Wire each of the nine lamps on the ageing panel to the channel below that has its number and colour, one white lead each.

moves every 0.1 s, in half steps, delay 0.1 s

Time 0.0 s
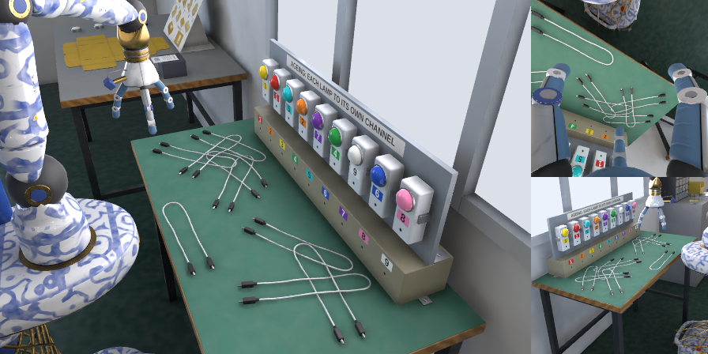C534 R422633521501600500462500592142t500418647i571541647m429541647e389547450

hold
B500496500
B500487500
B500475500
B500463500
B501454500
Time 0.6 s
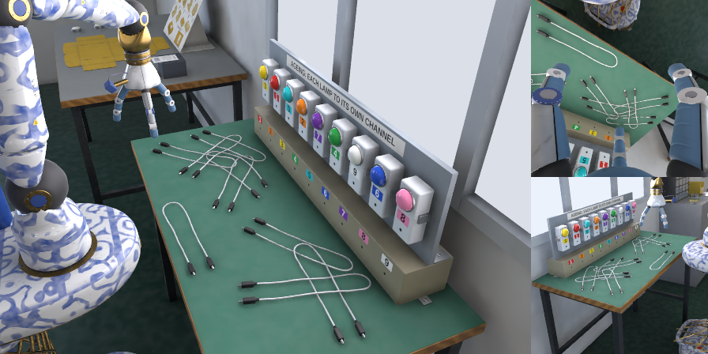C534 R426633510501600500462500592142t500418647i571541647m429541647e392547441

B501449500
B501449501
B500452501
B500458500
B500467500
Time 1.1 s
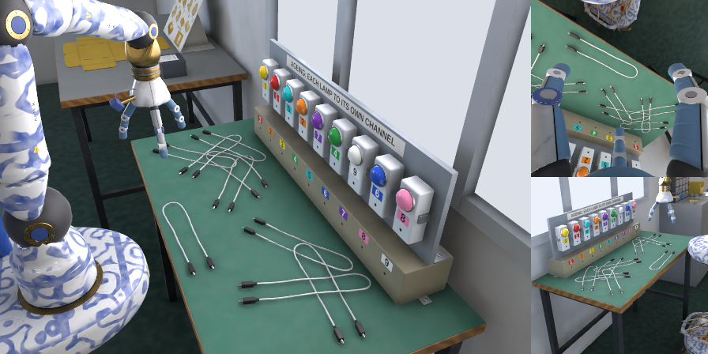C534 R436633487500600500462500592142t500418647i571541647m429541647e402547418

B501479500
B500491500
hold
hold
hold
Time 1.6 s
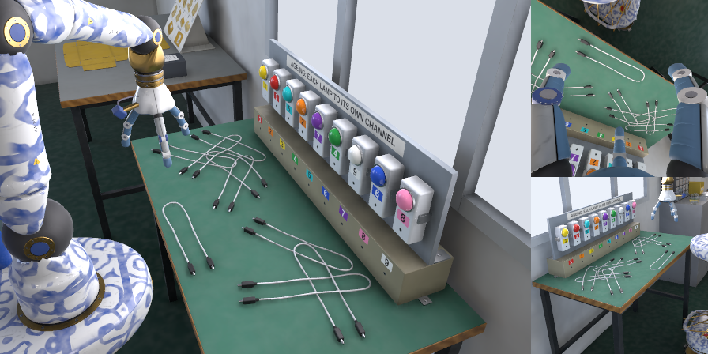C534 R437633484501600500462500592142t500418647i571541647m429541647e404547413

hold
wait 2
R500504500
R500512500e500514500
R500526500e498528499
R500538500e498540499
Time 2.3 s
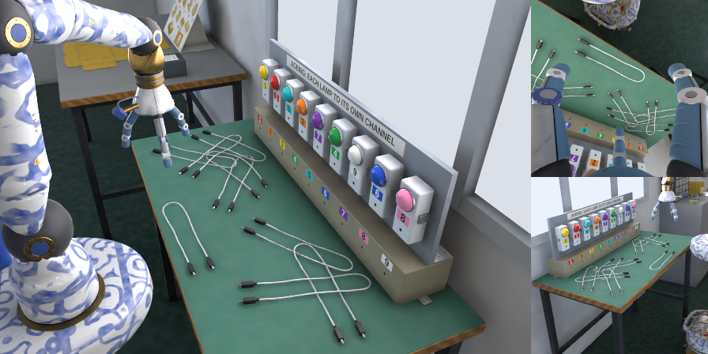C534 R438635484501600500462500592142t500418647i571541647m429541647e404550413

R500548500e502542501
R500554500e504544501
R501548498e502544501
R501542498e500544500
R500540500e500542500
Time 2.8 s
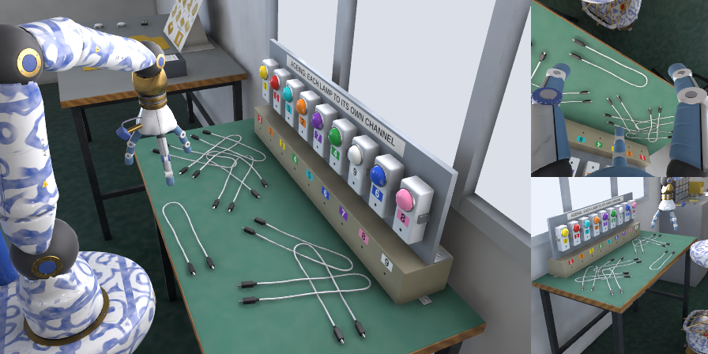C534 R438648484500600500462500592142t500418647i571541647m429541647e405562413

R500542500e500542500
R500542500e500542500
R500540500e500542500
R500540500e500542500
R500542500e500542500
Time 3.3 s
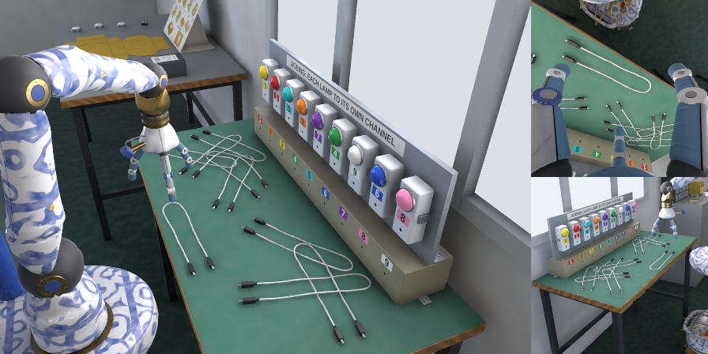C534 R438660484501600500462500592142t500418647i571541647m429541647e405573413

R500542500e500542500
R500540500e500542500
R500538500e498542499
R500532500e496542499
R500522500e494534498
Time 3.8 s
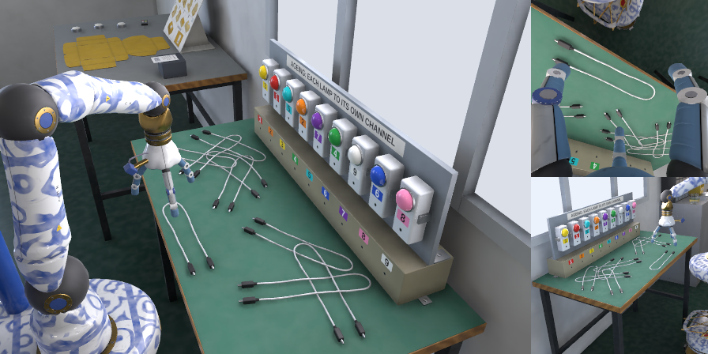C534 R438671484501600500462500592142t500418647i571541647m429541647e405584413

hold
hold
hold
R500502500
hold
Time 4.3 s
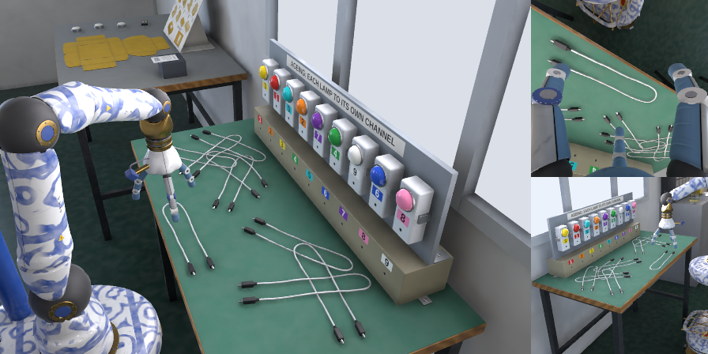C534 R438672484501600500462500592142t500418647i571541647m429541647e404586413

Rt500505500i496498500m504498500
Rt500512503i486492504m514492504
Rt500538507i474485506m526485506
Rt500539505i474485504m526485504
Rt500541499i474485501m526485501
Rt500543489i476486498m524486498
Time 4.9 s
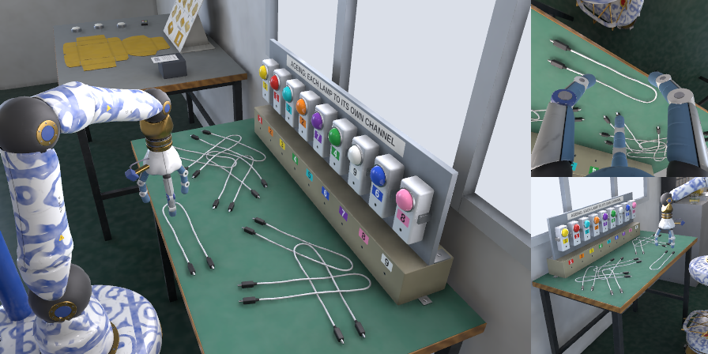C534 R438672484501600500462500592061t500470651i537521652m463521652e404586413

Rt500542481i481489496m519489496
Rt500538473i486492495m514492495
Rt500531467
Rt500523473
Rt500514483
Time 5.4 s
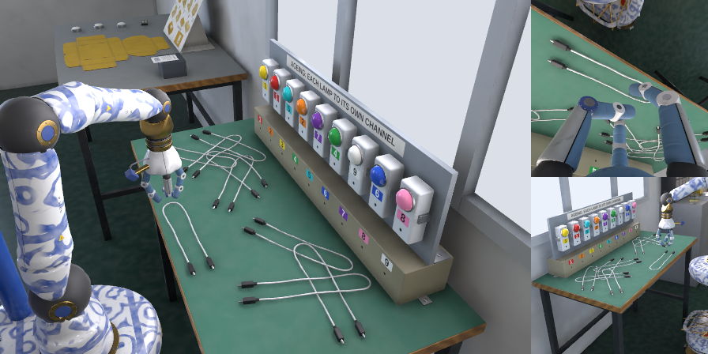C534 R438672484501600500462500592032t500526610i520512647m480512647e404586413

Rt500505489
hold
R508500501t500500495
R536500506
R570500512504496501500
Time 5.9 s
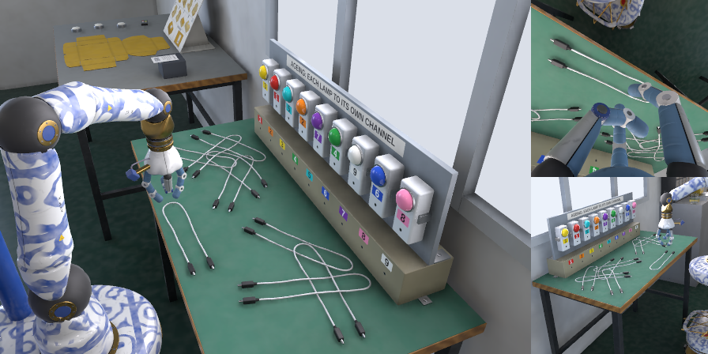C534 R442672485500600500461500592033t500528601i520511647m480511647e407586414

R600502516513488506500
R614504518522480510500
R615508517527476514500
R609510517528472516500t500500501
R603514515530470517500
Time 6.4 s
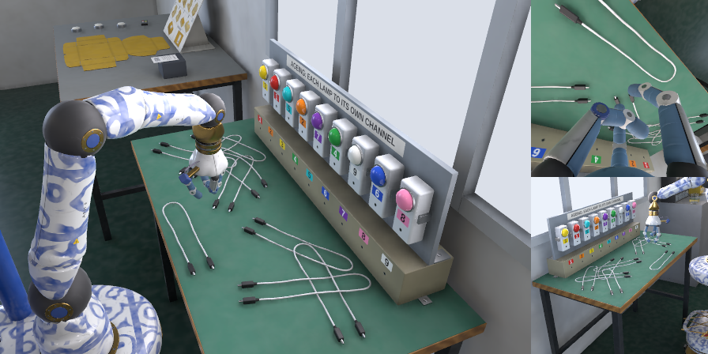C534 R468673489488598517447480582033t500528601i520511647m480511647e427591417

R597516514531468519500t500500501
R588520516530470523500t500500501
R583524516528470524500
R578532514526470524500
R568540511522474522500
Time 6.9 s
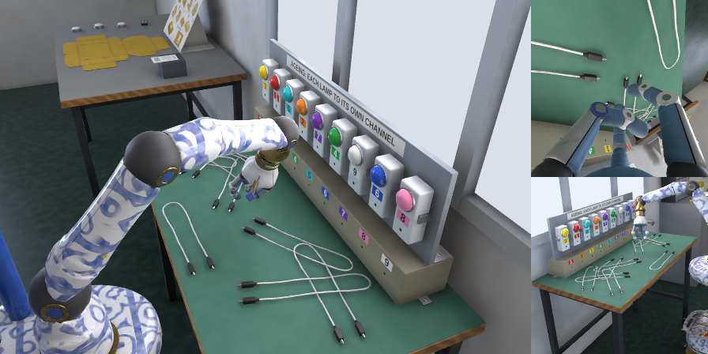C534 R492680494458584533435446553033t500529602i520511647m480511647e457609418

R550550509515482518500
R530550506511488512500
R514530503
R504510501502498501500
hold
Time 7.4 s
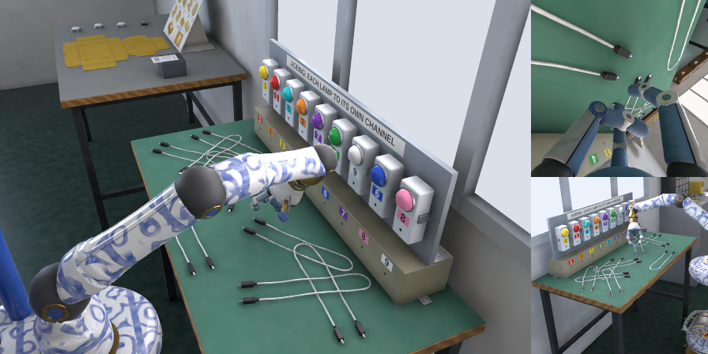C534 R498688495449579535435438544033t500528602i520511647m480511647e469624421

hold
R499516497
R499534497
R499544496
R499544496
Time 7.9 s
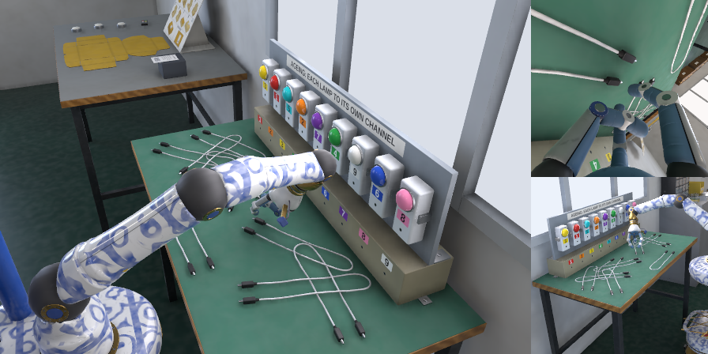C534 R498695494449579535435438545033t500529602i520511647m480511647e470625421

R497540497
R499532497
R500518500
R500506500
hold
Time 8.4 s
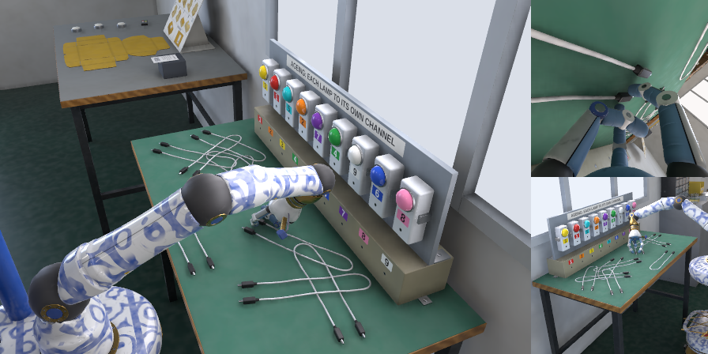C534 R497701494449579535435438545033t500528602i520511647m480511647e471628421

hold
Ri492495500m508495500
Ri481489491m519489491
Ri480489490m520489490
Ri480489487m520489487
Ri478491485m522491485
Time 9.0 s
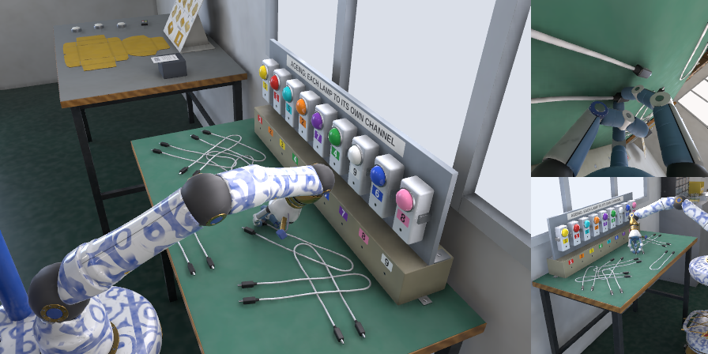C534 R497701494449579535435438545019t500528602i511504644m489504644e471627421

Ri478493485m522493485
Ri478495486m522495486
hold
hold
R523500483
R541492468
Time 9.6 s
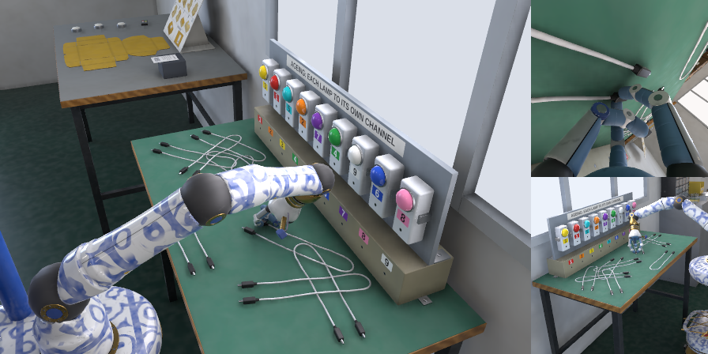C534 R498701494449579535435438544017t500528602i511501643m489501643e472628420

R527464465497502497500
R497432472494508492500
R480422478486530485500
R480430485479552480500
R486446493475568481500
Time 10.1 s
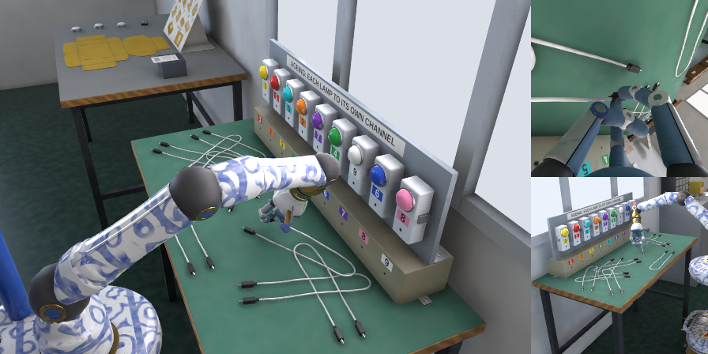C534 R501688486461585536438447558018t500528602i511500642m489500643e460612414

R496462499474578483500
R506478502476584490500
R509486505483586494500
R514494509490588499500
R518500510496590501500
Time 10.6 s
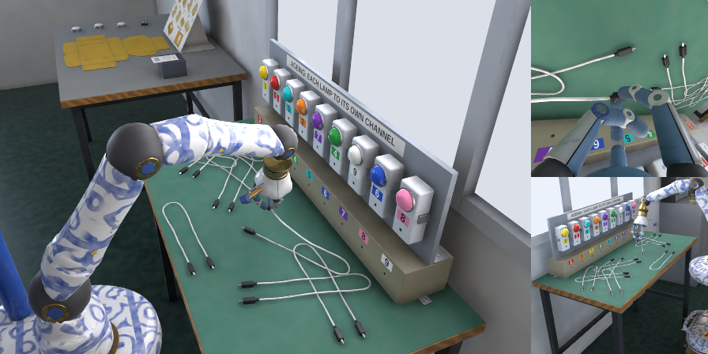C534 R502680487497594533493467594017t500528602i511500642m489500643e441598418

R521508514503590499500
R524512515510588495500
R528514516514582490500
R529516519518576485500
R531518519517566481500
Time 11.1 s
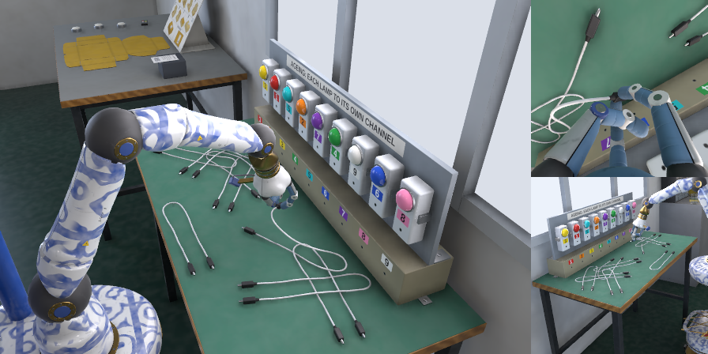C534 R510683491530590531563457564017t500528602i511500642m489500643e433595424

R534520518516558478500
R537524521515550476500
R543526523514542473500
R550526526510526476500
R553524525507512481500
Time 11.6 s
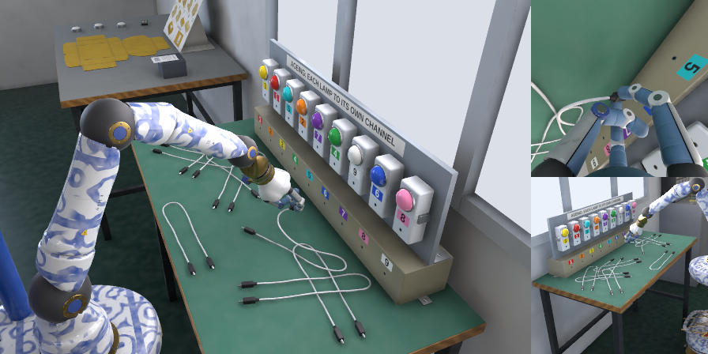C534 R522689497559577524572436529017t500528602i511500642m489500643e428599441

R538516513504504489500
R513506505500502494500
R502500501
hold
hold
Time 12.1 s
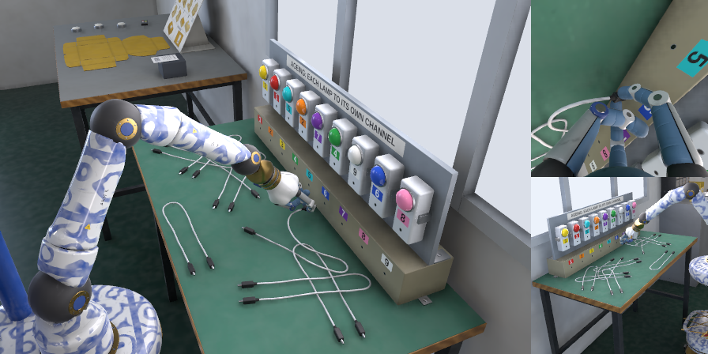C534 R526691499563573524569432526017t500529602i511500642m489500643e428602446

hold
R511498504498504506500
R523494508497508509500
R528496510497506508500
R524498510
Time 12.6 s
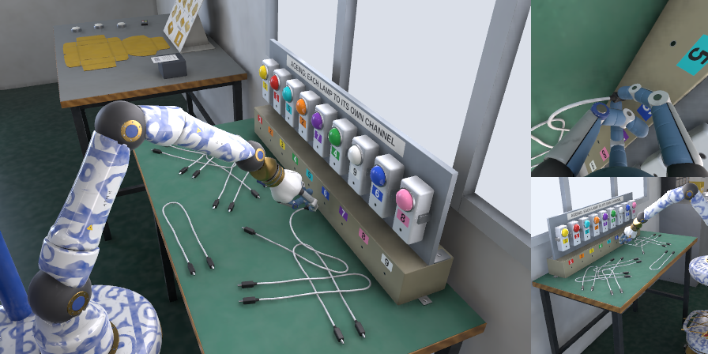C534 R530690500561577520573436525017t500528602i511500642m489500643e433604446

R523498508
R520500509500498500500
R523498508500492500500
R525498507502488501500
R525500507503490499500
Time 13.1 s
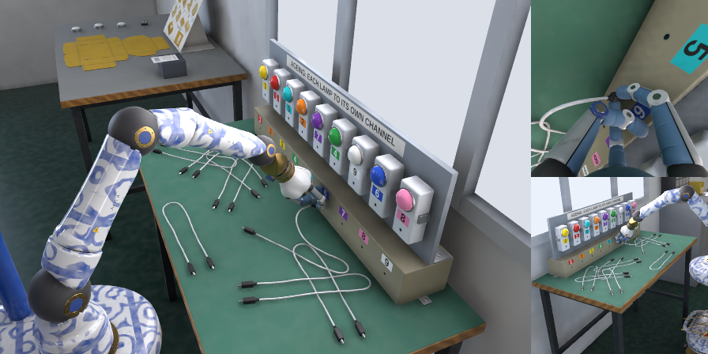C534 R535689502559577523572436528019t500528602i511495640m489495640e438607445

R523502508
R517502506
R511502504
R504502501
R496504499
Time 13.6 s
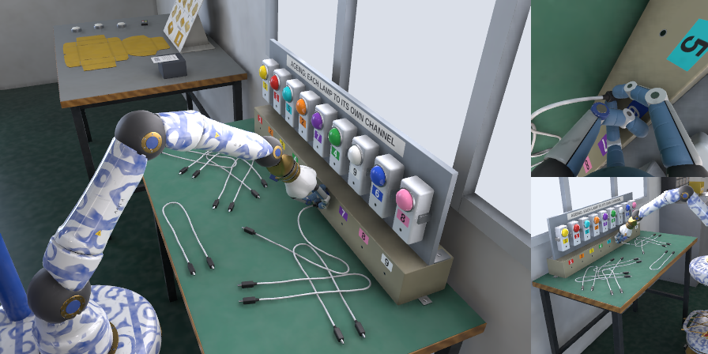C534 R537689503559577525571436529021t500528602i511492639m489492639e440607444

hold
hold
hold
Ri512507501m488507501
Ri510506499m490506499
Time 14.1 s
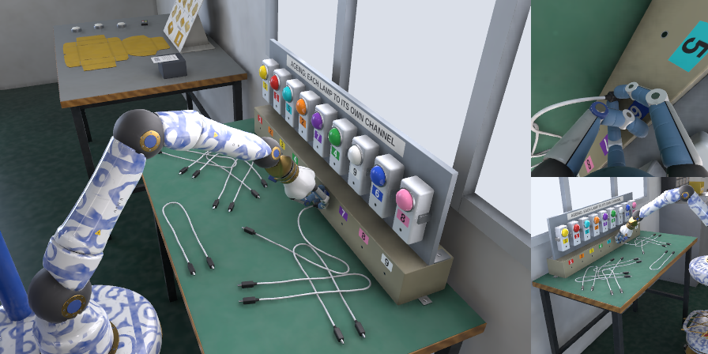C534 R536690502559577525571436529022t500528602i514497640m486497640e439607444

Ri510506498m490506498
Ri513510503m488510503
R498498499t500500499i505510506m495509506
Ri498508506m502509506
Rt500500501i489510504m510510504
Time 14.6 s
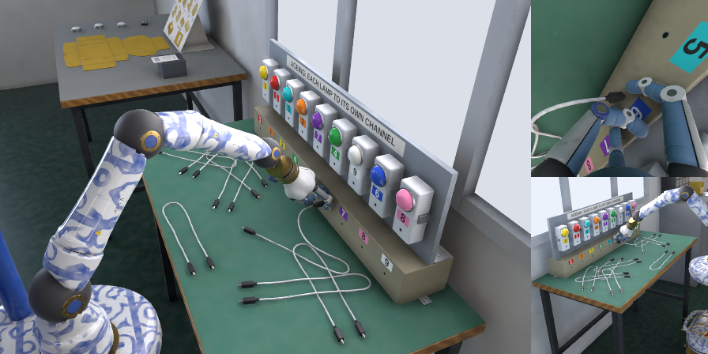C534 R536690502559577525571436529036t500528602i524504643m476504643e439607444

Rt500500501i485513503m515514503
Ri487515503m513515503
R508500501500500500500i494519503m506519503
Ri504520504m497520503
Ri513520502m489521502
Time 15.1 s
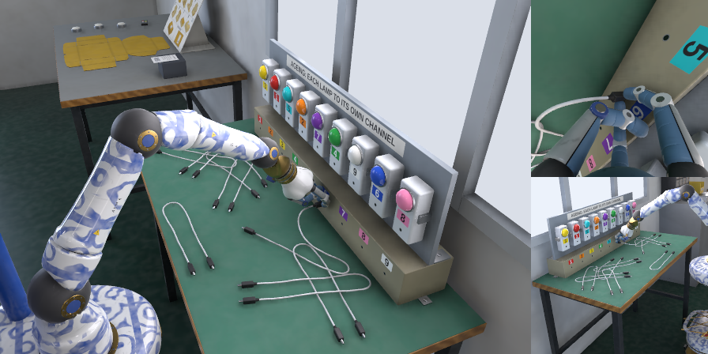C534 R534690502559577525571436529024t500529602i512510646m487510646e438606444

R513496500500500500500
R503476478497502508500
R496454450495508515500
R497450416493526527500
R503458393489542537500i499482497m495480497
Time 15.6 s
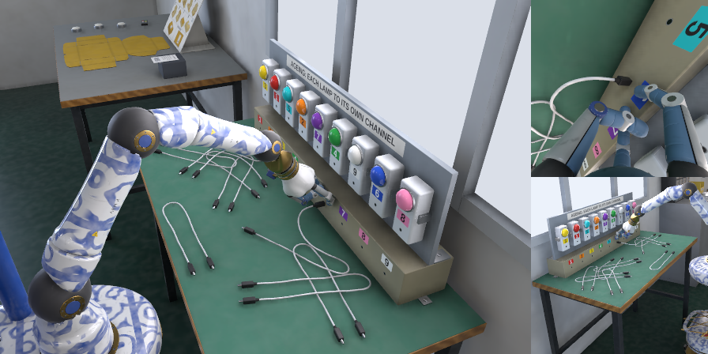C534 R534682489550586514583448522050t500528603i524526648m477527648e438602438

R510468381493556540500i497476497m500479498
R513476376496564535500i496487498m503488498
R518484375500570525500i497501500m504501500
R520490376500572517500i498505501m503503501
R522496374500574506500i499504501m502502501
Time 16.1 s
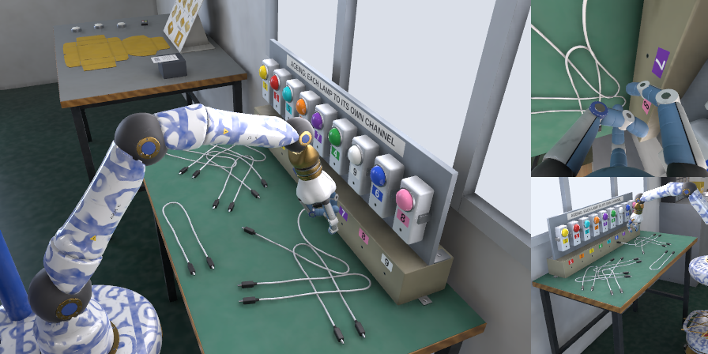C534 R537678456529595491590470469033t500529602i520510646m479510647e444604433

R524500375495576496500
R526506378489578488500
R527514380482578483500
R528524383473576480500
R530534388465574479500
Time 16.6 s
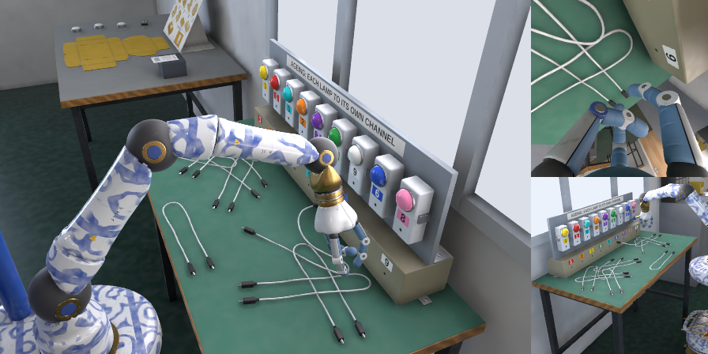C534 R544682423524588459545453424033t500529602i520512647m480511647e449609436

R526544412468558483500
R519548439474540489500
R507532467485522495500
R501514490492508497500
hold
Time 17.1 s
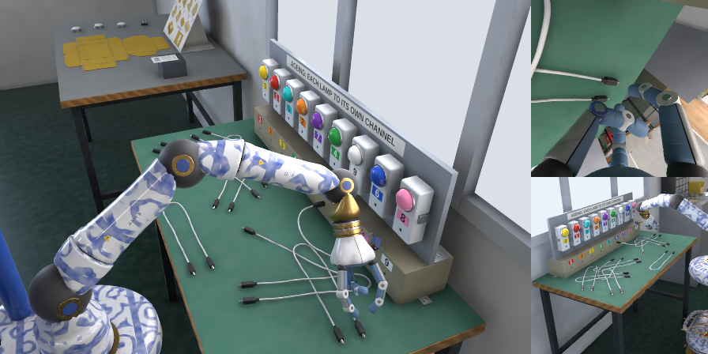C534 R547689411517579441521438424033t500528603i520512647m480511647e458621442

hold
R501524498500500500500
R497546497500502500500
R497556497
R496546499
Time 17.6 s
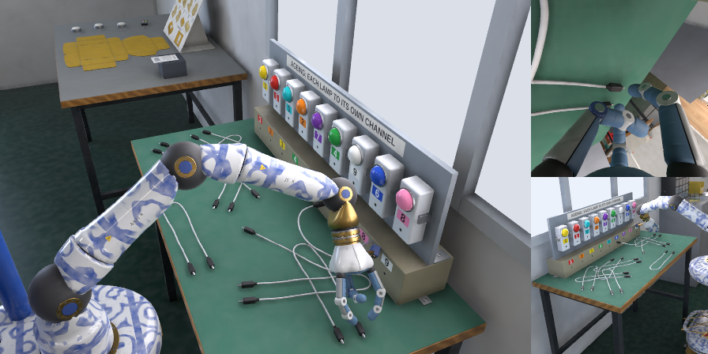C534 R547697411516579440520438424033t500529602i520512647m480511647e459624443

R498528499
hold
hold
hold
Ri485491496m515492497
Ri481489492m520489491
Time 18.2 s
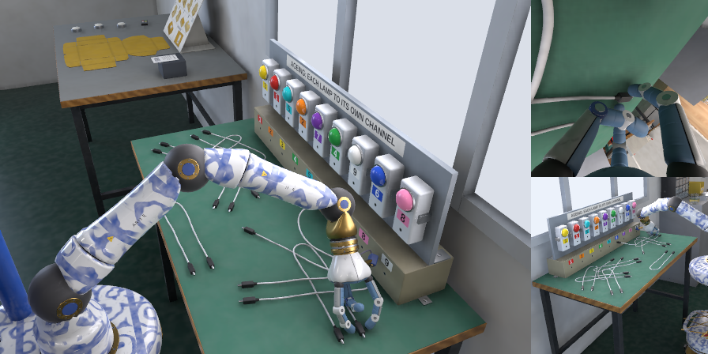C534 R547700411516579440521438424029t500529602i517510646m483510647e460625444

Ri481489491m520489490
Ri480490486m521489485
Ri478491485m522491485
Ri479493486
Ri479496488m522495487
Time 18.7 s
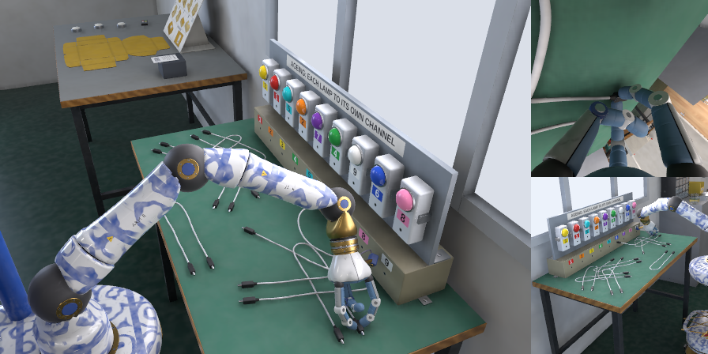C534 R547700410516579440520438424018t500528603i511500643m489501643e460625444

hold
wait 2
R485478499504500501500
R473452499508498503500
R460428505515484505500
R455422518526466511500
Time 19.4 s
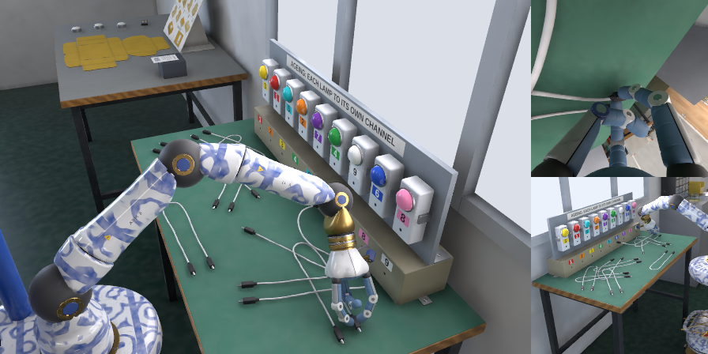C534 R542692411518582446525443422018t500529602i511500643m489500643e453616441

R457432534531444515500
R465450547531428519500
R474470557523418519500
R483484562514414513500
R492496567505414504500
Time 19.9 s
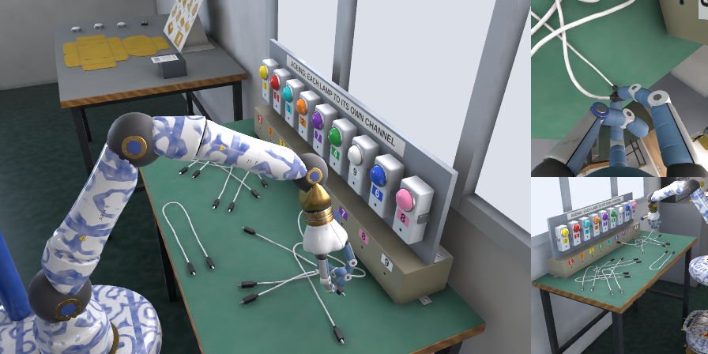C534 R534681425528594480577466447017t500528603i511500643m489500643e439598425

R497506569499414496500
R504516569498414482500
R512522570498418470500
R523530574502426458500
R535536576508438454500
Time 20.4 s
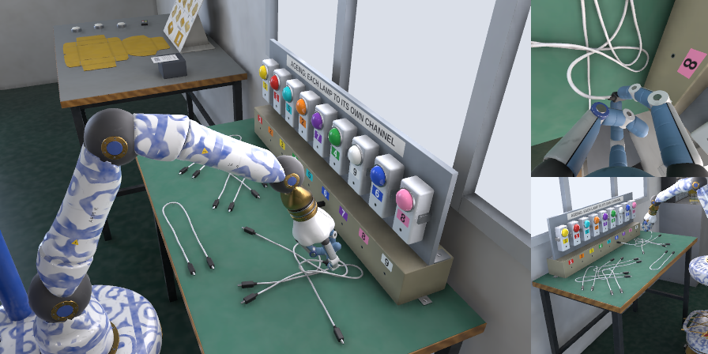C534 R536684442548588504587452507018t500529602i511500642m489500643e435595420

R544534562509460461500
R546526545509482475500
R531516526506496487500
hold
hold
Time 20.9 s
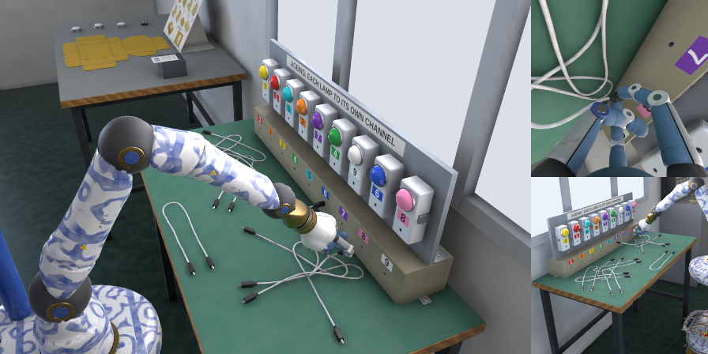C534 R545690455565573522569432524017t500528603i511499642m489500643e442598419

R500500500500500500500
hold
hold
R510500501500502500500
R517500506499504502500
R520500509
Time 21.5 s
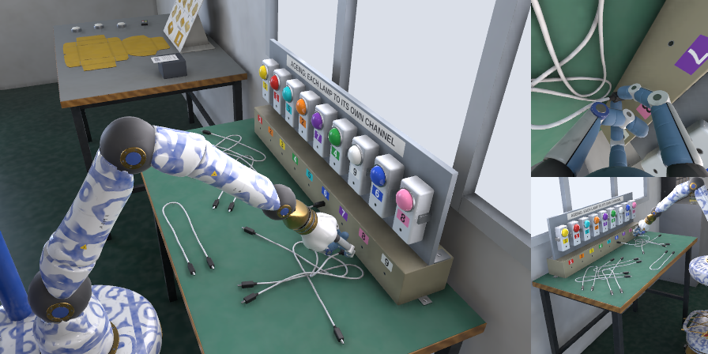C534 R547690456565573521570432523018t500529602i511499642m489500643e443599420

R520500509
R521500507
R521500507
R521498507500492500500
R525498509500484500500
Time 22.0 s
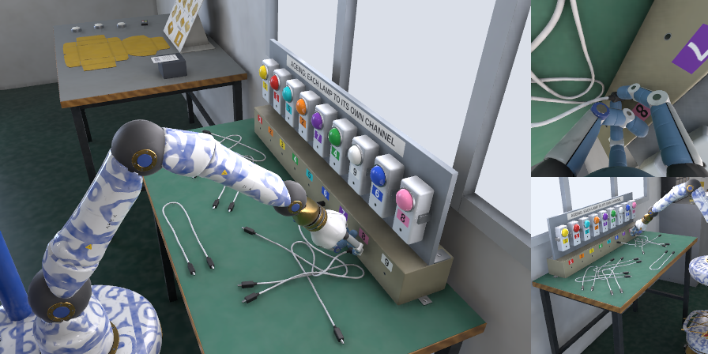C534 R552690458564574521570433523018t500528603i511497642m489498643e447602421

R525500509501486498500
R522500510
R516500508
hold
R504502501
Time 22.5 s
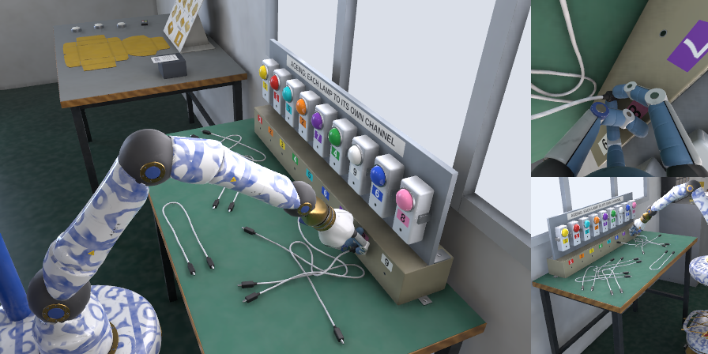C534 R555689459562574526568433528021t500529602i511492639m489492640e450603417

R498504499
R498504499
hold
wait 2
Ri512507501m488507501
Ri510506499m490506499
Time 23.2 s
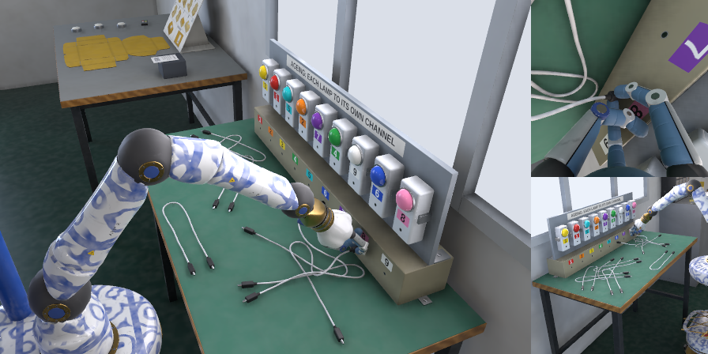C534 R554690458563574526568432528020t500529602i512495640m488495641e449602417

Ri510506498m490506498
Ri513510502m487510502
Ri505510505m495509505
Ri499508506m501508506
Ri491507504m510509504
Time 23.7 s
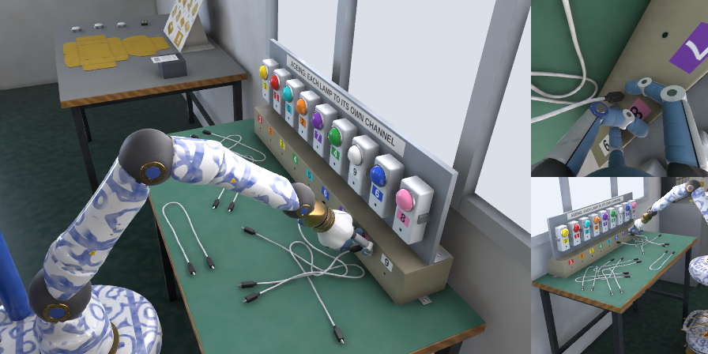C534 R554690458563574526568432528035t500529602i524505642m476504642e449603417

Ri486510503m514512503
Ri485513502m514515502
Ri491517503m508519503
R509498505500500500500i501519504m497521504
R511498506i510520503m489523503
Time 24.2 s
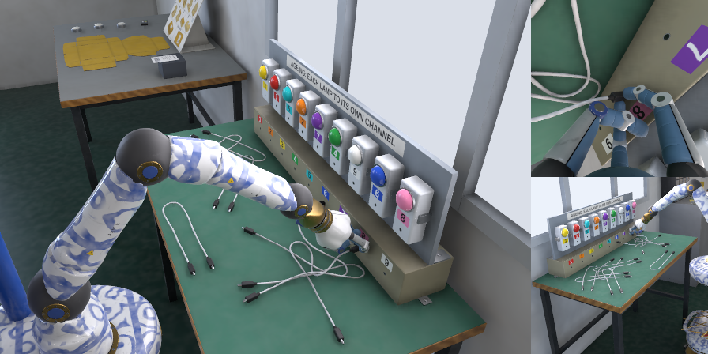C534 R552690458562574526568433528023t500529603i512509646m487509646e449602417

hold
R512492502
R502472488498504506500
R492450470495512513500
R482444454493534525500
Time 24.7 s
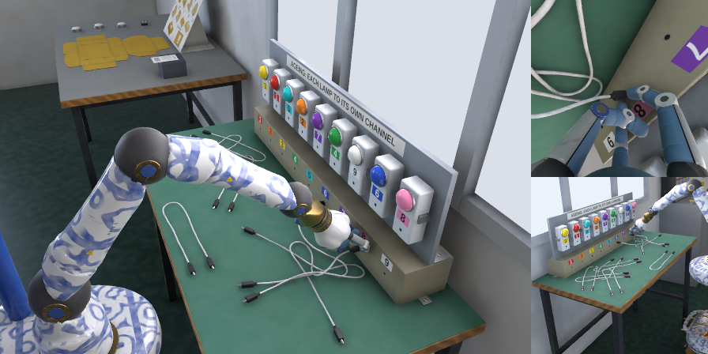C534 R551685455559577522573437527040t500529602i519520648m482521647e445600417

R477450445493560533500i504484497m494481497e475494540
R471460450496578537500i501478496m499478497
R468470453500584532500i499487498m502486498
R465478460502586526500i497501500m504501500
R463484466504588520500i498505501
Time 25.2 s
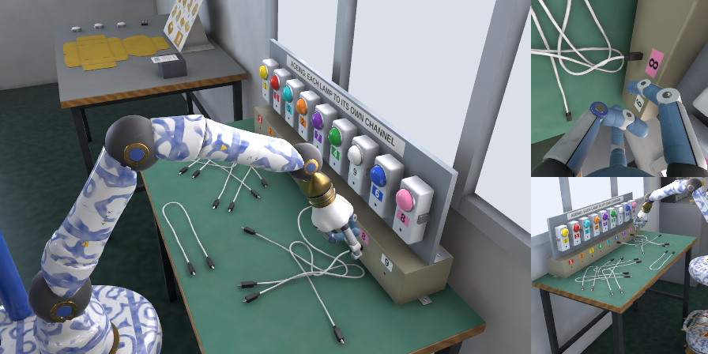C534 R544677442541591492589459480034t500529602i522507646m478508646e443601426

R459490473506590515500
R455492476503590510500m501501500
R452494479501590504500
R450498480499588502500
R445502483494588500500
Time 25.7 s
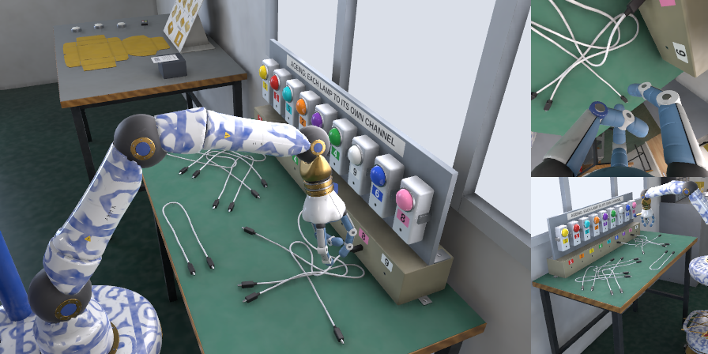C534 R530675434515595472542468415033t500528603i520511646m480511646e443603433

R441506486490588499500
R440508490485588499500
R437512491482588502500
R434516494480586508500
R427522496477586511500
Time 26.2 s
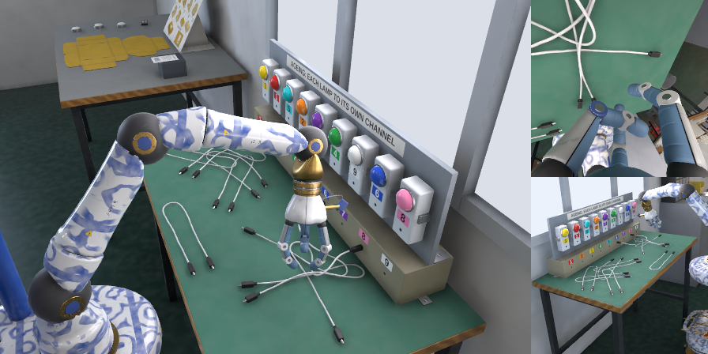C534 R513677431486590459471456415033t500528603i520511646m480511646e444607440

R425530497478584516500
R426538500480580516500
R439546500484562516500
R453548501489542513500
R474534502495522509500
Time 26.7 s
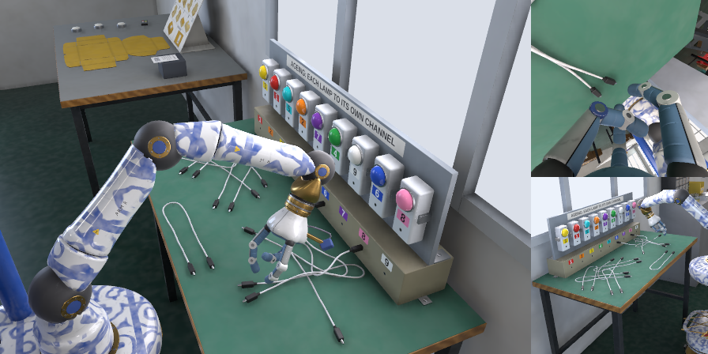C534 R496686431453580463436440451033t500529602i520511646m480511646e448614445

hold
R498502499500502500500
hold
hold
R501524498
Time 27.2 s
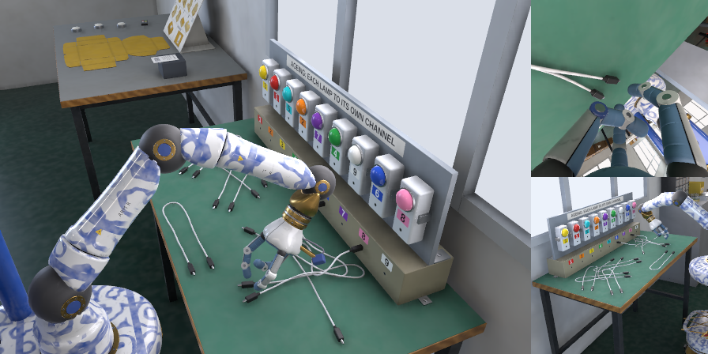C534 R494689431449579465434438456033t500528603i520511646m480511646e449615446

R499548497502502501500
R497554497
R497546497
R498528499
R500510500
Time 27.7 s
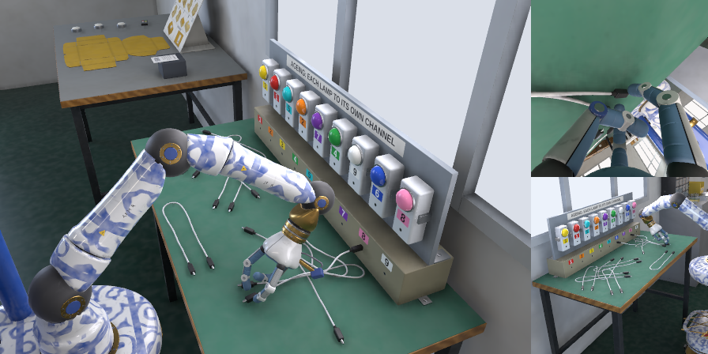C534 R494700431448579466434438457033t500528603i520511646m480511646e452619447

hold
hold
Ri485492497m515491497
Ri481490492m519489492
Ri481489491m519489491
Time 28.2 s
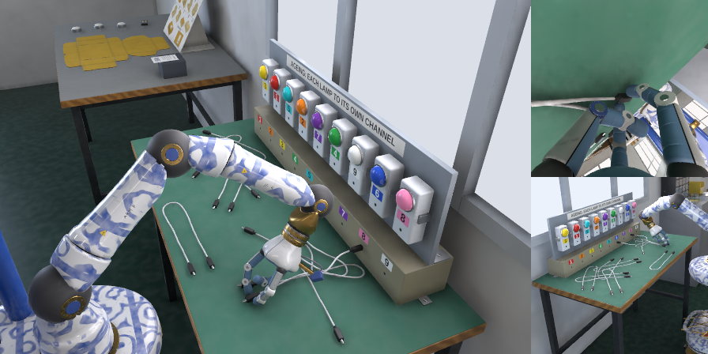C534 R494701431448579467434438457020t500529602i512505645m488505645e452619447

Ri480489487m521489486
Ri478491485m522491485
Ri479493486m521493486
hold
Ri479495487m521495487
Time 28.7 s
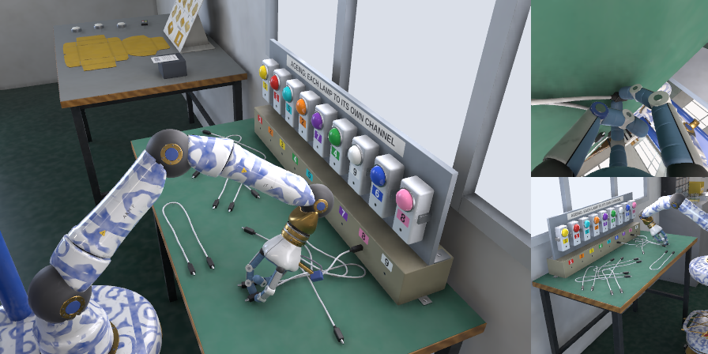C534 R494700430448579466434438457018t500528603i511501643m489501643e451619447

hold
hold
R508478501502496494500
R515452501506486489500
R523442502513462486500
R532448505519436481500
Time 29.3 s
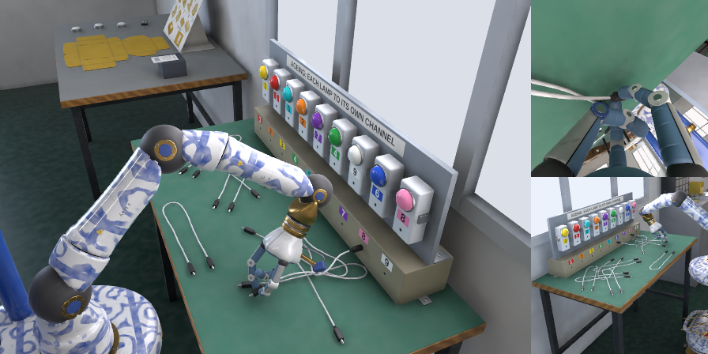C534 R498692431462585464440447440018t500529602i511500643m489500643e447613445

R537460504521422482500
R535470502522416486500
R538480500520414490500
R537484502517412493500
R538486500513412498500
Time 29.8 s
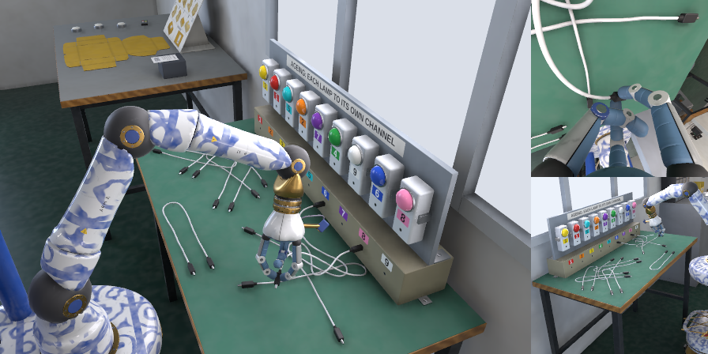C534 R509685431499594465499465406017t500528603i511500643m489500643e435601437

R539490499511412499500
R540494495506412500500
R540496495501412498500
R544498496497412497500
R546500495496412494500
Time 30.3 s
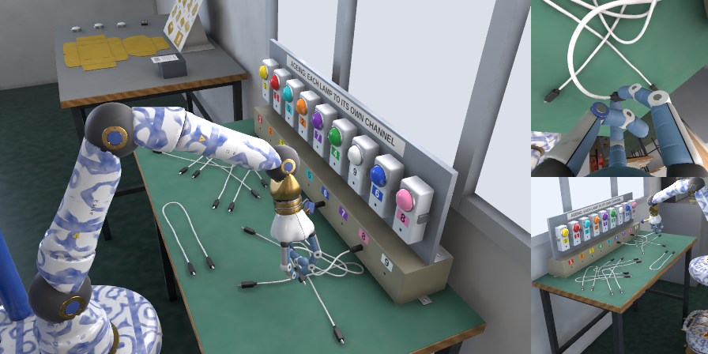C534 R521684431524594476567466434018t500529602i511500643m489500643e432596428

R547504493493412489500
R549504494493414485500
R550506496494418481500
R553508495497422478500
R550510496500432477500
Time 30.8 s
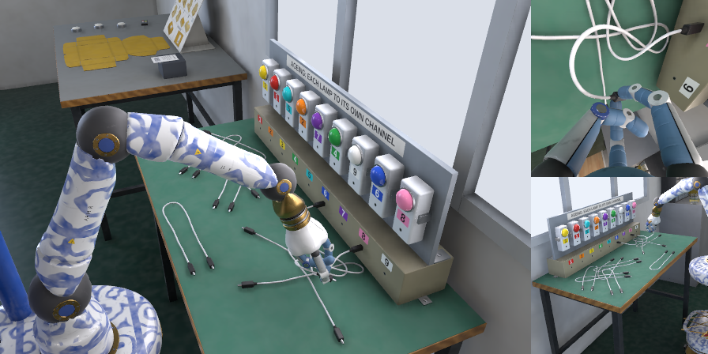C534 R535686430549587499587451498017t500528603i511500643m489500643e433594419

R550510496502442475500
R553514499504450476500
R559516501507458475500
R563516507508474477500
R562514511508488484500
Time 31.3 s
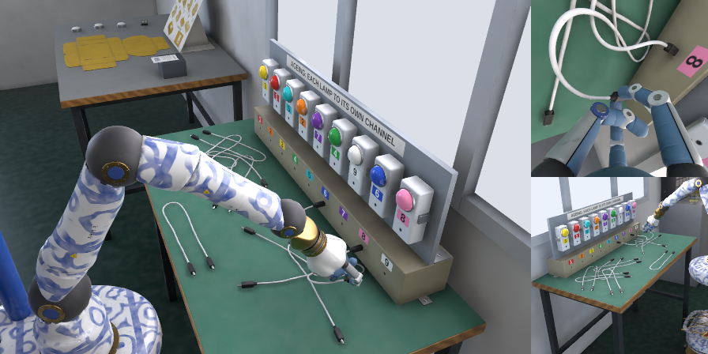C534 R549689431561577520572436525018t500529602i511500643m489500643e443597404

R540512512505494491500
hold
R500500500
hold
R502500501
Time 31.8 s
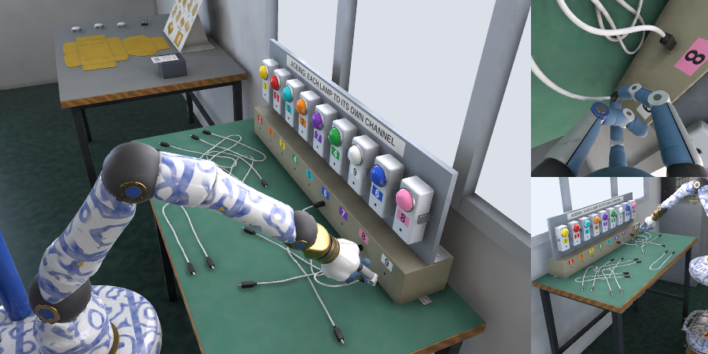C534 R554690433563574523569432525017t500528603i511500643m489500643e447600402

R509500503501496498500
R518500504501492498500
R521498505
R520500509500496500500
R519500511
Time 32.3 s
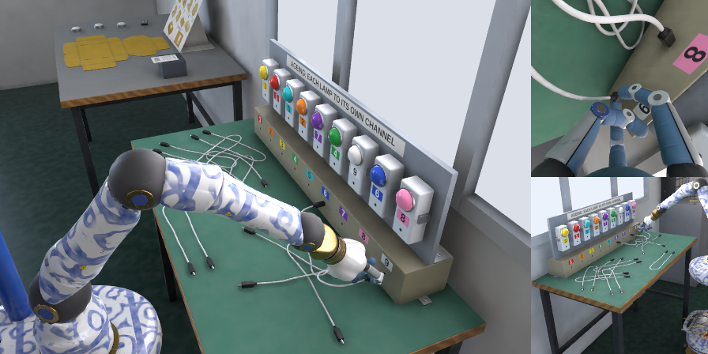C534 R559690435563573526568432528018t500529602i511500643m489500643e451603400

R521498507
R521498507
R522498510
R522500510
R522502510
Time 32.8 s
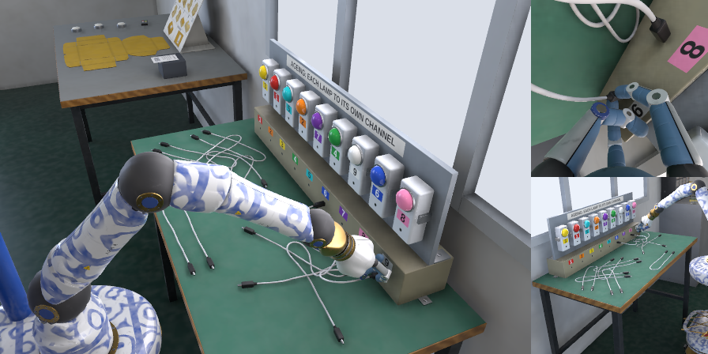C534 R562689436563573526568432528021t500528603i511493639m489492639e454605402

R519502507
hold
R496502499
R491502497
R491502497
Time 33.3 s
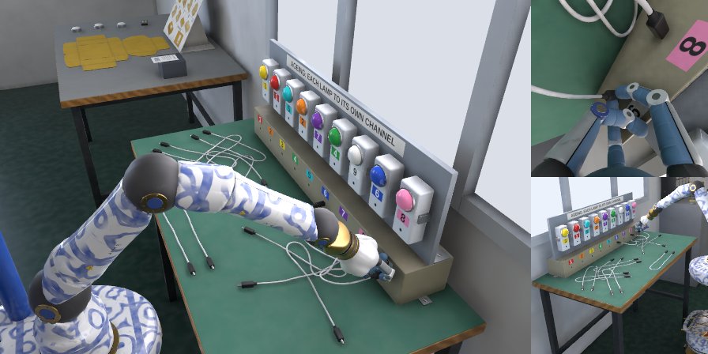C534 R563689436563573526567432528018t500529602i511498642m489496641e454605402

hold
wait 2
Ri499502498m501503499
Ri510506499m490506499
Rt500500499i511506498m489506498
Ri511505498m489505498
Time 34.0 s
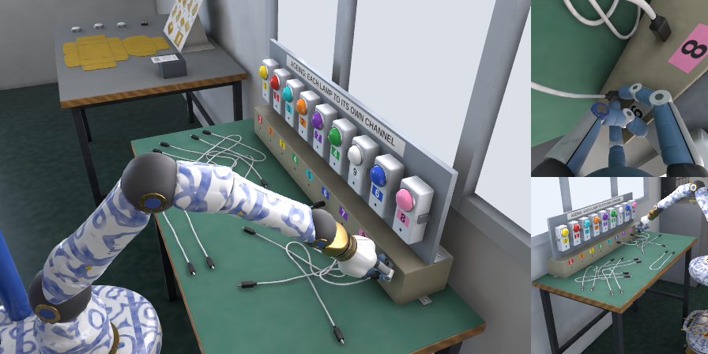C534 R562690436563573526567432528026t500528602i517503641m482501641e454605402

Rt500500501i508507503m492508503
Rt500500501i502506505m499507505
Ri498504505m503506505
Ri491505504m507506504
Ri488507503m510508504
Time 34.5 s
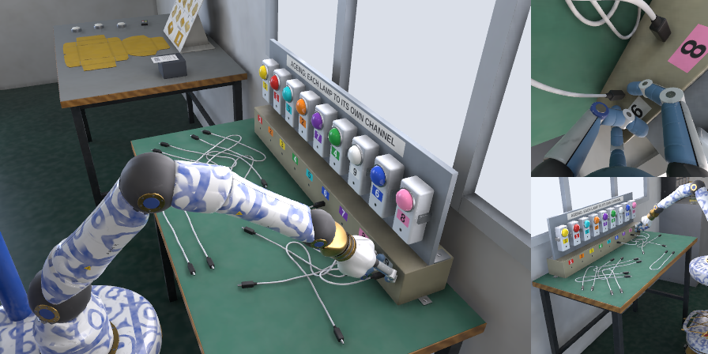C534 R562689436563573526568432528033t500529603i521507645m479507645e453605401

Ri488510503m510511503
Ri494513503m506514503
Ri503515503m500517502
R507500505500500500500i511515501m492517500
R497502501498500506500
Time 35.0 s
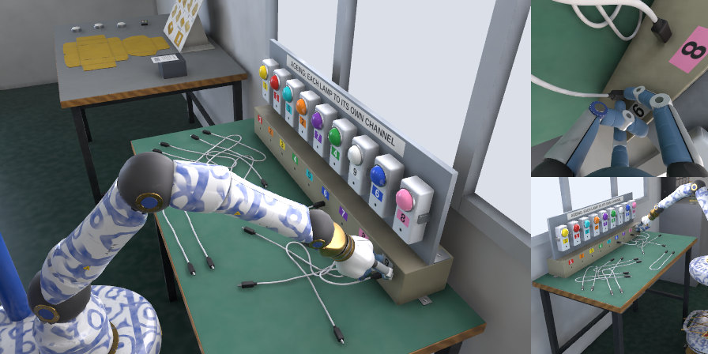C534 R561690435562574526568432528025t500529603i513511646m486511646e453605401

R486504497496500511500
R479506495493502514500
R477508494493500514500i505488499m494486500
R483504494497500509500i501485498m496480499
R493502495i498491499m501489499
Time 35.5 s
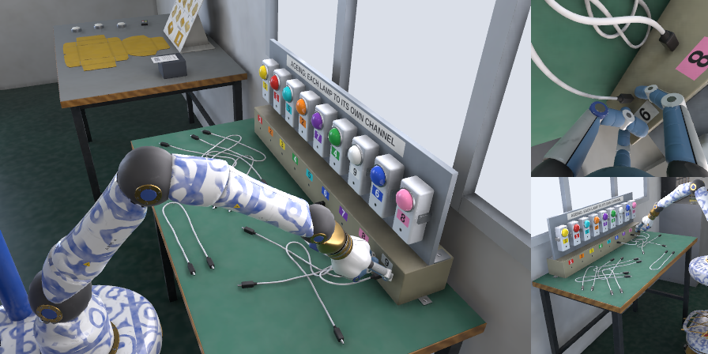C534 R557691434555580523574441531039t500529603i523514647m477514647e452603404

Ri497500500m504501500
hold
Ri490497501m510498501
Ri483492496m517492496
Ri482491494m518491494
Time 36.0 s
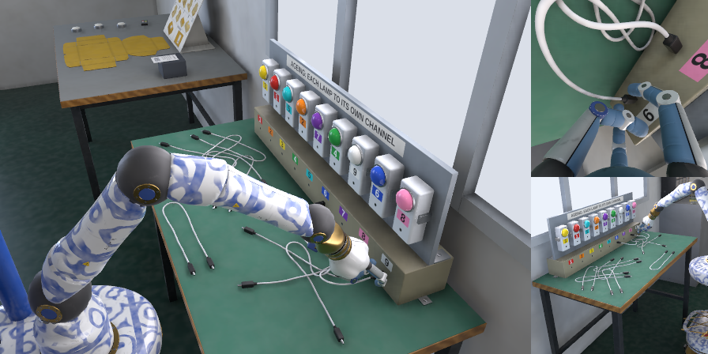C534 R556692434554581522575441531028t500528603i517509647m484509647e452603404

Ri486492494m516491492
Ri481491489m521491488
Ri479491486m523493485
Ri479493486
Rm521496486
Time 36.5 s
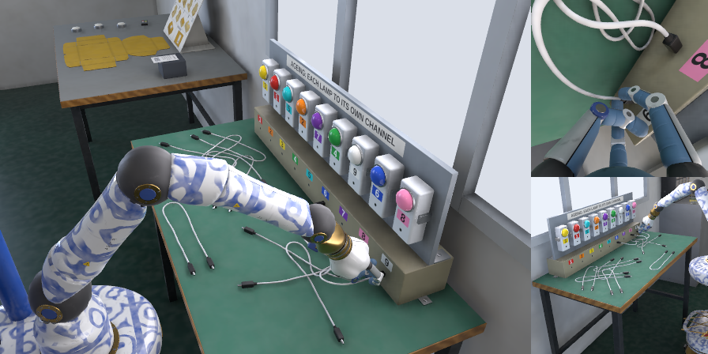C534 R557692434554581522575441531014t500528602i508501644m492500644e452603404

Rt500500499
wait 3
R499496497
R503492499
R506492500
R511494504
R519494507
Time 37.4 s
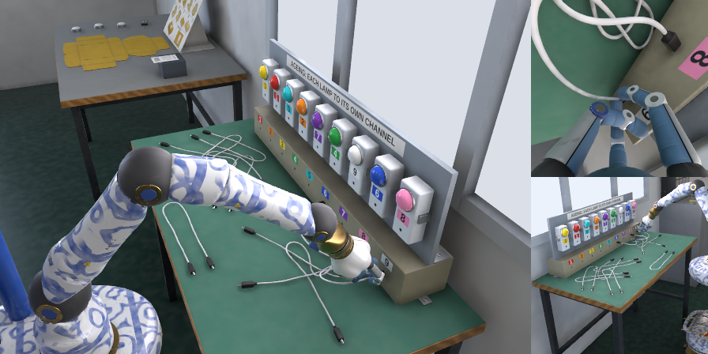C534 R557691434554581522575442531014t500528602i508498643m492498643e452604405

R524494510
R530496512
R533496514i481504491m520506491
R533496514i480506491m521508491
R535496514t500500501
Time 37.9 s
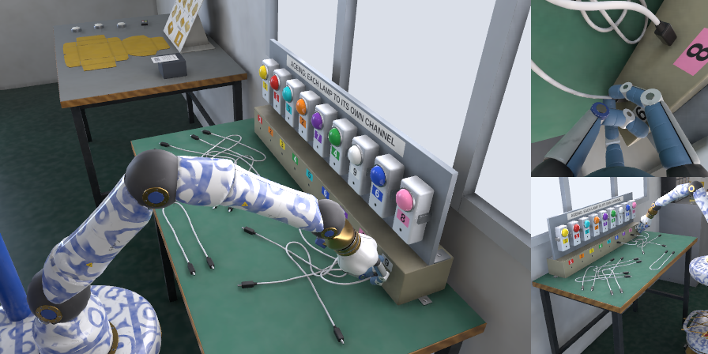C534 R561690435553582522576442531027t500528602i508484637m492484637e456607406

hold
R522498510
R507500505
R494500500
R496500501
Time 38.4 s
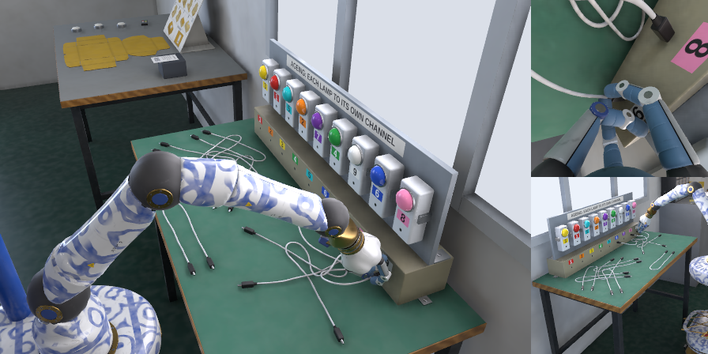C534 R561690435554581522575442531027t500528603i508484637m492484637e455606406

hold
R507498505t500500499
Rm521509491
Ri500504502m503505501
Ri515507504m485507504
Rt500500501i514507503m486507503
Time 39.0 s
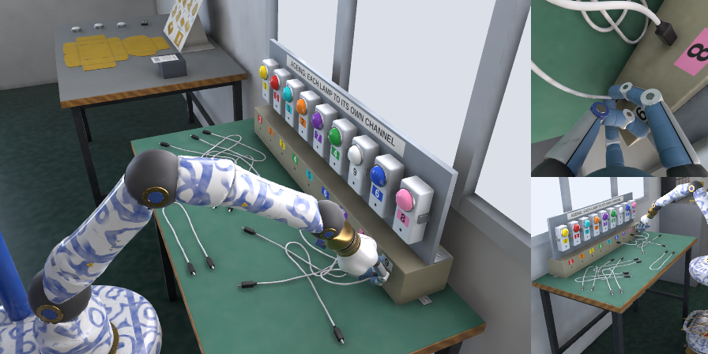C534 R561690435554581522575441531024t500528602i511489640m489488639e454606406

Ri512508501m487507501
Ri512512504m487513504
Ri504513505m496514505
Ri499512505m502512505
Ri495507502m505507502
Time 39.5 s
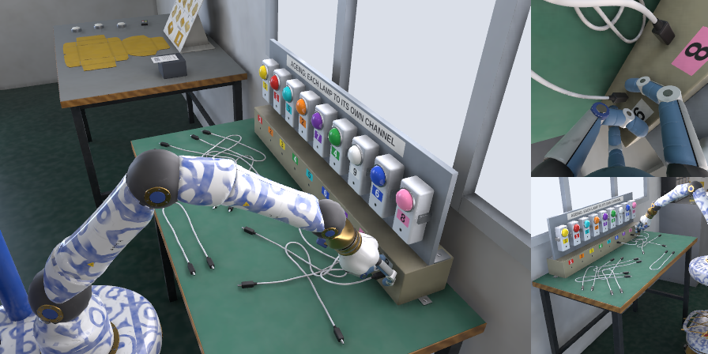C534 R561690436554581522575441531037t500528603i524507646m475507646e455606406

Rt500500499i496504501m505504501
Ri497503500
Ri496504500m503503500
Ri496506499m503504500
Rt500500501i496506500
R497494501i498506501m502504501
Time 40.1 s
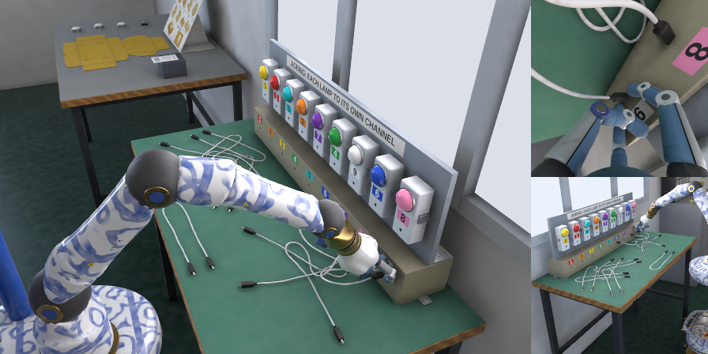C534 R561690436554581522575441531031t500529602i518511646m481511646e455606406

R478472507497502508500i501506502m501504501
R454450518494508517500i505504502m499503501
R426444538490524530500i505499501m498499500
R406448552489542538500i502496500m498497500
R390458559491554537500i500496499
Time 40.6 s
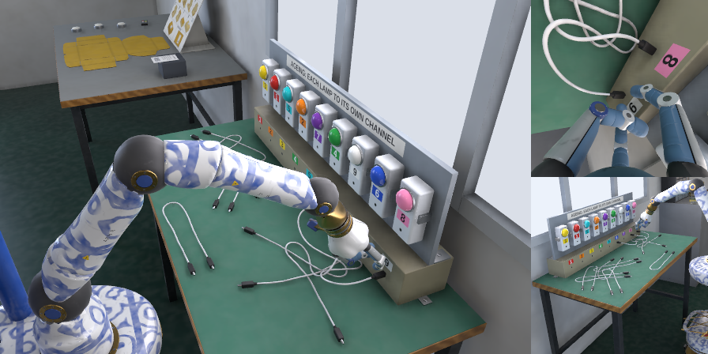C534 R546680442541591510588458520035t500529603i521514648m481513647e445600416

R383470557495562532500
R379480551498566523500
R376488546499566515500
R376494540499564504500
R379502532495562496500
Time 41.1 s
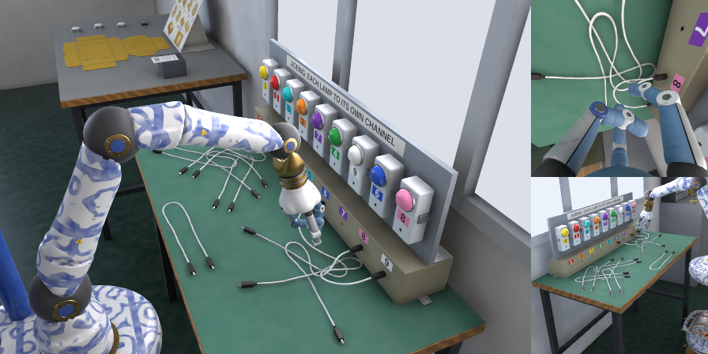C534 R515675454526596491590472467034t500529603i520512647m480512647e428593424

R381506526491558490500
R384510523488554485500
R383516519484552484500
R382522516479550482500
R382530512473550480500
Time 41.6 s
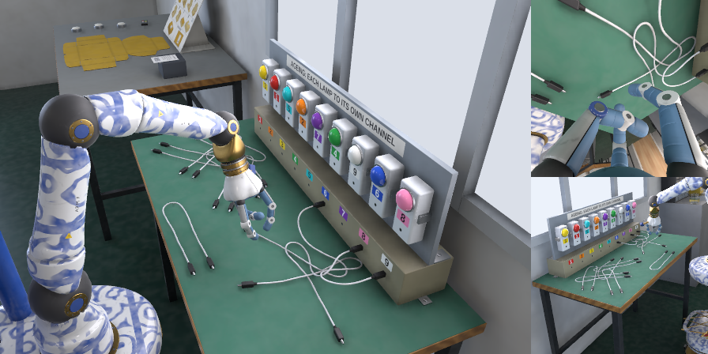C534 R487677459529591471564459435034t500529603i520512647m480512647e415590425

R385540509472548482500
R408550504477538486500
R438552502482526492500
R466534499
hold
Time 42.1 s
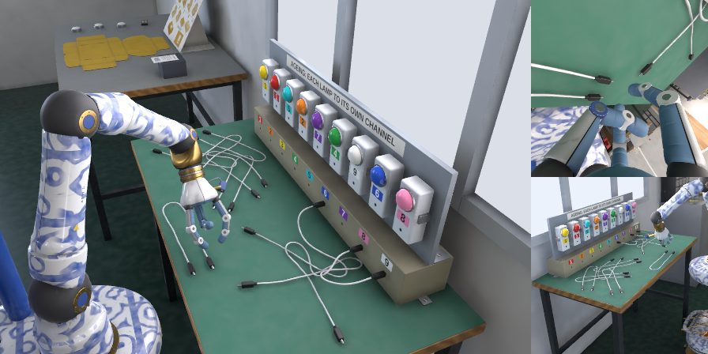C534 R464689460527579445534438429034t500529603i520511647m480511647e413593436

R499500497500502500500
hold
hold
R500526500
R502550501499502502500
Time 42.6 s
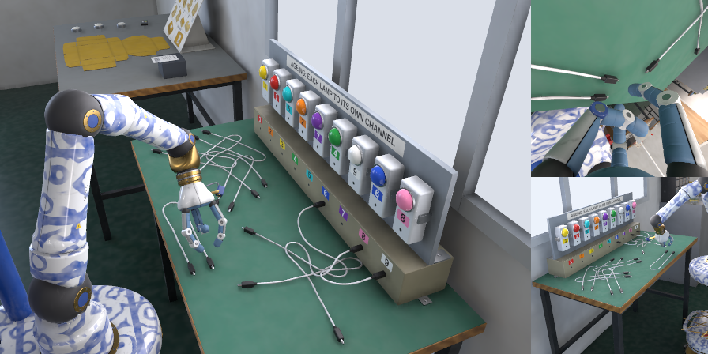C534 R463689460527579444533438429034t500529603i520511647m480511647e414594438

R502556501
R500548500
R498528499
R500510500
hold
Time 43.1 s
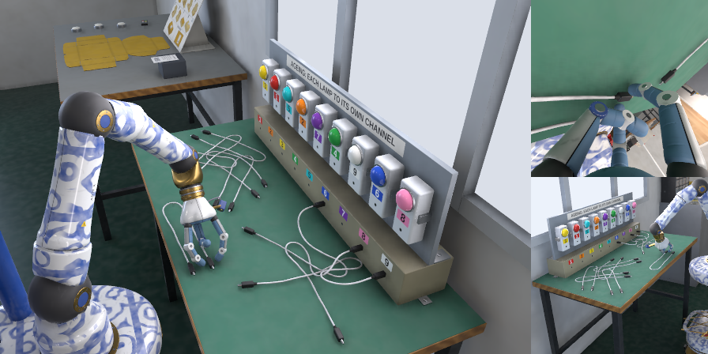C534 R463701460525579444533438429034t500528603i520511647m480511647e416597444

hold
Ri491495500m508495500
Ri481489492m520489491
Ri480489491m520488490
Ri479488486m521488486
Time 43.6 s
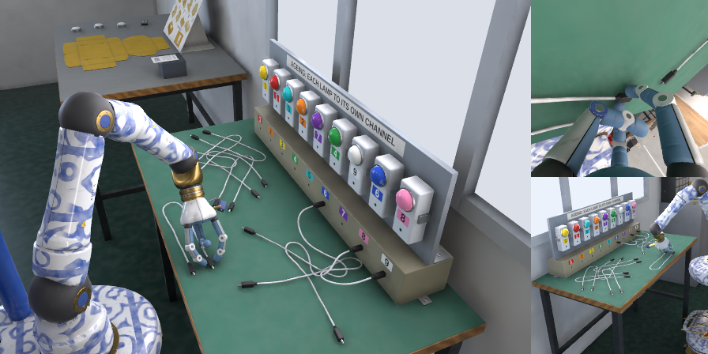C534 R464701460526579444533438429020t500529603i512506645m489506645e416597443

Ri478490485m522490485
Rm522492485
Ri479494487m522494486
hold
hold
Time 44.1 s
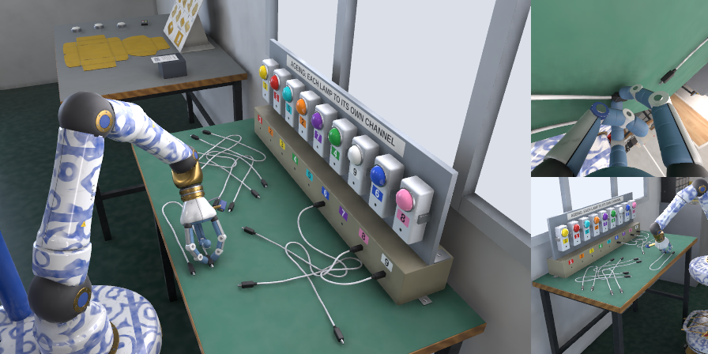C534 R464700460526579444533438429018t500529603i511502643m489502643e416597443

hold
R508476503506498502500
R519450507513492505500
R542438506523472512500
R563442509529452519500
R573454509528440522500
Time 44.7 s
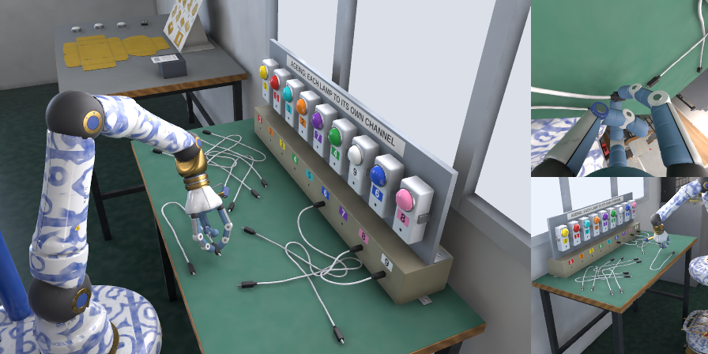C534 R474688462528590465556456430018t500529603i512500643m490500643e414591430

R574468511523436521500
R580480513516434516500
R583486512509430511500
R592494515503424503500
R602500518501418492500
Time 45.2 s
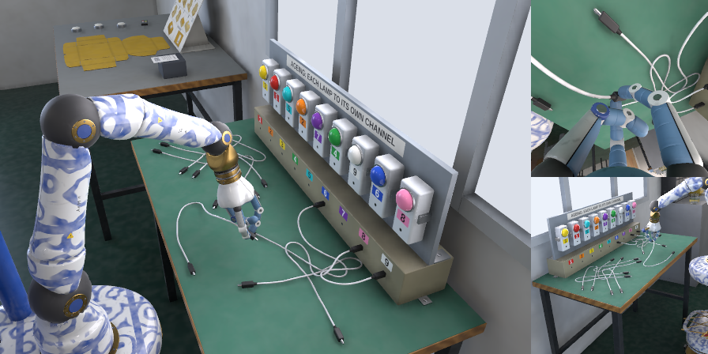C534 R494684466529595490590469470018t500528603i512500643m490500643e419590424

R611508522500416477500
R617512522502420465500
R619520524506430458500
R614524525511444457500
R597524525510466465500
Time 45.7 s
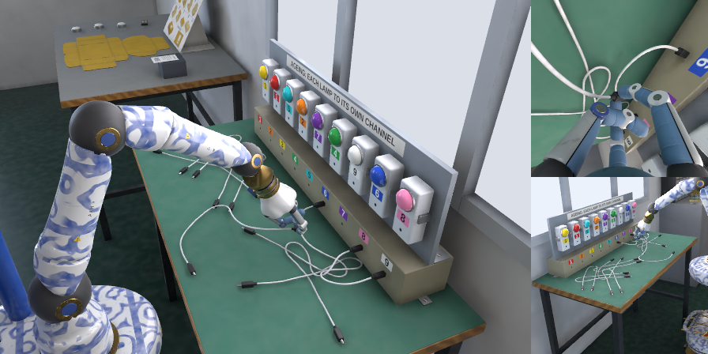C534 R525687473553582519578443527018t500529603i512500643m490499643e431595425

R577520522508486477500
R543514517506496489500
hold
hold
R497500501501500498500
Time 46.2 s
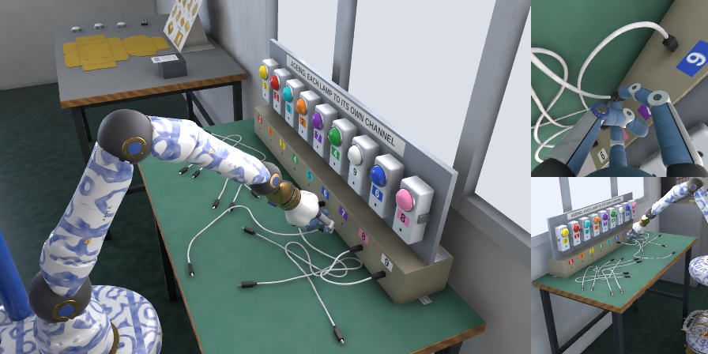C534 R536690477560576526570435529018t500528603i512500643m490499643e438598427

hold
hold
R509500503501496498500
R521500507501492496500
R525500509
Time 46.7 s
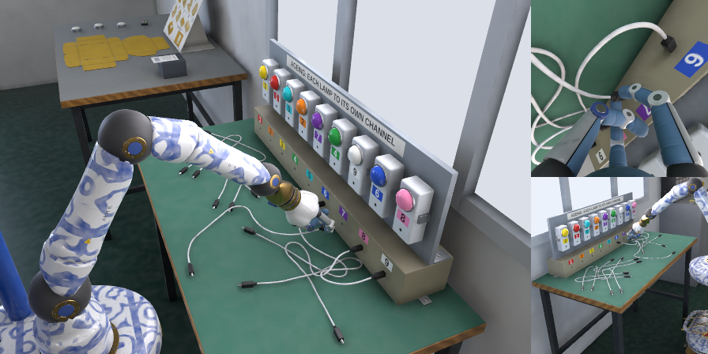C534 R538690478561574528567433531018t500529603i512500643m490499643e440599427

R525500509
R523498508
R520500509
R520498509
R522500510
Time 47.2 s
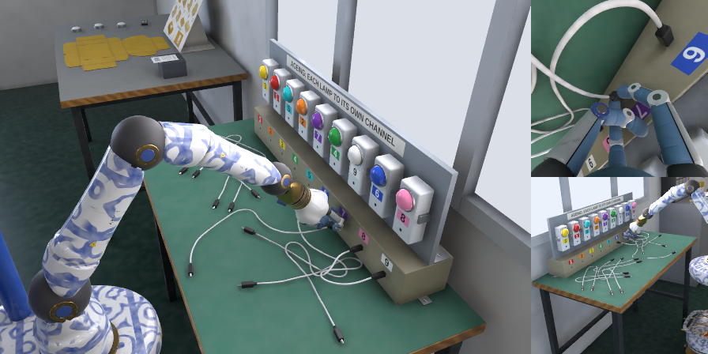C534 R543690480561574528567433531019t500528603i511497642m489495641e444602427

R525500509
R522500510
R518502508
hold
R502504501
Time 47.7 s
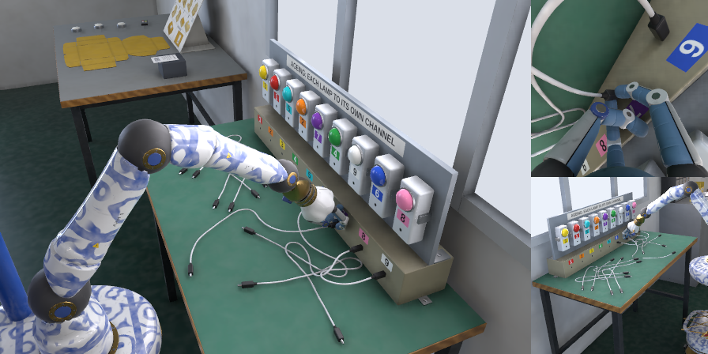C534 R546689481561574528567433531020t500529603i511495641m490491639e446603427

R494504498
R494504498
hold
hold
hold
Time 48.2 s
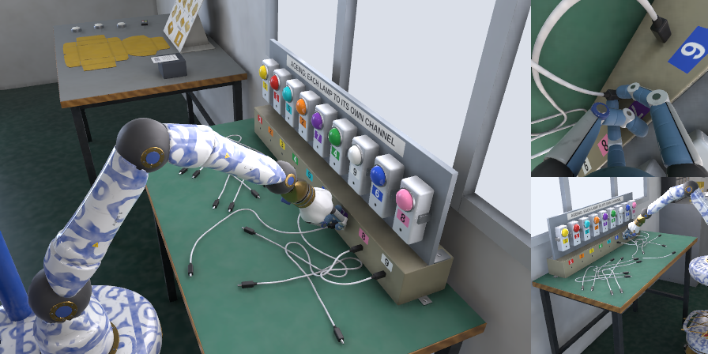C534 R545690480561574528567433531019t500529603i511497642m490494641e445603427

Rt500500499i511506499m488507501
Ri510506499m490506499
Ri511506498m489506498
Ri512509502m487510503
Rt500500501i504508505m495510506
Ri499506505m501508506
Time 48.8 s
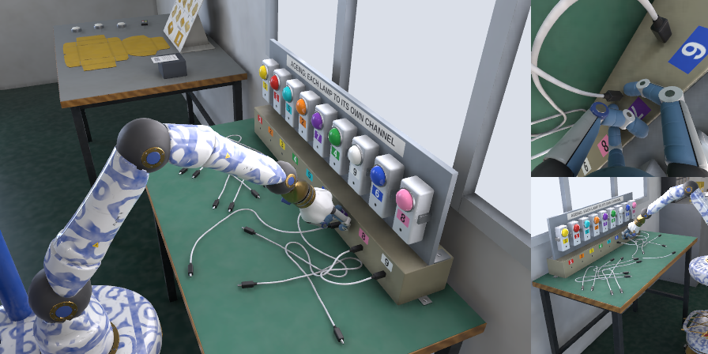C534 R545690480561574528567433531036t500529602i524506641m476503641e445603427

Ri492504504m508509504
Ri487506503m512512504
Ri486508502m512516503
Ri490511502m507519503
Ri499513502m499522503
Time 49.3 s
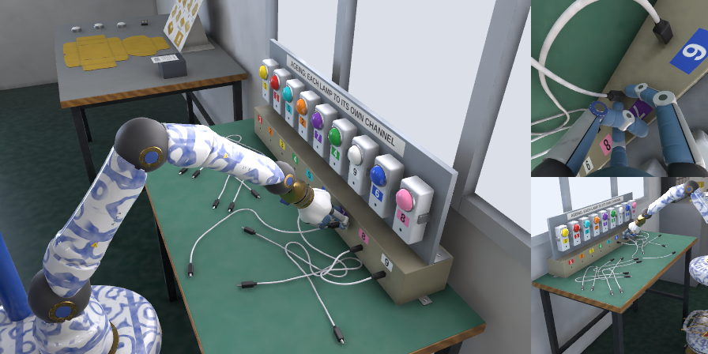C534 R543690480561574528568433531023t500529603i512509647m487508646e445602427

Ri508513501m491523502
R509498503
R497500501499502504500
R482502496495504509500
R475506493494506513500i507494500m491495500
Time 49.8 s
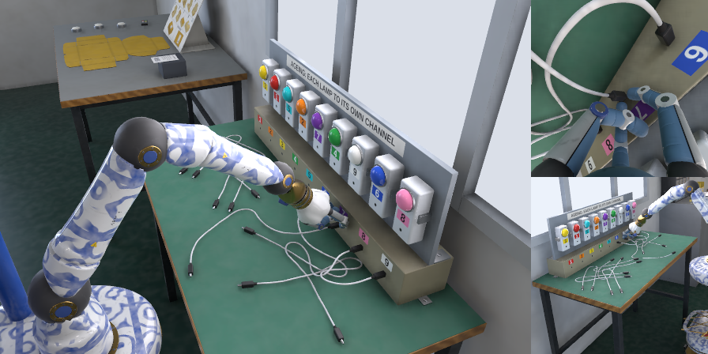C534 R542691479559576527570435531034t500529603i517517646m485517646e444602427

R472508490495506513500i506487499m489484499
R479506493i502491499m494481498
R491500497499500504500i498499500m502497500
Ri497502500m506505500
Rm505506501
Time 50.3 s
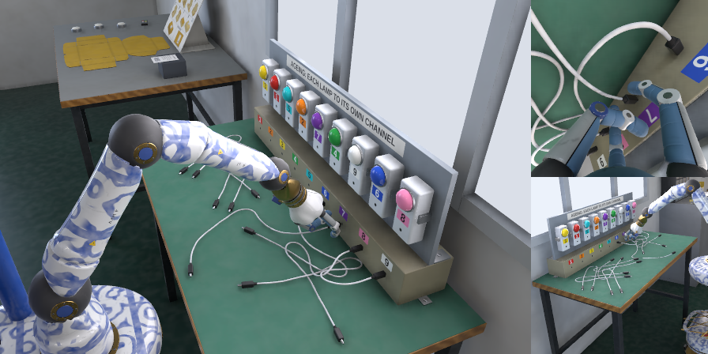C534 R537692478554581523575441531034t500529603i521510646m477508646e443601427

R500500500i491497500m511499500
Ri484492496m517492496
Ri483491495m517491494
Ri486492494m514492494
Ri482491491m519492490
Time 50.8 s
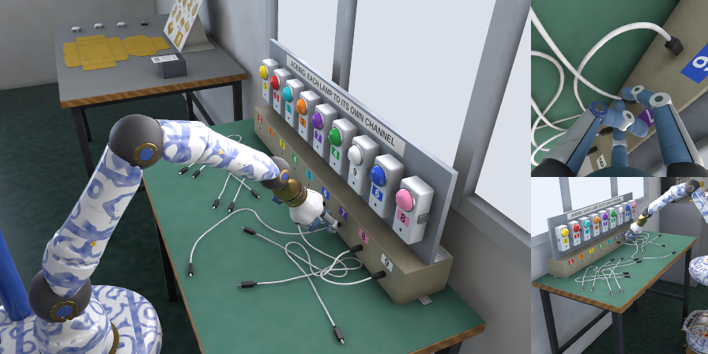C534 R537692478554581523575441531017t500529603i510504645m490503645e443601427

Ri481492489m520494489
Ri481493489
Ri481495489m517497491
Rm516498491
hold
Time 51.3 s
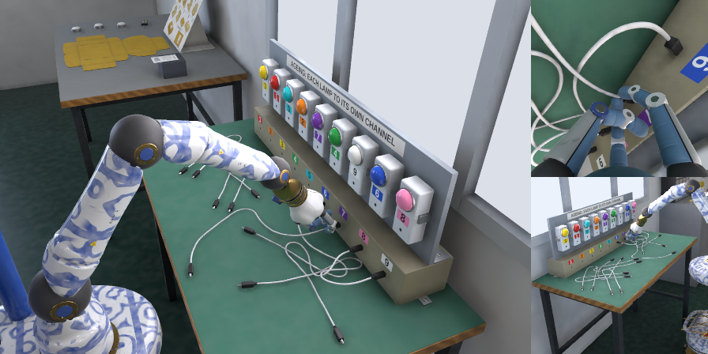C534 R537692478554581523575441531014t500529603i510502645m493500644e443601427

hold
R501496498
R504492499
R508492501
R514494503
R523496508
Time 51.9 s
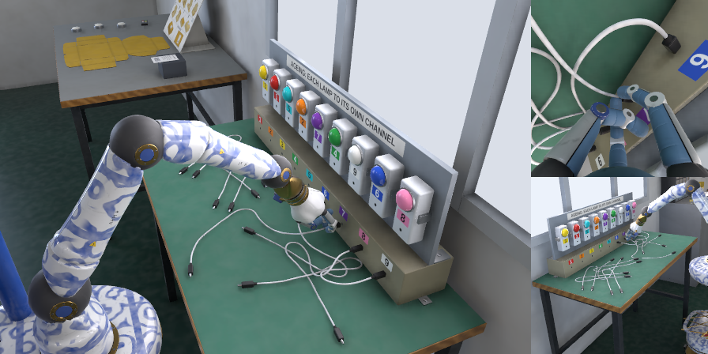C534 R538691478554581522575442531015t500529603i510498644m493496643e443601427

R528496510
R534496512i482503492m515505494
R536496512i483507494m514509496
R538498513i481507493m516510496
R538498513
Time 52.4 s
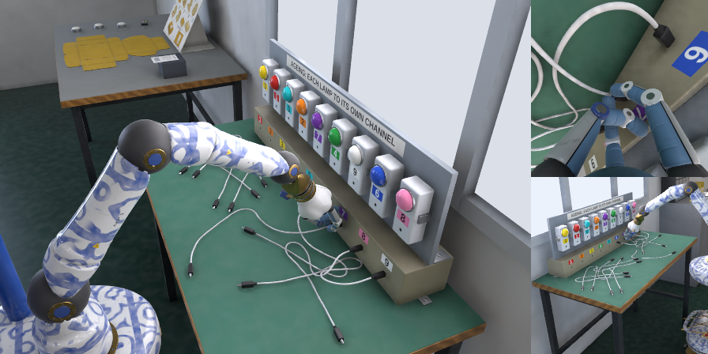C534 R543690480553582522576443531025t500529603i510487640m493484637e447604428

R531498513t500500499
R524502510
R506504502
R492506497
R492506497
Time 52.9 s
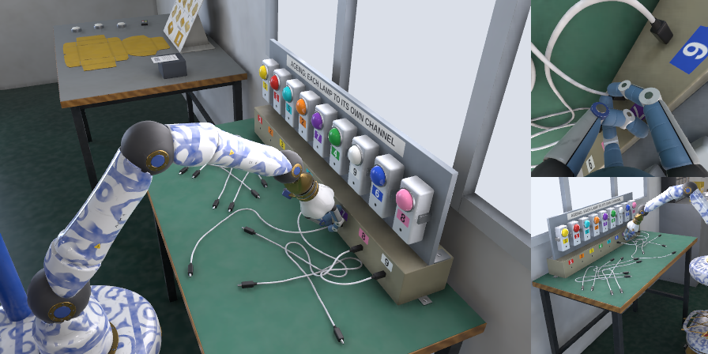C534 R542690479554581522575442531022t500529602i510490642m493488639e447604427

hold
R508502503i481506492m516509495
Ri480505492
Ri502505501m498505504
Ri511506500m485508504
Rm487508503
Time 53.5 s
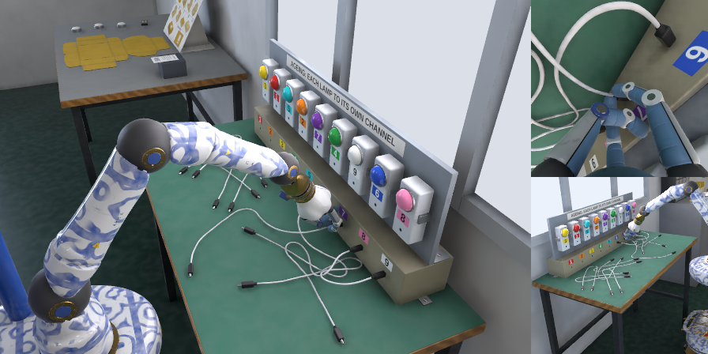C534 R542690479554581522575442531022t500528602i511491642m492489640e446603427

Ri510508499m488509502
Ri511511502m487513503
Rt500500501i504511504m495512504
Ri499509505m500510504
Ri496506503m504506502
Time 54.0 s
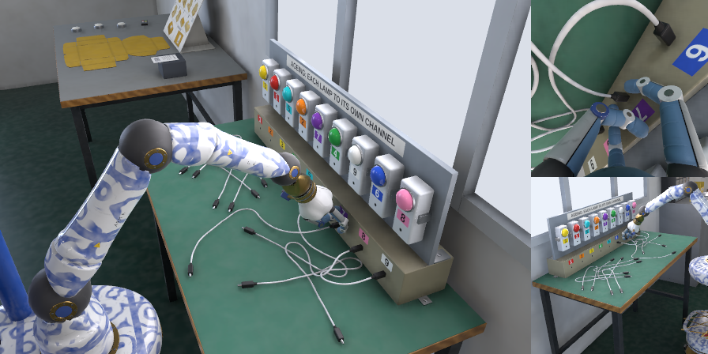C534 R543690480554581523575441531037t500529602i525506644m475506646e446603428

Ri496503501
Ri497502500m502502500
hold
Rm501501500
hold
R496496499499500502500
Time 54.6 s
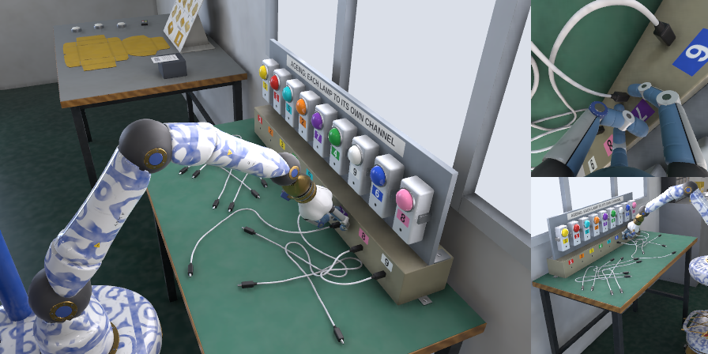C534 R543690480554581523575441531034t500529603i520511646m480511647e446603428

R472476496495494509500e491486478
R446454492492486518500
R429448492484462526500
R420456498478436533500
R422468500477418530500
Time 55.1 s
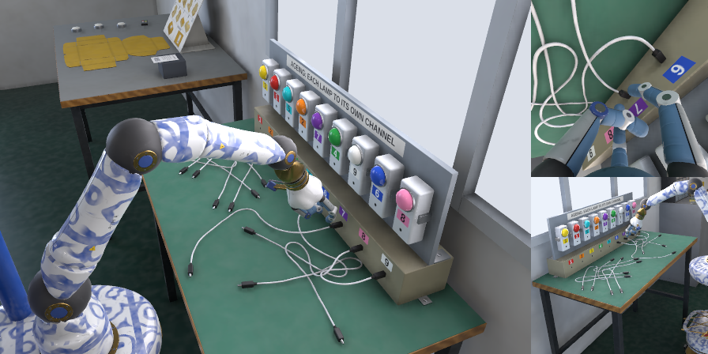C534 R528681478534591524572459556033t500529603i520511646m480511647e444599418

R425476504479410523500
R430484507485404514500
R434492507494404506500
R438498508503404503500
R442502509512404502500
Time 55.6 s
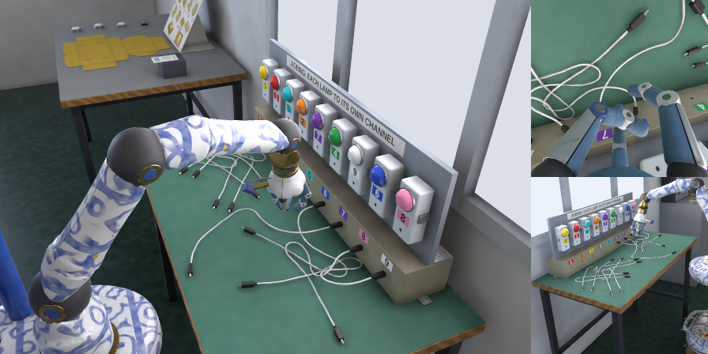C534 R509678480503596528507472596033t500529603i520511646m480511647e447600411

R444508510521406505500
R448514509528408510500
R453522513532410517500
R457530515533416522500
R466542513526432522500
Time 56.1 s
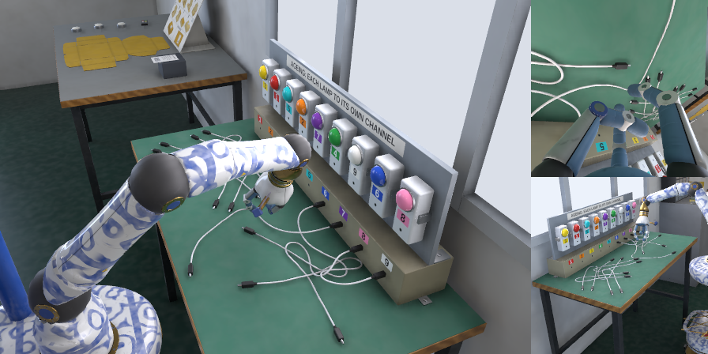C534 R495683483465586538442449563033t500529603i520511646m480511647e460611404

R474546508519452519500
R485532506509474511500
R495512502
hold
hold
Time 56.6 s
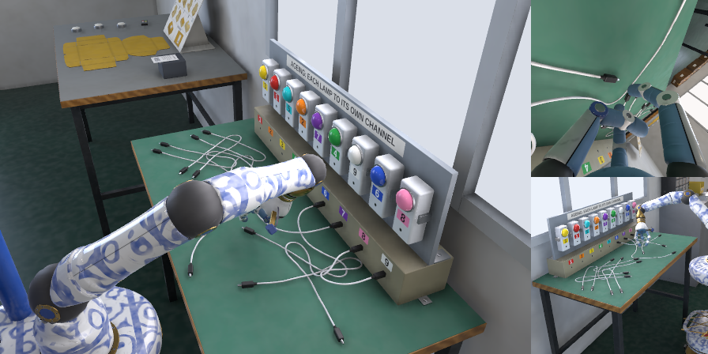C534 R491689484449579534434439544033t500529603i520511646m480511647e469621405

R501524498
R501550498
R501558496
R501550496
R501530498500500500500
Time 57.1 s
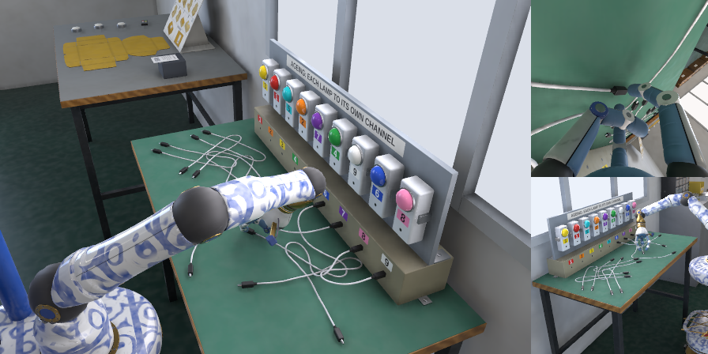C534 R491701484449579534435439544033t500529603i520511646m480511647e471625405

hold
hold
hold
Ri491495501m508495500
Ri481489492m519489492
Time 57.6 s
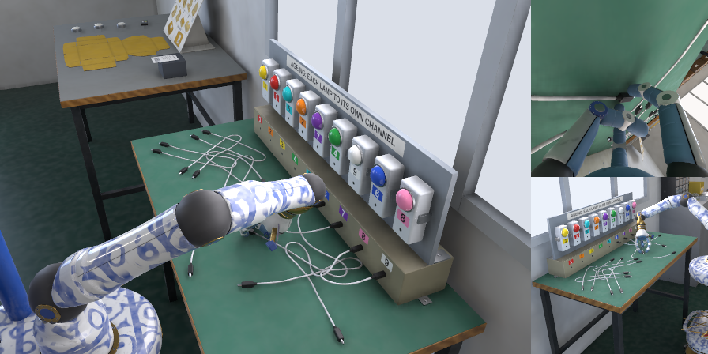C534 R491701484449579534435439544027t500529603i516509647m484509647e472625405

Ri480489490m520489490
Ri479488485m521488485
Ri478490485m522491485
Ri478492485m522493485
R501502498500500500500i478494486m522495486
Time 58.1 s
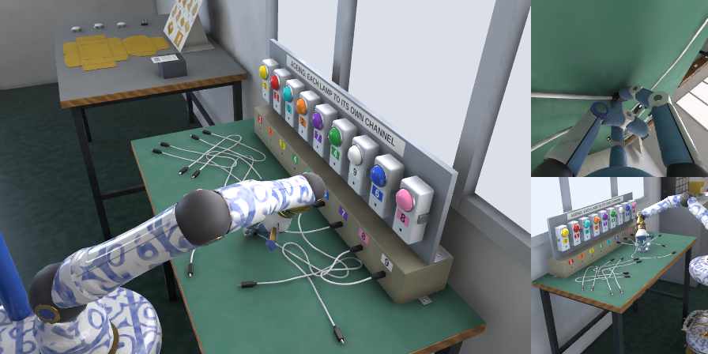C534 R491701484449579534435438544018t500529603i511501643m489501643e472625405

Rm522496487
hold
hold
R506476496497502497500
R512446489494508492500
R525422477486530485500
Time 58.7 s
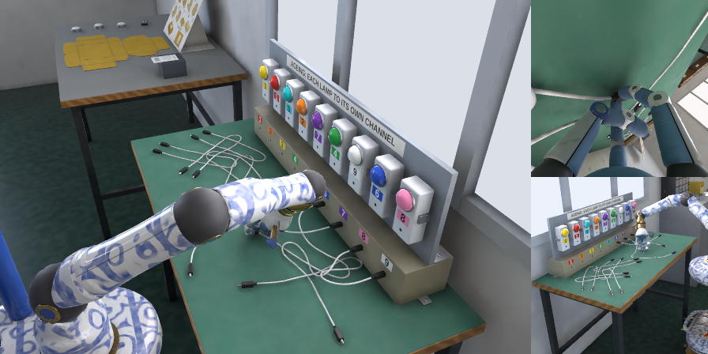C534 R493693482454582535435443549018t500529603i511500643m489500642e469622404

R537416466480552478500
R543420460476568479500
R547432457474580483500
R550440458476586490500
R555446458480586495500
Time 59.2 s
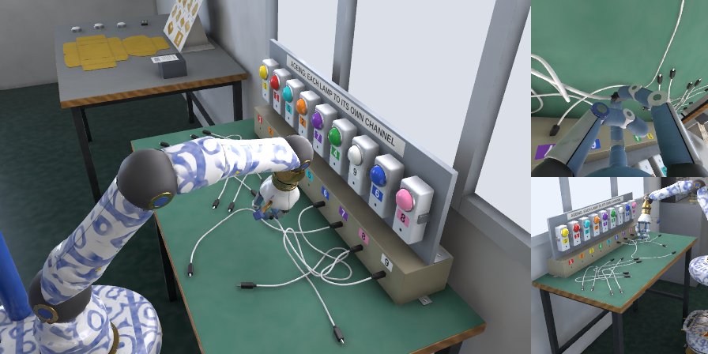C534 R505676473489593534471464589018t500529603i511500643m489500642e449601403

R556452460488588498500
R557456463496590499500
R559460463505588498500
R563464465512588496500
R565468465518586489500
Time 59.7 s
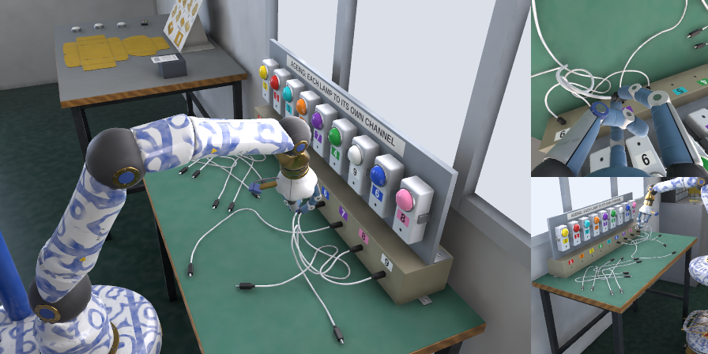C534 R522665463517593532545464582018t500529603i511500643m489500642e439595406

R569472467522584480500
R579478473523578470500
R588484480523568465500
R584494491519544471500
R571502502512520479500
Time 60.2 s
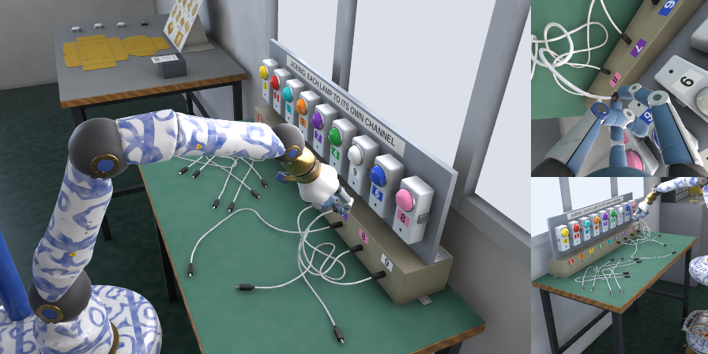C534 R545659456558577527570436532018t500529603i511500643m489500642e435593408

R544506502505506487500
hold
hold
hold
hold
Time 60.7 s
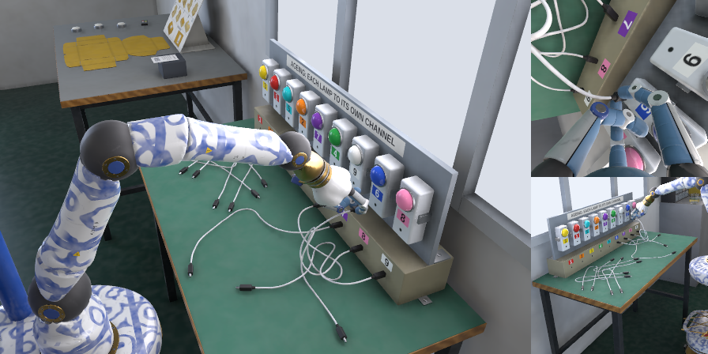C534 R549660457561574527568433530018t500529603i511500643m489500642e438595409

R500500500
hold
hold
hold
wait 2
R509498503499504502500
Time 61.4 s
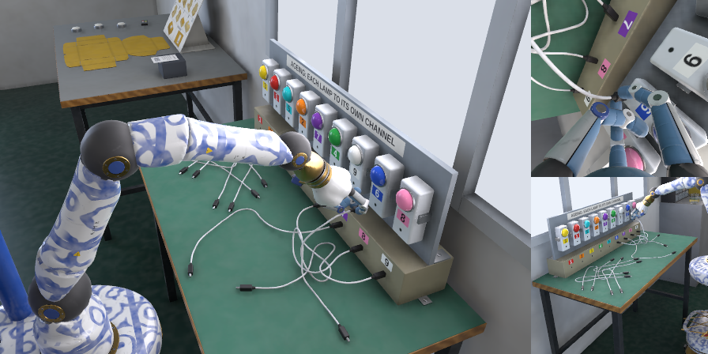C534 R549660457561574527568433530018t500529603i511500643m489500642e438595409

R519498507499508504500
R522498510
R521500507
R521498507
R520498509
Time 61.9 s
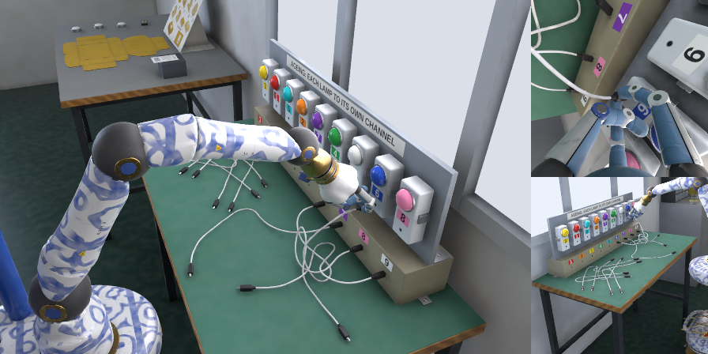C534 R554660458560576524570435528018t500529603i511500643m489500642e443598412

R520498509
R522498510e522514499
R524502510
R522502510
R518502508
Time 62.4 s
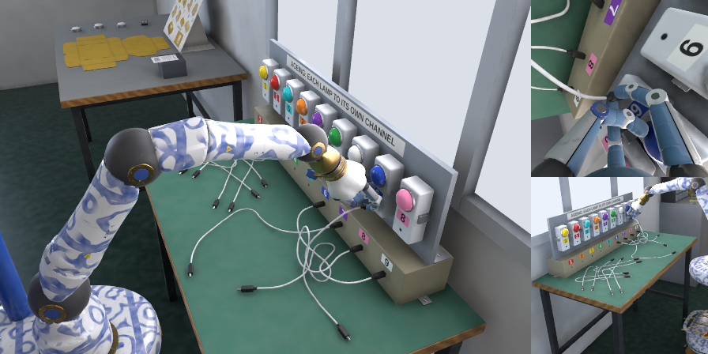C534 R558659460560576524571435528021t500528603i511493639m489492639e447600412

Rt500500497
R508504503t500500494
R500504500t500500492
R500504500t500499493
Rt500498494m522504490
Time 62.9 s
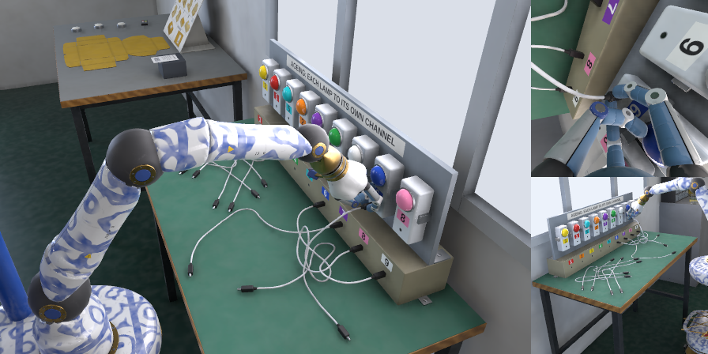C534 R557659460561576524570435528019t500527597i511493640m489493640e446600412

R503502503t500500501i478502489
hold
Rt500502506i499503500m502504500
Rt500502505i511506499m489506499
Rt500501505
Ri511506498m489506498
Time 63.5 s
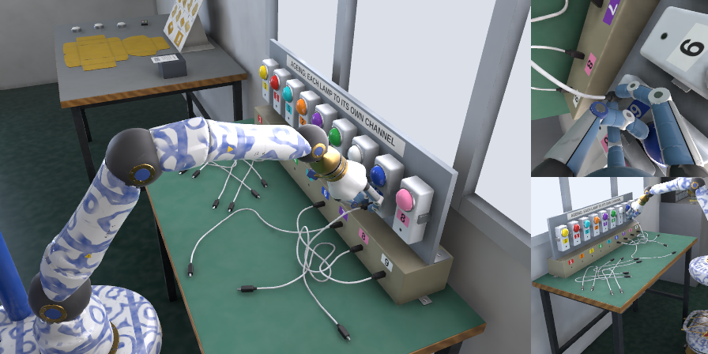C534 R558659460561576524570435528027t500528602i517497639m482497639e446600412

Rt500500501i510509504m490509504
R500500500i505507505m495507505
Rt500500499i499507506m501507506
Ri496505504m505505504
Ri494506503m506506503
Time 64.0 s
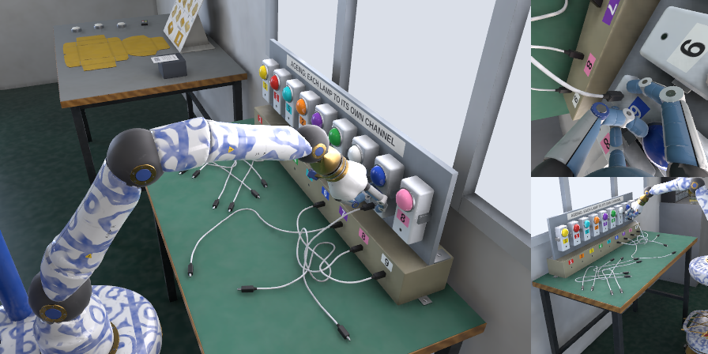C534 R558659460561576525570435528036t500528602i524506644m476506645e446600412

Ri492510504m509509503
Ri491513504m510512503
Ri492516503m509514503
Ri496517501m504515501
R506502502i502518499m498514500
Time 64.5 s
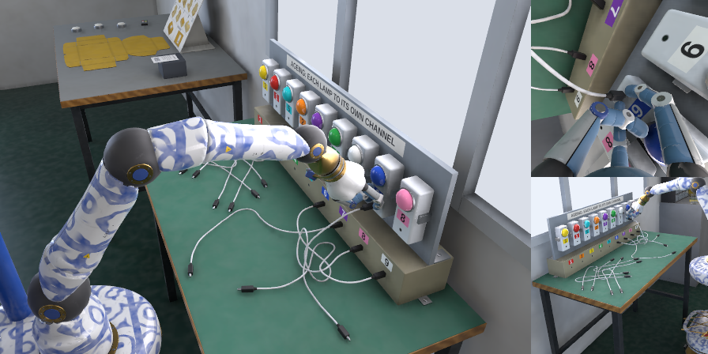C534 R556659459560576524571435528026t500528602i515510647m486511647e445599412

R496504499499500502500i505516497m492513498
R485504495499500504500
R475506491498500506500i508493501m492494500
R472508488498500506500i510483502m494486500
R480506491i504487502m500491501
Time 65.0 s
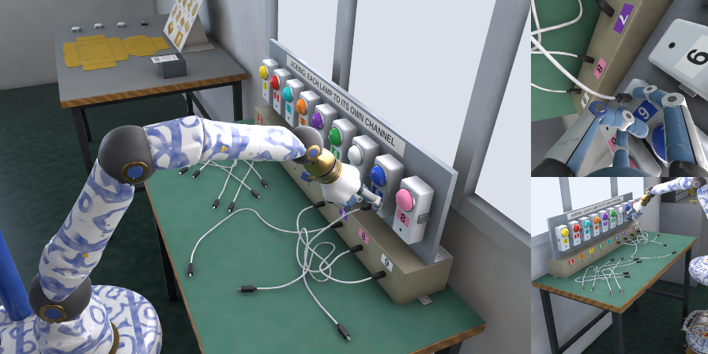C534 R551661458558578523573438529037t500528602i525508646m476509646e442597411

R491502497499500502500i498499501m503499501
Ri495504500m504503501
hold
Ri491498500m509496500
Ri482492495m517491495
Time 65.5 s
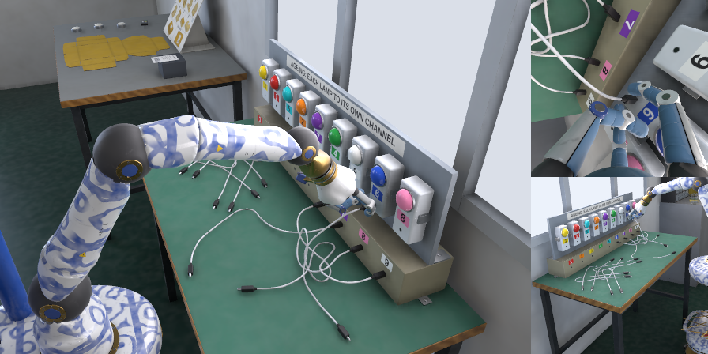C534 R551661457557579523573438529028t500528602i517509647m484509647e442597411

Ri482491494m518490494
Ri486492494m515492493
Ri481491489m519492489
Ri480492488m520493488
Rm520494488
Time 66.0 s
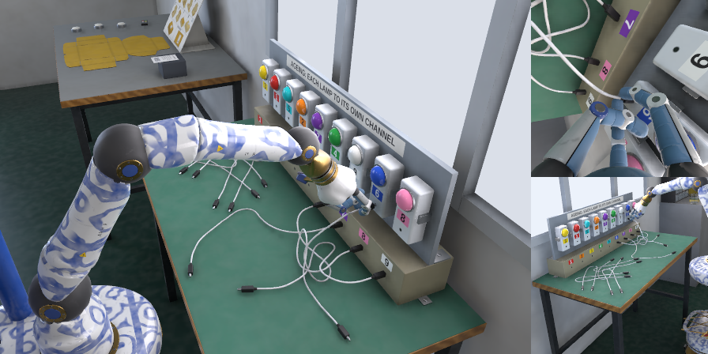C534 R551661458557579523573438529016t500528602i510503645m490501645e442597411

hold
hold
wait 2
R501496498
R505494498
R508494501
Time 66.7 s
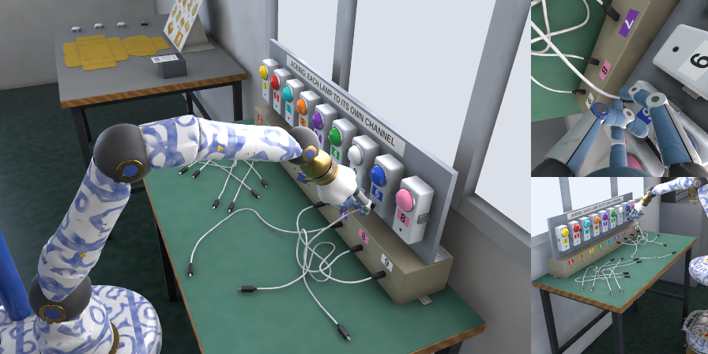C534 R552661457557579523573438529016t500528602i510500645m490499645e442597411

R513496505
R521496507
R528496510
R530498510
R533498514i480505492m519505492
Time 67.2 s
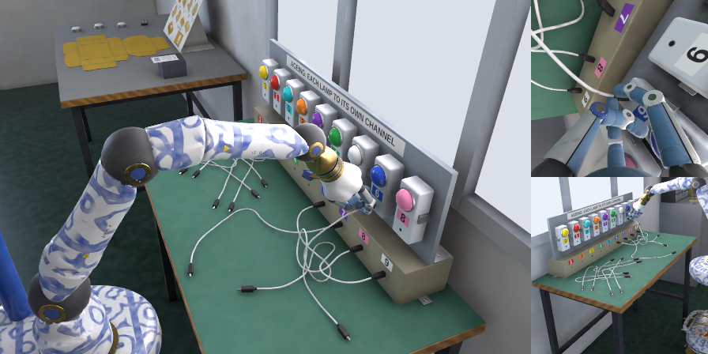C534 R555660458556579523574439530020t500528602i510491642m491491642e446600412

R533498516i482507493m518507493
R533500516i481508493m519508493
R530502512
R522502510t500499496i481512496
R506504502t500498495m520513496
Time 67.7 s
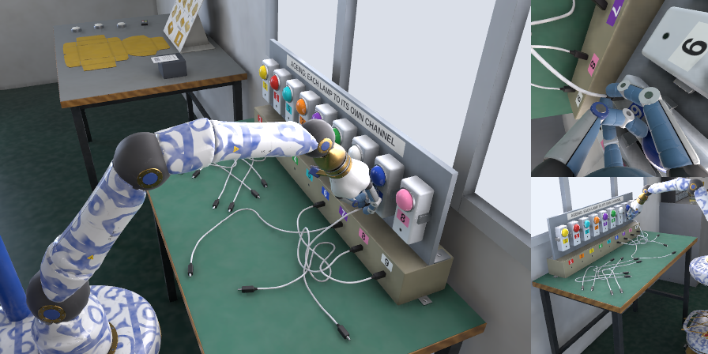C534 R558659460556580523574439530028t500527601i509483637m490483637e449602413

R491506497
R492506497t500502500
Rt500502504i480508493m521507492
Rt500502505i479505491m521504490
Ri479505490
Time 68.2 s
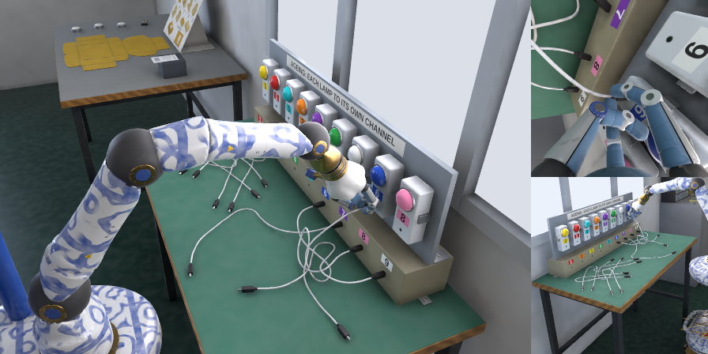C534 R556660459557579523573439530021t500528600i509489641m491490641e446600412

Ri502505502m498505502
Ri513507502m487507502
R505502504t500500499i511507500m489507500
Ri511508500m489507499
Ri512513504m489512503
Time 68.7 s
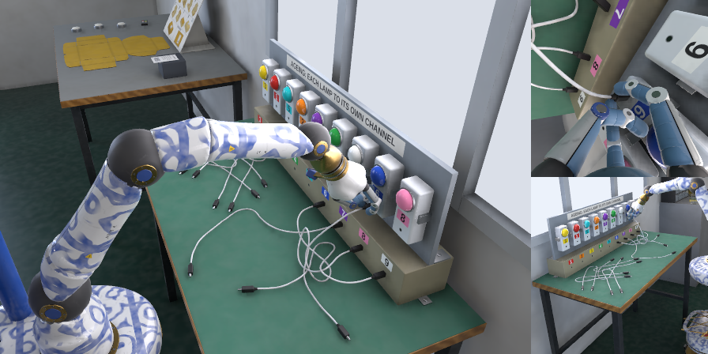C534 R557660459557579523573439530028t500528602i518494641m482495641e447600412

Rt500500501i505513505m496512505
Rt500500501i499511505m501510505
Ri496506502m504506502
Ri496503501
Rm502502500
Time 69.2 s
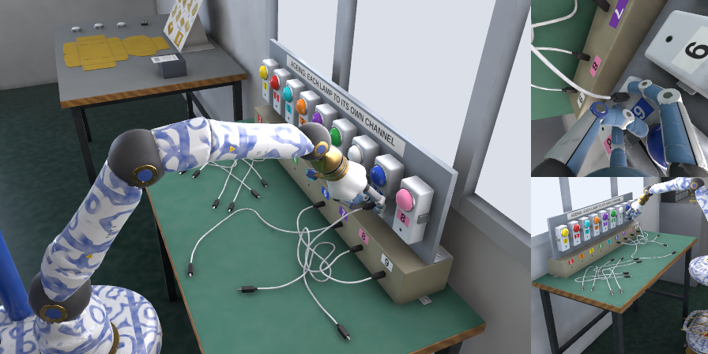C534 R556660459557579523573438529035t500528603i522510646m478510646e447600412

Ri499501500
Ri499501500
hold
R494498498499498502500
R472484490497494508500
R445472477492486516500
R425478466485462524500
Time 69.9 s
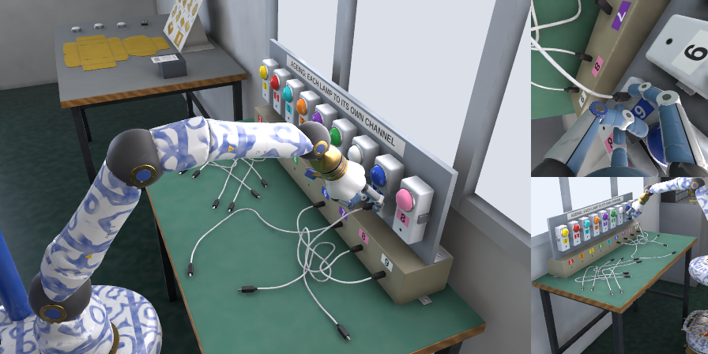C534 R550657457552582524575443535033t500528603i520511647m480511646e444598410

R418494461479434531500
R423504460478418528500
R429512467479412523500
R433518468482410515500
R436522469487408508500
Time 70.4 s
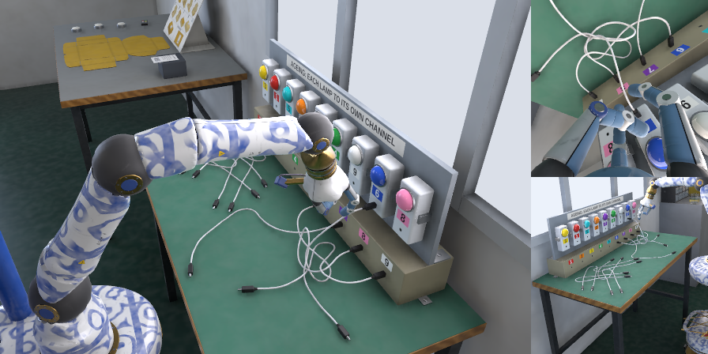C534 R530659448515595529540468586033t500528603i520511647m480511646e444598401

R438526472492408506500
R441530475495406502500
R443532476501406503500
R445534477507408505500e515514463
R446536479512408508500
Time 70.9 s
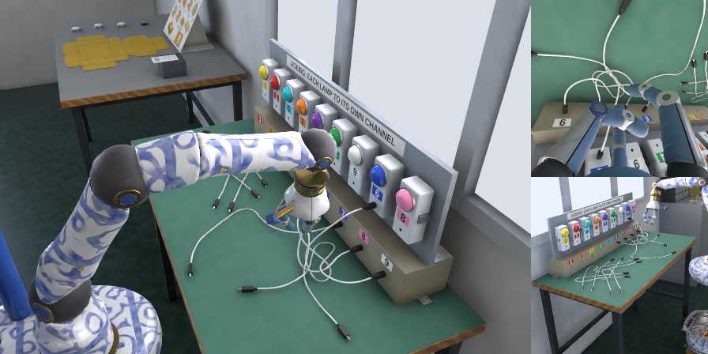C534 R515666442491596528469471591033t500528603i520511647m480511646e446600394

R449538482515410512500
R450542485516410516500
R451544487516412520500
R451550489514414526500
R453556490509418529500
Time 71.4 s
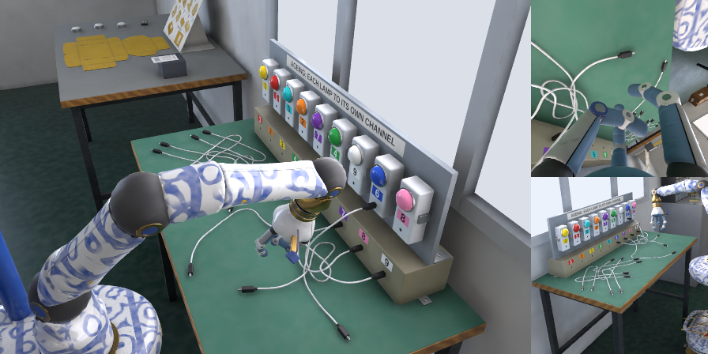C534 R499678437454587517418451530033t500528603i520511647m480511646e457610388

R462558493506434525500
R473556497502452520500
R485536499500474511500
hold
R498500499
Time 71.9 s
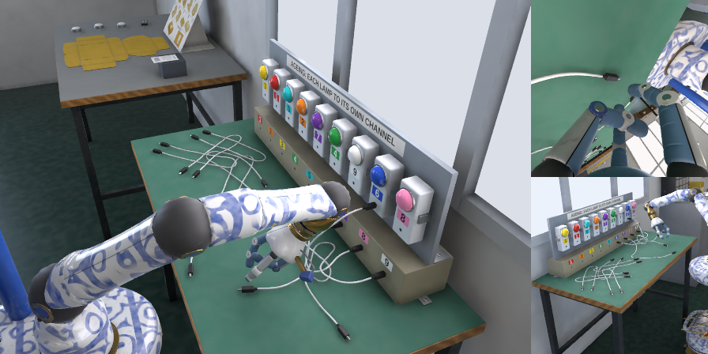C534 R493689435438579499421438498033t500528603i520511647m480511646e467620391

hold
R500504500
R499524497
R499546496
R499554496
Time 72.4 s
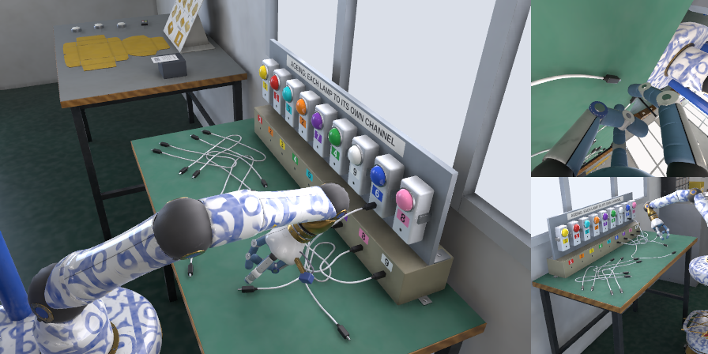C534 R492692435438579499421438498033t500528603i520511647m480511646e468621391

R499548497
R498528499
R500508500
R500500500
hold
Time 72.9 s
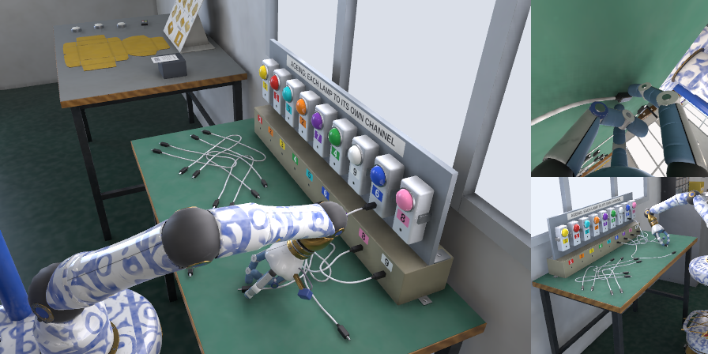C534 R492701434438579499421438498033t500528603i520511647m480511646e469624390

Ri491495500m509495501
Ri481489492m519490493
Ri480489491m520489491
Ri480489487m520489487
Ri478491485m522492485
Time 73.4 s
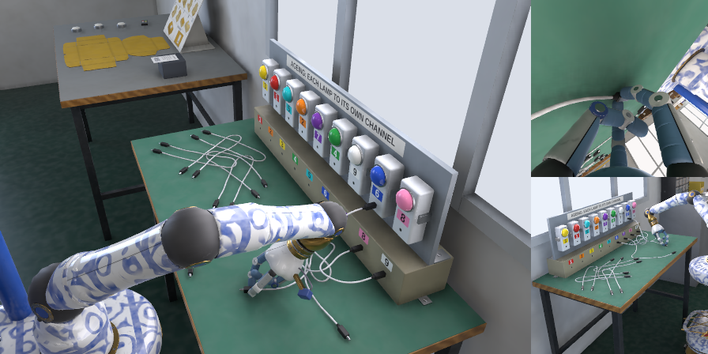C534 R492700434438579499421438498018t500528603i511502644m488502644e469624390

Ri478494485m523494485
Ri478496486m522496486
Ri479497487
Rt500500499
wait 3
R505472504499504496500
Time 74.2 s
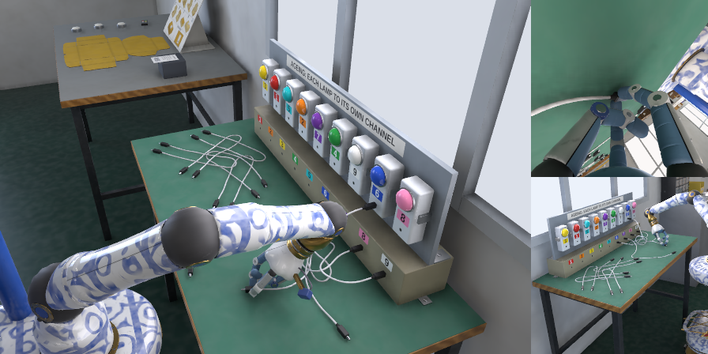C534 R492700434438579499421438498017t500528602i510500643m489500643e469624390

R509442510499512489500
R519424517497538478500
R529420525495564473500
R533426528491582471500
R532440530488588475500
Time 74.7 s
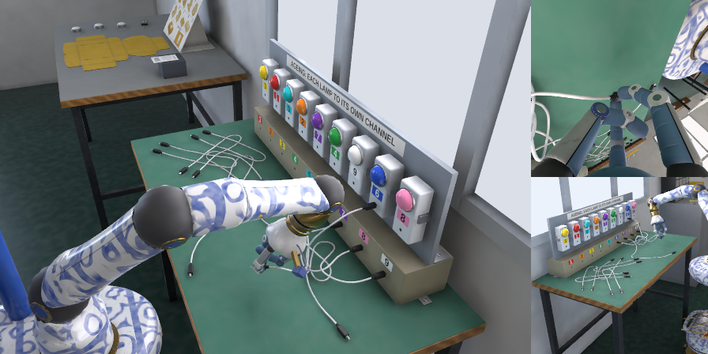C534 R500681441462591519420458542017t500528602i511500642m489500643e456609390

R531450532488590481500
R531454532488590485500
R532458535490592492500
R532460536493594495500
R533464539496594499500
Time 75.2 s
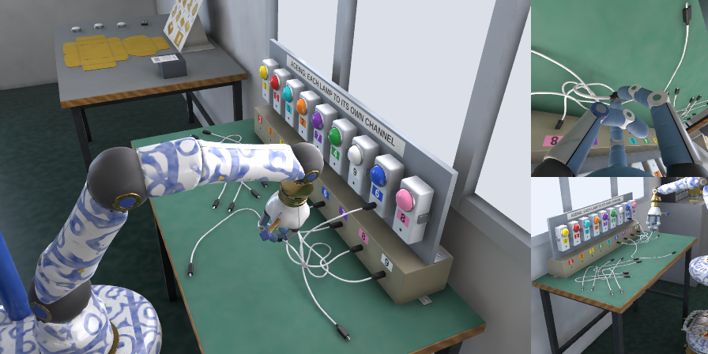C534 R509670451493595529477470592017t500528602i511500642m489500643e442597397

R534468542500594500500
R536470542506594500500
R538472543511592498500
R539474545515590493500
R541478548517588489500
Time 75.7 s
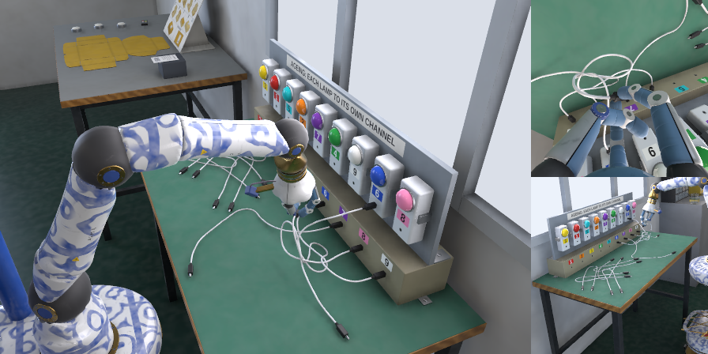C534 R520662463522592532552461576017t500528602i511500642m489500643e435593405

R541480548519582483500
R543484547518572479500
R548490546515562476500
R553494548513552475500
R558500546510534478500
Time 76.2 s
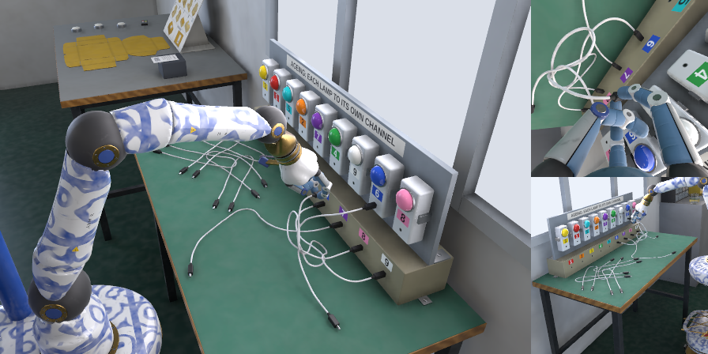C534 R532659474552582524574442534017t500528602i511499642m489500643e432593415

R556504539507516481500
R539506522
hold
R502500501
R500500500501500498500
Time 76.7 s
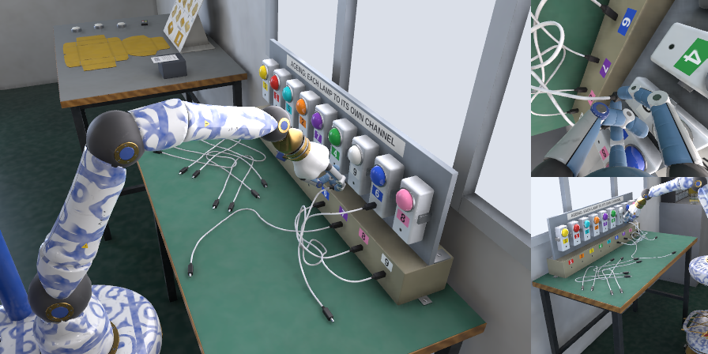C534 R540659479560576523572435527017t500528602i511499642m489500643e437595419

hold
hold
hold
R509500503499502502500
R520500505499504502500
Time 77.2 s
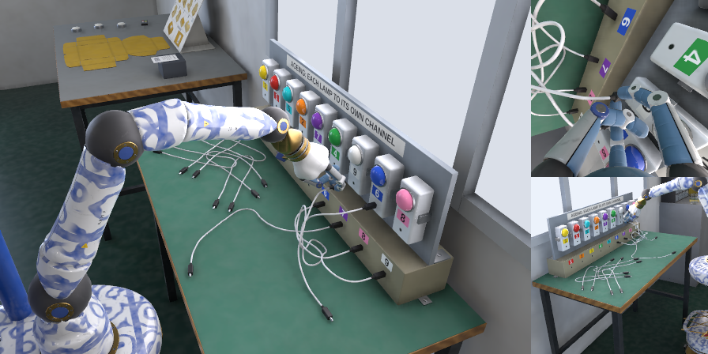C534 R541659479561576523572435526017t500528602i511499642m489500643e437596420

R523502506499504502500
R521500507
R520500509
R520498509e523514502
R521498507501494498500
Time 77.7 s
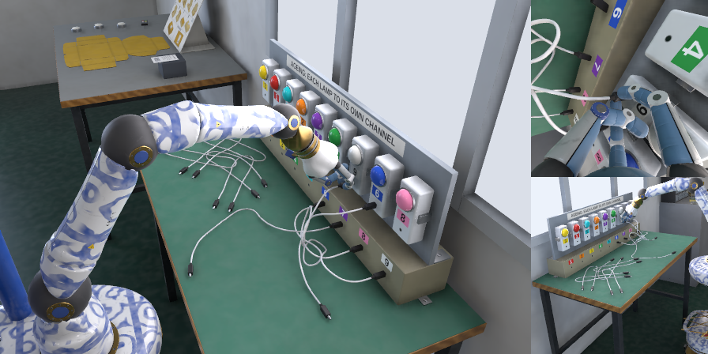C534 R546659481560577521573436525017t500528602i510498642m489499642e443599422

R525498507501488498500
R525500509
R523502508
R521502507t500499497
Rt500499494
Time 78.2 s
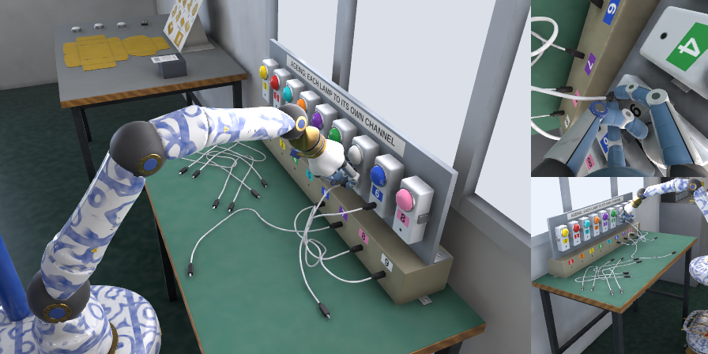C534 R549659482560576525570435528018t500526600i510494640m488494640e445601421

R508502503t500500491
R499502497t500501491
R499502497t500503494
Rt500503504
hold
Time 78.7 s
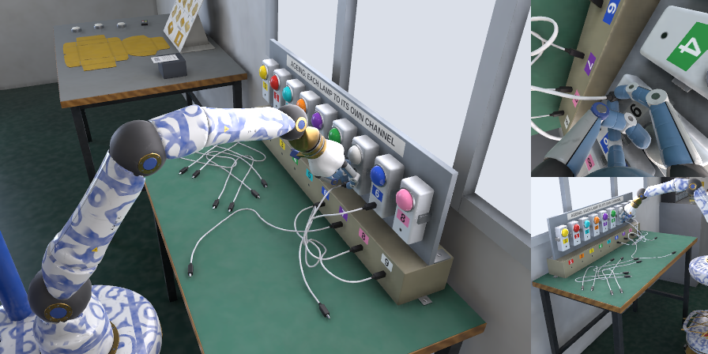C534 R549659482560576525571435528018t500528591i510495640m489495640e445600421

hold
Rt500497510i500503500m502503499
Rt500493513i511506499m489506499
Rt500491514
Rt500499505i511506498m489505498
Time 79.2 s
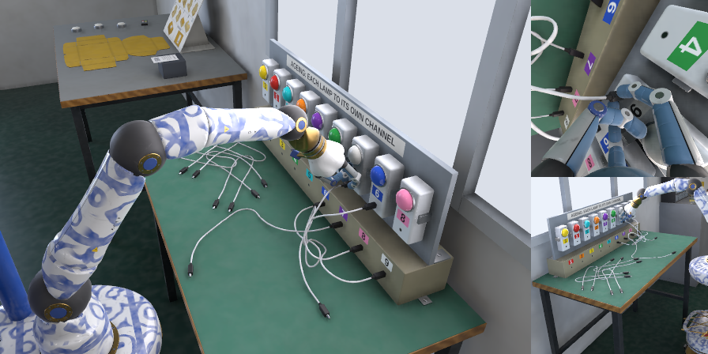C534 R549659482560576525571435528024t500521606i519500639m480500640e445601421

R498498499t500505499i509509504m492509503
Rt500507497i502509506m499509506
Ri497507505m503507505
Ri493507504m506505504
Ri489509503m510508503
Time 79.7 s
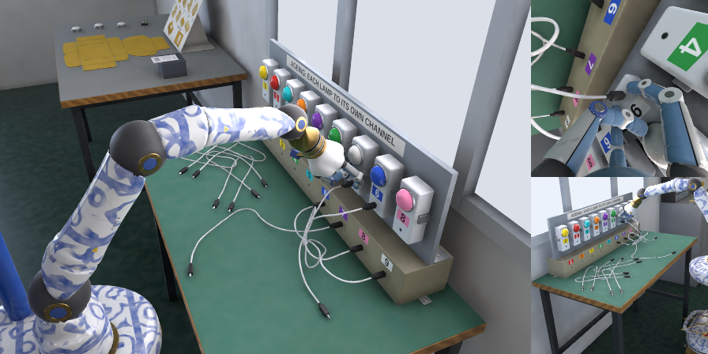C534 R549659482560576525571435529031t500528603i520507645m479507645e445600420

Rt500500499i488512503m512510503
Ri492515503m509513503
Ri499517503m503515503
R506498500i508518502m494516502
R491484482500506500500
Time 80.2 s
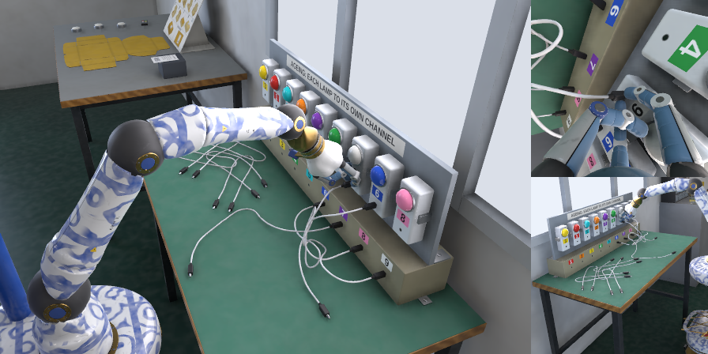C534 R547659481559577524571436529027t500528602i514512647m487512647e444600420

R474468459500516500500
R459470435499538502500i507494498m492493498
R454480420499560502500m496488497
R460490414497578501500i501489498m499491498
R468496415497586503500i498498500m501499500
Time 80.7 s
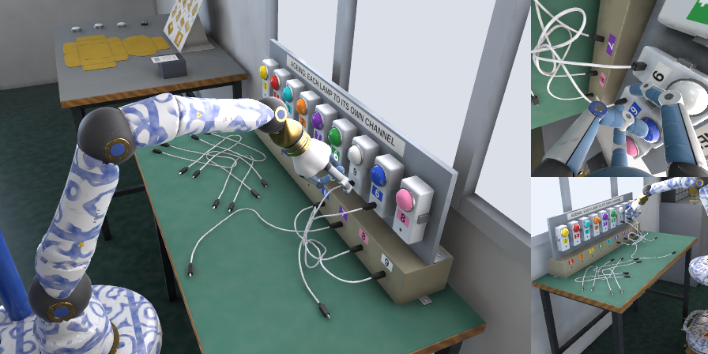C534 R539653464564577500577436499035t500528602i522510646m479511646e431593420

R475502419499590504500i498501501
R477504420499592502500
R481508419499594502500
R485512416499592502500
R483522409499584502500
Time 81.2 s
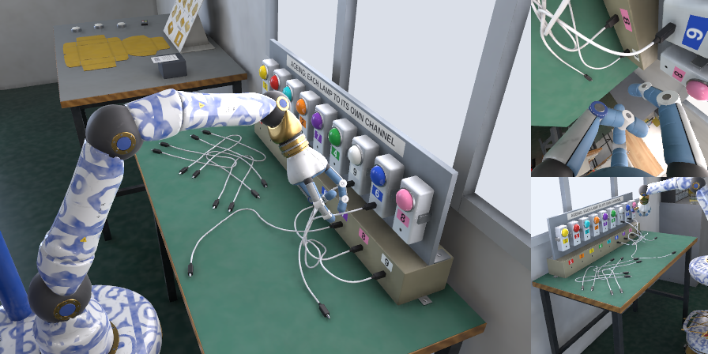C534 R532655439539579452548439438034t500528602i520511647m480511646e436598428

R479536402497570501500
R474558404497544501500
R473578421
R484596454500504500500e505498485
R499608489
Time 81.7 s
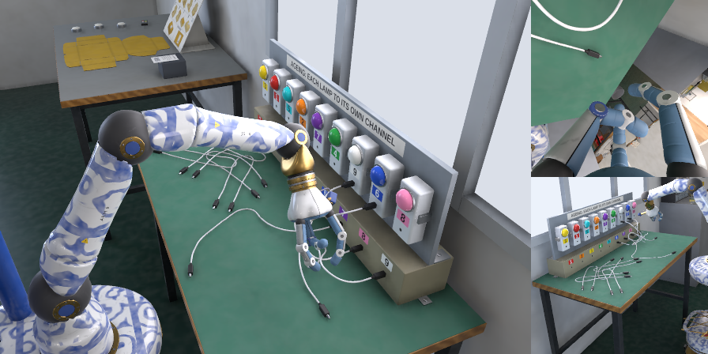C534 R527675420524579443530438427033t500528602i520511647m480511646e440599426

R511602512
R512580521
R507544515
R504514506
hold
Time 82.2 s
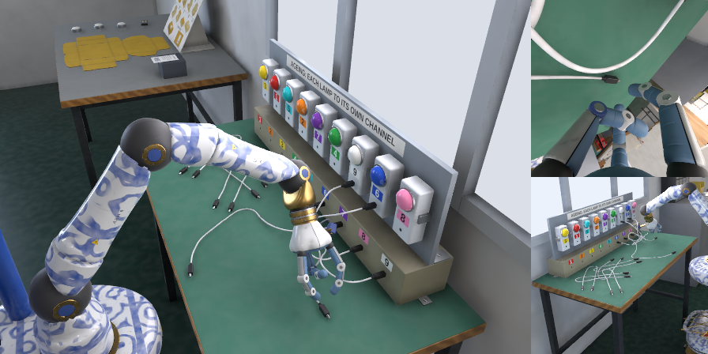C534 R529689423524579443530438428033t500528602i520511647m480511646e446604430

hold
R501524498
R501546496
R503554497
R501546496
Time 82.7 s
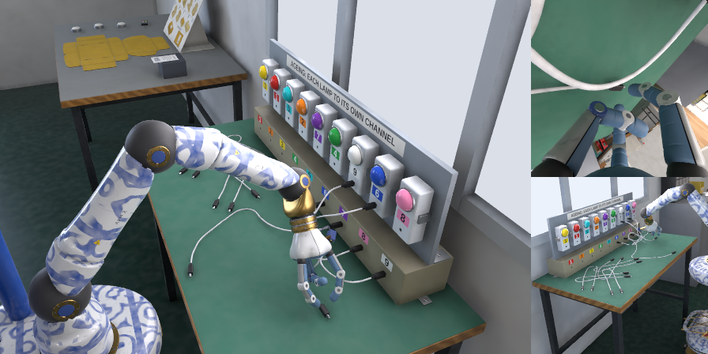C534 R529697422524579443531438427033t500528602i520511647m480511646e449607432

R499530497
hold
hold
hold
Ri491495500m509495500
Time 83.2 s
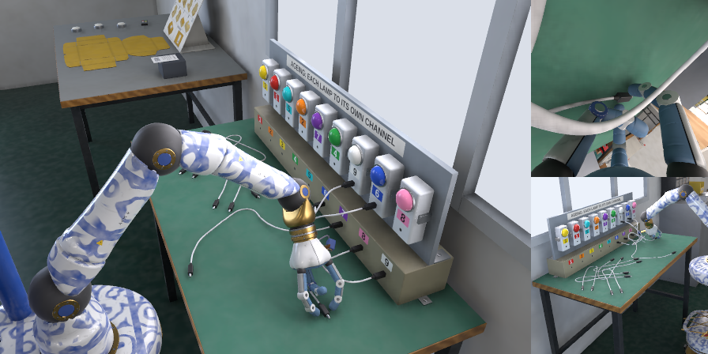C534 R529700422524579443531438427033t500528602i520511647m480511646e450608433

Ri481489492m519490492
Ri480489490m519489491
Ri479488486m520489488
Ri478491485m522491485
Ri478493485m522493485
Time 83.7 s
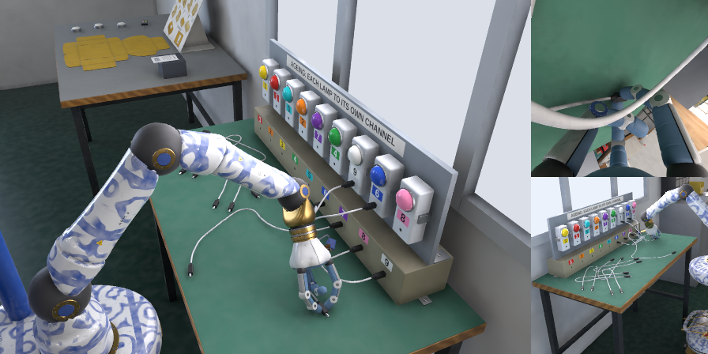C534 R529700422524579443530438428017t500528602i511501643m489501643e450608432

Ri478495486m522495486
hold
Rm521496487
Rt500500499
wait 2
R501476503503498503500
R505448504509494505500
R508424501520480509500
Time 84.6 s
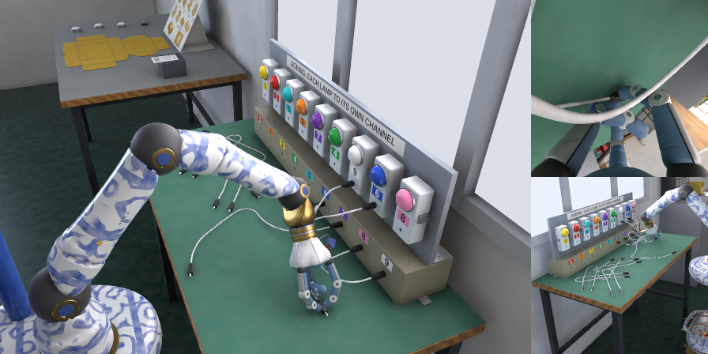C534 R530697423524580445532440427017t500528601i511501643m489500642e448606430

R512416502527464514500
R516418503528450518500
R519428507525442519500
R521438505519434519500
R525442507514430515500
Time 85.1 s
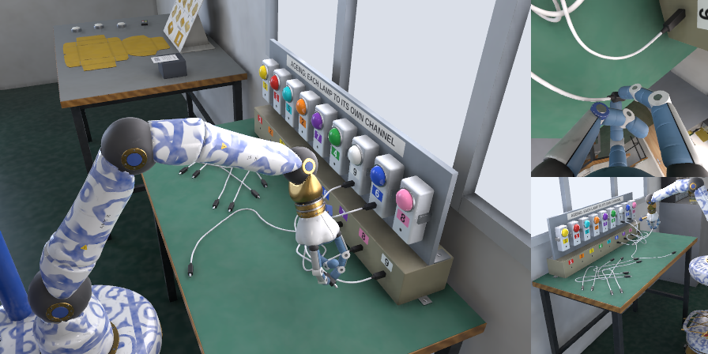C534 R534676425528593477572464441017t500528601i511500643m489500642e441597415

R530446510507424509500
R534448512503418499500
R538452511499416485500
R542458513499418472500
R551468518503424461500
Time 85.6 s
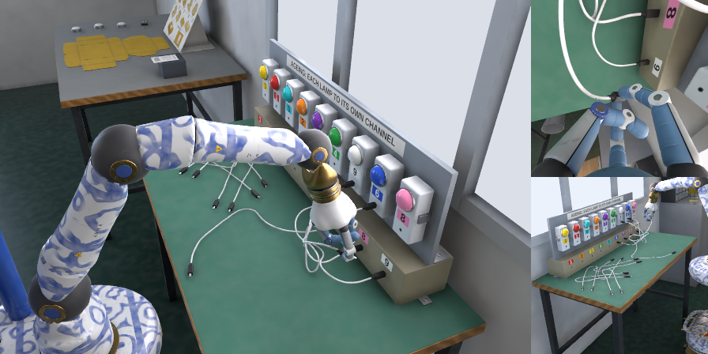C534 R544662429541591502591459503017t500528601i511500643m489500642e440596407

R560478521508434454500
R564490522510458459500
R560500523508482471500
R538504518505494485500
R514504507
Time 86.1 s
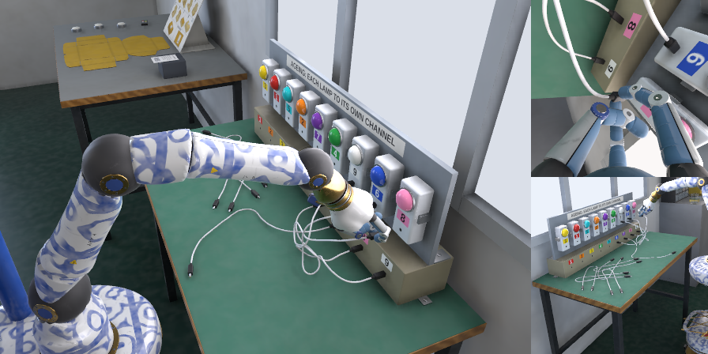C534 R558659435560576523571435528017t500528601i511501643m489499642e443597401

hold
hold
R500500500
hold
R506500502499496502500e510508489
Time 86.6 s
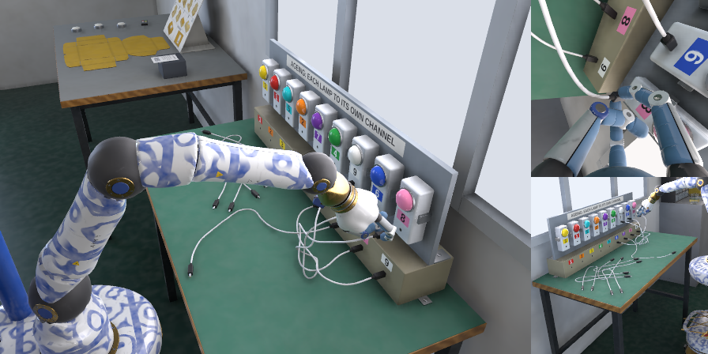C534 R559659435561575524570434528017t500528601i511501643m489499642e443597400

R515500505499488504500
R523500506499488502500
R525500509
R522500510500498500500
R521498507
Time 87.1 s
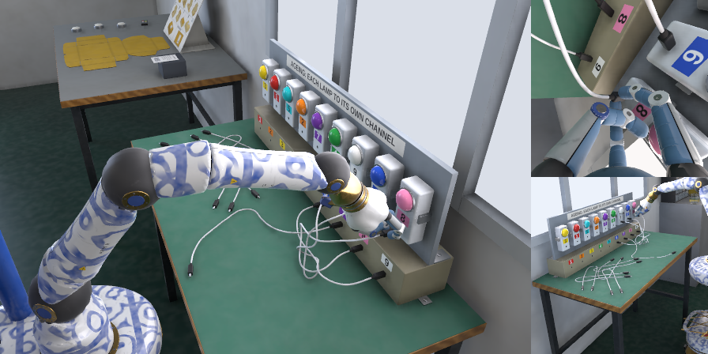C534 R564660437558577528569436533017t500528601i511500643m489498642e449602399

R521498507500504500500
R522498510500508500500
R523500512500510500500
R522502510
R520502509t500500498
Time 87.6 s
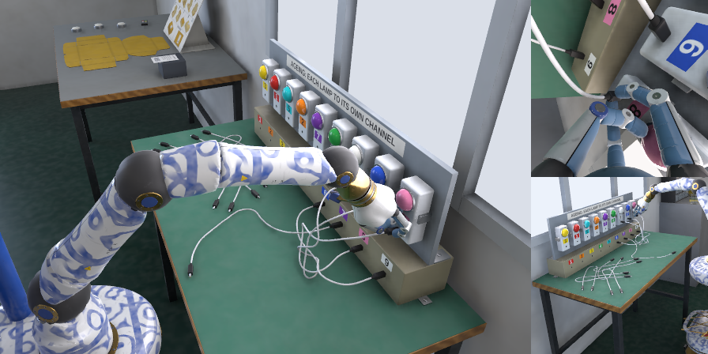C534 R567659438559577524571436529019t500527602i511494640m489492639e452604402

R520502509t500501495
R513502506t500502492
R498500499t500503488
R494500498t500503488
Rt500502488m521504490
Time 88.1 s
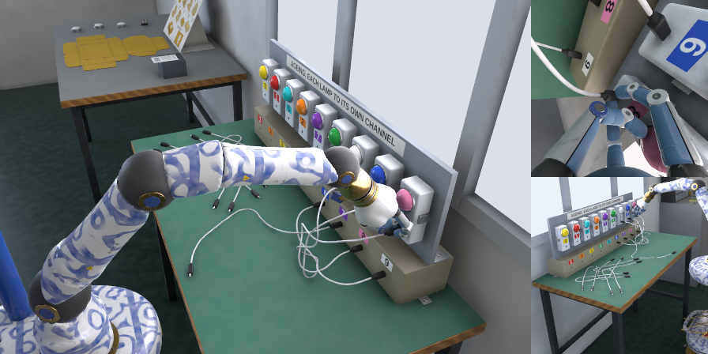C534 R568660438559577524571436529017t500526598i511498641m489494640e452604402

hold
hold
hold
Rt500502503i511506499m488507501
Ri510506499m490506499
Rt500502503i510506498m490506498
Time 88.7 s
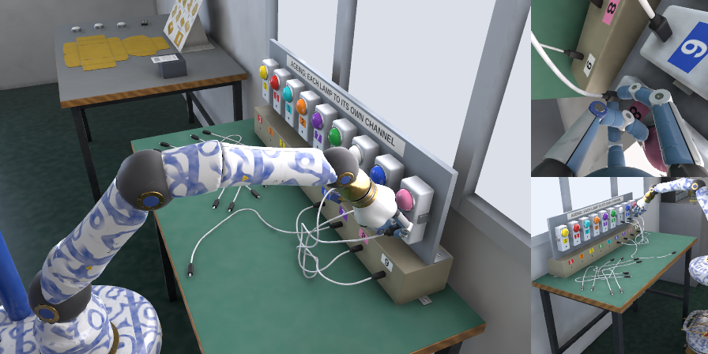C534 R568660438559577524571436529024t500527600i516501640m483498640e452604402

Rt500502502i513507501m486507501
Rt500501499i507504502m491504503
Rt500499494i506504504m496502503
Rt500497497i505505506
Rt500496498i505506506m502500502
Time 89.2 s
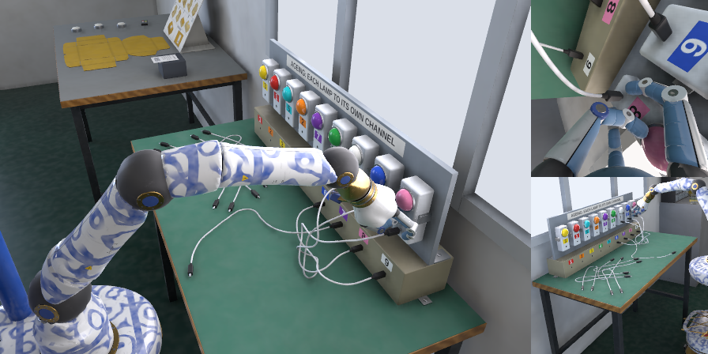C534 R568659438559577524571436529035t500526599i524504641m473503642e452604402

Rt500496497i505508506
Rt500499496i505510505m501500500
Rt500503501i505512504
Rt500504504i505514502m499500499
R501502503t500504506i505515501m499500500
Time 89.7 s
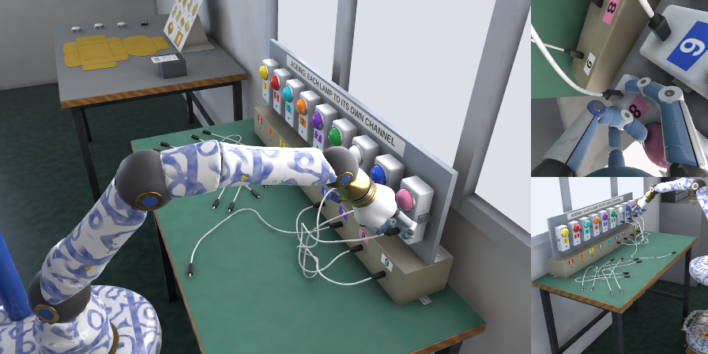C534 R567659438559577525571436529035t500527600i524505642m474503642e452604401

R490504499499502502500t500503505i505515499
R475506491i505515499
R466506488499502504500t500501500i505510500
R465508486498500506500t500500499i500497501m501502501
R477504492i495492504m504505503
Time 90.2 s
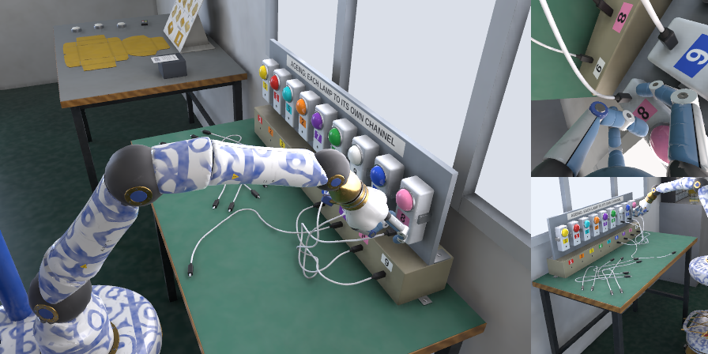C534 R560661436557579524573438530043t500529602i528516642m474504643e447600401

R491502497i492493504m505506504
Rm505505503
Ri495499501
Ri491496501m510497501
Ri485492497m517492496
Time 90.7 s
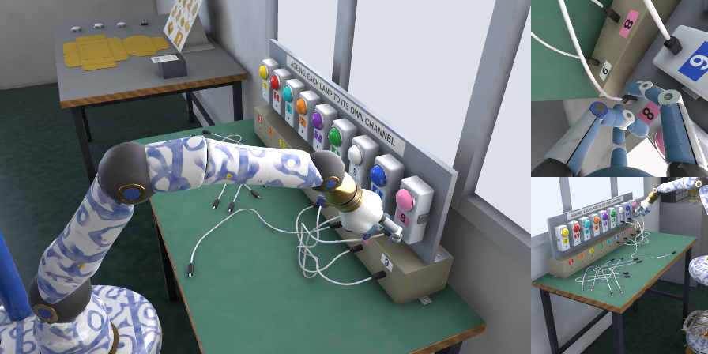C534 R560661436557579524573438530029t500529602i518510646m483509647e446600400

Ri484491495m517491494
Ri485491494m514492494
Ri483492492m519492490
Ri482493491m520494489
Ri482494491
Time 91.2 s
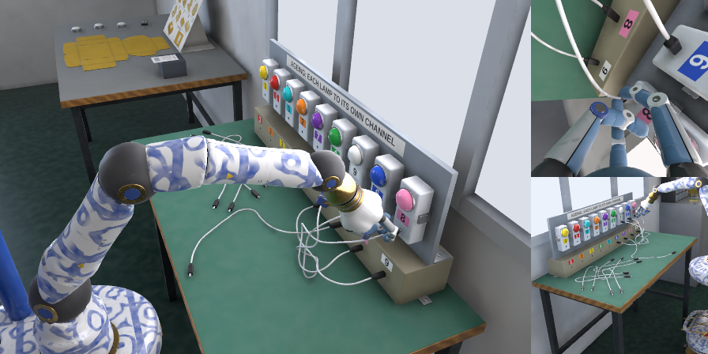C534 R560661436557579524573438530016t500529602i510503646m491501645e446600400

Rm519496489
hold
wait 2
R503496499
R505494498
R511494500
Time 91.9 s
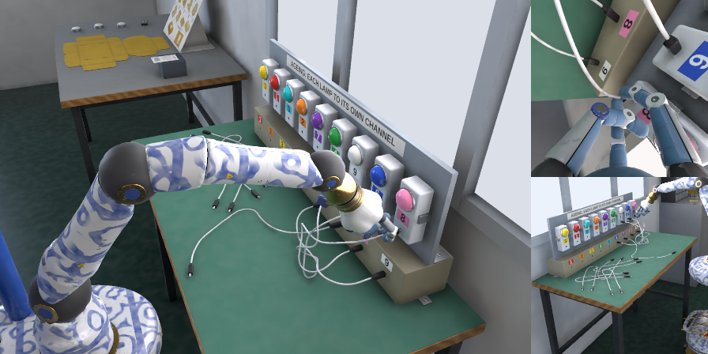C534 R560661435557579524573438530016t500529602i510501646m491499645e447600400

R516496503
R523496508
R528496512
R531496513
R535496514i483507495m518506493
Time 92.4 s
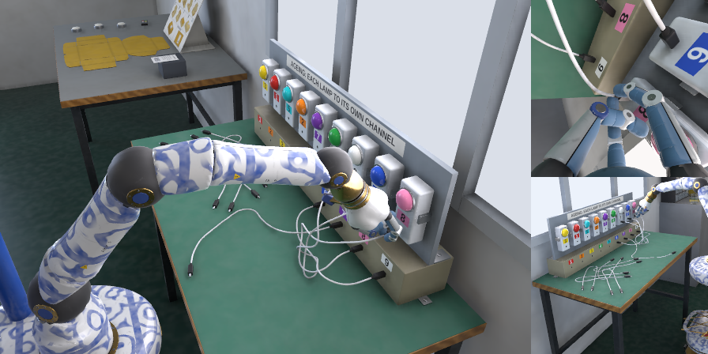C534 R564660436556579523574439530021t500529602i510490642m492490642e451603401

R533498514i483507495m519506493
R535500516
R531504515
R523504512t500499495
R509506505t500498495m518514496
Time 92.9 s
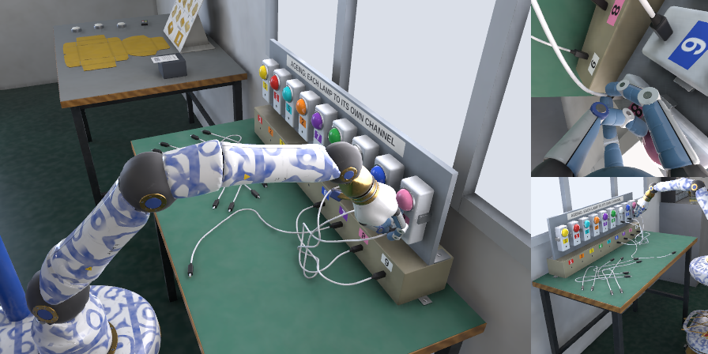C534 R567659437556580523574440530029t500527602i510482638m492483638e454605402

R494508500
R494508500t500502500
Rt500502504m519509493
R506502506m519505492
Ri484509495m519504491
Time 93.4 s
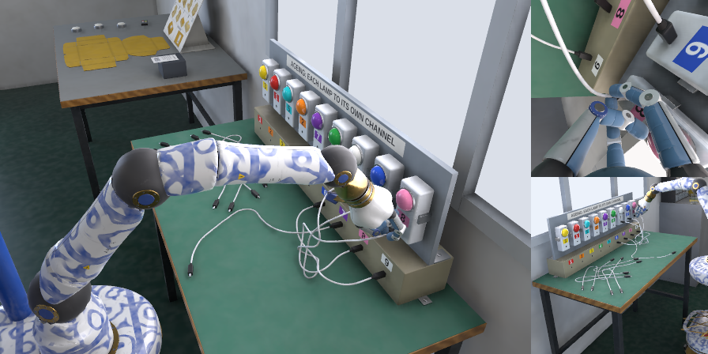C534 R565660436557579523573439530021t500528601i508488641m492490641e451603402

Ri502505502m497504502
Rt500500499i513507502m487507502
Ri511507500m489506500
Rt500500501i511508500m490508500
Rt500500501i513513504m487513503
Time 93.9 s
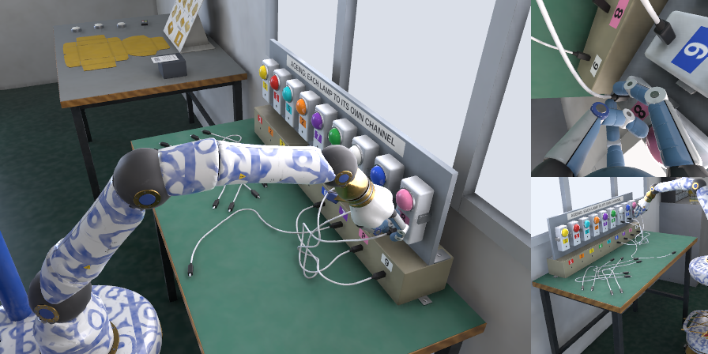C534 R566660437557579523573439530027t500528601i518493641m483495641e452603402

Ri505514506m494512505
Ri500512505m500510505
Ri495507502m504506502
Ri496504500m504503501
hold
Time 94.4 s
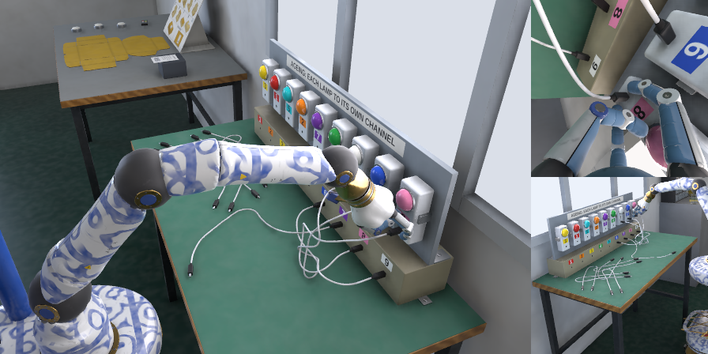C534 R566660437557579524573438530034t500528602i521510647m479510646e451603402

Rm501501500
hold
hold
R474482491499500502500
R446466479499500504500
R417458465496500505500
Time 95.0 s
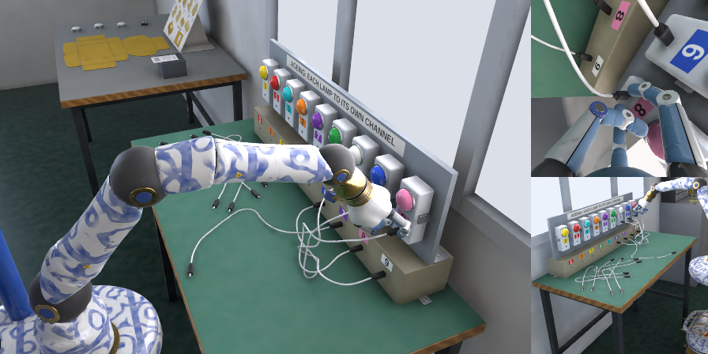C534 R560656435556579523574439530033t500528602i520511646m480511646e446600401

R404468460497500508500
R392474456497500509500
R389480455496500511500
R389486455495500513500
R394490459495500513500
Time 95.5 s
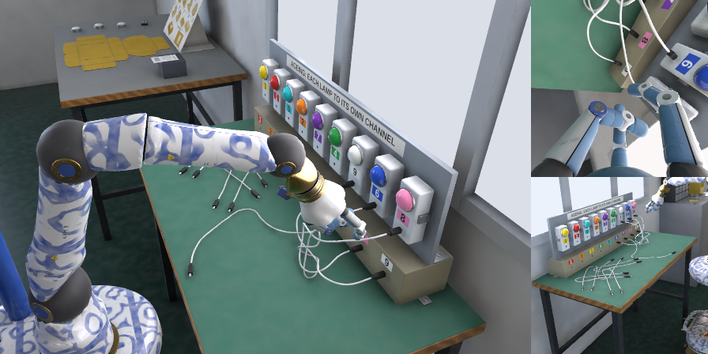C534 R530650422550584520578447532033t500528602i520511646m480511646e421588401

R409494464497500509500
R428498471
R460500482499500504500
hold
hold
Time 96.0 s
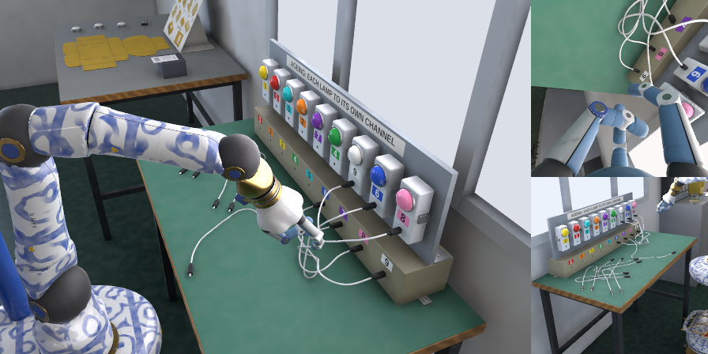C534 R517650418547586519580449532033t500528602i520511646m480511646e407586405

hold
hold
R500500500 B500504500
B500510500
B500517500
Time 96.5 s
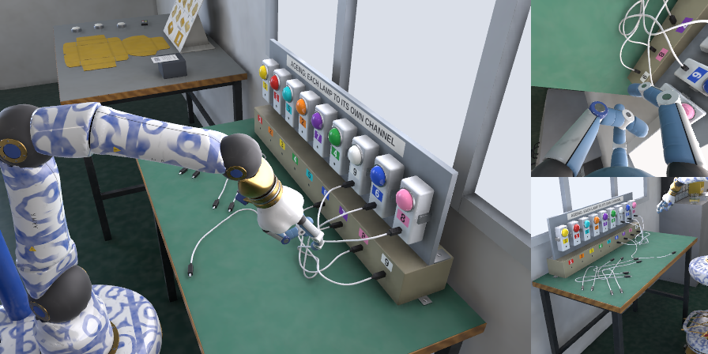C534 R517650419547586519580450532033t500528602i520511646m480511646e406586407

B501523500
B501529500
B501535500
B501541500
B501546500
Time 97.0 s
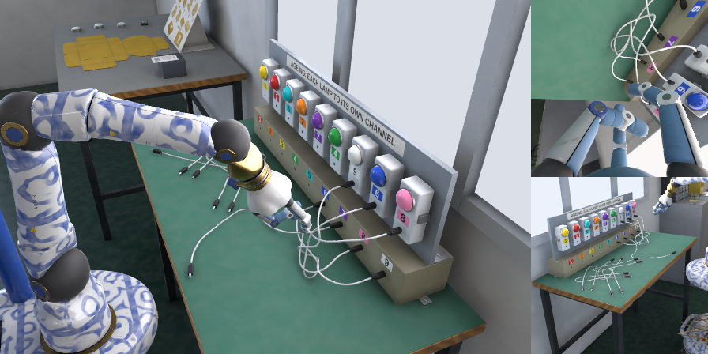C534 R510650437547586519580450532033t500528602i520511646m480511646e401586422

B501549500
B501553500
B501555500
B501557500
B501557501
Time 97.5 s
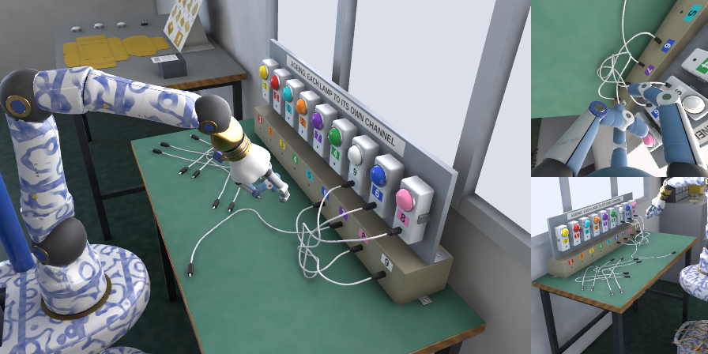C534 R501650461547586519580450533033t500528602i520511646m480511646e390586448

B501558501
B501556500
B502555500
B502552500
B501548500
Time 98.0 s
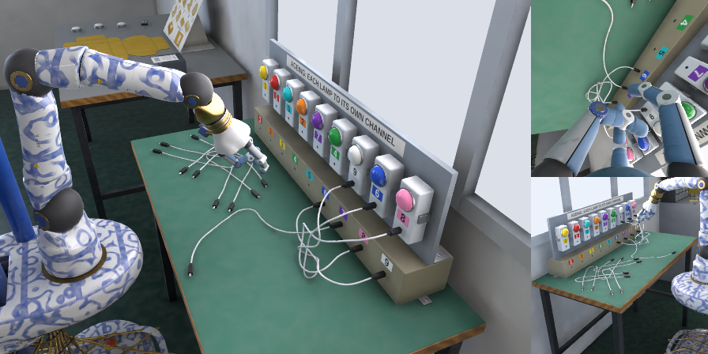C534 R489650491547586519580450533033t500528602i520511646m480511646e380586476

B500544500
B501539500
B501533500
R501500498 B501527500
B500521500
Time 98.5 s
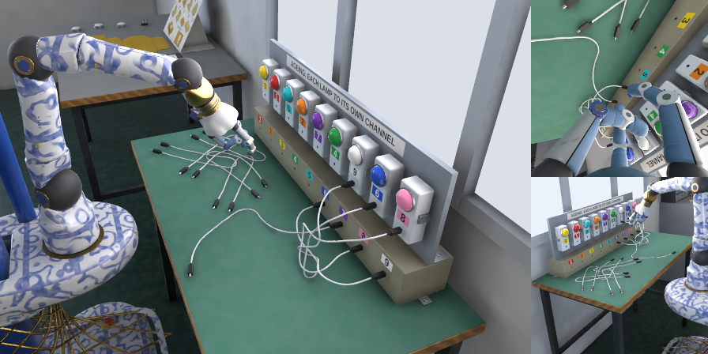C534 R483650507547586519580450533033t500528602i520511646m480511646e373586494

B500515500
B500508500
hold
hold
hold
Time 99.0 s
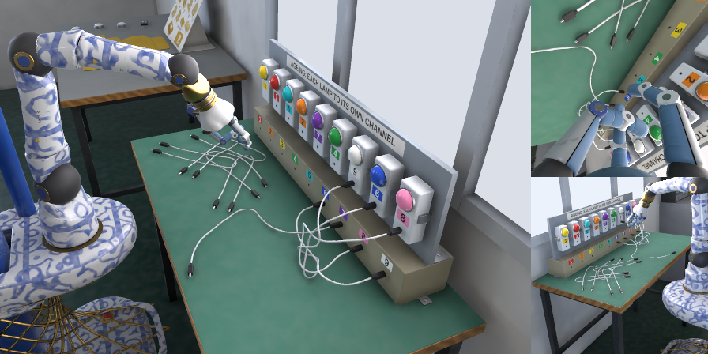C534 R481650510547586519580450533033t500528602i520511646m480511646e371586498

hold
hold
R509506522497504509500
R520512545493510521500
R527520556492524529500
R525526555491538531500
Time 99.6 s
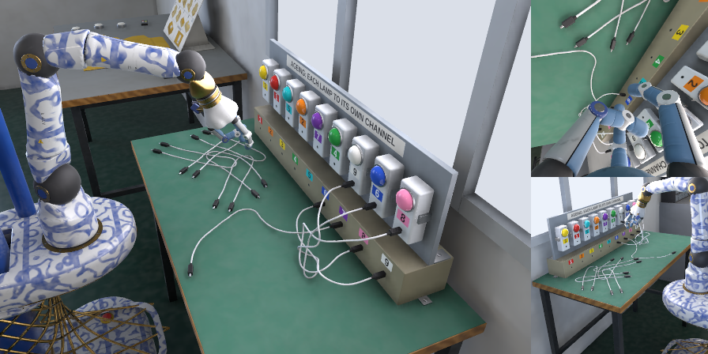C534 R484652516539591514586459530033t500528602i520511646m480511646e382588496

R523532555494554530500
R525540557498566525500
R523546557499574515500
R521550554499576504500
R519552549495574490500
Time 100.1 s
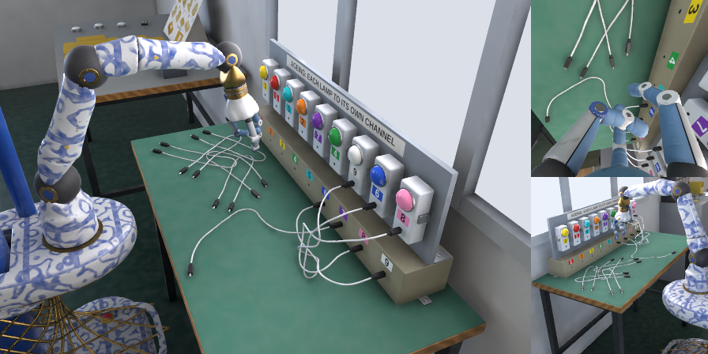C534 R490663532520598493594479472033t500528602i520511646m480511646e404596502

R518552546490572480500
R515554543484568473500
R514556539478564471500
R515560537472560471500
R514562532469554474500
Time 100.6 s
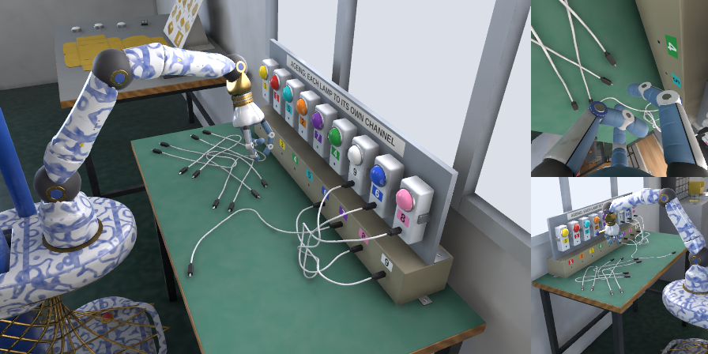C534 R495678542528589463555454430033t500528602i520511646m480511646e412604520

R511562523473540480500
R508556513479526486500
R502534505489514494500
R501514503
hold
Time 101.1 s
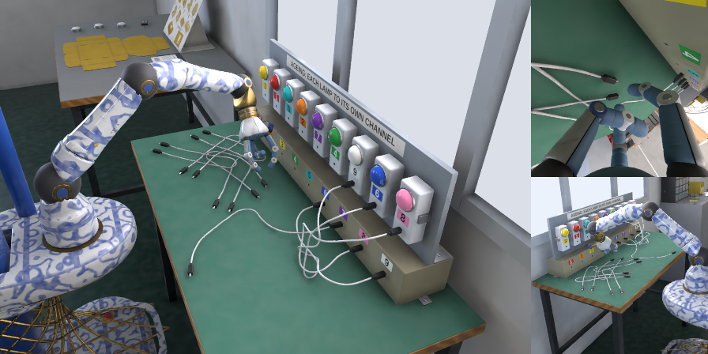C534 R496689545526579444534438429033t500528602i520511646m480511646e418616532

hold
R498524499500500500500
R499548497500502500500e514516503
R501556498e516520503
R501548498e513516505
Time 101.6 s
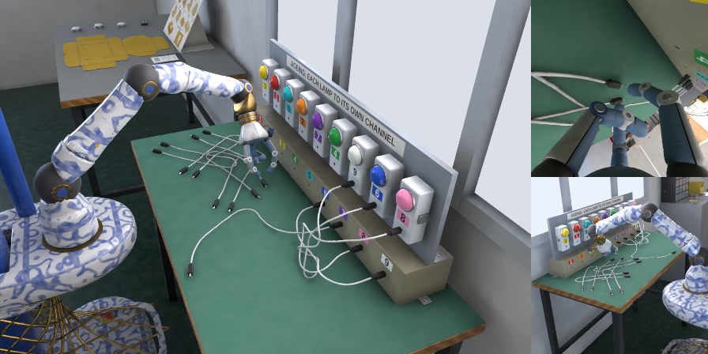C534 R496697545526579444533438429033t500528602i520511646m480511646e420618533

R498528499
hold
hold
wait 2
Ri491496500m508495500
R500500500i481490492m519489492
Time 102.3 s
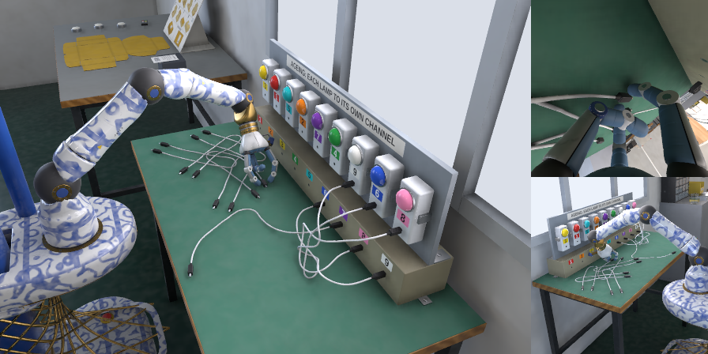C534 R496700545526579444533439428031t500528602i519510646m481510647e421619533

Ri481489491m519489491
Ri480489488m520489488
Ri479491485m522491485
Ri478493485
Rm522494486
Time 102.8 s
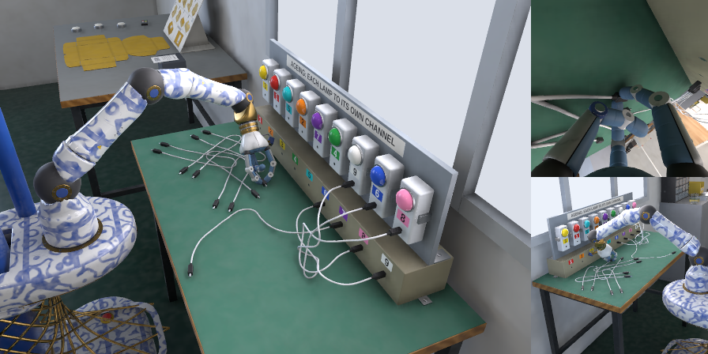C534 R496700545526579444533438429017t500528602i511501643m489502643e421619533

Ri479496487
hold
Rt500500499
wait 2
R489480496504500501500
R479456493508496503500
R474440484516482508500
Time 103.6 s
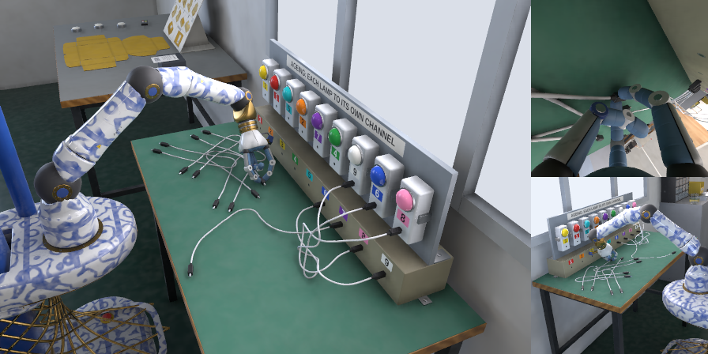C534 R494696544526580446534440427017t500528601i511500642m489500643e419615531

R476438483524466515500
R485446482529450521500
R493460485527438524500
R503474486520430522500
R508484488514426515500
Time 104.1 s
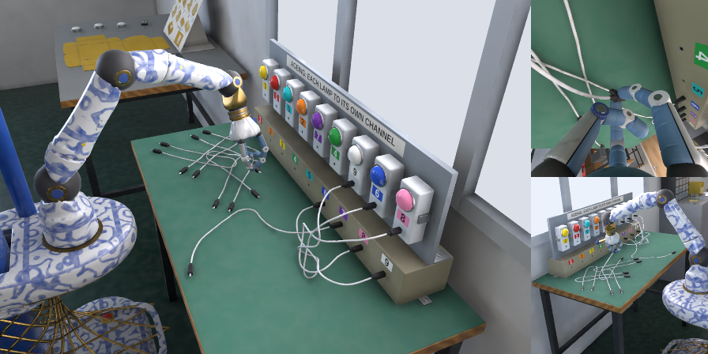C534 R491684541528593478574464444017t500528601i511500642m489500643e409600512

R513494492507422509500
R520500492501418498500e494490451
R525508494499418485500
R529512495501422473500
R537518498505430461500
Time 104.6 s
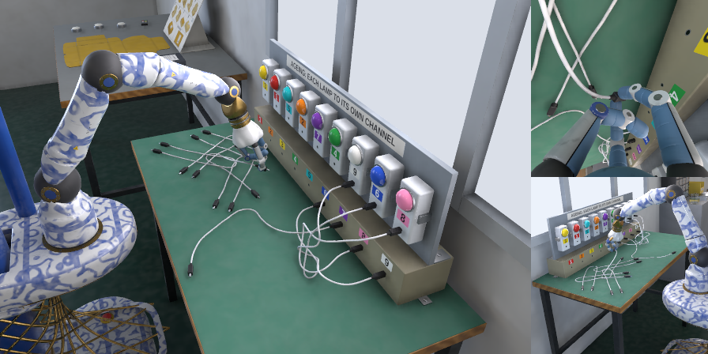C534 R497685540541591504591459506017t500528601i511500642m489500643e406597500

R544524501509440456500
R550526509511460462500
R548524515510480472500
R532516511505492485500
hold
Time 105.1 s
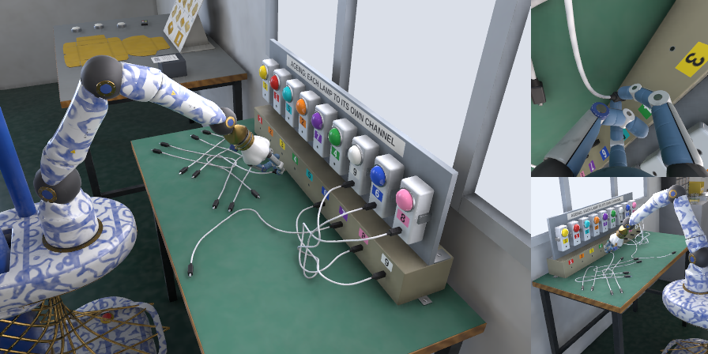C534 R509690542561576525570434529017t500528601i511500642m489500643e409599496

hold
hold
R511500504499498502500
R521498507
R525498507
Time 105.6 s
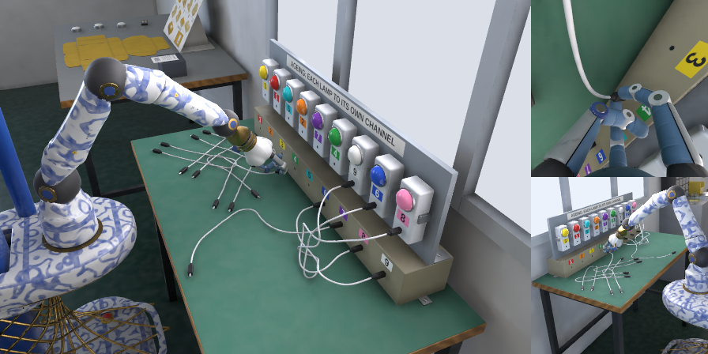C534 R512690543560576525570435530017t500528601i511500642m489500643e412600495

R523498508
R523500508
R521500507
R520498509
R522500510
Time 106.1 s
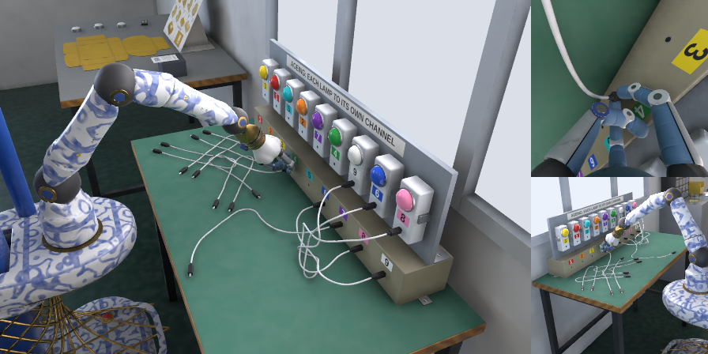C534 R516690545560576525570435530018t500528601i511496641m490496641e416603496

R525500509
R525500509
hold
hold
R500502500
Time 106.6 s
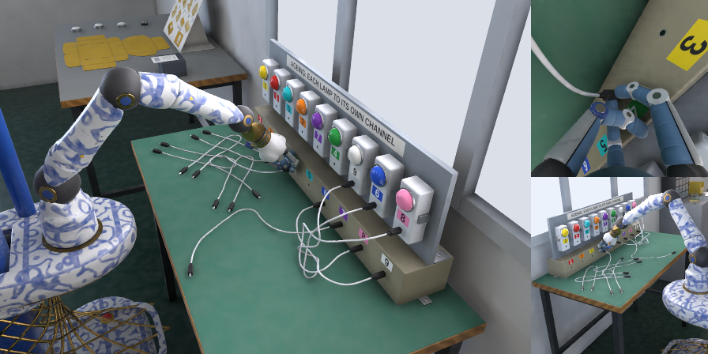C534 R519689546560576525570435530020t500528601i511495640m490493639e418605496

R493504495
R493504495
hold
hold
hold
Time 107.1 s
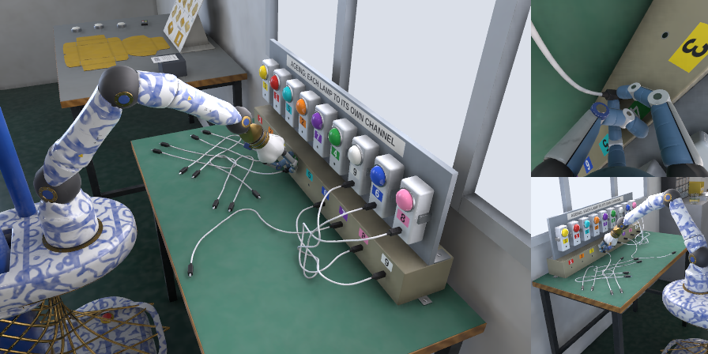C534 R518690546560576526570435530018t500528601i512498641m490496641e417604496

Ri511506499m488507501
Rt500500501m490506499
Ri511506498m489506498
Ri512509501m487509502
Ri503507504m495508505
Ri497505505m501507506
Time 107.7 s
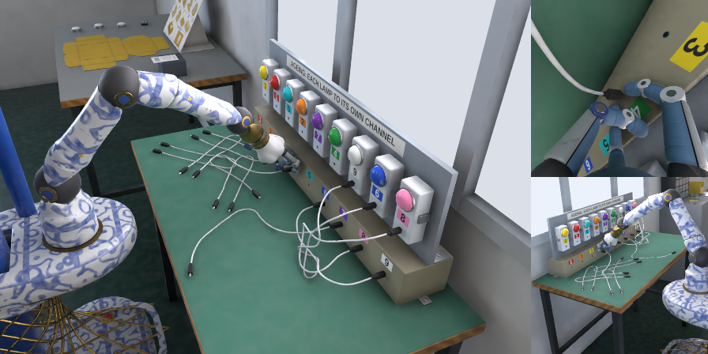C534 R518690546560576525570435530036t500528602i525506640m476504641e417604496

Ri487503503m509507504
Ri483505502m514510503
Ri482507501m514514502
Ri491510503m508518503
Ri502512504m497520504
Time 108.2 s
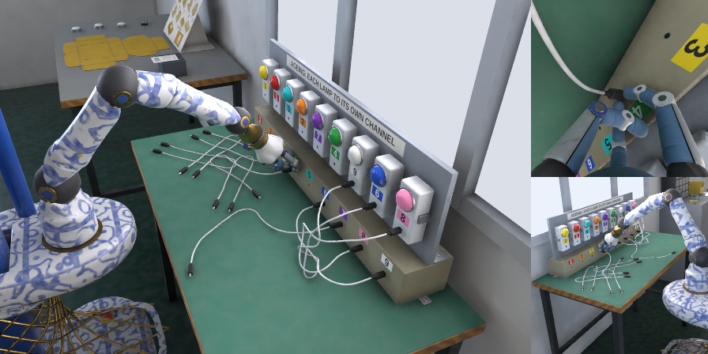C534 R517690545560576525570435530021t500528602i511508646m489508646e416604496

Ri512514503m487521503
R509500503500498500500
R497504501499500504500
R482508496497502508500
R473510493497502509500i507496499m490495501
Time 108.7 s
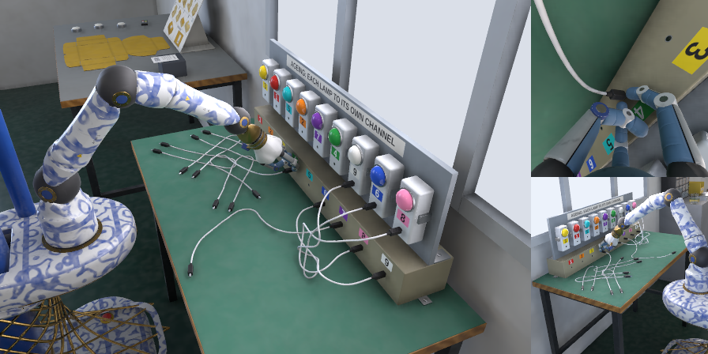C534 R515691545557578524572438530037t500528602i519518648m483519647e416603496

R470510488495502509500i506487497m488484499
R479508493i501491498m496484498
Ri498499500m503498499
Ri497503501m506505500
Ri497502501m505505500
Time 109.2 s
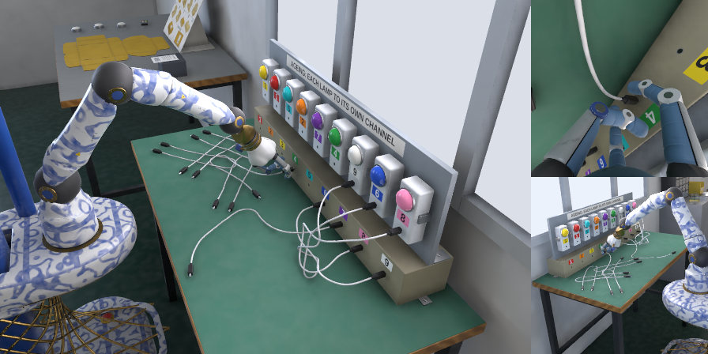C534 R510693543555581522575441531035t500528602i522510646m477509646e414602496

Ri490497500m510498500
Ri483492496m517493496
Ri483491494m517491495
Ri485492493m515492494
Ri482491490m517492492
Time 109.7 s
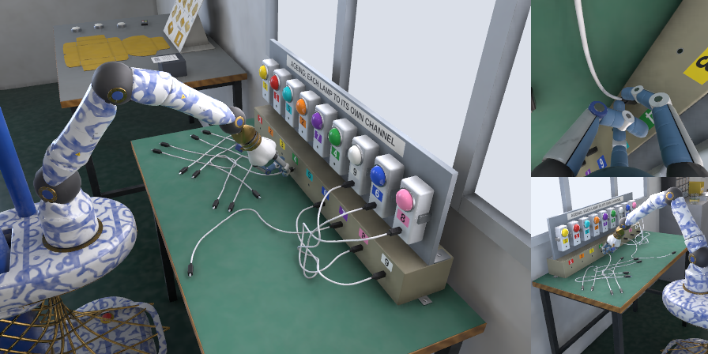C534 R510693543555581522575441531016t500528602i509503645m490503645e414602496

Ri481492489m519493490
Ri482494490m518495491
hold
Rm517497491
hold
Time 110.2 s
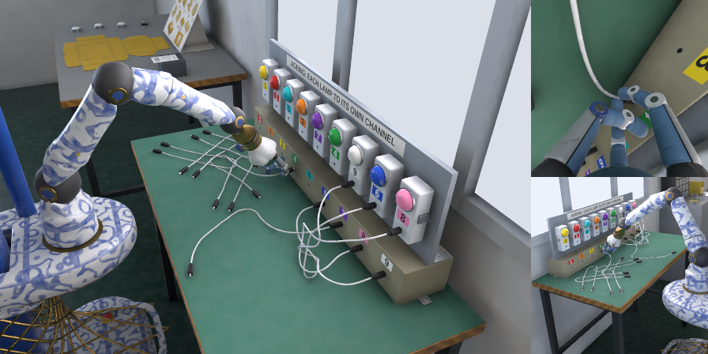C534 R511693543555581522575441531014t500528602i508501645m492501645e414602496

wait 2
R501494498
R503488499
R508488501
R513492505
R521496507
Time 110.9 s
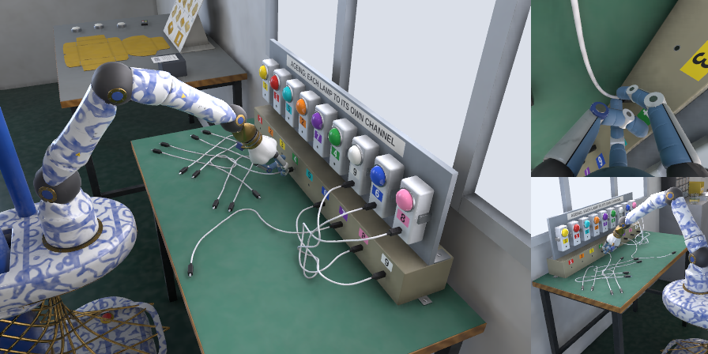C534 R512691543554581522575442531015t500528602i509496644m492496644e414602495

R528496512
R531496513i483503493m516505494e524520498
R535496514i484507495m515509496e526522498
R536498513i482506493m517508494e525520502
R535498514t500500499e521518505
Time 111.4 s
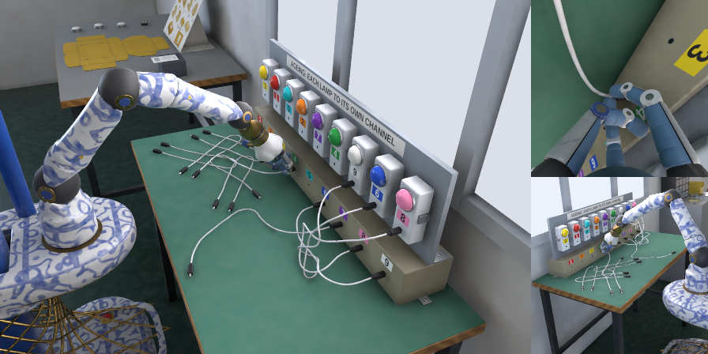C534 R516690545554582521575442531026t500528602i508485639m492485639e419606495

R531502513i482511496m517513497e517514506
R522502510e509508505
R506504502e497498501
R492506497e488490498
R492506497e492492499
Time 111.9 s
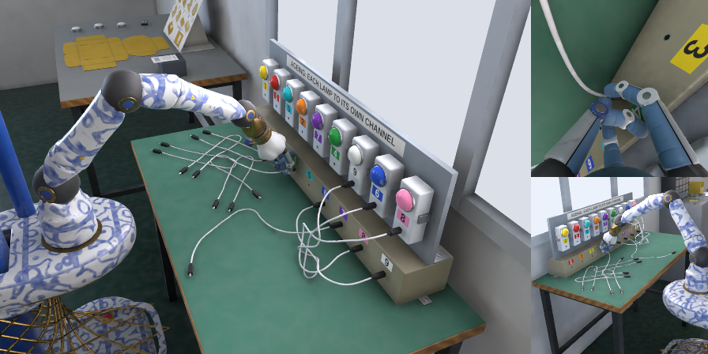C534 R516690545554581522575442531026t500528601i508484639m491485639e418605495

Re497498501
Rt500500501i482507493m518509494
Ri482506493m518508494
Ri502504502m498505502
Rt500500499i513507502m487507502
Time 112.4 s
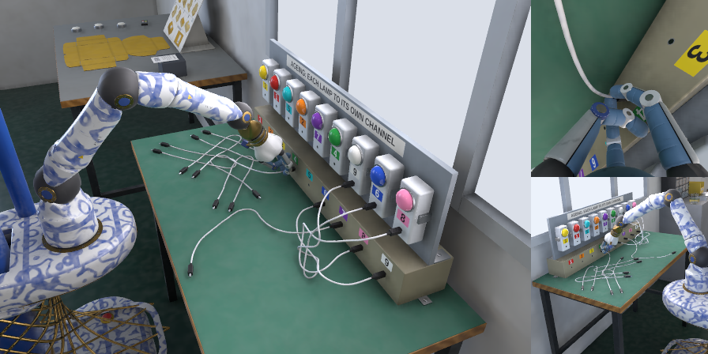C534 R515690545554581522575442531022t500528602i509489641m490490641e417605495

Ri511507500m489506500
Rt500500501i510508499m490507499
Rt500500501i513512503m488512503
Ri506512505m495513505
Ri501511505m500511505
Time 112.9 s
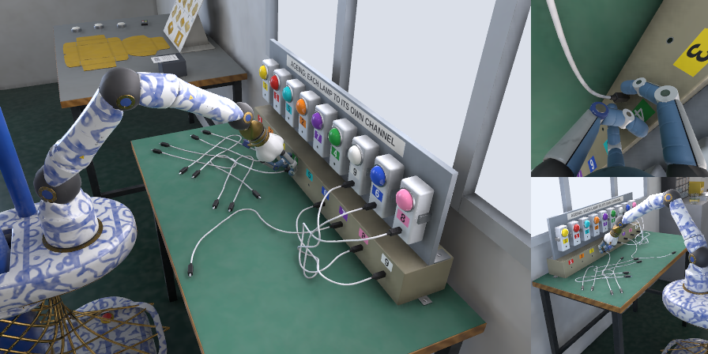C534 R516691545555581522575441531036t500528602i524504644m475504644e418605495

Ri496507503m504506502
Rm504503501
hold
Ri499501500m502501500
Ri499501500m501501500
hold
R497496497499500502500
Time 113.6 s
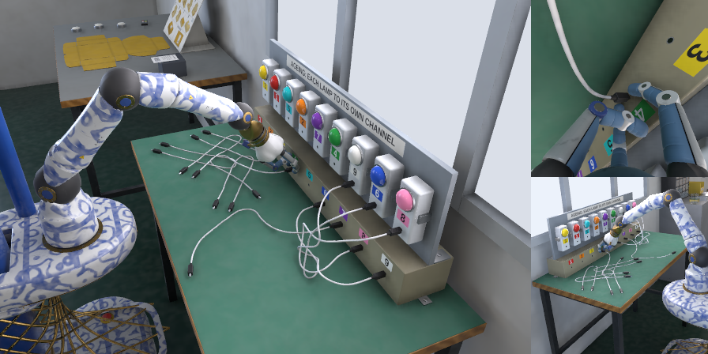C534 R516691545555581522575441531033t500528602i520511647m480511647e418605495

R475476487497504509500
R447456477493514519500
R424450469493538532500
R414456466492564540500
R414466466497582539500
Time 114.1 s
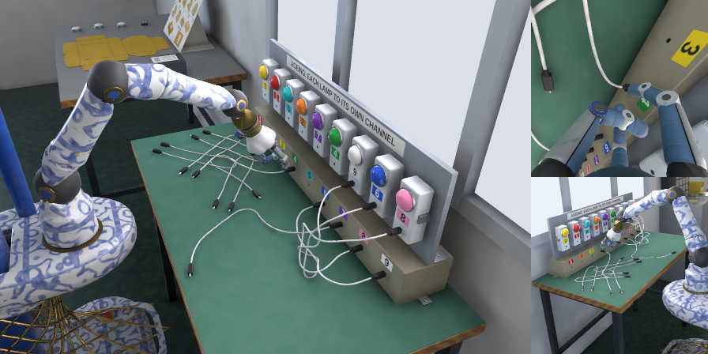C534 R501682538541591506590459511033t500528602i520511647m480511647e408598497

R420476468500590532500
R426484468501594522500
R430490469500596511500
R434498471496596501500
R438504472489594494500
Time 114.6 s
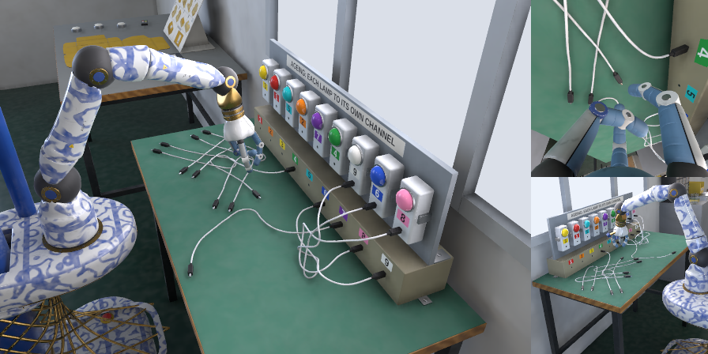C534 R483678530522596485578473443033t500528602i520512647m480511647e400594504

R443508474481592489500e492498523
R446514473472590488500
R452524475465588490500
R457532477462584493500
R467542480465568498500
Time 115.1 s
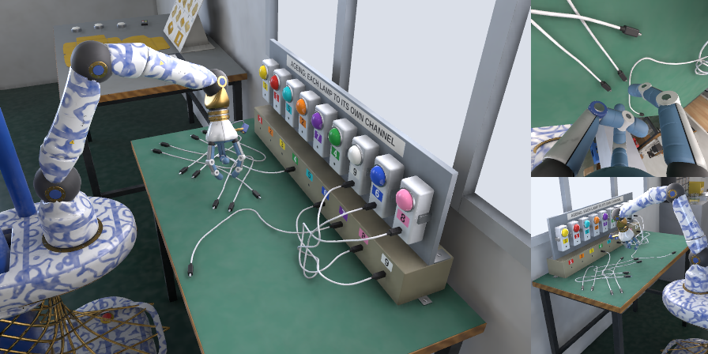C534 R467683522503586449505449414033t500528602i520512647m480511647e403597512

R476546485472550501500
R486532491483528500500
hold
hold
hold
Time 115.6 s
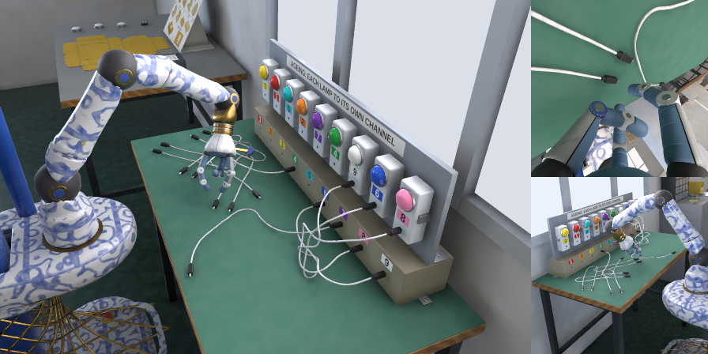C534 R464689519489579439485438423033t500528602i520512647m480511647e410602517

R500524500
R500548500502502501500
R500556500
R500550500
R498530499500500500500
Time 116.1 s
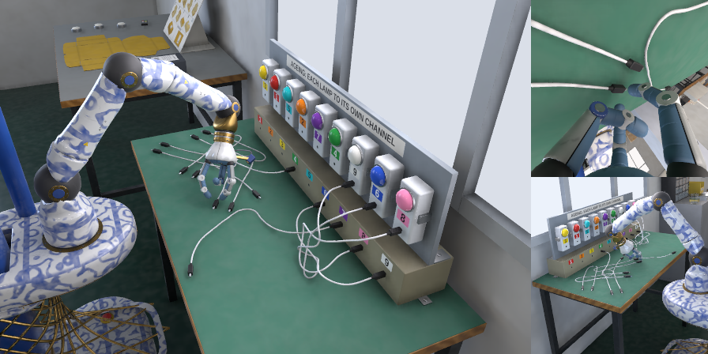C534 R464699519488579440485439423033t500528602i520512647m480511647e414606519

hold
hold
hold
Ri492495500m508495500
Ri481489491m519489491
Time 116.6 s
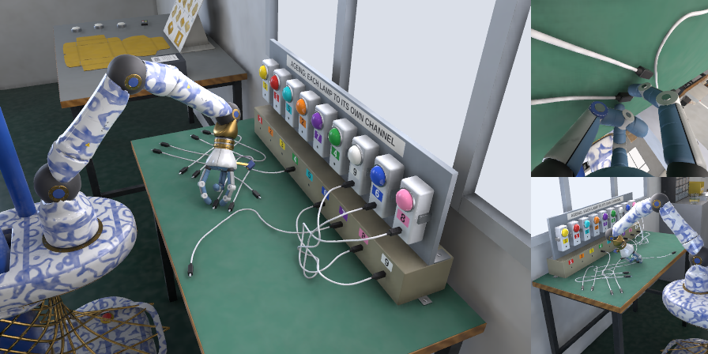C534 R464701519488579440485439423031t500528602i518511647m482511647e414606520

Ri480488490m520489490
Ri480488486m520489487
Ri478491485m522491485
Rm522493485
Ri478495486m522495486
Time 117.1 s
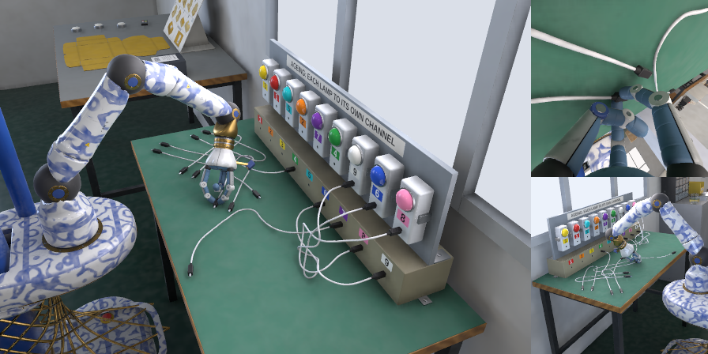C534 R464700519488579440485438423017t500528603i511502643m489501643e414606520

hold
hold
R506476500504496499500e491490484
R515450501513488498500e476474471
R524438498524464498500
R534444495532440500500
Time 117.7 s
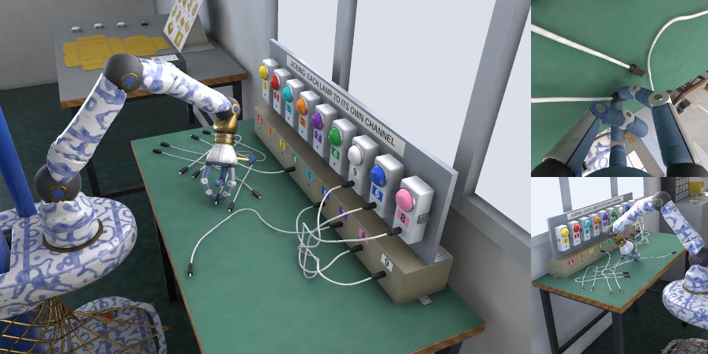C534 R466694519493583444490444418017t500528602i511501643m489500642e409601514

R541456493533424503500
R544468494528416505500
R546478495521414507500
R547486493513414507500
R549492492506412502500
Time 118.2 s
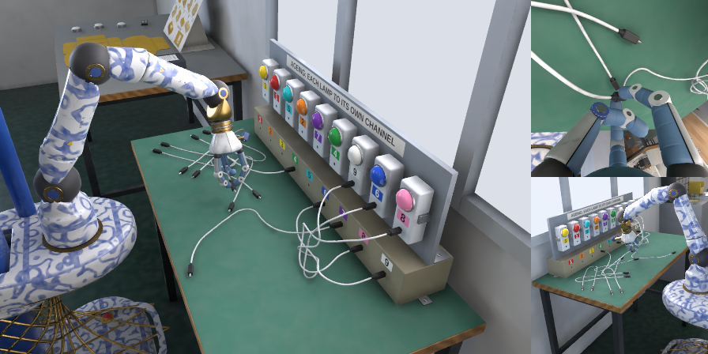C534 R479685518521594473559466427017t500528602i511501643m489500642e399593503

R553496493501410498500
R555500494497410490500
R560504493495412483500
R563508495496414475500e504502457
R567512496499418468500
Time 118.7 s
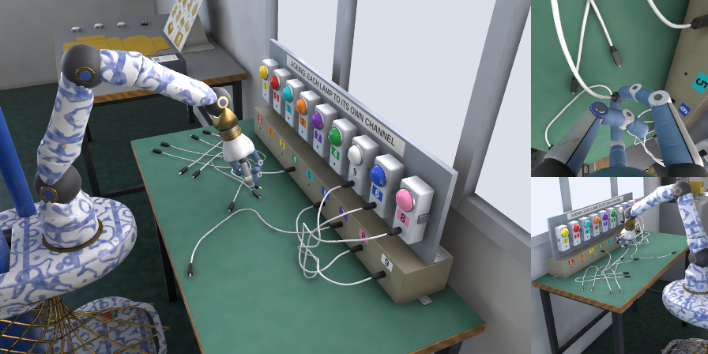C534 R495685518544590496590456492017t500528602i511501643m489500642e399593495

R575518499505424461500
R583522504510434459500
R582522507510458465500
R570520512509480475500
R540514514
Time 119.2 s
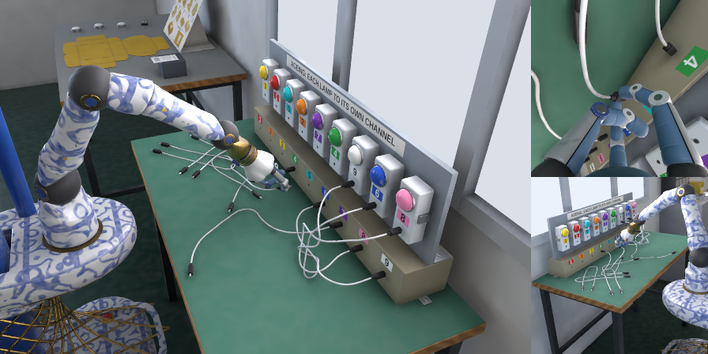C534 R516689520563573526568432528017t500528602i511501643m489500642e410602479

R515506505
hold
hold
R511502504499492502500
R521500505498486506500
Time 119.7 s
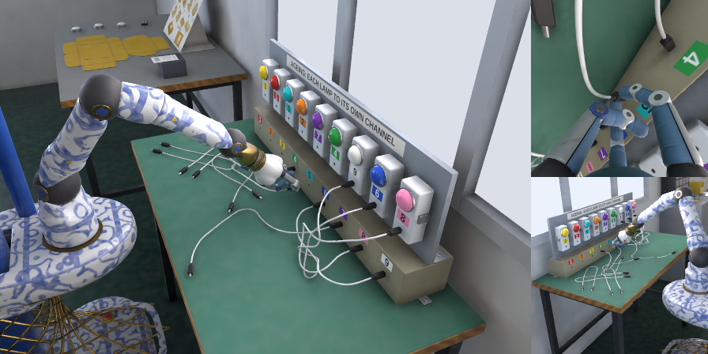C534 R518690521564572527566431528017t500528602i511501643m489500642e413604478

R526500505498490506500
R523500508499496502500
R521500512
R521500507
R520498509500508500500
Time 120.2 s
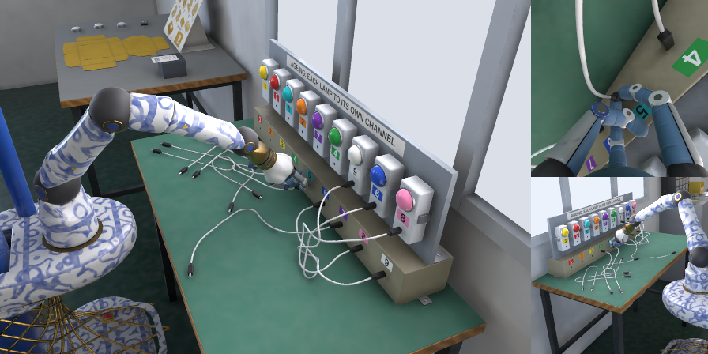C534 R524690523560574530566433533017t500528602i511500642m489498642e419609475

R521498512500514500500
R521498512501512498500
R522500510
hold
hold
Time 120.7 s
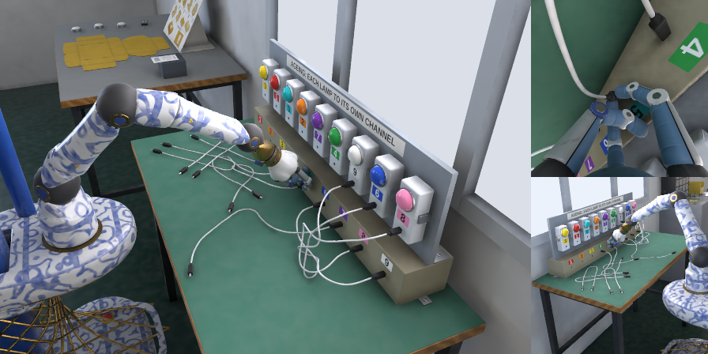C534 R527690524562574526569433528020t500528602i511493639m489492639e420609481

R504502501
R496502499
hold
hold
hold
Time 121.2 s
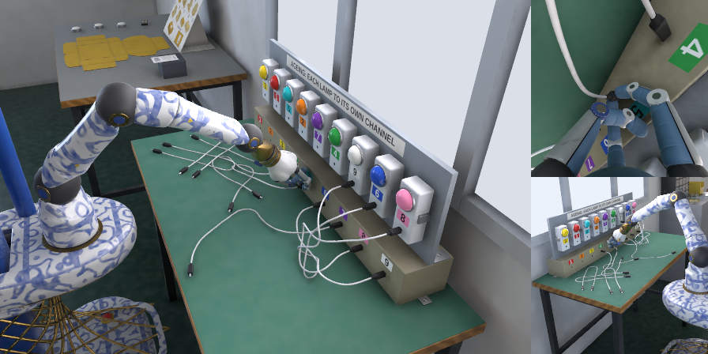C534 R527690524562574526568432528019t500528602i511495640m489494640e419608481

Ri512507501m488507501
R502500501i510506499m490506499
Ri510506498m490506498
Ri512510502m487510503
Ri505509506m495510506
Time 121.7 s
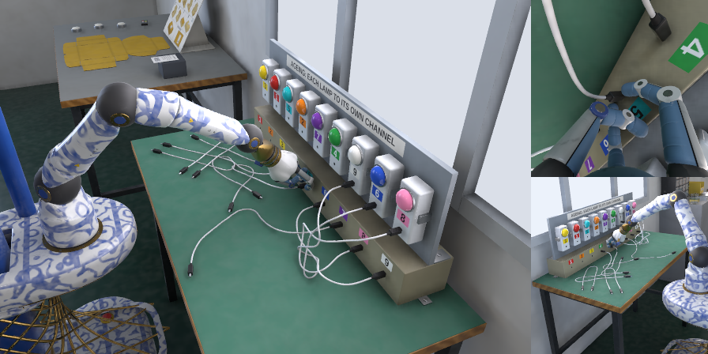C534 R527690524562574526568432528032t500528602i522503639m478501639e419608481

Ri499507506m501508506
Ri491505504m506506505
Rt500500499i486508503m511508504
Ri485511502m512512503
Ri491515503m510516503
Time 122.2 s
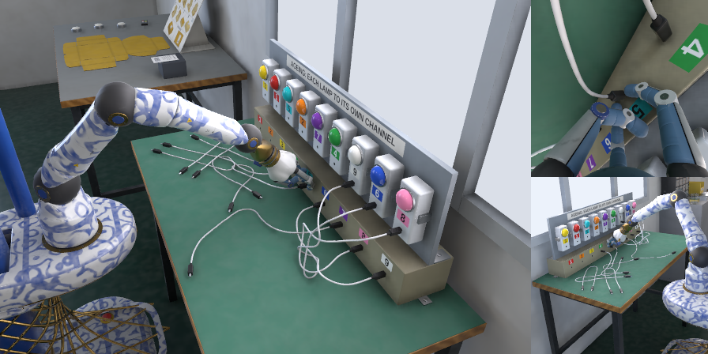C534 R526690523562574526568433528024t500528602i513508645m484507646e419608481

R507500505500500500500t500500501i501517504m503519502
Ri510518503m495519501
R507496505i511514501m493516499
R489478500500502500500
R466458499500508500500
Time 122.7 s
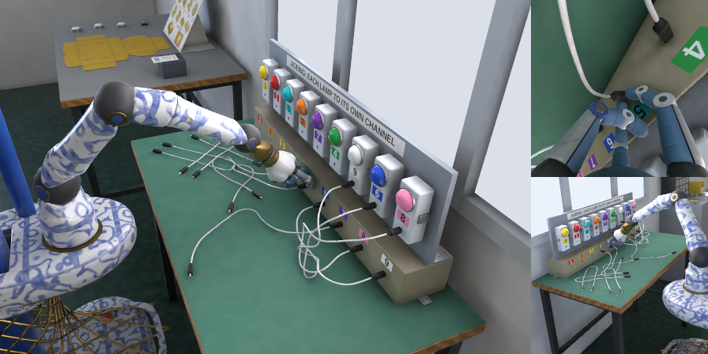C534 R524689523562574525569433528033t500528603i517515646m484516645e417606481

R442454501497524501500i508493500m490490502
R430462505497538503500i503488499m494486501
R435472509499546502500i498492499m500490500
R449480507501546503500m504500500e444472580
R454488509499548504500i497501500m504502500e459484562
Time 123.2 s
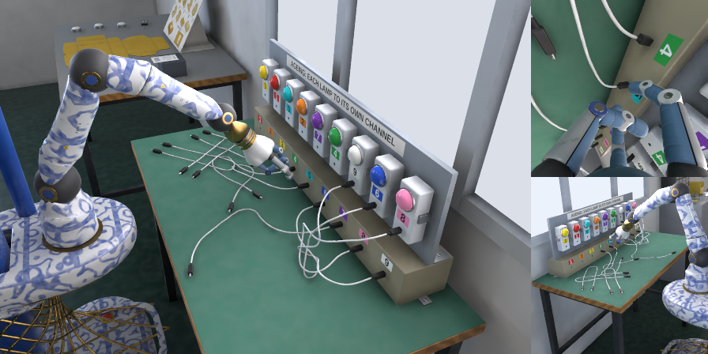C534 R508680524566575502575434502034t500528603i521511646m479510647e400594500

R454492511498552506500i498501500
R452496517499562504500
R448504520499572504500
R448516522501578504500
R450528521501578504500
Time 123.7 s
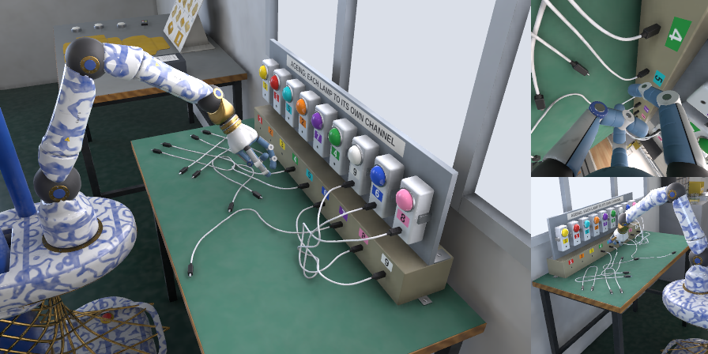C534 R495681528553578467565437457033t500528603i520511646m480511647e397594514

R461542516501562504500
R475550512499544504500
R488536504499522502500
hold
R498500499500502500500
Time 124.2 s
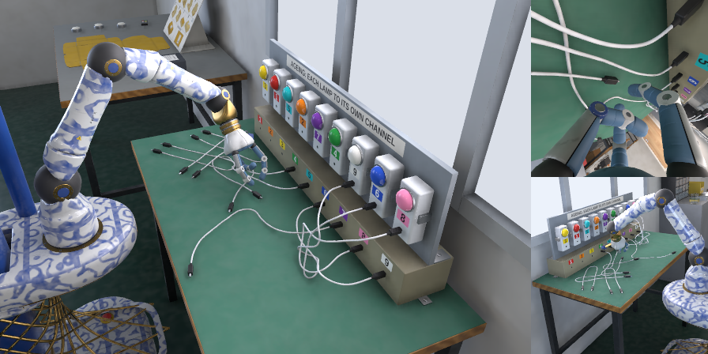C534 R490689529541579454552438441033t500528603i520511646m480511647e403600523

hold
R500500500
R499504497
R501524498500498500500
R501546498
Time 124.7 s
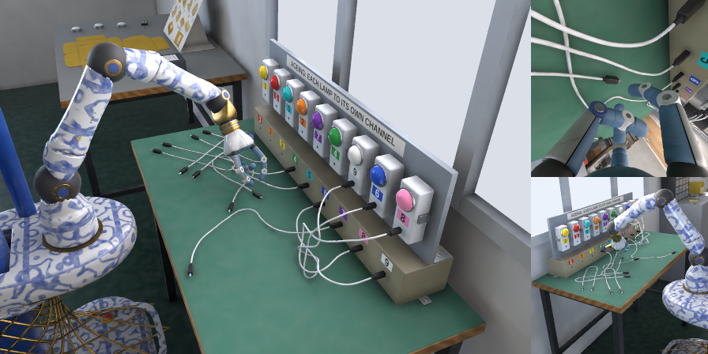C534 R490692529541579454552438441033t500528603i520511646m480511647e404600523

R501554498
R500546500
R498528499
R500510500
hold
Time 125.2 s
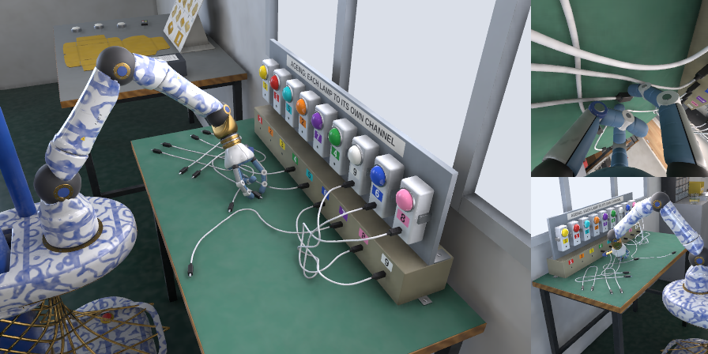C534 R490701529541579454552438441033t500528603i520511646m480511647e407603526

hold
Ri491495500m508495500
Ri481489492m519489491
Ri481489491m520489490
Ri479488486m521488486
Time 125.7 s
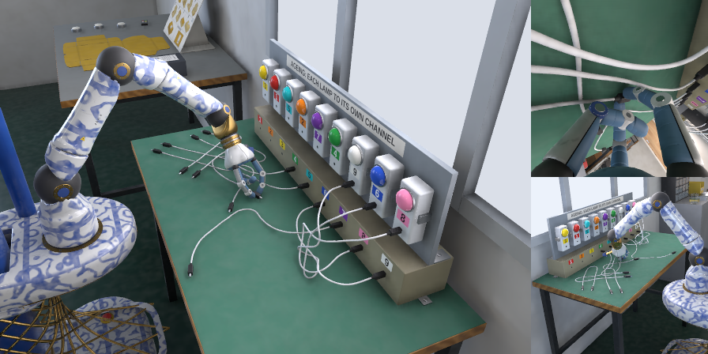C534 R490700529541579454552438441019t500528603i512505644m488505644e407603526

Ri479490485m521490485
Ri479492485m522492485
Ri479494486m522494486
Rm521496487
Ri479496488
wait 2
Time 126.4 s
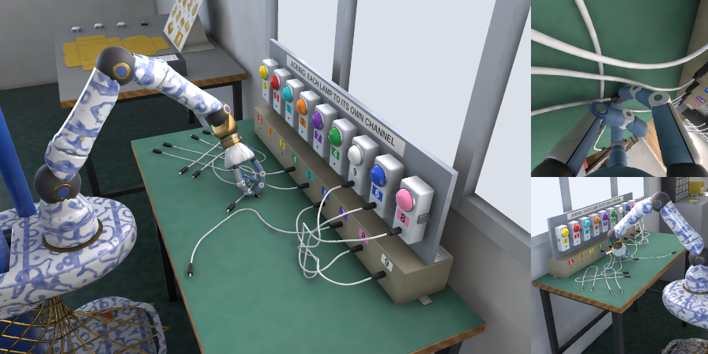C534 R490700529541579454552438441017t500528603i511501643m489501643e407603526

R499474502
R500442500
R503408497
R507390492500498500500
R517382481500496500500
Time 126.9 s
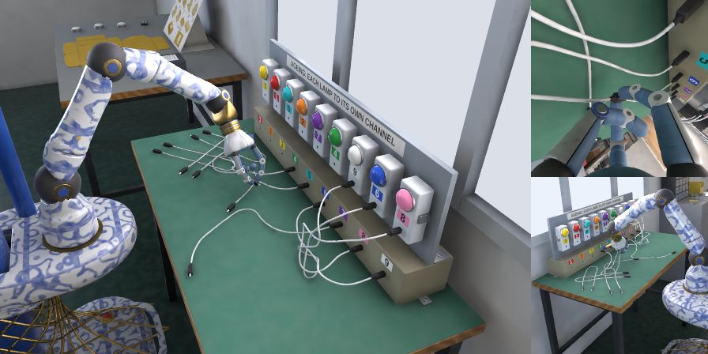C534 R491683528542579454553438442017t500528603i511500643m489500642e401598521

R526384467500488500500
R538400452499464497500
R544422441497440497500
R546446440496430494500
R544466447498432495500
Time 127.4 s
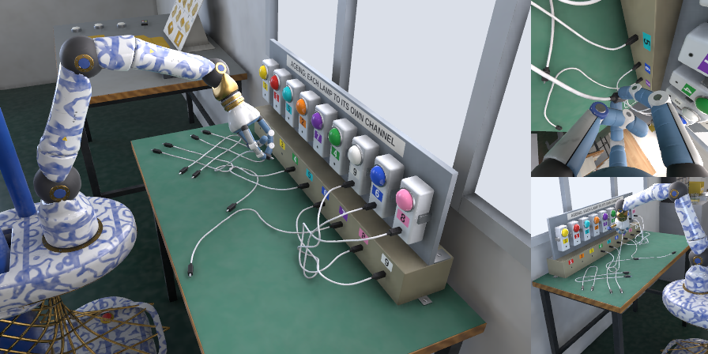C534 R502659515559577475571436470017t500528603i511500643m489500642e391591507

R539480454499442496500
R537488460499450496500
R535496466499456496500
R534498469499460496500
R536500470501462496500
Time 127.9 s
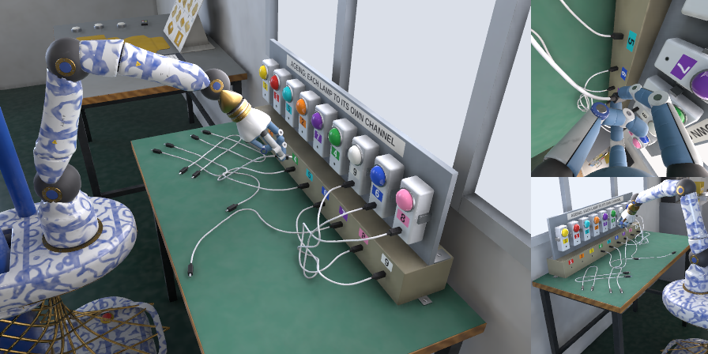C534 R512656506566575501575434502017t500528603i511500643m489500642e391590498

R543502468501462496500
R556506467501458496500
R568510469501456496500
R573516479501468496500e574546439
R568518494501482496500
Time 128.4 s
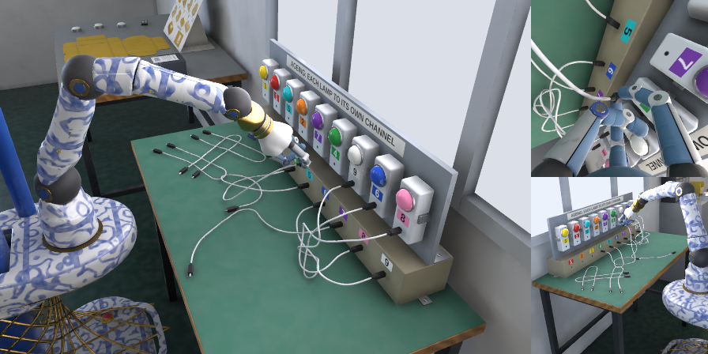C534 R526658500564573522570432524017t500528603i511500643m489500642e406598485

R544512503
R516506503
hold
hold
R500500500
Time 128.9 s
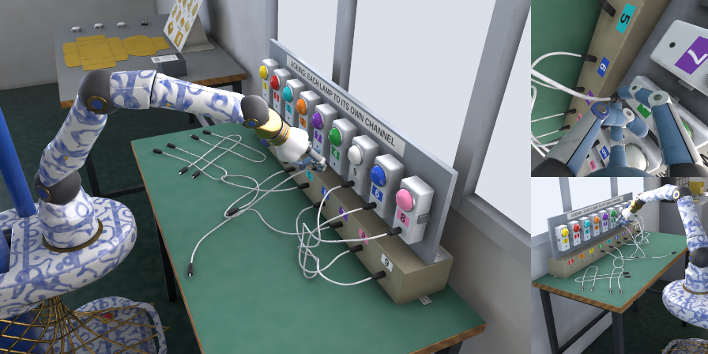C534 R532660500564573524568431525017t500528603i511500642m489500642e411601483

hold
R509500503499498502500
R516500508
R522500510499498502500
R520498509
R523498508
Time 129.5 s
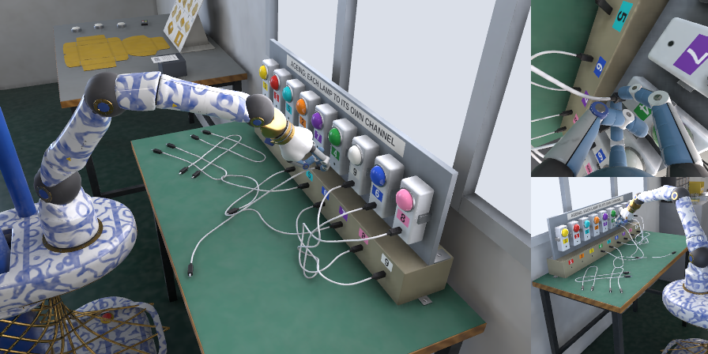C534 R536660502563574525569432527017t500528603i511500642m489500642e415604483

R520498509
R520498509
R522498510
R524502510
R524502510
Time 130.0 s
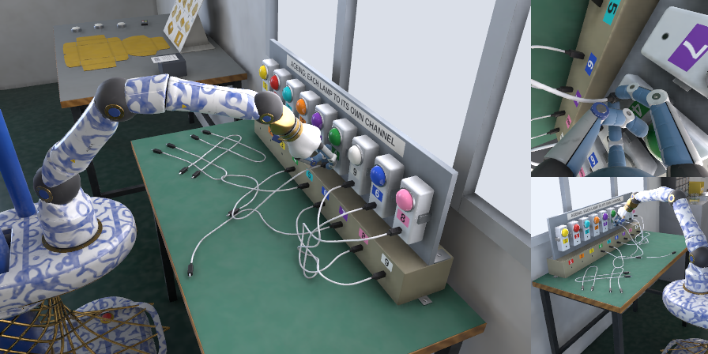C534 R540659503563574525569433527020t500528603i511493640m489494639e420608485

hold
Rt500500498
R499502502t500500494m521502490
R494502500t500499493
R494502500t500499492m521501489
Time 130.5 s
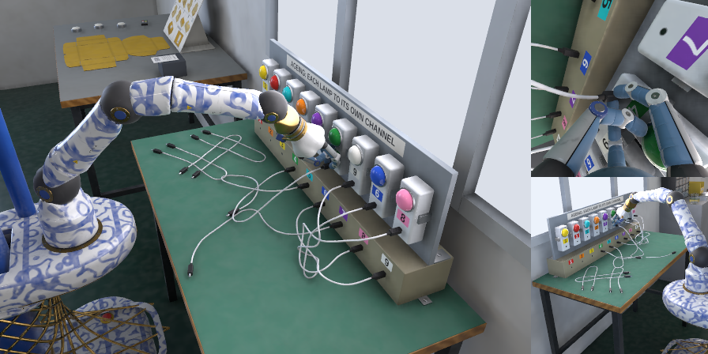C534 R541659504563574525569432527018t500527600i511494640m489496640e420608485

Rt500499492i479501489
Rt500500499m522498487
hold
Rt500501507i500503499m502502498
Rt500501506i510506499m490506499
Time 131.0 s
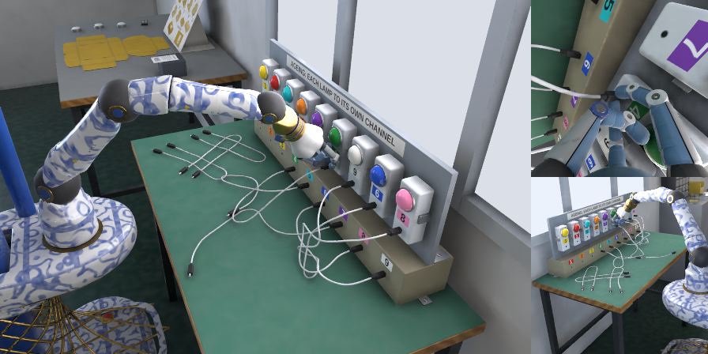C534 R540660504563574525569432527018t500527596i511496641m488497641e420608485

R500500500t500501505i510506498m490506498
Rt500501504i510506498m490506498
Ri508509503m491509503
Ri503508506m498508506
Ri498506505m503505505
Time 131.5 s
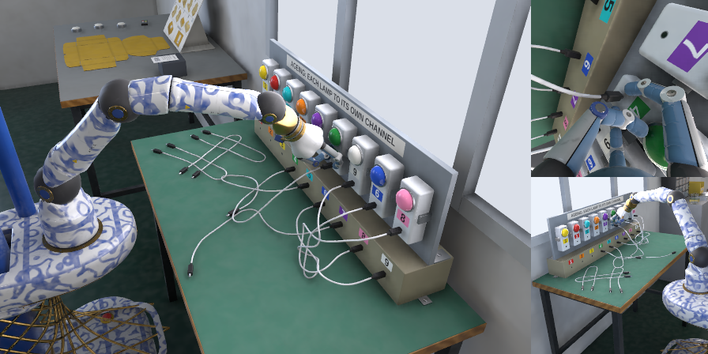C534 R540660504563574525569432527035t500528603i523505641m477507641e419607485

Ri491507504m509504504
Ri488510503m512506503
Ri487513503m513509503
Ri494516504m506513504
Ri503519504m497515504
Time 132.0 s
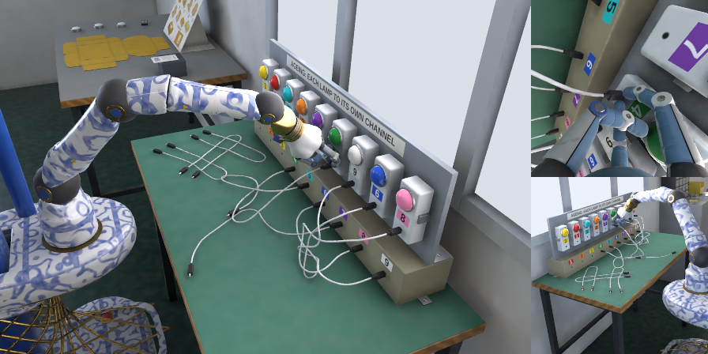C534 R539659503563574525569432527022t500528603i512508646m488509647e419607485

Ri512521503m488517502
R508502503500500500500
R496504499499500504500
R483506494497498508500
R474508491497498509500i508494500m494494500
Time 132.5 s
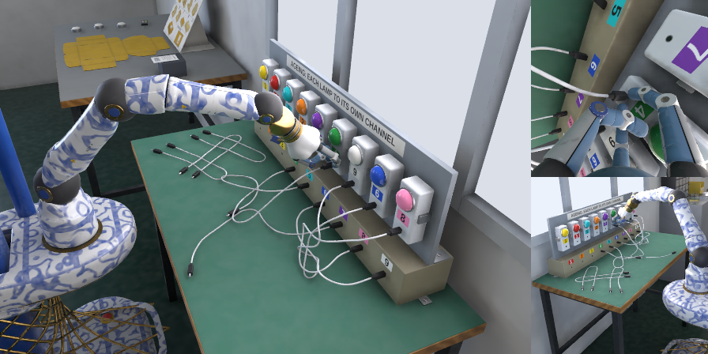C534 R536661502560576524571435529042t500528603i519522648m479521648e418606484

R470510488497498509500i509483497m495483497
R480506491i503484497m500488498
Ri498498500m503499500
Ri495505501m504504501
Ri496505501m503503501
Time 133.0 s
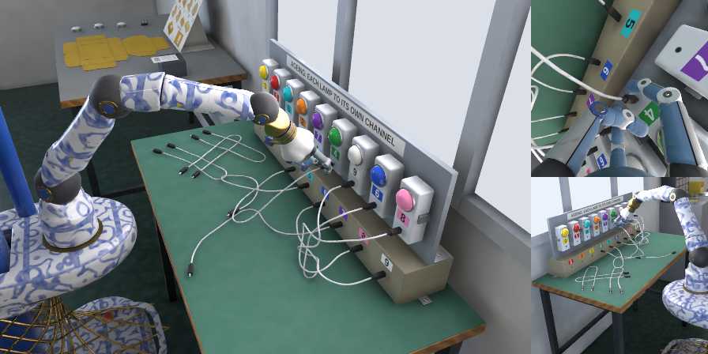C534 R533662501557579524573438530034t500528603i522508646m479510646e416605484

Ri490498500m509497500
Ri483492496m517492496
Ri483491495m517491494
Ri486493494m514492494
Ri481491489m519491489
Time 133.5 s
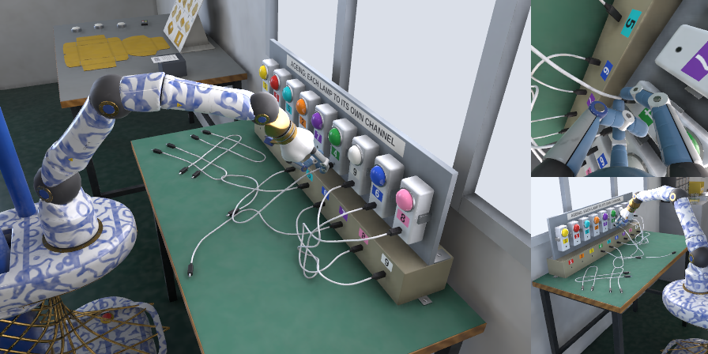C534 R533662501557579524573438530017t500528603i510503645m490503645e416605484

Ri480493489
Rm517495491
Ri482496490m517497491
hold
Rt500500499
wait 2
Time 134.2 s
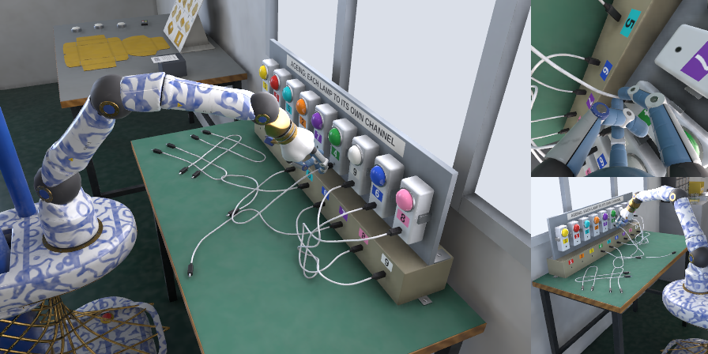C534 R533662501557579524573438530014t500528602i509501645m492500644e416605484

hold
hold
R501494498
R503488499
R508490503
R513494505
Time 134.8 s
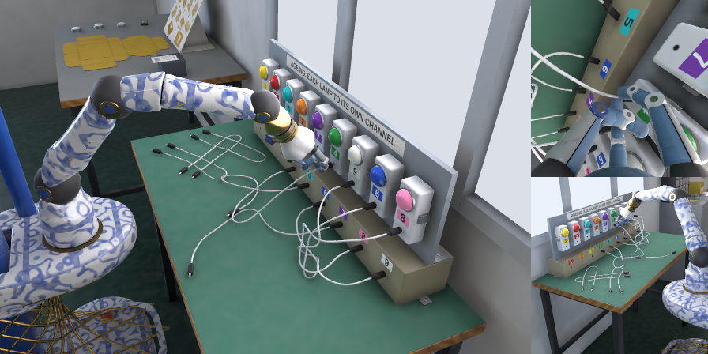C534 R534661501557579524573438530014t500528602i509497644m493497644e417605484

R520496509
R528496512
R533498514i482504493m516504494
R535498516i483508495m515508496
R536498517i482509494m517509495
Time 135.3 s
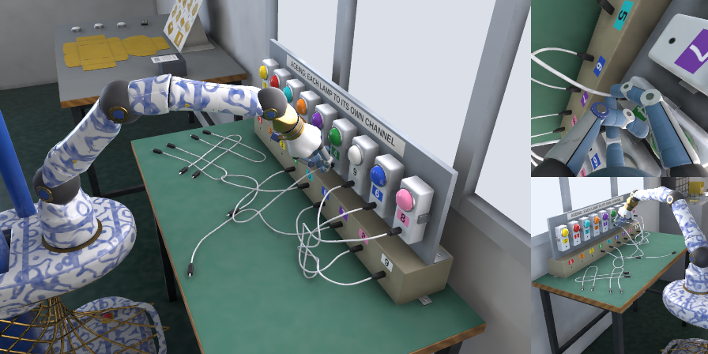C534 R538659502556579523574439530024t500528602i509486640m493486640e422609486

R535500516
R531502515
R521504512
R506506506t500500501
R492508499t500500498
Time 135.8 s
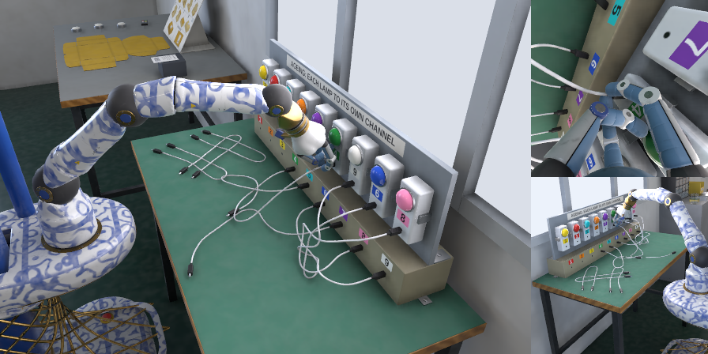C534 R538659503556579523573439530026t500528603i509485639m493485639e423610486

R494508500501500498500
Ri481510494m517510495
R506504506t500500501i480506492m519506493
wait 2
Rt500500501i501504502m499504502
Ri513507502m487507502
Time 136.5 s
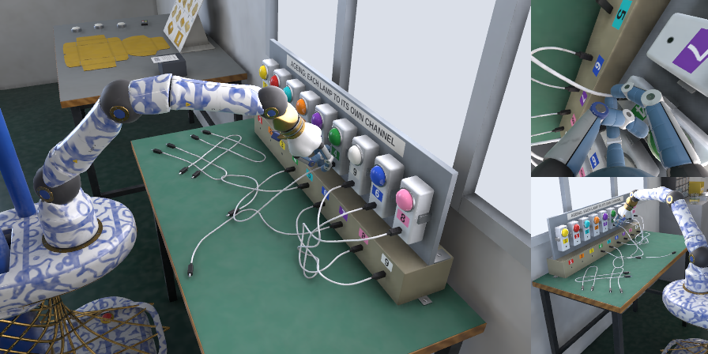C534 R537660502557579523573439530021t500528602i510490641m492489641e421608486

Ri510506500m489506500
Ri510507499m490508499
Ri512510502m487511502
Ri505511505m493512505
Rt500500499i500510504m499511505
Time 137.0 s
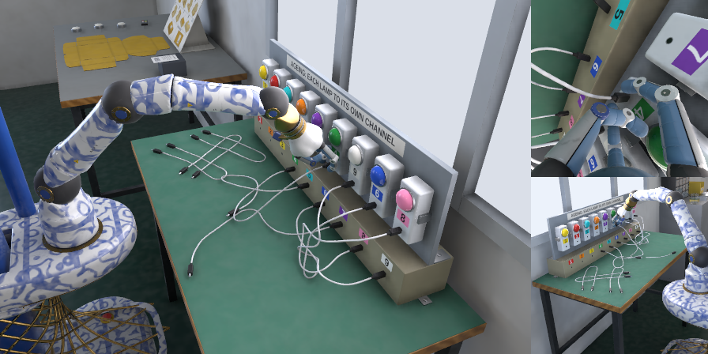C534 R538660503557579523573439530036t500528602i525505645m476505644e421609486

Ri496507502m504507503
Rt500500501i496504501m504504501
Rt500500501i498503501
hold
Rm501501501
R497498501i499500500
R475486512500498500500i499500500
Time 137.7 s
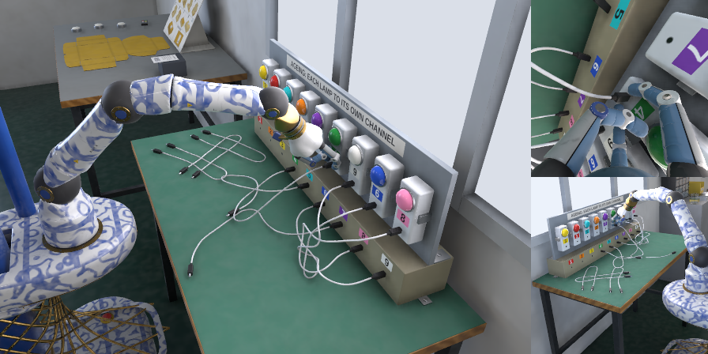C534 R538660503557579523573439530034t500528603i521511647m480511647e421608486

R449476531500494500500
R428478555500484500500
R421492574500472500500m501499499
R420502582500462500500
R423506587499454502500
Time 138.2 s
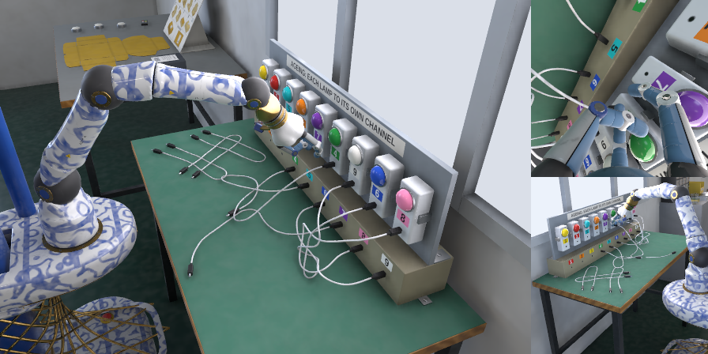C534 R522657516554578531567438540033t500528603i520511647m480511647e407598487

R426510591501450503500
R427512593501448503500
R429514594501446503500
R434516593502444501500
R434518593502444501500
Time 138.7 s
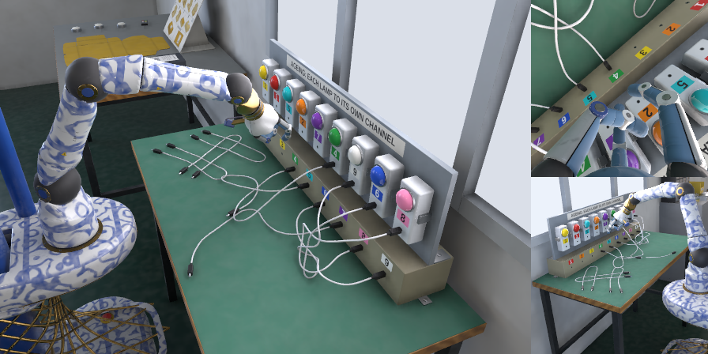C534 R502660540534579551543439566033t500528603i520511647m480511647e404596487

R433520595500442500500
R434520598500442500500
R439522597501442503500
R439524597501442503500
R439524597502442501500
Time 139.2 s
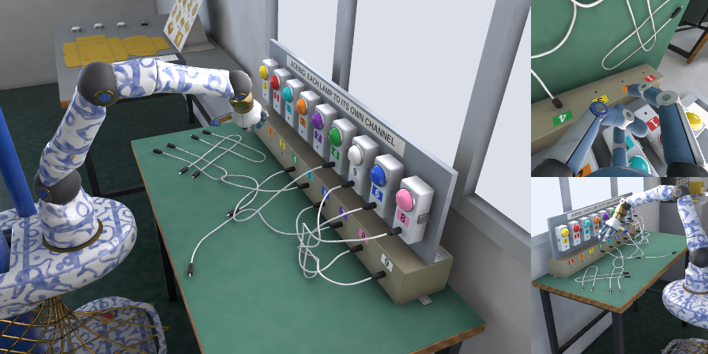C534 R483666569500579561501439579033t500528603i520511647m480511647e413602490

R438524599502442501500
R440528600500440500500
R439530602500440500500
R439530602502442501500
R439534602502442501500
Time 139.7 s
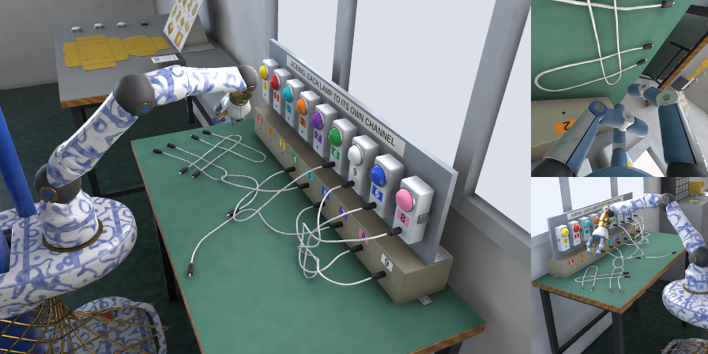C534 R465674595468579553460439568033t500528603i520511647m480511647e428615505

R442538600500442500500
R444542599500444500500
R447544592502448501500
R458548572503460499500
R470548551501472498500
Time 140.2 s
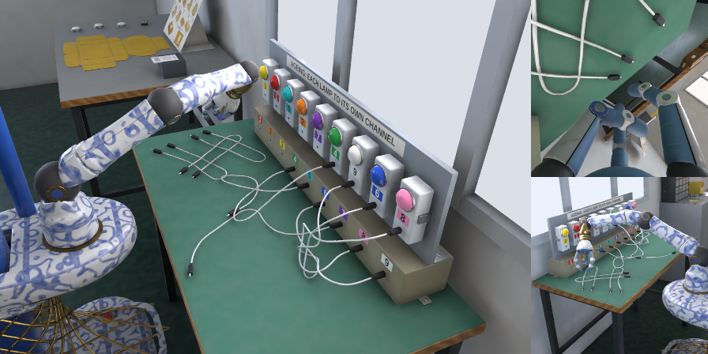C534 R450685618447579532433438541033t500528603i520511647m480511647e432637535

R484528526500486500500
R494510511
hold
hold
hold
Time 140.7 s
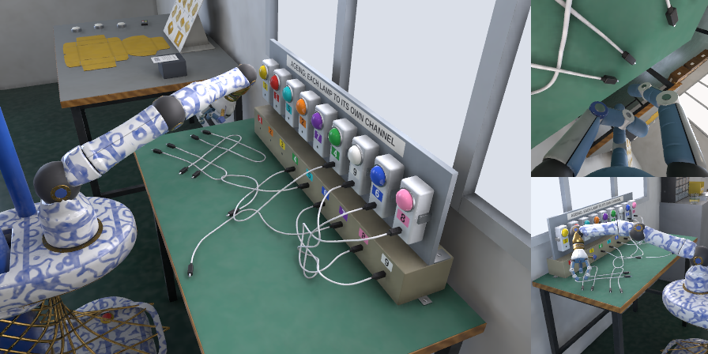C534 R448689622445579529430438537033t500528603i520511647m480511647e431642541

hold
R503498499
hold
hold
R500498500
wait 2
R500524500
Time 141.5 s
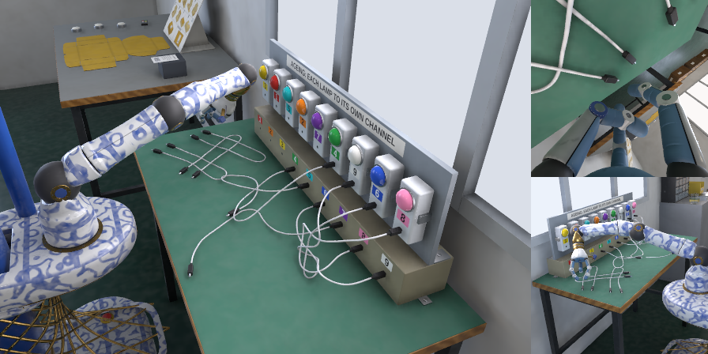C534 R448689622445579529430438537033t500528603i520511647m480511647e431642541

R500550500500502500500
R500558500500504500500
R498550499
R498530499
R500510500
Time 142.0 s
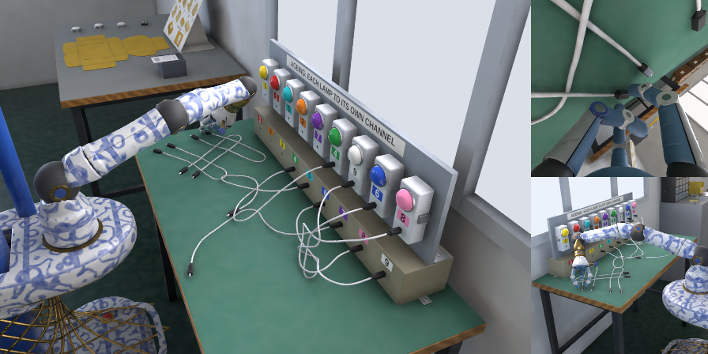C534 R448701622446579530431438538033t500528603i520511647m480511647e433645538

hold
hold
Ri491495500m509495500
Ri481489492m519489492
Ri480489490m520489490
Ri480489487m521489487
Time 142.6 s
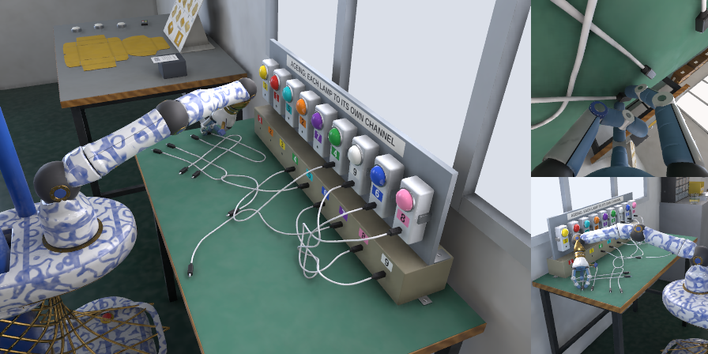C534 R448701622446579530431438538019t500528603i512505645m488505645e433644538

Ri478492485m522492485
Ri477494485m522494485
Ri477496486
Rm522497487
hold
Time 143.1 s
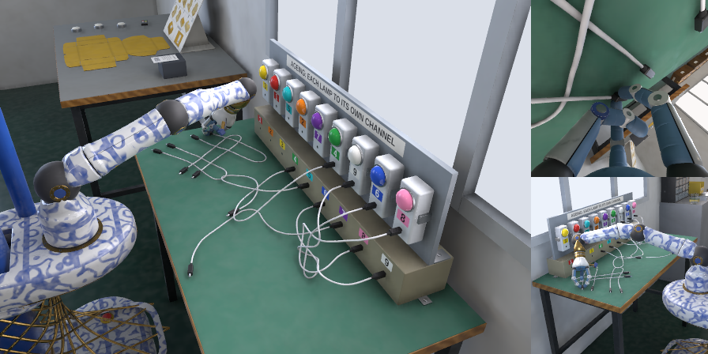C534 R448700622446579530431438538017t500528603i511501643m489501643e433644538

hold
R491478490499502497500
R482452479498504495500
R484430461491518488500
R494428443485536482500
R509438427480556478500
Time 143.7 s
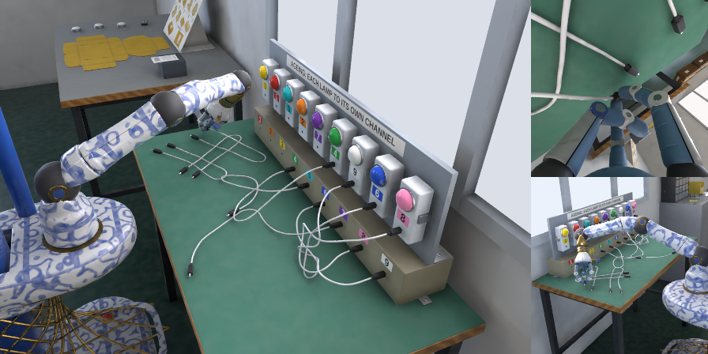C534 R446690616454583531432444547017t500528603i511500643m489500643e429625526

R522454419478572479500
R532470420476580483500
R540478423477584488500
R544486428483586494500
R548494430490588499500
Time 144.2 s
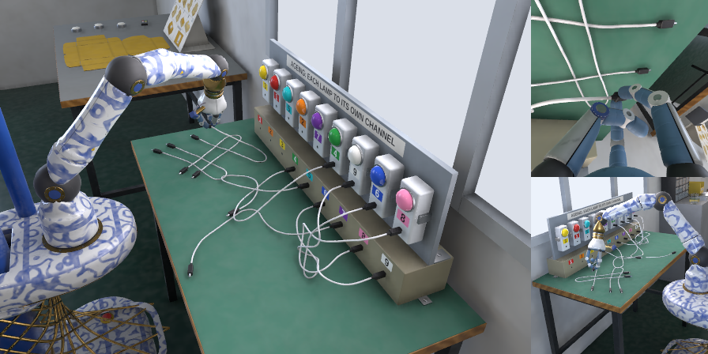C534 R455681596491594533474466590017t500528603i511500643m489500643e410601513

R554500430496588501500
R558504431502588501500
R561508434508588494500
R562514437514586490500
R567518441519584483500
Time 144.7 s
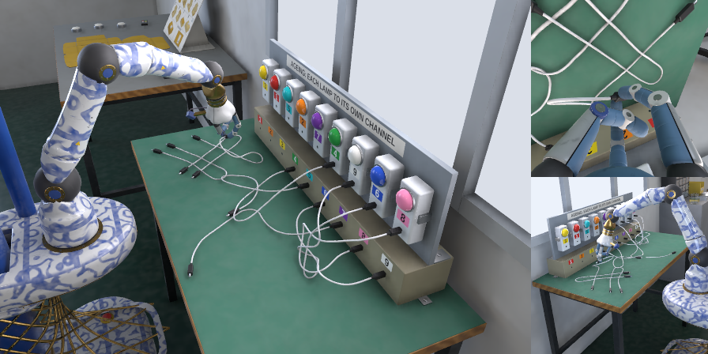C534 R471682578519593531547463580017t500528603i511500643m489500643e399594509

R575522443521580478500
R579526449521568471500
R582528461517554470500
R577526478513532475500
R566522493507514481500
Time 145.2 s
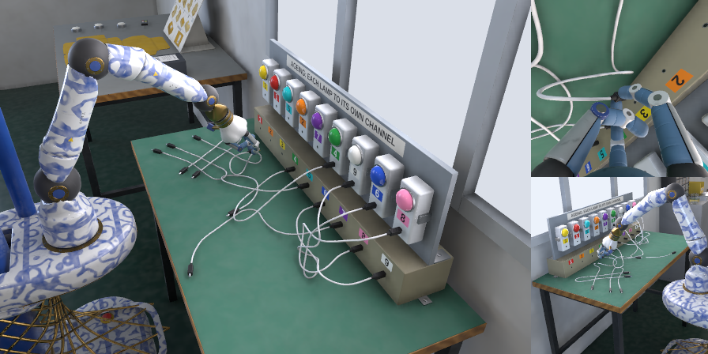C534 R492687565555580525573439532017t500528603i511500643m489500643e398595515

R541516497502504488500
hold
hold
hold
hold
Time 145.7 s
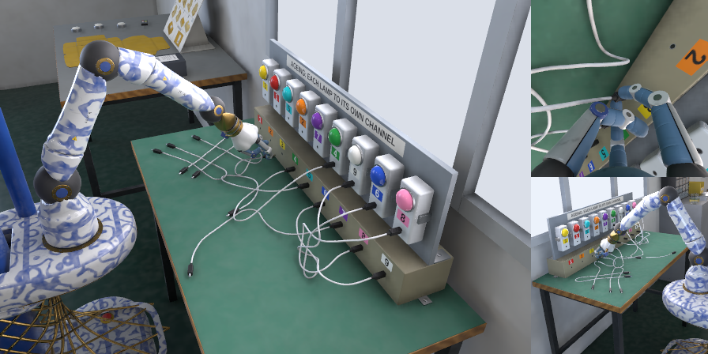C534 R499690564561575525569434528017t500528603i511500643m489500643e401597518

hold
hold
R499502502
hold
hold
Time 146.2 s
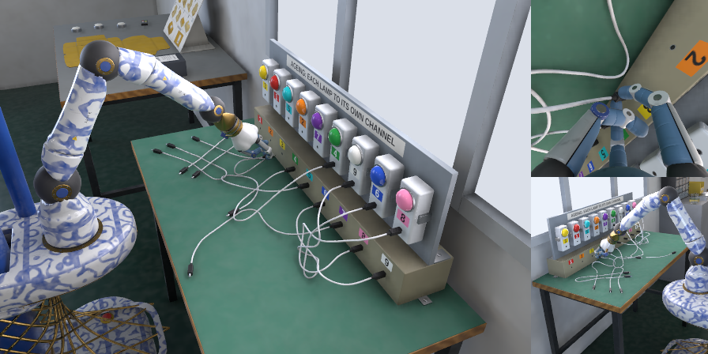C534 R499690565561575525569434529017t500528603i511500643m489500643e401597519

hold
hold
hold
hold
hold
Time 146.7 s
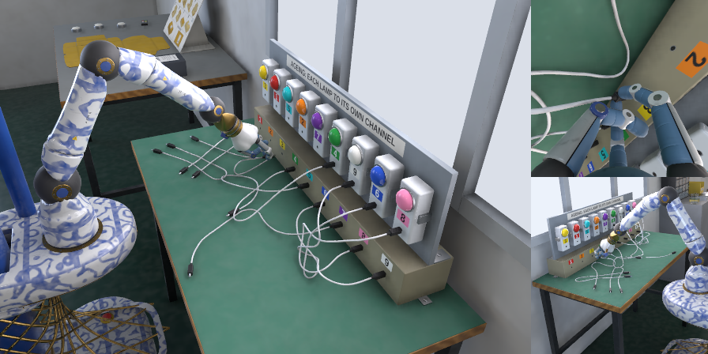C534 R499690565561575525569434529017t500528603i511500643m489500643e401597519

hold
hold
R509500503501500496500
R518500508502500494500
R522500510
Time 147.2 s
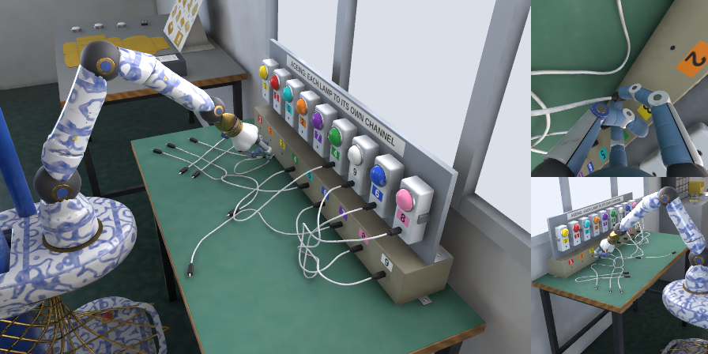C534 R501690565563574526568432528017t500528603i511500643m489500643e402598520

R523500508503500499500
R523498508
R521500507
R520498509
R522498510
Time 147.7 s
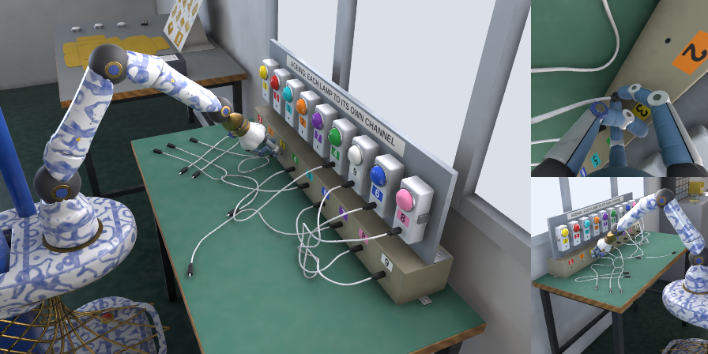C534 R506690567563573526568432527018t500528603i511497642m489497642e406600520

R524500510
R524500510
hold
hold
R502502501
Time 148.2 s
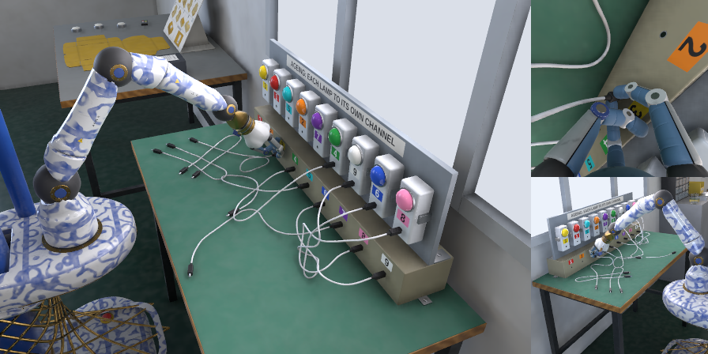C534 R509690568563573526568432528020t500528603i510493640m488493640e408602521

R496502499
R496502499
hold
hold
hold
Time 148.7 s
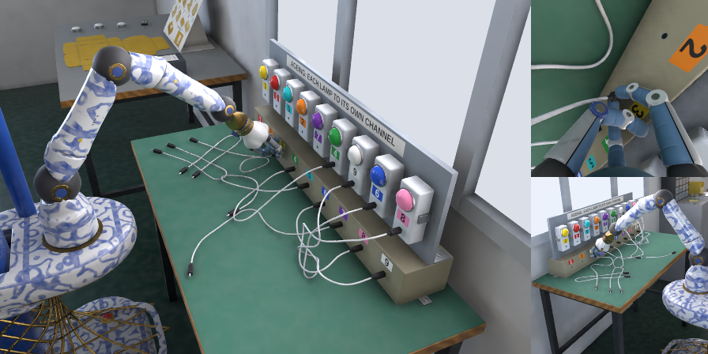C534 R508690568563573526568432527018t500528603i510496641m489496641e407601520

Ri499503500m502503499
Rt500500499i511506499m490506499
Rm490506498
Ri510506498m490506498
R500500500t500500501i509509504m491509504
Rt500500501i503509506m498508506
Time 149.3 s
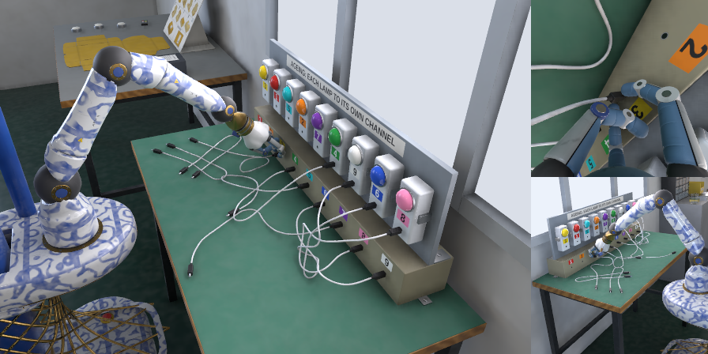C534 R508690568563573526568432527033t500528602i522504640m477504640e407601521

Ri499507505m502506505
Ri496506504m505505504
Ri492508504m508507504
Ri489510503m510509503
Ri491513503m508512503
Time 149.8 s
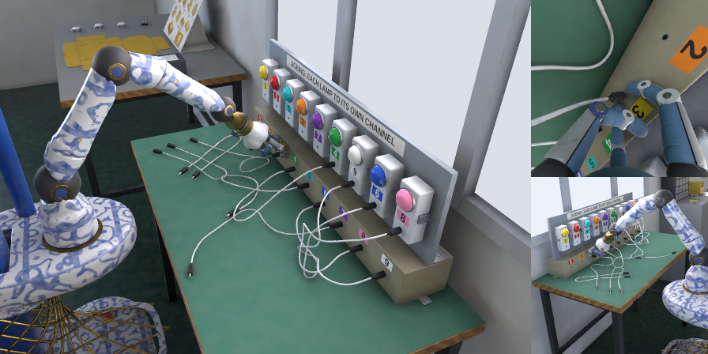C534 R507690568563573526568432528031t500528603i519508647m481508647e406601520

Ri496514501m503513501
R504494501i503515500m496514500
R487472500501506498500i508514498m492513498
R467448497500514500500
R453450501497532501500i509493501m493492500e428478536
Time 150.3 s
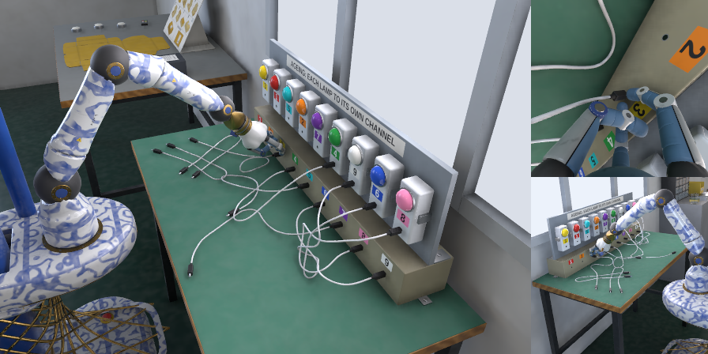C534 R505686567564573525568432526037t500528603i516519646m482519646e401598521

R449462501497550503500i503489501m499490501e423490562
R446470504499570502500i499491501e426506580
R441472505499584502500i497498500e437520584
R437476505497592501500m502500500e458534585
R435482505497596501500e479546584
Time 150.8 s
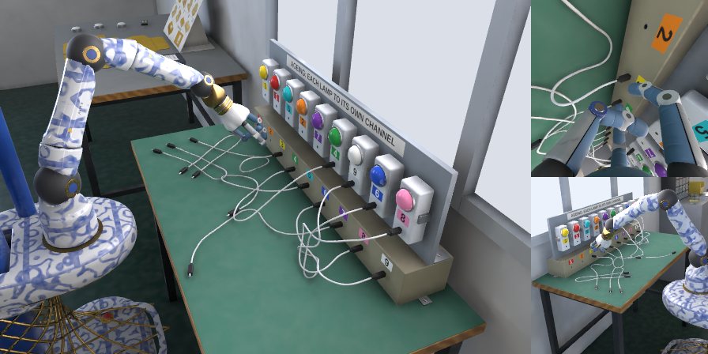C534 R491677567565575488573434485034t500528603i520511647m479511647e384600539

R434490500499600502500e500556580
R433496498501600503500
R432502495501598503500
R429506490501598504500
R429510486501600503500
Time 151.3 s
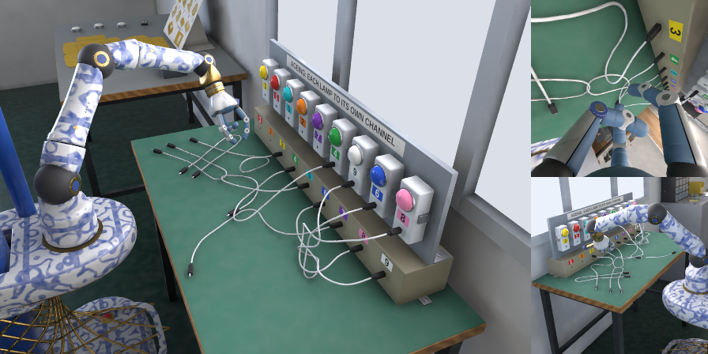C534 R472676565532577444536436432033t500528603i520511647m480511647e388614556

R426516483503600503500
R421526477503598503500
R421536472502594501500
R433548474502576501500
R452552481502552501500
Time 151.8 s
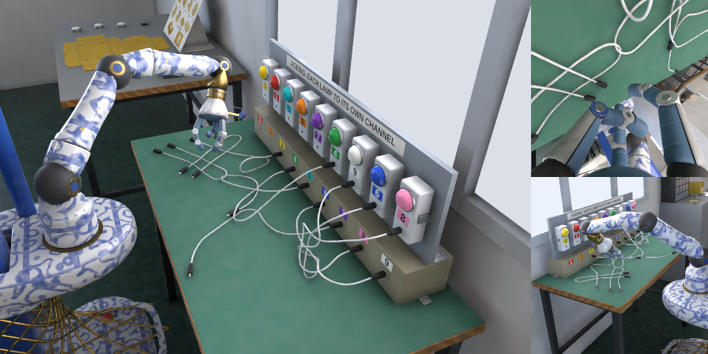C534 R451683559480579442472438426033t500528603i520511647m480511647e393619558

R474536491501528503500
hold
R500500500500502500500
R501500498
hold
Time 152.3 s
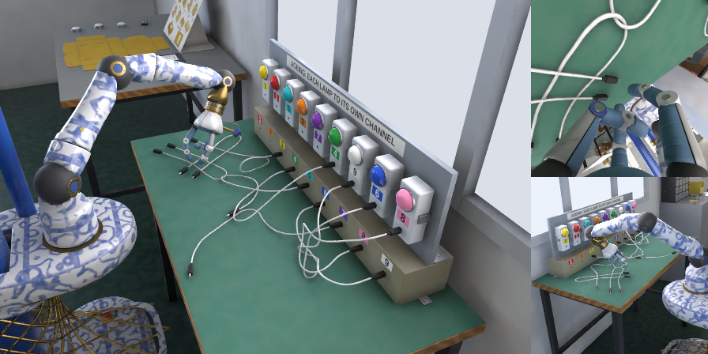C534 R446689558469579447460438432033t500528603i520511647m480511647e394620558

hold
R500524500500498500500
R498548499
R498556499500496500500
R498548499
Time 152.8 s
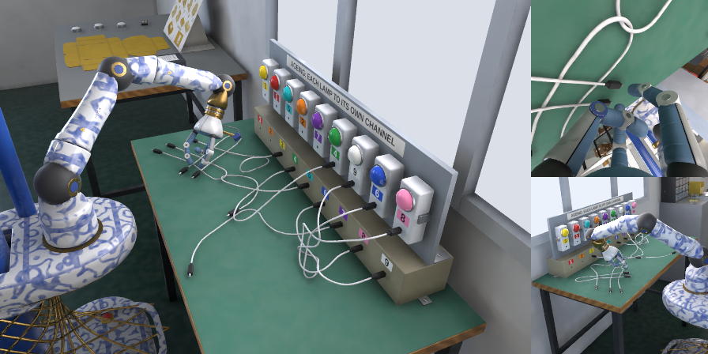C534 R446696557470579446461438432033t500528603i520511647m480511647e394622560

R498528499
R500510500
hold
hold
Ri485492497m516491496
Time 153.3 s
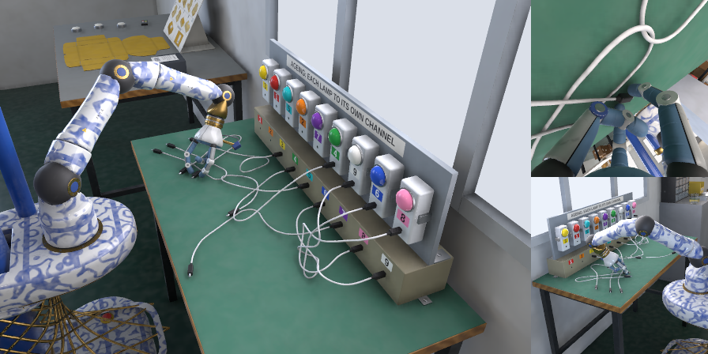C534 R446701557470579446462438431032t500528603i519511647m481511647e394624561

Ri481489492m519489492
Ri480489490m519489490
Ri479488485m521489485
Ri479490486
Ri479492487
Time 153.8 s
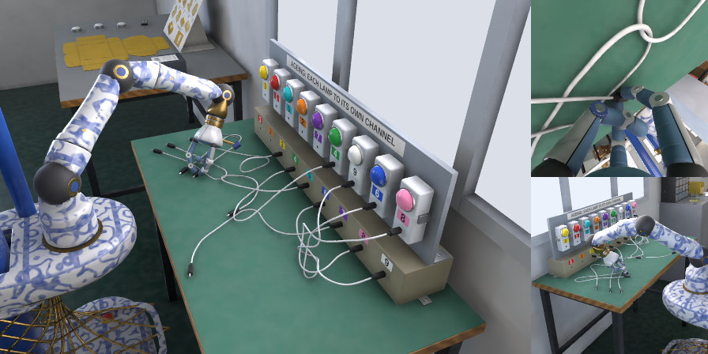C534 R446700557470579446462438431018t500528603i511502644m489501643e394623561

Rm520495488
Ri479494488
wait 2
R505478504505496498500
R509452510510488495500
R514440515520464492500
R519446524529440491500
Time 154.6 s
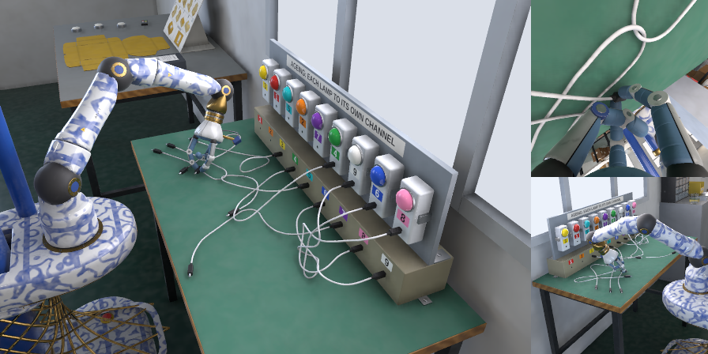C534 R447694559476582448465443426018t500528603i511500643m489499643e391617557

R523458525530424493500
R527470526527418497500
R527480526523414502500
R527484524518414504500
R530488523511414504500
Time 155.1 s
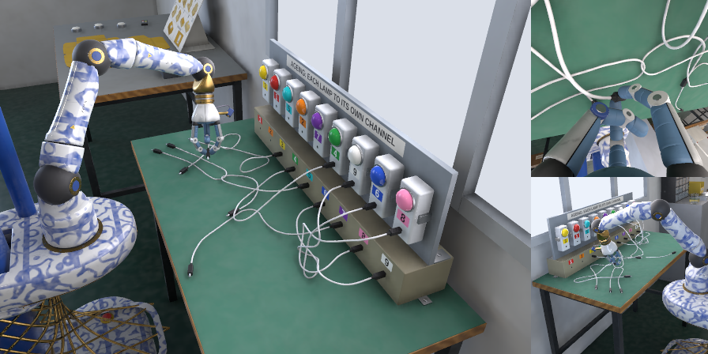C534 R456685567512594467534465412017t500528603i511500643m489499643e383603545

R532492524508412503500
R534496523503412499500
R537500521499412496500
R538502524495412490500
R541504523495412483500
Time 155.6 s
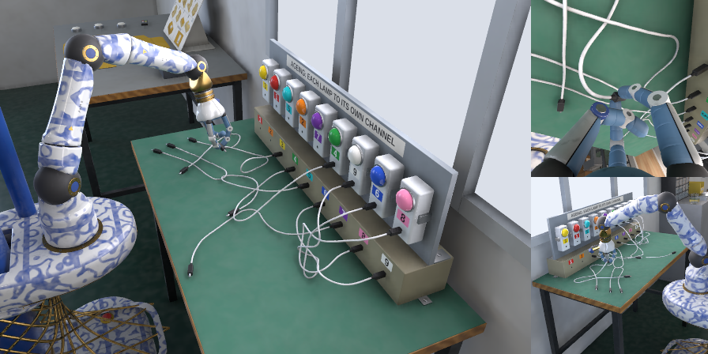C534 R466684574533594486586465464018t500528603i511500643m489499643e384598537

R545508524497414478500
R551512524500418470500
R562516528504422463500
R570520531509430463500
R570522531509456469500
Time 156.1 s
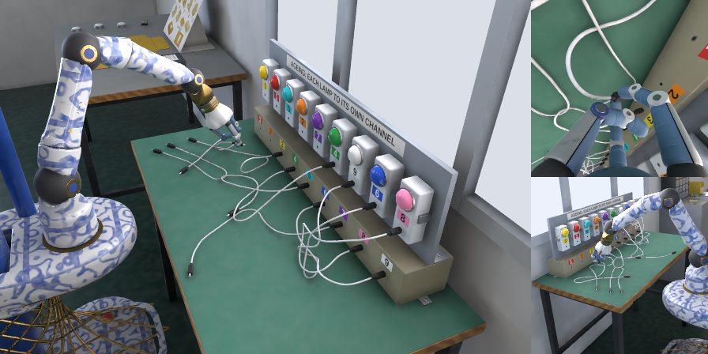C534 R481688582556581519576441526017t500528603i511500643m489499643e388596531

R562520528509480480500
R538512518506494489500
R516506503
hold
hold
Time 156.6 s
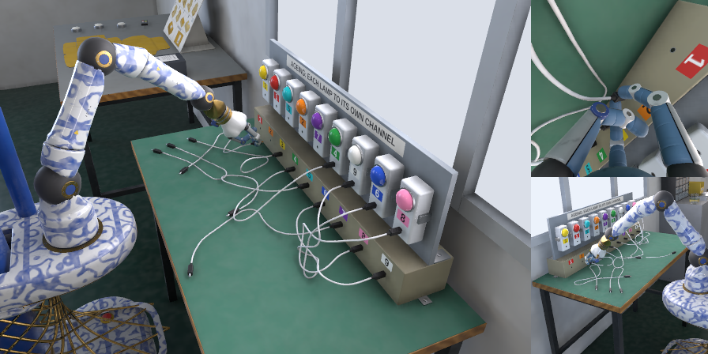C534 R490690586561574527568433531018t500528603i511500643m489499643e393600533

hold
hold
R511500504501504498500
R522498510501506498500
R526500511501506498500
R526498509
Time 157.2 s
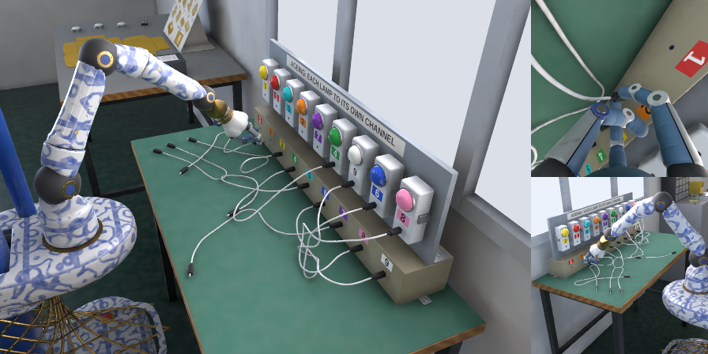C534 R494690588563574525568432528017t500528603i511500643m489499643e395602536

R525498509
R523498508
R521498507
R523500508
R525500509
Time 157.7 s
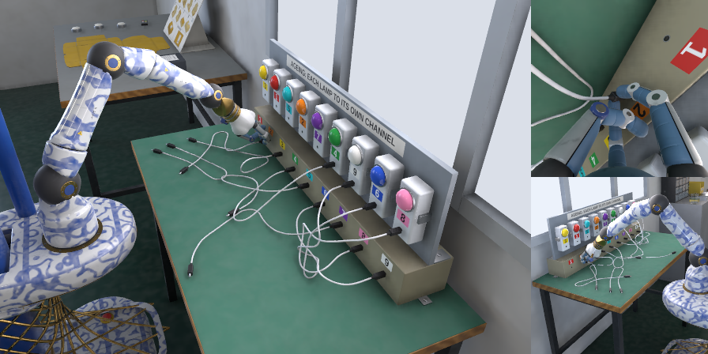C534 R498690590563573525568432528019t500528603i511495642m489495641e399604537

R523500508
R519504507
hold
R498502499
R492504497
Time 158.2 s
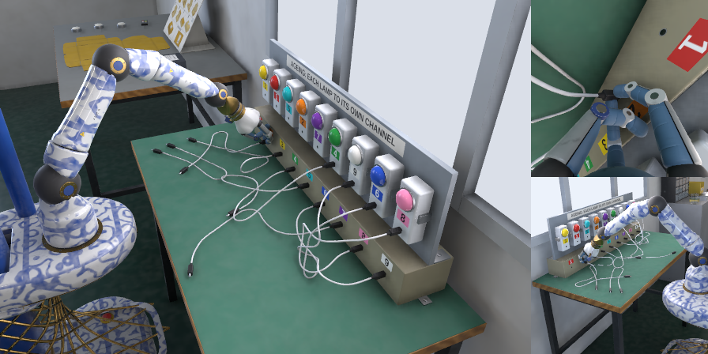C534 R501689591563573525568432528020t500528603i511494641m489493640e400605537

hold
R498502499
hold
hold
Ri511506499m489506499
hold
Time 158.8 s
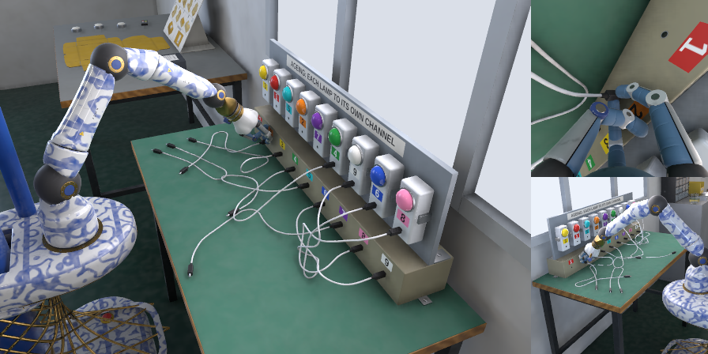C534 R500690590563573525568432528019t500528603i512497642m488497641e399605537

Ri511506498m489506498
Ri512509502m488509502
Ri504508504m496508505
Rt500500499i499507505m502507505
Ri491507504m507505504
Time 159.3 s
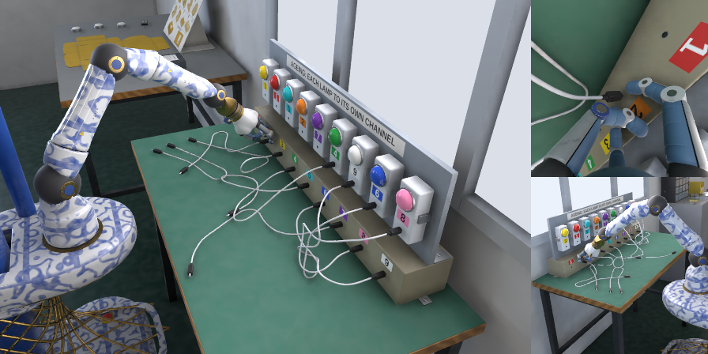C534 R499690590563573525568432528036t500528602i524506643m476507643e399605537

Ri486509503m512507503
Ri485512502m513509502
Rt500500501i491516503m510512503
Ri501517503m502513503
Ri511518503m493514503
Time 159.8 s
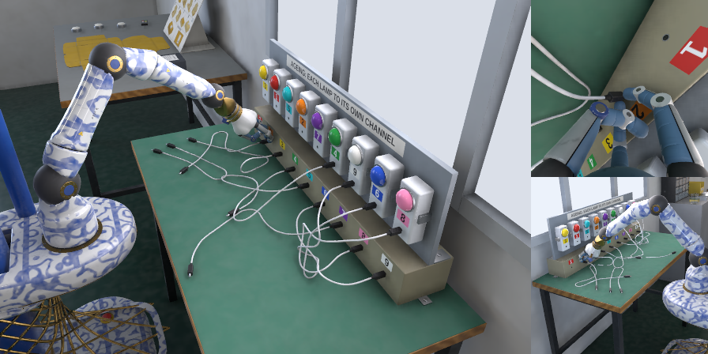C534 R498690590563574525568432528023t500528602i511509646m487509647e399604537

R509500503502500501500
R496500499498500506500
R484502492496500511500
R476506490495500513500i509495500m491495499
R472506488495498515500i511484497m488486496
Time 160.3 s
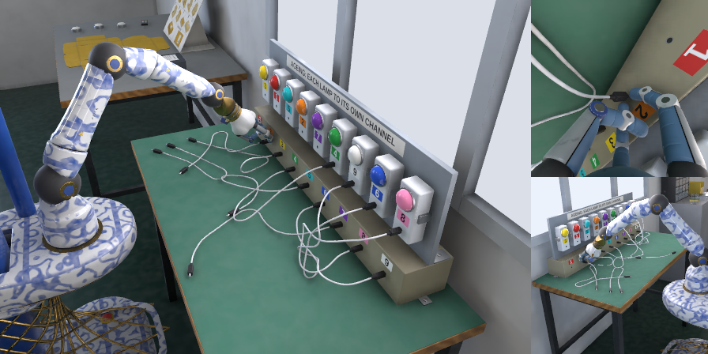C534 R496691589559577524572437529039t500528603i518521648m482520648e399603535

R479504493i504486497m497490497
R491500497499500504500i498499500m502500500
Ri495505501m505504501
hold
Rm502502501
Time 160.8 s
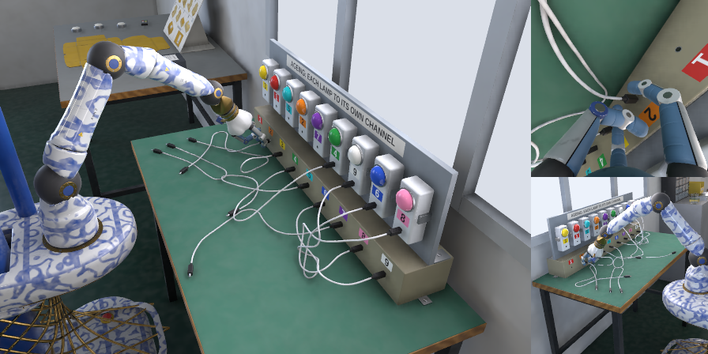C534 R492692587554581522575441531034t500528603i521510646m479510646e399602533

Ri499501501
Ri486493498m514493498
Ri483491496m517491495
Ri483491494m517490494
Ri486493493m516491492
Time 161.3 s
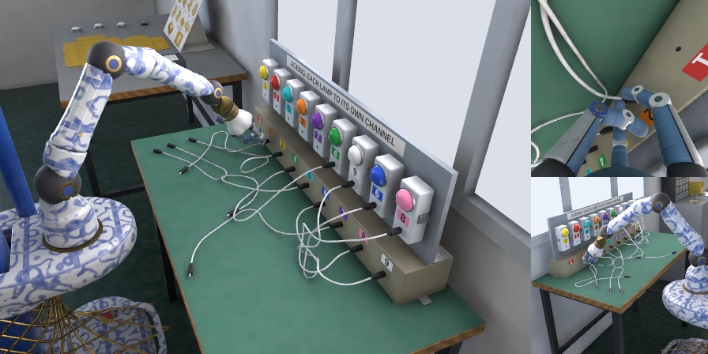C534 R492692587554581522575441531017t500528603i510504645m490504645e399602533

Ri480492488m519491489
Rm519493489
hold
Rt500500499i480495489m519495489
hold
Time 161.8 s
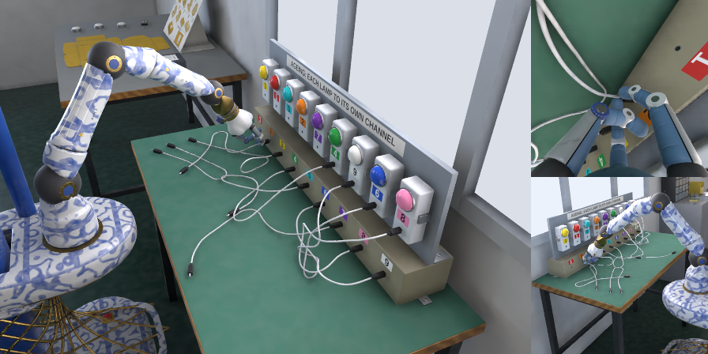C534 R493692587555581522575441530016t500528602i510502645m490502645e399602533

hold
R500496500
R504494501
R508494503
R513496505
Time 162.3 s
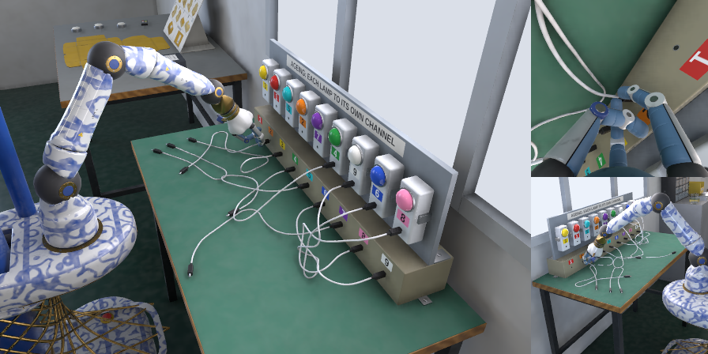C534 R493691588554581522575441531016t500528602i509499645m490499645e399602533

R520496509
R528498512
R532496511
R534496512i481505492m519505492
R536498513i480507492m519507493
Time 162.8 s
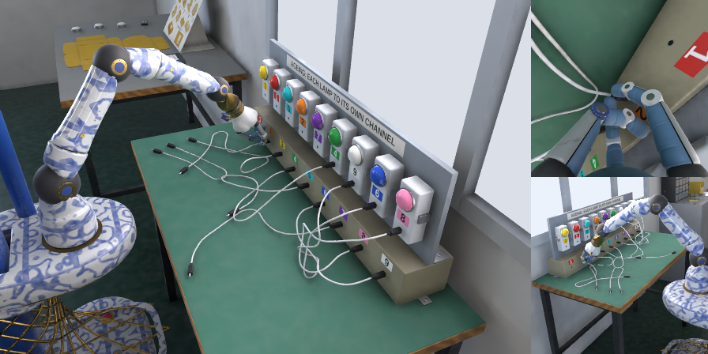C534 R497690589554581522575442531023t500528602i509489641m490489641e403605534

R533500514m520508493
R530502511t500500501
R521504507
R504506501
R491508495
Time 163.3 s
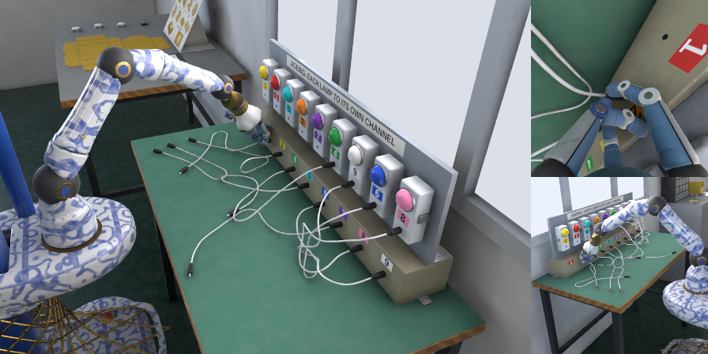C534 R499689590554582522575442531027t500528603i509485639m489485640e404606534

R493508495
hold
R506504502
hold
Rt500500499i500504501m499504501
Ri511506500m489506500
Ri511506499m489506499
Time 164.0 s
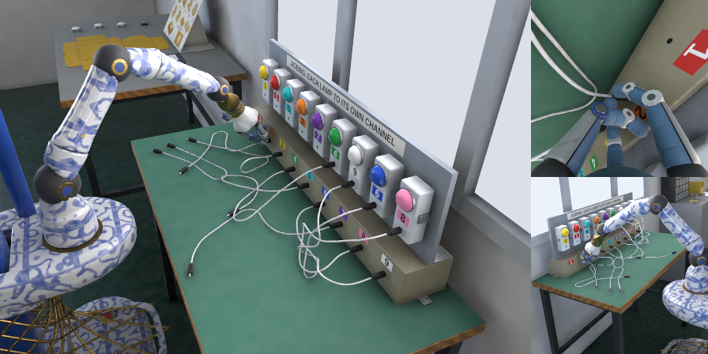C534 R497690589554581522575441531022t500528602i511492642m488492642e402605534

Rt500500501i511506499m490506499
Rt500500501i512511503m489511503
Ri504511505m496512505
Ri499510505m501510505
Ri496506502m504506502
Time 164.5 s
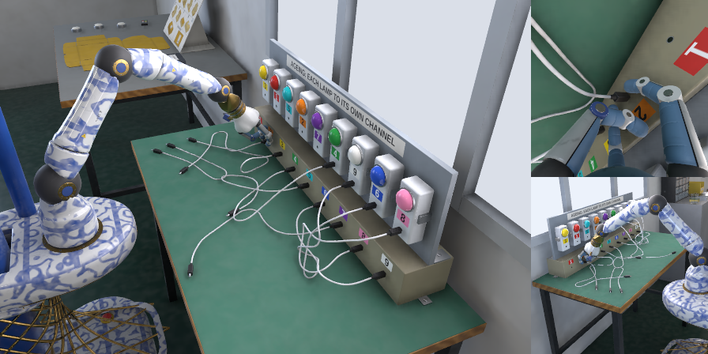C534 R498690589554581522575441531036t500528603i524507646m476508646e403605534

Rm504503501
Rt500500499i498502500
Rm501501500
Rm501501500
Rt500500501
R497496497499500502500t500500501
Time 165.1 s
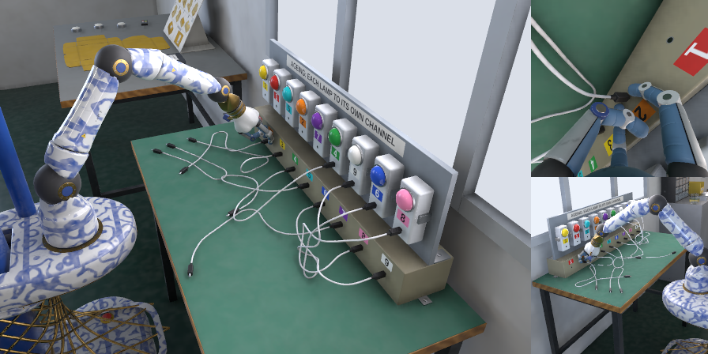C534 R498690589554581522575441531034t500528602i520511646m480511647e403605534

R483478477497504508500
R467458455495512515500
R459452429493538527500
R461460412492566535500
R468468408496582535500
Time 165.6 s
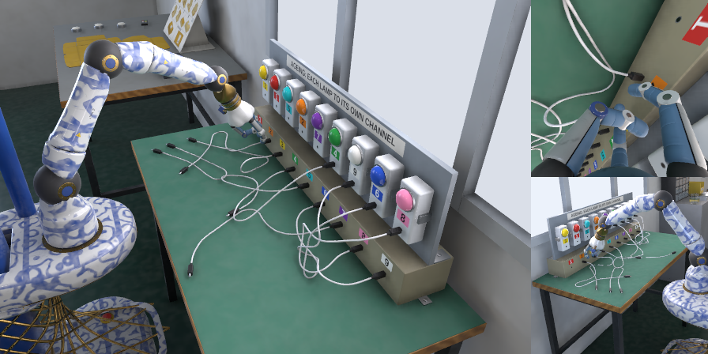C534 R489681573541591503591459504033t500529603i520511646m480511647e397600530

R474476410500588530500
R479484414502592524500
R483490416503596516500
R485494416501596509500
R487496417499594504500
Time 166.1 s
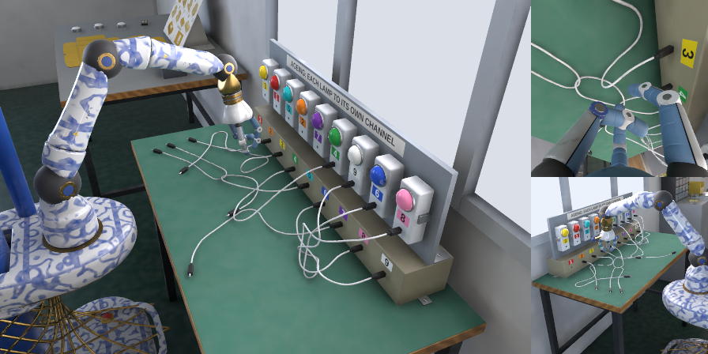C534 R483678550519597482568474431033t500528603i520511646m480511647e398600530

R488498420496594501500
R490502420491594497500
R492506419484594497500
R493508421479592499500
R497512423474590502500
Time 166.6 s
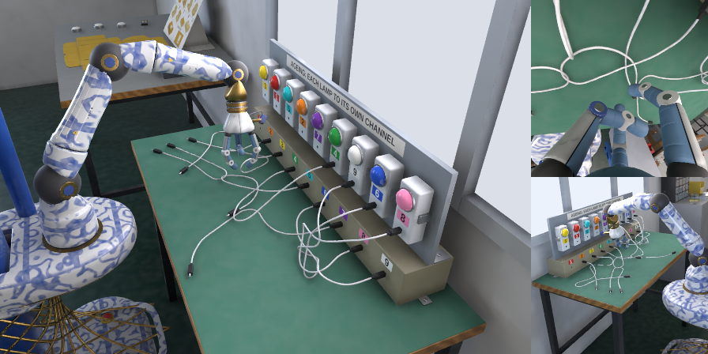C534 R480679530500594465501465406033t500528603i520511646m480511647e403605534

R497516423471588505500
R499524423471586511500
R499530425471582515500
R500540441478566516500
R500542458485546514500
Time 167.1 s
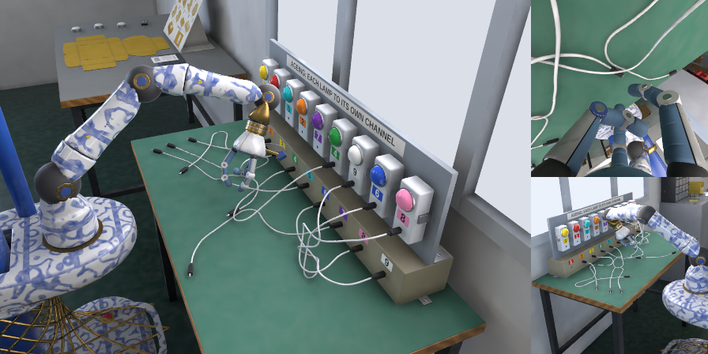C534 R479685511461582457445442439033t500529603i520511646m480511647e423623536

R499528478491524507500
hold
hold
hold
R486506487
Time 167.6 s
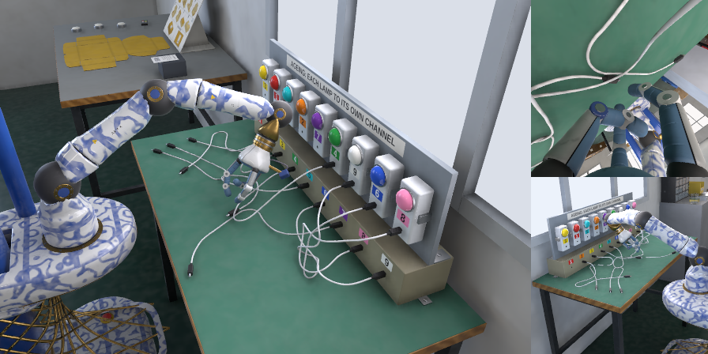C534 R478689508454579459441438448033t500528603i520511646m480511647e427628534

R473514476
R471526473
R478536479
R486540487
R492538493
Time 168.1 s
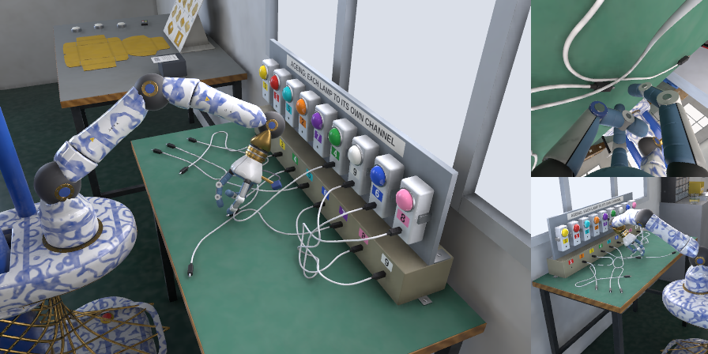C534 R473696503454579459441438448033t500528603i520511646m480511647e424625536

R496524499
hold
R500500500
hold
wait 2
R508500507
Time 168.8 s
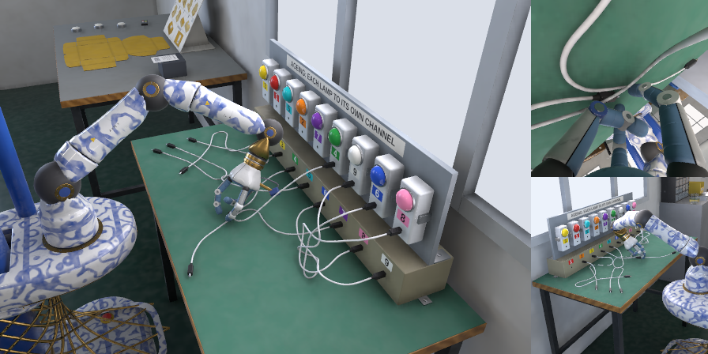C534 R472700503454579459441438448033t500528603i520511646m480511647e424625536

R516500514
R521500518
R521500518
R519502517
R517502517
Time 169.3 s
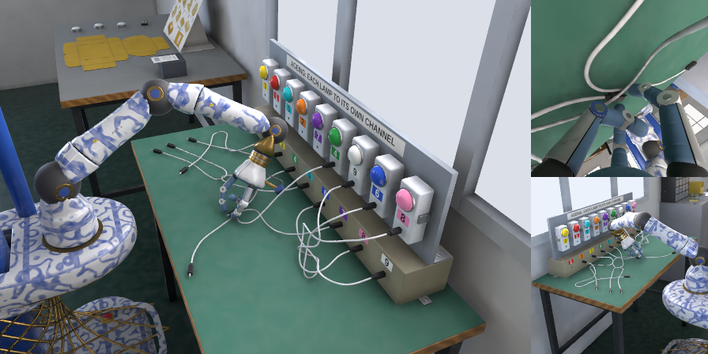C534 R477700507454579459441438448033t500529603i520511646m480511647e427630536

R511500510
hold
hold
hold
hold
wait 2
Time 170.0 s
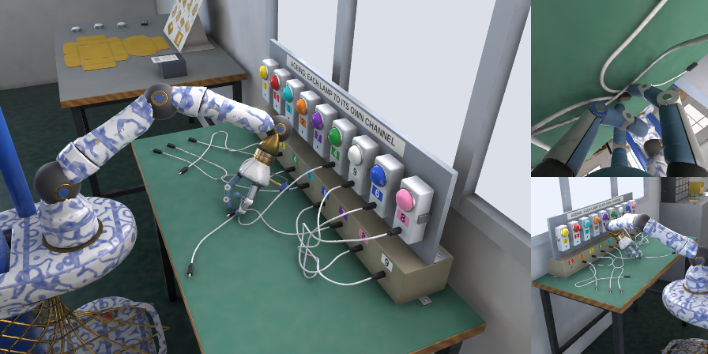C534 R479700508454579459441438448033t500529603i520511646m480511647e428631536

R501498498
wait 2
R500500500
hold
Ri486492498m514492497
Ri481490493m519489492
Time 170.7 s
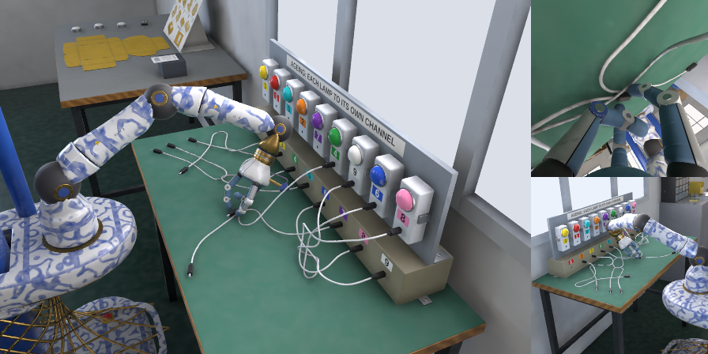C534 R479700508454579459441438448029t500529603i518510646m483510646e429631536

Ri481489491m519489491
Ri479489486m521488485
Ri478491485m521491485
Ri478493486m521494487
Rm520498489
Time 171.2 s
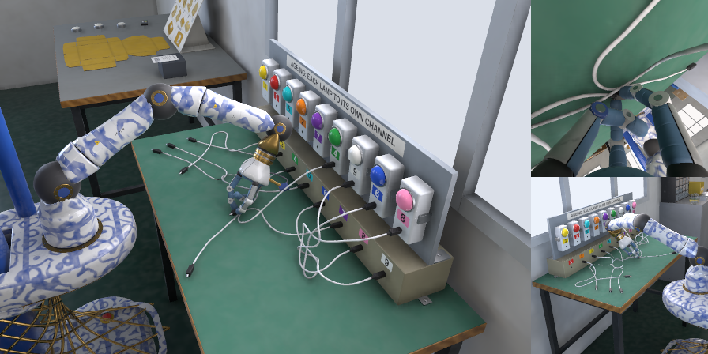C534 R479699508454579459441438448017t500528602i512502644m490499642e428631536

hold
Rt500500499
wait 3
R500484500
R500464500
R500452500
R500454500
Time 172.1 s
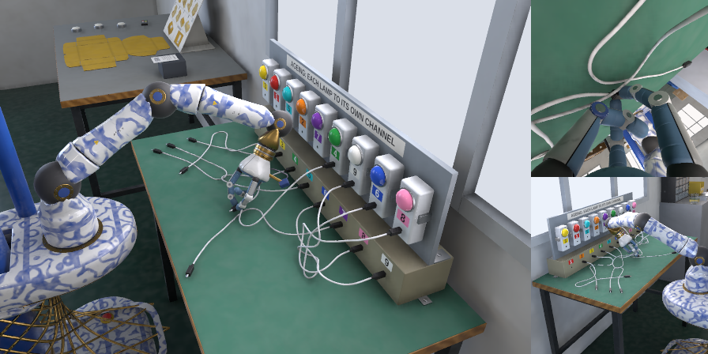C534 R479692508454579459441438448017t500528602i511501644m490499642e428629535

R500472500
hold
hold
hold
hold
R490516511
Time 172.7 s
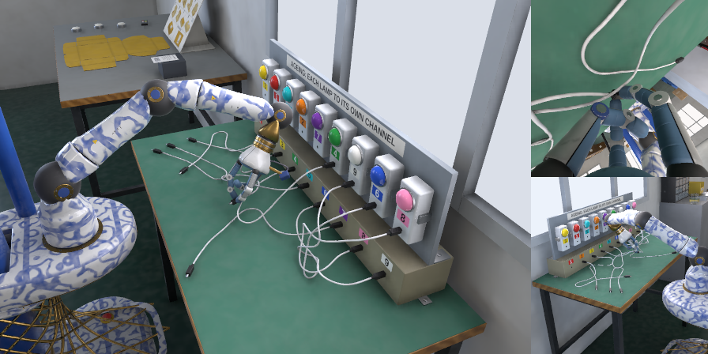C534 R479690508454579459441438448017t500528602i511501644m490499642e427628534

R479532522
R479540522
R487538514
R495526507
hold
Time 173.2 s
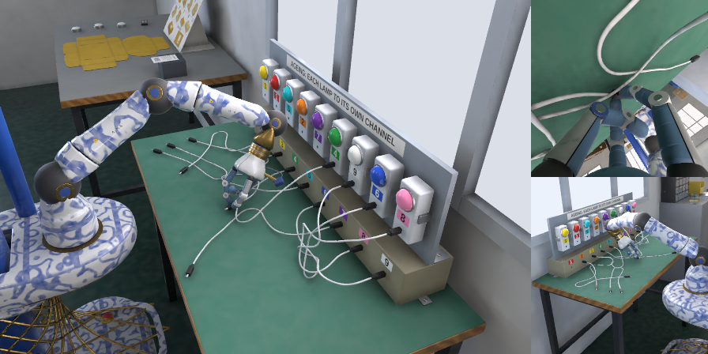C534 R475699512454578459441438448017t500528602i511501644m490499642e425629538

R500500500
hold
Ri496501496m500503499
Ri510506498m490506498
Ri511506498m490506498
Rt500500501i511505498m490506498
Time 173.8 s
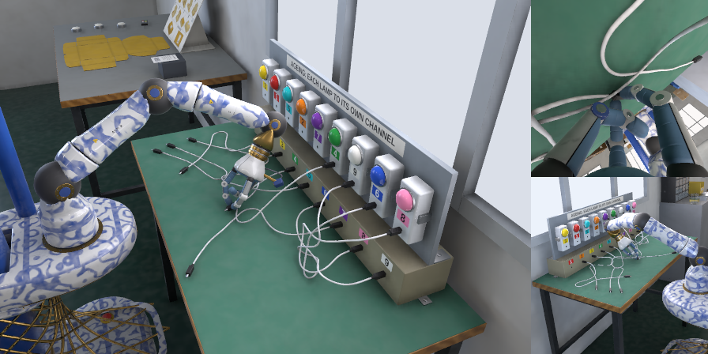C534 R475699512454579459441438448026t500528602i518505641m483503640e425629538

Ri508506502m491508503
Ri501504504m497506505
Ri498503505m502504505
Rm504501504
Ri497500502
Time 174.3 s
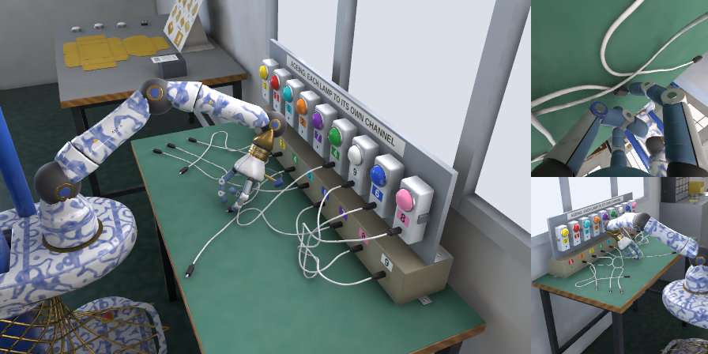C534 R475699512454579459441438448036t500529603i522511646m479511646e425629538

Rm502500501
hold
Ri499500500
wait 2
R501506498500504500500
R504510495500510500500
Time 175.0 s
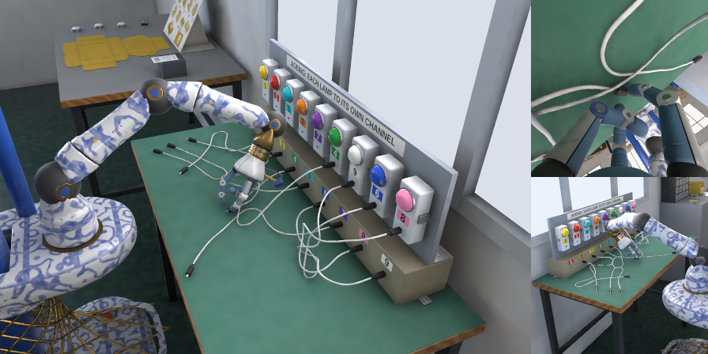C534 R475699512454579459441438448033t500528603i520511647m480511647e425629538

R508508496500512500500
R511504500500512500500
R510502501500512500500
R510500501500510500500
R506500500502506501500
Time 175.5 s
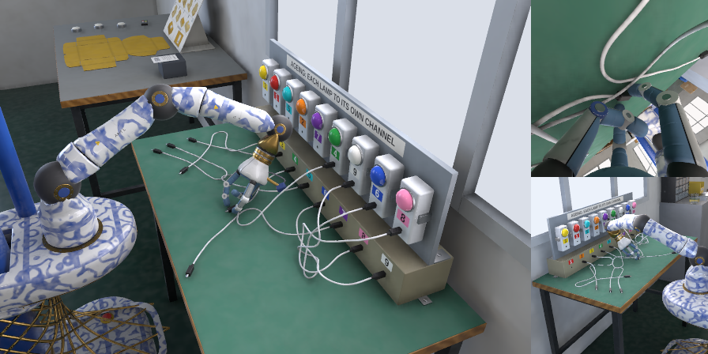C534 R477700512450579464436438454033t500528603i520511647m480511647e430633535

hold
R500500500500502500500
hold
hold
Ri492495500m509495500
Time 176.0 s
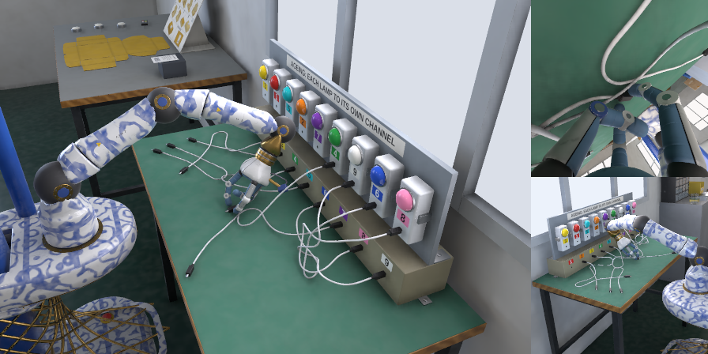C534 R478700512449579465435438456033t500528603i520511647m480511647e430634535

Ri481489492m519489492
Ri480489490m520489490
Ri480489487m519489487
Ri478491485m522491485
Ri478493485m522493485
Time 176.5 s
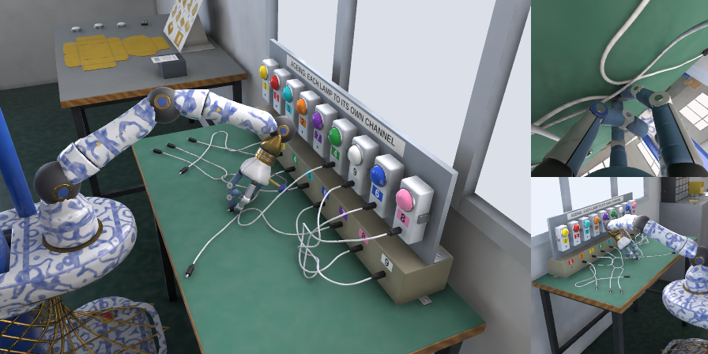C534 R478700512449579465435438456018t500528603i511501643m489501643e430634535

Ri478495486m522495486
Ri478496487m522496487
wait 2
R496478501
R491452501
R479434499501498498500
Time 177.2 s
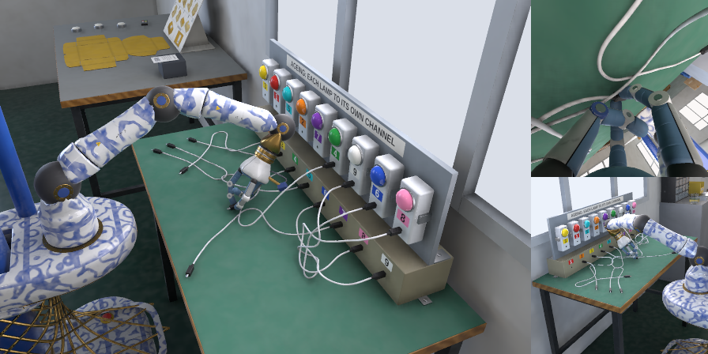C534 R477695512449579465435438456017t500528603i511501643m490500642e429631535

R466432499501496498500
R453434496501492496500
R442444497503488497500
R432456495504486495500
R426466493504486495500
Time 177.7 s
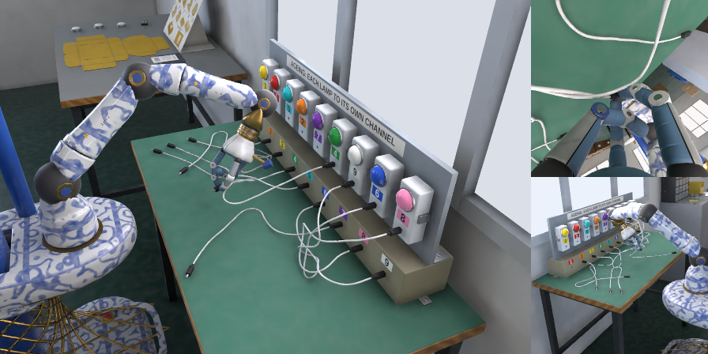C534 R464680511455582463436442449017t500528603i512501643m490500642e412613536

R426474493503490497500
R434482494502494501500
R459490496500496500500
hold
hold
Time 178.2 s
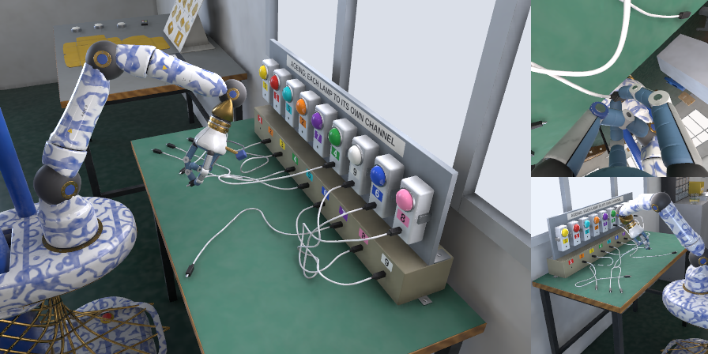C534 R451676510459583462438445444017t500528603i512501643m490499642e398602532

hold
hold
R504472508503496497500
R511446517508488494500
R520438533515462488500
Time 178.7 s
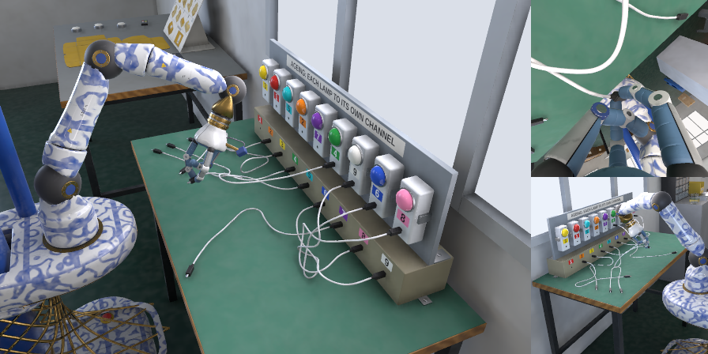C534 R453669512464586463441448438017t500529603i512501643m490499642e397600531

R530444548520436484500
R530454555524420485500
R532464554524414491500
R533474552520412496500
R533478550516412497500
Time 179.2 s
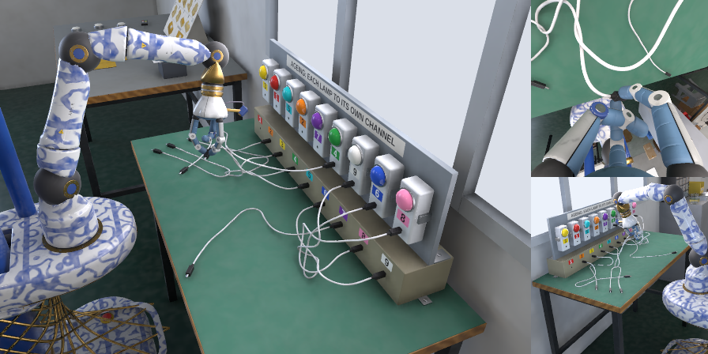C534 R462659526499595468500468405017t500528603i512501643m490499642e386593522

R534482548513412500500
R536486549508410501500
R539490547503410499500
R539490547499410497500
R540492548496410494500
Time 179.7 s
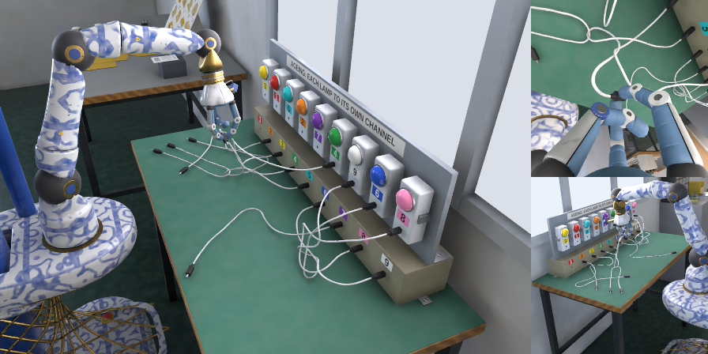C534 R472656538519596478564471429017t500528603i512501643m490499642e385592520

R543496547495410490500
R546498546495410483500
R550500545495412479500
R553504548497414471500
R559508550502418469500
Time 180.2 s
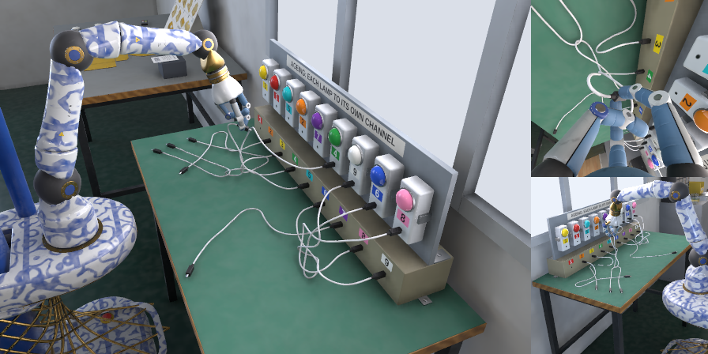C534 R485656552544590499590456498017t500528603i512501643m490499642e385591517

R565510550506426466500
R571512550510440465500
R570514543510462472500
R562514534508484482500
R539512522506496489500
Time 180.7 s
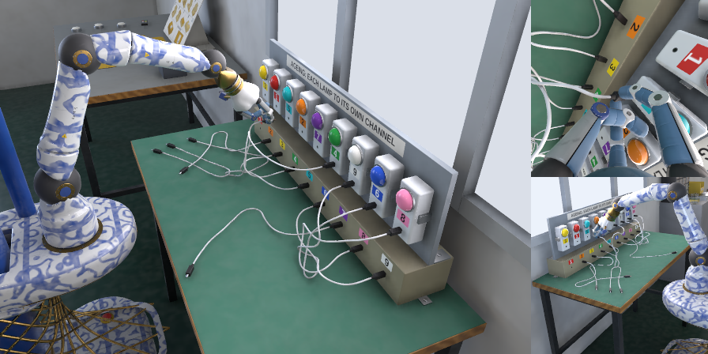C534 R504659566560575527568434532017t500528603i512501643m490499642e393593517

hold
hold
hold
hold
hold
hold
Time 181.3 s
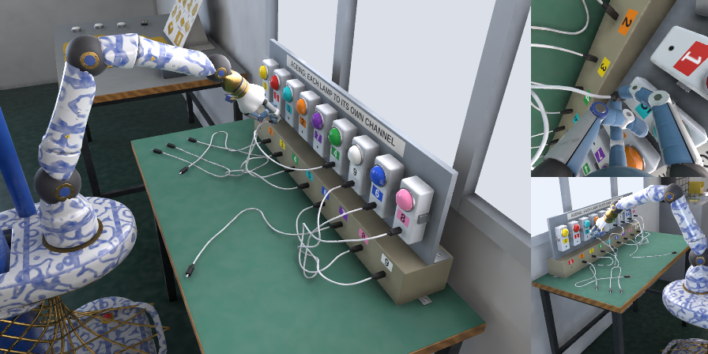C534 R505659566561574528567433531017t500528603i512501643m490499642e393594518

R509500503499500502500
R519500507
R525500509499500502500
R522500510
R520500509e516512516
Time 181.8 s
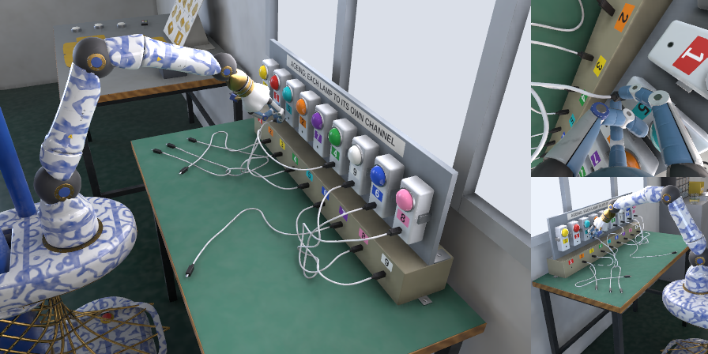C534 R509659568560575527568434531017t500528603i512501643m490499642e398596520

R521500507
R521496507
R525498509
R524502510
R524502510
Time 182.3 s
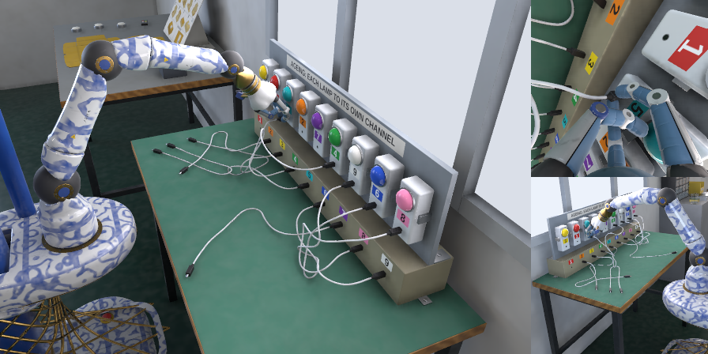C534 R513659570560575527568434531020t500528604i512494640m490492640e401599522

Rt500500496
Rt500499494
R508504503t500499495
R500504500t500499494
R500504500t500499492
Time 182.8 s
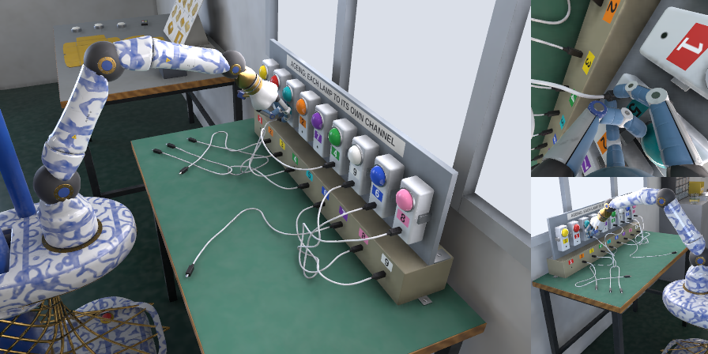C534 R513659570560575527568434531019t500526599i512494640m490492639e401599522

Rt500501496i478503490m522504490
hold
hold
Rt500502508i512507501m486508503
Rt500502507i510506498m489507500
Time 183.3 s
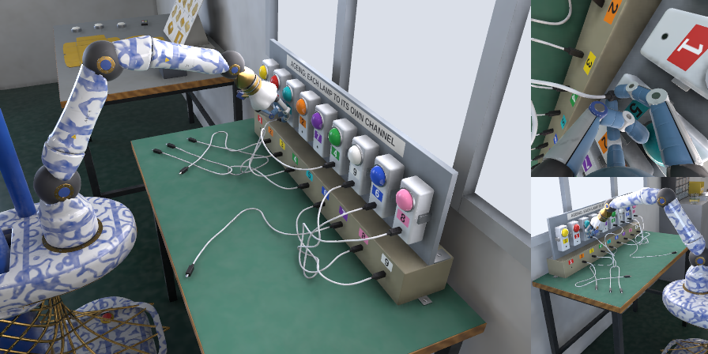C534 R513659570560575527568434531020t500527597i512495640m489493640e401599522

Rt500501503i510506498m489506498
Rt500499496i514507501m485507501
Rt500497496i509504503m490505503
Rt500497497i504502503m495502504
Rt500497496
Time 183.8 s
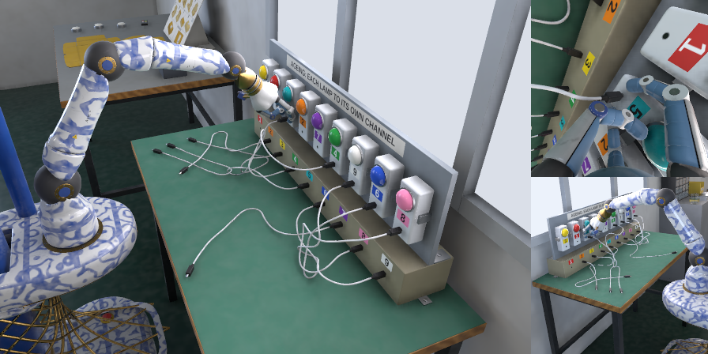C534 R514659570560575527568434531039t500525598i528504641m471502642e401599523

Rt500501500i498501502m504501503
Rt500503503m503501501
Rt500504506m503503501
R500500500i499500500m503504500
Rm503505500
R498500499m502506500
R487502494499502504500m500506501
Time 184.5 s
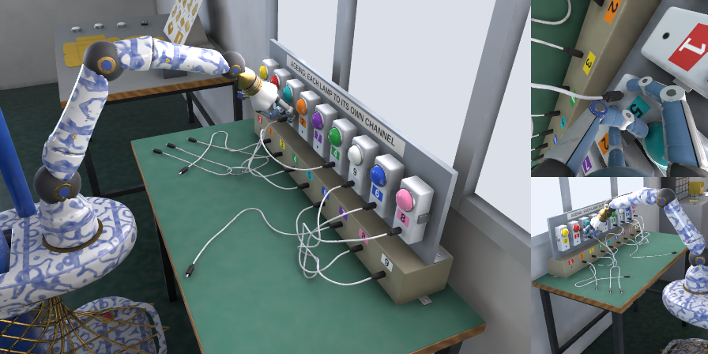C534 R513659570560575527568434531037t500528602i526504643m476503643e401599522

R474504489497504508500m498505501
R467506486497504508500i498502501m499502501
R469506487497504508500i496504502m502501502
R480504491i495505503m504502502
R492502497499502502500i496504502
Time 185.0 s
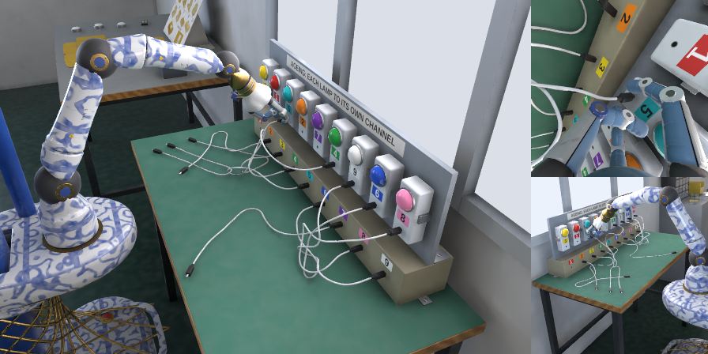C534 R507661567557579524573438530036t500528602i524508645m476509645e397596521

hold
Rm502501500
Ri491496500m509496500
Ri484492496m516492496
Ri483492495m517491495
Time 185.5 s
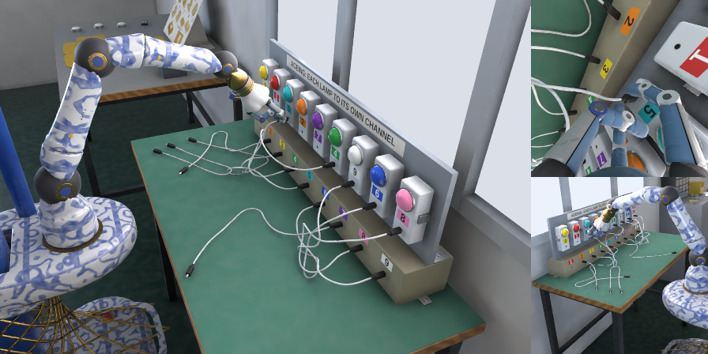C534 R506661567557579524573438530023t500528602i514507646m486507646e397596521

Ri486492494m514492494
Ri482492492m518492491
Ri482494491m519493490
hold
Ri482497490
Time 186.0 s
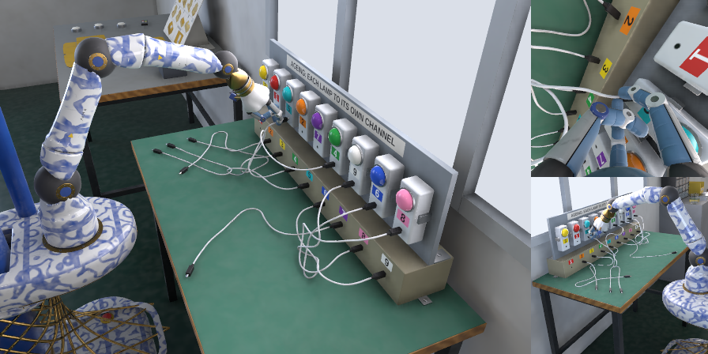C534 R506661567557579524573438530016t500528602i510501646m490502646e397596521

hold
hold
R499498502
R502496505
R506496506
R513496506
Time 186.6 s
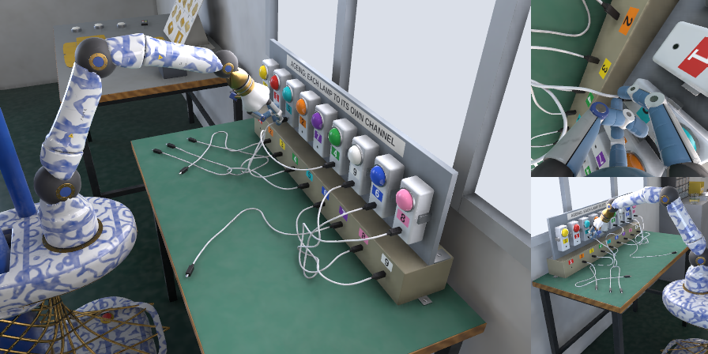C534 R507660568557579524573439530016t500528602i510498645m490498645e397597522

R523496508
R528498510
R531498513
R535498514i482506494m518505493
R537500515t500500499i482508494m519507493
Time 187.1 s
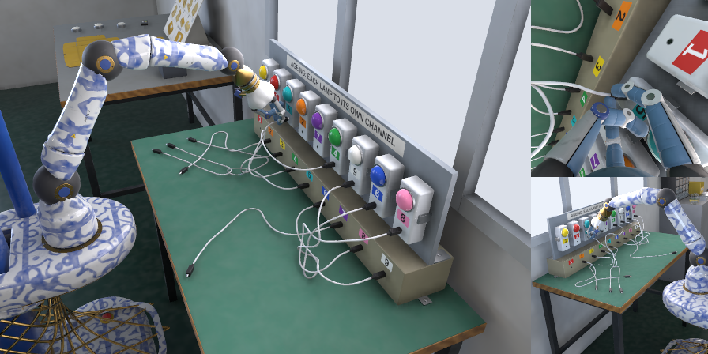C534 R511659569556579523573439530023t500528602i510489641m490488641e402600524

R533502514
R530506511
R525506509t500499494
R508508503t500499493
R492508497
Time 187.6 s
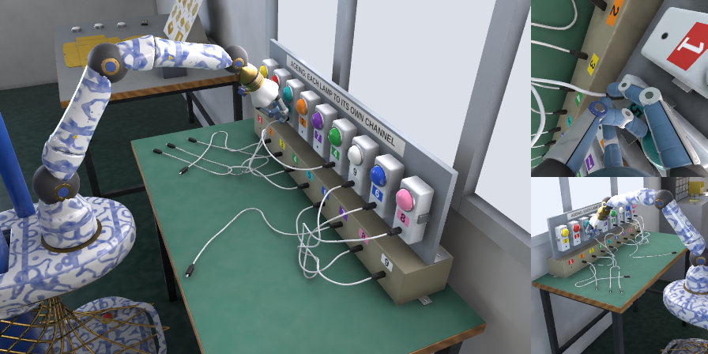C534 R512659570556579523573439530026t500526599i510485639m490484639e403600524

R492508497t500503503
Rt500502506i481508494m520507493
Ri481505492m520504491
Ri480504492
Rt500500499i501505501m499505501
Ri511506500m489506500
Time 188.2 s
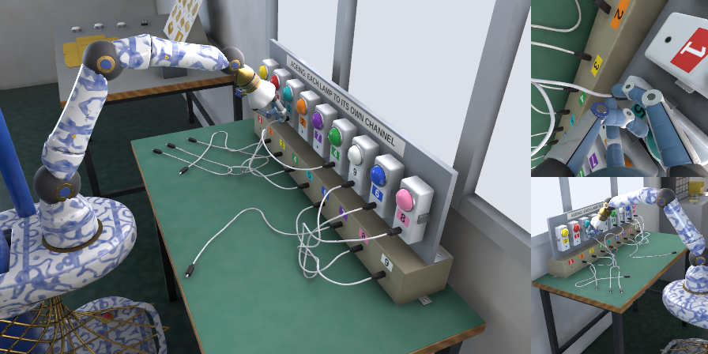C534 R511659569557579524573439530021t500528602i510491641m489490642e401599523

Rt500500501i510506499m490507499
Rt500500501i510507499m490507499
Ri511511503m489512503
Ri504512505m496512505
Ri500510505m500510505
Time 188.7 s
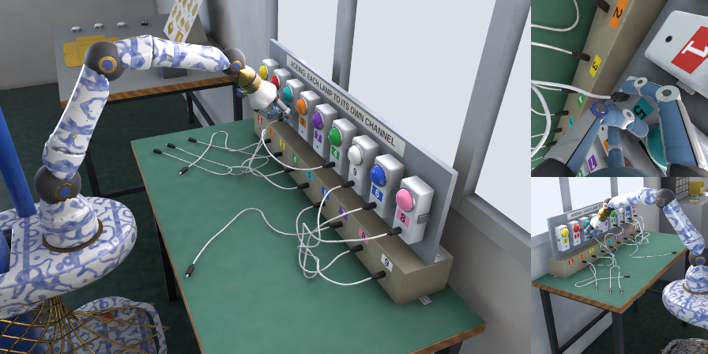C534 R511660569557579524573438530036t500528602i524507645m476506645e401599524

Ri496506503m504506503
hold
Rm502502500
Ri499501500m501501500
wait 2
R468484493495506509500
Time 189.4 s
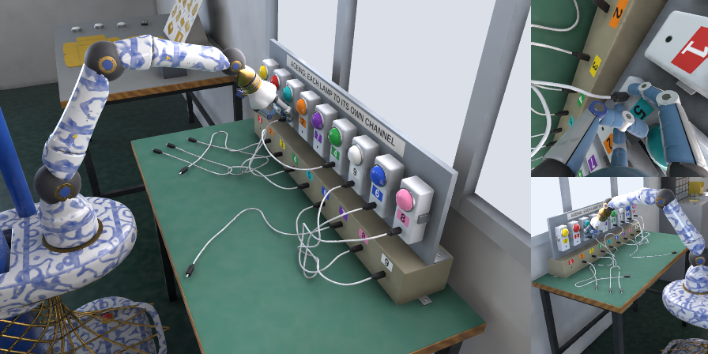C534 R511660569557579524573438530033t500528602i520511647m480511647e401599524

R432472487493514519500
R406478490492538529500
R396494493491562537500
R394506499496580537500
R398514496500590532500
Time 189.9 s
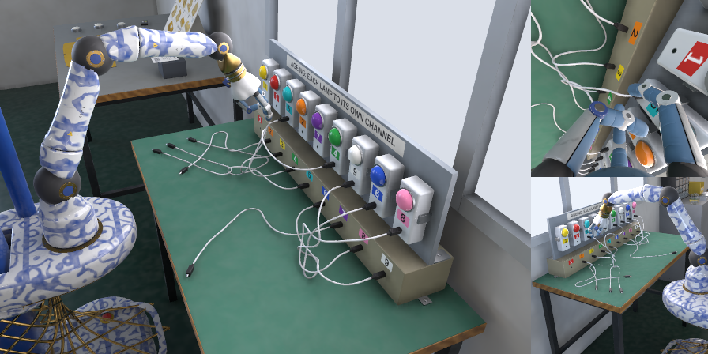C534 R491657567542591503590458505034t500528602i520511647m480511647e391596528

R403524498502594524500
R409528500503596516500
R413532501501596509500
R415536500497596501500e469508536
R420540500491596497500
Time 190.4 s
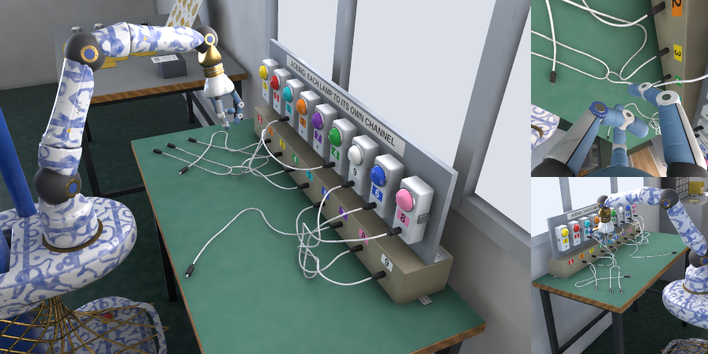C534 R464665565519596478561471426034t500528602i520511647m480511647e384597535

R422542500485596495500
R426546500478594497500
R430550499471592498500
R436554497468590501500
R440560496466586505500
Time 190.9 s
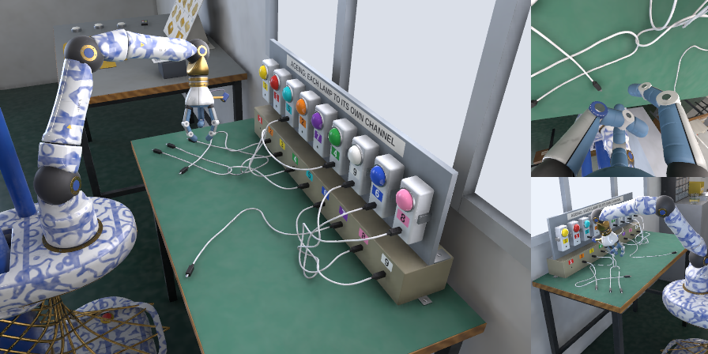C534 R444677564493588453486452413033t500528602i520511647m480511647e382607550

R453564494471570509500
R467564497480550510500
R482540496489528507500
hold
hold
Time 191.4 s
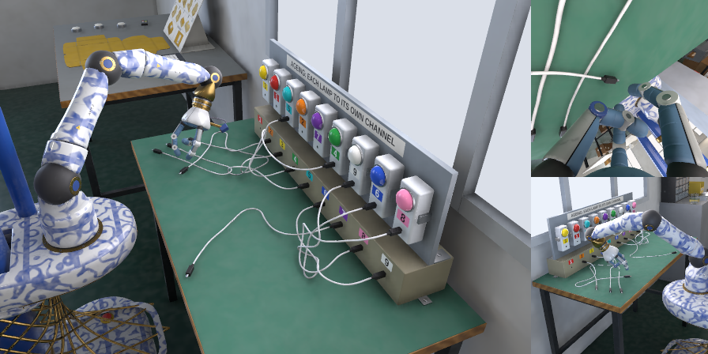C534 R435689563468579447459438433034t500528602i520511647m480511647e387617559

R500500500
hold
hold
R500524500
R500548500500498500500
R499556502
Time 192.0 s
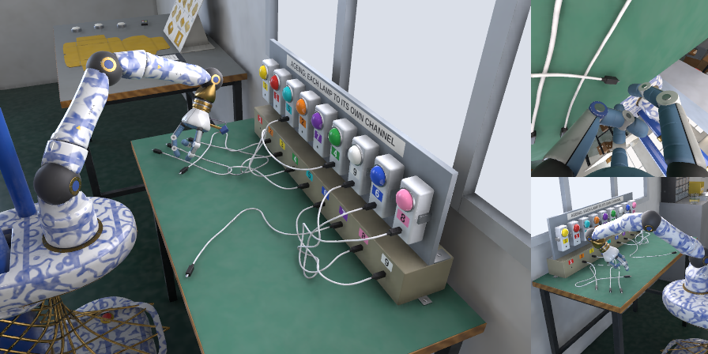C534 R435692563468579447459438433034t500528602i520511647m480511647e388619560

R498548499
R500528500
R500510500
hold
hold
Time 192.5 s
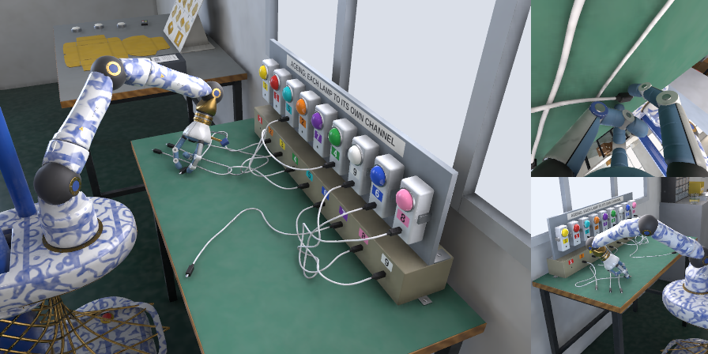C534 R435701563469579447460438433034t500528602i520511647m480511647e388621562

Ri492495500m508496500
Ri481489491m519489491
Ri480489490m520489490
Ri480489488m520489488
Ri478492485m521492486
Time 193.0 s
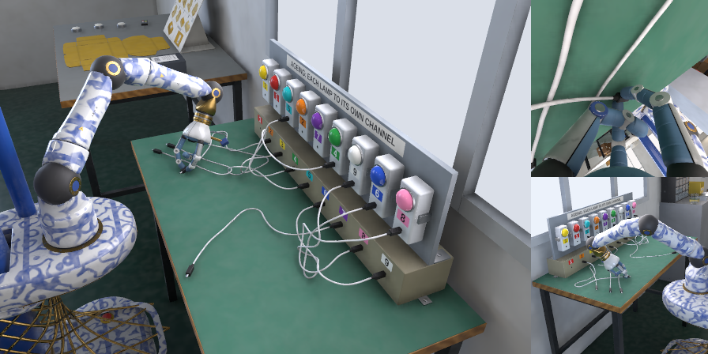C534 R435700563469579447460438432018t500528602i511502643m489502643e388621562

Ri478494485m522494485
Rm522496486
hold
hold
R508474496500496500500
R518446491500490500500
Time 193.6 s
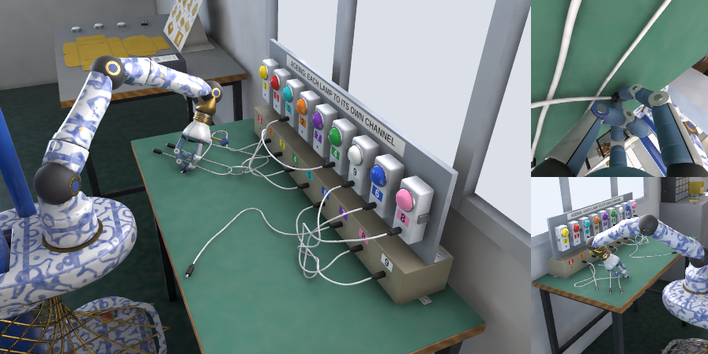C534 R436698563469579447460438432017t500528602i511500642m489500642e388620561

R536424481500470500500
R553416470497446501500
R564416461497426501500
R573424454496416501500
R580432447496412499500
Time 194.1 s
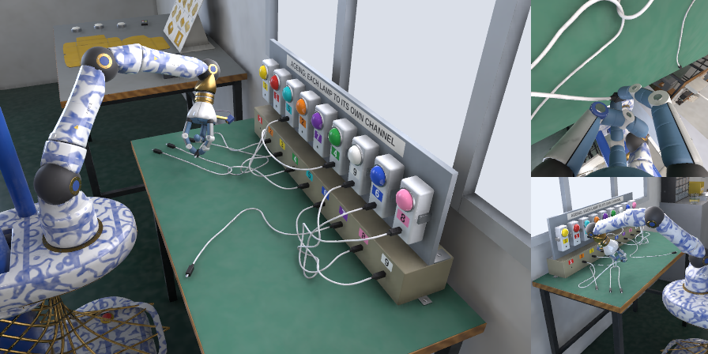C534 R453676553503578437504437422017t500528602i511500642m489500642e384610553

R583438444496412499500
R586444441496416499500
R591448439497424497500
R594454436497436497500
R597458434499452497500
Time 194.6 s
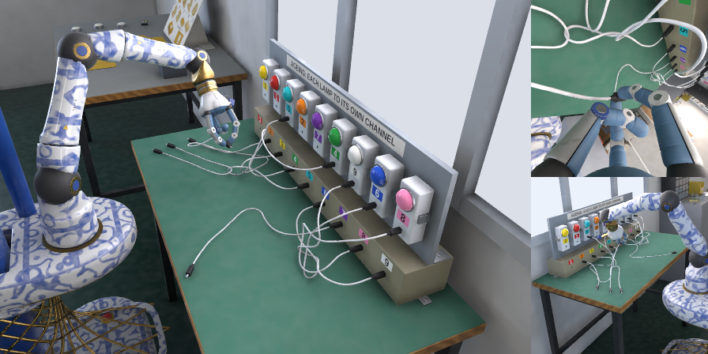C534 R476663539540576449548435441017t500528602i511500642m489500642e381596534

R601466436499470497500
R601472436499486497500
R588486442
R570498452501496498500
R539504480501478498500
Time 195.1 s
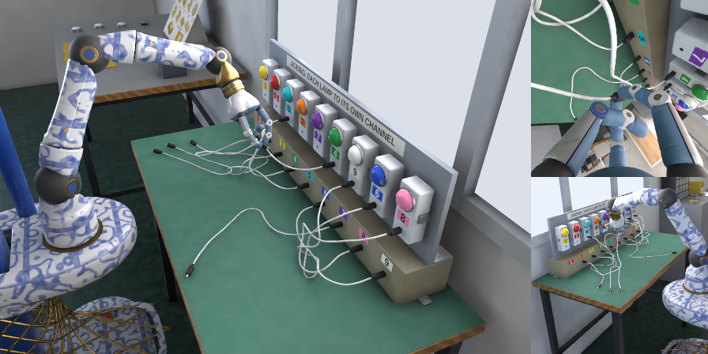C534 R499657524547576455555435448017t500528602i511500642m489500642e392598531

R515504505501456498500
R501502522501436498500
R505502529500424500500
R507504530502424501500
R509504529502430501500
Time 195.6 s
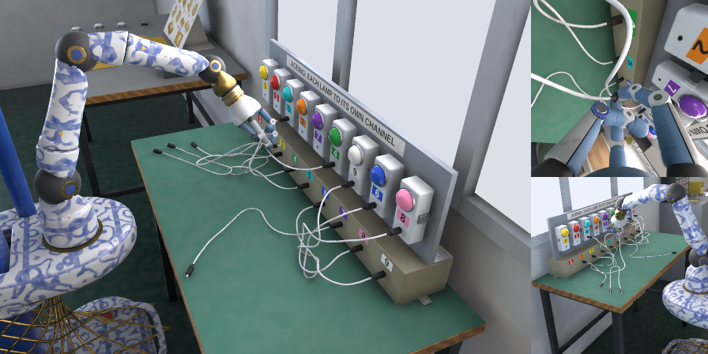C534 R503659531565576491575435490017t500528602i511500642m489500642e386591517

R512502525502440501500
R515502524502446501500
R518502527503450499500
R525502532503456499500
R539502541502468501500
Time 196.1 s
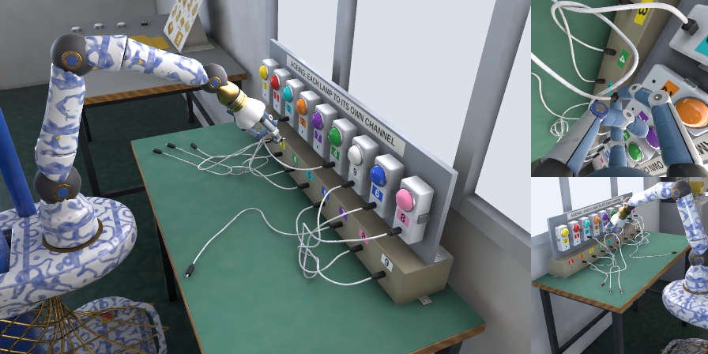C534 R508659539563575519572434524017t500528602i511500642m489500642e391591509

R546504544502480501500
R532504528502490501500
hold
hold
hold
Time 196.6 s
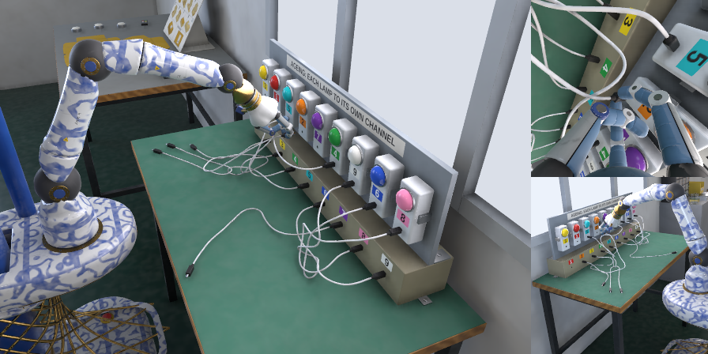C534 R513660544561576524570435528017t500528602i511500642m489500642e398594510

hold
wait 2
R509498505501500498500
R520498509501502498500
R524500510501502498500
R523500508
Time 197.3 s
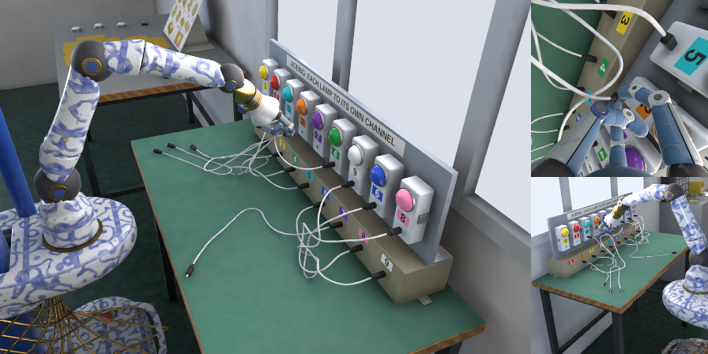C534 R516660546562575524570434527017t500528602i511500642m489500642e400595512

R521498507
R520498509
R522498510
R525498509
R525500509
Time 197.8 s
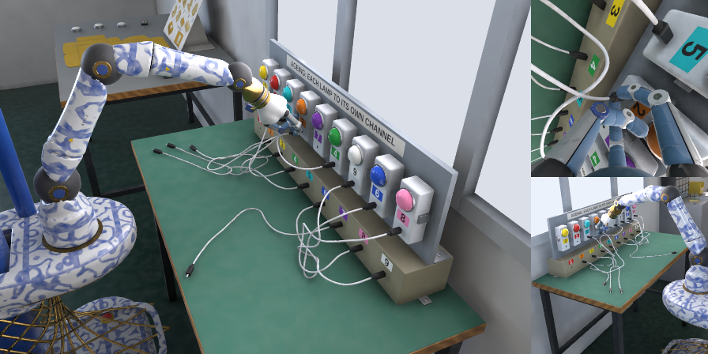C534 R521659548562575524570434527019t500528602i511495640m489495640e405598513

R522502510
R518504508
Rt500500497
R500500500t500500492
R494502498t500499493i478502489
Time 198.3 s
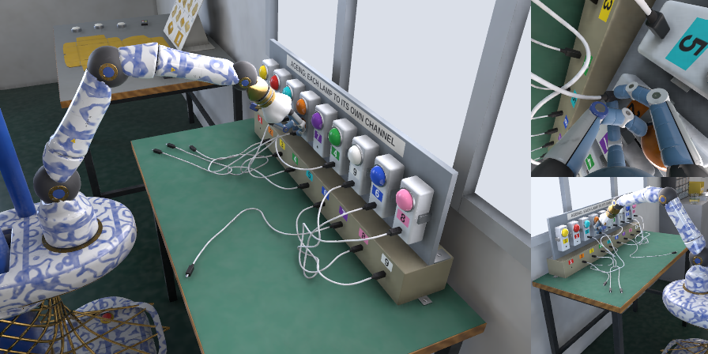C534 R523659548562575524570434527019t500527603i511494639m489494639e406599514

Rt500498495m522502489
R498500499t500498495i478500488m522501488
hold
hold
hold
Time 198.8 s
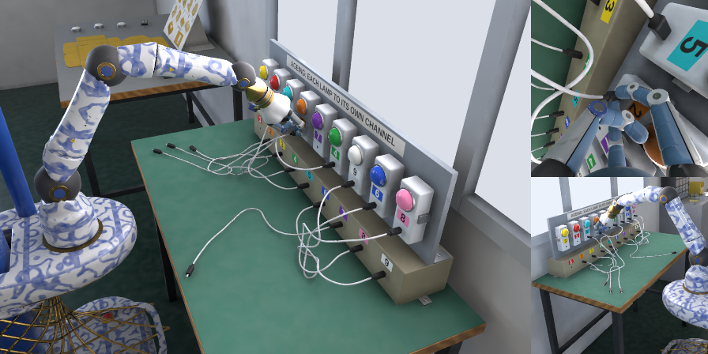C534 R522659548562575524570433527016t500525594i511496640m489496641e405598514

Rt500503508i499503500m501503499
Rt500504508i511506499m490506499
Rm490506498
Rt500501502i511506498m489506498
Ri509509504m491509504
Ri502508506m498508506
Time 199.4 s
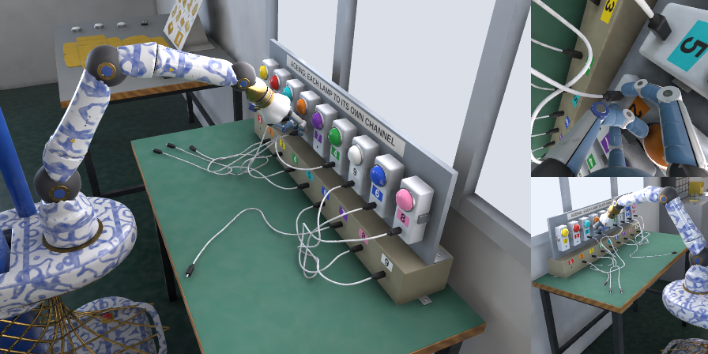C534 R522659548562575524570433527034t500528602i523504640m477504639e405598514

Rt500500499i497506505m503506505
Ri492506504m505504504
Rt500500501i488509503m509505503
Rt500500501i487512503m511507503
Ri492516503m509510503
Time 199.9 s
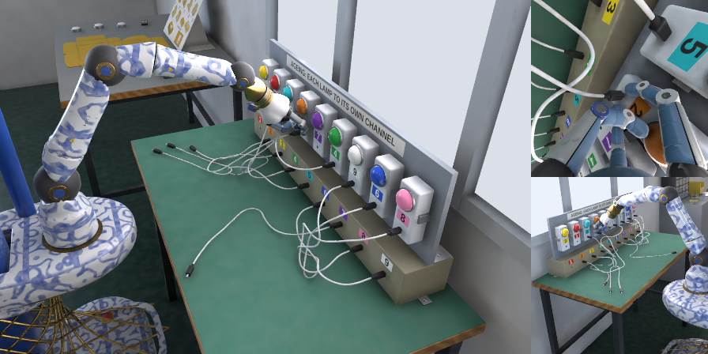C534 R521659548562575524570434527028t500528602i516507645m482508646e405598513

Ri501518503m504512502
Ri510519503m496513502
Ri511516501m489513500
hold
hold
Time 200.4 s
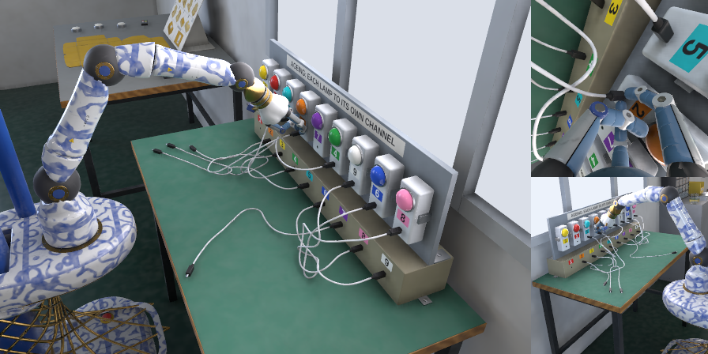C534 R521660547562575524570434527027t500528602i514510645m485511645e405598513

R496502499499500502500
R483506494498498506500
R475510491497496508500i507496502m497494501
R474510491497496508500i507485501m500487500
R482504492498498506500i501488500m502491500
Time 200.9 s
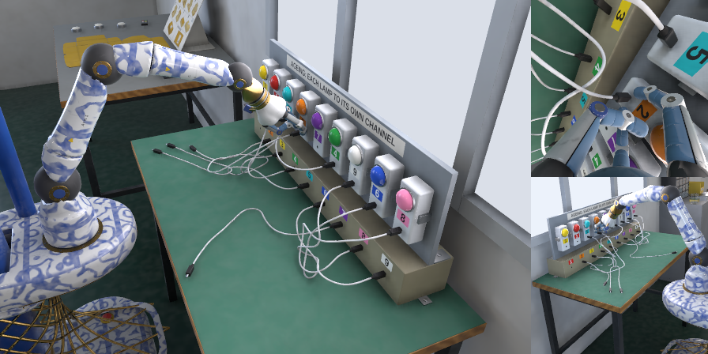C534 R517661546558578524572437529039t500528603i523516647m477515647e402596512

Ri497498500m503499500
Ri496503499m502502500
R500500500i497503500m501502500
Ri490497500m509496500
Ri483492495m517491495
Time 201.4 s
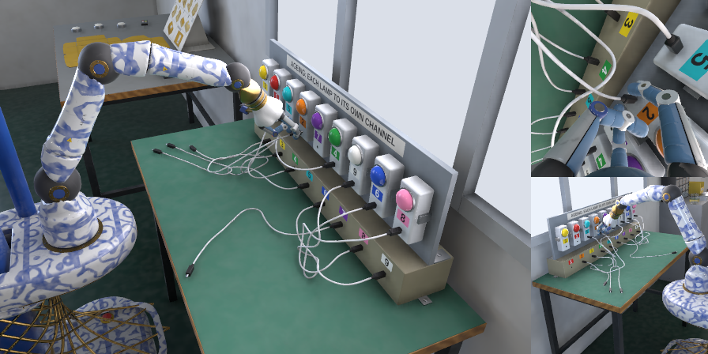C534 R515661546557579524573438530031t500528602i519510647m481510647e402596512

Ri482491494m517491494
Ri485492493m516491492
Ri481492489m520492489
Ri479493488m520494489
Ri480496489m519497490
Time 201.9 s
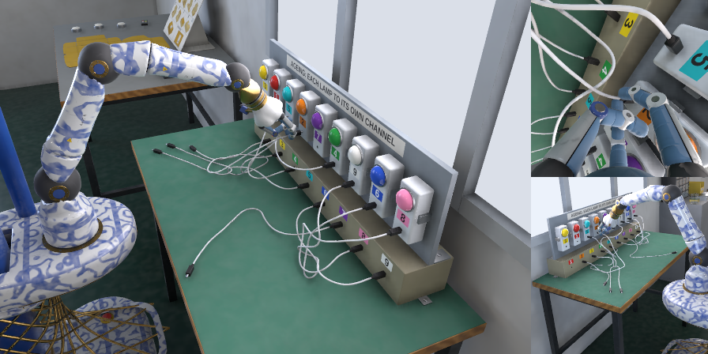C534 R515662546557579524573438530014t500528603i508500644m492500644e402596512

Ri481497490m518499491
Rt500500499
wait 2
R501494498
R504490499
R510492501
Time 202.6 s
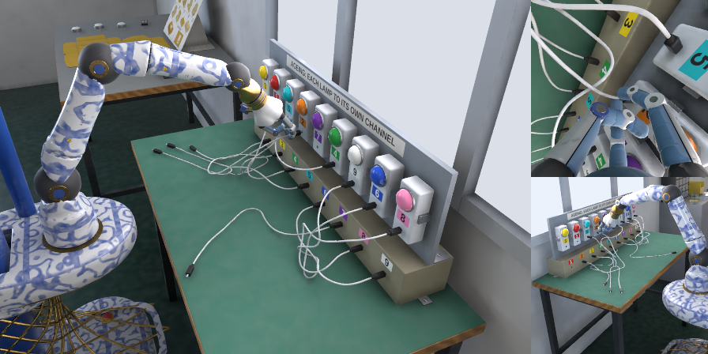C534 R516660546557579524573439530014t500528601i508498644m492498644e402596512

R515496505
R523496508
R528496510
R534498512
R536500513m517507494
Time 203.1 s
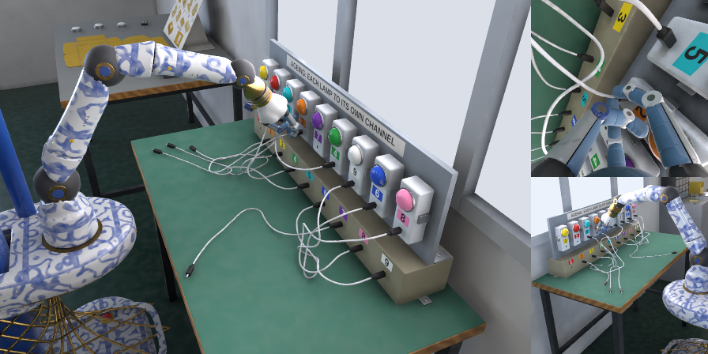C534 R519660547556579523573439530020t500528602i508490641m492490641e406599513

R537500515m518509494
R537500515t500500501
R533502514
R526504511t500499500
R509504505
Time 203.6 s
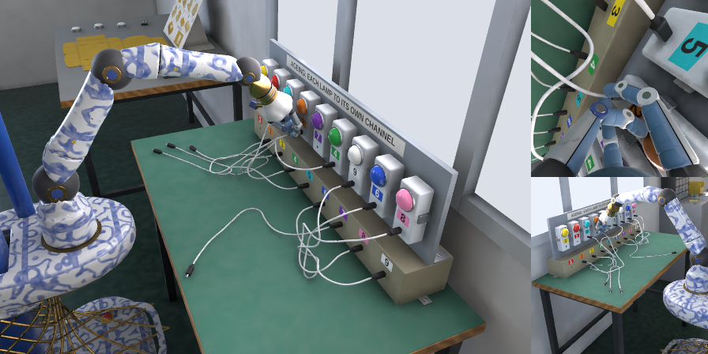C534 R521659548556580523574439530030t500528602i508481636m492481637e409601514

R494506498
R496506499t500501501
R504504501
Rt500501500i481508493m519509493
Rt500500499i480508493m520509493
Ri500505503m502506502
Ri515508504m487507502
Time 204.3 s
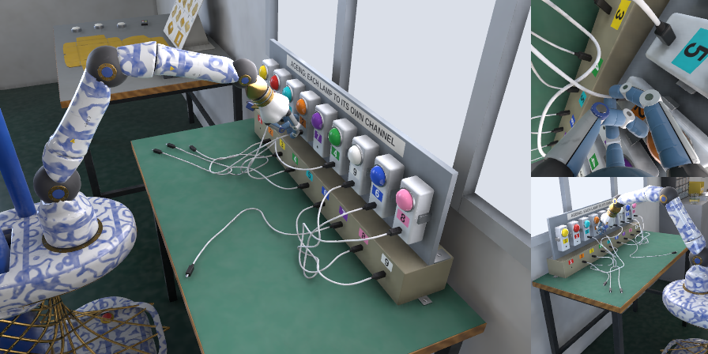C534 R519660547556579524573439530022t500528602i508488640m491488641e406599513

Rt500500501i513508503m490506500
Ri511509502m490507500
Ri513512503m487511503
Ri505512504m494513505
Ri500511503m499512505
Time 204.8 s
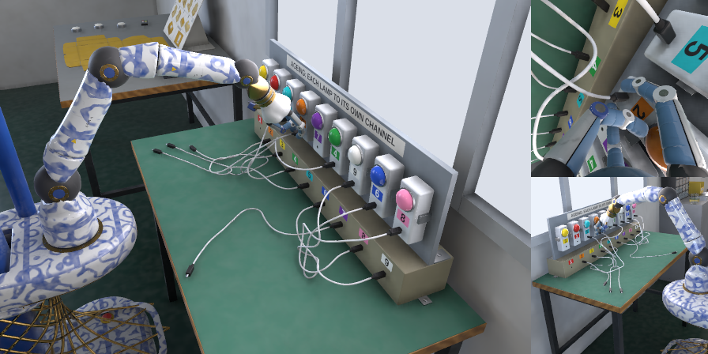C534 R521660547557579524573438530036t500528603i525505646m476504645e407599513

Ri495507502m504508503
Ri496504500m504504501
Rt500500499i497502500m502502500
Rm501501500
Ri499501500
hold
R494496498t500500501
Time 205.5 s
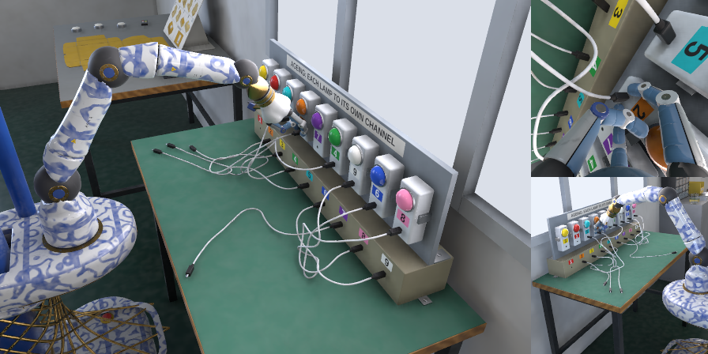C534 R520660547557579524573438530033t500528602i520510647m480511646e407599513

R471482486i500502500
R442464471i500501500
R417454452500504500500
R407458440499508502500m500501500
R404468428499518502500
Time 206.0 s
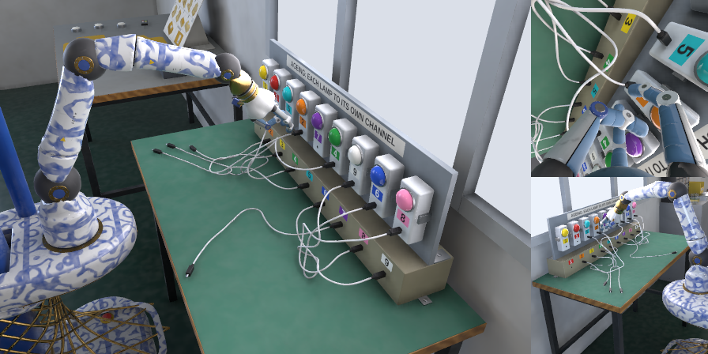C534 R505652538558578522573438528033t500528603i520512647m480511646e390590506

R405478420499528502500
R409490415499540502500
R416500413499548502500
R424510414499556504500
R430518414497562503500
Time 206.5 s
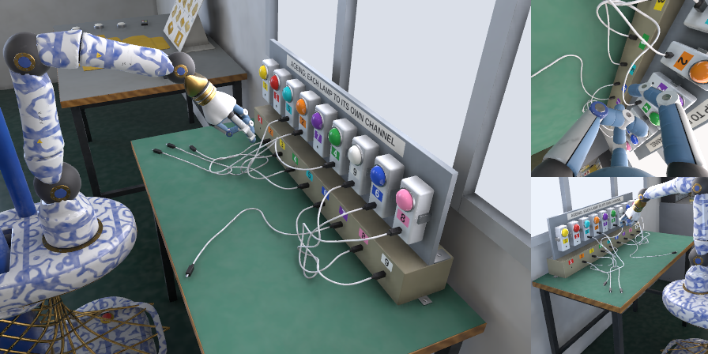C534 R480650513562579497578438495034t500528603i520512647m480512646e366586496

R438526411497568501500
R441530407499574502500
R444538406499580502500
R449546404497584501500
R455552404497586501500
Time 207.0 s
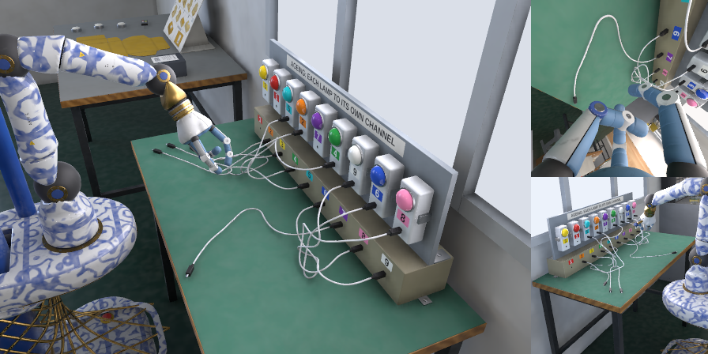C534 R465660487546579459557438446034t500528603i520512647m480512646e361586495

R461554404497588501500
R466560403499588502500
R470568403499590502500
R473574406497586501500
R479578414497580501500
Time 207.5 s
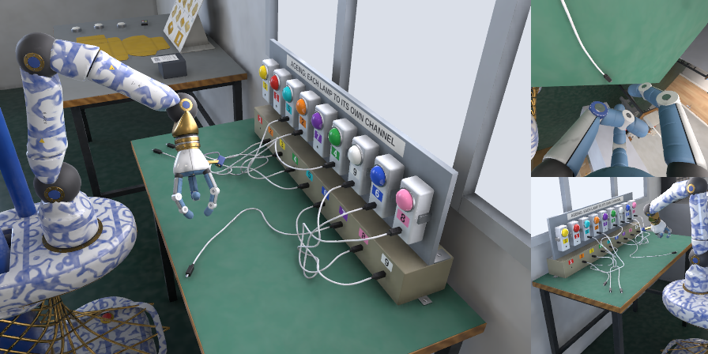C534 R456678462502579439503439421034t500528603i520512647m480512646e381587499

R485574433499562502500
R492566457500540500500
R495538479498520499500
R498512493
hold
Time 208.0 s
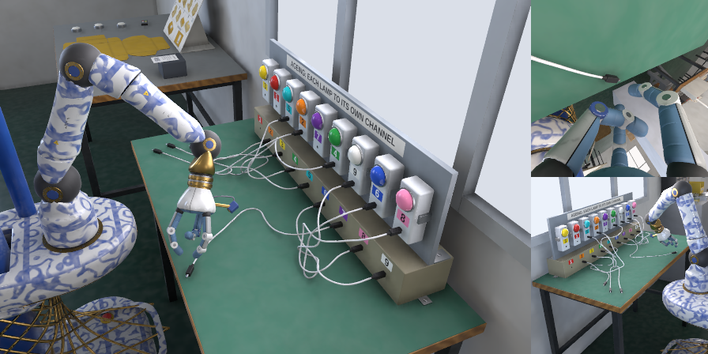C534 R454689453486579440482438423034t500528603i520512647m480512646e397592499

hold
R500524500
R501548498
R501556496
R499548497
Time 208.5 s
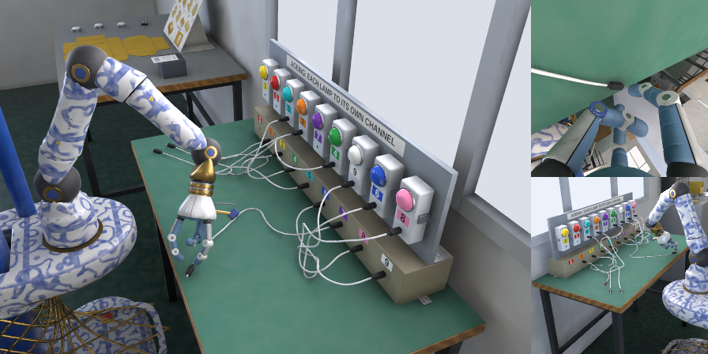C534 R454698453486578440482438424034t500528603i520512647m480512646e402595500

R498528499
R500510500
hold
hold
Ri492495500m508495500
Ri481489492m519489492
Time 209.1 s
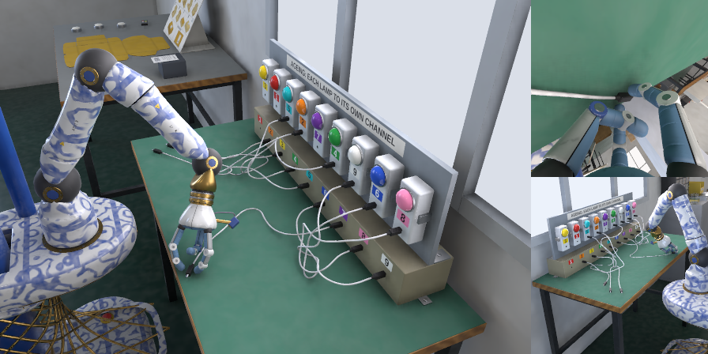C534 R454701453486579440483438423028t500528603i516509647m484509647e404596500

Ri480488491m519489491
Ri480488487m520489488
Ri479490485m522491485
Ri479492485m522493485
Rm521495486
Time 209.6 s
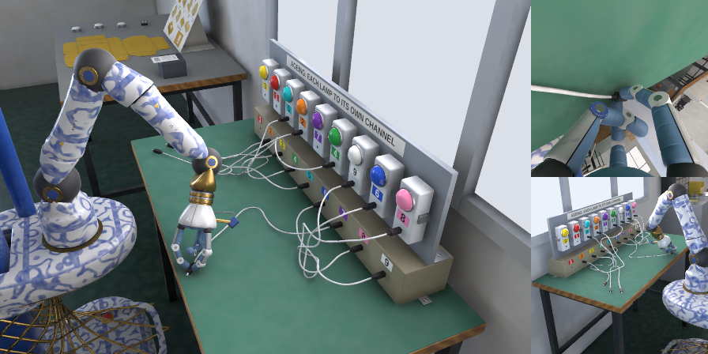C534 R454700453486578440482438424017t500528603i511502643m489501643e404596500

Ri479495487
Rt500500499
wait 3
R506476508504498499500
R515448518511492498500
R528428535520474496500
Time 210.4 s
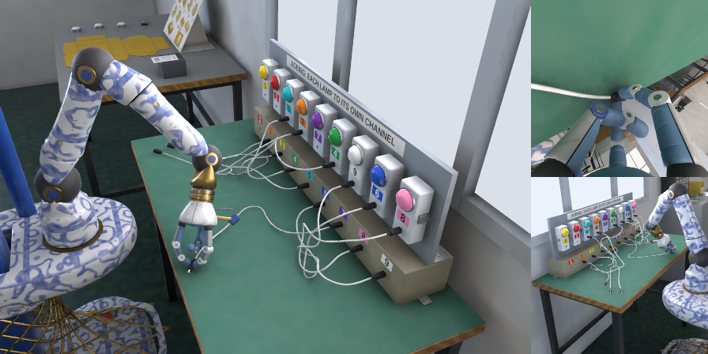C534 R456695455488581442484441421017t500528602i511500643m489500642e400594499

R539422552529454497500
R548426563530438500500
R551436566528428504500
R557444568525422507500
R559450567521420507500
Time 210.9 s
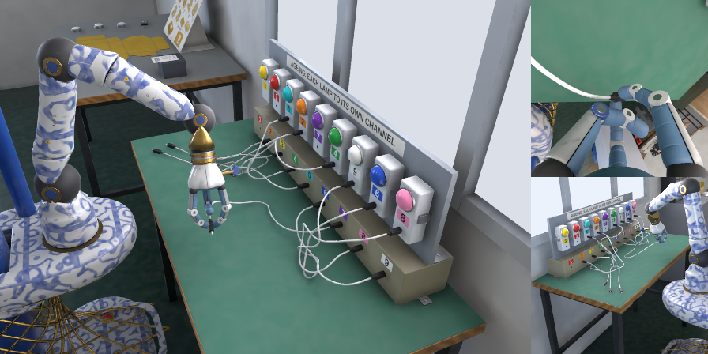C534 R470676473515593467540464415017t500528602i511500643m489500642e385588497

R564454571514416507500
R567456574509412505500
R569462575504412501500
R573464576500412494500
R577468578496412486500
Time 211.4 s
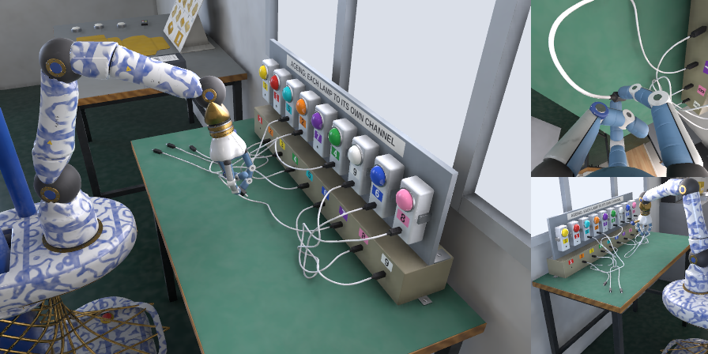C534 R489665494531594489589467468017t500528602i511500643m489500642e389589497

R579472576496414480500
R582476575499420472500
R584480574503426467500
R587486573506438464500
R588492569510450465500
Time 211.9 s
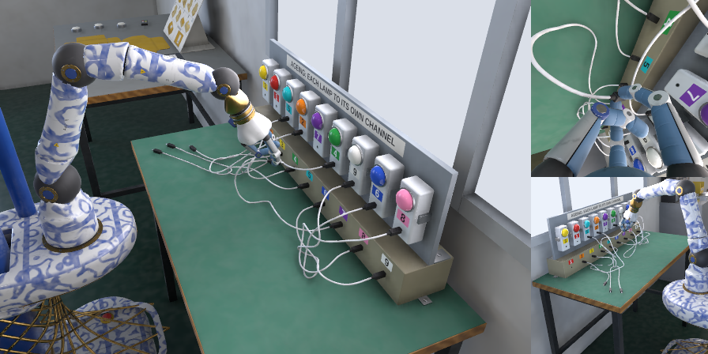C534 R509659513551585514581447523017t500528602i511500643m489500642e397592495

R580500557509470474500
R564506541508488484500
R538506526505498491500
hold
hold
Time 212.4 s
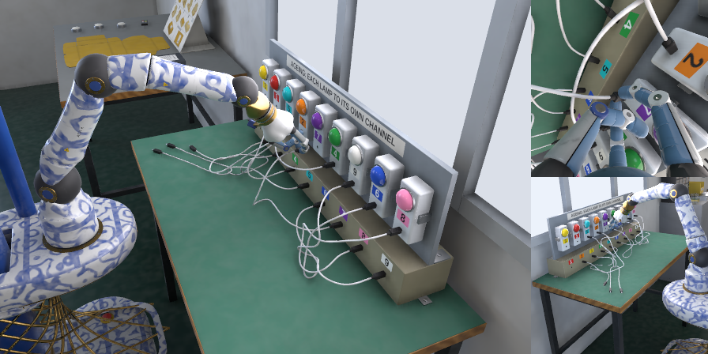C534 R522659523559576526570435530017t500528602i511500643m489500642e406597494

hold
hold
hold
R509500503499502502500
R521500507499504504500
R526500509
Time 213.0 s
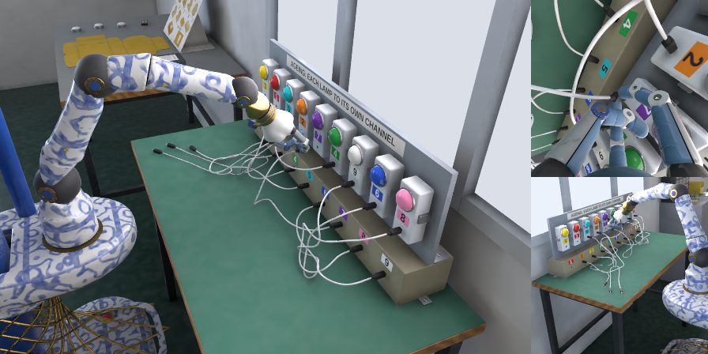C534 R524660523559577525571436529017t500528602i511500643m489500642e408598495

R523500508
R521500507
R520498509
R521498507
R525500509
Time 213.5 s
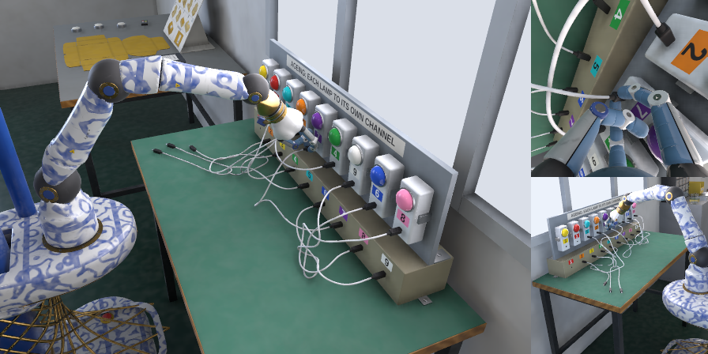C534 R529659525559577524572437529018t500528602i511498642m489497641e413601496

R524502510
R521502512
R518502508t500500497
Rt500499494
R507504505t500499494
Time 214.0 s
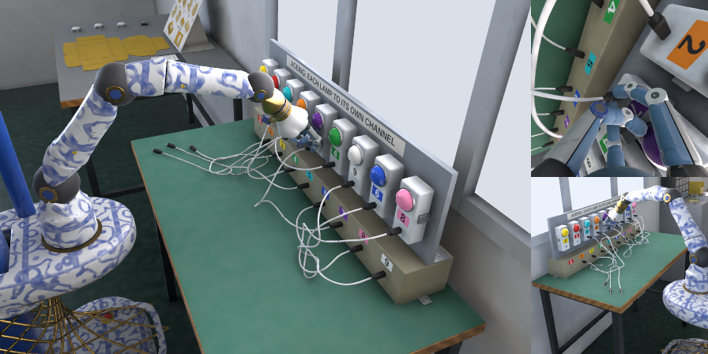C534 R532659526559577524572437529020t500526602i511491639m489492639e415603497

R499504502t500499493
R496500501t500500491m521502490
R497500501t500501490i479503490m521501489
hold
hold
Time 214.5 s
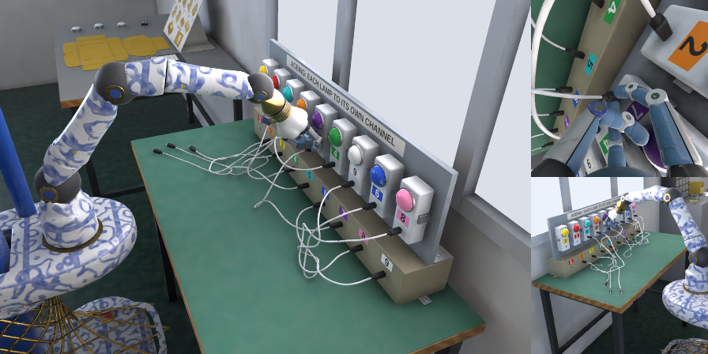C534 R531659526559577524571436529017t500526590i511494640m489496640e415602497

hold
hold
Rt500501511i500503500m501503499
Ri511506499m490506498
Rt500500511m490506498
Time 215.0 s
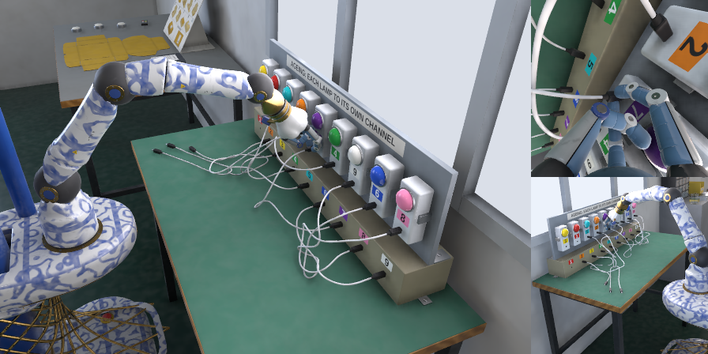C534 R531660526559577524571436529023t500527597i515497640m484499639e414602497

Rt500499509i511506498m489506498
Rt500499505i511507502m489506501
Rt500501503i504508506m497506506
Rt500502500i498507506m504505505
Rt500502499i494506505m507504505
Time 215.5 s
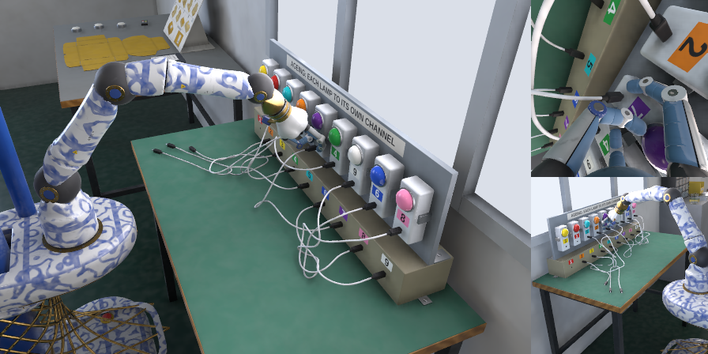C534 R531659526559577524571436529036t500527604i525505643m476506643e414602497

Ri489509504m513507504
R504500501i487513503m514509502
Ri489517503m511513503
Ri495520502m503516503
Ri503522501m493518503
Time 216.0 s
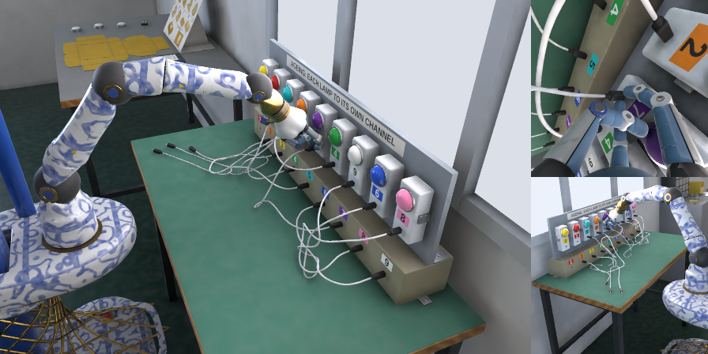C534 R530659525558577524572437529023t500528603i513509647m488509647e414602497

R507500505i505520498m489516501
R498502499500502500500
R484504492499502502500
R474506489499500502500i510494503m493495501
R470506488499500502500i512484504m492484499
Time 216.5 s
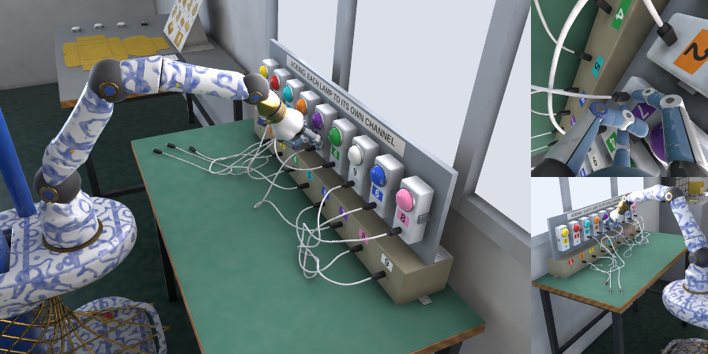C534 R527660524558578524572437529041t500529603i519521646m479519647e411600496

R478506490i506485501m499488499
R491502495499500502500i498497500m503499500
Ri495503499m505504500
Ri495504499
Ri491499499m510497500
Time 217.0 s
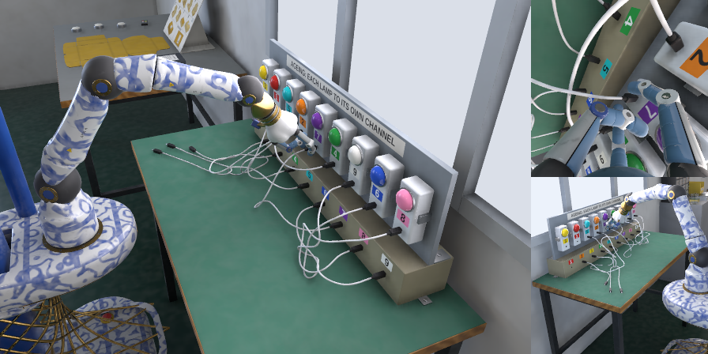C534 R524661523557579523573438530033t500529603i520511647m480510646e409598495

Ri483492495m517492496
Ri483491495m517491495
Ri485492494m514492494
Ri482492491m518491490
Ri482493490m520492488
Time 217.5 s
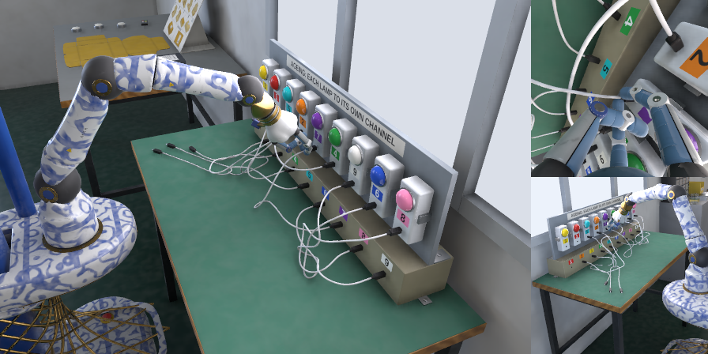C534 R524661523557579523573438530016t500528603i510503645m490503646e409599496

Ri482494490
hold
Rm519494488
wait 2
R500498500
R501496503
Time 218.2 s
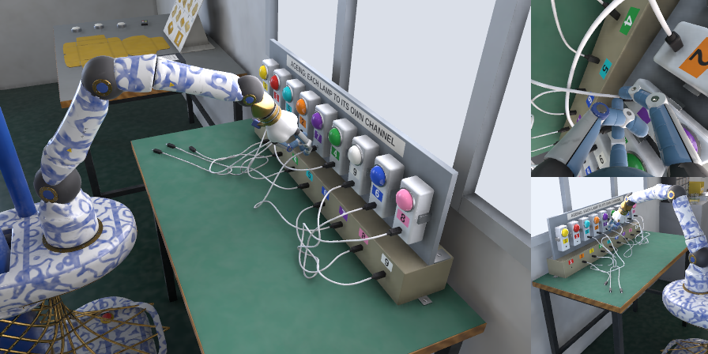C534 R524661523557579523573438529016t500529603i510501645m490501645e409599496

R507496505
R513496505
R521498507
R526498511
R530498512
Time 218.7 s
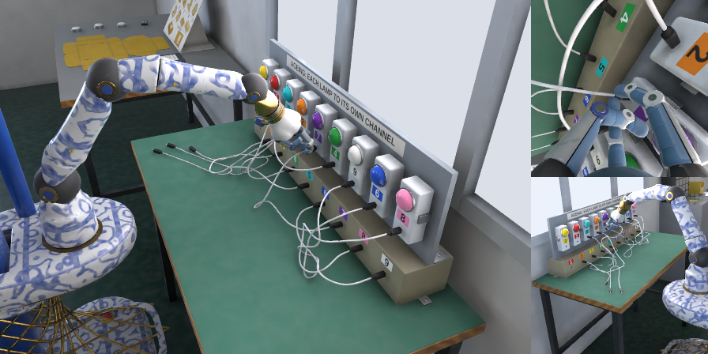C534 R527660524557579523573439530019t500529603i510492643m491493643e412601496

R535498516i482506493m518504492
R535498516i481508494m519505492
R533500514
R526502511t500500499
R520506509t500499494
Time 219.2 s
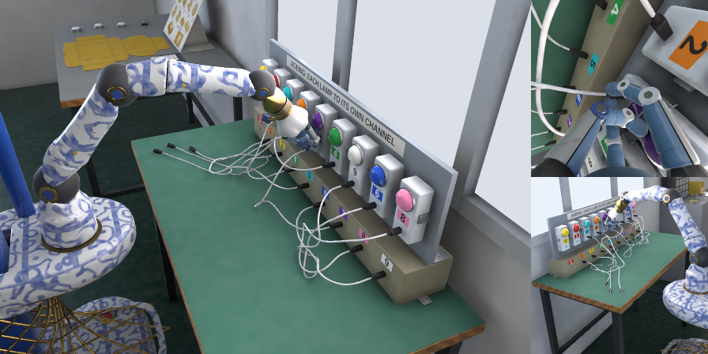C534 R531659525556579523574439530026t500528603i510481638m490490641e416604498

R503506503t500498496
R489508496
R489508496t500502500
Rt500503503i481509494m521499488
R503504503t500502503i480506492m521495487
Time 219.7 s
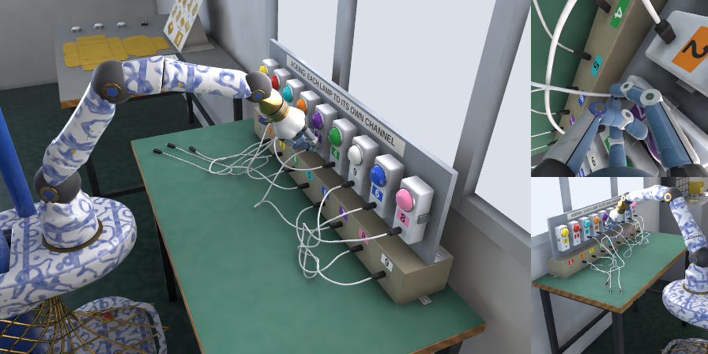C534 R529660525557579523573438530019t500528601i510489641m490498644e413601497

Ri480505492
Ri501505502m501502498
Ri513507502m490506499
Rt500500499i511506500m490506499
Ri510507499m490506498
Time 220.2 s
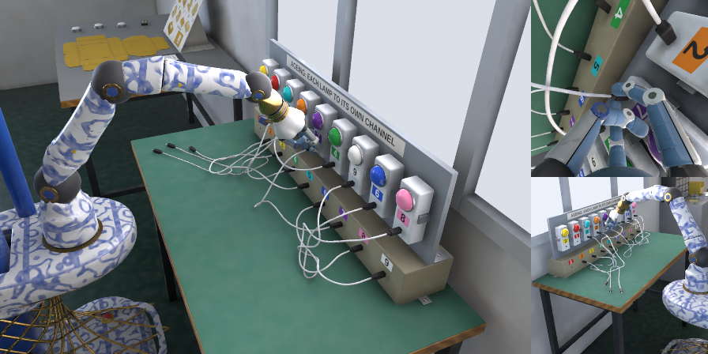C534 R529660525557579523573438530026t500528602i517493642m484502643e414602497

Rt500500501i511513503m492508501
Rt500500501i504514505m497507503
Ri500512505m501505504
Ri496507502
hold
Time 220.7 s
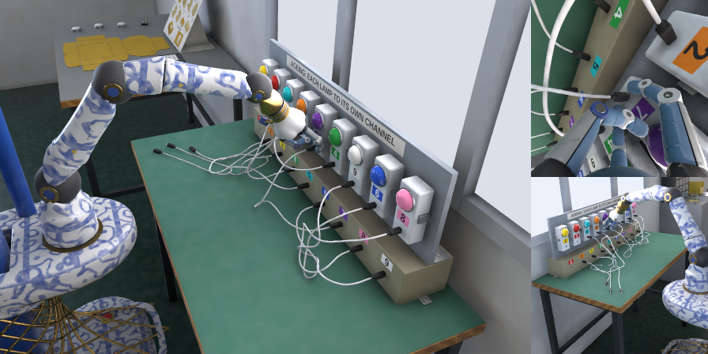C534 R529660525557579523573438530035t500529603i522509646m479510646e414602497

Rm501501501
hold
Ri499501500m501501500
hold
R496498501
R470486507
R441476518
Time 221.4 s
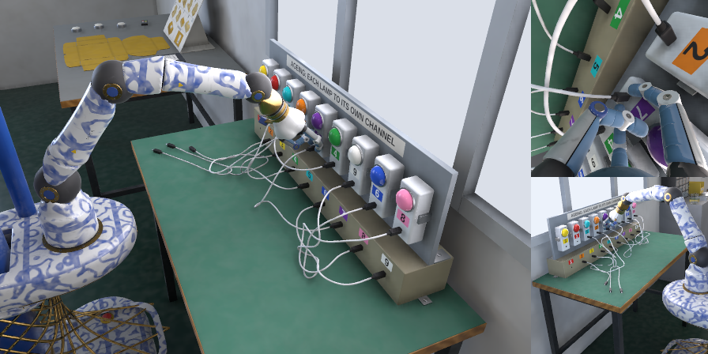C534 R527659525557579523573438529034t500528603i520512646m480512646e411600497

R412478535
R398492549
R392502560
R393508562499496502500
R395512563499490502500
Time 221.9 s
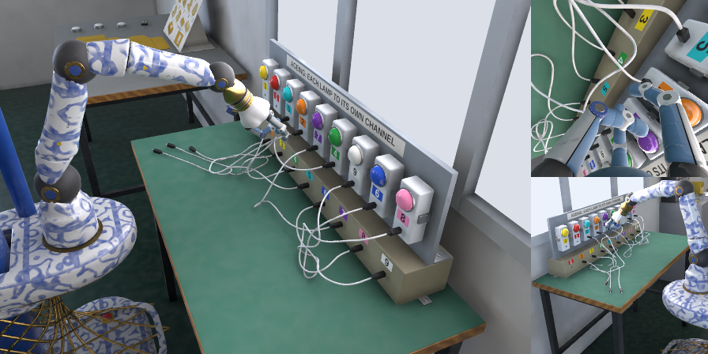C534 R498658540557578524572438531034t500529603i520512646m480512646e389590500

R397516564499480502500
R399518564499468502500
R404520564499458502500
R407522561499448502500
R411524560501442503500
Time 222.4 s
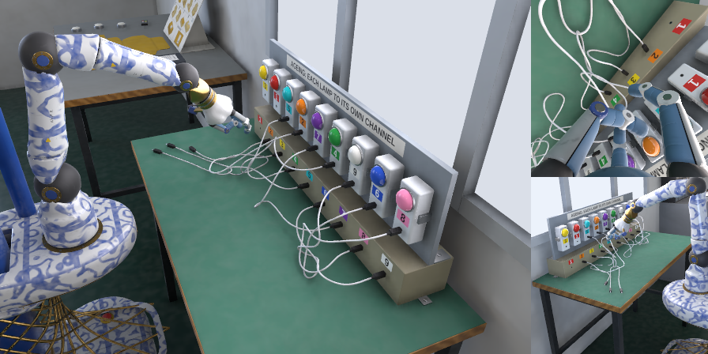C534 R472663557546579542557438554034t500529603i520512646m480512646e373586501

R415524561501434503500
R415524561501428503500
R416528564501420503500
R415530568502414501500
R419532569502410501500
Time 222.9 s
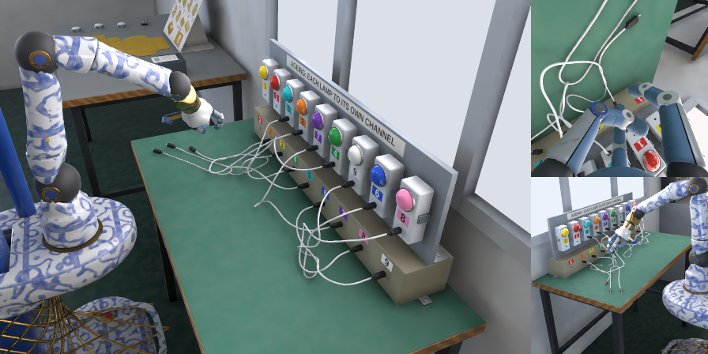C534 R448671574509579561510439578034t500528603i520512646m480512646e376587501

R421532570502408501500
R425534569501408503500
R428538568501410503500
R430542567502410501500
R435546564502414501500
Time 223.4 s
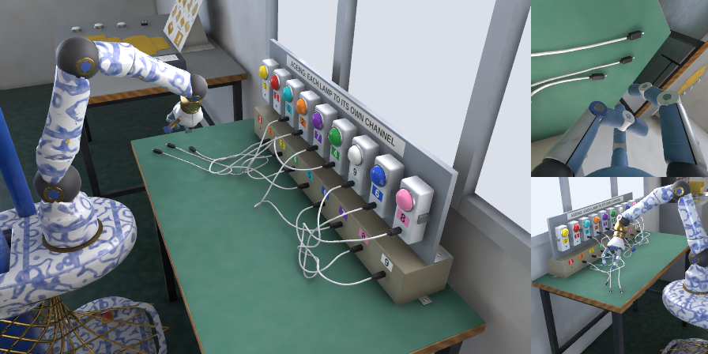C534 R429680590465579550454439565034t500528603i520512646m480512646e398594509

R448548552502432501500
R464546536500452500500
R481530519500474500500
hold
hold
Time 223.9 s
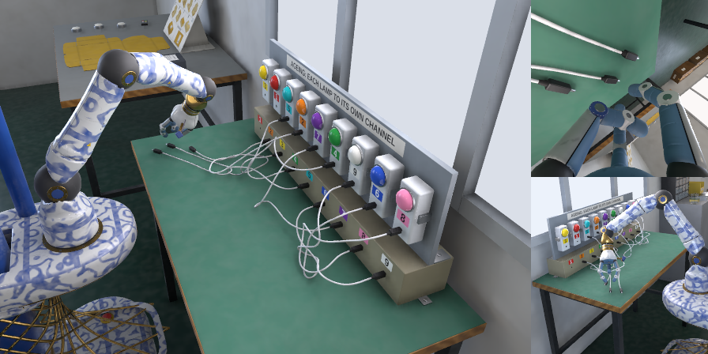C534 R420689598448579533433439542034t500529603i520512646m480512646e410602518

hold
R500524500500500500500
R500548500
R502556501500498500500
R502548501
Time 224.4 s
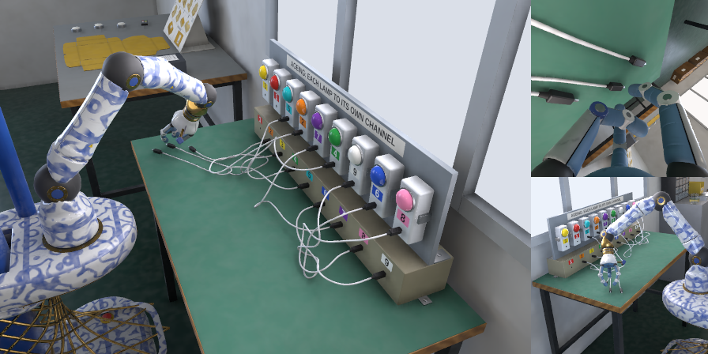C534 R420697598448579533433438542034t500528603i520512646m480512646e414605519

R500530500
hold
hold
hold
Ri492495500m509495500
Ri481489493m519489492
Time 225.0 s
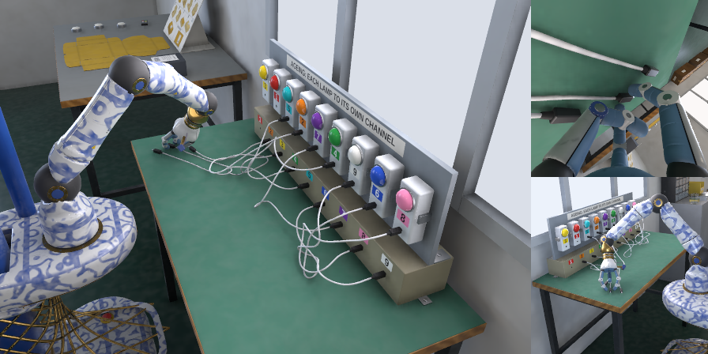C534 R420701598448579533433439542031t500528603i519511646m482511647e415607520

Ri481489491m519489491
Ri480489488m520488487
Ri478490485m521490485
Ri478492486
Ri479494486m521494486
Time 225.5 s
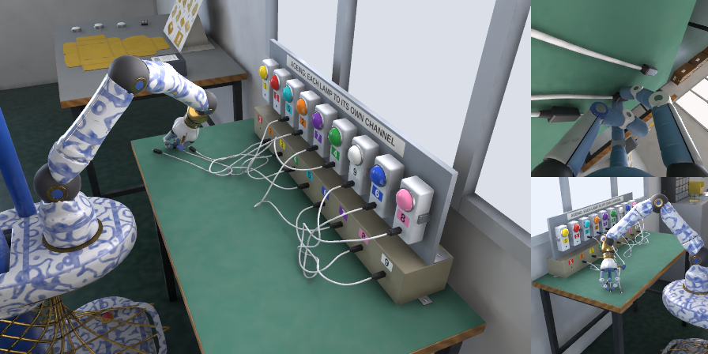C534 R420700598448579533433438542018t500528603i511502643m489502643e415607520

Ri479495487
hold
hold
R511476500498506495500
R519448500491514488500
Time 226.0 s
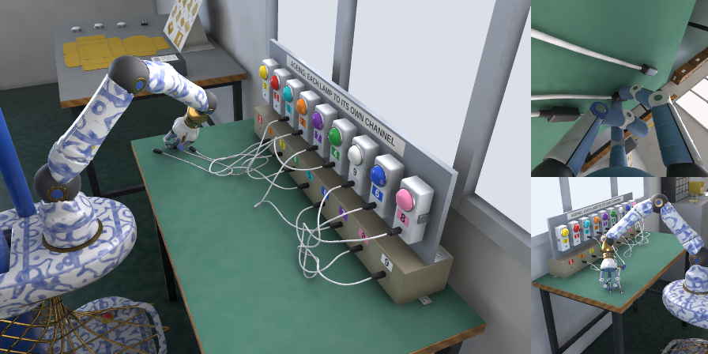C534 R421699598449580533433440543018t500528603i511500643m489500642e414606520

R532436500483538481500
R546444501474564476500
R553458499472580477500
R554470504474584483500
R557480507479588488500
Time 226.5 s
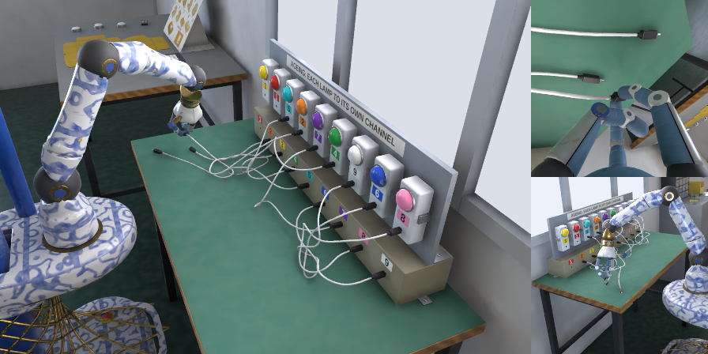C534 R435686598487594533468465588018t500528603i511500643m489500642e397595519

R559486508483590494500
R561492507492592499500
R564498510501592498500
R566502510508594496500
R568506513513592492500
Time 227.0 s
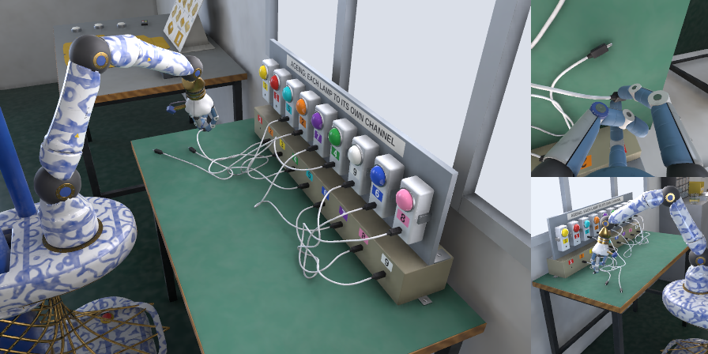C534 R451684600513595530537467587018t500528603i511500643m489500642e392596525

R571510516518586485500
R573514517521580478500
R576518518521570471500
R581520522519558469500
R580520526516538472500
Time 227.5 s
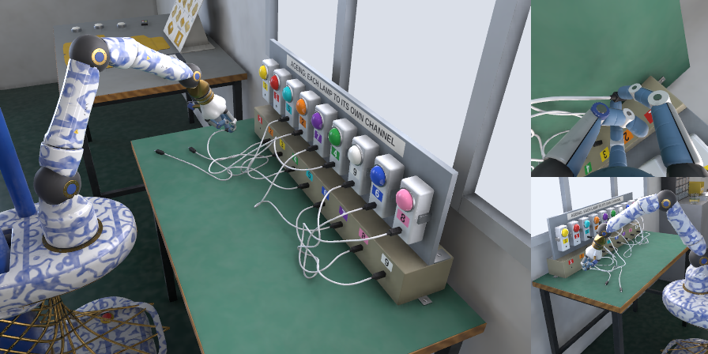C534 R474688606552581525573442535018t500528603i511500643m489500642e388600538

R571520522510518478500
R544514513505506487500
hold
hold
hold
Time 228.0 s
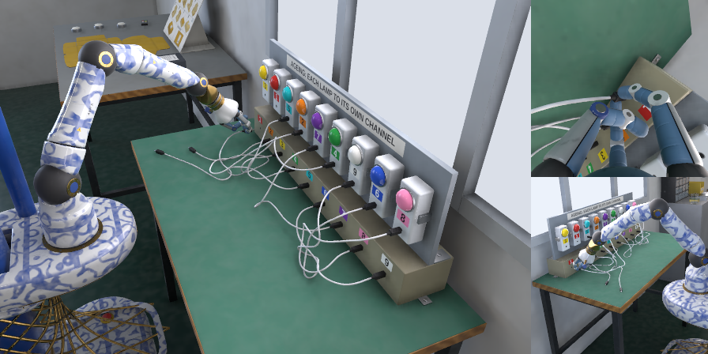C534 R482690608560576525570435530018t500528603i511500643m489500642e388606546

hold
hold
R509498505500502500500
R517498512500506500500
R521498514
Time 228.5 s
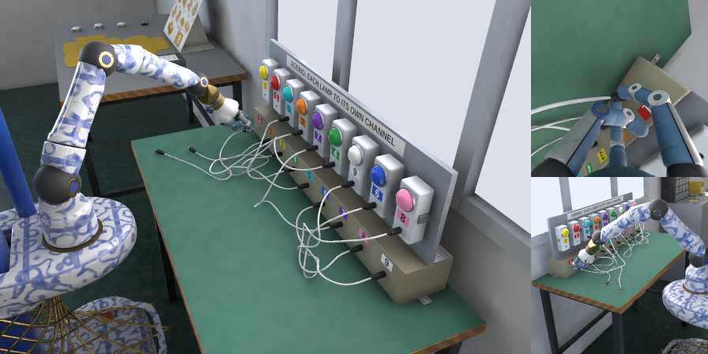C534 R483690610560576524571435528018t500528603i511500643m489500642e389607547

R521498512
R523500508
R521500507
R521498507
R522498510
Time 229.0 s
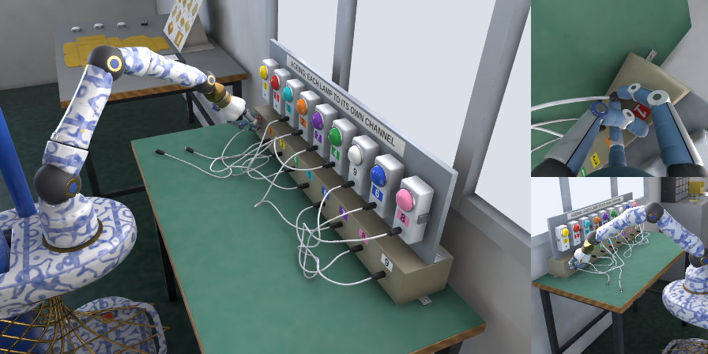C534 R488690612560576523571436528018t500529603i511497641m489497641e393610549

R524500510
R523500508
hold
hold
R504504501
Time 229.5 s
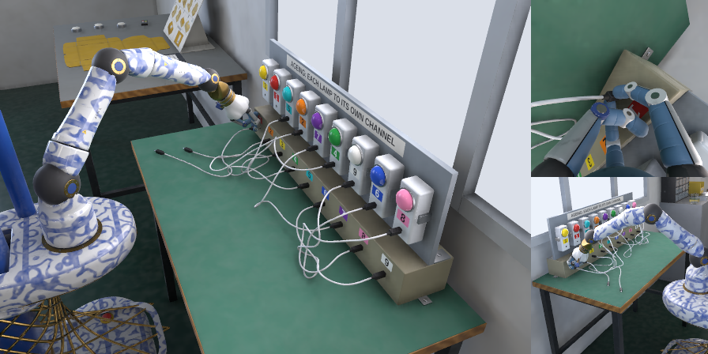C534 R490689613560577523571436528021t500528603i510493639m488490638e395612550

R498504499
R499504497
hold
hold
hold
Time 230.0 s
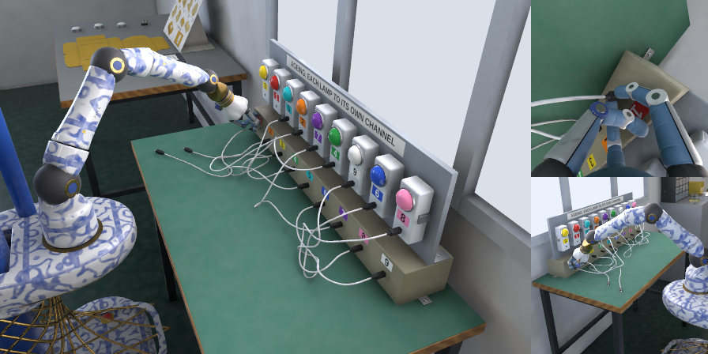C534 R490689612560576524571435528020t500528603i511495640m489492639e394611549

Ri512507501m488507501
Ri510506499m490506499
Ri510506498m490506498
Rt500500499i513509502m487510502
Ri505509505m495510506
Ri499507506m502509506
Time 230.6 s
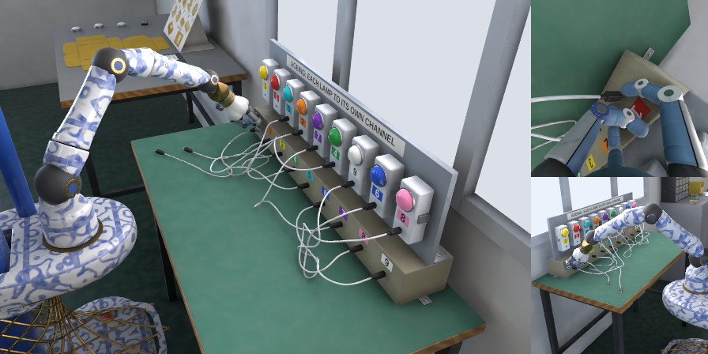C534 R490690613560576524571435528036t500528602i524504640m475502640e395611549

Rt500500501i495505505m505505505
Ri488507504m506504504
Ri486510503m507506504
Ri489514503m507509504
Ri496517502m505511502
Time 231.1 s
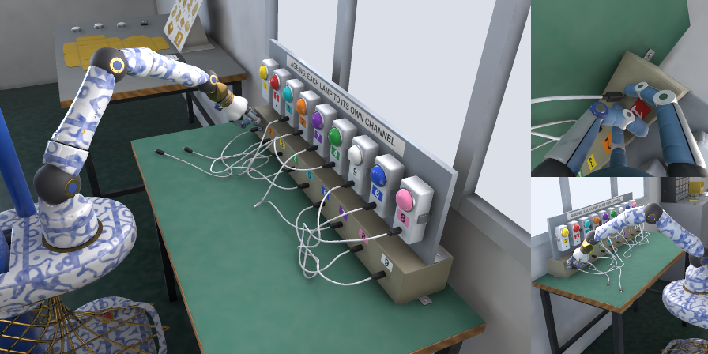C534 R489690612560576524571436528026t500529603i512508647m482508648e394611549

Ri506518501m502513500
R506500502i508514499m498513498
R495502496499500502500
R482504492498498506500
R473506486497498509500i509495502m494494501
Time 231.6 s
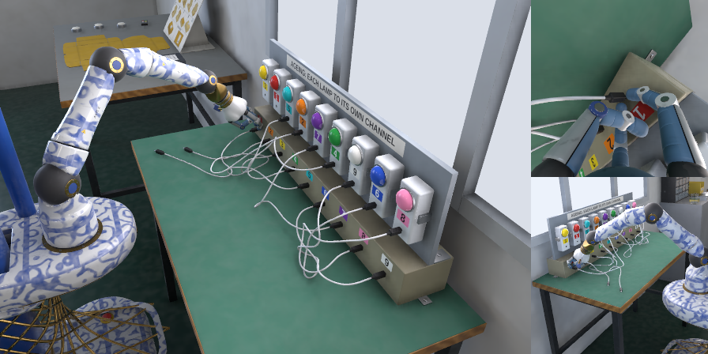C534 R487691611558578523572437529037t500528603i517520645m483519646e394610548

R471508486497498509500i508487502
R480506491i502491500m498492500
R492502497499500504500i497499500m501499500
hold
Rm502501500
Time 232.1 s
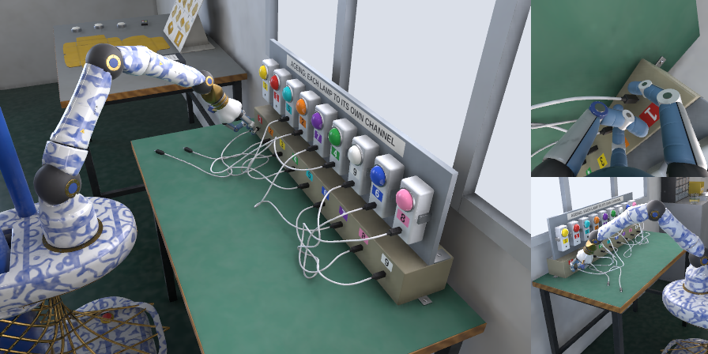C534 R483692609554581522575441531034t500529603i521510647m479510646e393608546

Ri491496500m509496500
Ri483491495m516492496
Ri482491494m517491495
Ri486493494m517491493
Ri483492491m519491490
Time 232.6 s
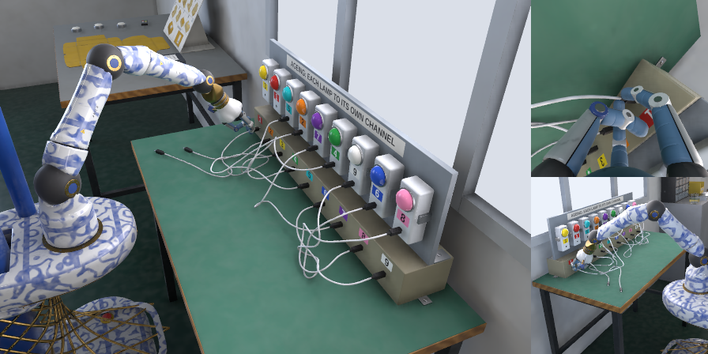C534 R483692609554581522575441531015t500528603i508503644m491503645e393608546

Ri482493490m518493490
Rm517495490
Ri483496490
Rt500500499
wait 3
R500496500
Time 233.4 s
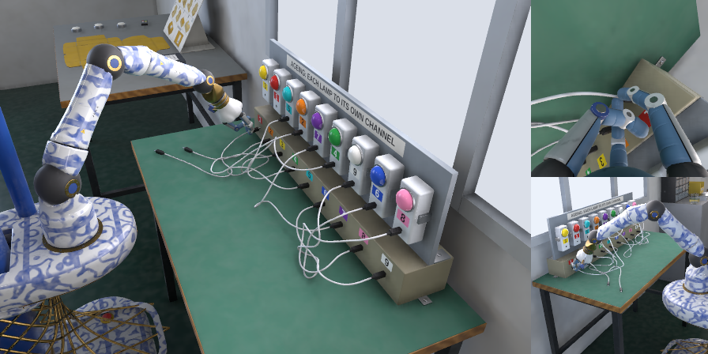C534 R483692609554581522575441531014t500528602i508501645m492501645e393608546

R501492503
R507492505
R513494506
R520496509
R528496512i484501492m517501492
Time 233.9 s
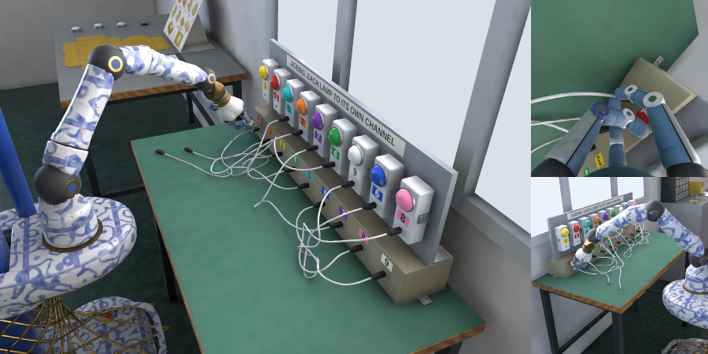C534 R485691610554581522575442531016t500528602i507495642m491494643e395609547

R532496511i486504494m516504493
R536498513i487508497m515508496
R535500514i484506494m518506494
R535500514m518509495
R532502511
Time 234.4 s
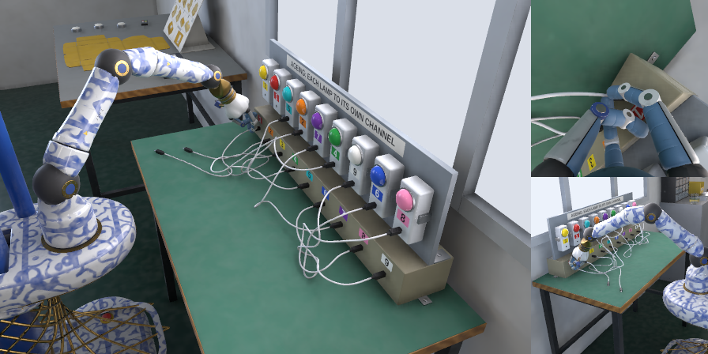C534 R489689612553582521576443531029t500528602i506483636m490482638e399612548

R523504508
R506506502
R493508495
R492508497
hold
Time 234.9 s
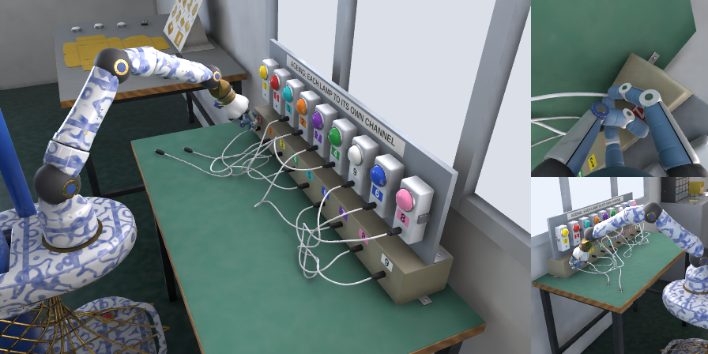C534 R488690611554581522575442531020t500528602i507490640m491489641e397611547

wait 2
Ri515508504m486508503
Ri514507504m488507501
R508502503i514508503m489507500
Ri516510504m487509502
Ri507511504m493512504
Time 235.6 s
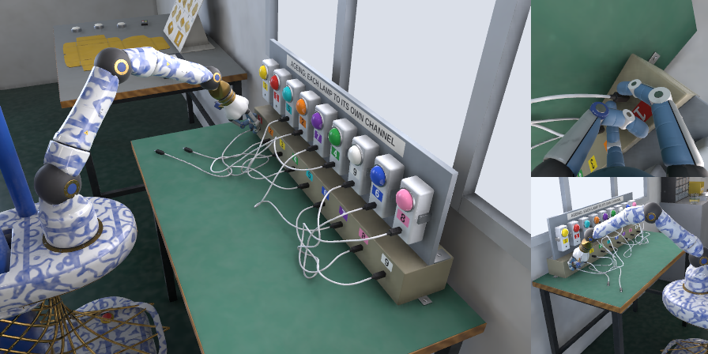C534 R489690612554581522575442531032t500528602i522499643m478498642e397611548

Ri500510503m499511504
Ri495507502m504508503
Ri496504500m505505501
Ri497503500
hold
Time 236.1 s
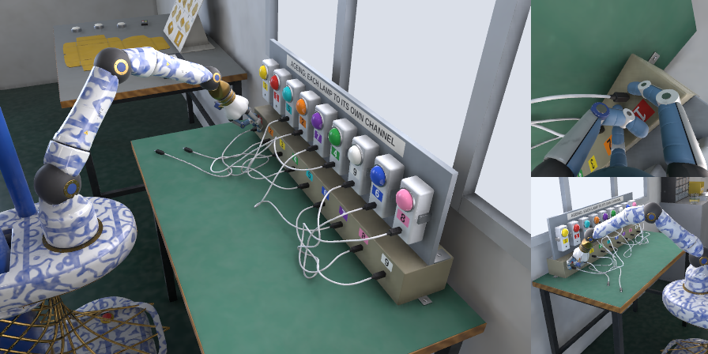C534 R488690612554581522575441531034t500528602i521510647m479510646e397611548

hold
R484472492497496508500
R465448486492490516500m501500500
R456442480487470525500
R454450480482448532500
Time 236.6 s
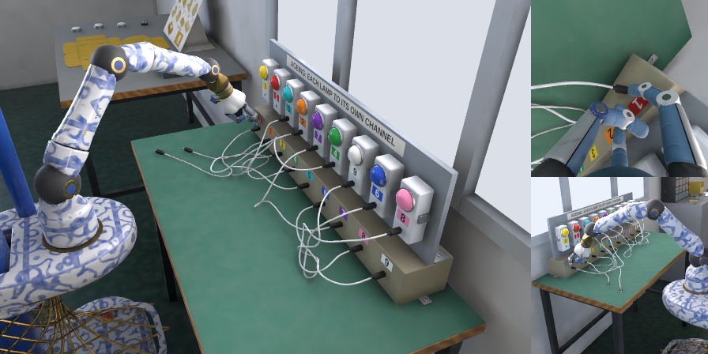C534 R481681609540589523576454546033t500528602i520511647m480511646e398607541

R454458475479430531500
R452468475479420524500
R449480476484416516500
R445486475490416509500
R442492473496414505500
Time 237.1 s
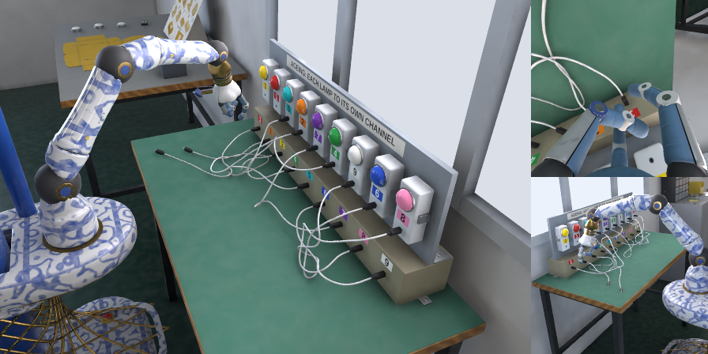C534 R466675602509596526529473592033t500528602i520511647m480511646e404603530

R440496471504412501500
R440502473512416502500
R440508473518420504500
R440514473523422508500
R438520472528422512500
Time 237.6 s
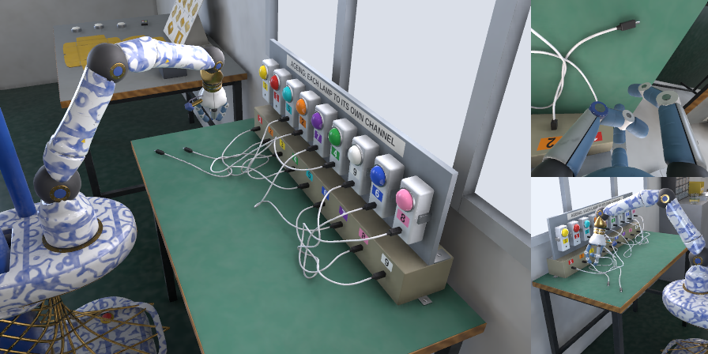C534 R450677595483592536462460583033t500528602i520511647m480511646e404599518

R435530473529424519500
R436540476528428523500e549526481
R450550480522444521500
R462552487516462516500
R481534493507482509500
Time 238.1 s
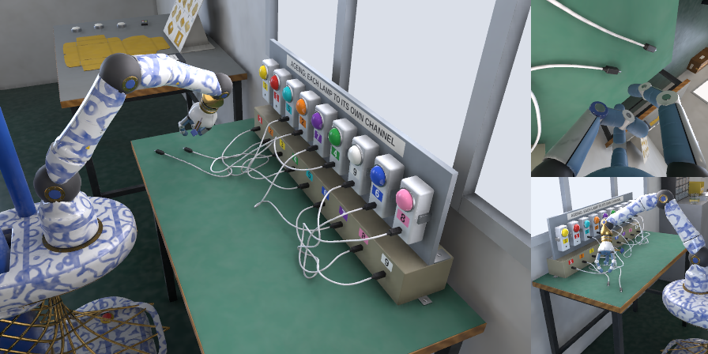C534 R436688590451579537436439547033t500528602i520511647m480511646e415605513

R492514497
hold
hold
R503524499500498500500
R503550499
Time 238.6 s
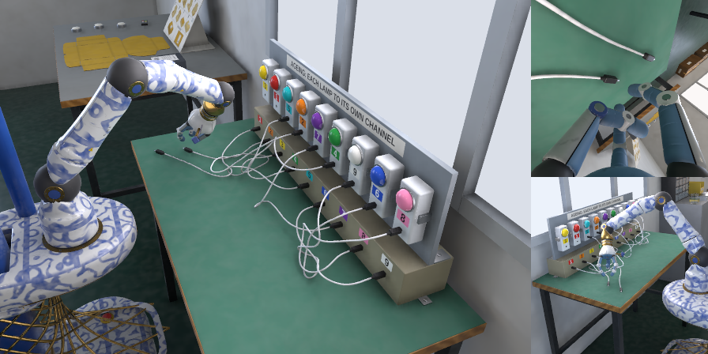C534 R436692590450579536436438546033t500528602i520511647m480511646e417606513

R502558501
R500550500
R500528500
R500510500
hold
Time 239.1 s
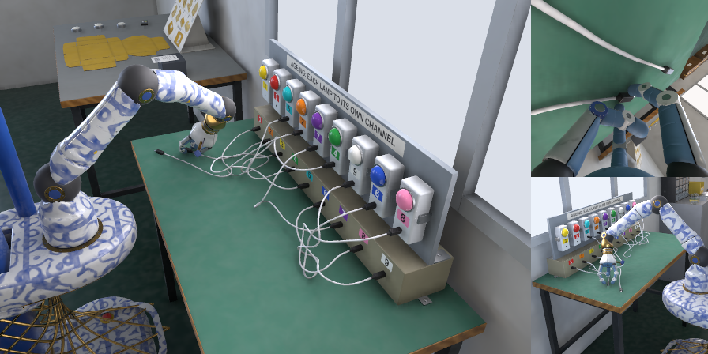C534 R436701590450579536436438546033t500528602i520511647m480511646e421610514

hold
Ri492495500m509495500
Ri481489492m519489492
Ri480489490m520489490
Ri479488485m521488485
R501502498i478490485m521490485
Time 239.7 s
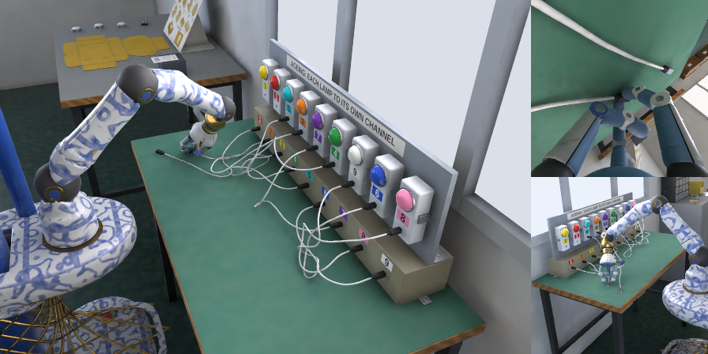C534 R436701590450579536436438546018t500528602i512504644m489503643e421610514

Rm521492486
Ri479494487m521495487
hold
hold
R506474500495502496500
R512444502493510491500
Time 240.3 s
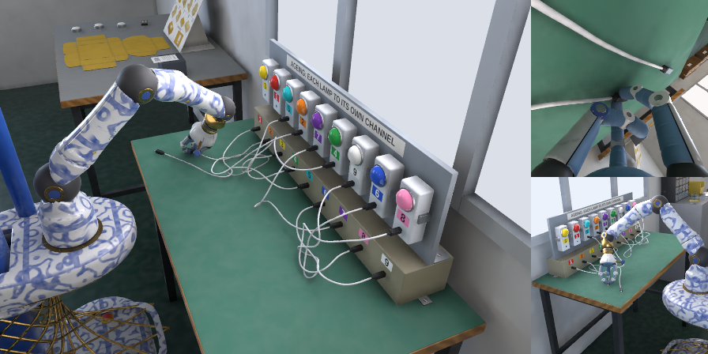C534 R436699590451579536436439547018t500528602i511501643m489500642e420609514

R521420507484532484500
R532414511476556479500
R538418513472574477500
R541430516474582483500
R543440517480584491500
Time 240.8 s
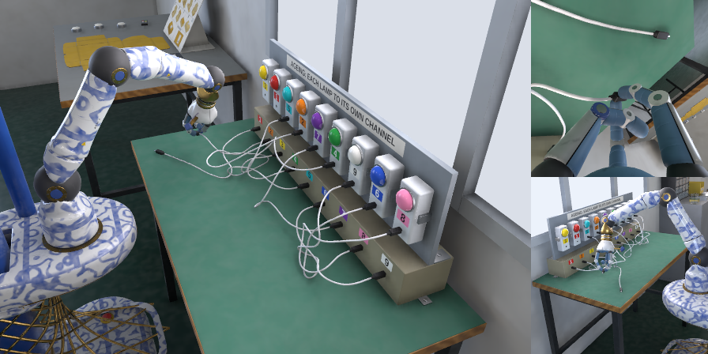C534 R444680592480591536457459580017t500528602i511500643m489500642e401596515

R544448520484586497500
R546454520490588499500
R549458523498590499500
R553460525508592496500
R557464526515592493500
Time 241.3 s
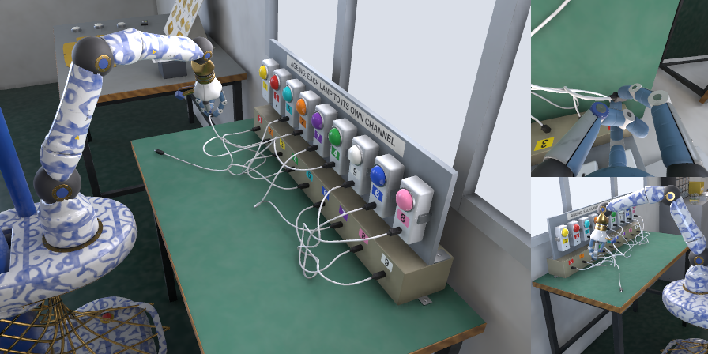C534 R457667598510595531528467590018t500528602i511500643m489500642e395595521

R556470528520586486500
R560476529522580478500
R565482531523572472500
R571486533522560467500
R571496533517538470500
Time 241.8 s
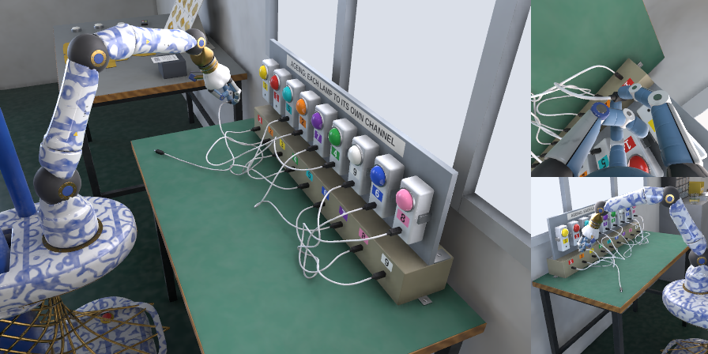C534 R477660606551581527572442539017t500528602i511500643m489500642e390597530

R566504529510518478500
R543506517505506487500
R518504504
hold
hold
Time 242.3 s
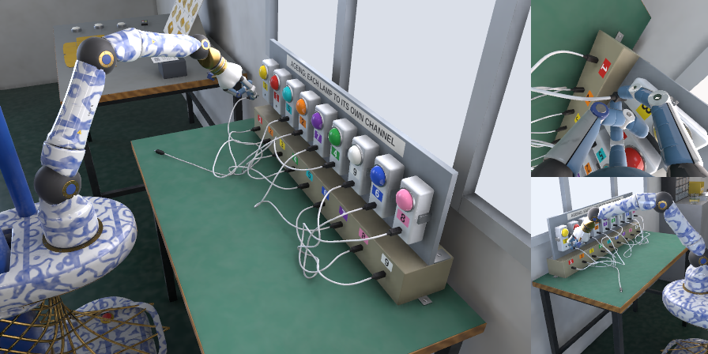C534 R486660610561574527568433530018t500528602i511500643m489500642e392600536

hold
hold
hold
R511498506499502504500
R520496509497502508500
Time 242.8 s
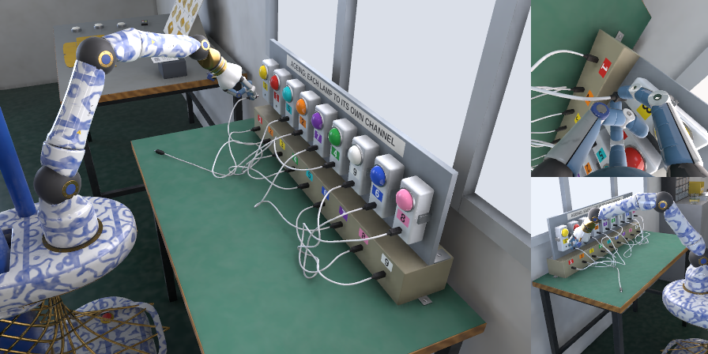C534 R487660611561575526569434530017t500528602i511500643m489500642e393601536

R524498510
R523498508
R522500510
R522500510
R521498507
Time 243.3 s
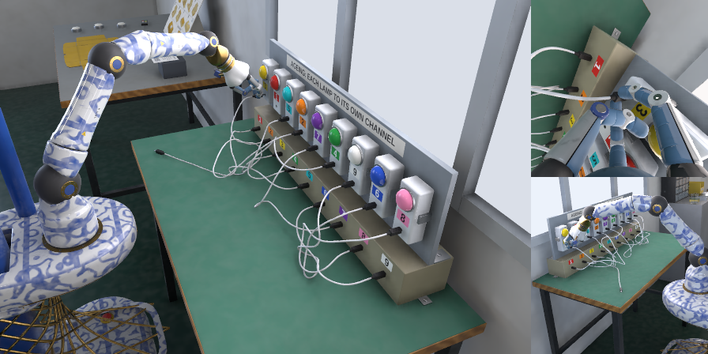C534 R492660613559577525570436530018t500528602i511499642m489498642e399606540

R521498507
R517502506
R511502504500500500500
R504504499
R501504498t500499497
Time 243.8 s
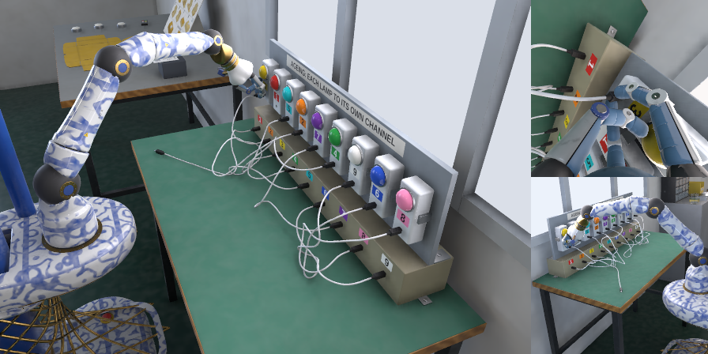C534 R494659614559577525571436530019t500528602i511495640m489493640e400607540

hold
Rt500500499
Rt500501502
Rt500501503
Ri501503500m500504500
Ri511506499m489506499
hold
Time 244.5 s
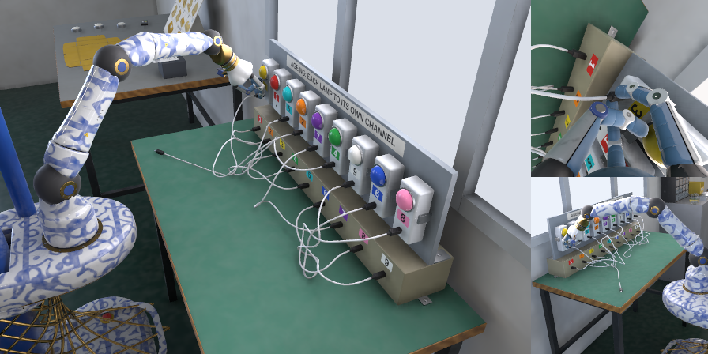C534 R494659614559577525570436530022t500528603i513497640m486496640e400607540

Ri510506498m490506498
R498498499i508509504m491510504
Rt500500499i502509506m498510506
Ri497506505m503507505
Ri496504504m504504504
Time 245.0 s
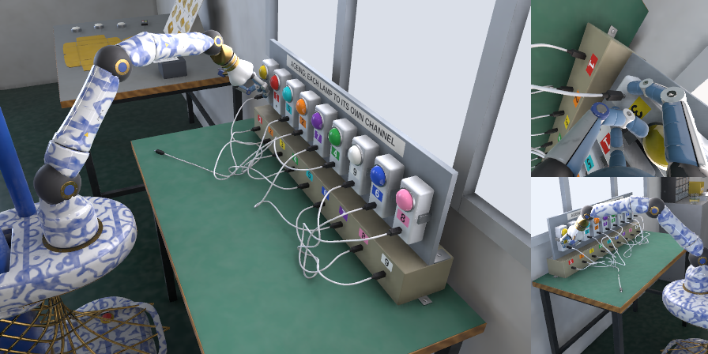C534 R494659614559577525570436530036t500529602i523509644m476508644e400607540

Rt500500501i496503503m505504504
Ri496505504m507505504
Ri496506503m507507503
Ri497507502m506510502
Ri498508500m502511501
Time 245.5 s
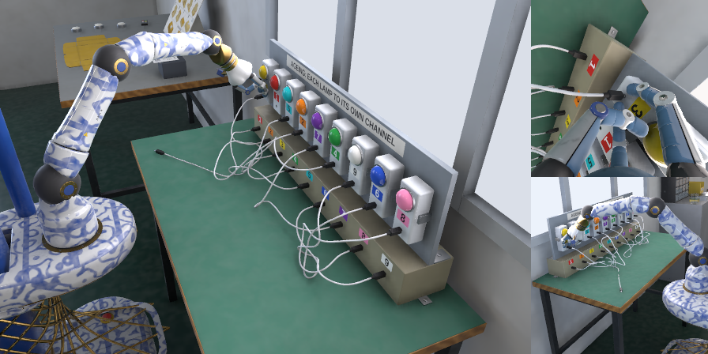C534 R493659614559577525570436530029t500529603i518510648m484509648e400607540

Ri501509498m497512499
R504502499
R495506496499502502500
R482508492
R474510489499502504500i503494501m494495501
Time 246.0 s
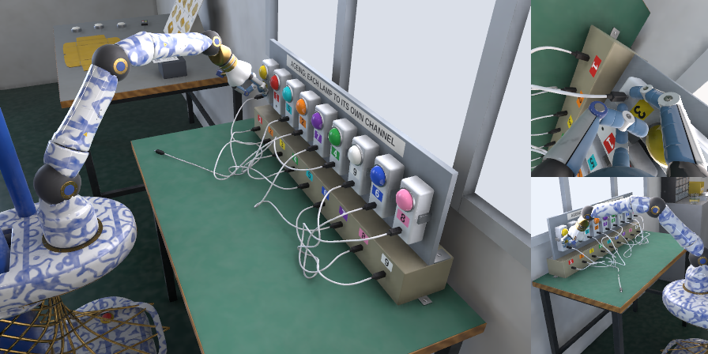C534 R491661612558578524572437530038t500529603i519518646m482520647e398606540

R470510488i502493500m495490500
R482508492499500504500m498493500
R493502495i499499500m501499500
Rm502501500
hold
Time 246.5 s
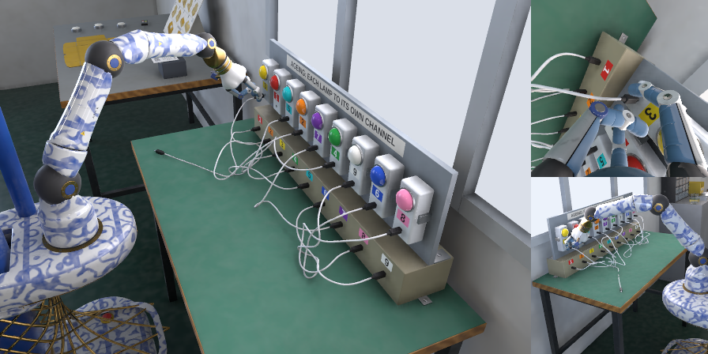C534 R488662611557579524573438530034t500529603i520511646m479511647e396603538

Ri492496500m509496500
R500500500i484491495m517491495
Ri483491495m517490494
Ri486492494m516490492
Ri482492491m519491490
Ri481493490m520493489
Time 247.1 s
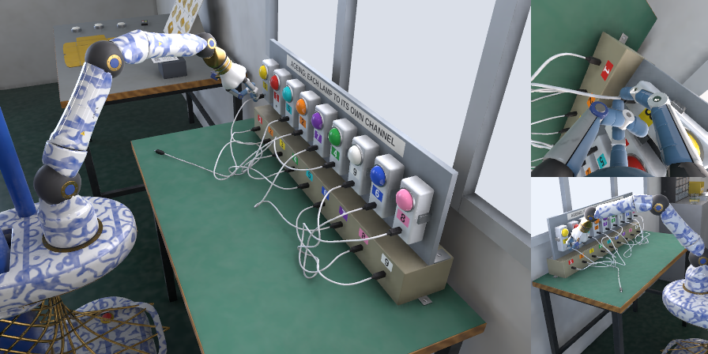C534 R488662611557579524573438530016t500529603i510502645m490502645e396603538

hold
Rm519495488
Rt500500499i481495489
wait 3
R500494500
R502490501
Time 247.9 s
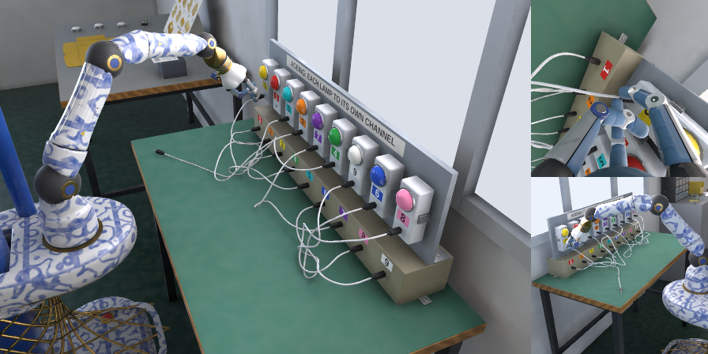C534 R488661611557579524573438530016t500529602i510501646m490501645e396604538

R508490503
R513494505
R521496507
R528496510
R532496511
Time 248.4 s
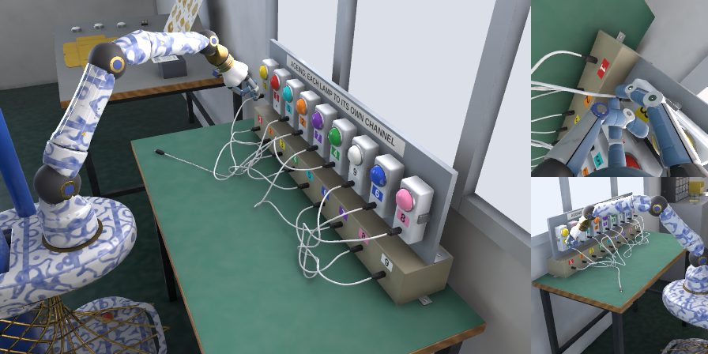C534 R491660613556579523573439530019t500528602i510493643m490493642e399606540

R536498513
R536500513
R536500513
hold
R521504505t500500498
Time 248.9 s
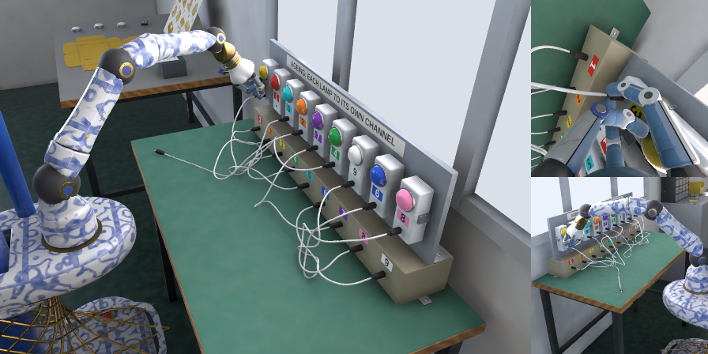C534 R495659614556580523573439530026t500527602i509482638m489489641e403610542

R504506499t500500494
R490508492
R489508494t500501502
Rt500501503i480508493m521501490
Ri479505491m521496488
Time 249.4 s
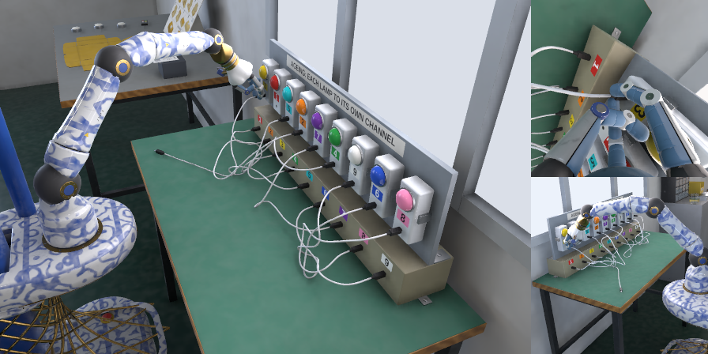C534 R493659613557579524573439530020t500528601i509489641m489496644e400607540

Rt500500501
Ri501505502m500503499
Ri513507502m490506499
Rt500500501i511506500m490507499
Ri510506499m490507498
Ri510513503m491509502
Ri504513505m497507504
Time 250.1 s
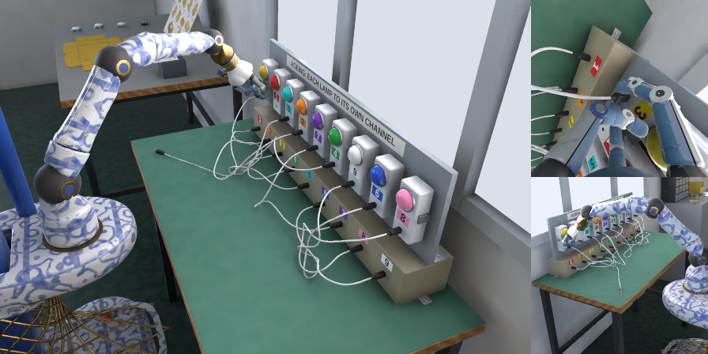C534 R493660613557579524573439530032t500528603i522498642m478505642e400607541

Ri500512505m501505504
Ri497506502m504503502
Rt500500499i497503501
Ri498502500
hold
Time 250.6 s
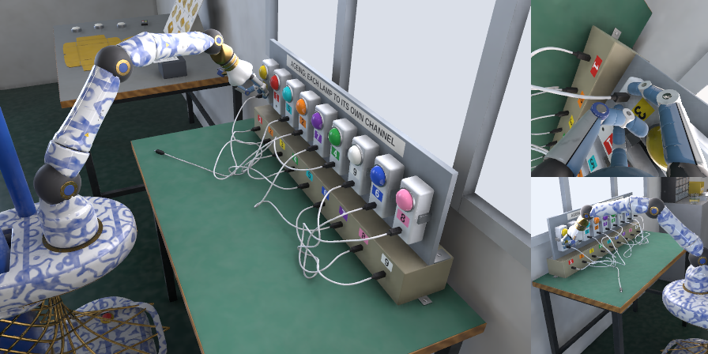C534 R493660613557579524573438530034t500528602i520511647m480511646e400607540

Rt500500501i499501500
Rt500500501
R496496499
R472484490497498508500
R440474479493492514500
R412478467485470524500
R396492459481446531500
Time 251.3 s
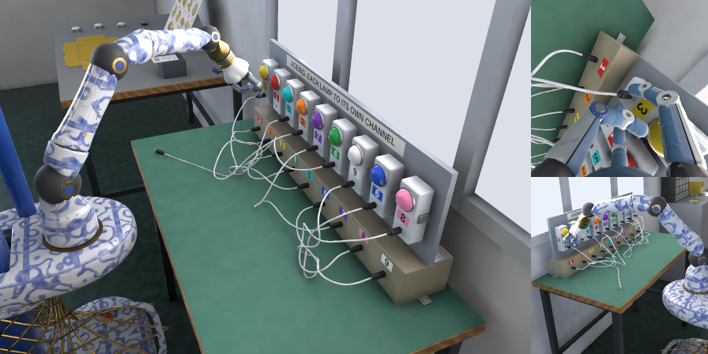C534 R484657610550583523575445536034t500528603i520512647m480511646e397602535

R390504457478428533500
R389514459478418526500
R392524462481412519500
R396530464486410510500
R400536465494408504500
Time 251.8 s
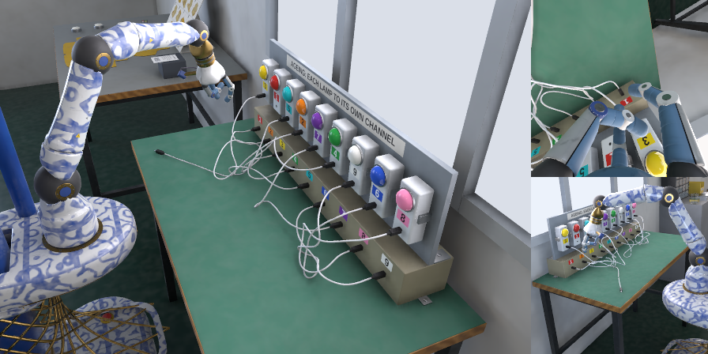C534 R455660600514595528540469586033t500528603i520512647m480511646e392594521

R406538467501410503500
R413540470508414503500
R420540474515418505500
R426542474520422509500
R429546478523424512500
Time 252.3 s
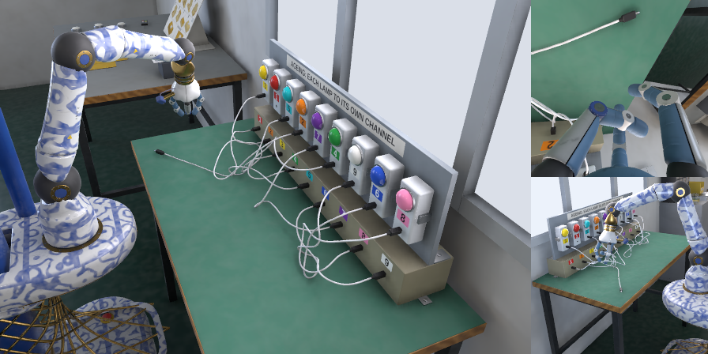C534 R431671592488593534469464588034t500528603i520512647m480511646e387590511

R431554480526424517500
R433560481526426524500
R446564485520438522500e564528518
R461562491515456518500
R478540497507476511500
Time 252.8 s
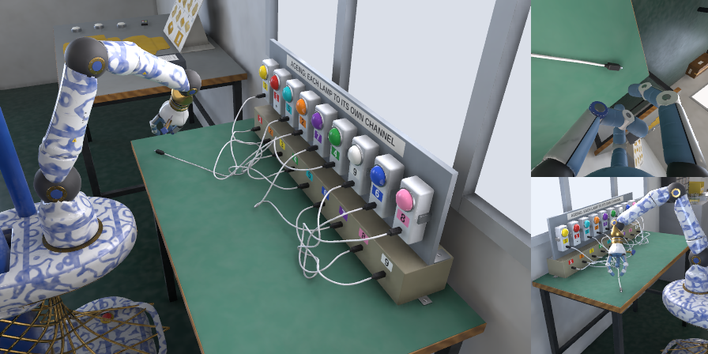C534 R414686588452581533433442546034t500528603i520512647m480511646e400595513

R492514497
hold
hold
R502524501500500500500
R502550501
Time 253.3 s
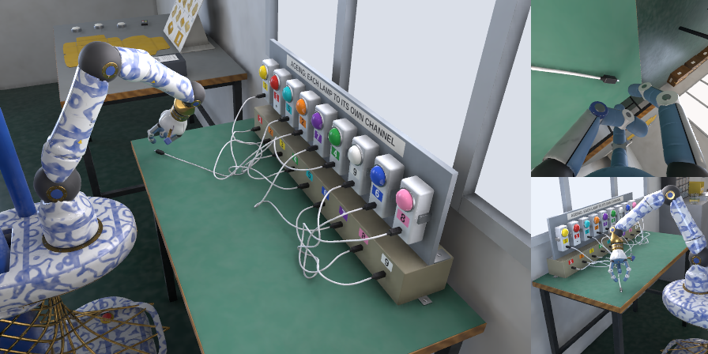C534 R412689587447579532432439541033t500528603i520512647m480511646e403597514

R502558501
R500550500
R498530499
hold
hold
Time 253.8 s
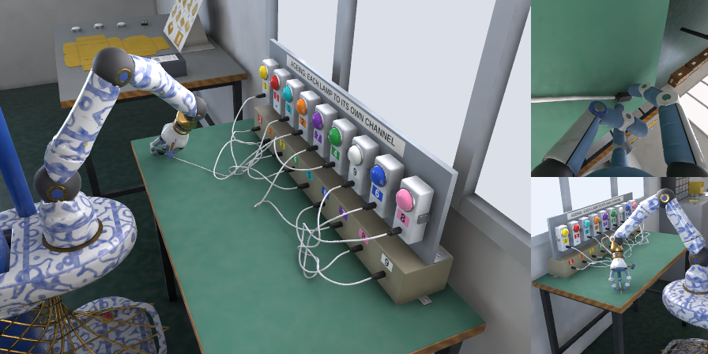C534 R412701587447579531433438540033t500528603i520512647m480511646e408601516

R500498500500498500500
hold
hold
Ri492495500m509495501
Ri481489492m519490493
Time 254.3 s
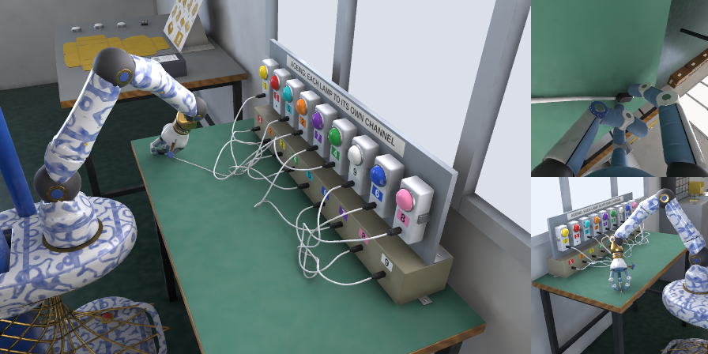C534 R412701587447579531432438540031t500528603i519511647m481510647e408601516

Ri480488490m520489491
Ri480489488m521487486
Ri478490485m521489485
Ri478492485
Ri479494486m521493486
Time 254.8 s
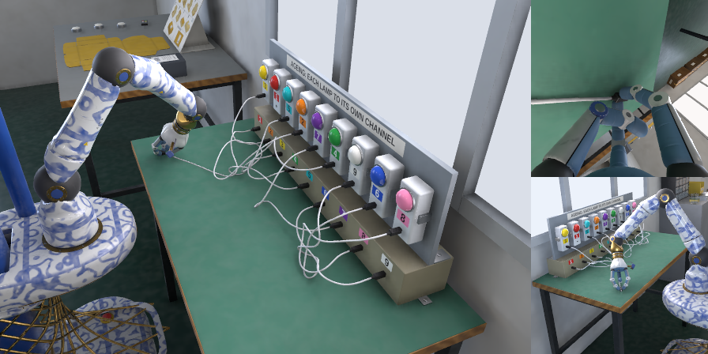C534 R412700587446579531432438540017t500528603i510501643m488502644e408600516

Rm521494487
Rt500500499i479496487
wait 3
R510478497498504495500
R520450496494510492500
R538426494489530483500
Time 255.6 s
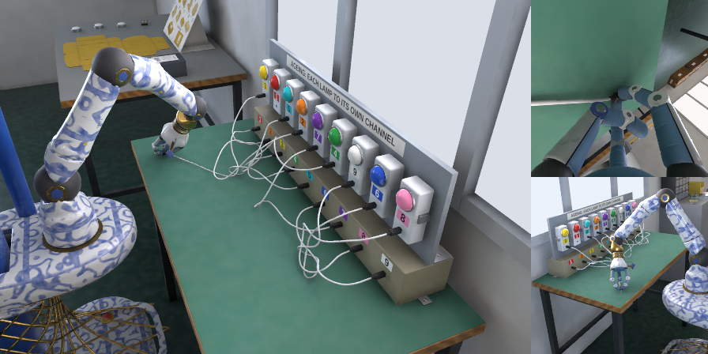C534 R413697587449580531432440542017t500528602i510500642m488500643e404598515

R556418492480552478500
R567422490476568477500
R573434491477578481500
R574444494479582488500
R573450496481582493500
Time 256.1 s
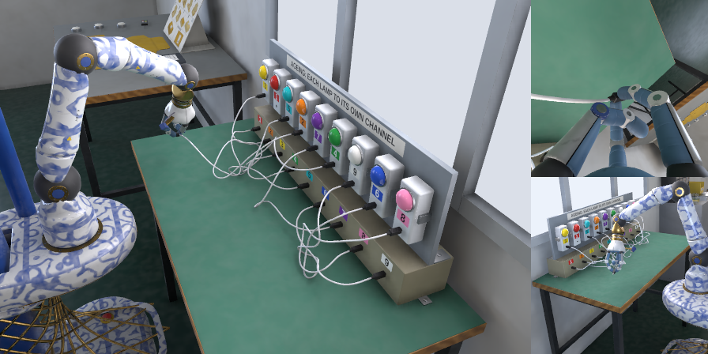C534 R430678585482592534458461582017t500528602i510500642m488500643e387590510

R577454497486584497500
R580458496492588499500
R584464497501588498500
R585466500506588496500
R586468502513588492500
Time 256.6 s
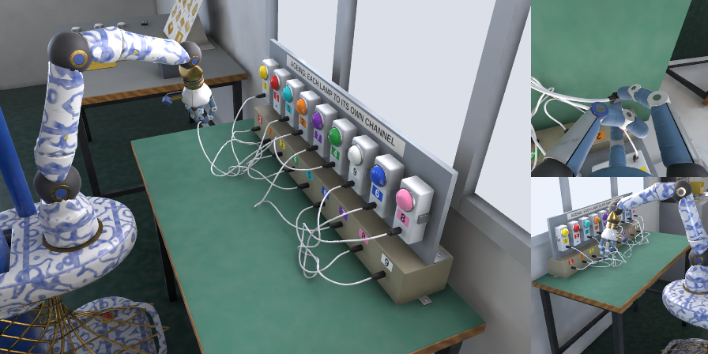C534 R452667584510595531529468590017t500528602i510500642m488500643e387590512

R590470504517586487500
R589476506519580481500
R590482508519574477500
R595486512519564471500
R598492515516552467500
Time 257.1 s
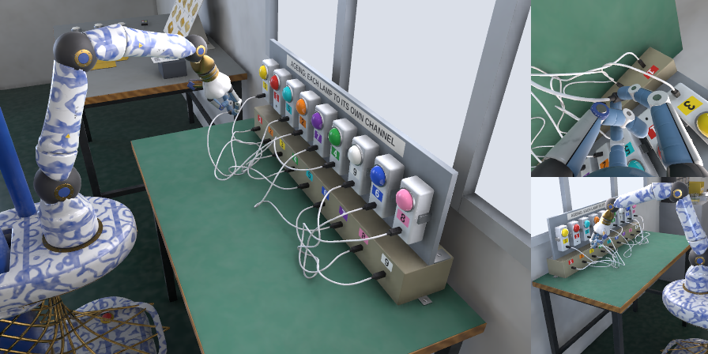C534 R480660586548584525575446539017t500528602i510500642m488500643e389592518

R589498518512530472500
R571504516507512481500
R542506508503504491500
hold
hold
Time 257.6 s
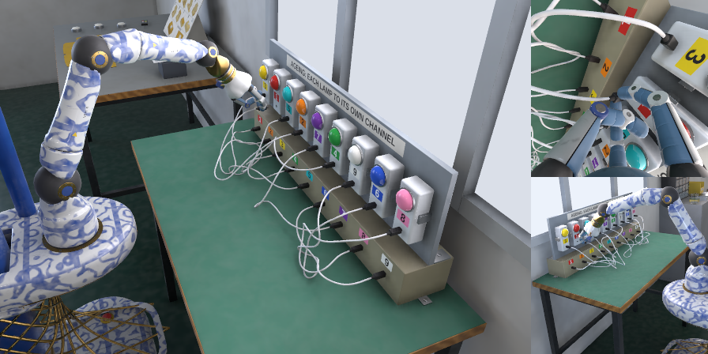C534 R495660589562575521571434524017t500528602i510500642m488500643e394596526

hold
R500500500
hold
hold
R509500503501498498500
R519498507501496498500
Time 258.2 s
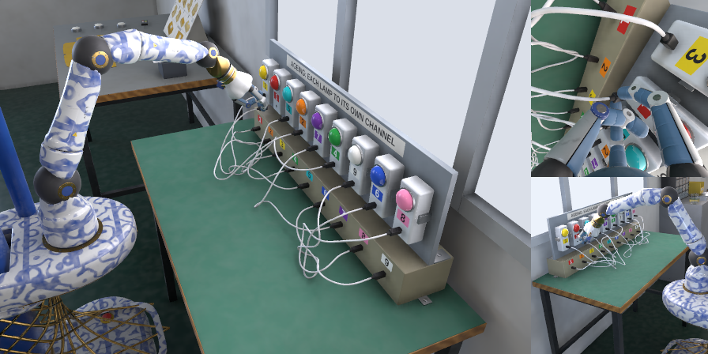C534 R496659589563575522570433525017t500528602i510500642m488500643e394596526

R525498509
R525498509
R522500510
R520500509
R519498507
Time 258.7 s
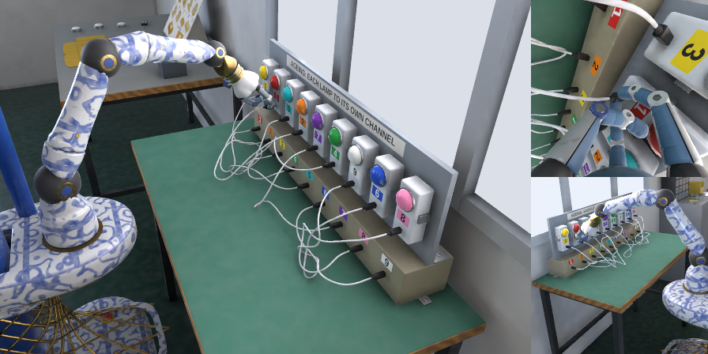C534 R502659592563575523570433526018t500528602i510498641m488498642e399600528

R521498507
R517502506
hold
R504504501
R500504500
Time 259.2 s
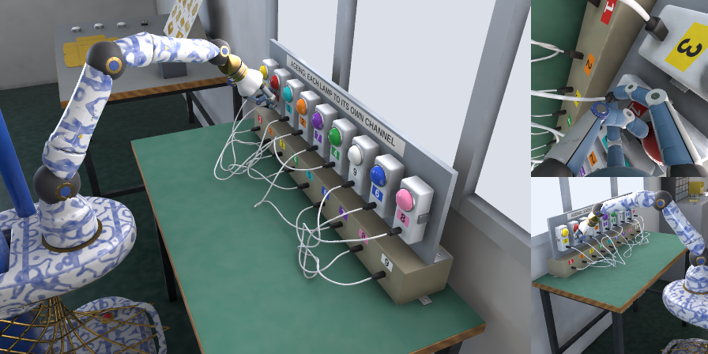C534 R503659592563575523570433526019t500528602i510494640m488493640e400601529

R500504500
hold
hold
R506500500501494496500
R510500501503490492500
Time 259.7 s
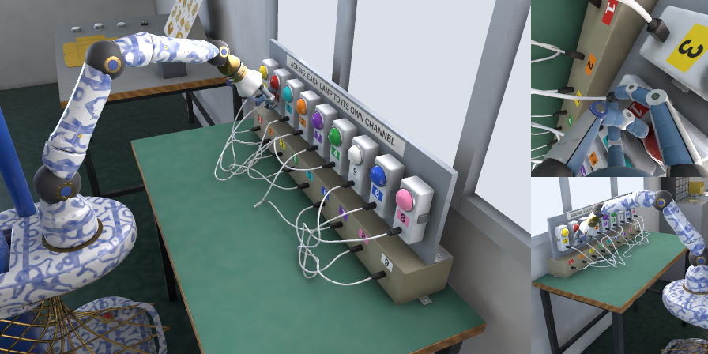C534 R503659592563574524569433526019t500528602i510495640m488494641e400600528

R516500503502492494500
R521500507
R521502507
R517502506t500500498
R511504504t500499493
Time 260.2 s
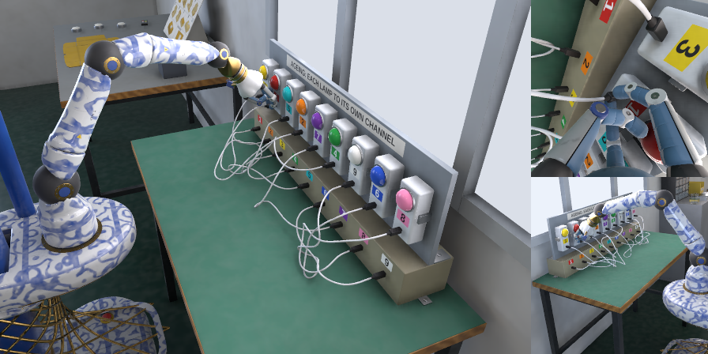C534 R504658592564572527566431528020t500527601i510493639m488491639e400600527

R506504502
Rt500499493
Rt500501503
Rt500502507
hold
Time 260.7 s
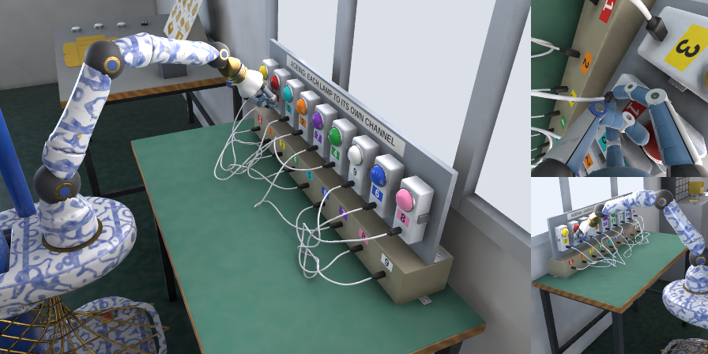C534 R504658592564572527566431528020t500527598i510493639m488491639e400600527

hold
Rt500500499
Rt500498495
Rt500496497i501504502m502504500
Rt500498497i513507501m489506499
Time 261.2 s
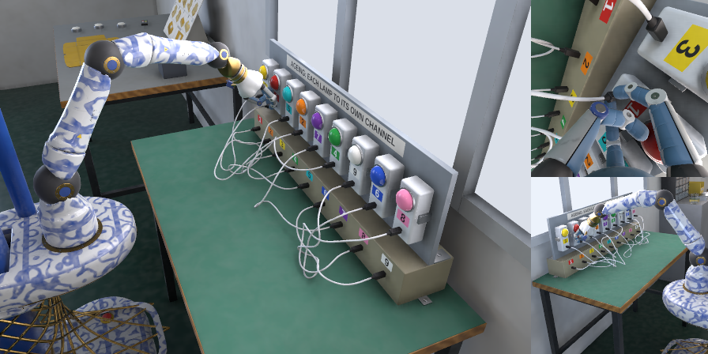C534 R504658592564572527566431528019t500525596i512494640m487491639e400600527

Rt500501503i510507499m490507499
Rt500503504i511506498m490506498
Rt500503505i510508504m490509504
Rt500503504i506506505m494506505
Rt500503503i502503504m498504504
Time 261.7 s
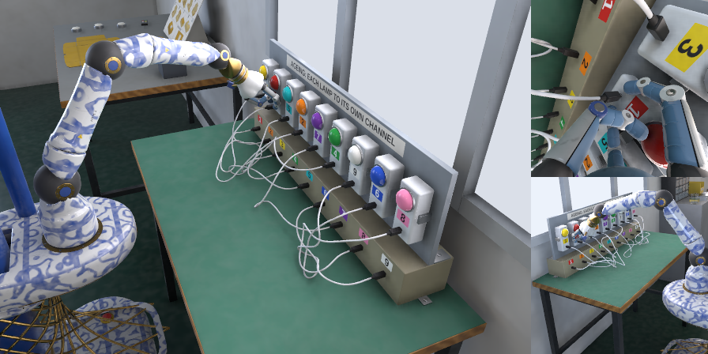C534 R504659593564572527566430528037t500528600i526504642m473503642e400600527

Ri500502503
Rt500502503i499502503m501500501
Rt500501504i499503503
R506498502499500502500t500500505
R506500500t500499505i500505501
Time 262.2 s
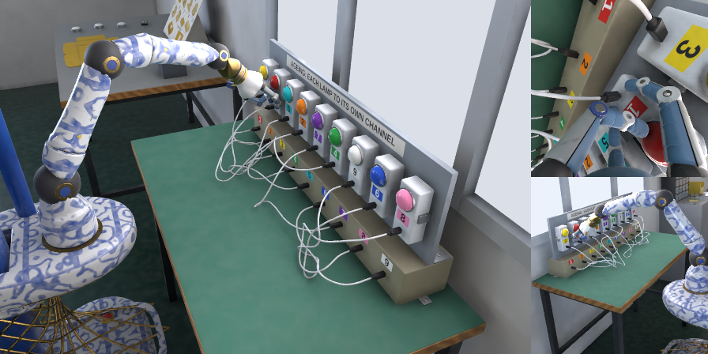C534 R504659593564572527566430528036t500529604i524502645m474503643e400600527

Rt500499503i502508500m501500500
R503502499
R489504494498502506500t500500492i501504499
R475506487496502511500t500500494i501505500
R465508484495502513500t500500498i500503501m500501501
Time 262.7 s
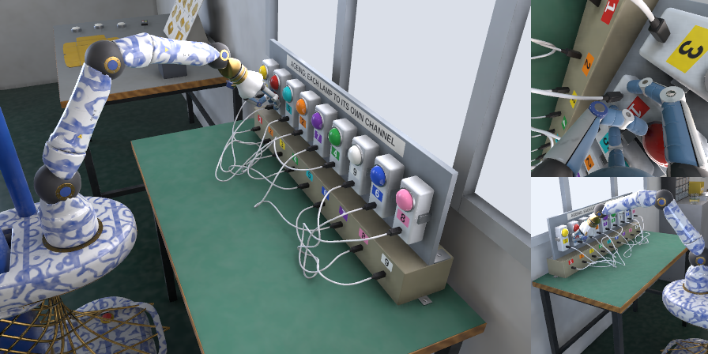C534 R502660591562574526569433529037t500528601i525507643m475503643e400599526

R465508486494502513500i497502502m502505502
R477506492i496502502m504506502
R492502497499500504500i496502502m504506502
hold
Ri498501501m502502501
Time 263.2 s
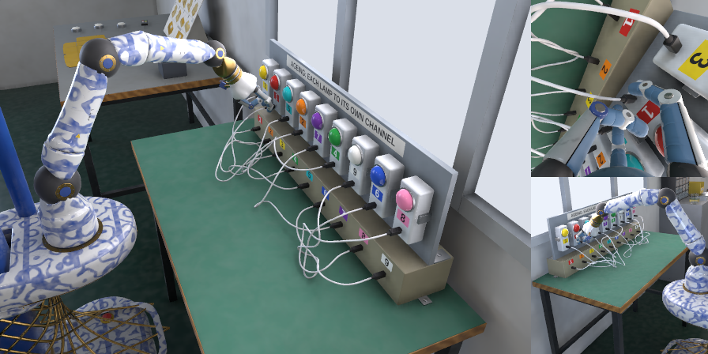C534 R497661589557579523573438530034t500528602i521511646m479510646e398598525

Ri490496501m510496501
Ri484492496m516492496
Ri483491494m517491495
Ri485491493m515492493
Ri481492490m519492490
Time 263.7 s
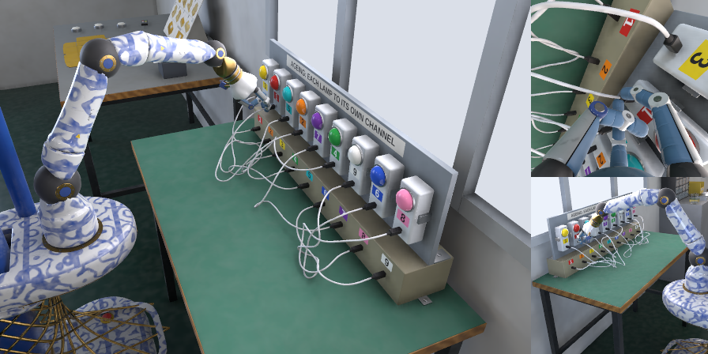C534 R497661589557579524573438530016t500528603i510502645m490502645e398598525

Ri479493488m521494488
Ri480495488
Rm521496488
hold
Rt500500499
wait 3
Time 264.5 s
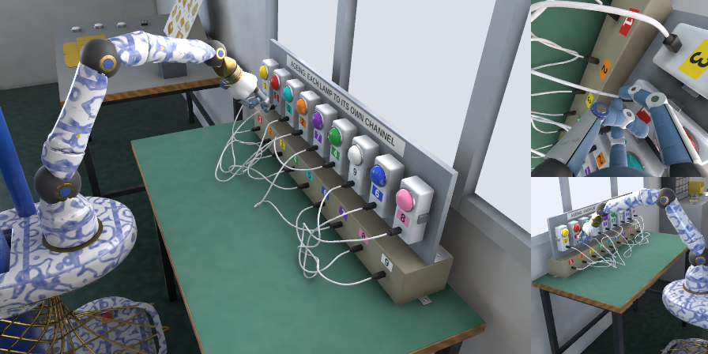C534 R497661589557579524573438530016t500528602i510502645m490501645e398598525

R500498500
R504496499
R508494503
R515496505
R523496508
R528498510
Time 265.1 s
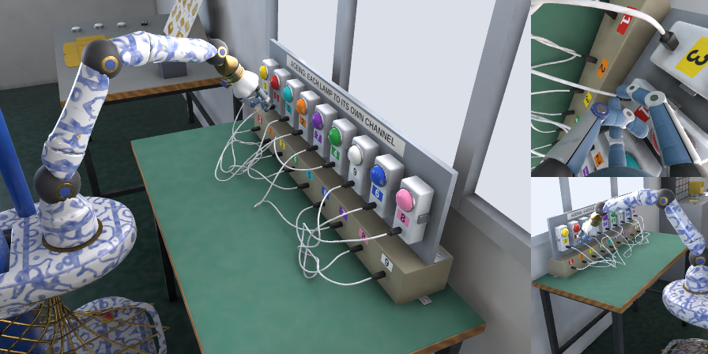C534 R499660590557579523573439530017t500528602i511496644m491494643e400599526

R532498511
R536498513
R538500513
R538502513t500500501
Rt500499500
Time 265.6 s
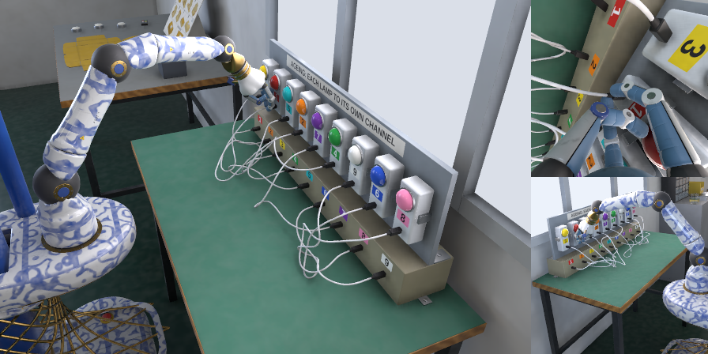C534 R504659592556579523574439530026t500527602i510489640m490483638e405603529

R523504508t500500495
R506506502t500500491
R491508497t500501489
R491508497t500503502
Rt500501505i478502489m522509492
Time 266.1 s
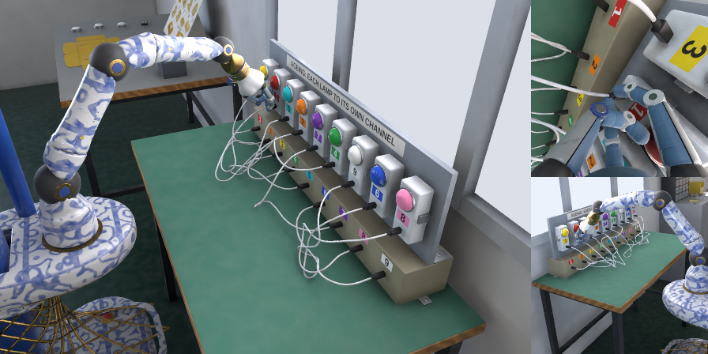C534 R502659591557579523573438530020t500528598i510496643m490489641e402601527

Rt500500505i478498487m522506490
Rt500500502m522505490
Rt500500502i500503499m501505501
Rt500500502i510506499m487507502
Ri510506499m489507500
Rt500500501i510506498m489507500
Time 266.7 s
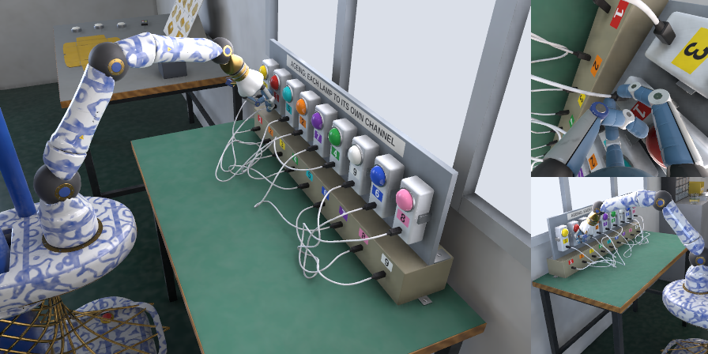C534 R503660591557579523573438530028t500528602i518501642m481494641e402601527

Ri509508502m488513503
Ri503508504m496513505
Ri499507505m501511505
Ri497504503m504506503
Rt500500499i497502501m504503501
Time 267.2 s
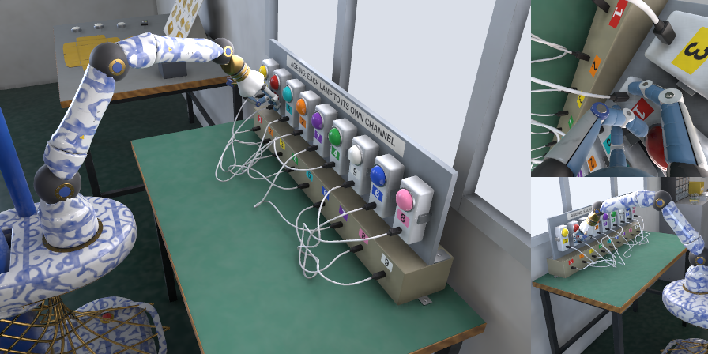C534 R503660591557579523573438530035t500528602i522511646m477509647e402601528

Rm503502500
Rt500500501
Rt500500501
hold
R495496496
R471484479
R444472459
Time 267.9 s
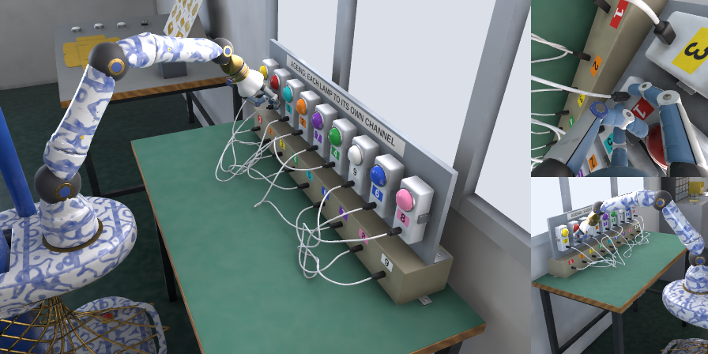C534 R499658589557579524573438530033t500528603i520511646m480511647e400599526

R426468432
R423470412499502502500
R428474397499506504500
R433480390497510503500
R441486384497512503500
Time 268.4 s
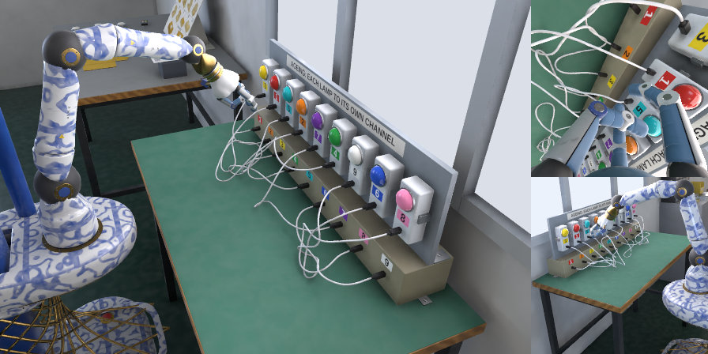C534 R481652567558579522574438527033t500528603i520511646m480511647e379588508

R446488382498514506500
R450490381497518508500
R454492378498520506500
R458494377498520506500
R462496377497520508500
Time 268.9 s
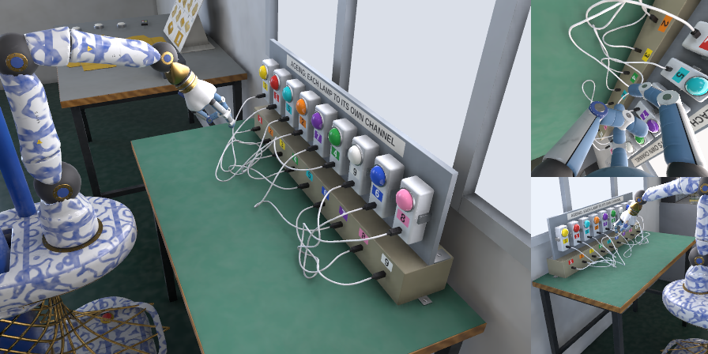C534 R469649535558581513579441516033t500528603i520511646m480511647e360586493

R465498376497522508500
R469498375498522506500
R472498374498524506500
R476498373497524508500
R481500373497522508500
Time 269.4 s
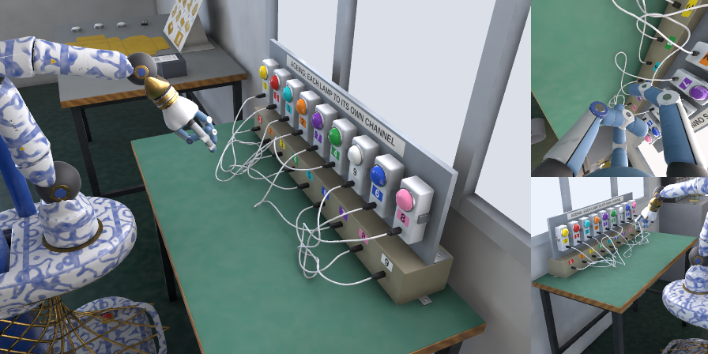C534 R461649502555584501584445500033t500528603i520511646m480511647e347588486

R486500370498522506500e483506488
R490500370498522506500
R495500369498520506500
R503502370499518504500
R510502374499516504500
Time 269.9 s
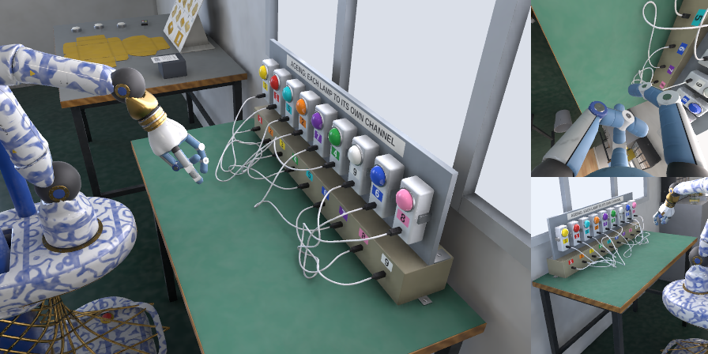C534 R458650468550586492585449486033t500528603i520511646m480511647e346589484

R515500389499512502500
R518498411497508501500
R514498448
hold
hold
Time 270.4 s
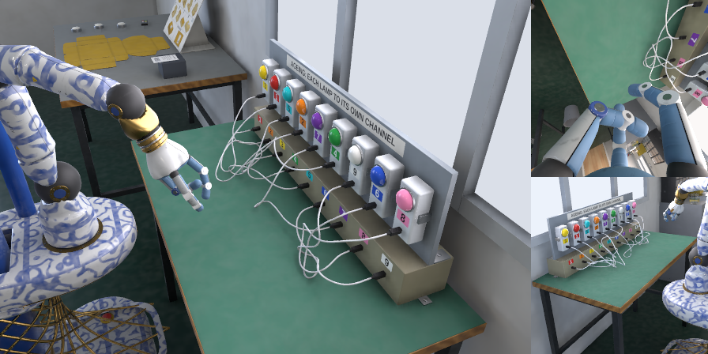C534 R461650449549587489585450481033t500528603i520511646m480511647e355587485

hold
R501500498t500488520i497498500m503499500
Rt500452542i501501500m498502500
Rt500448537i507504500m493505500
Rt500458520i512507500m488507500
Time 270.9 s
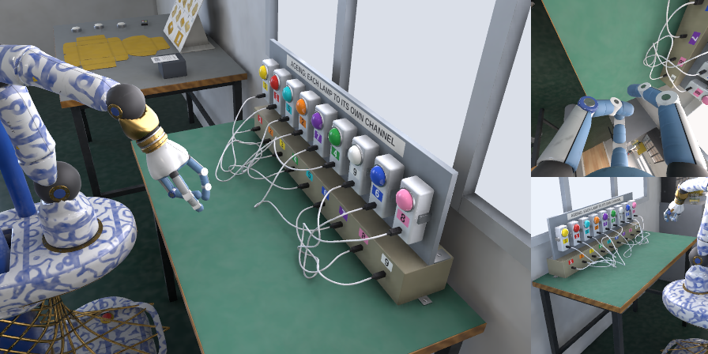C534 R461650449549587489584450481024t500490641i521512646m479513647e355587486

Rt500471506i515509500m485508500
Rt500477502i516509500m484509500
Rt500479501i516510500m484509500
Rt500479500i516510500m484509500
Rt500480500i516509500m484509500
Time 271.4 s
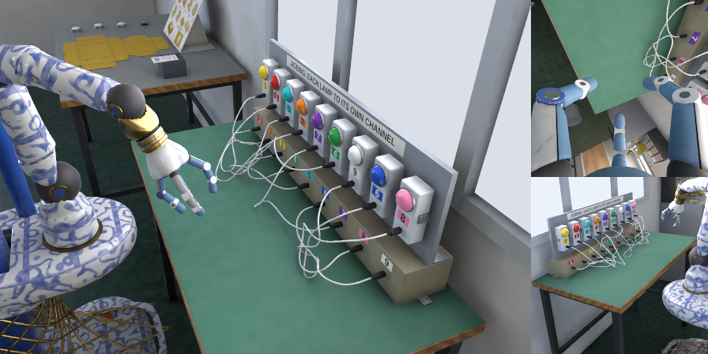C534 R461650449549587488584450481086t500449647i544526647m456525647e355587486

Rt500483500i516509500m484509500
Rt500483500i516509500m484509500
Rt500482499i514508500m484509499
Rt500487500i508504501m491505500
Rt500494500i506504500m494504500
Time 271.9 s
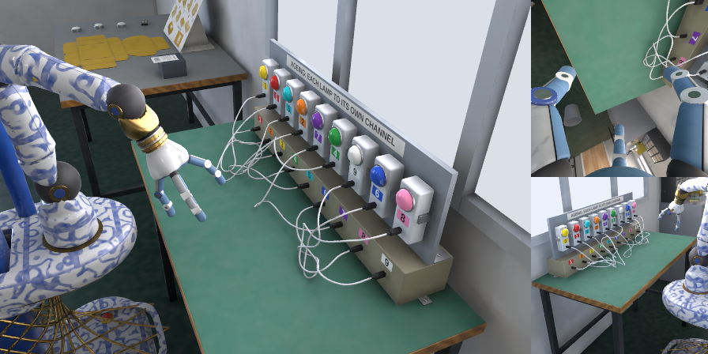C534 R461650449549587488584450481142t500420647i568539647m432539647e355587486

Rt500498500m497502500
hold
hold
hold
hold
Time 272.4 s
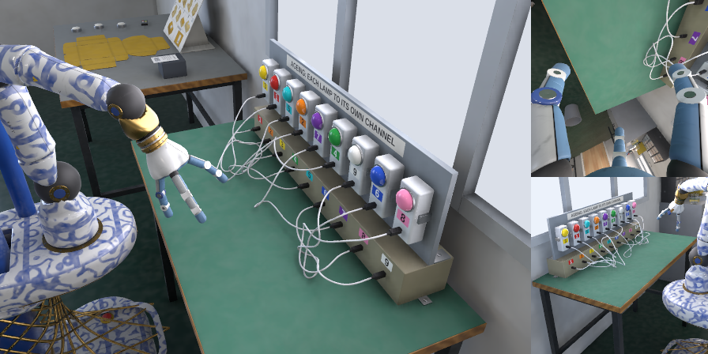C534 R461650449549587488584450481142t500418647i571541647m428541647e355587486

hold
hold
hold
hold
hold
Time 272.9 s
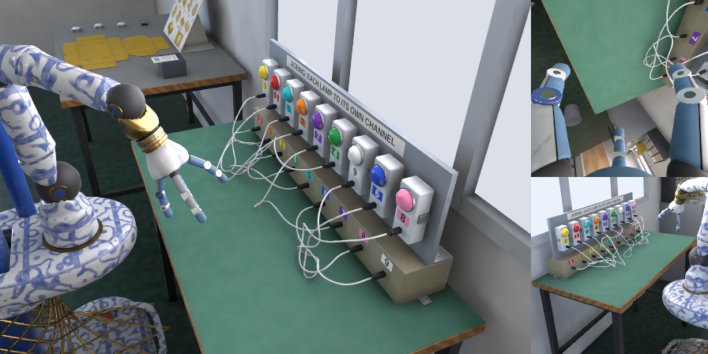C534 R461650449549587488584450481142t500418647i571541647m428541647e355587486

done
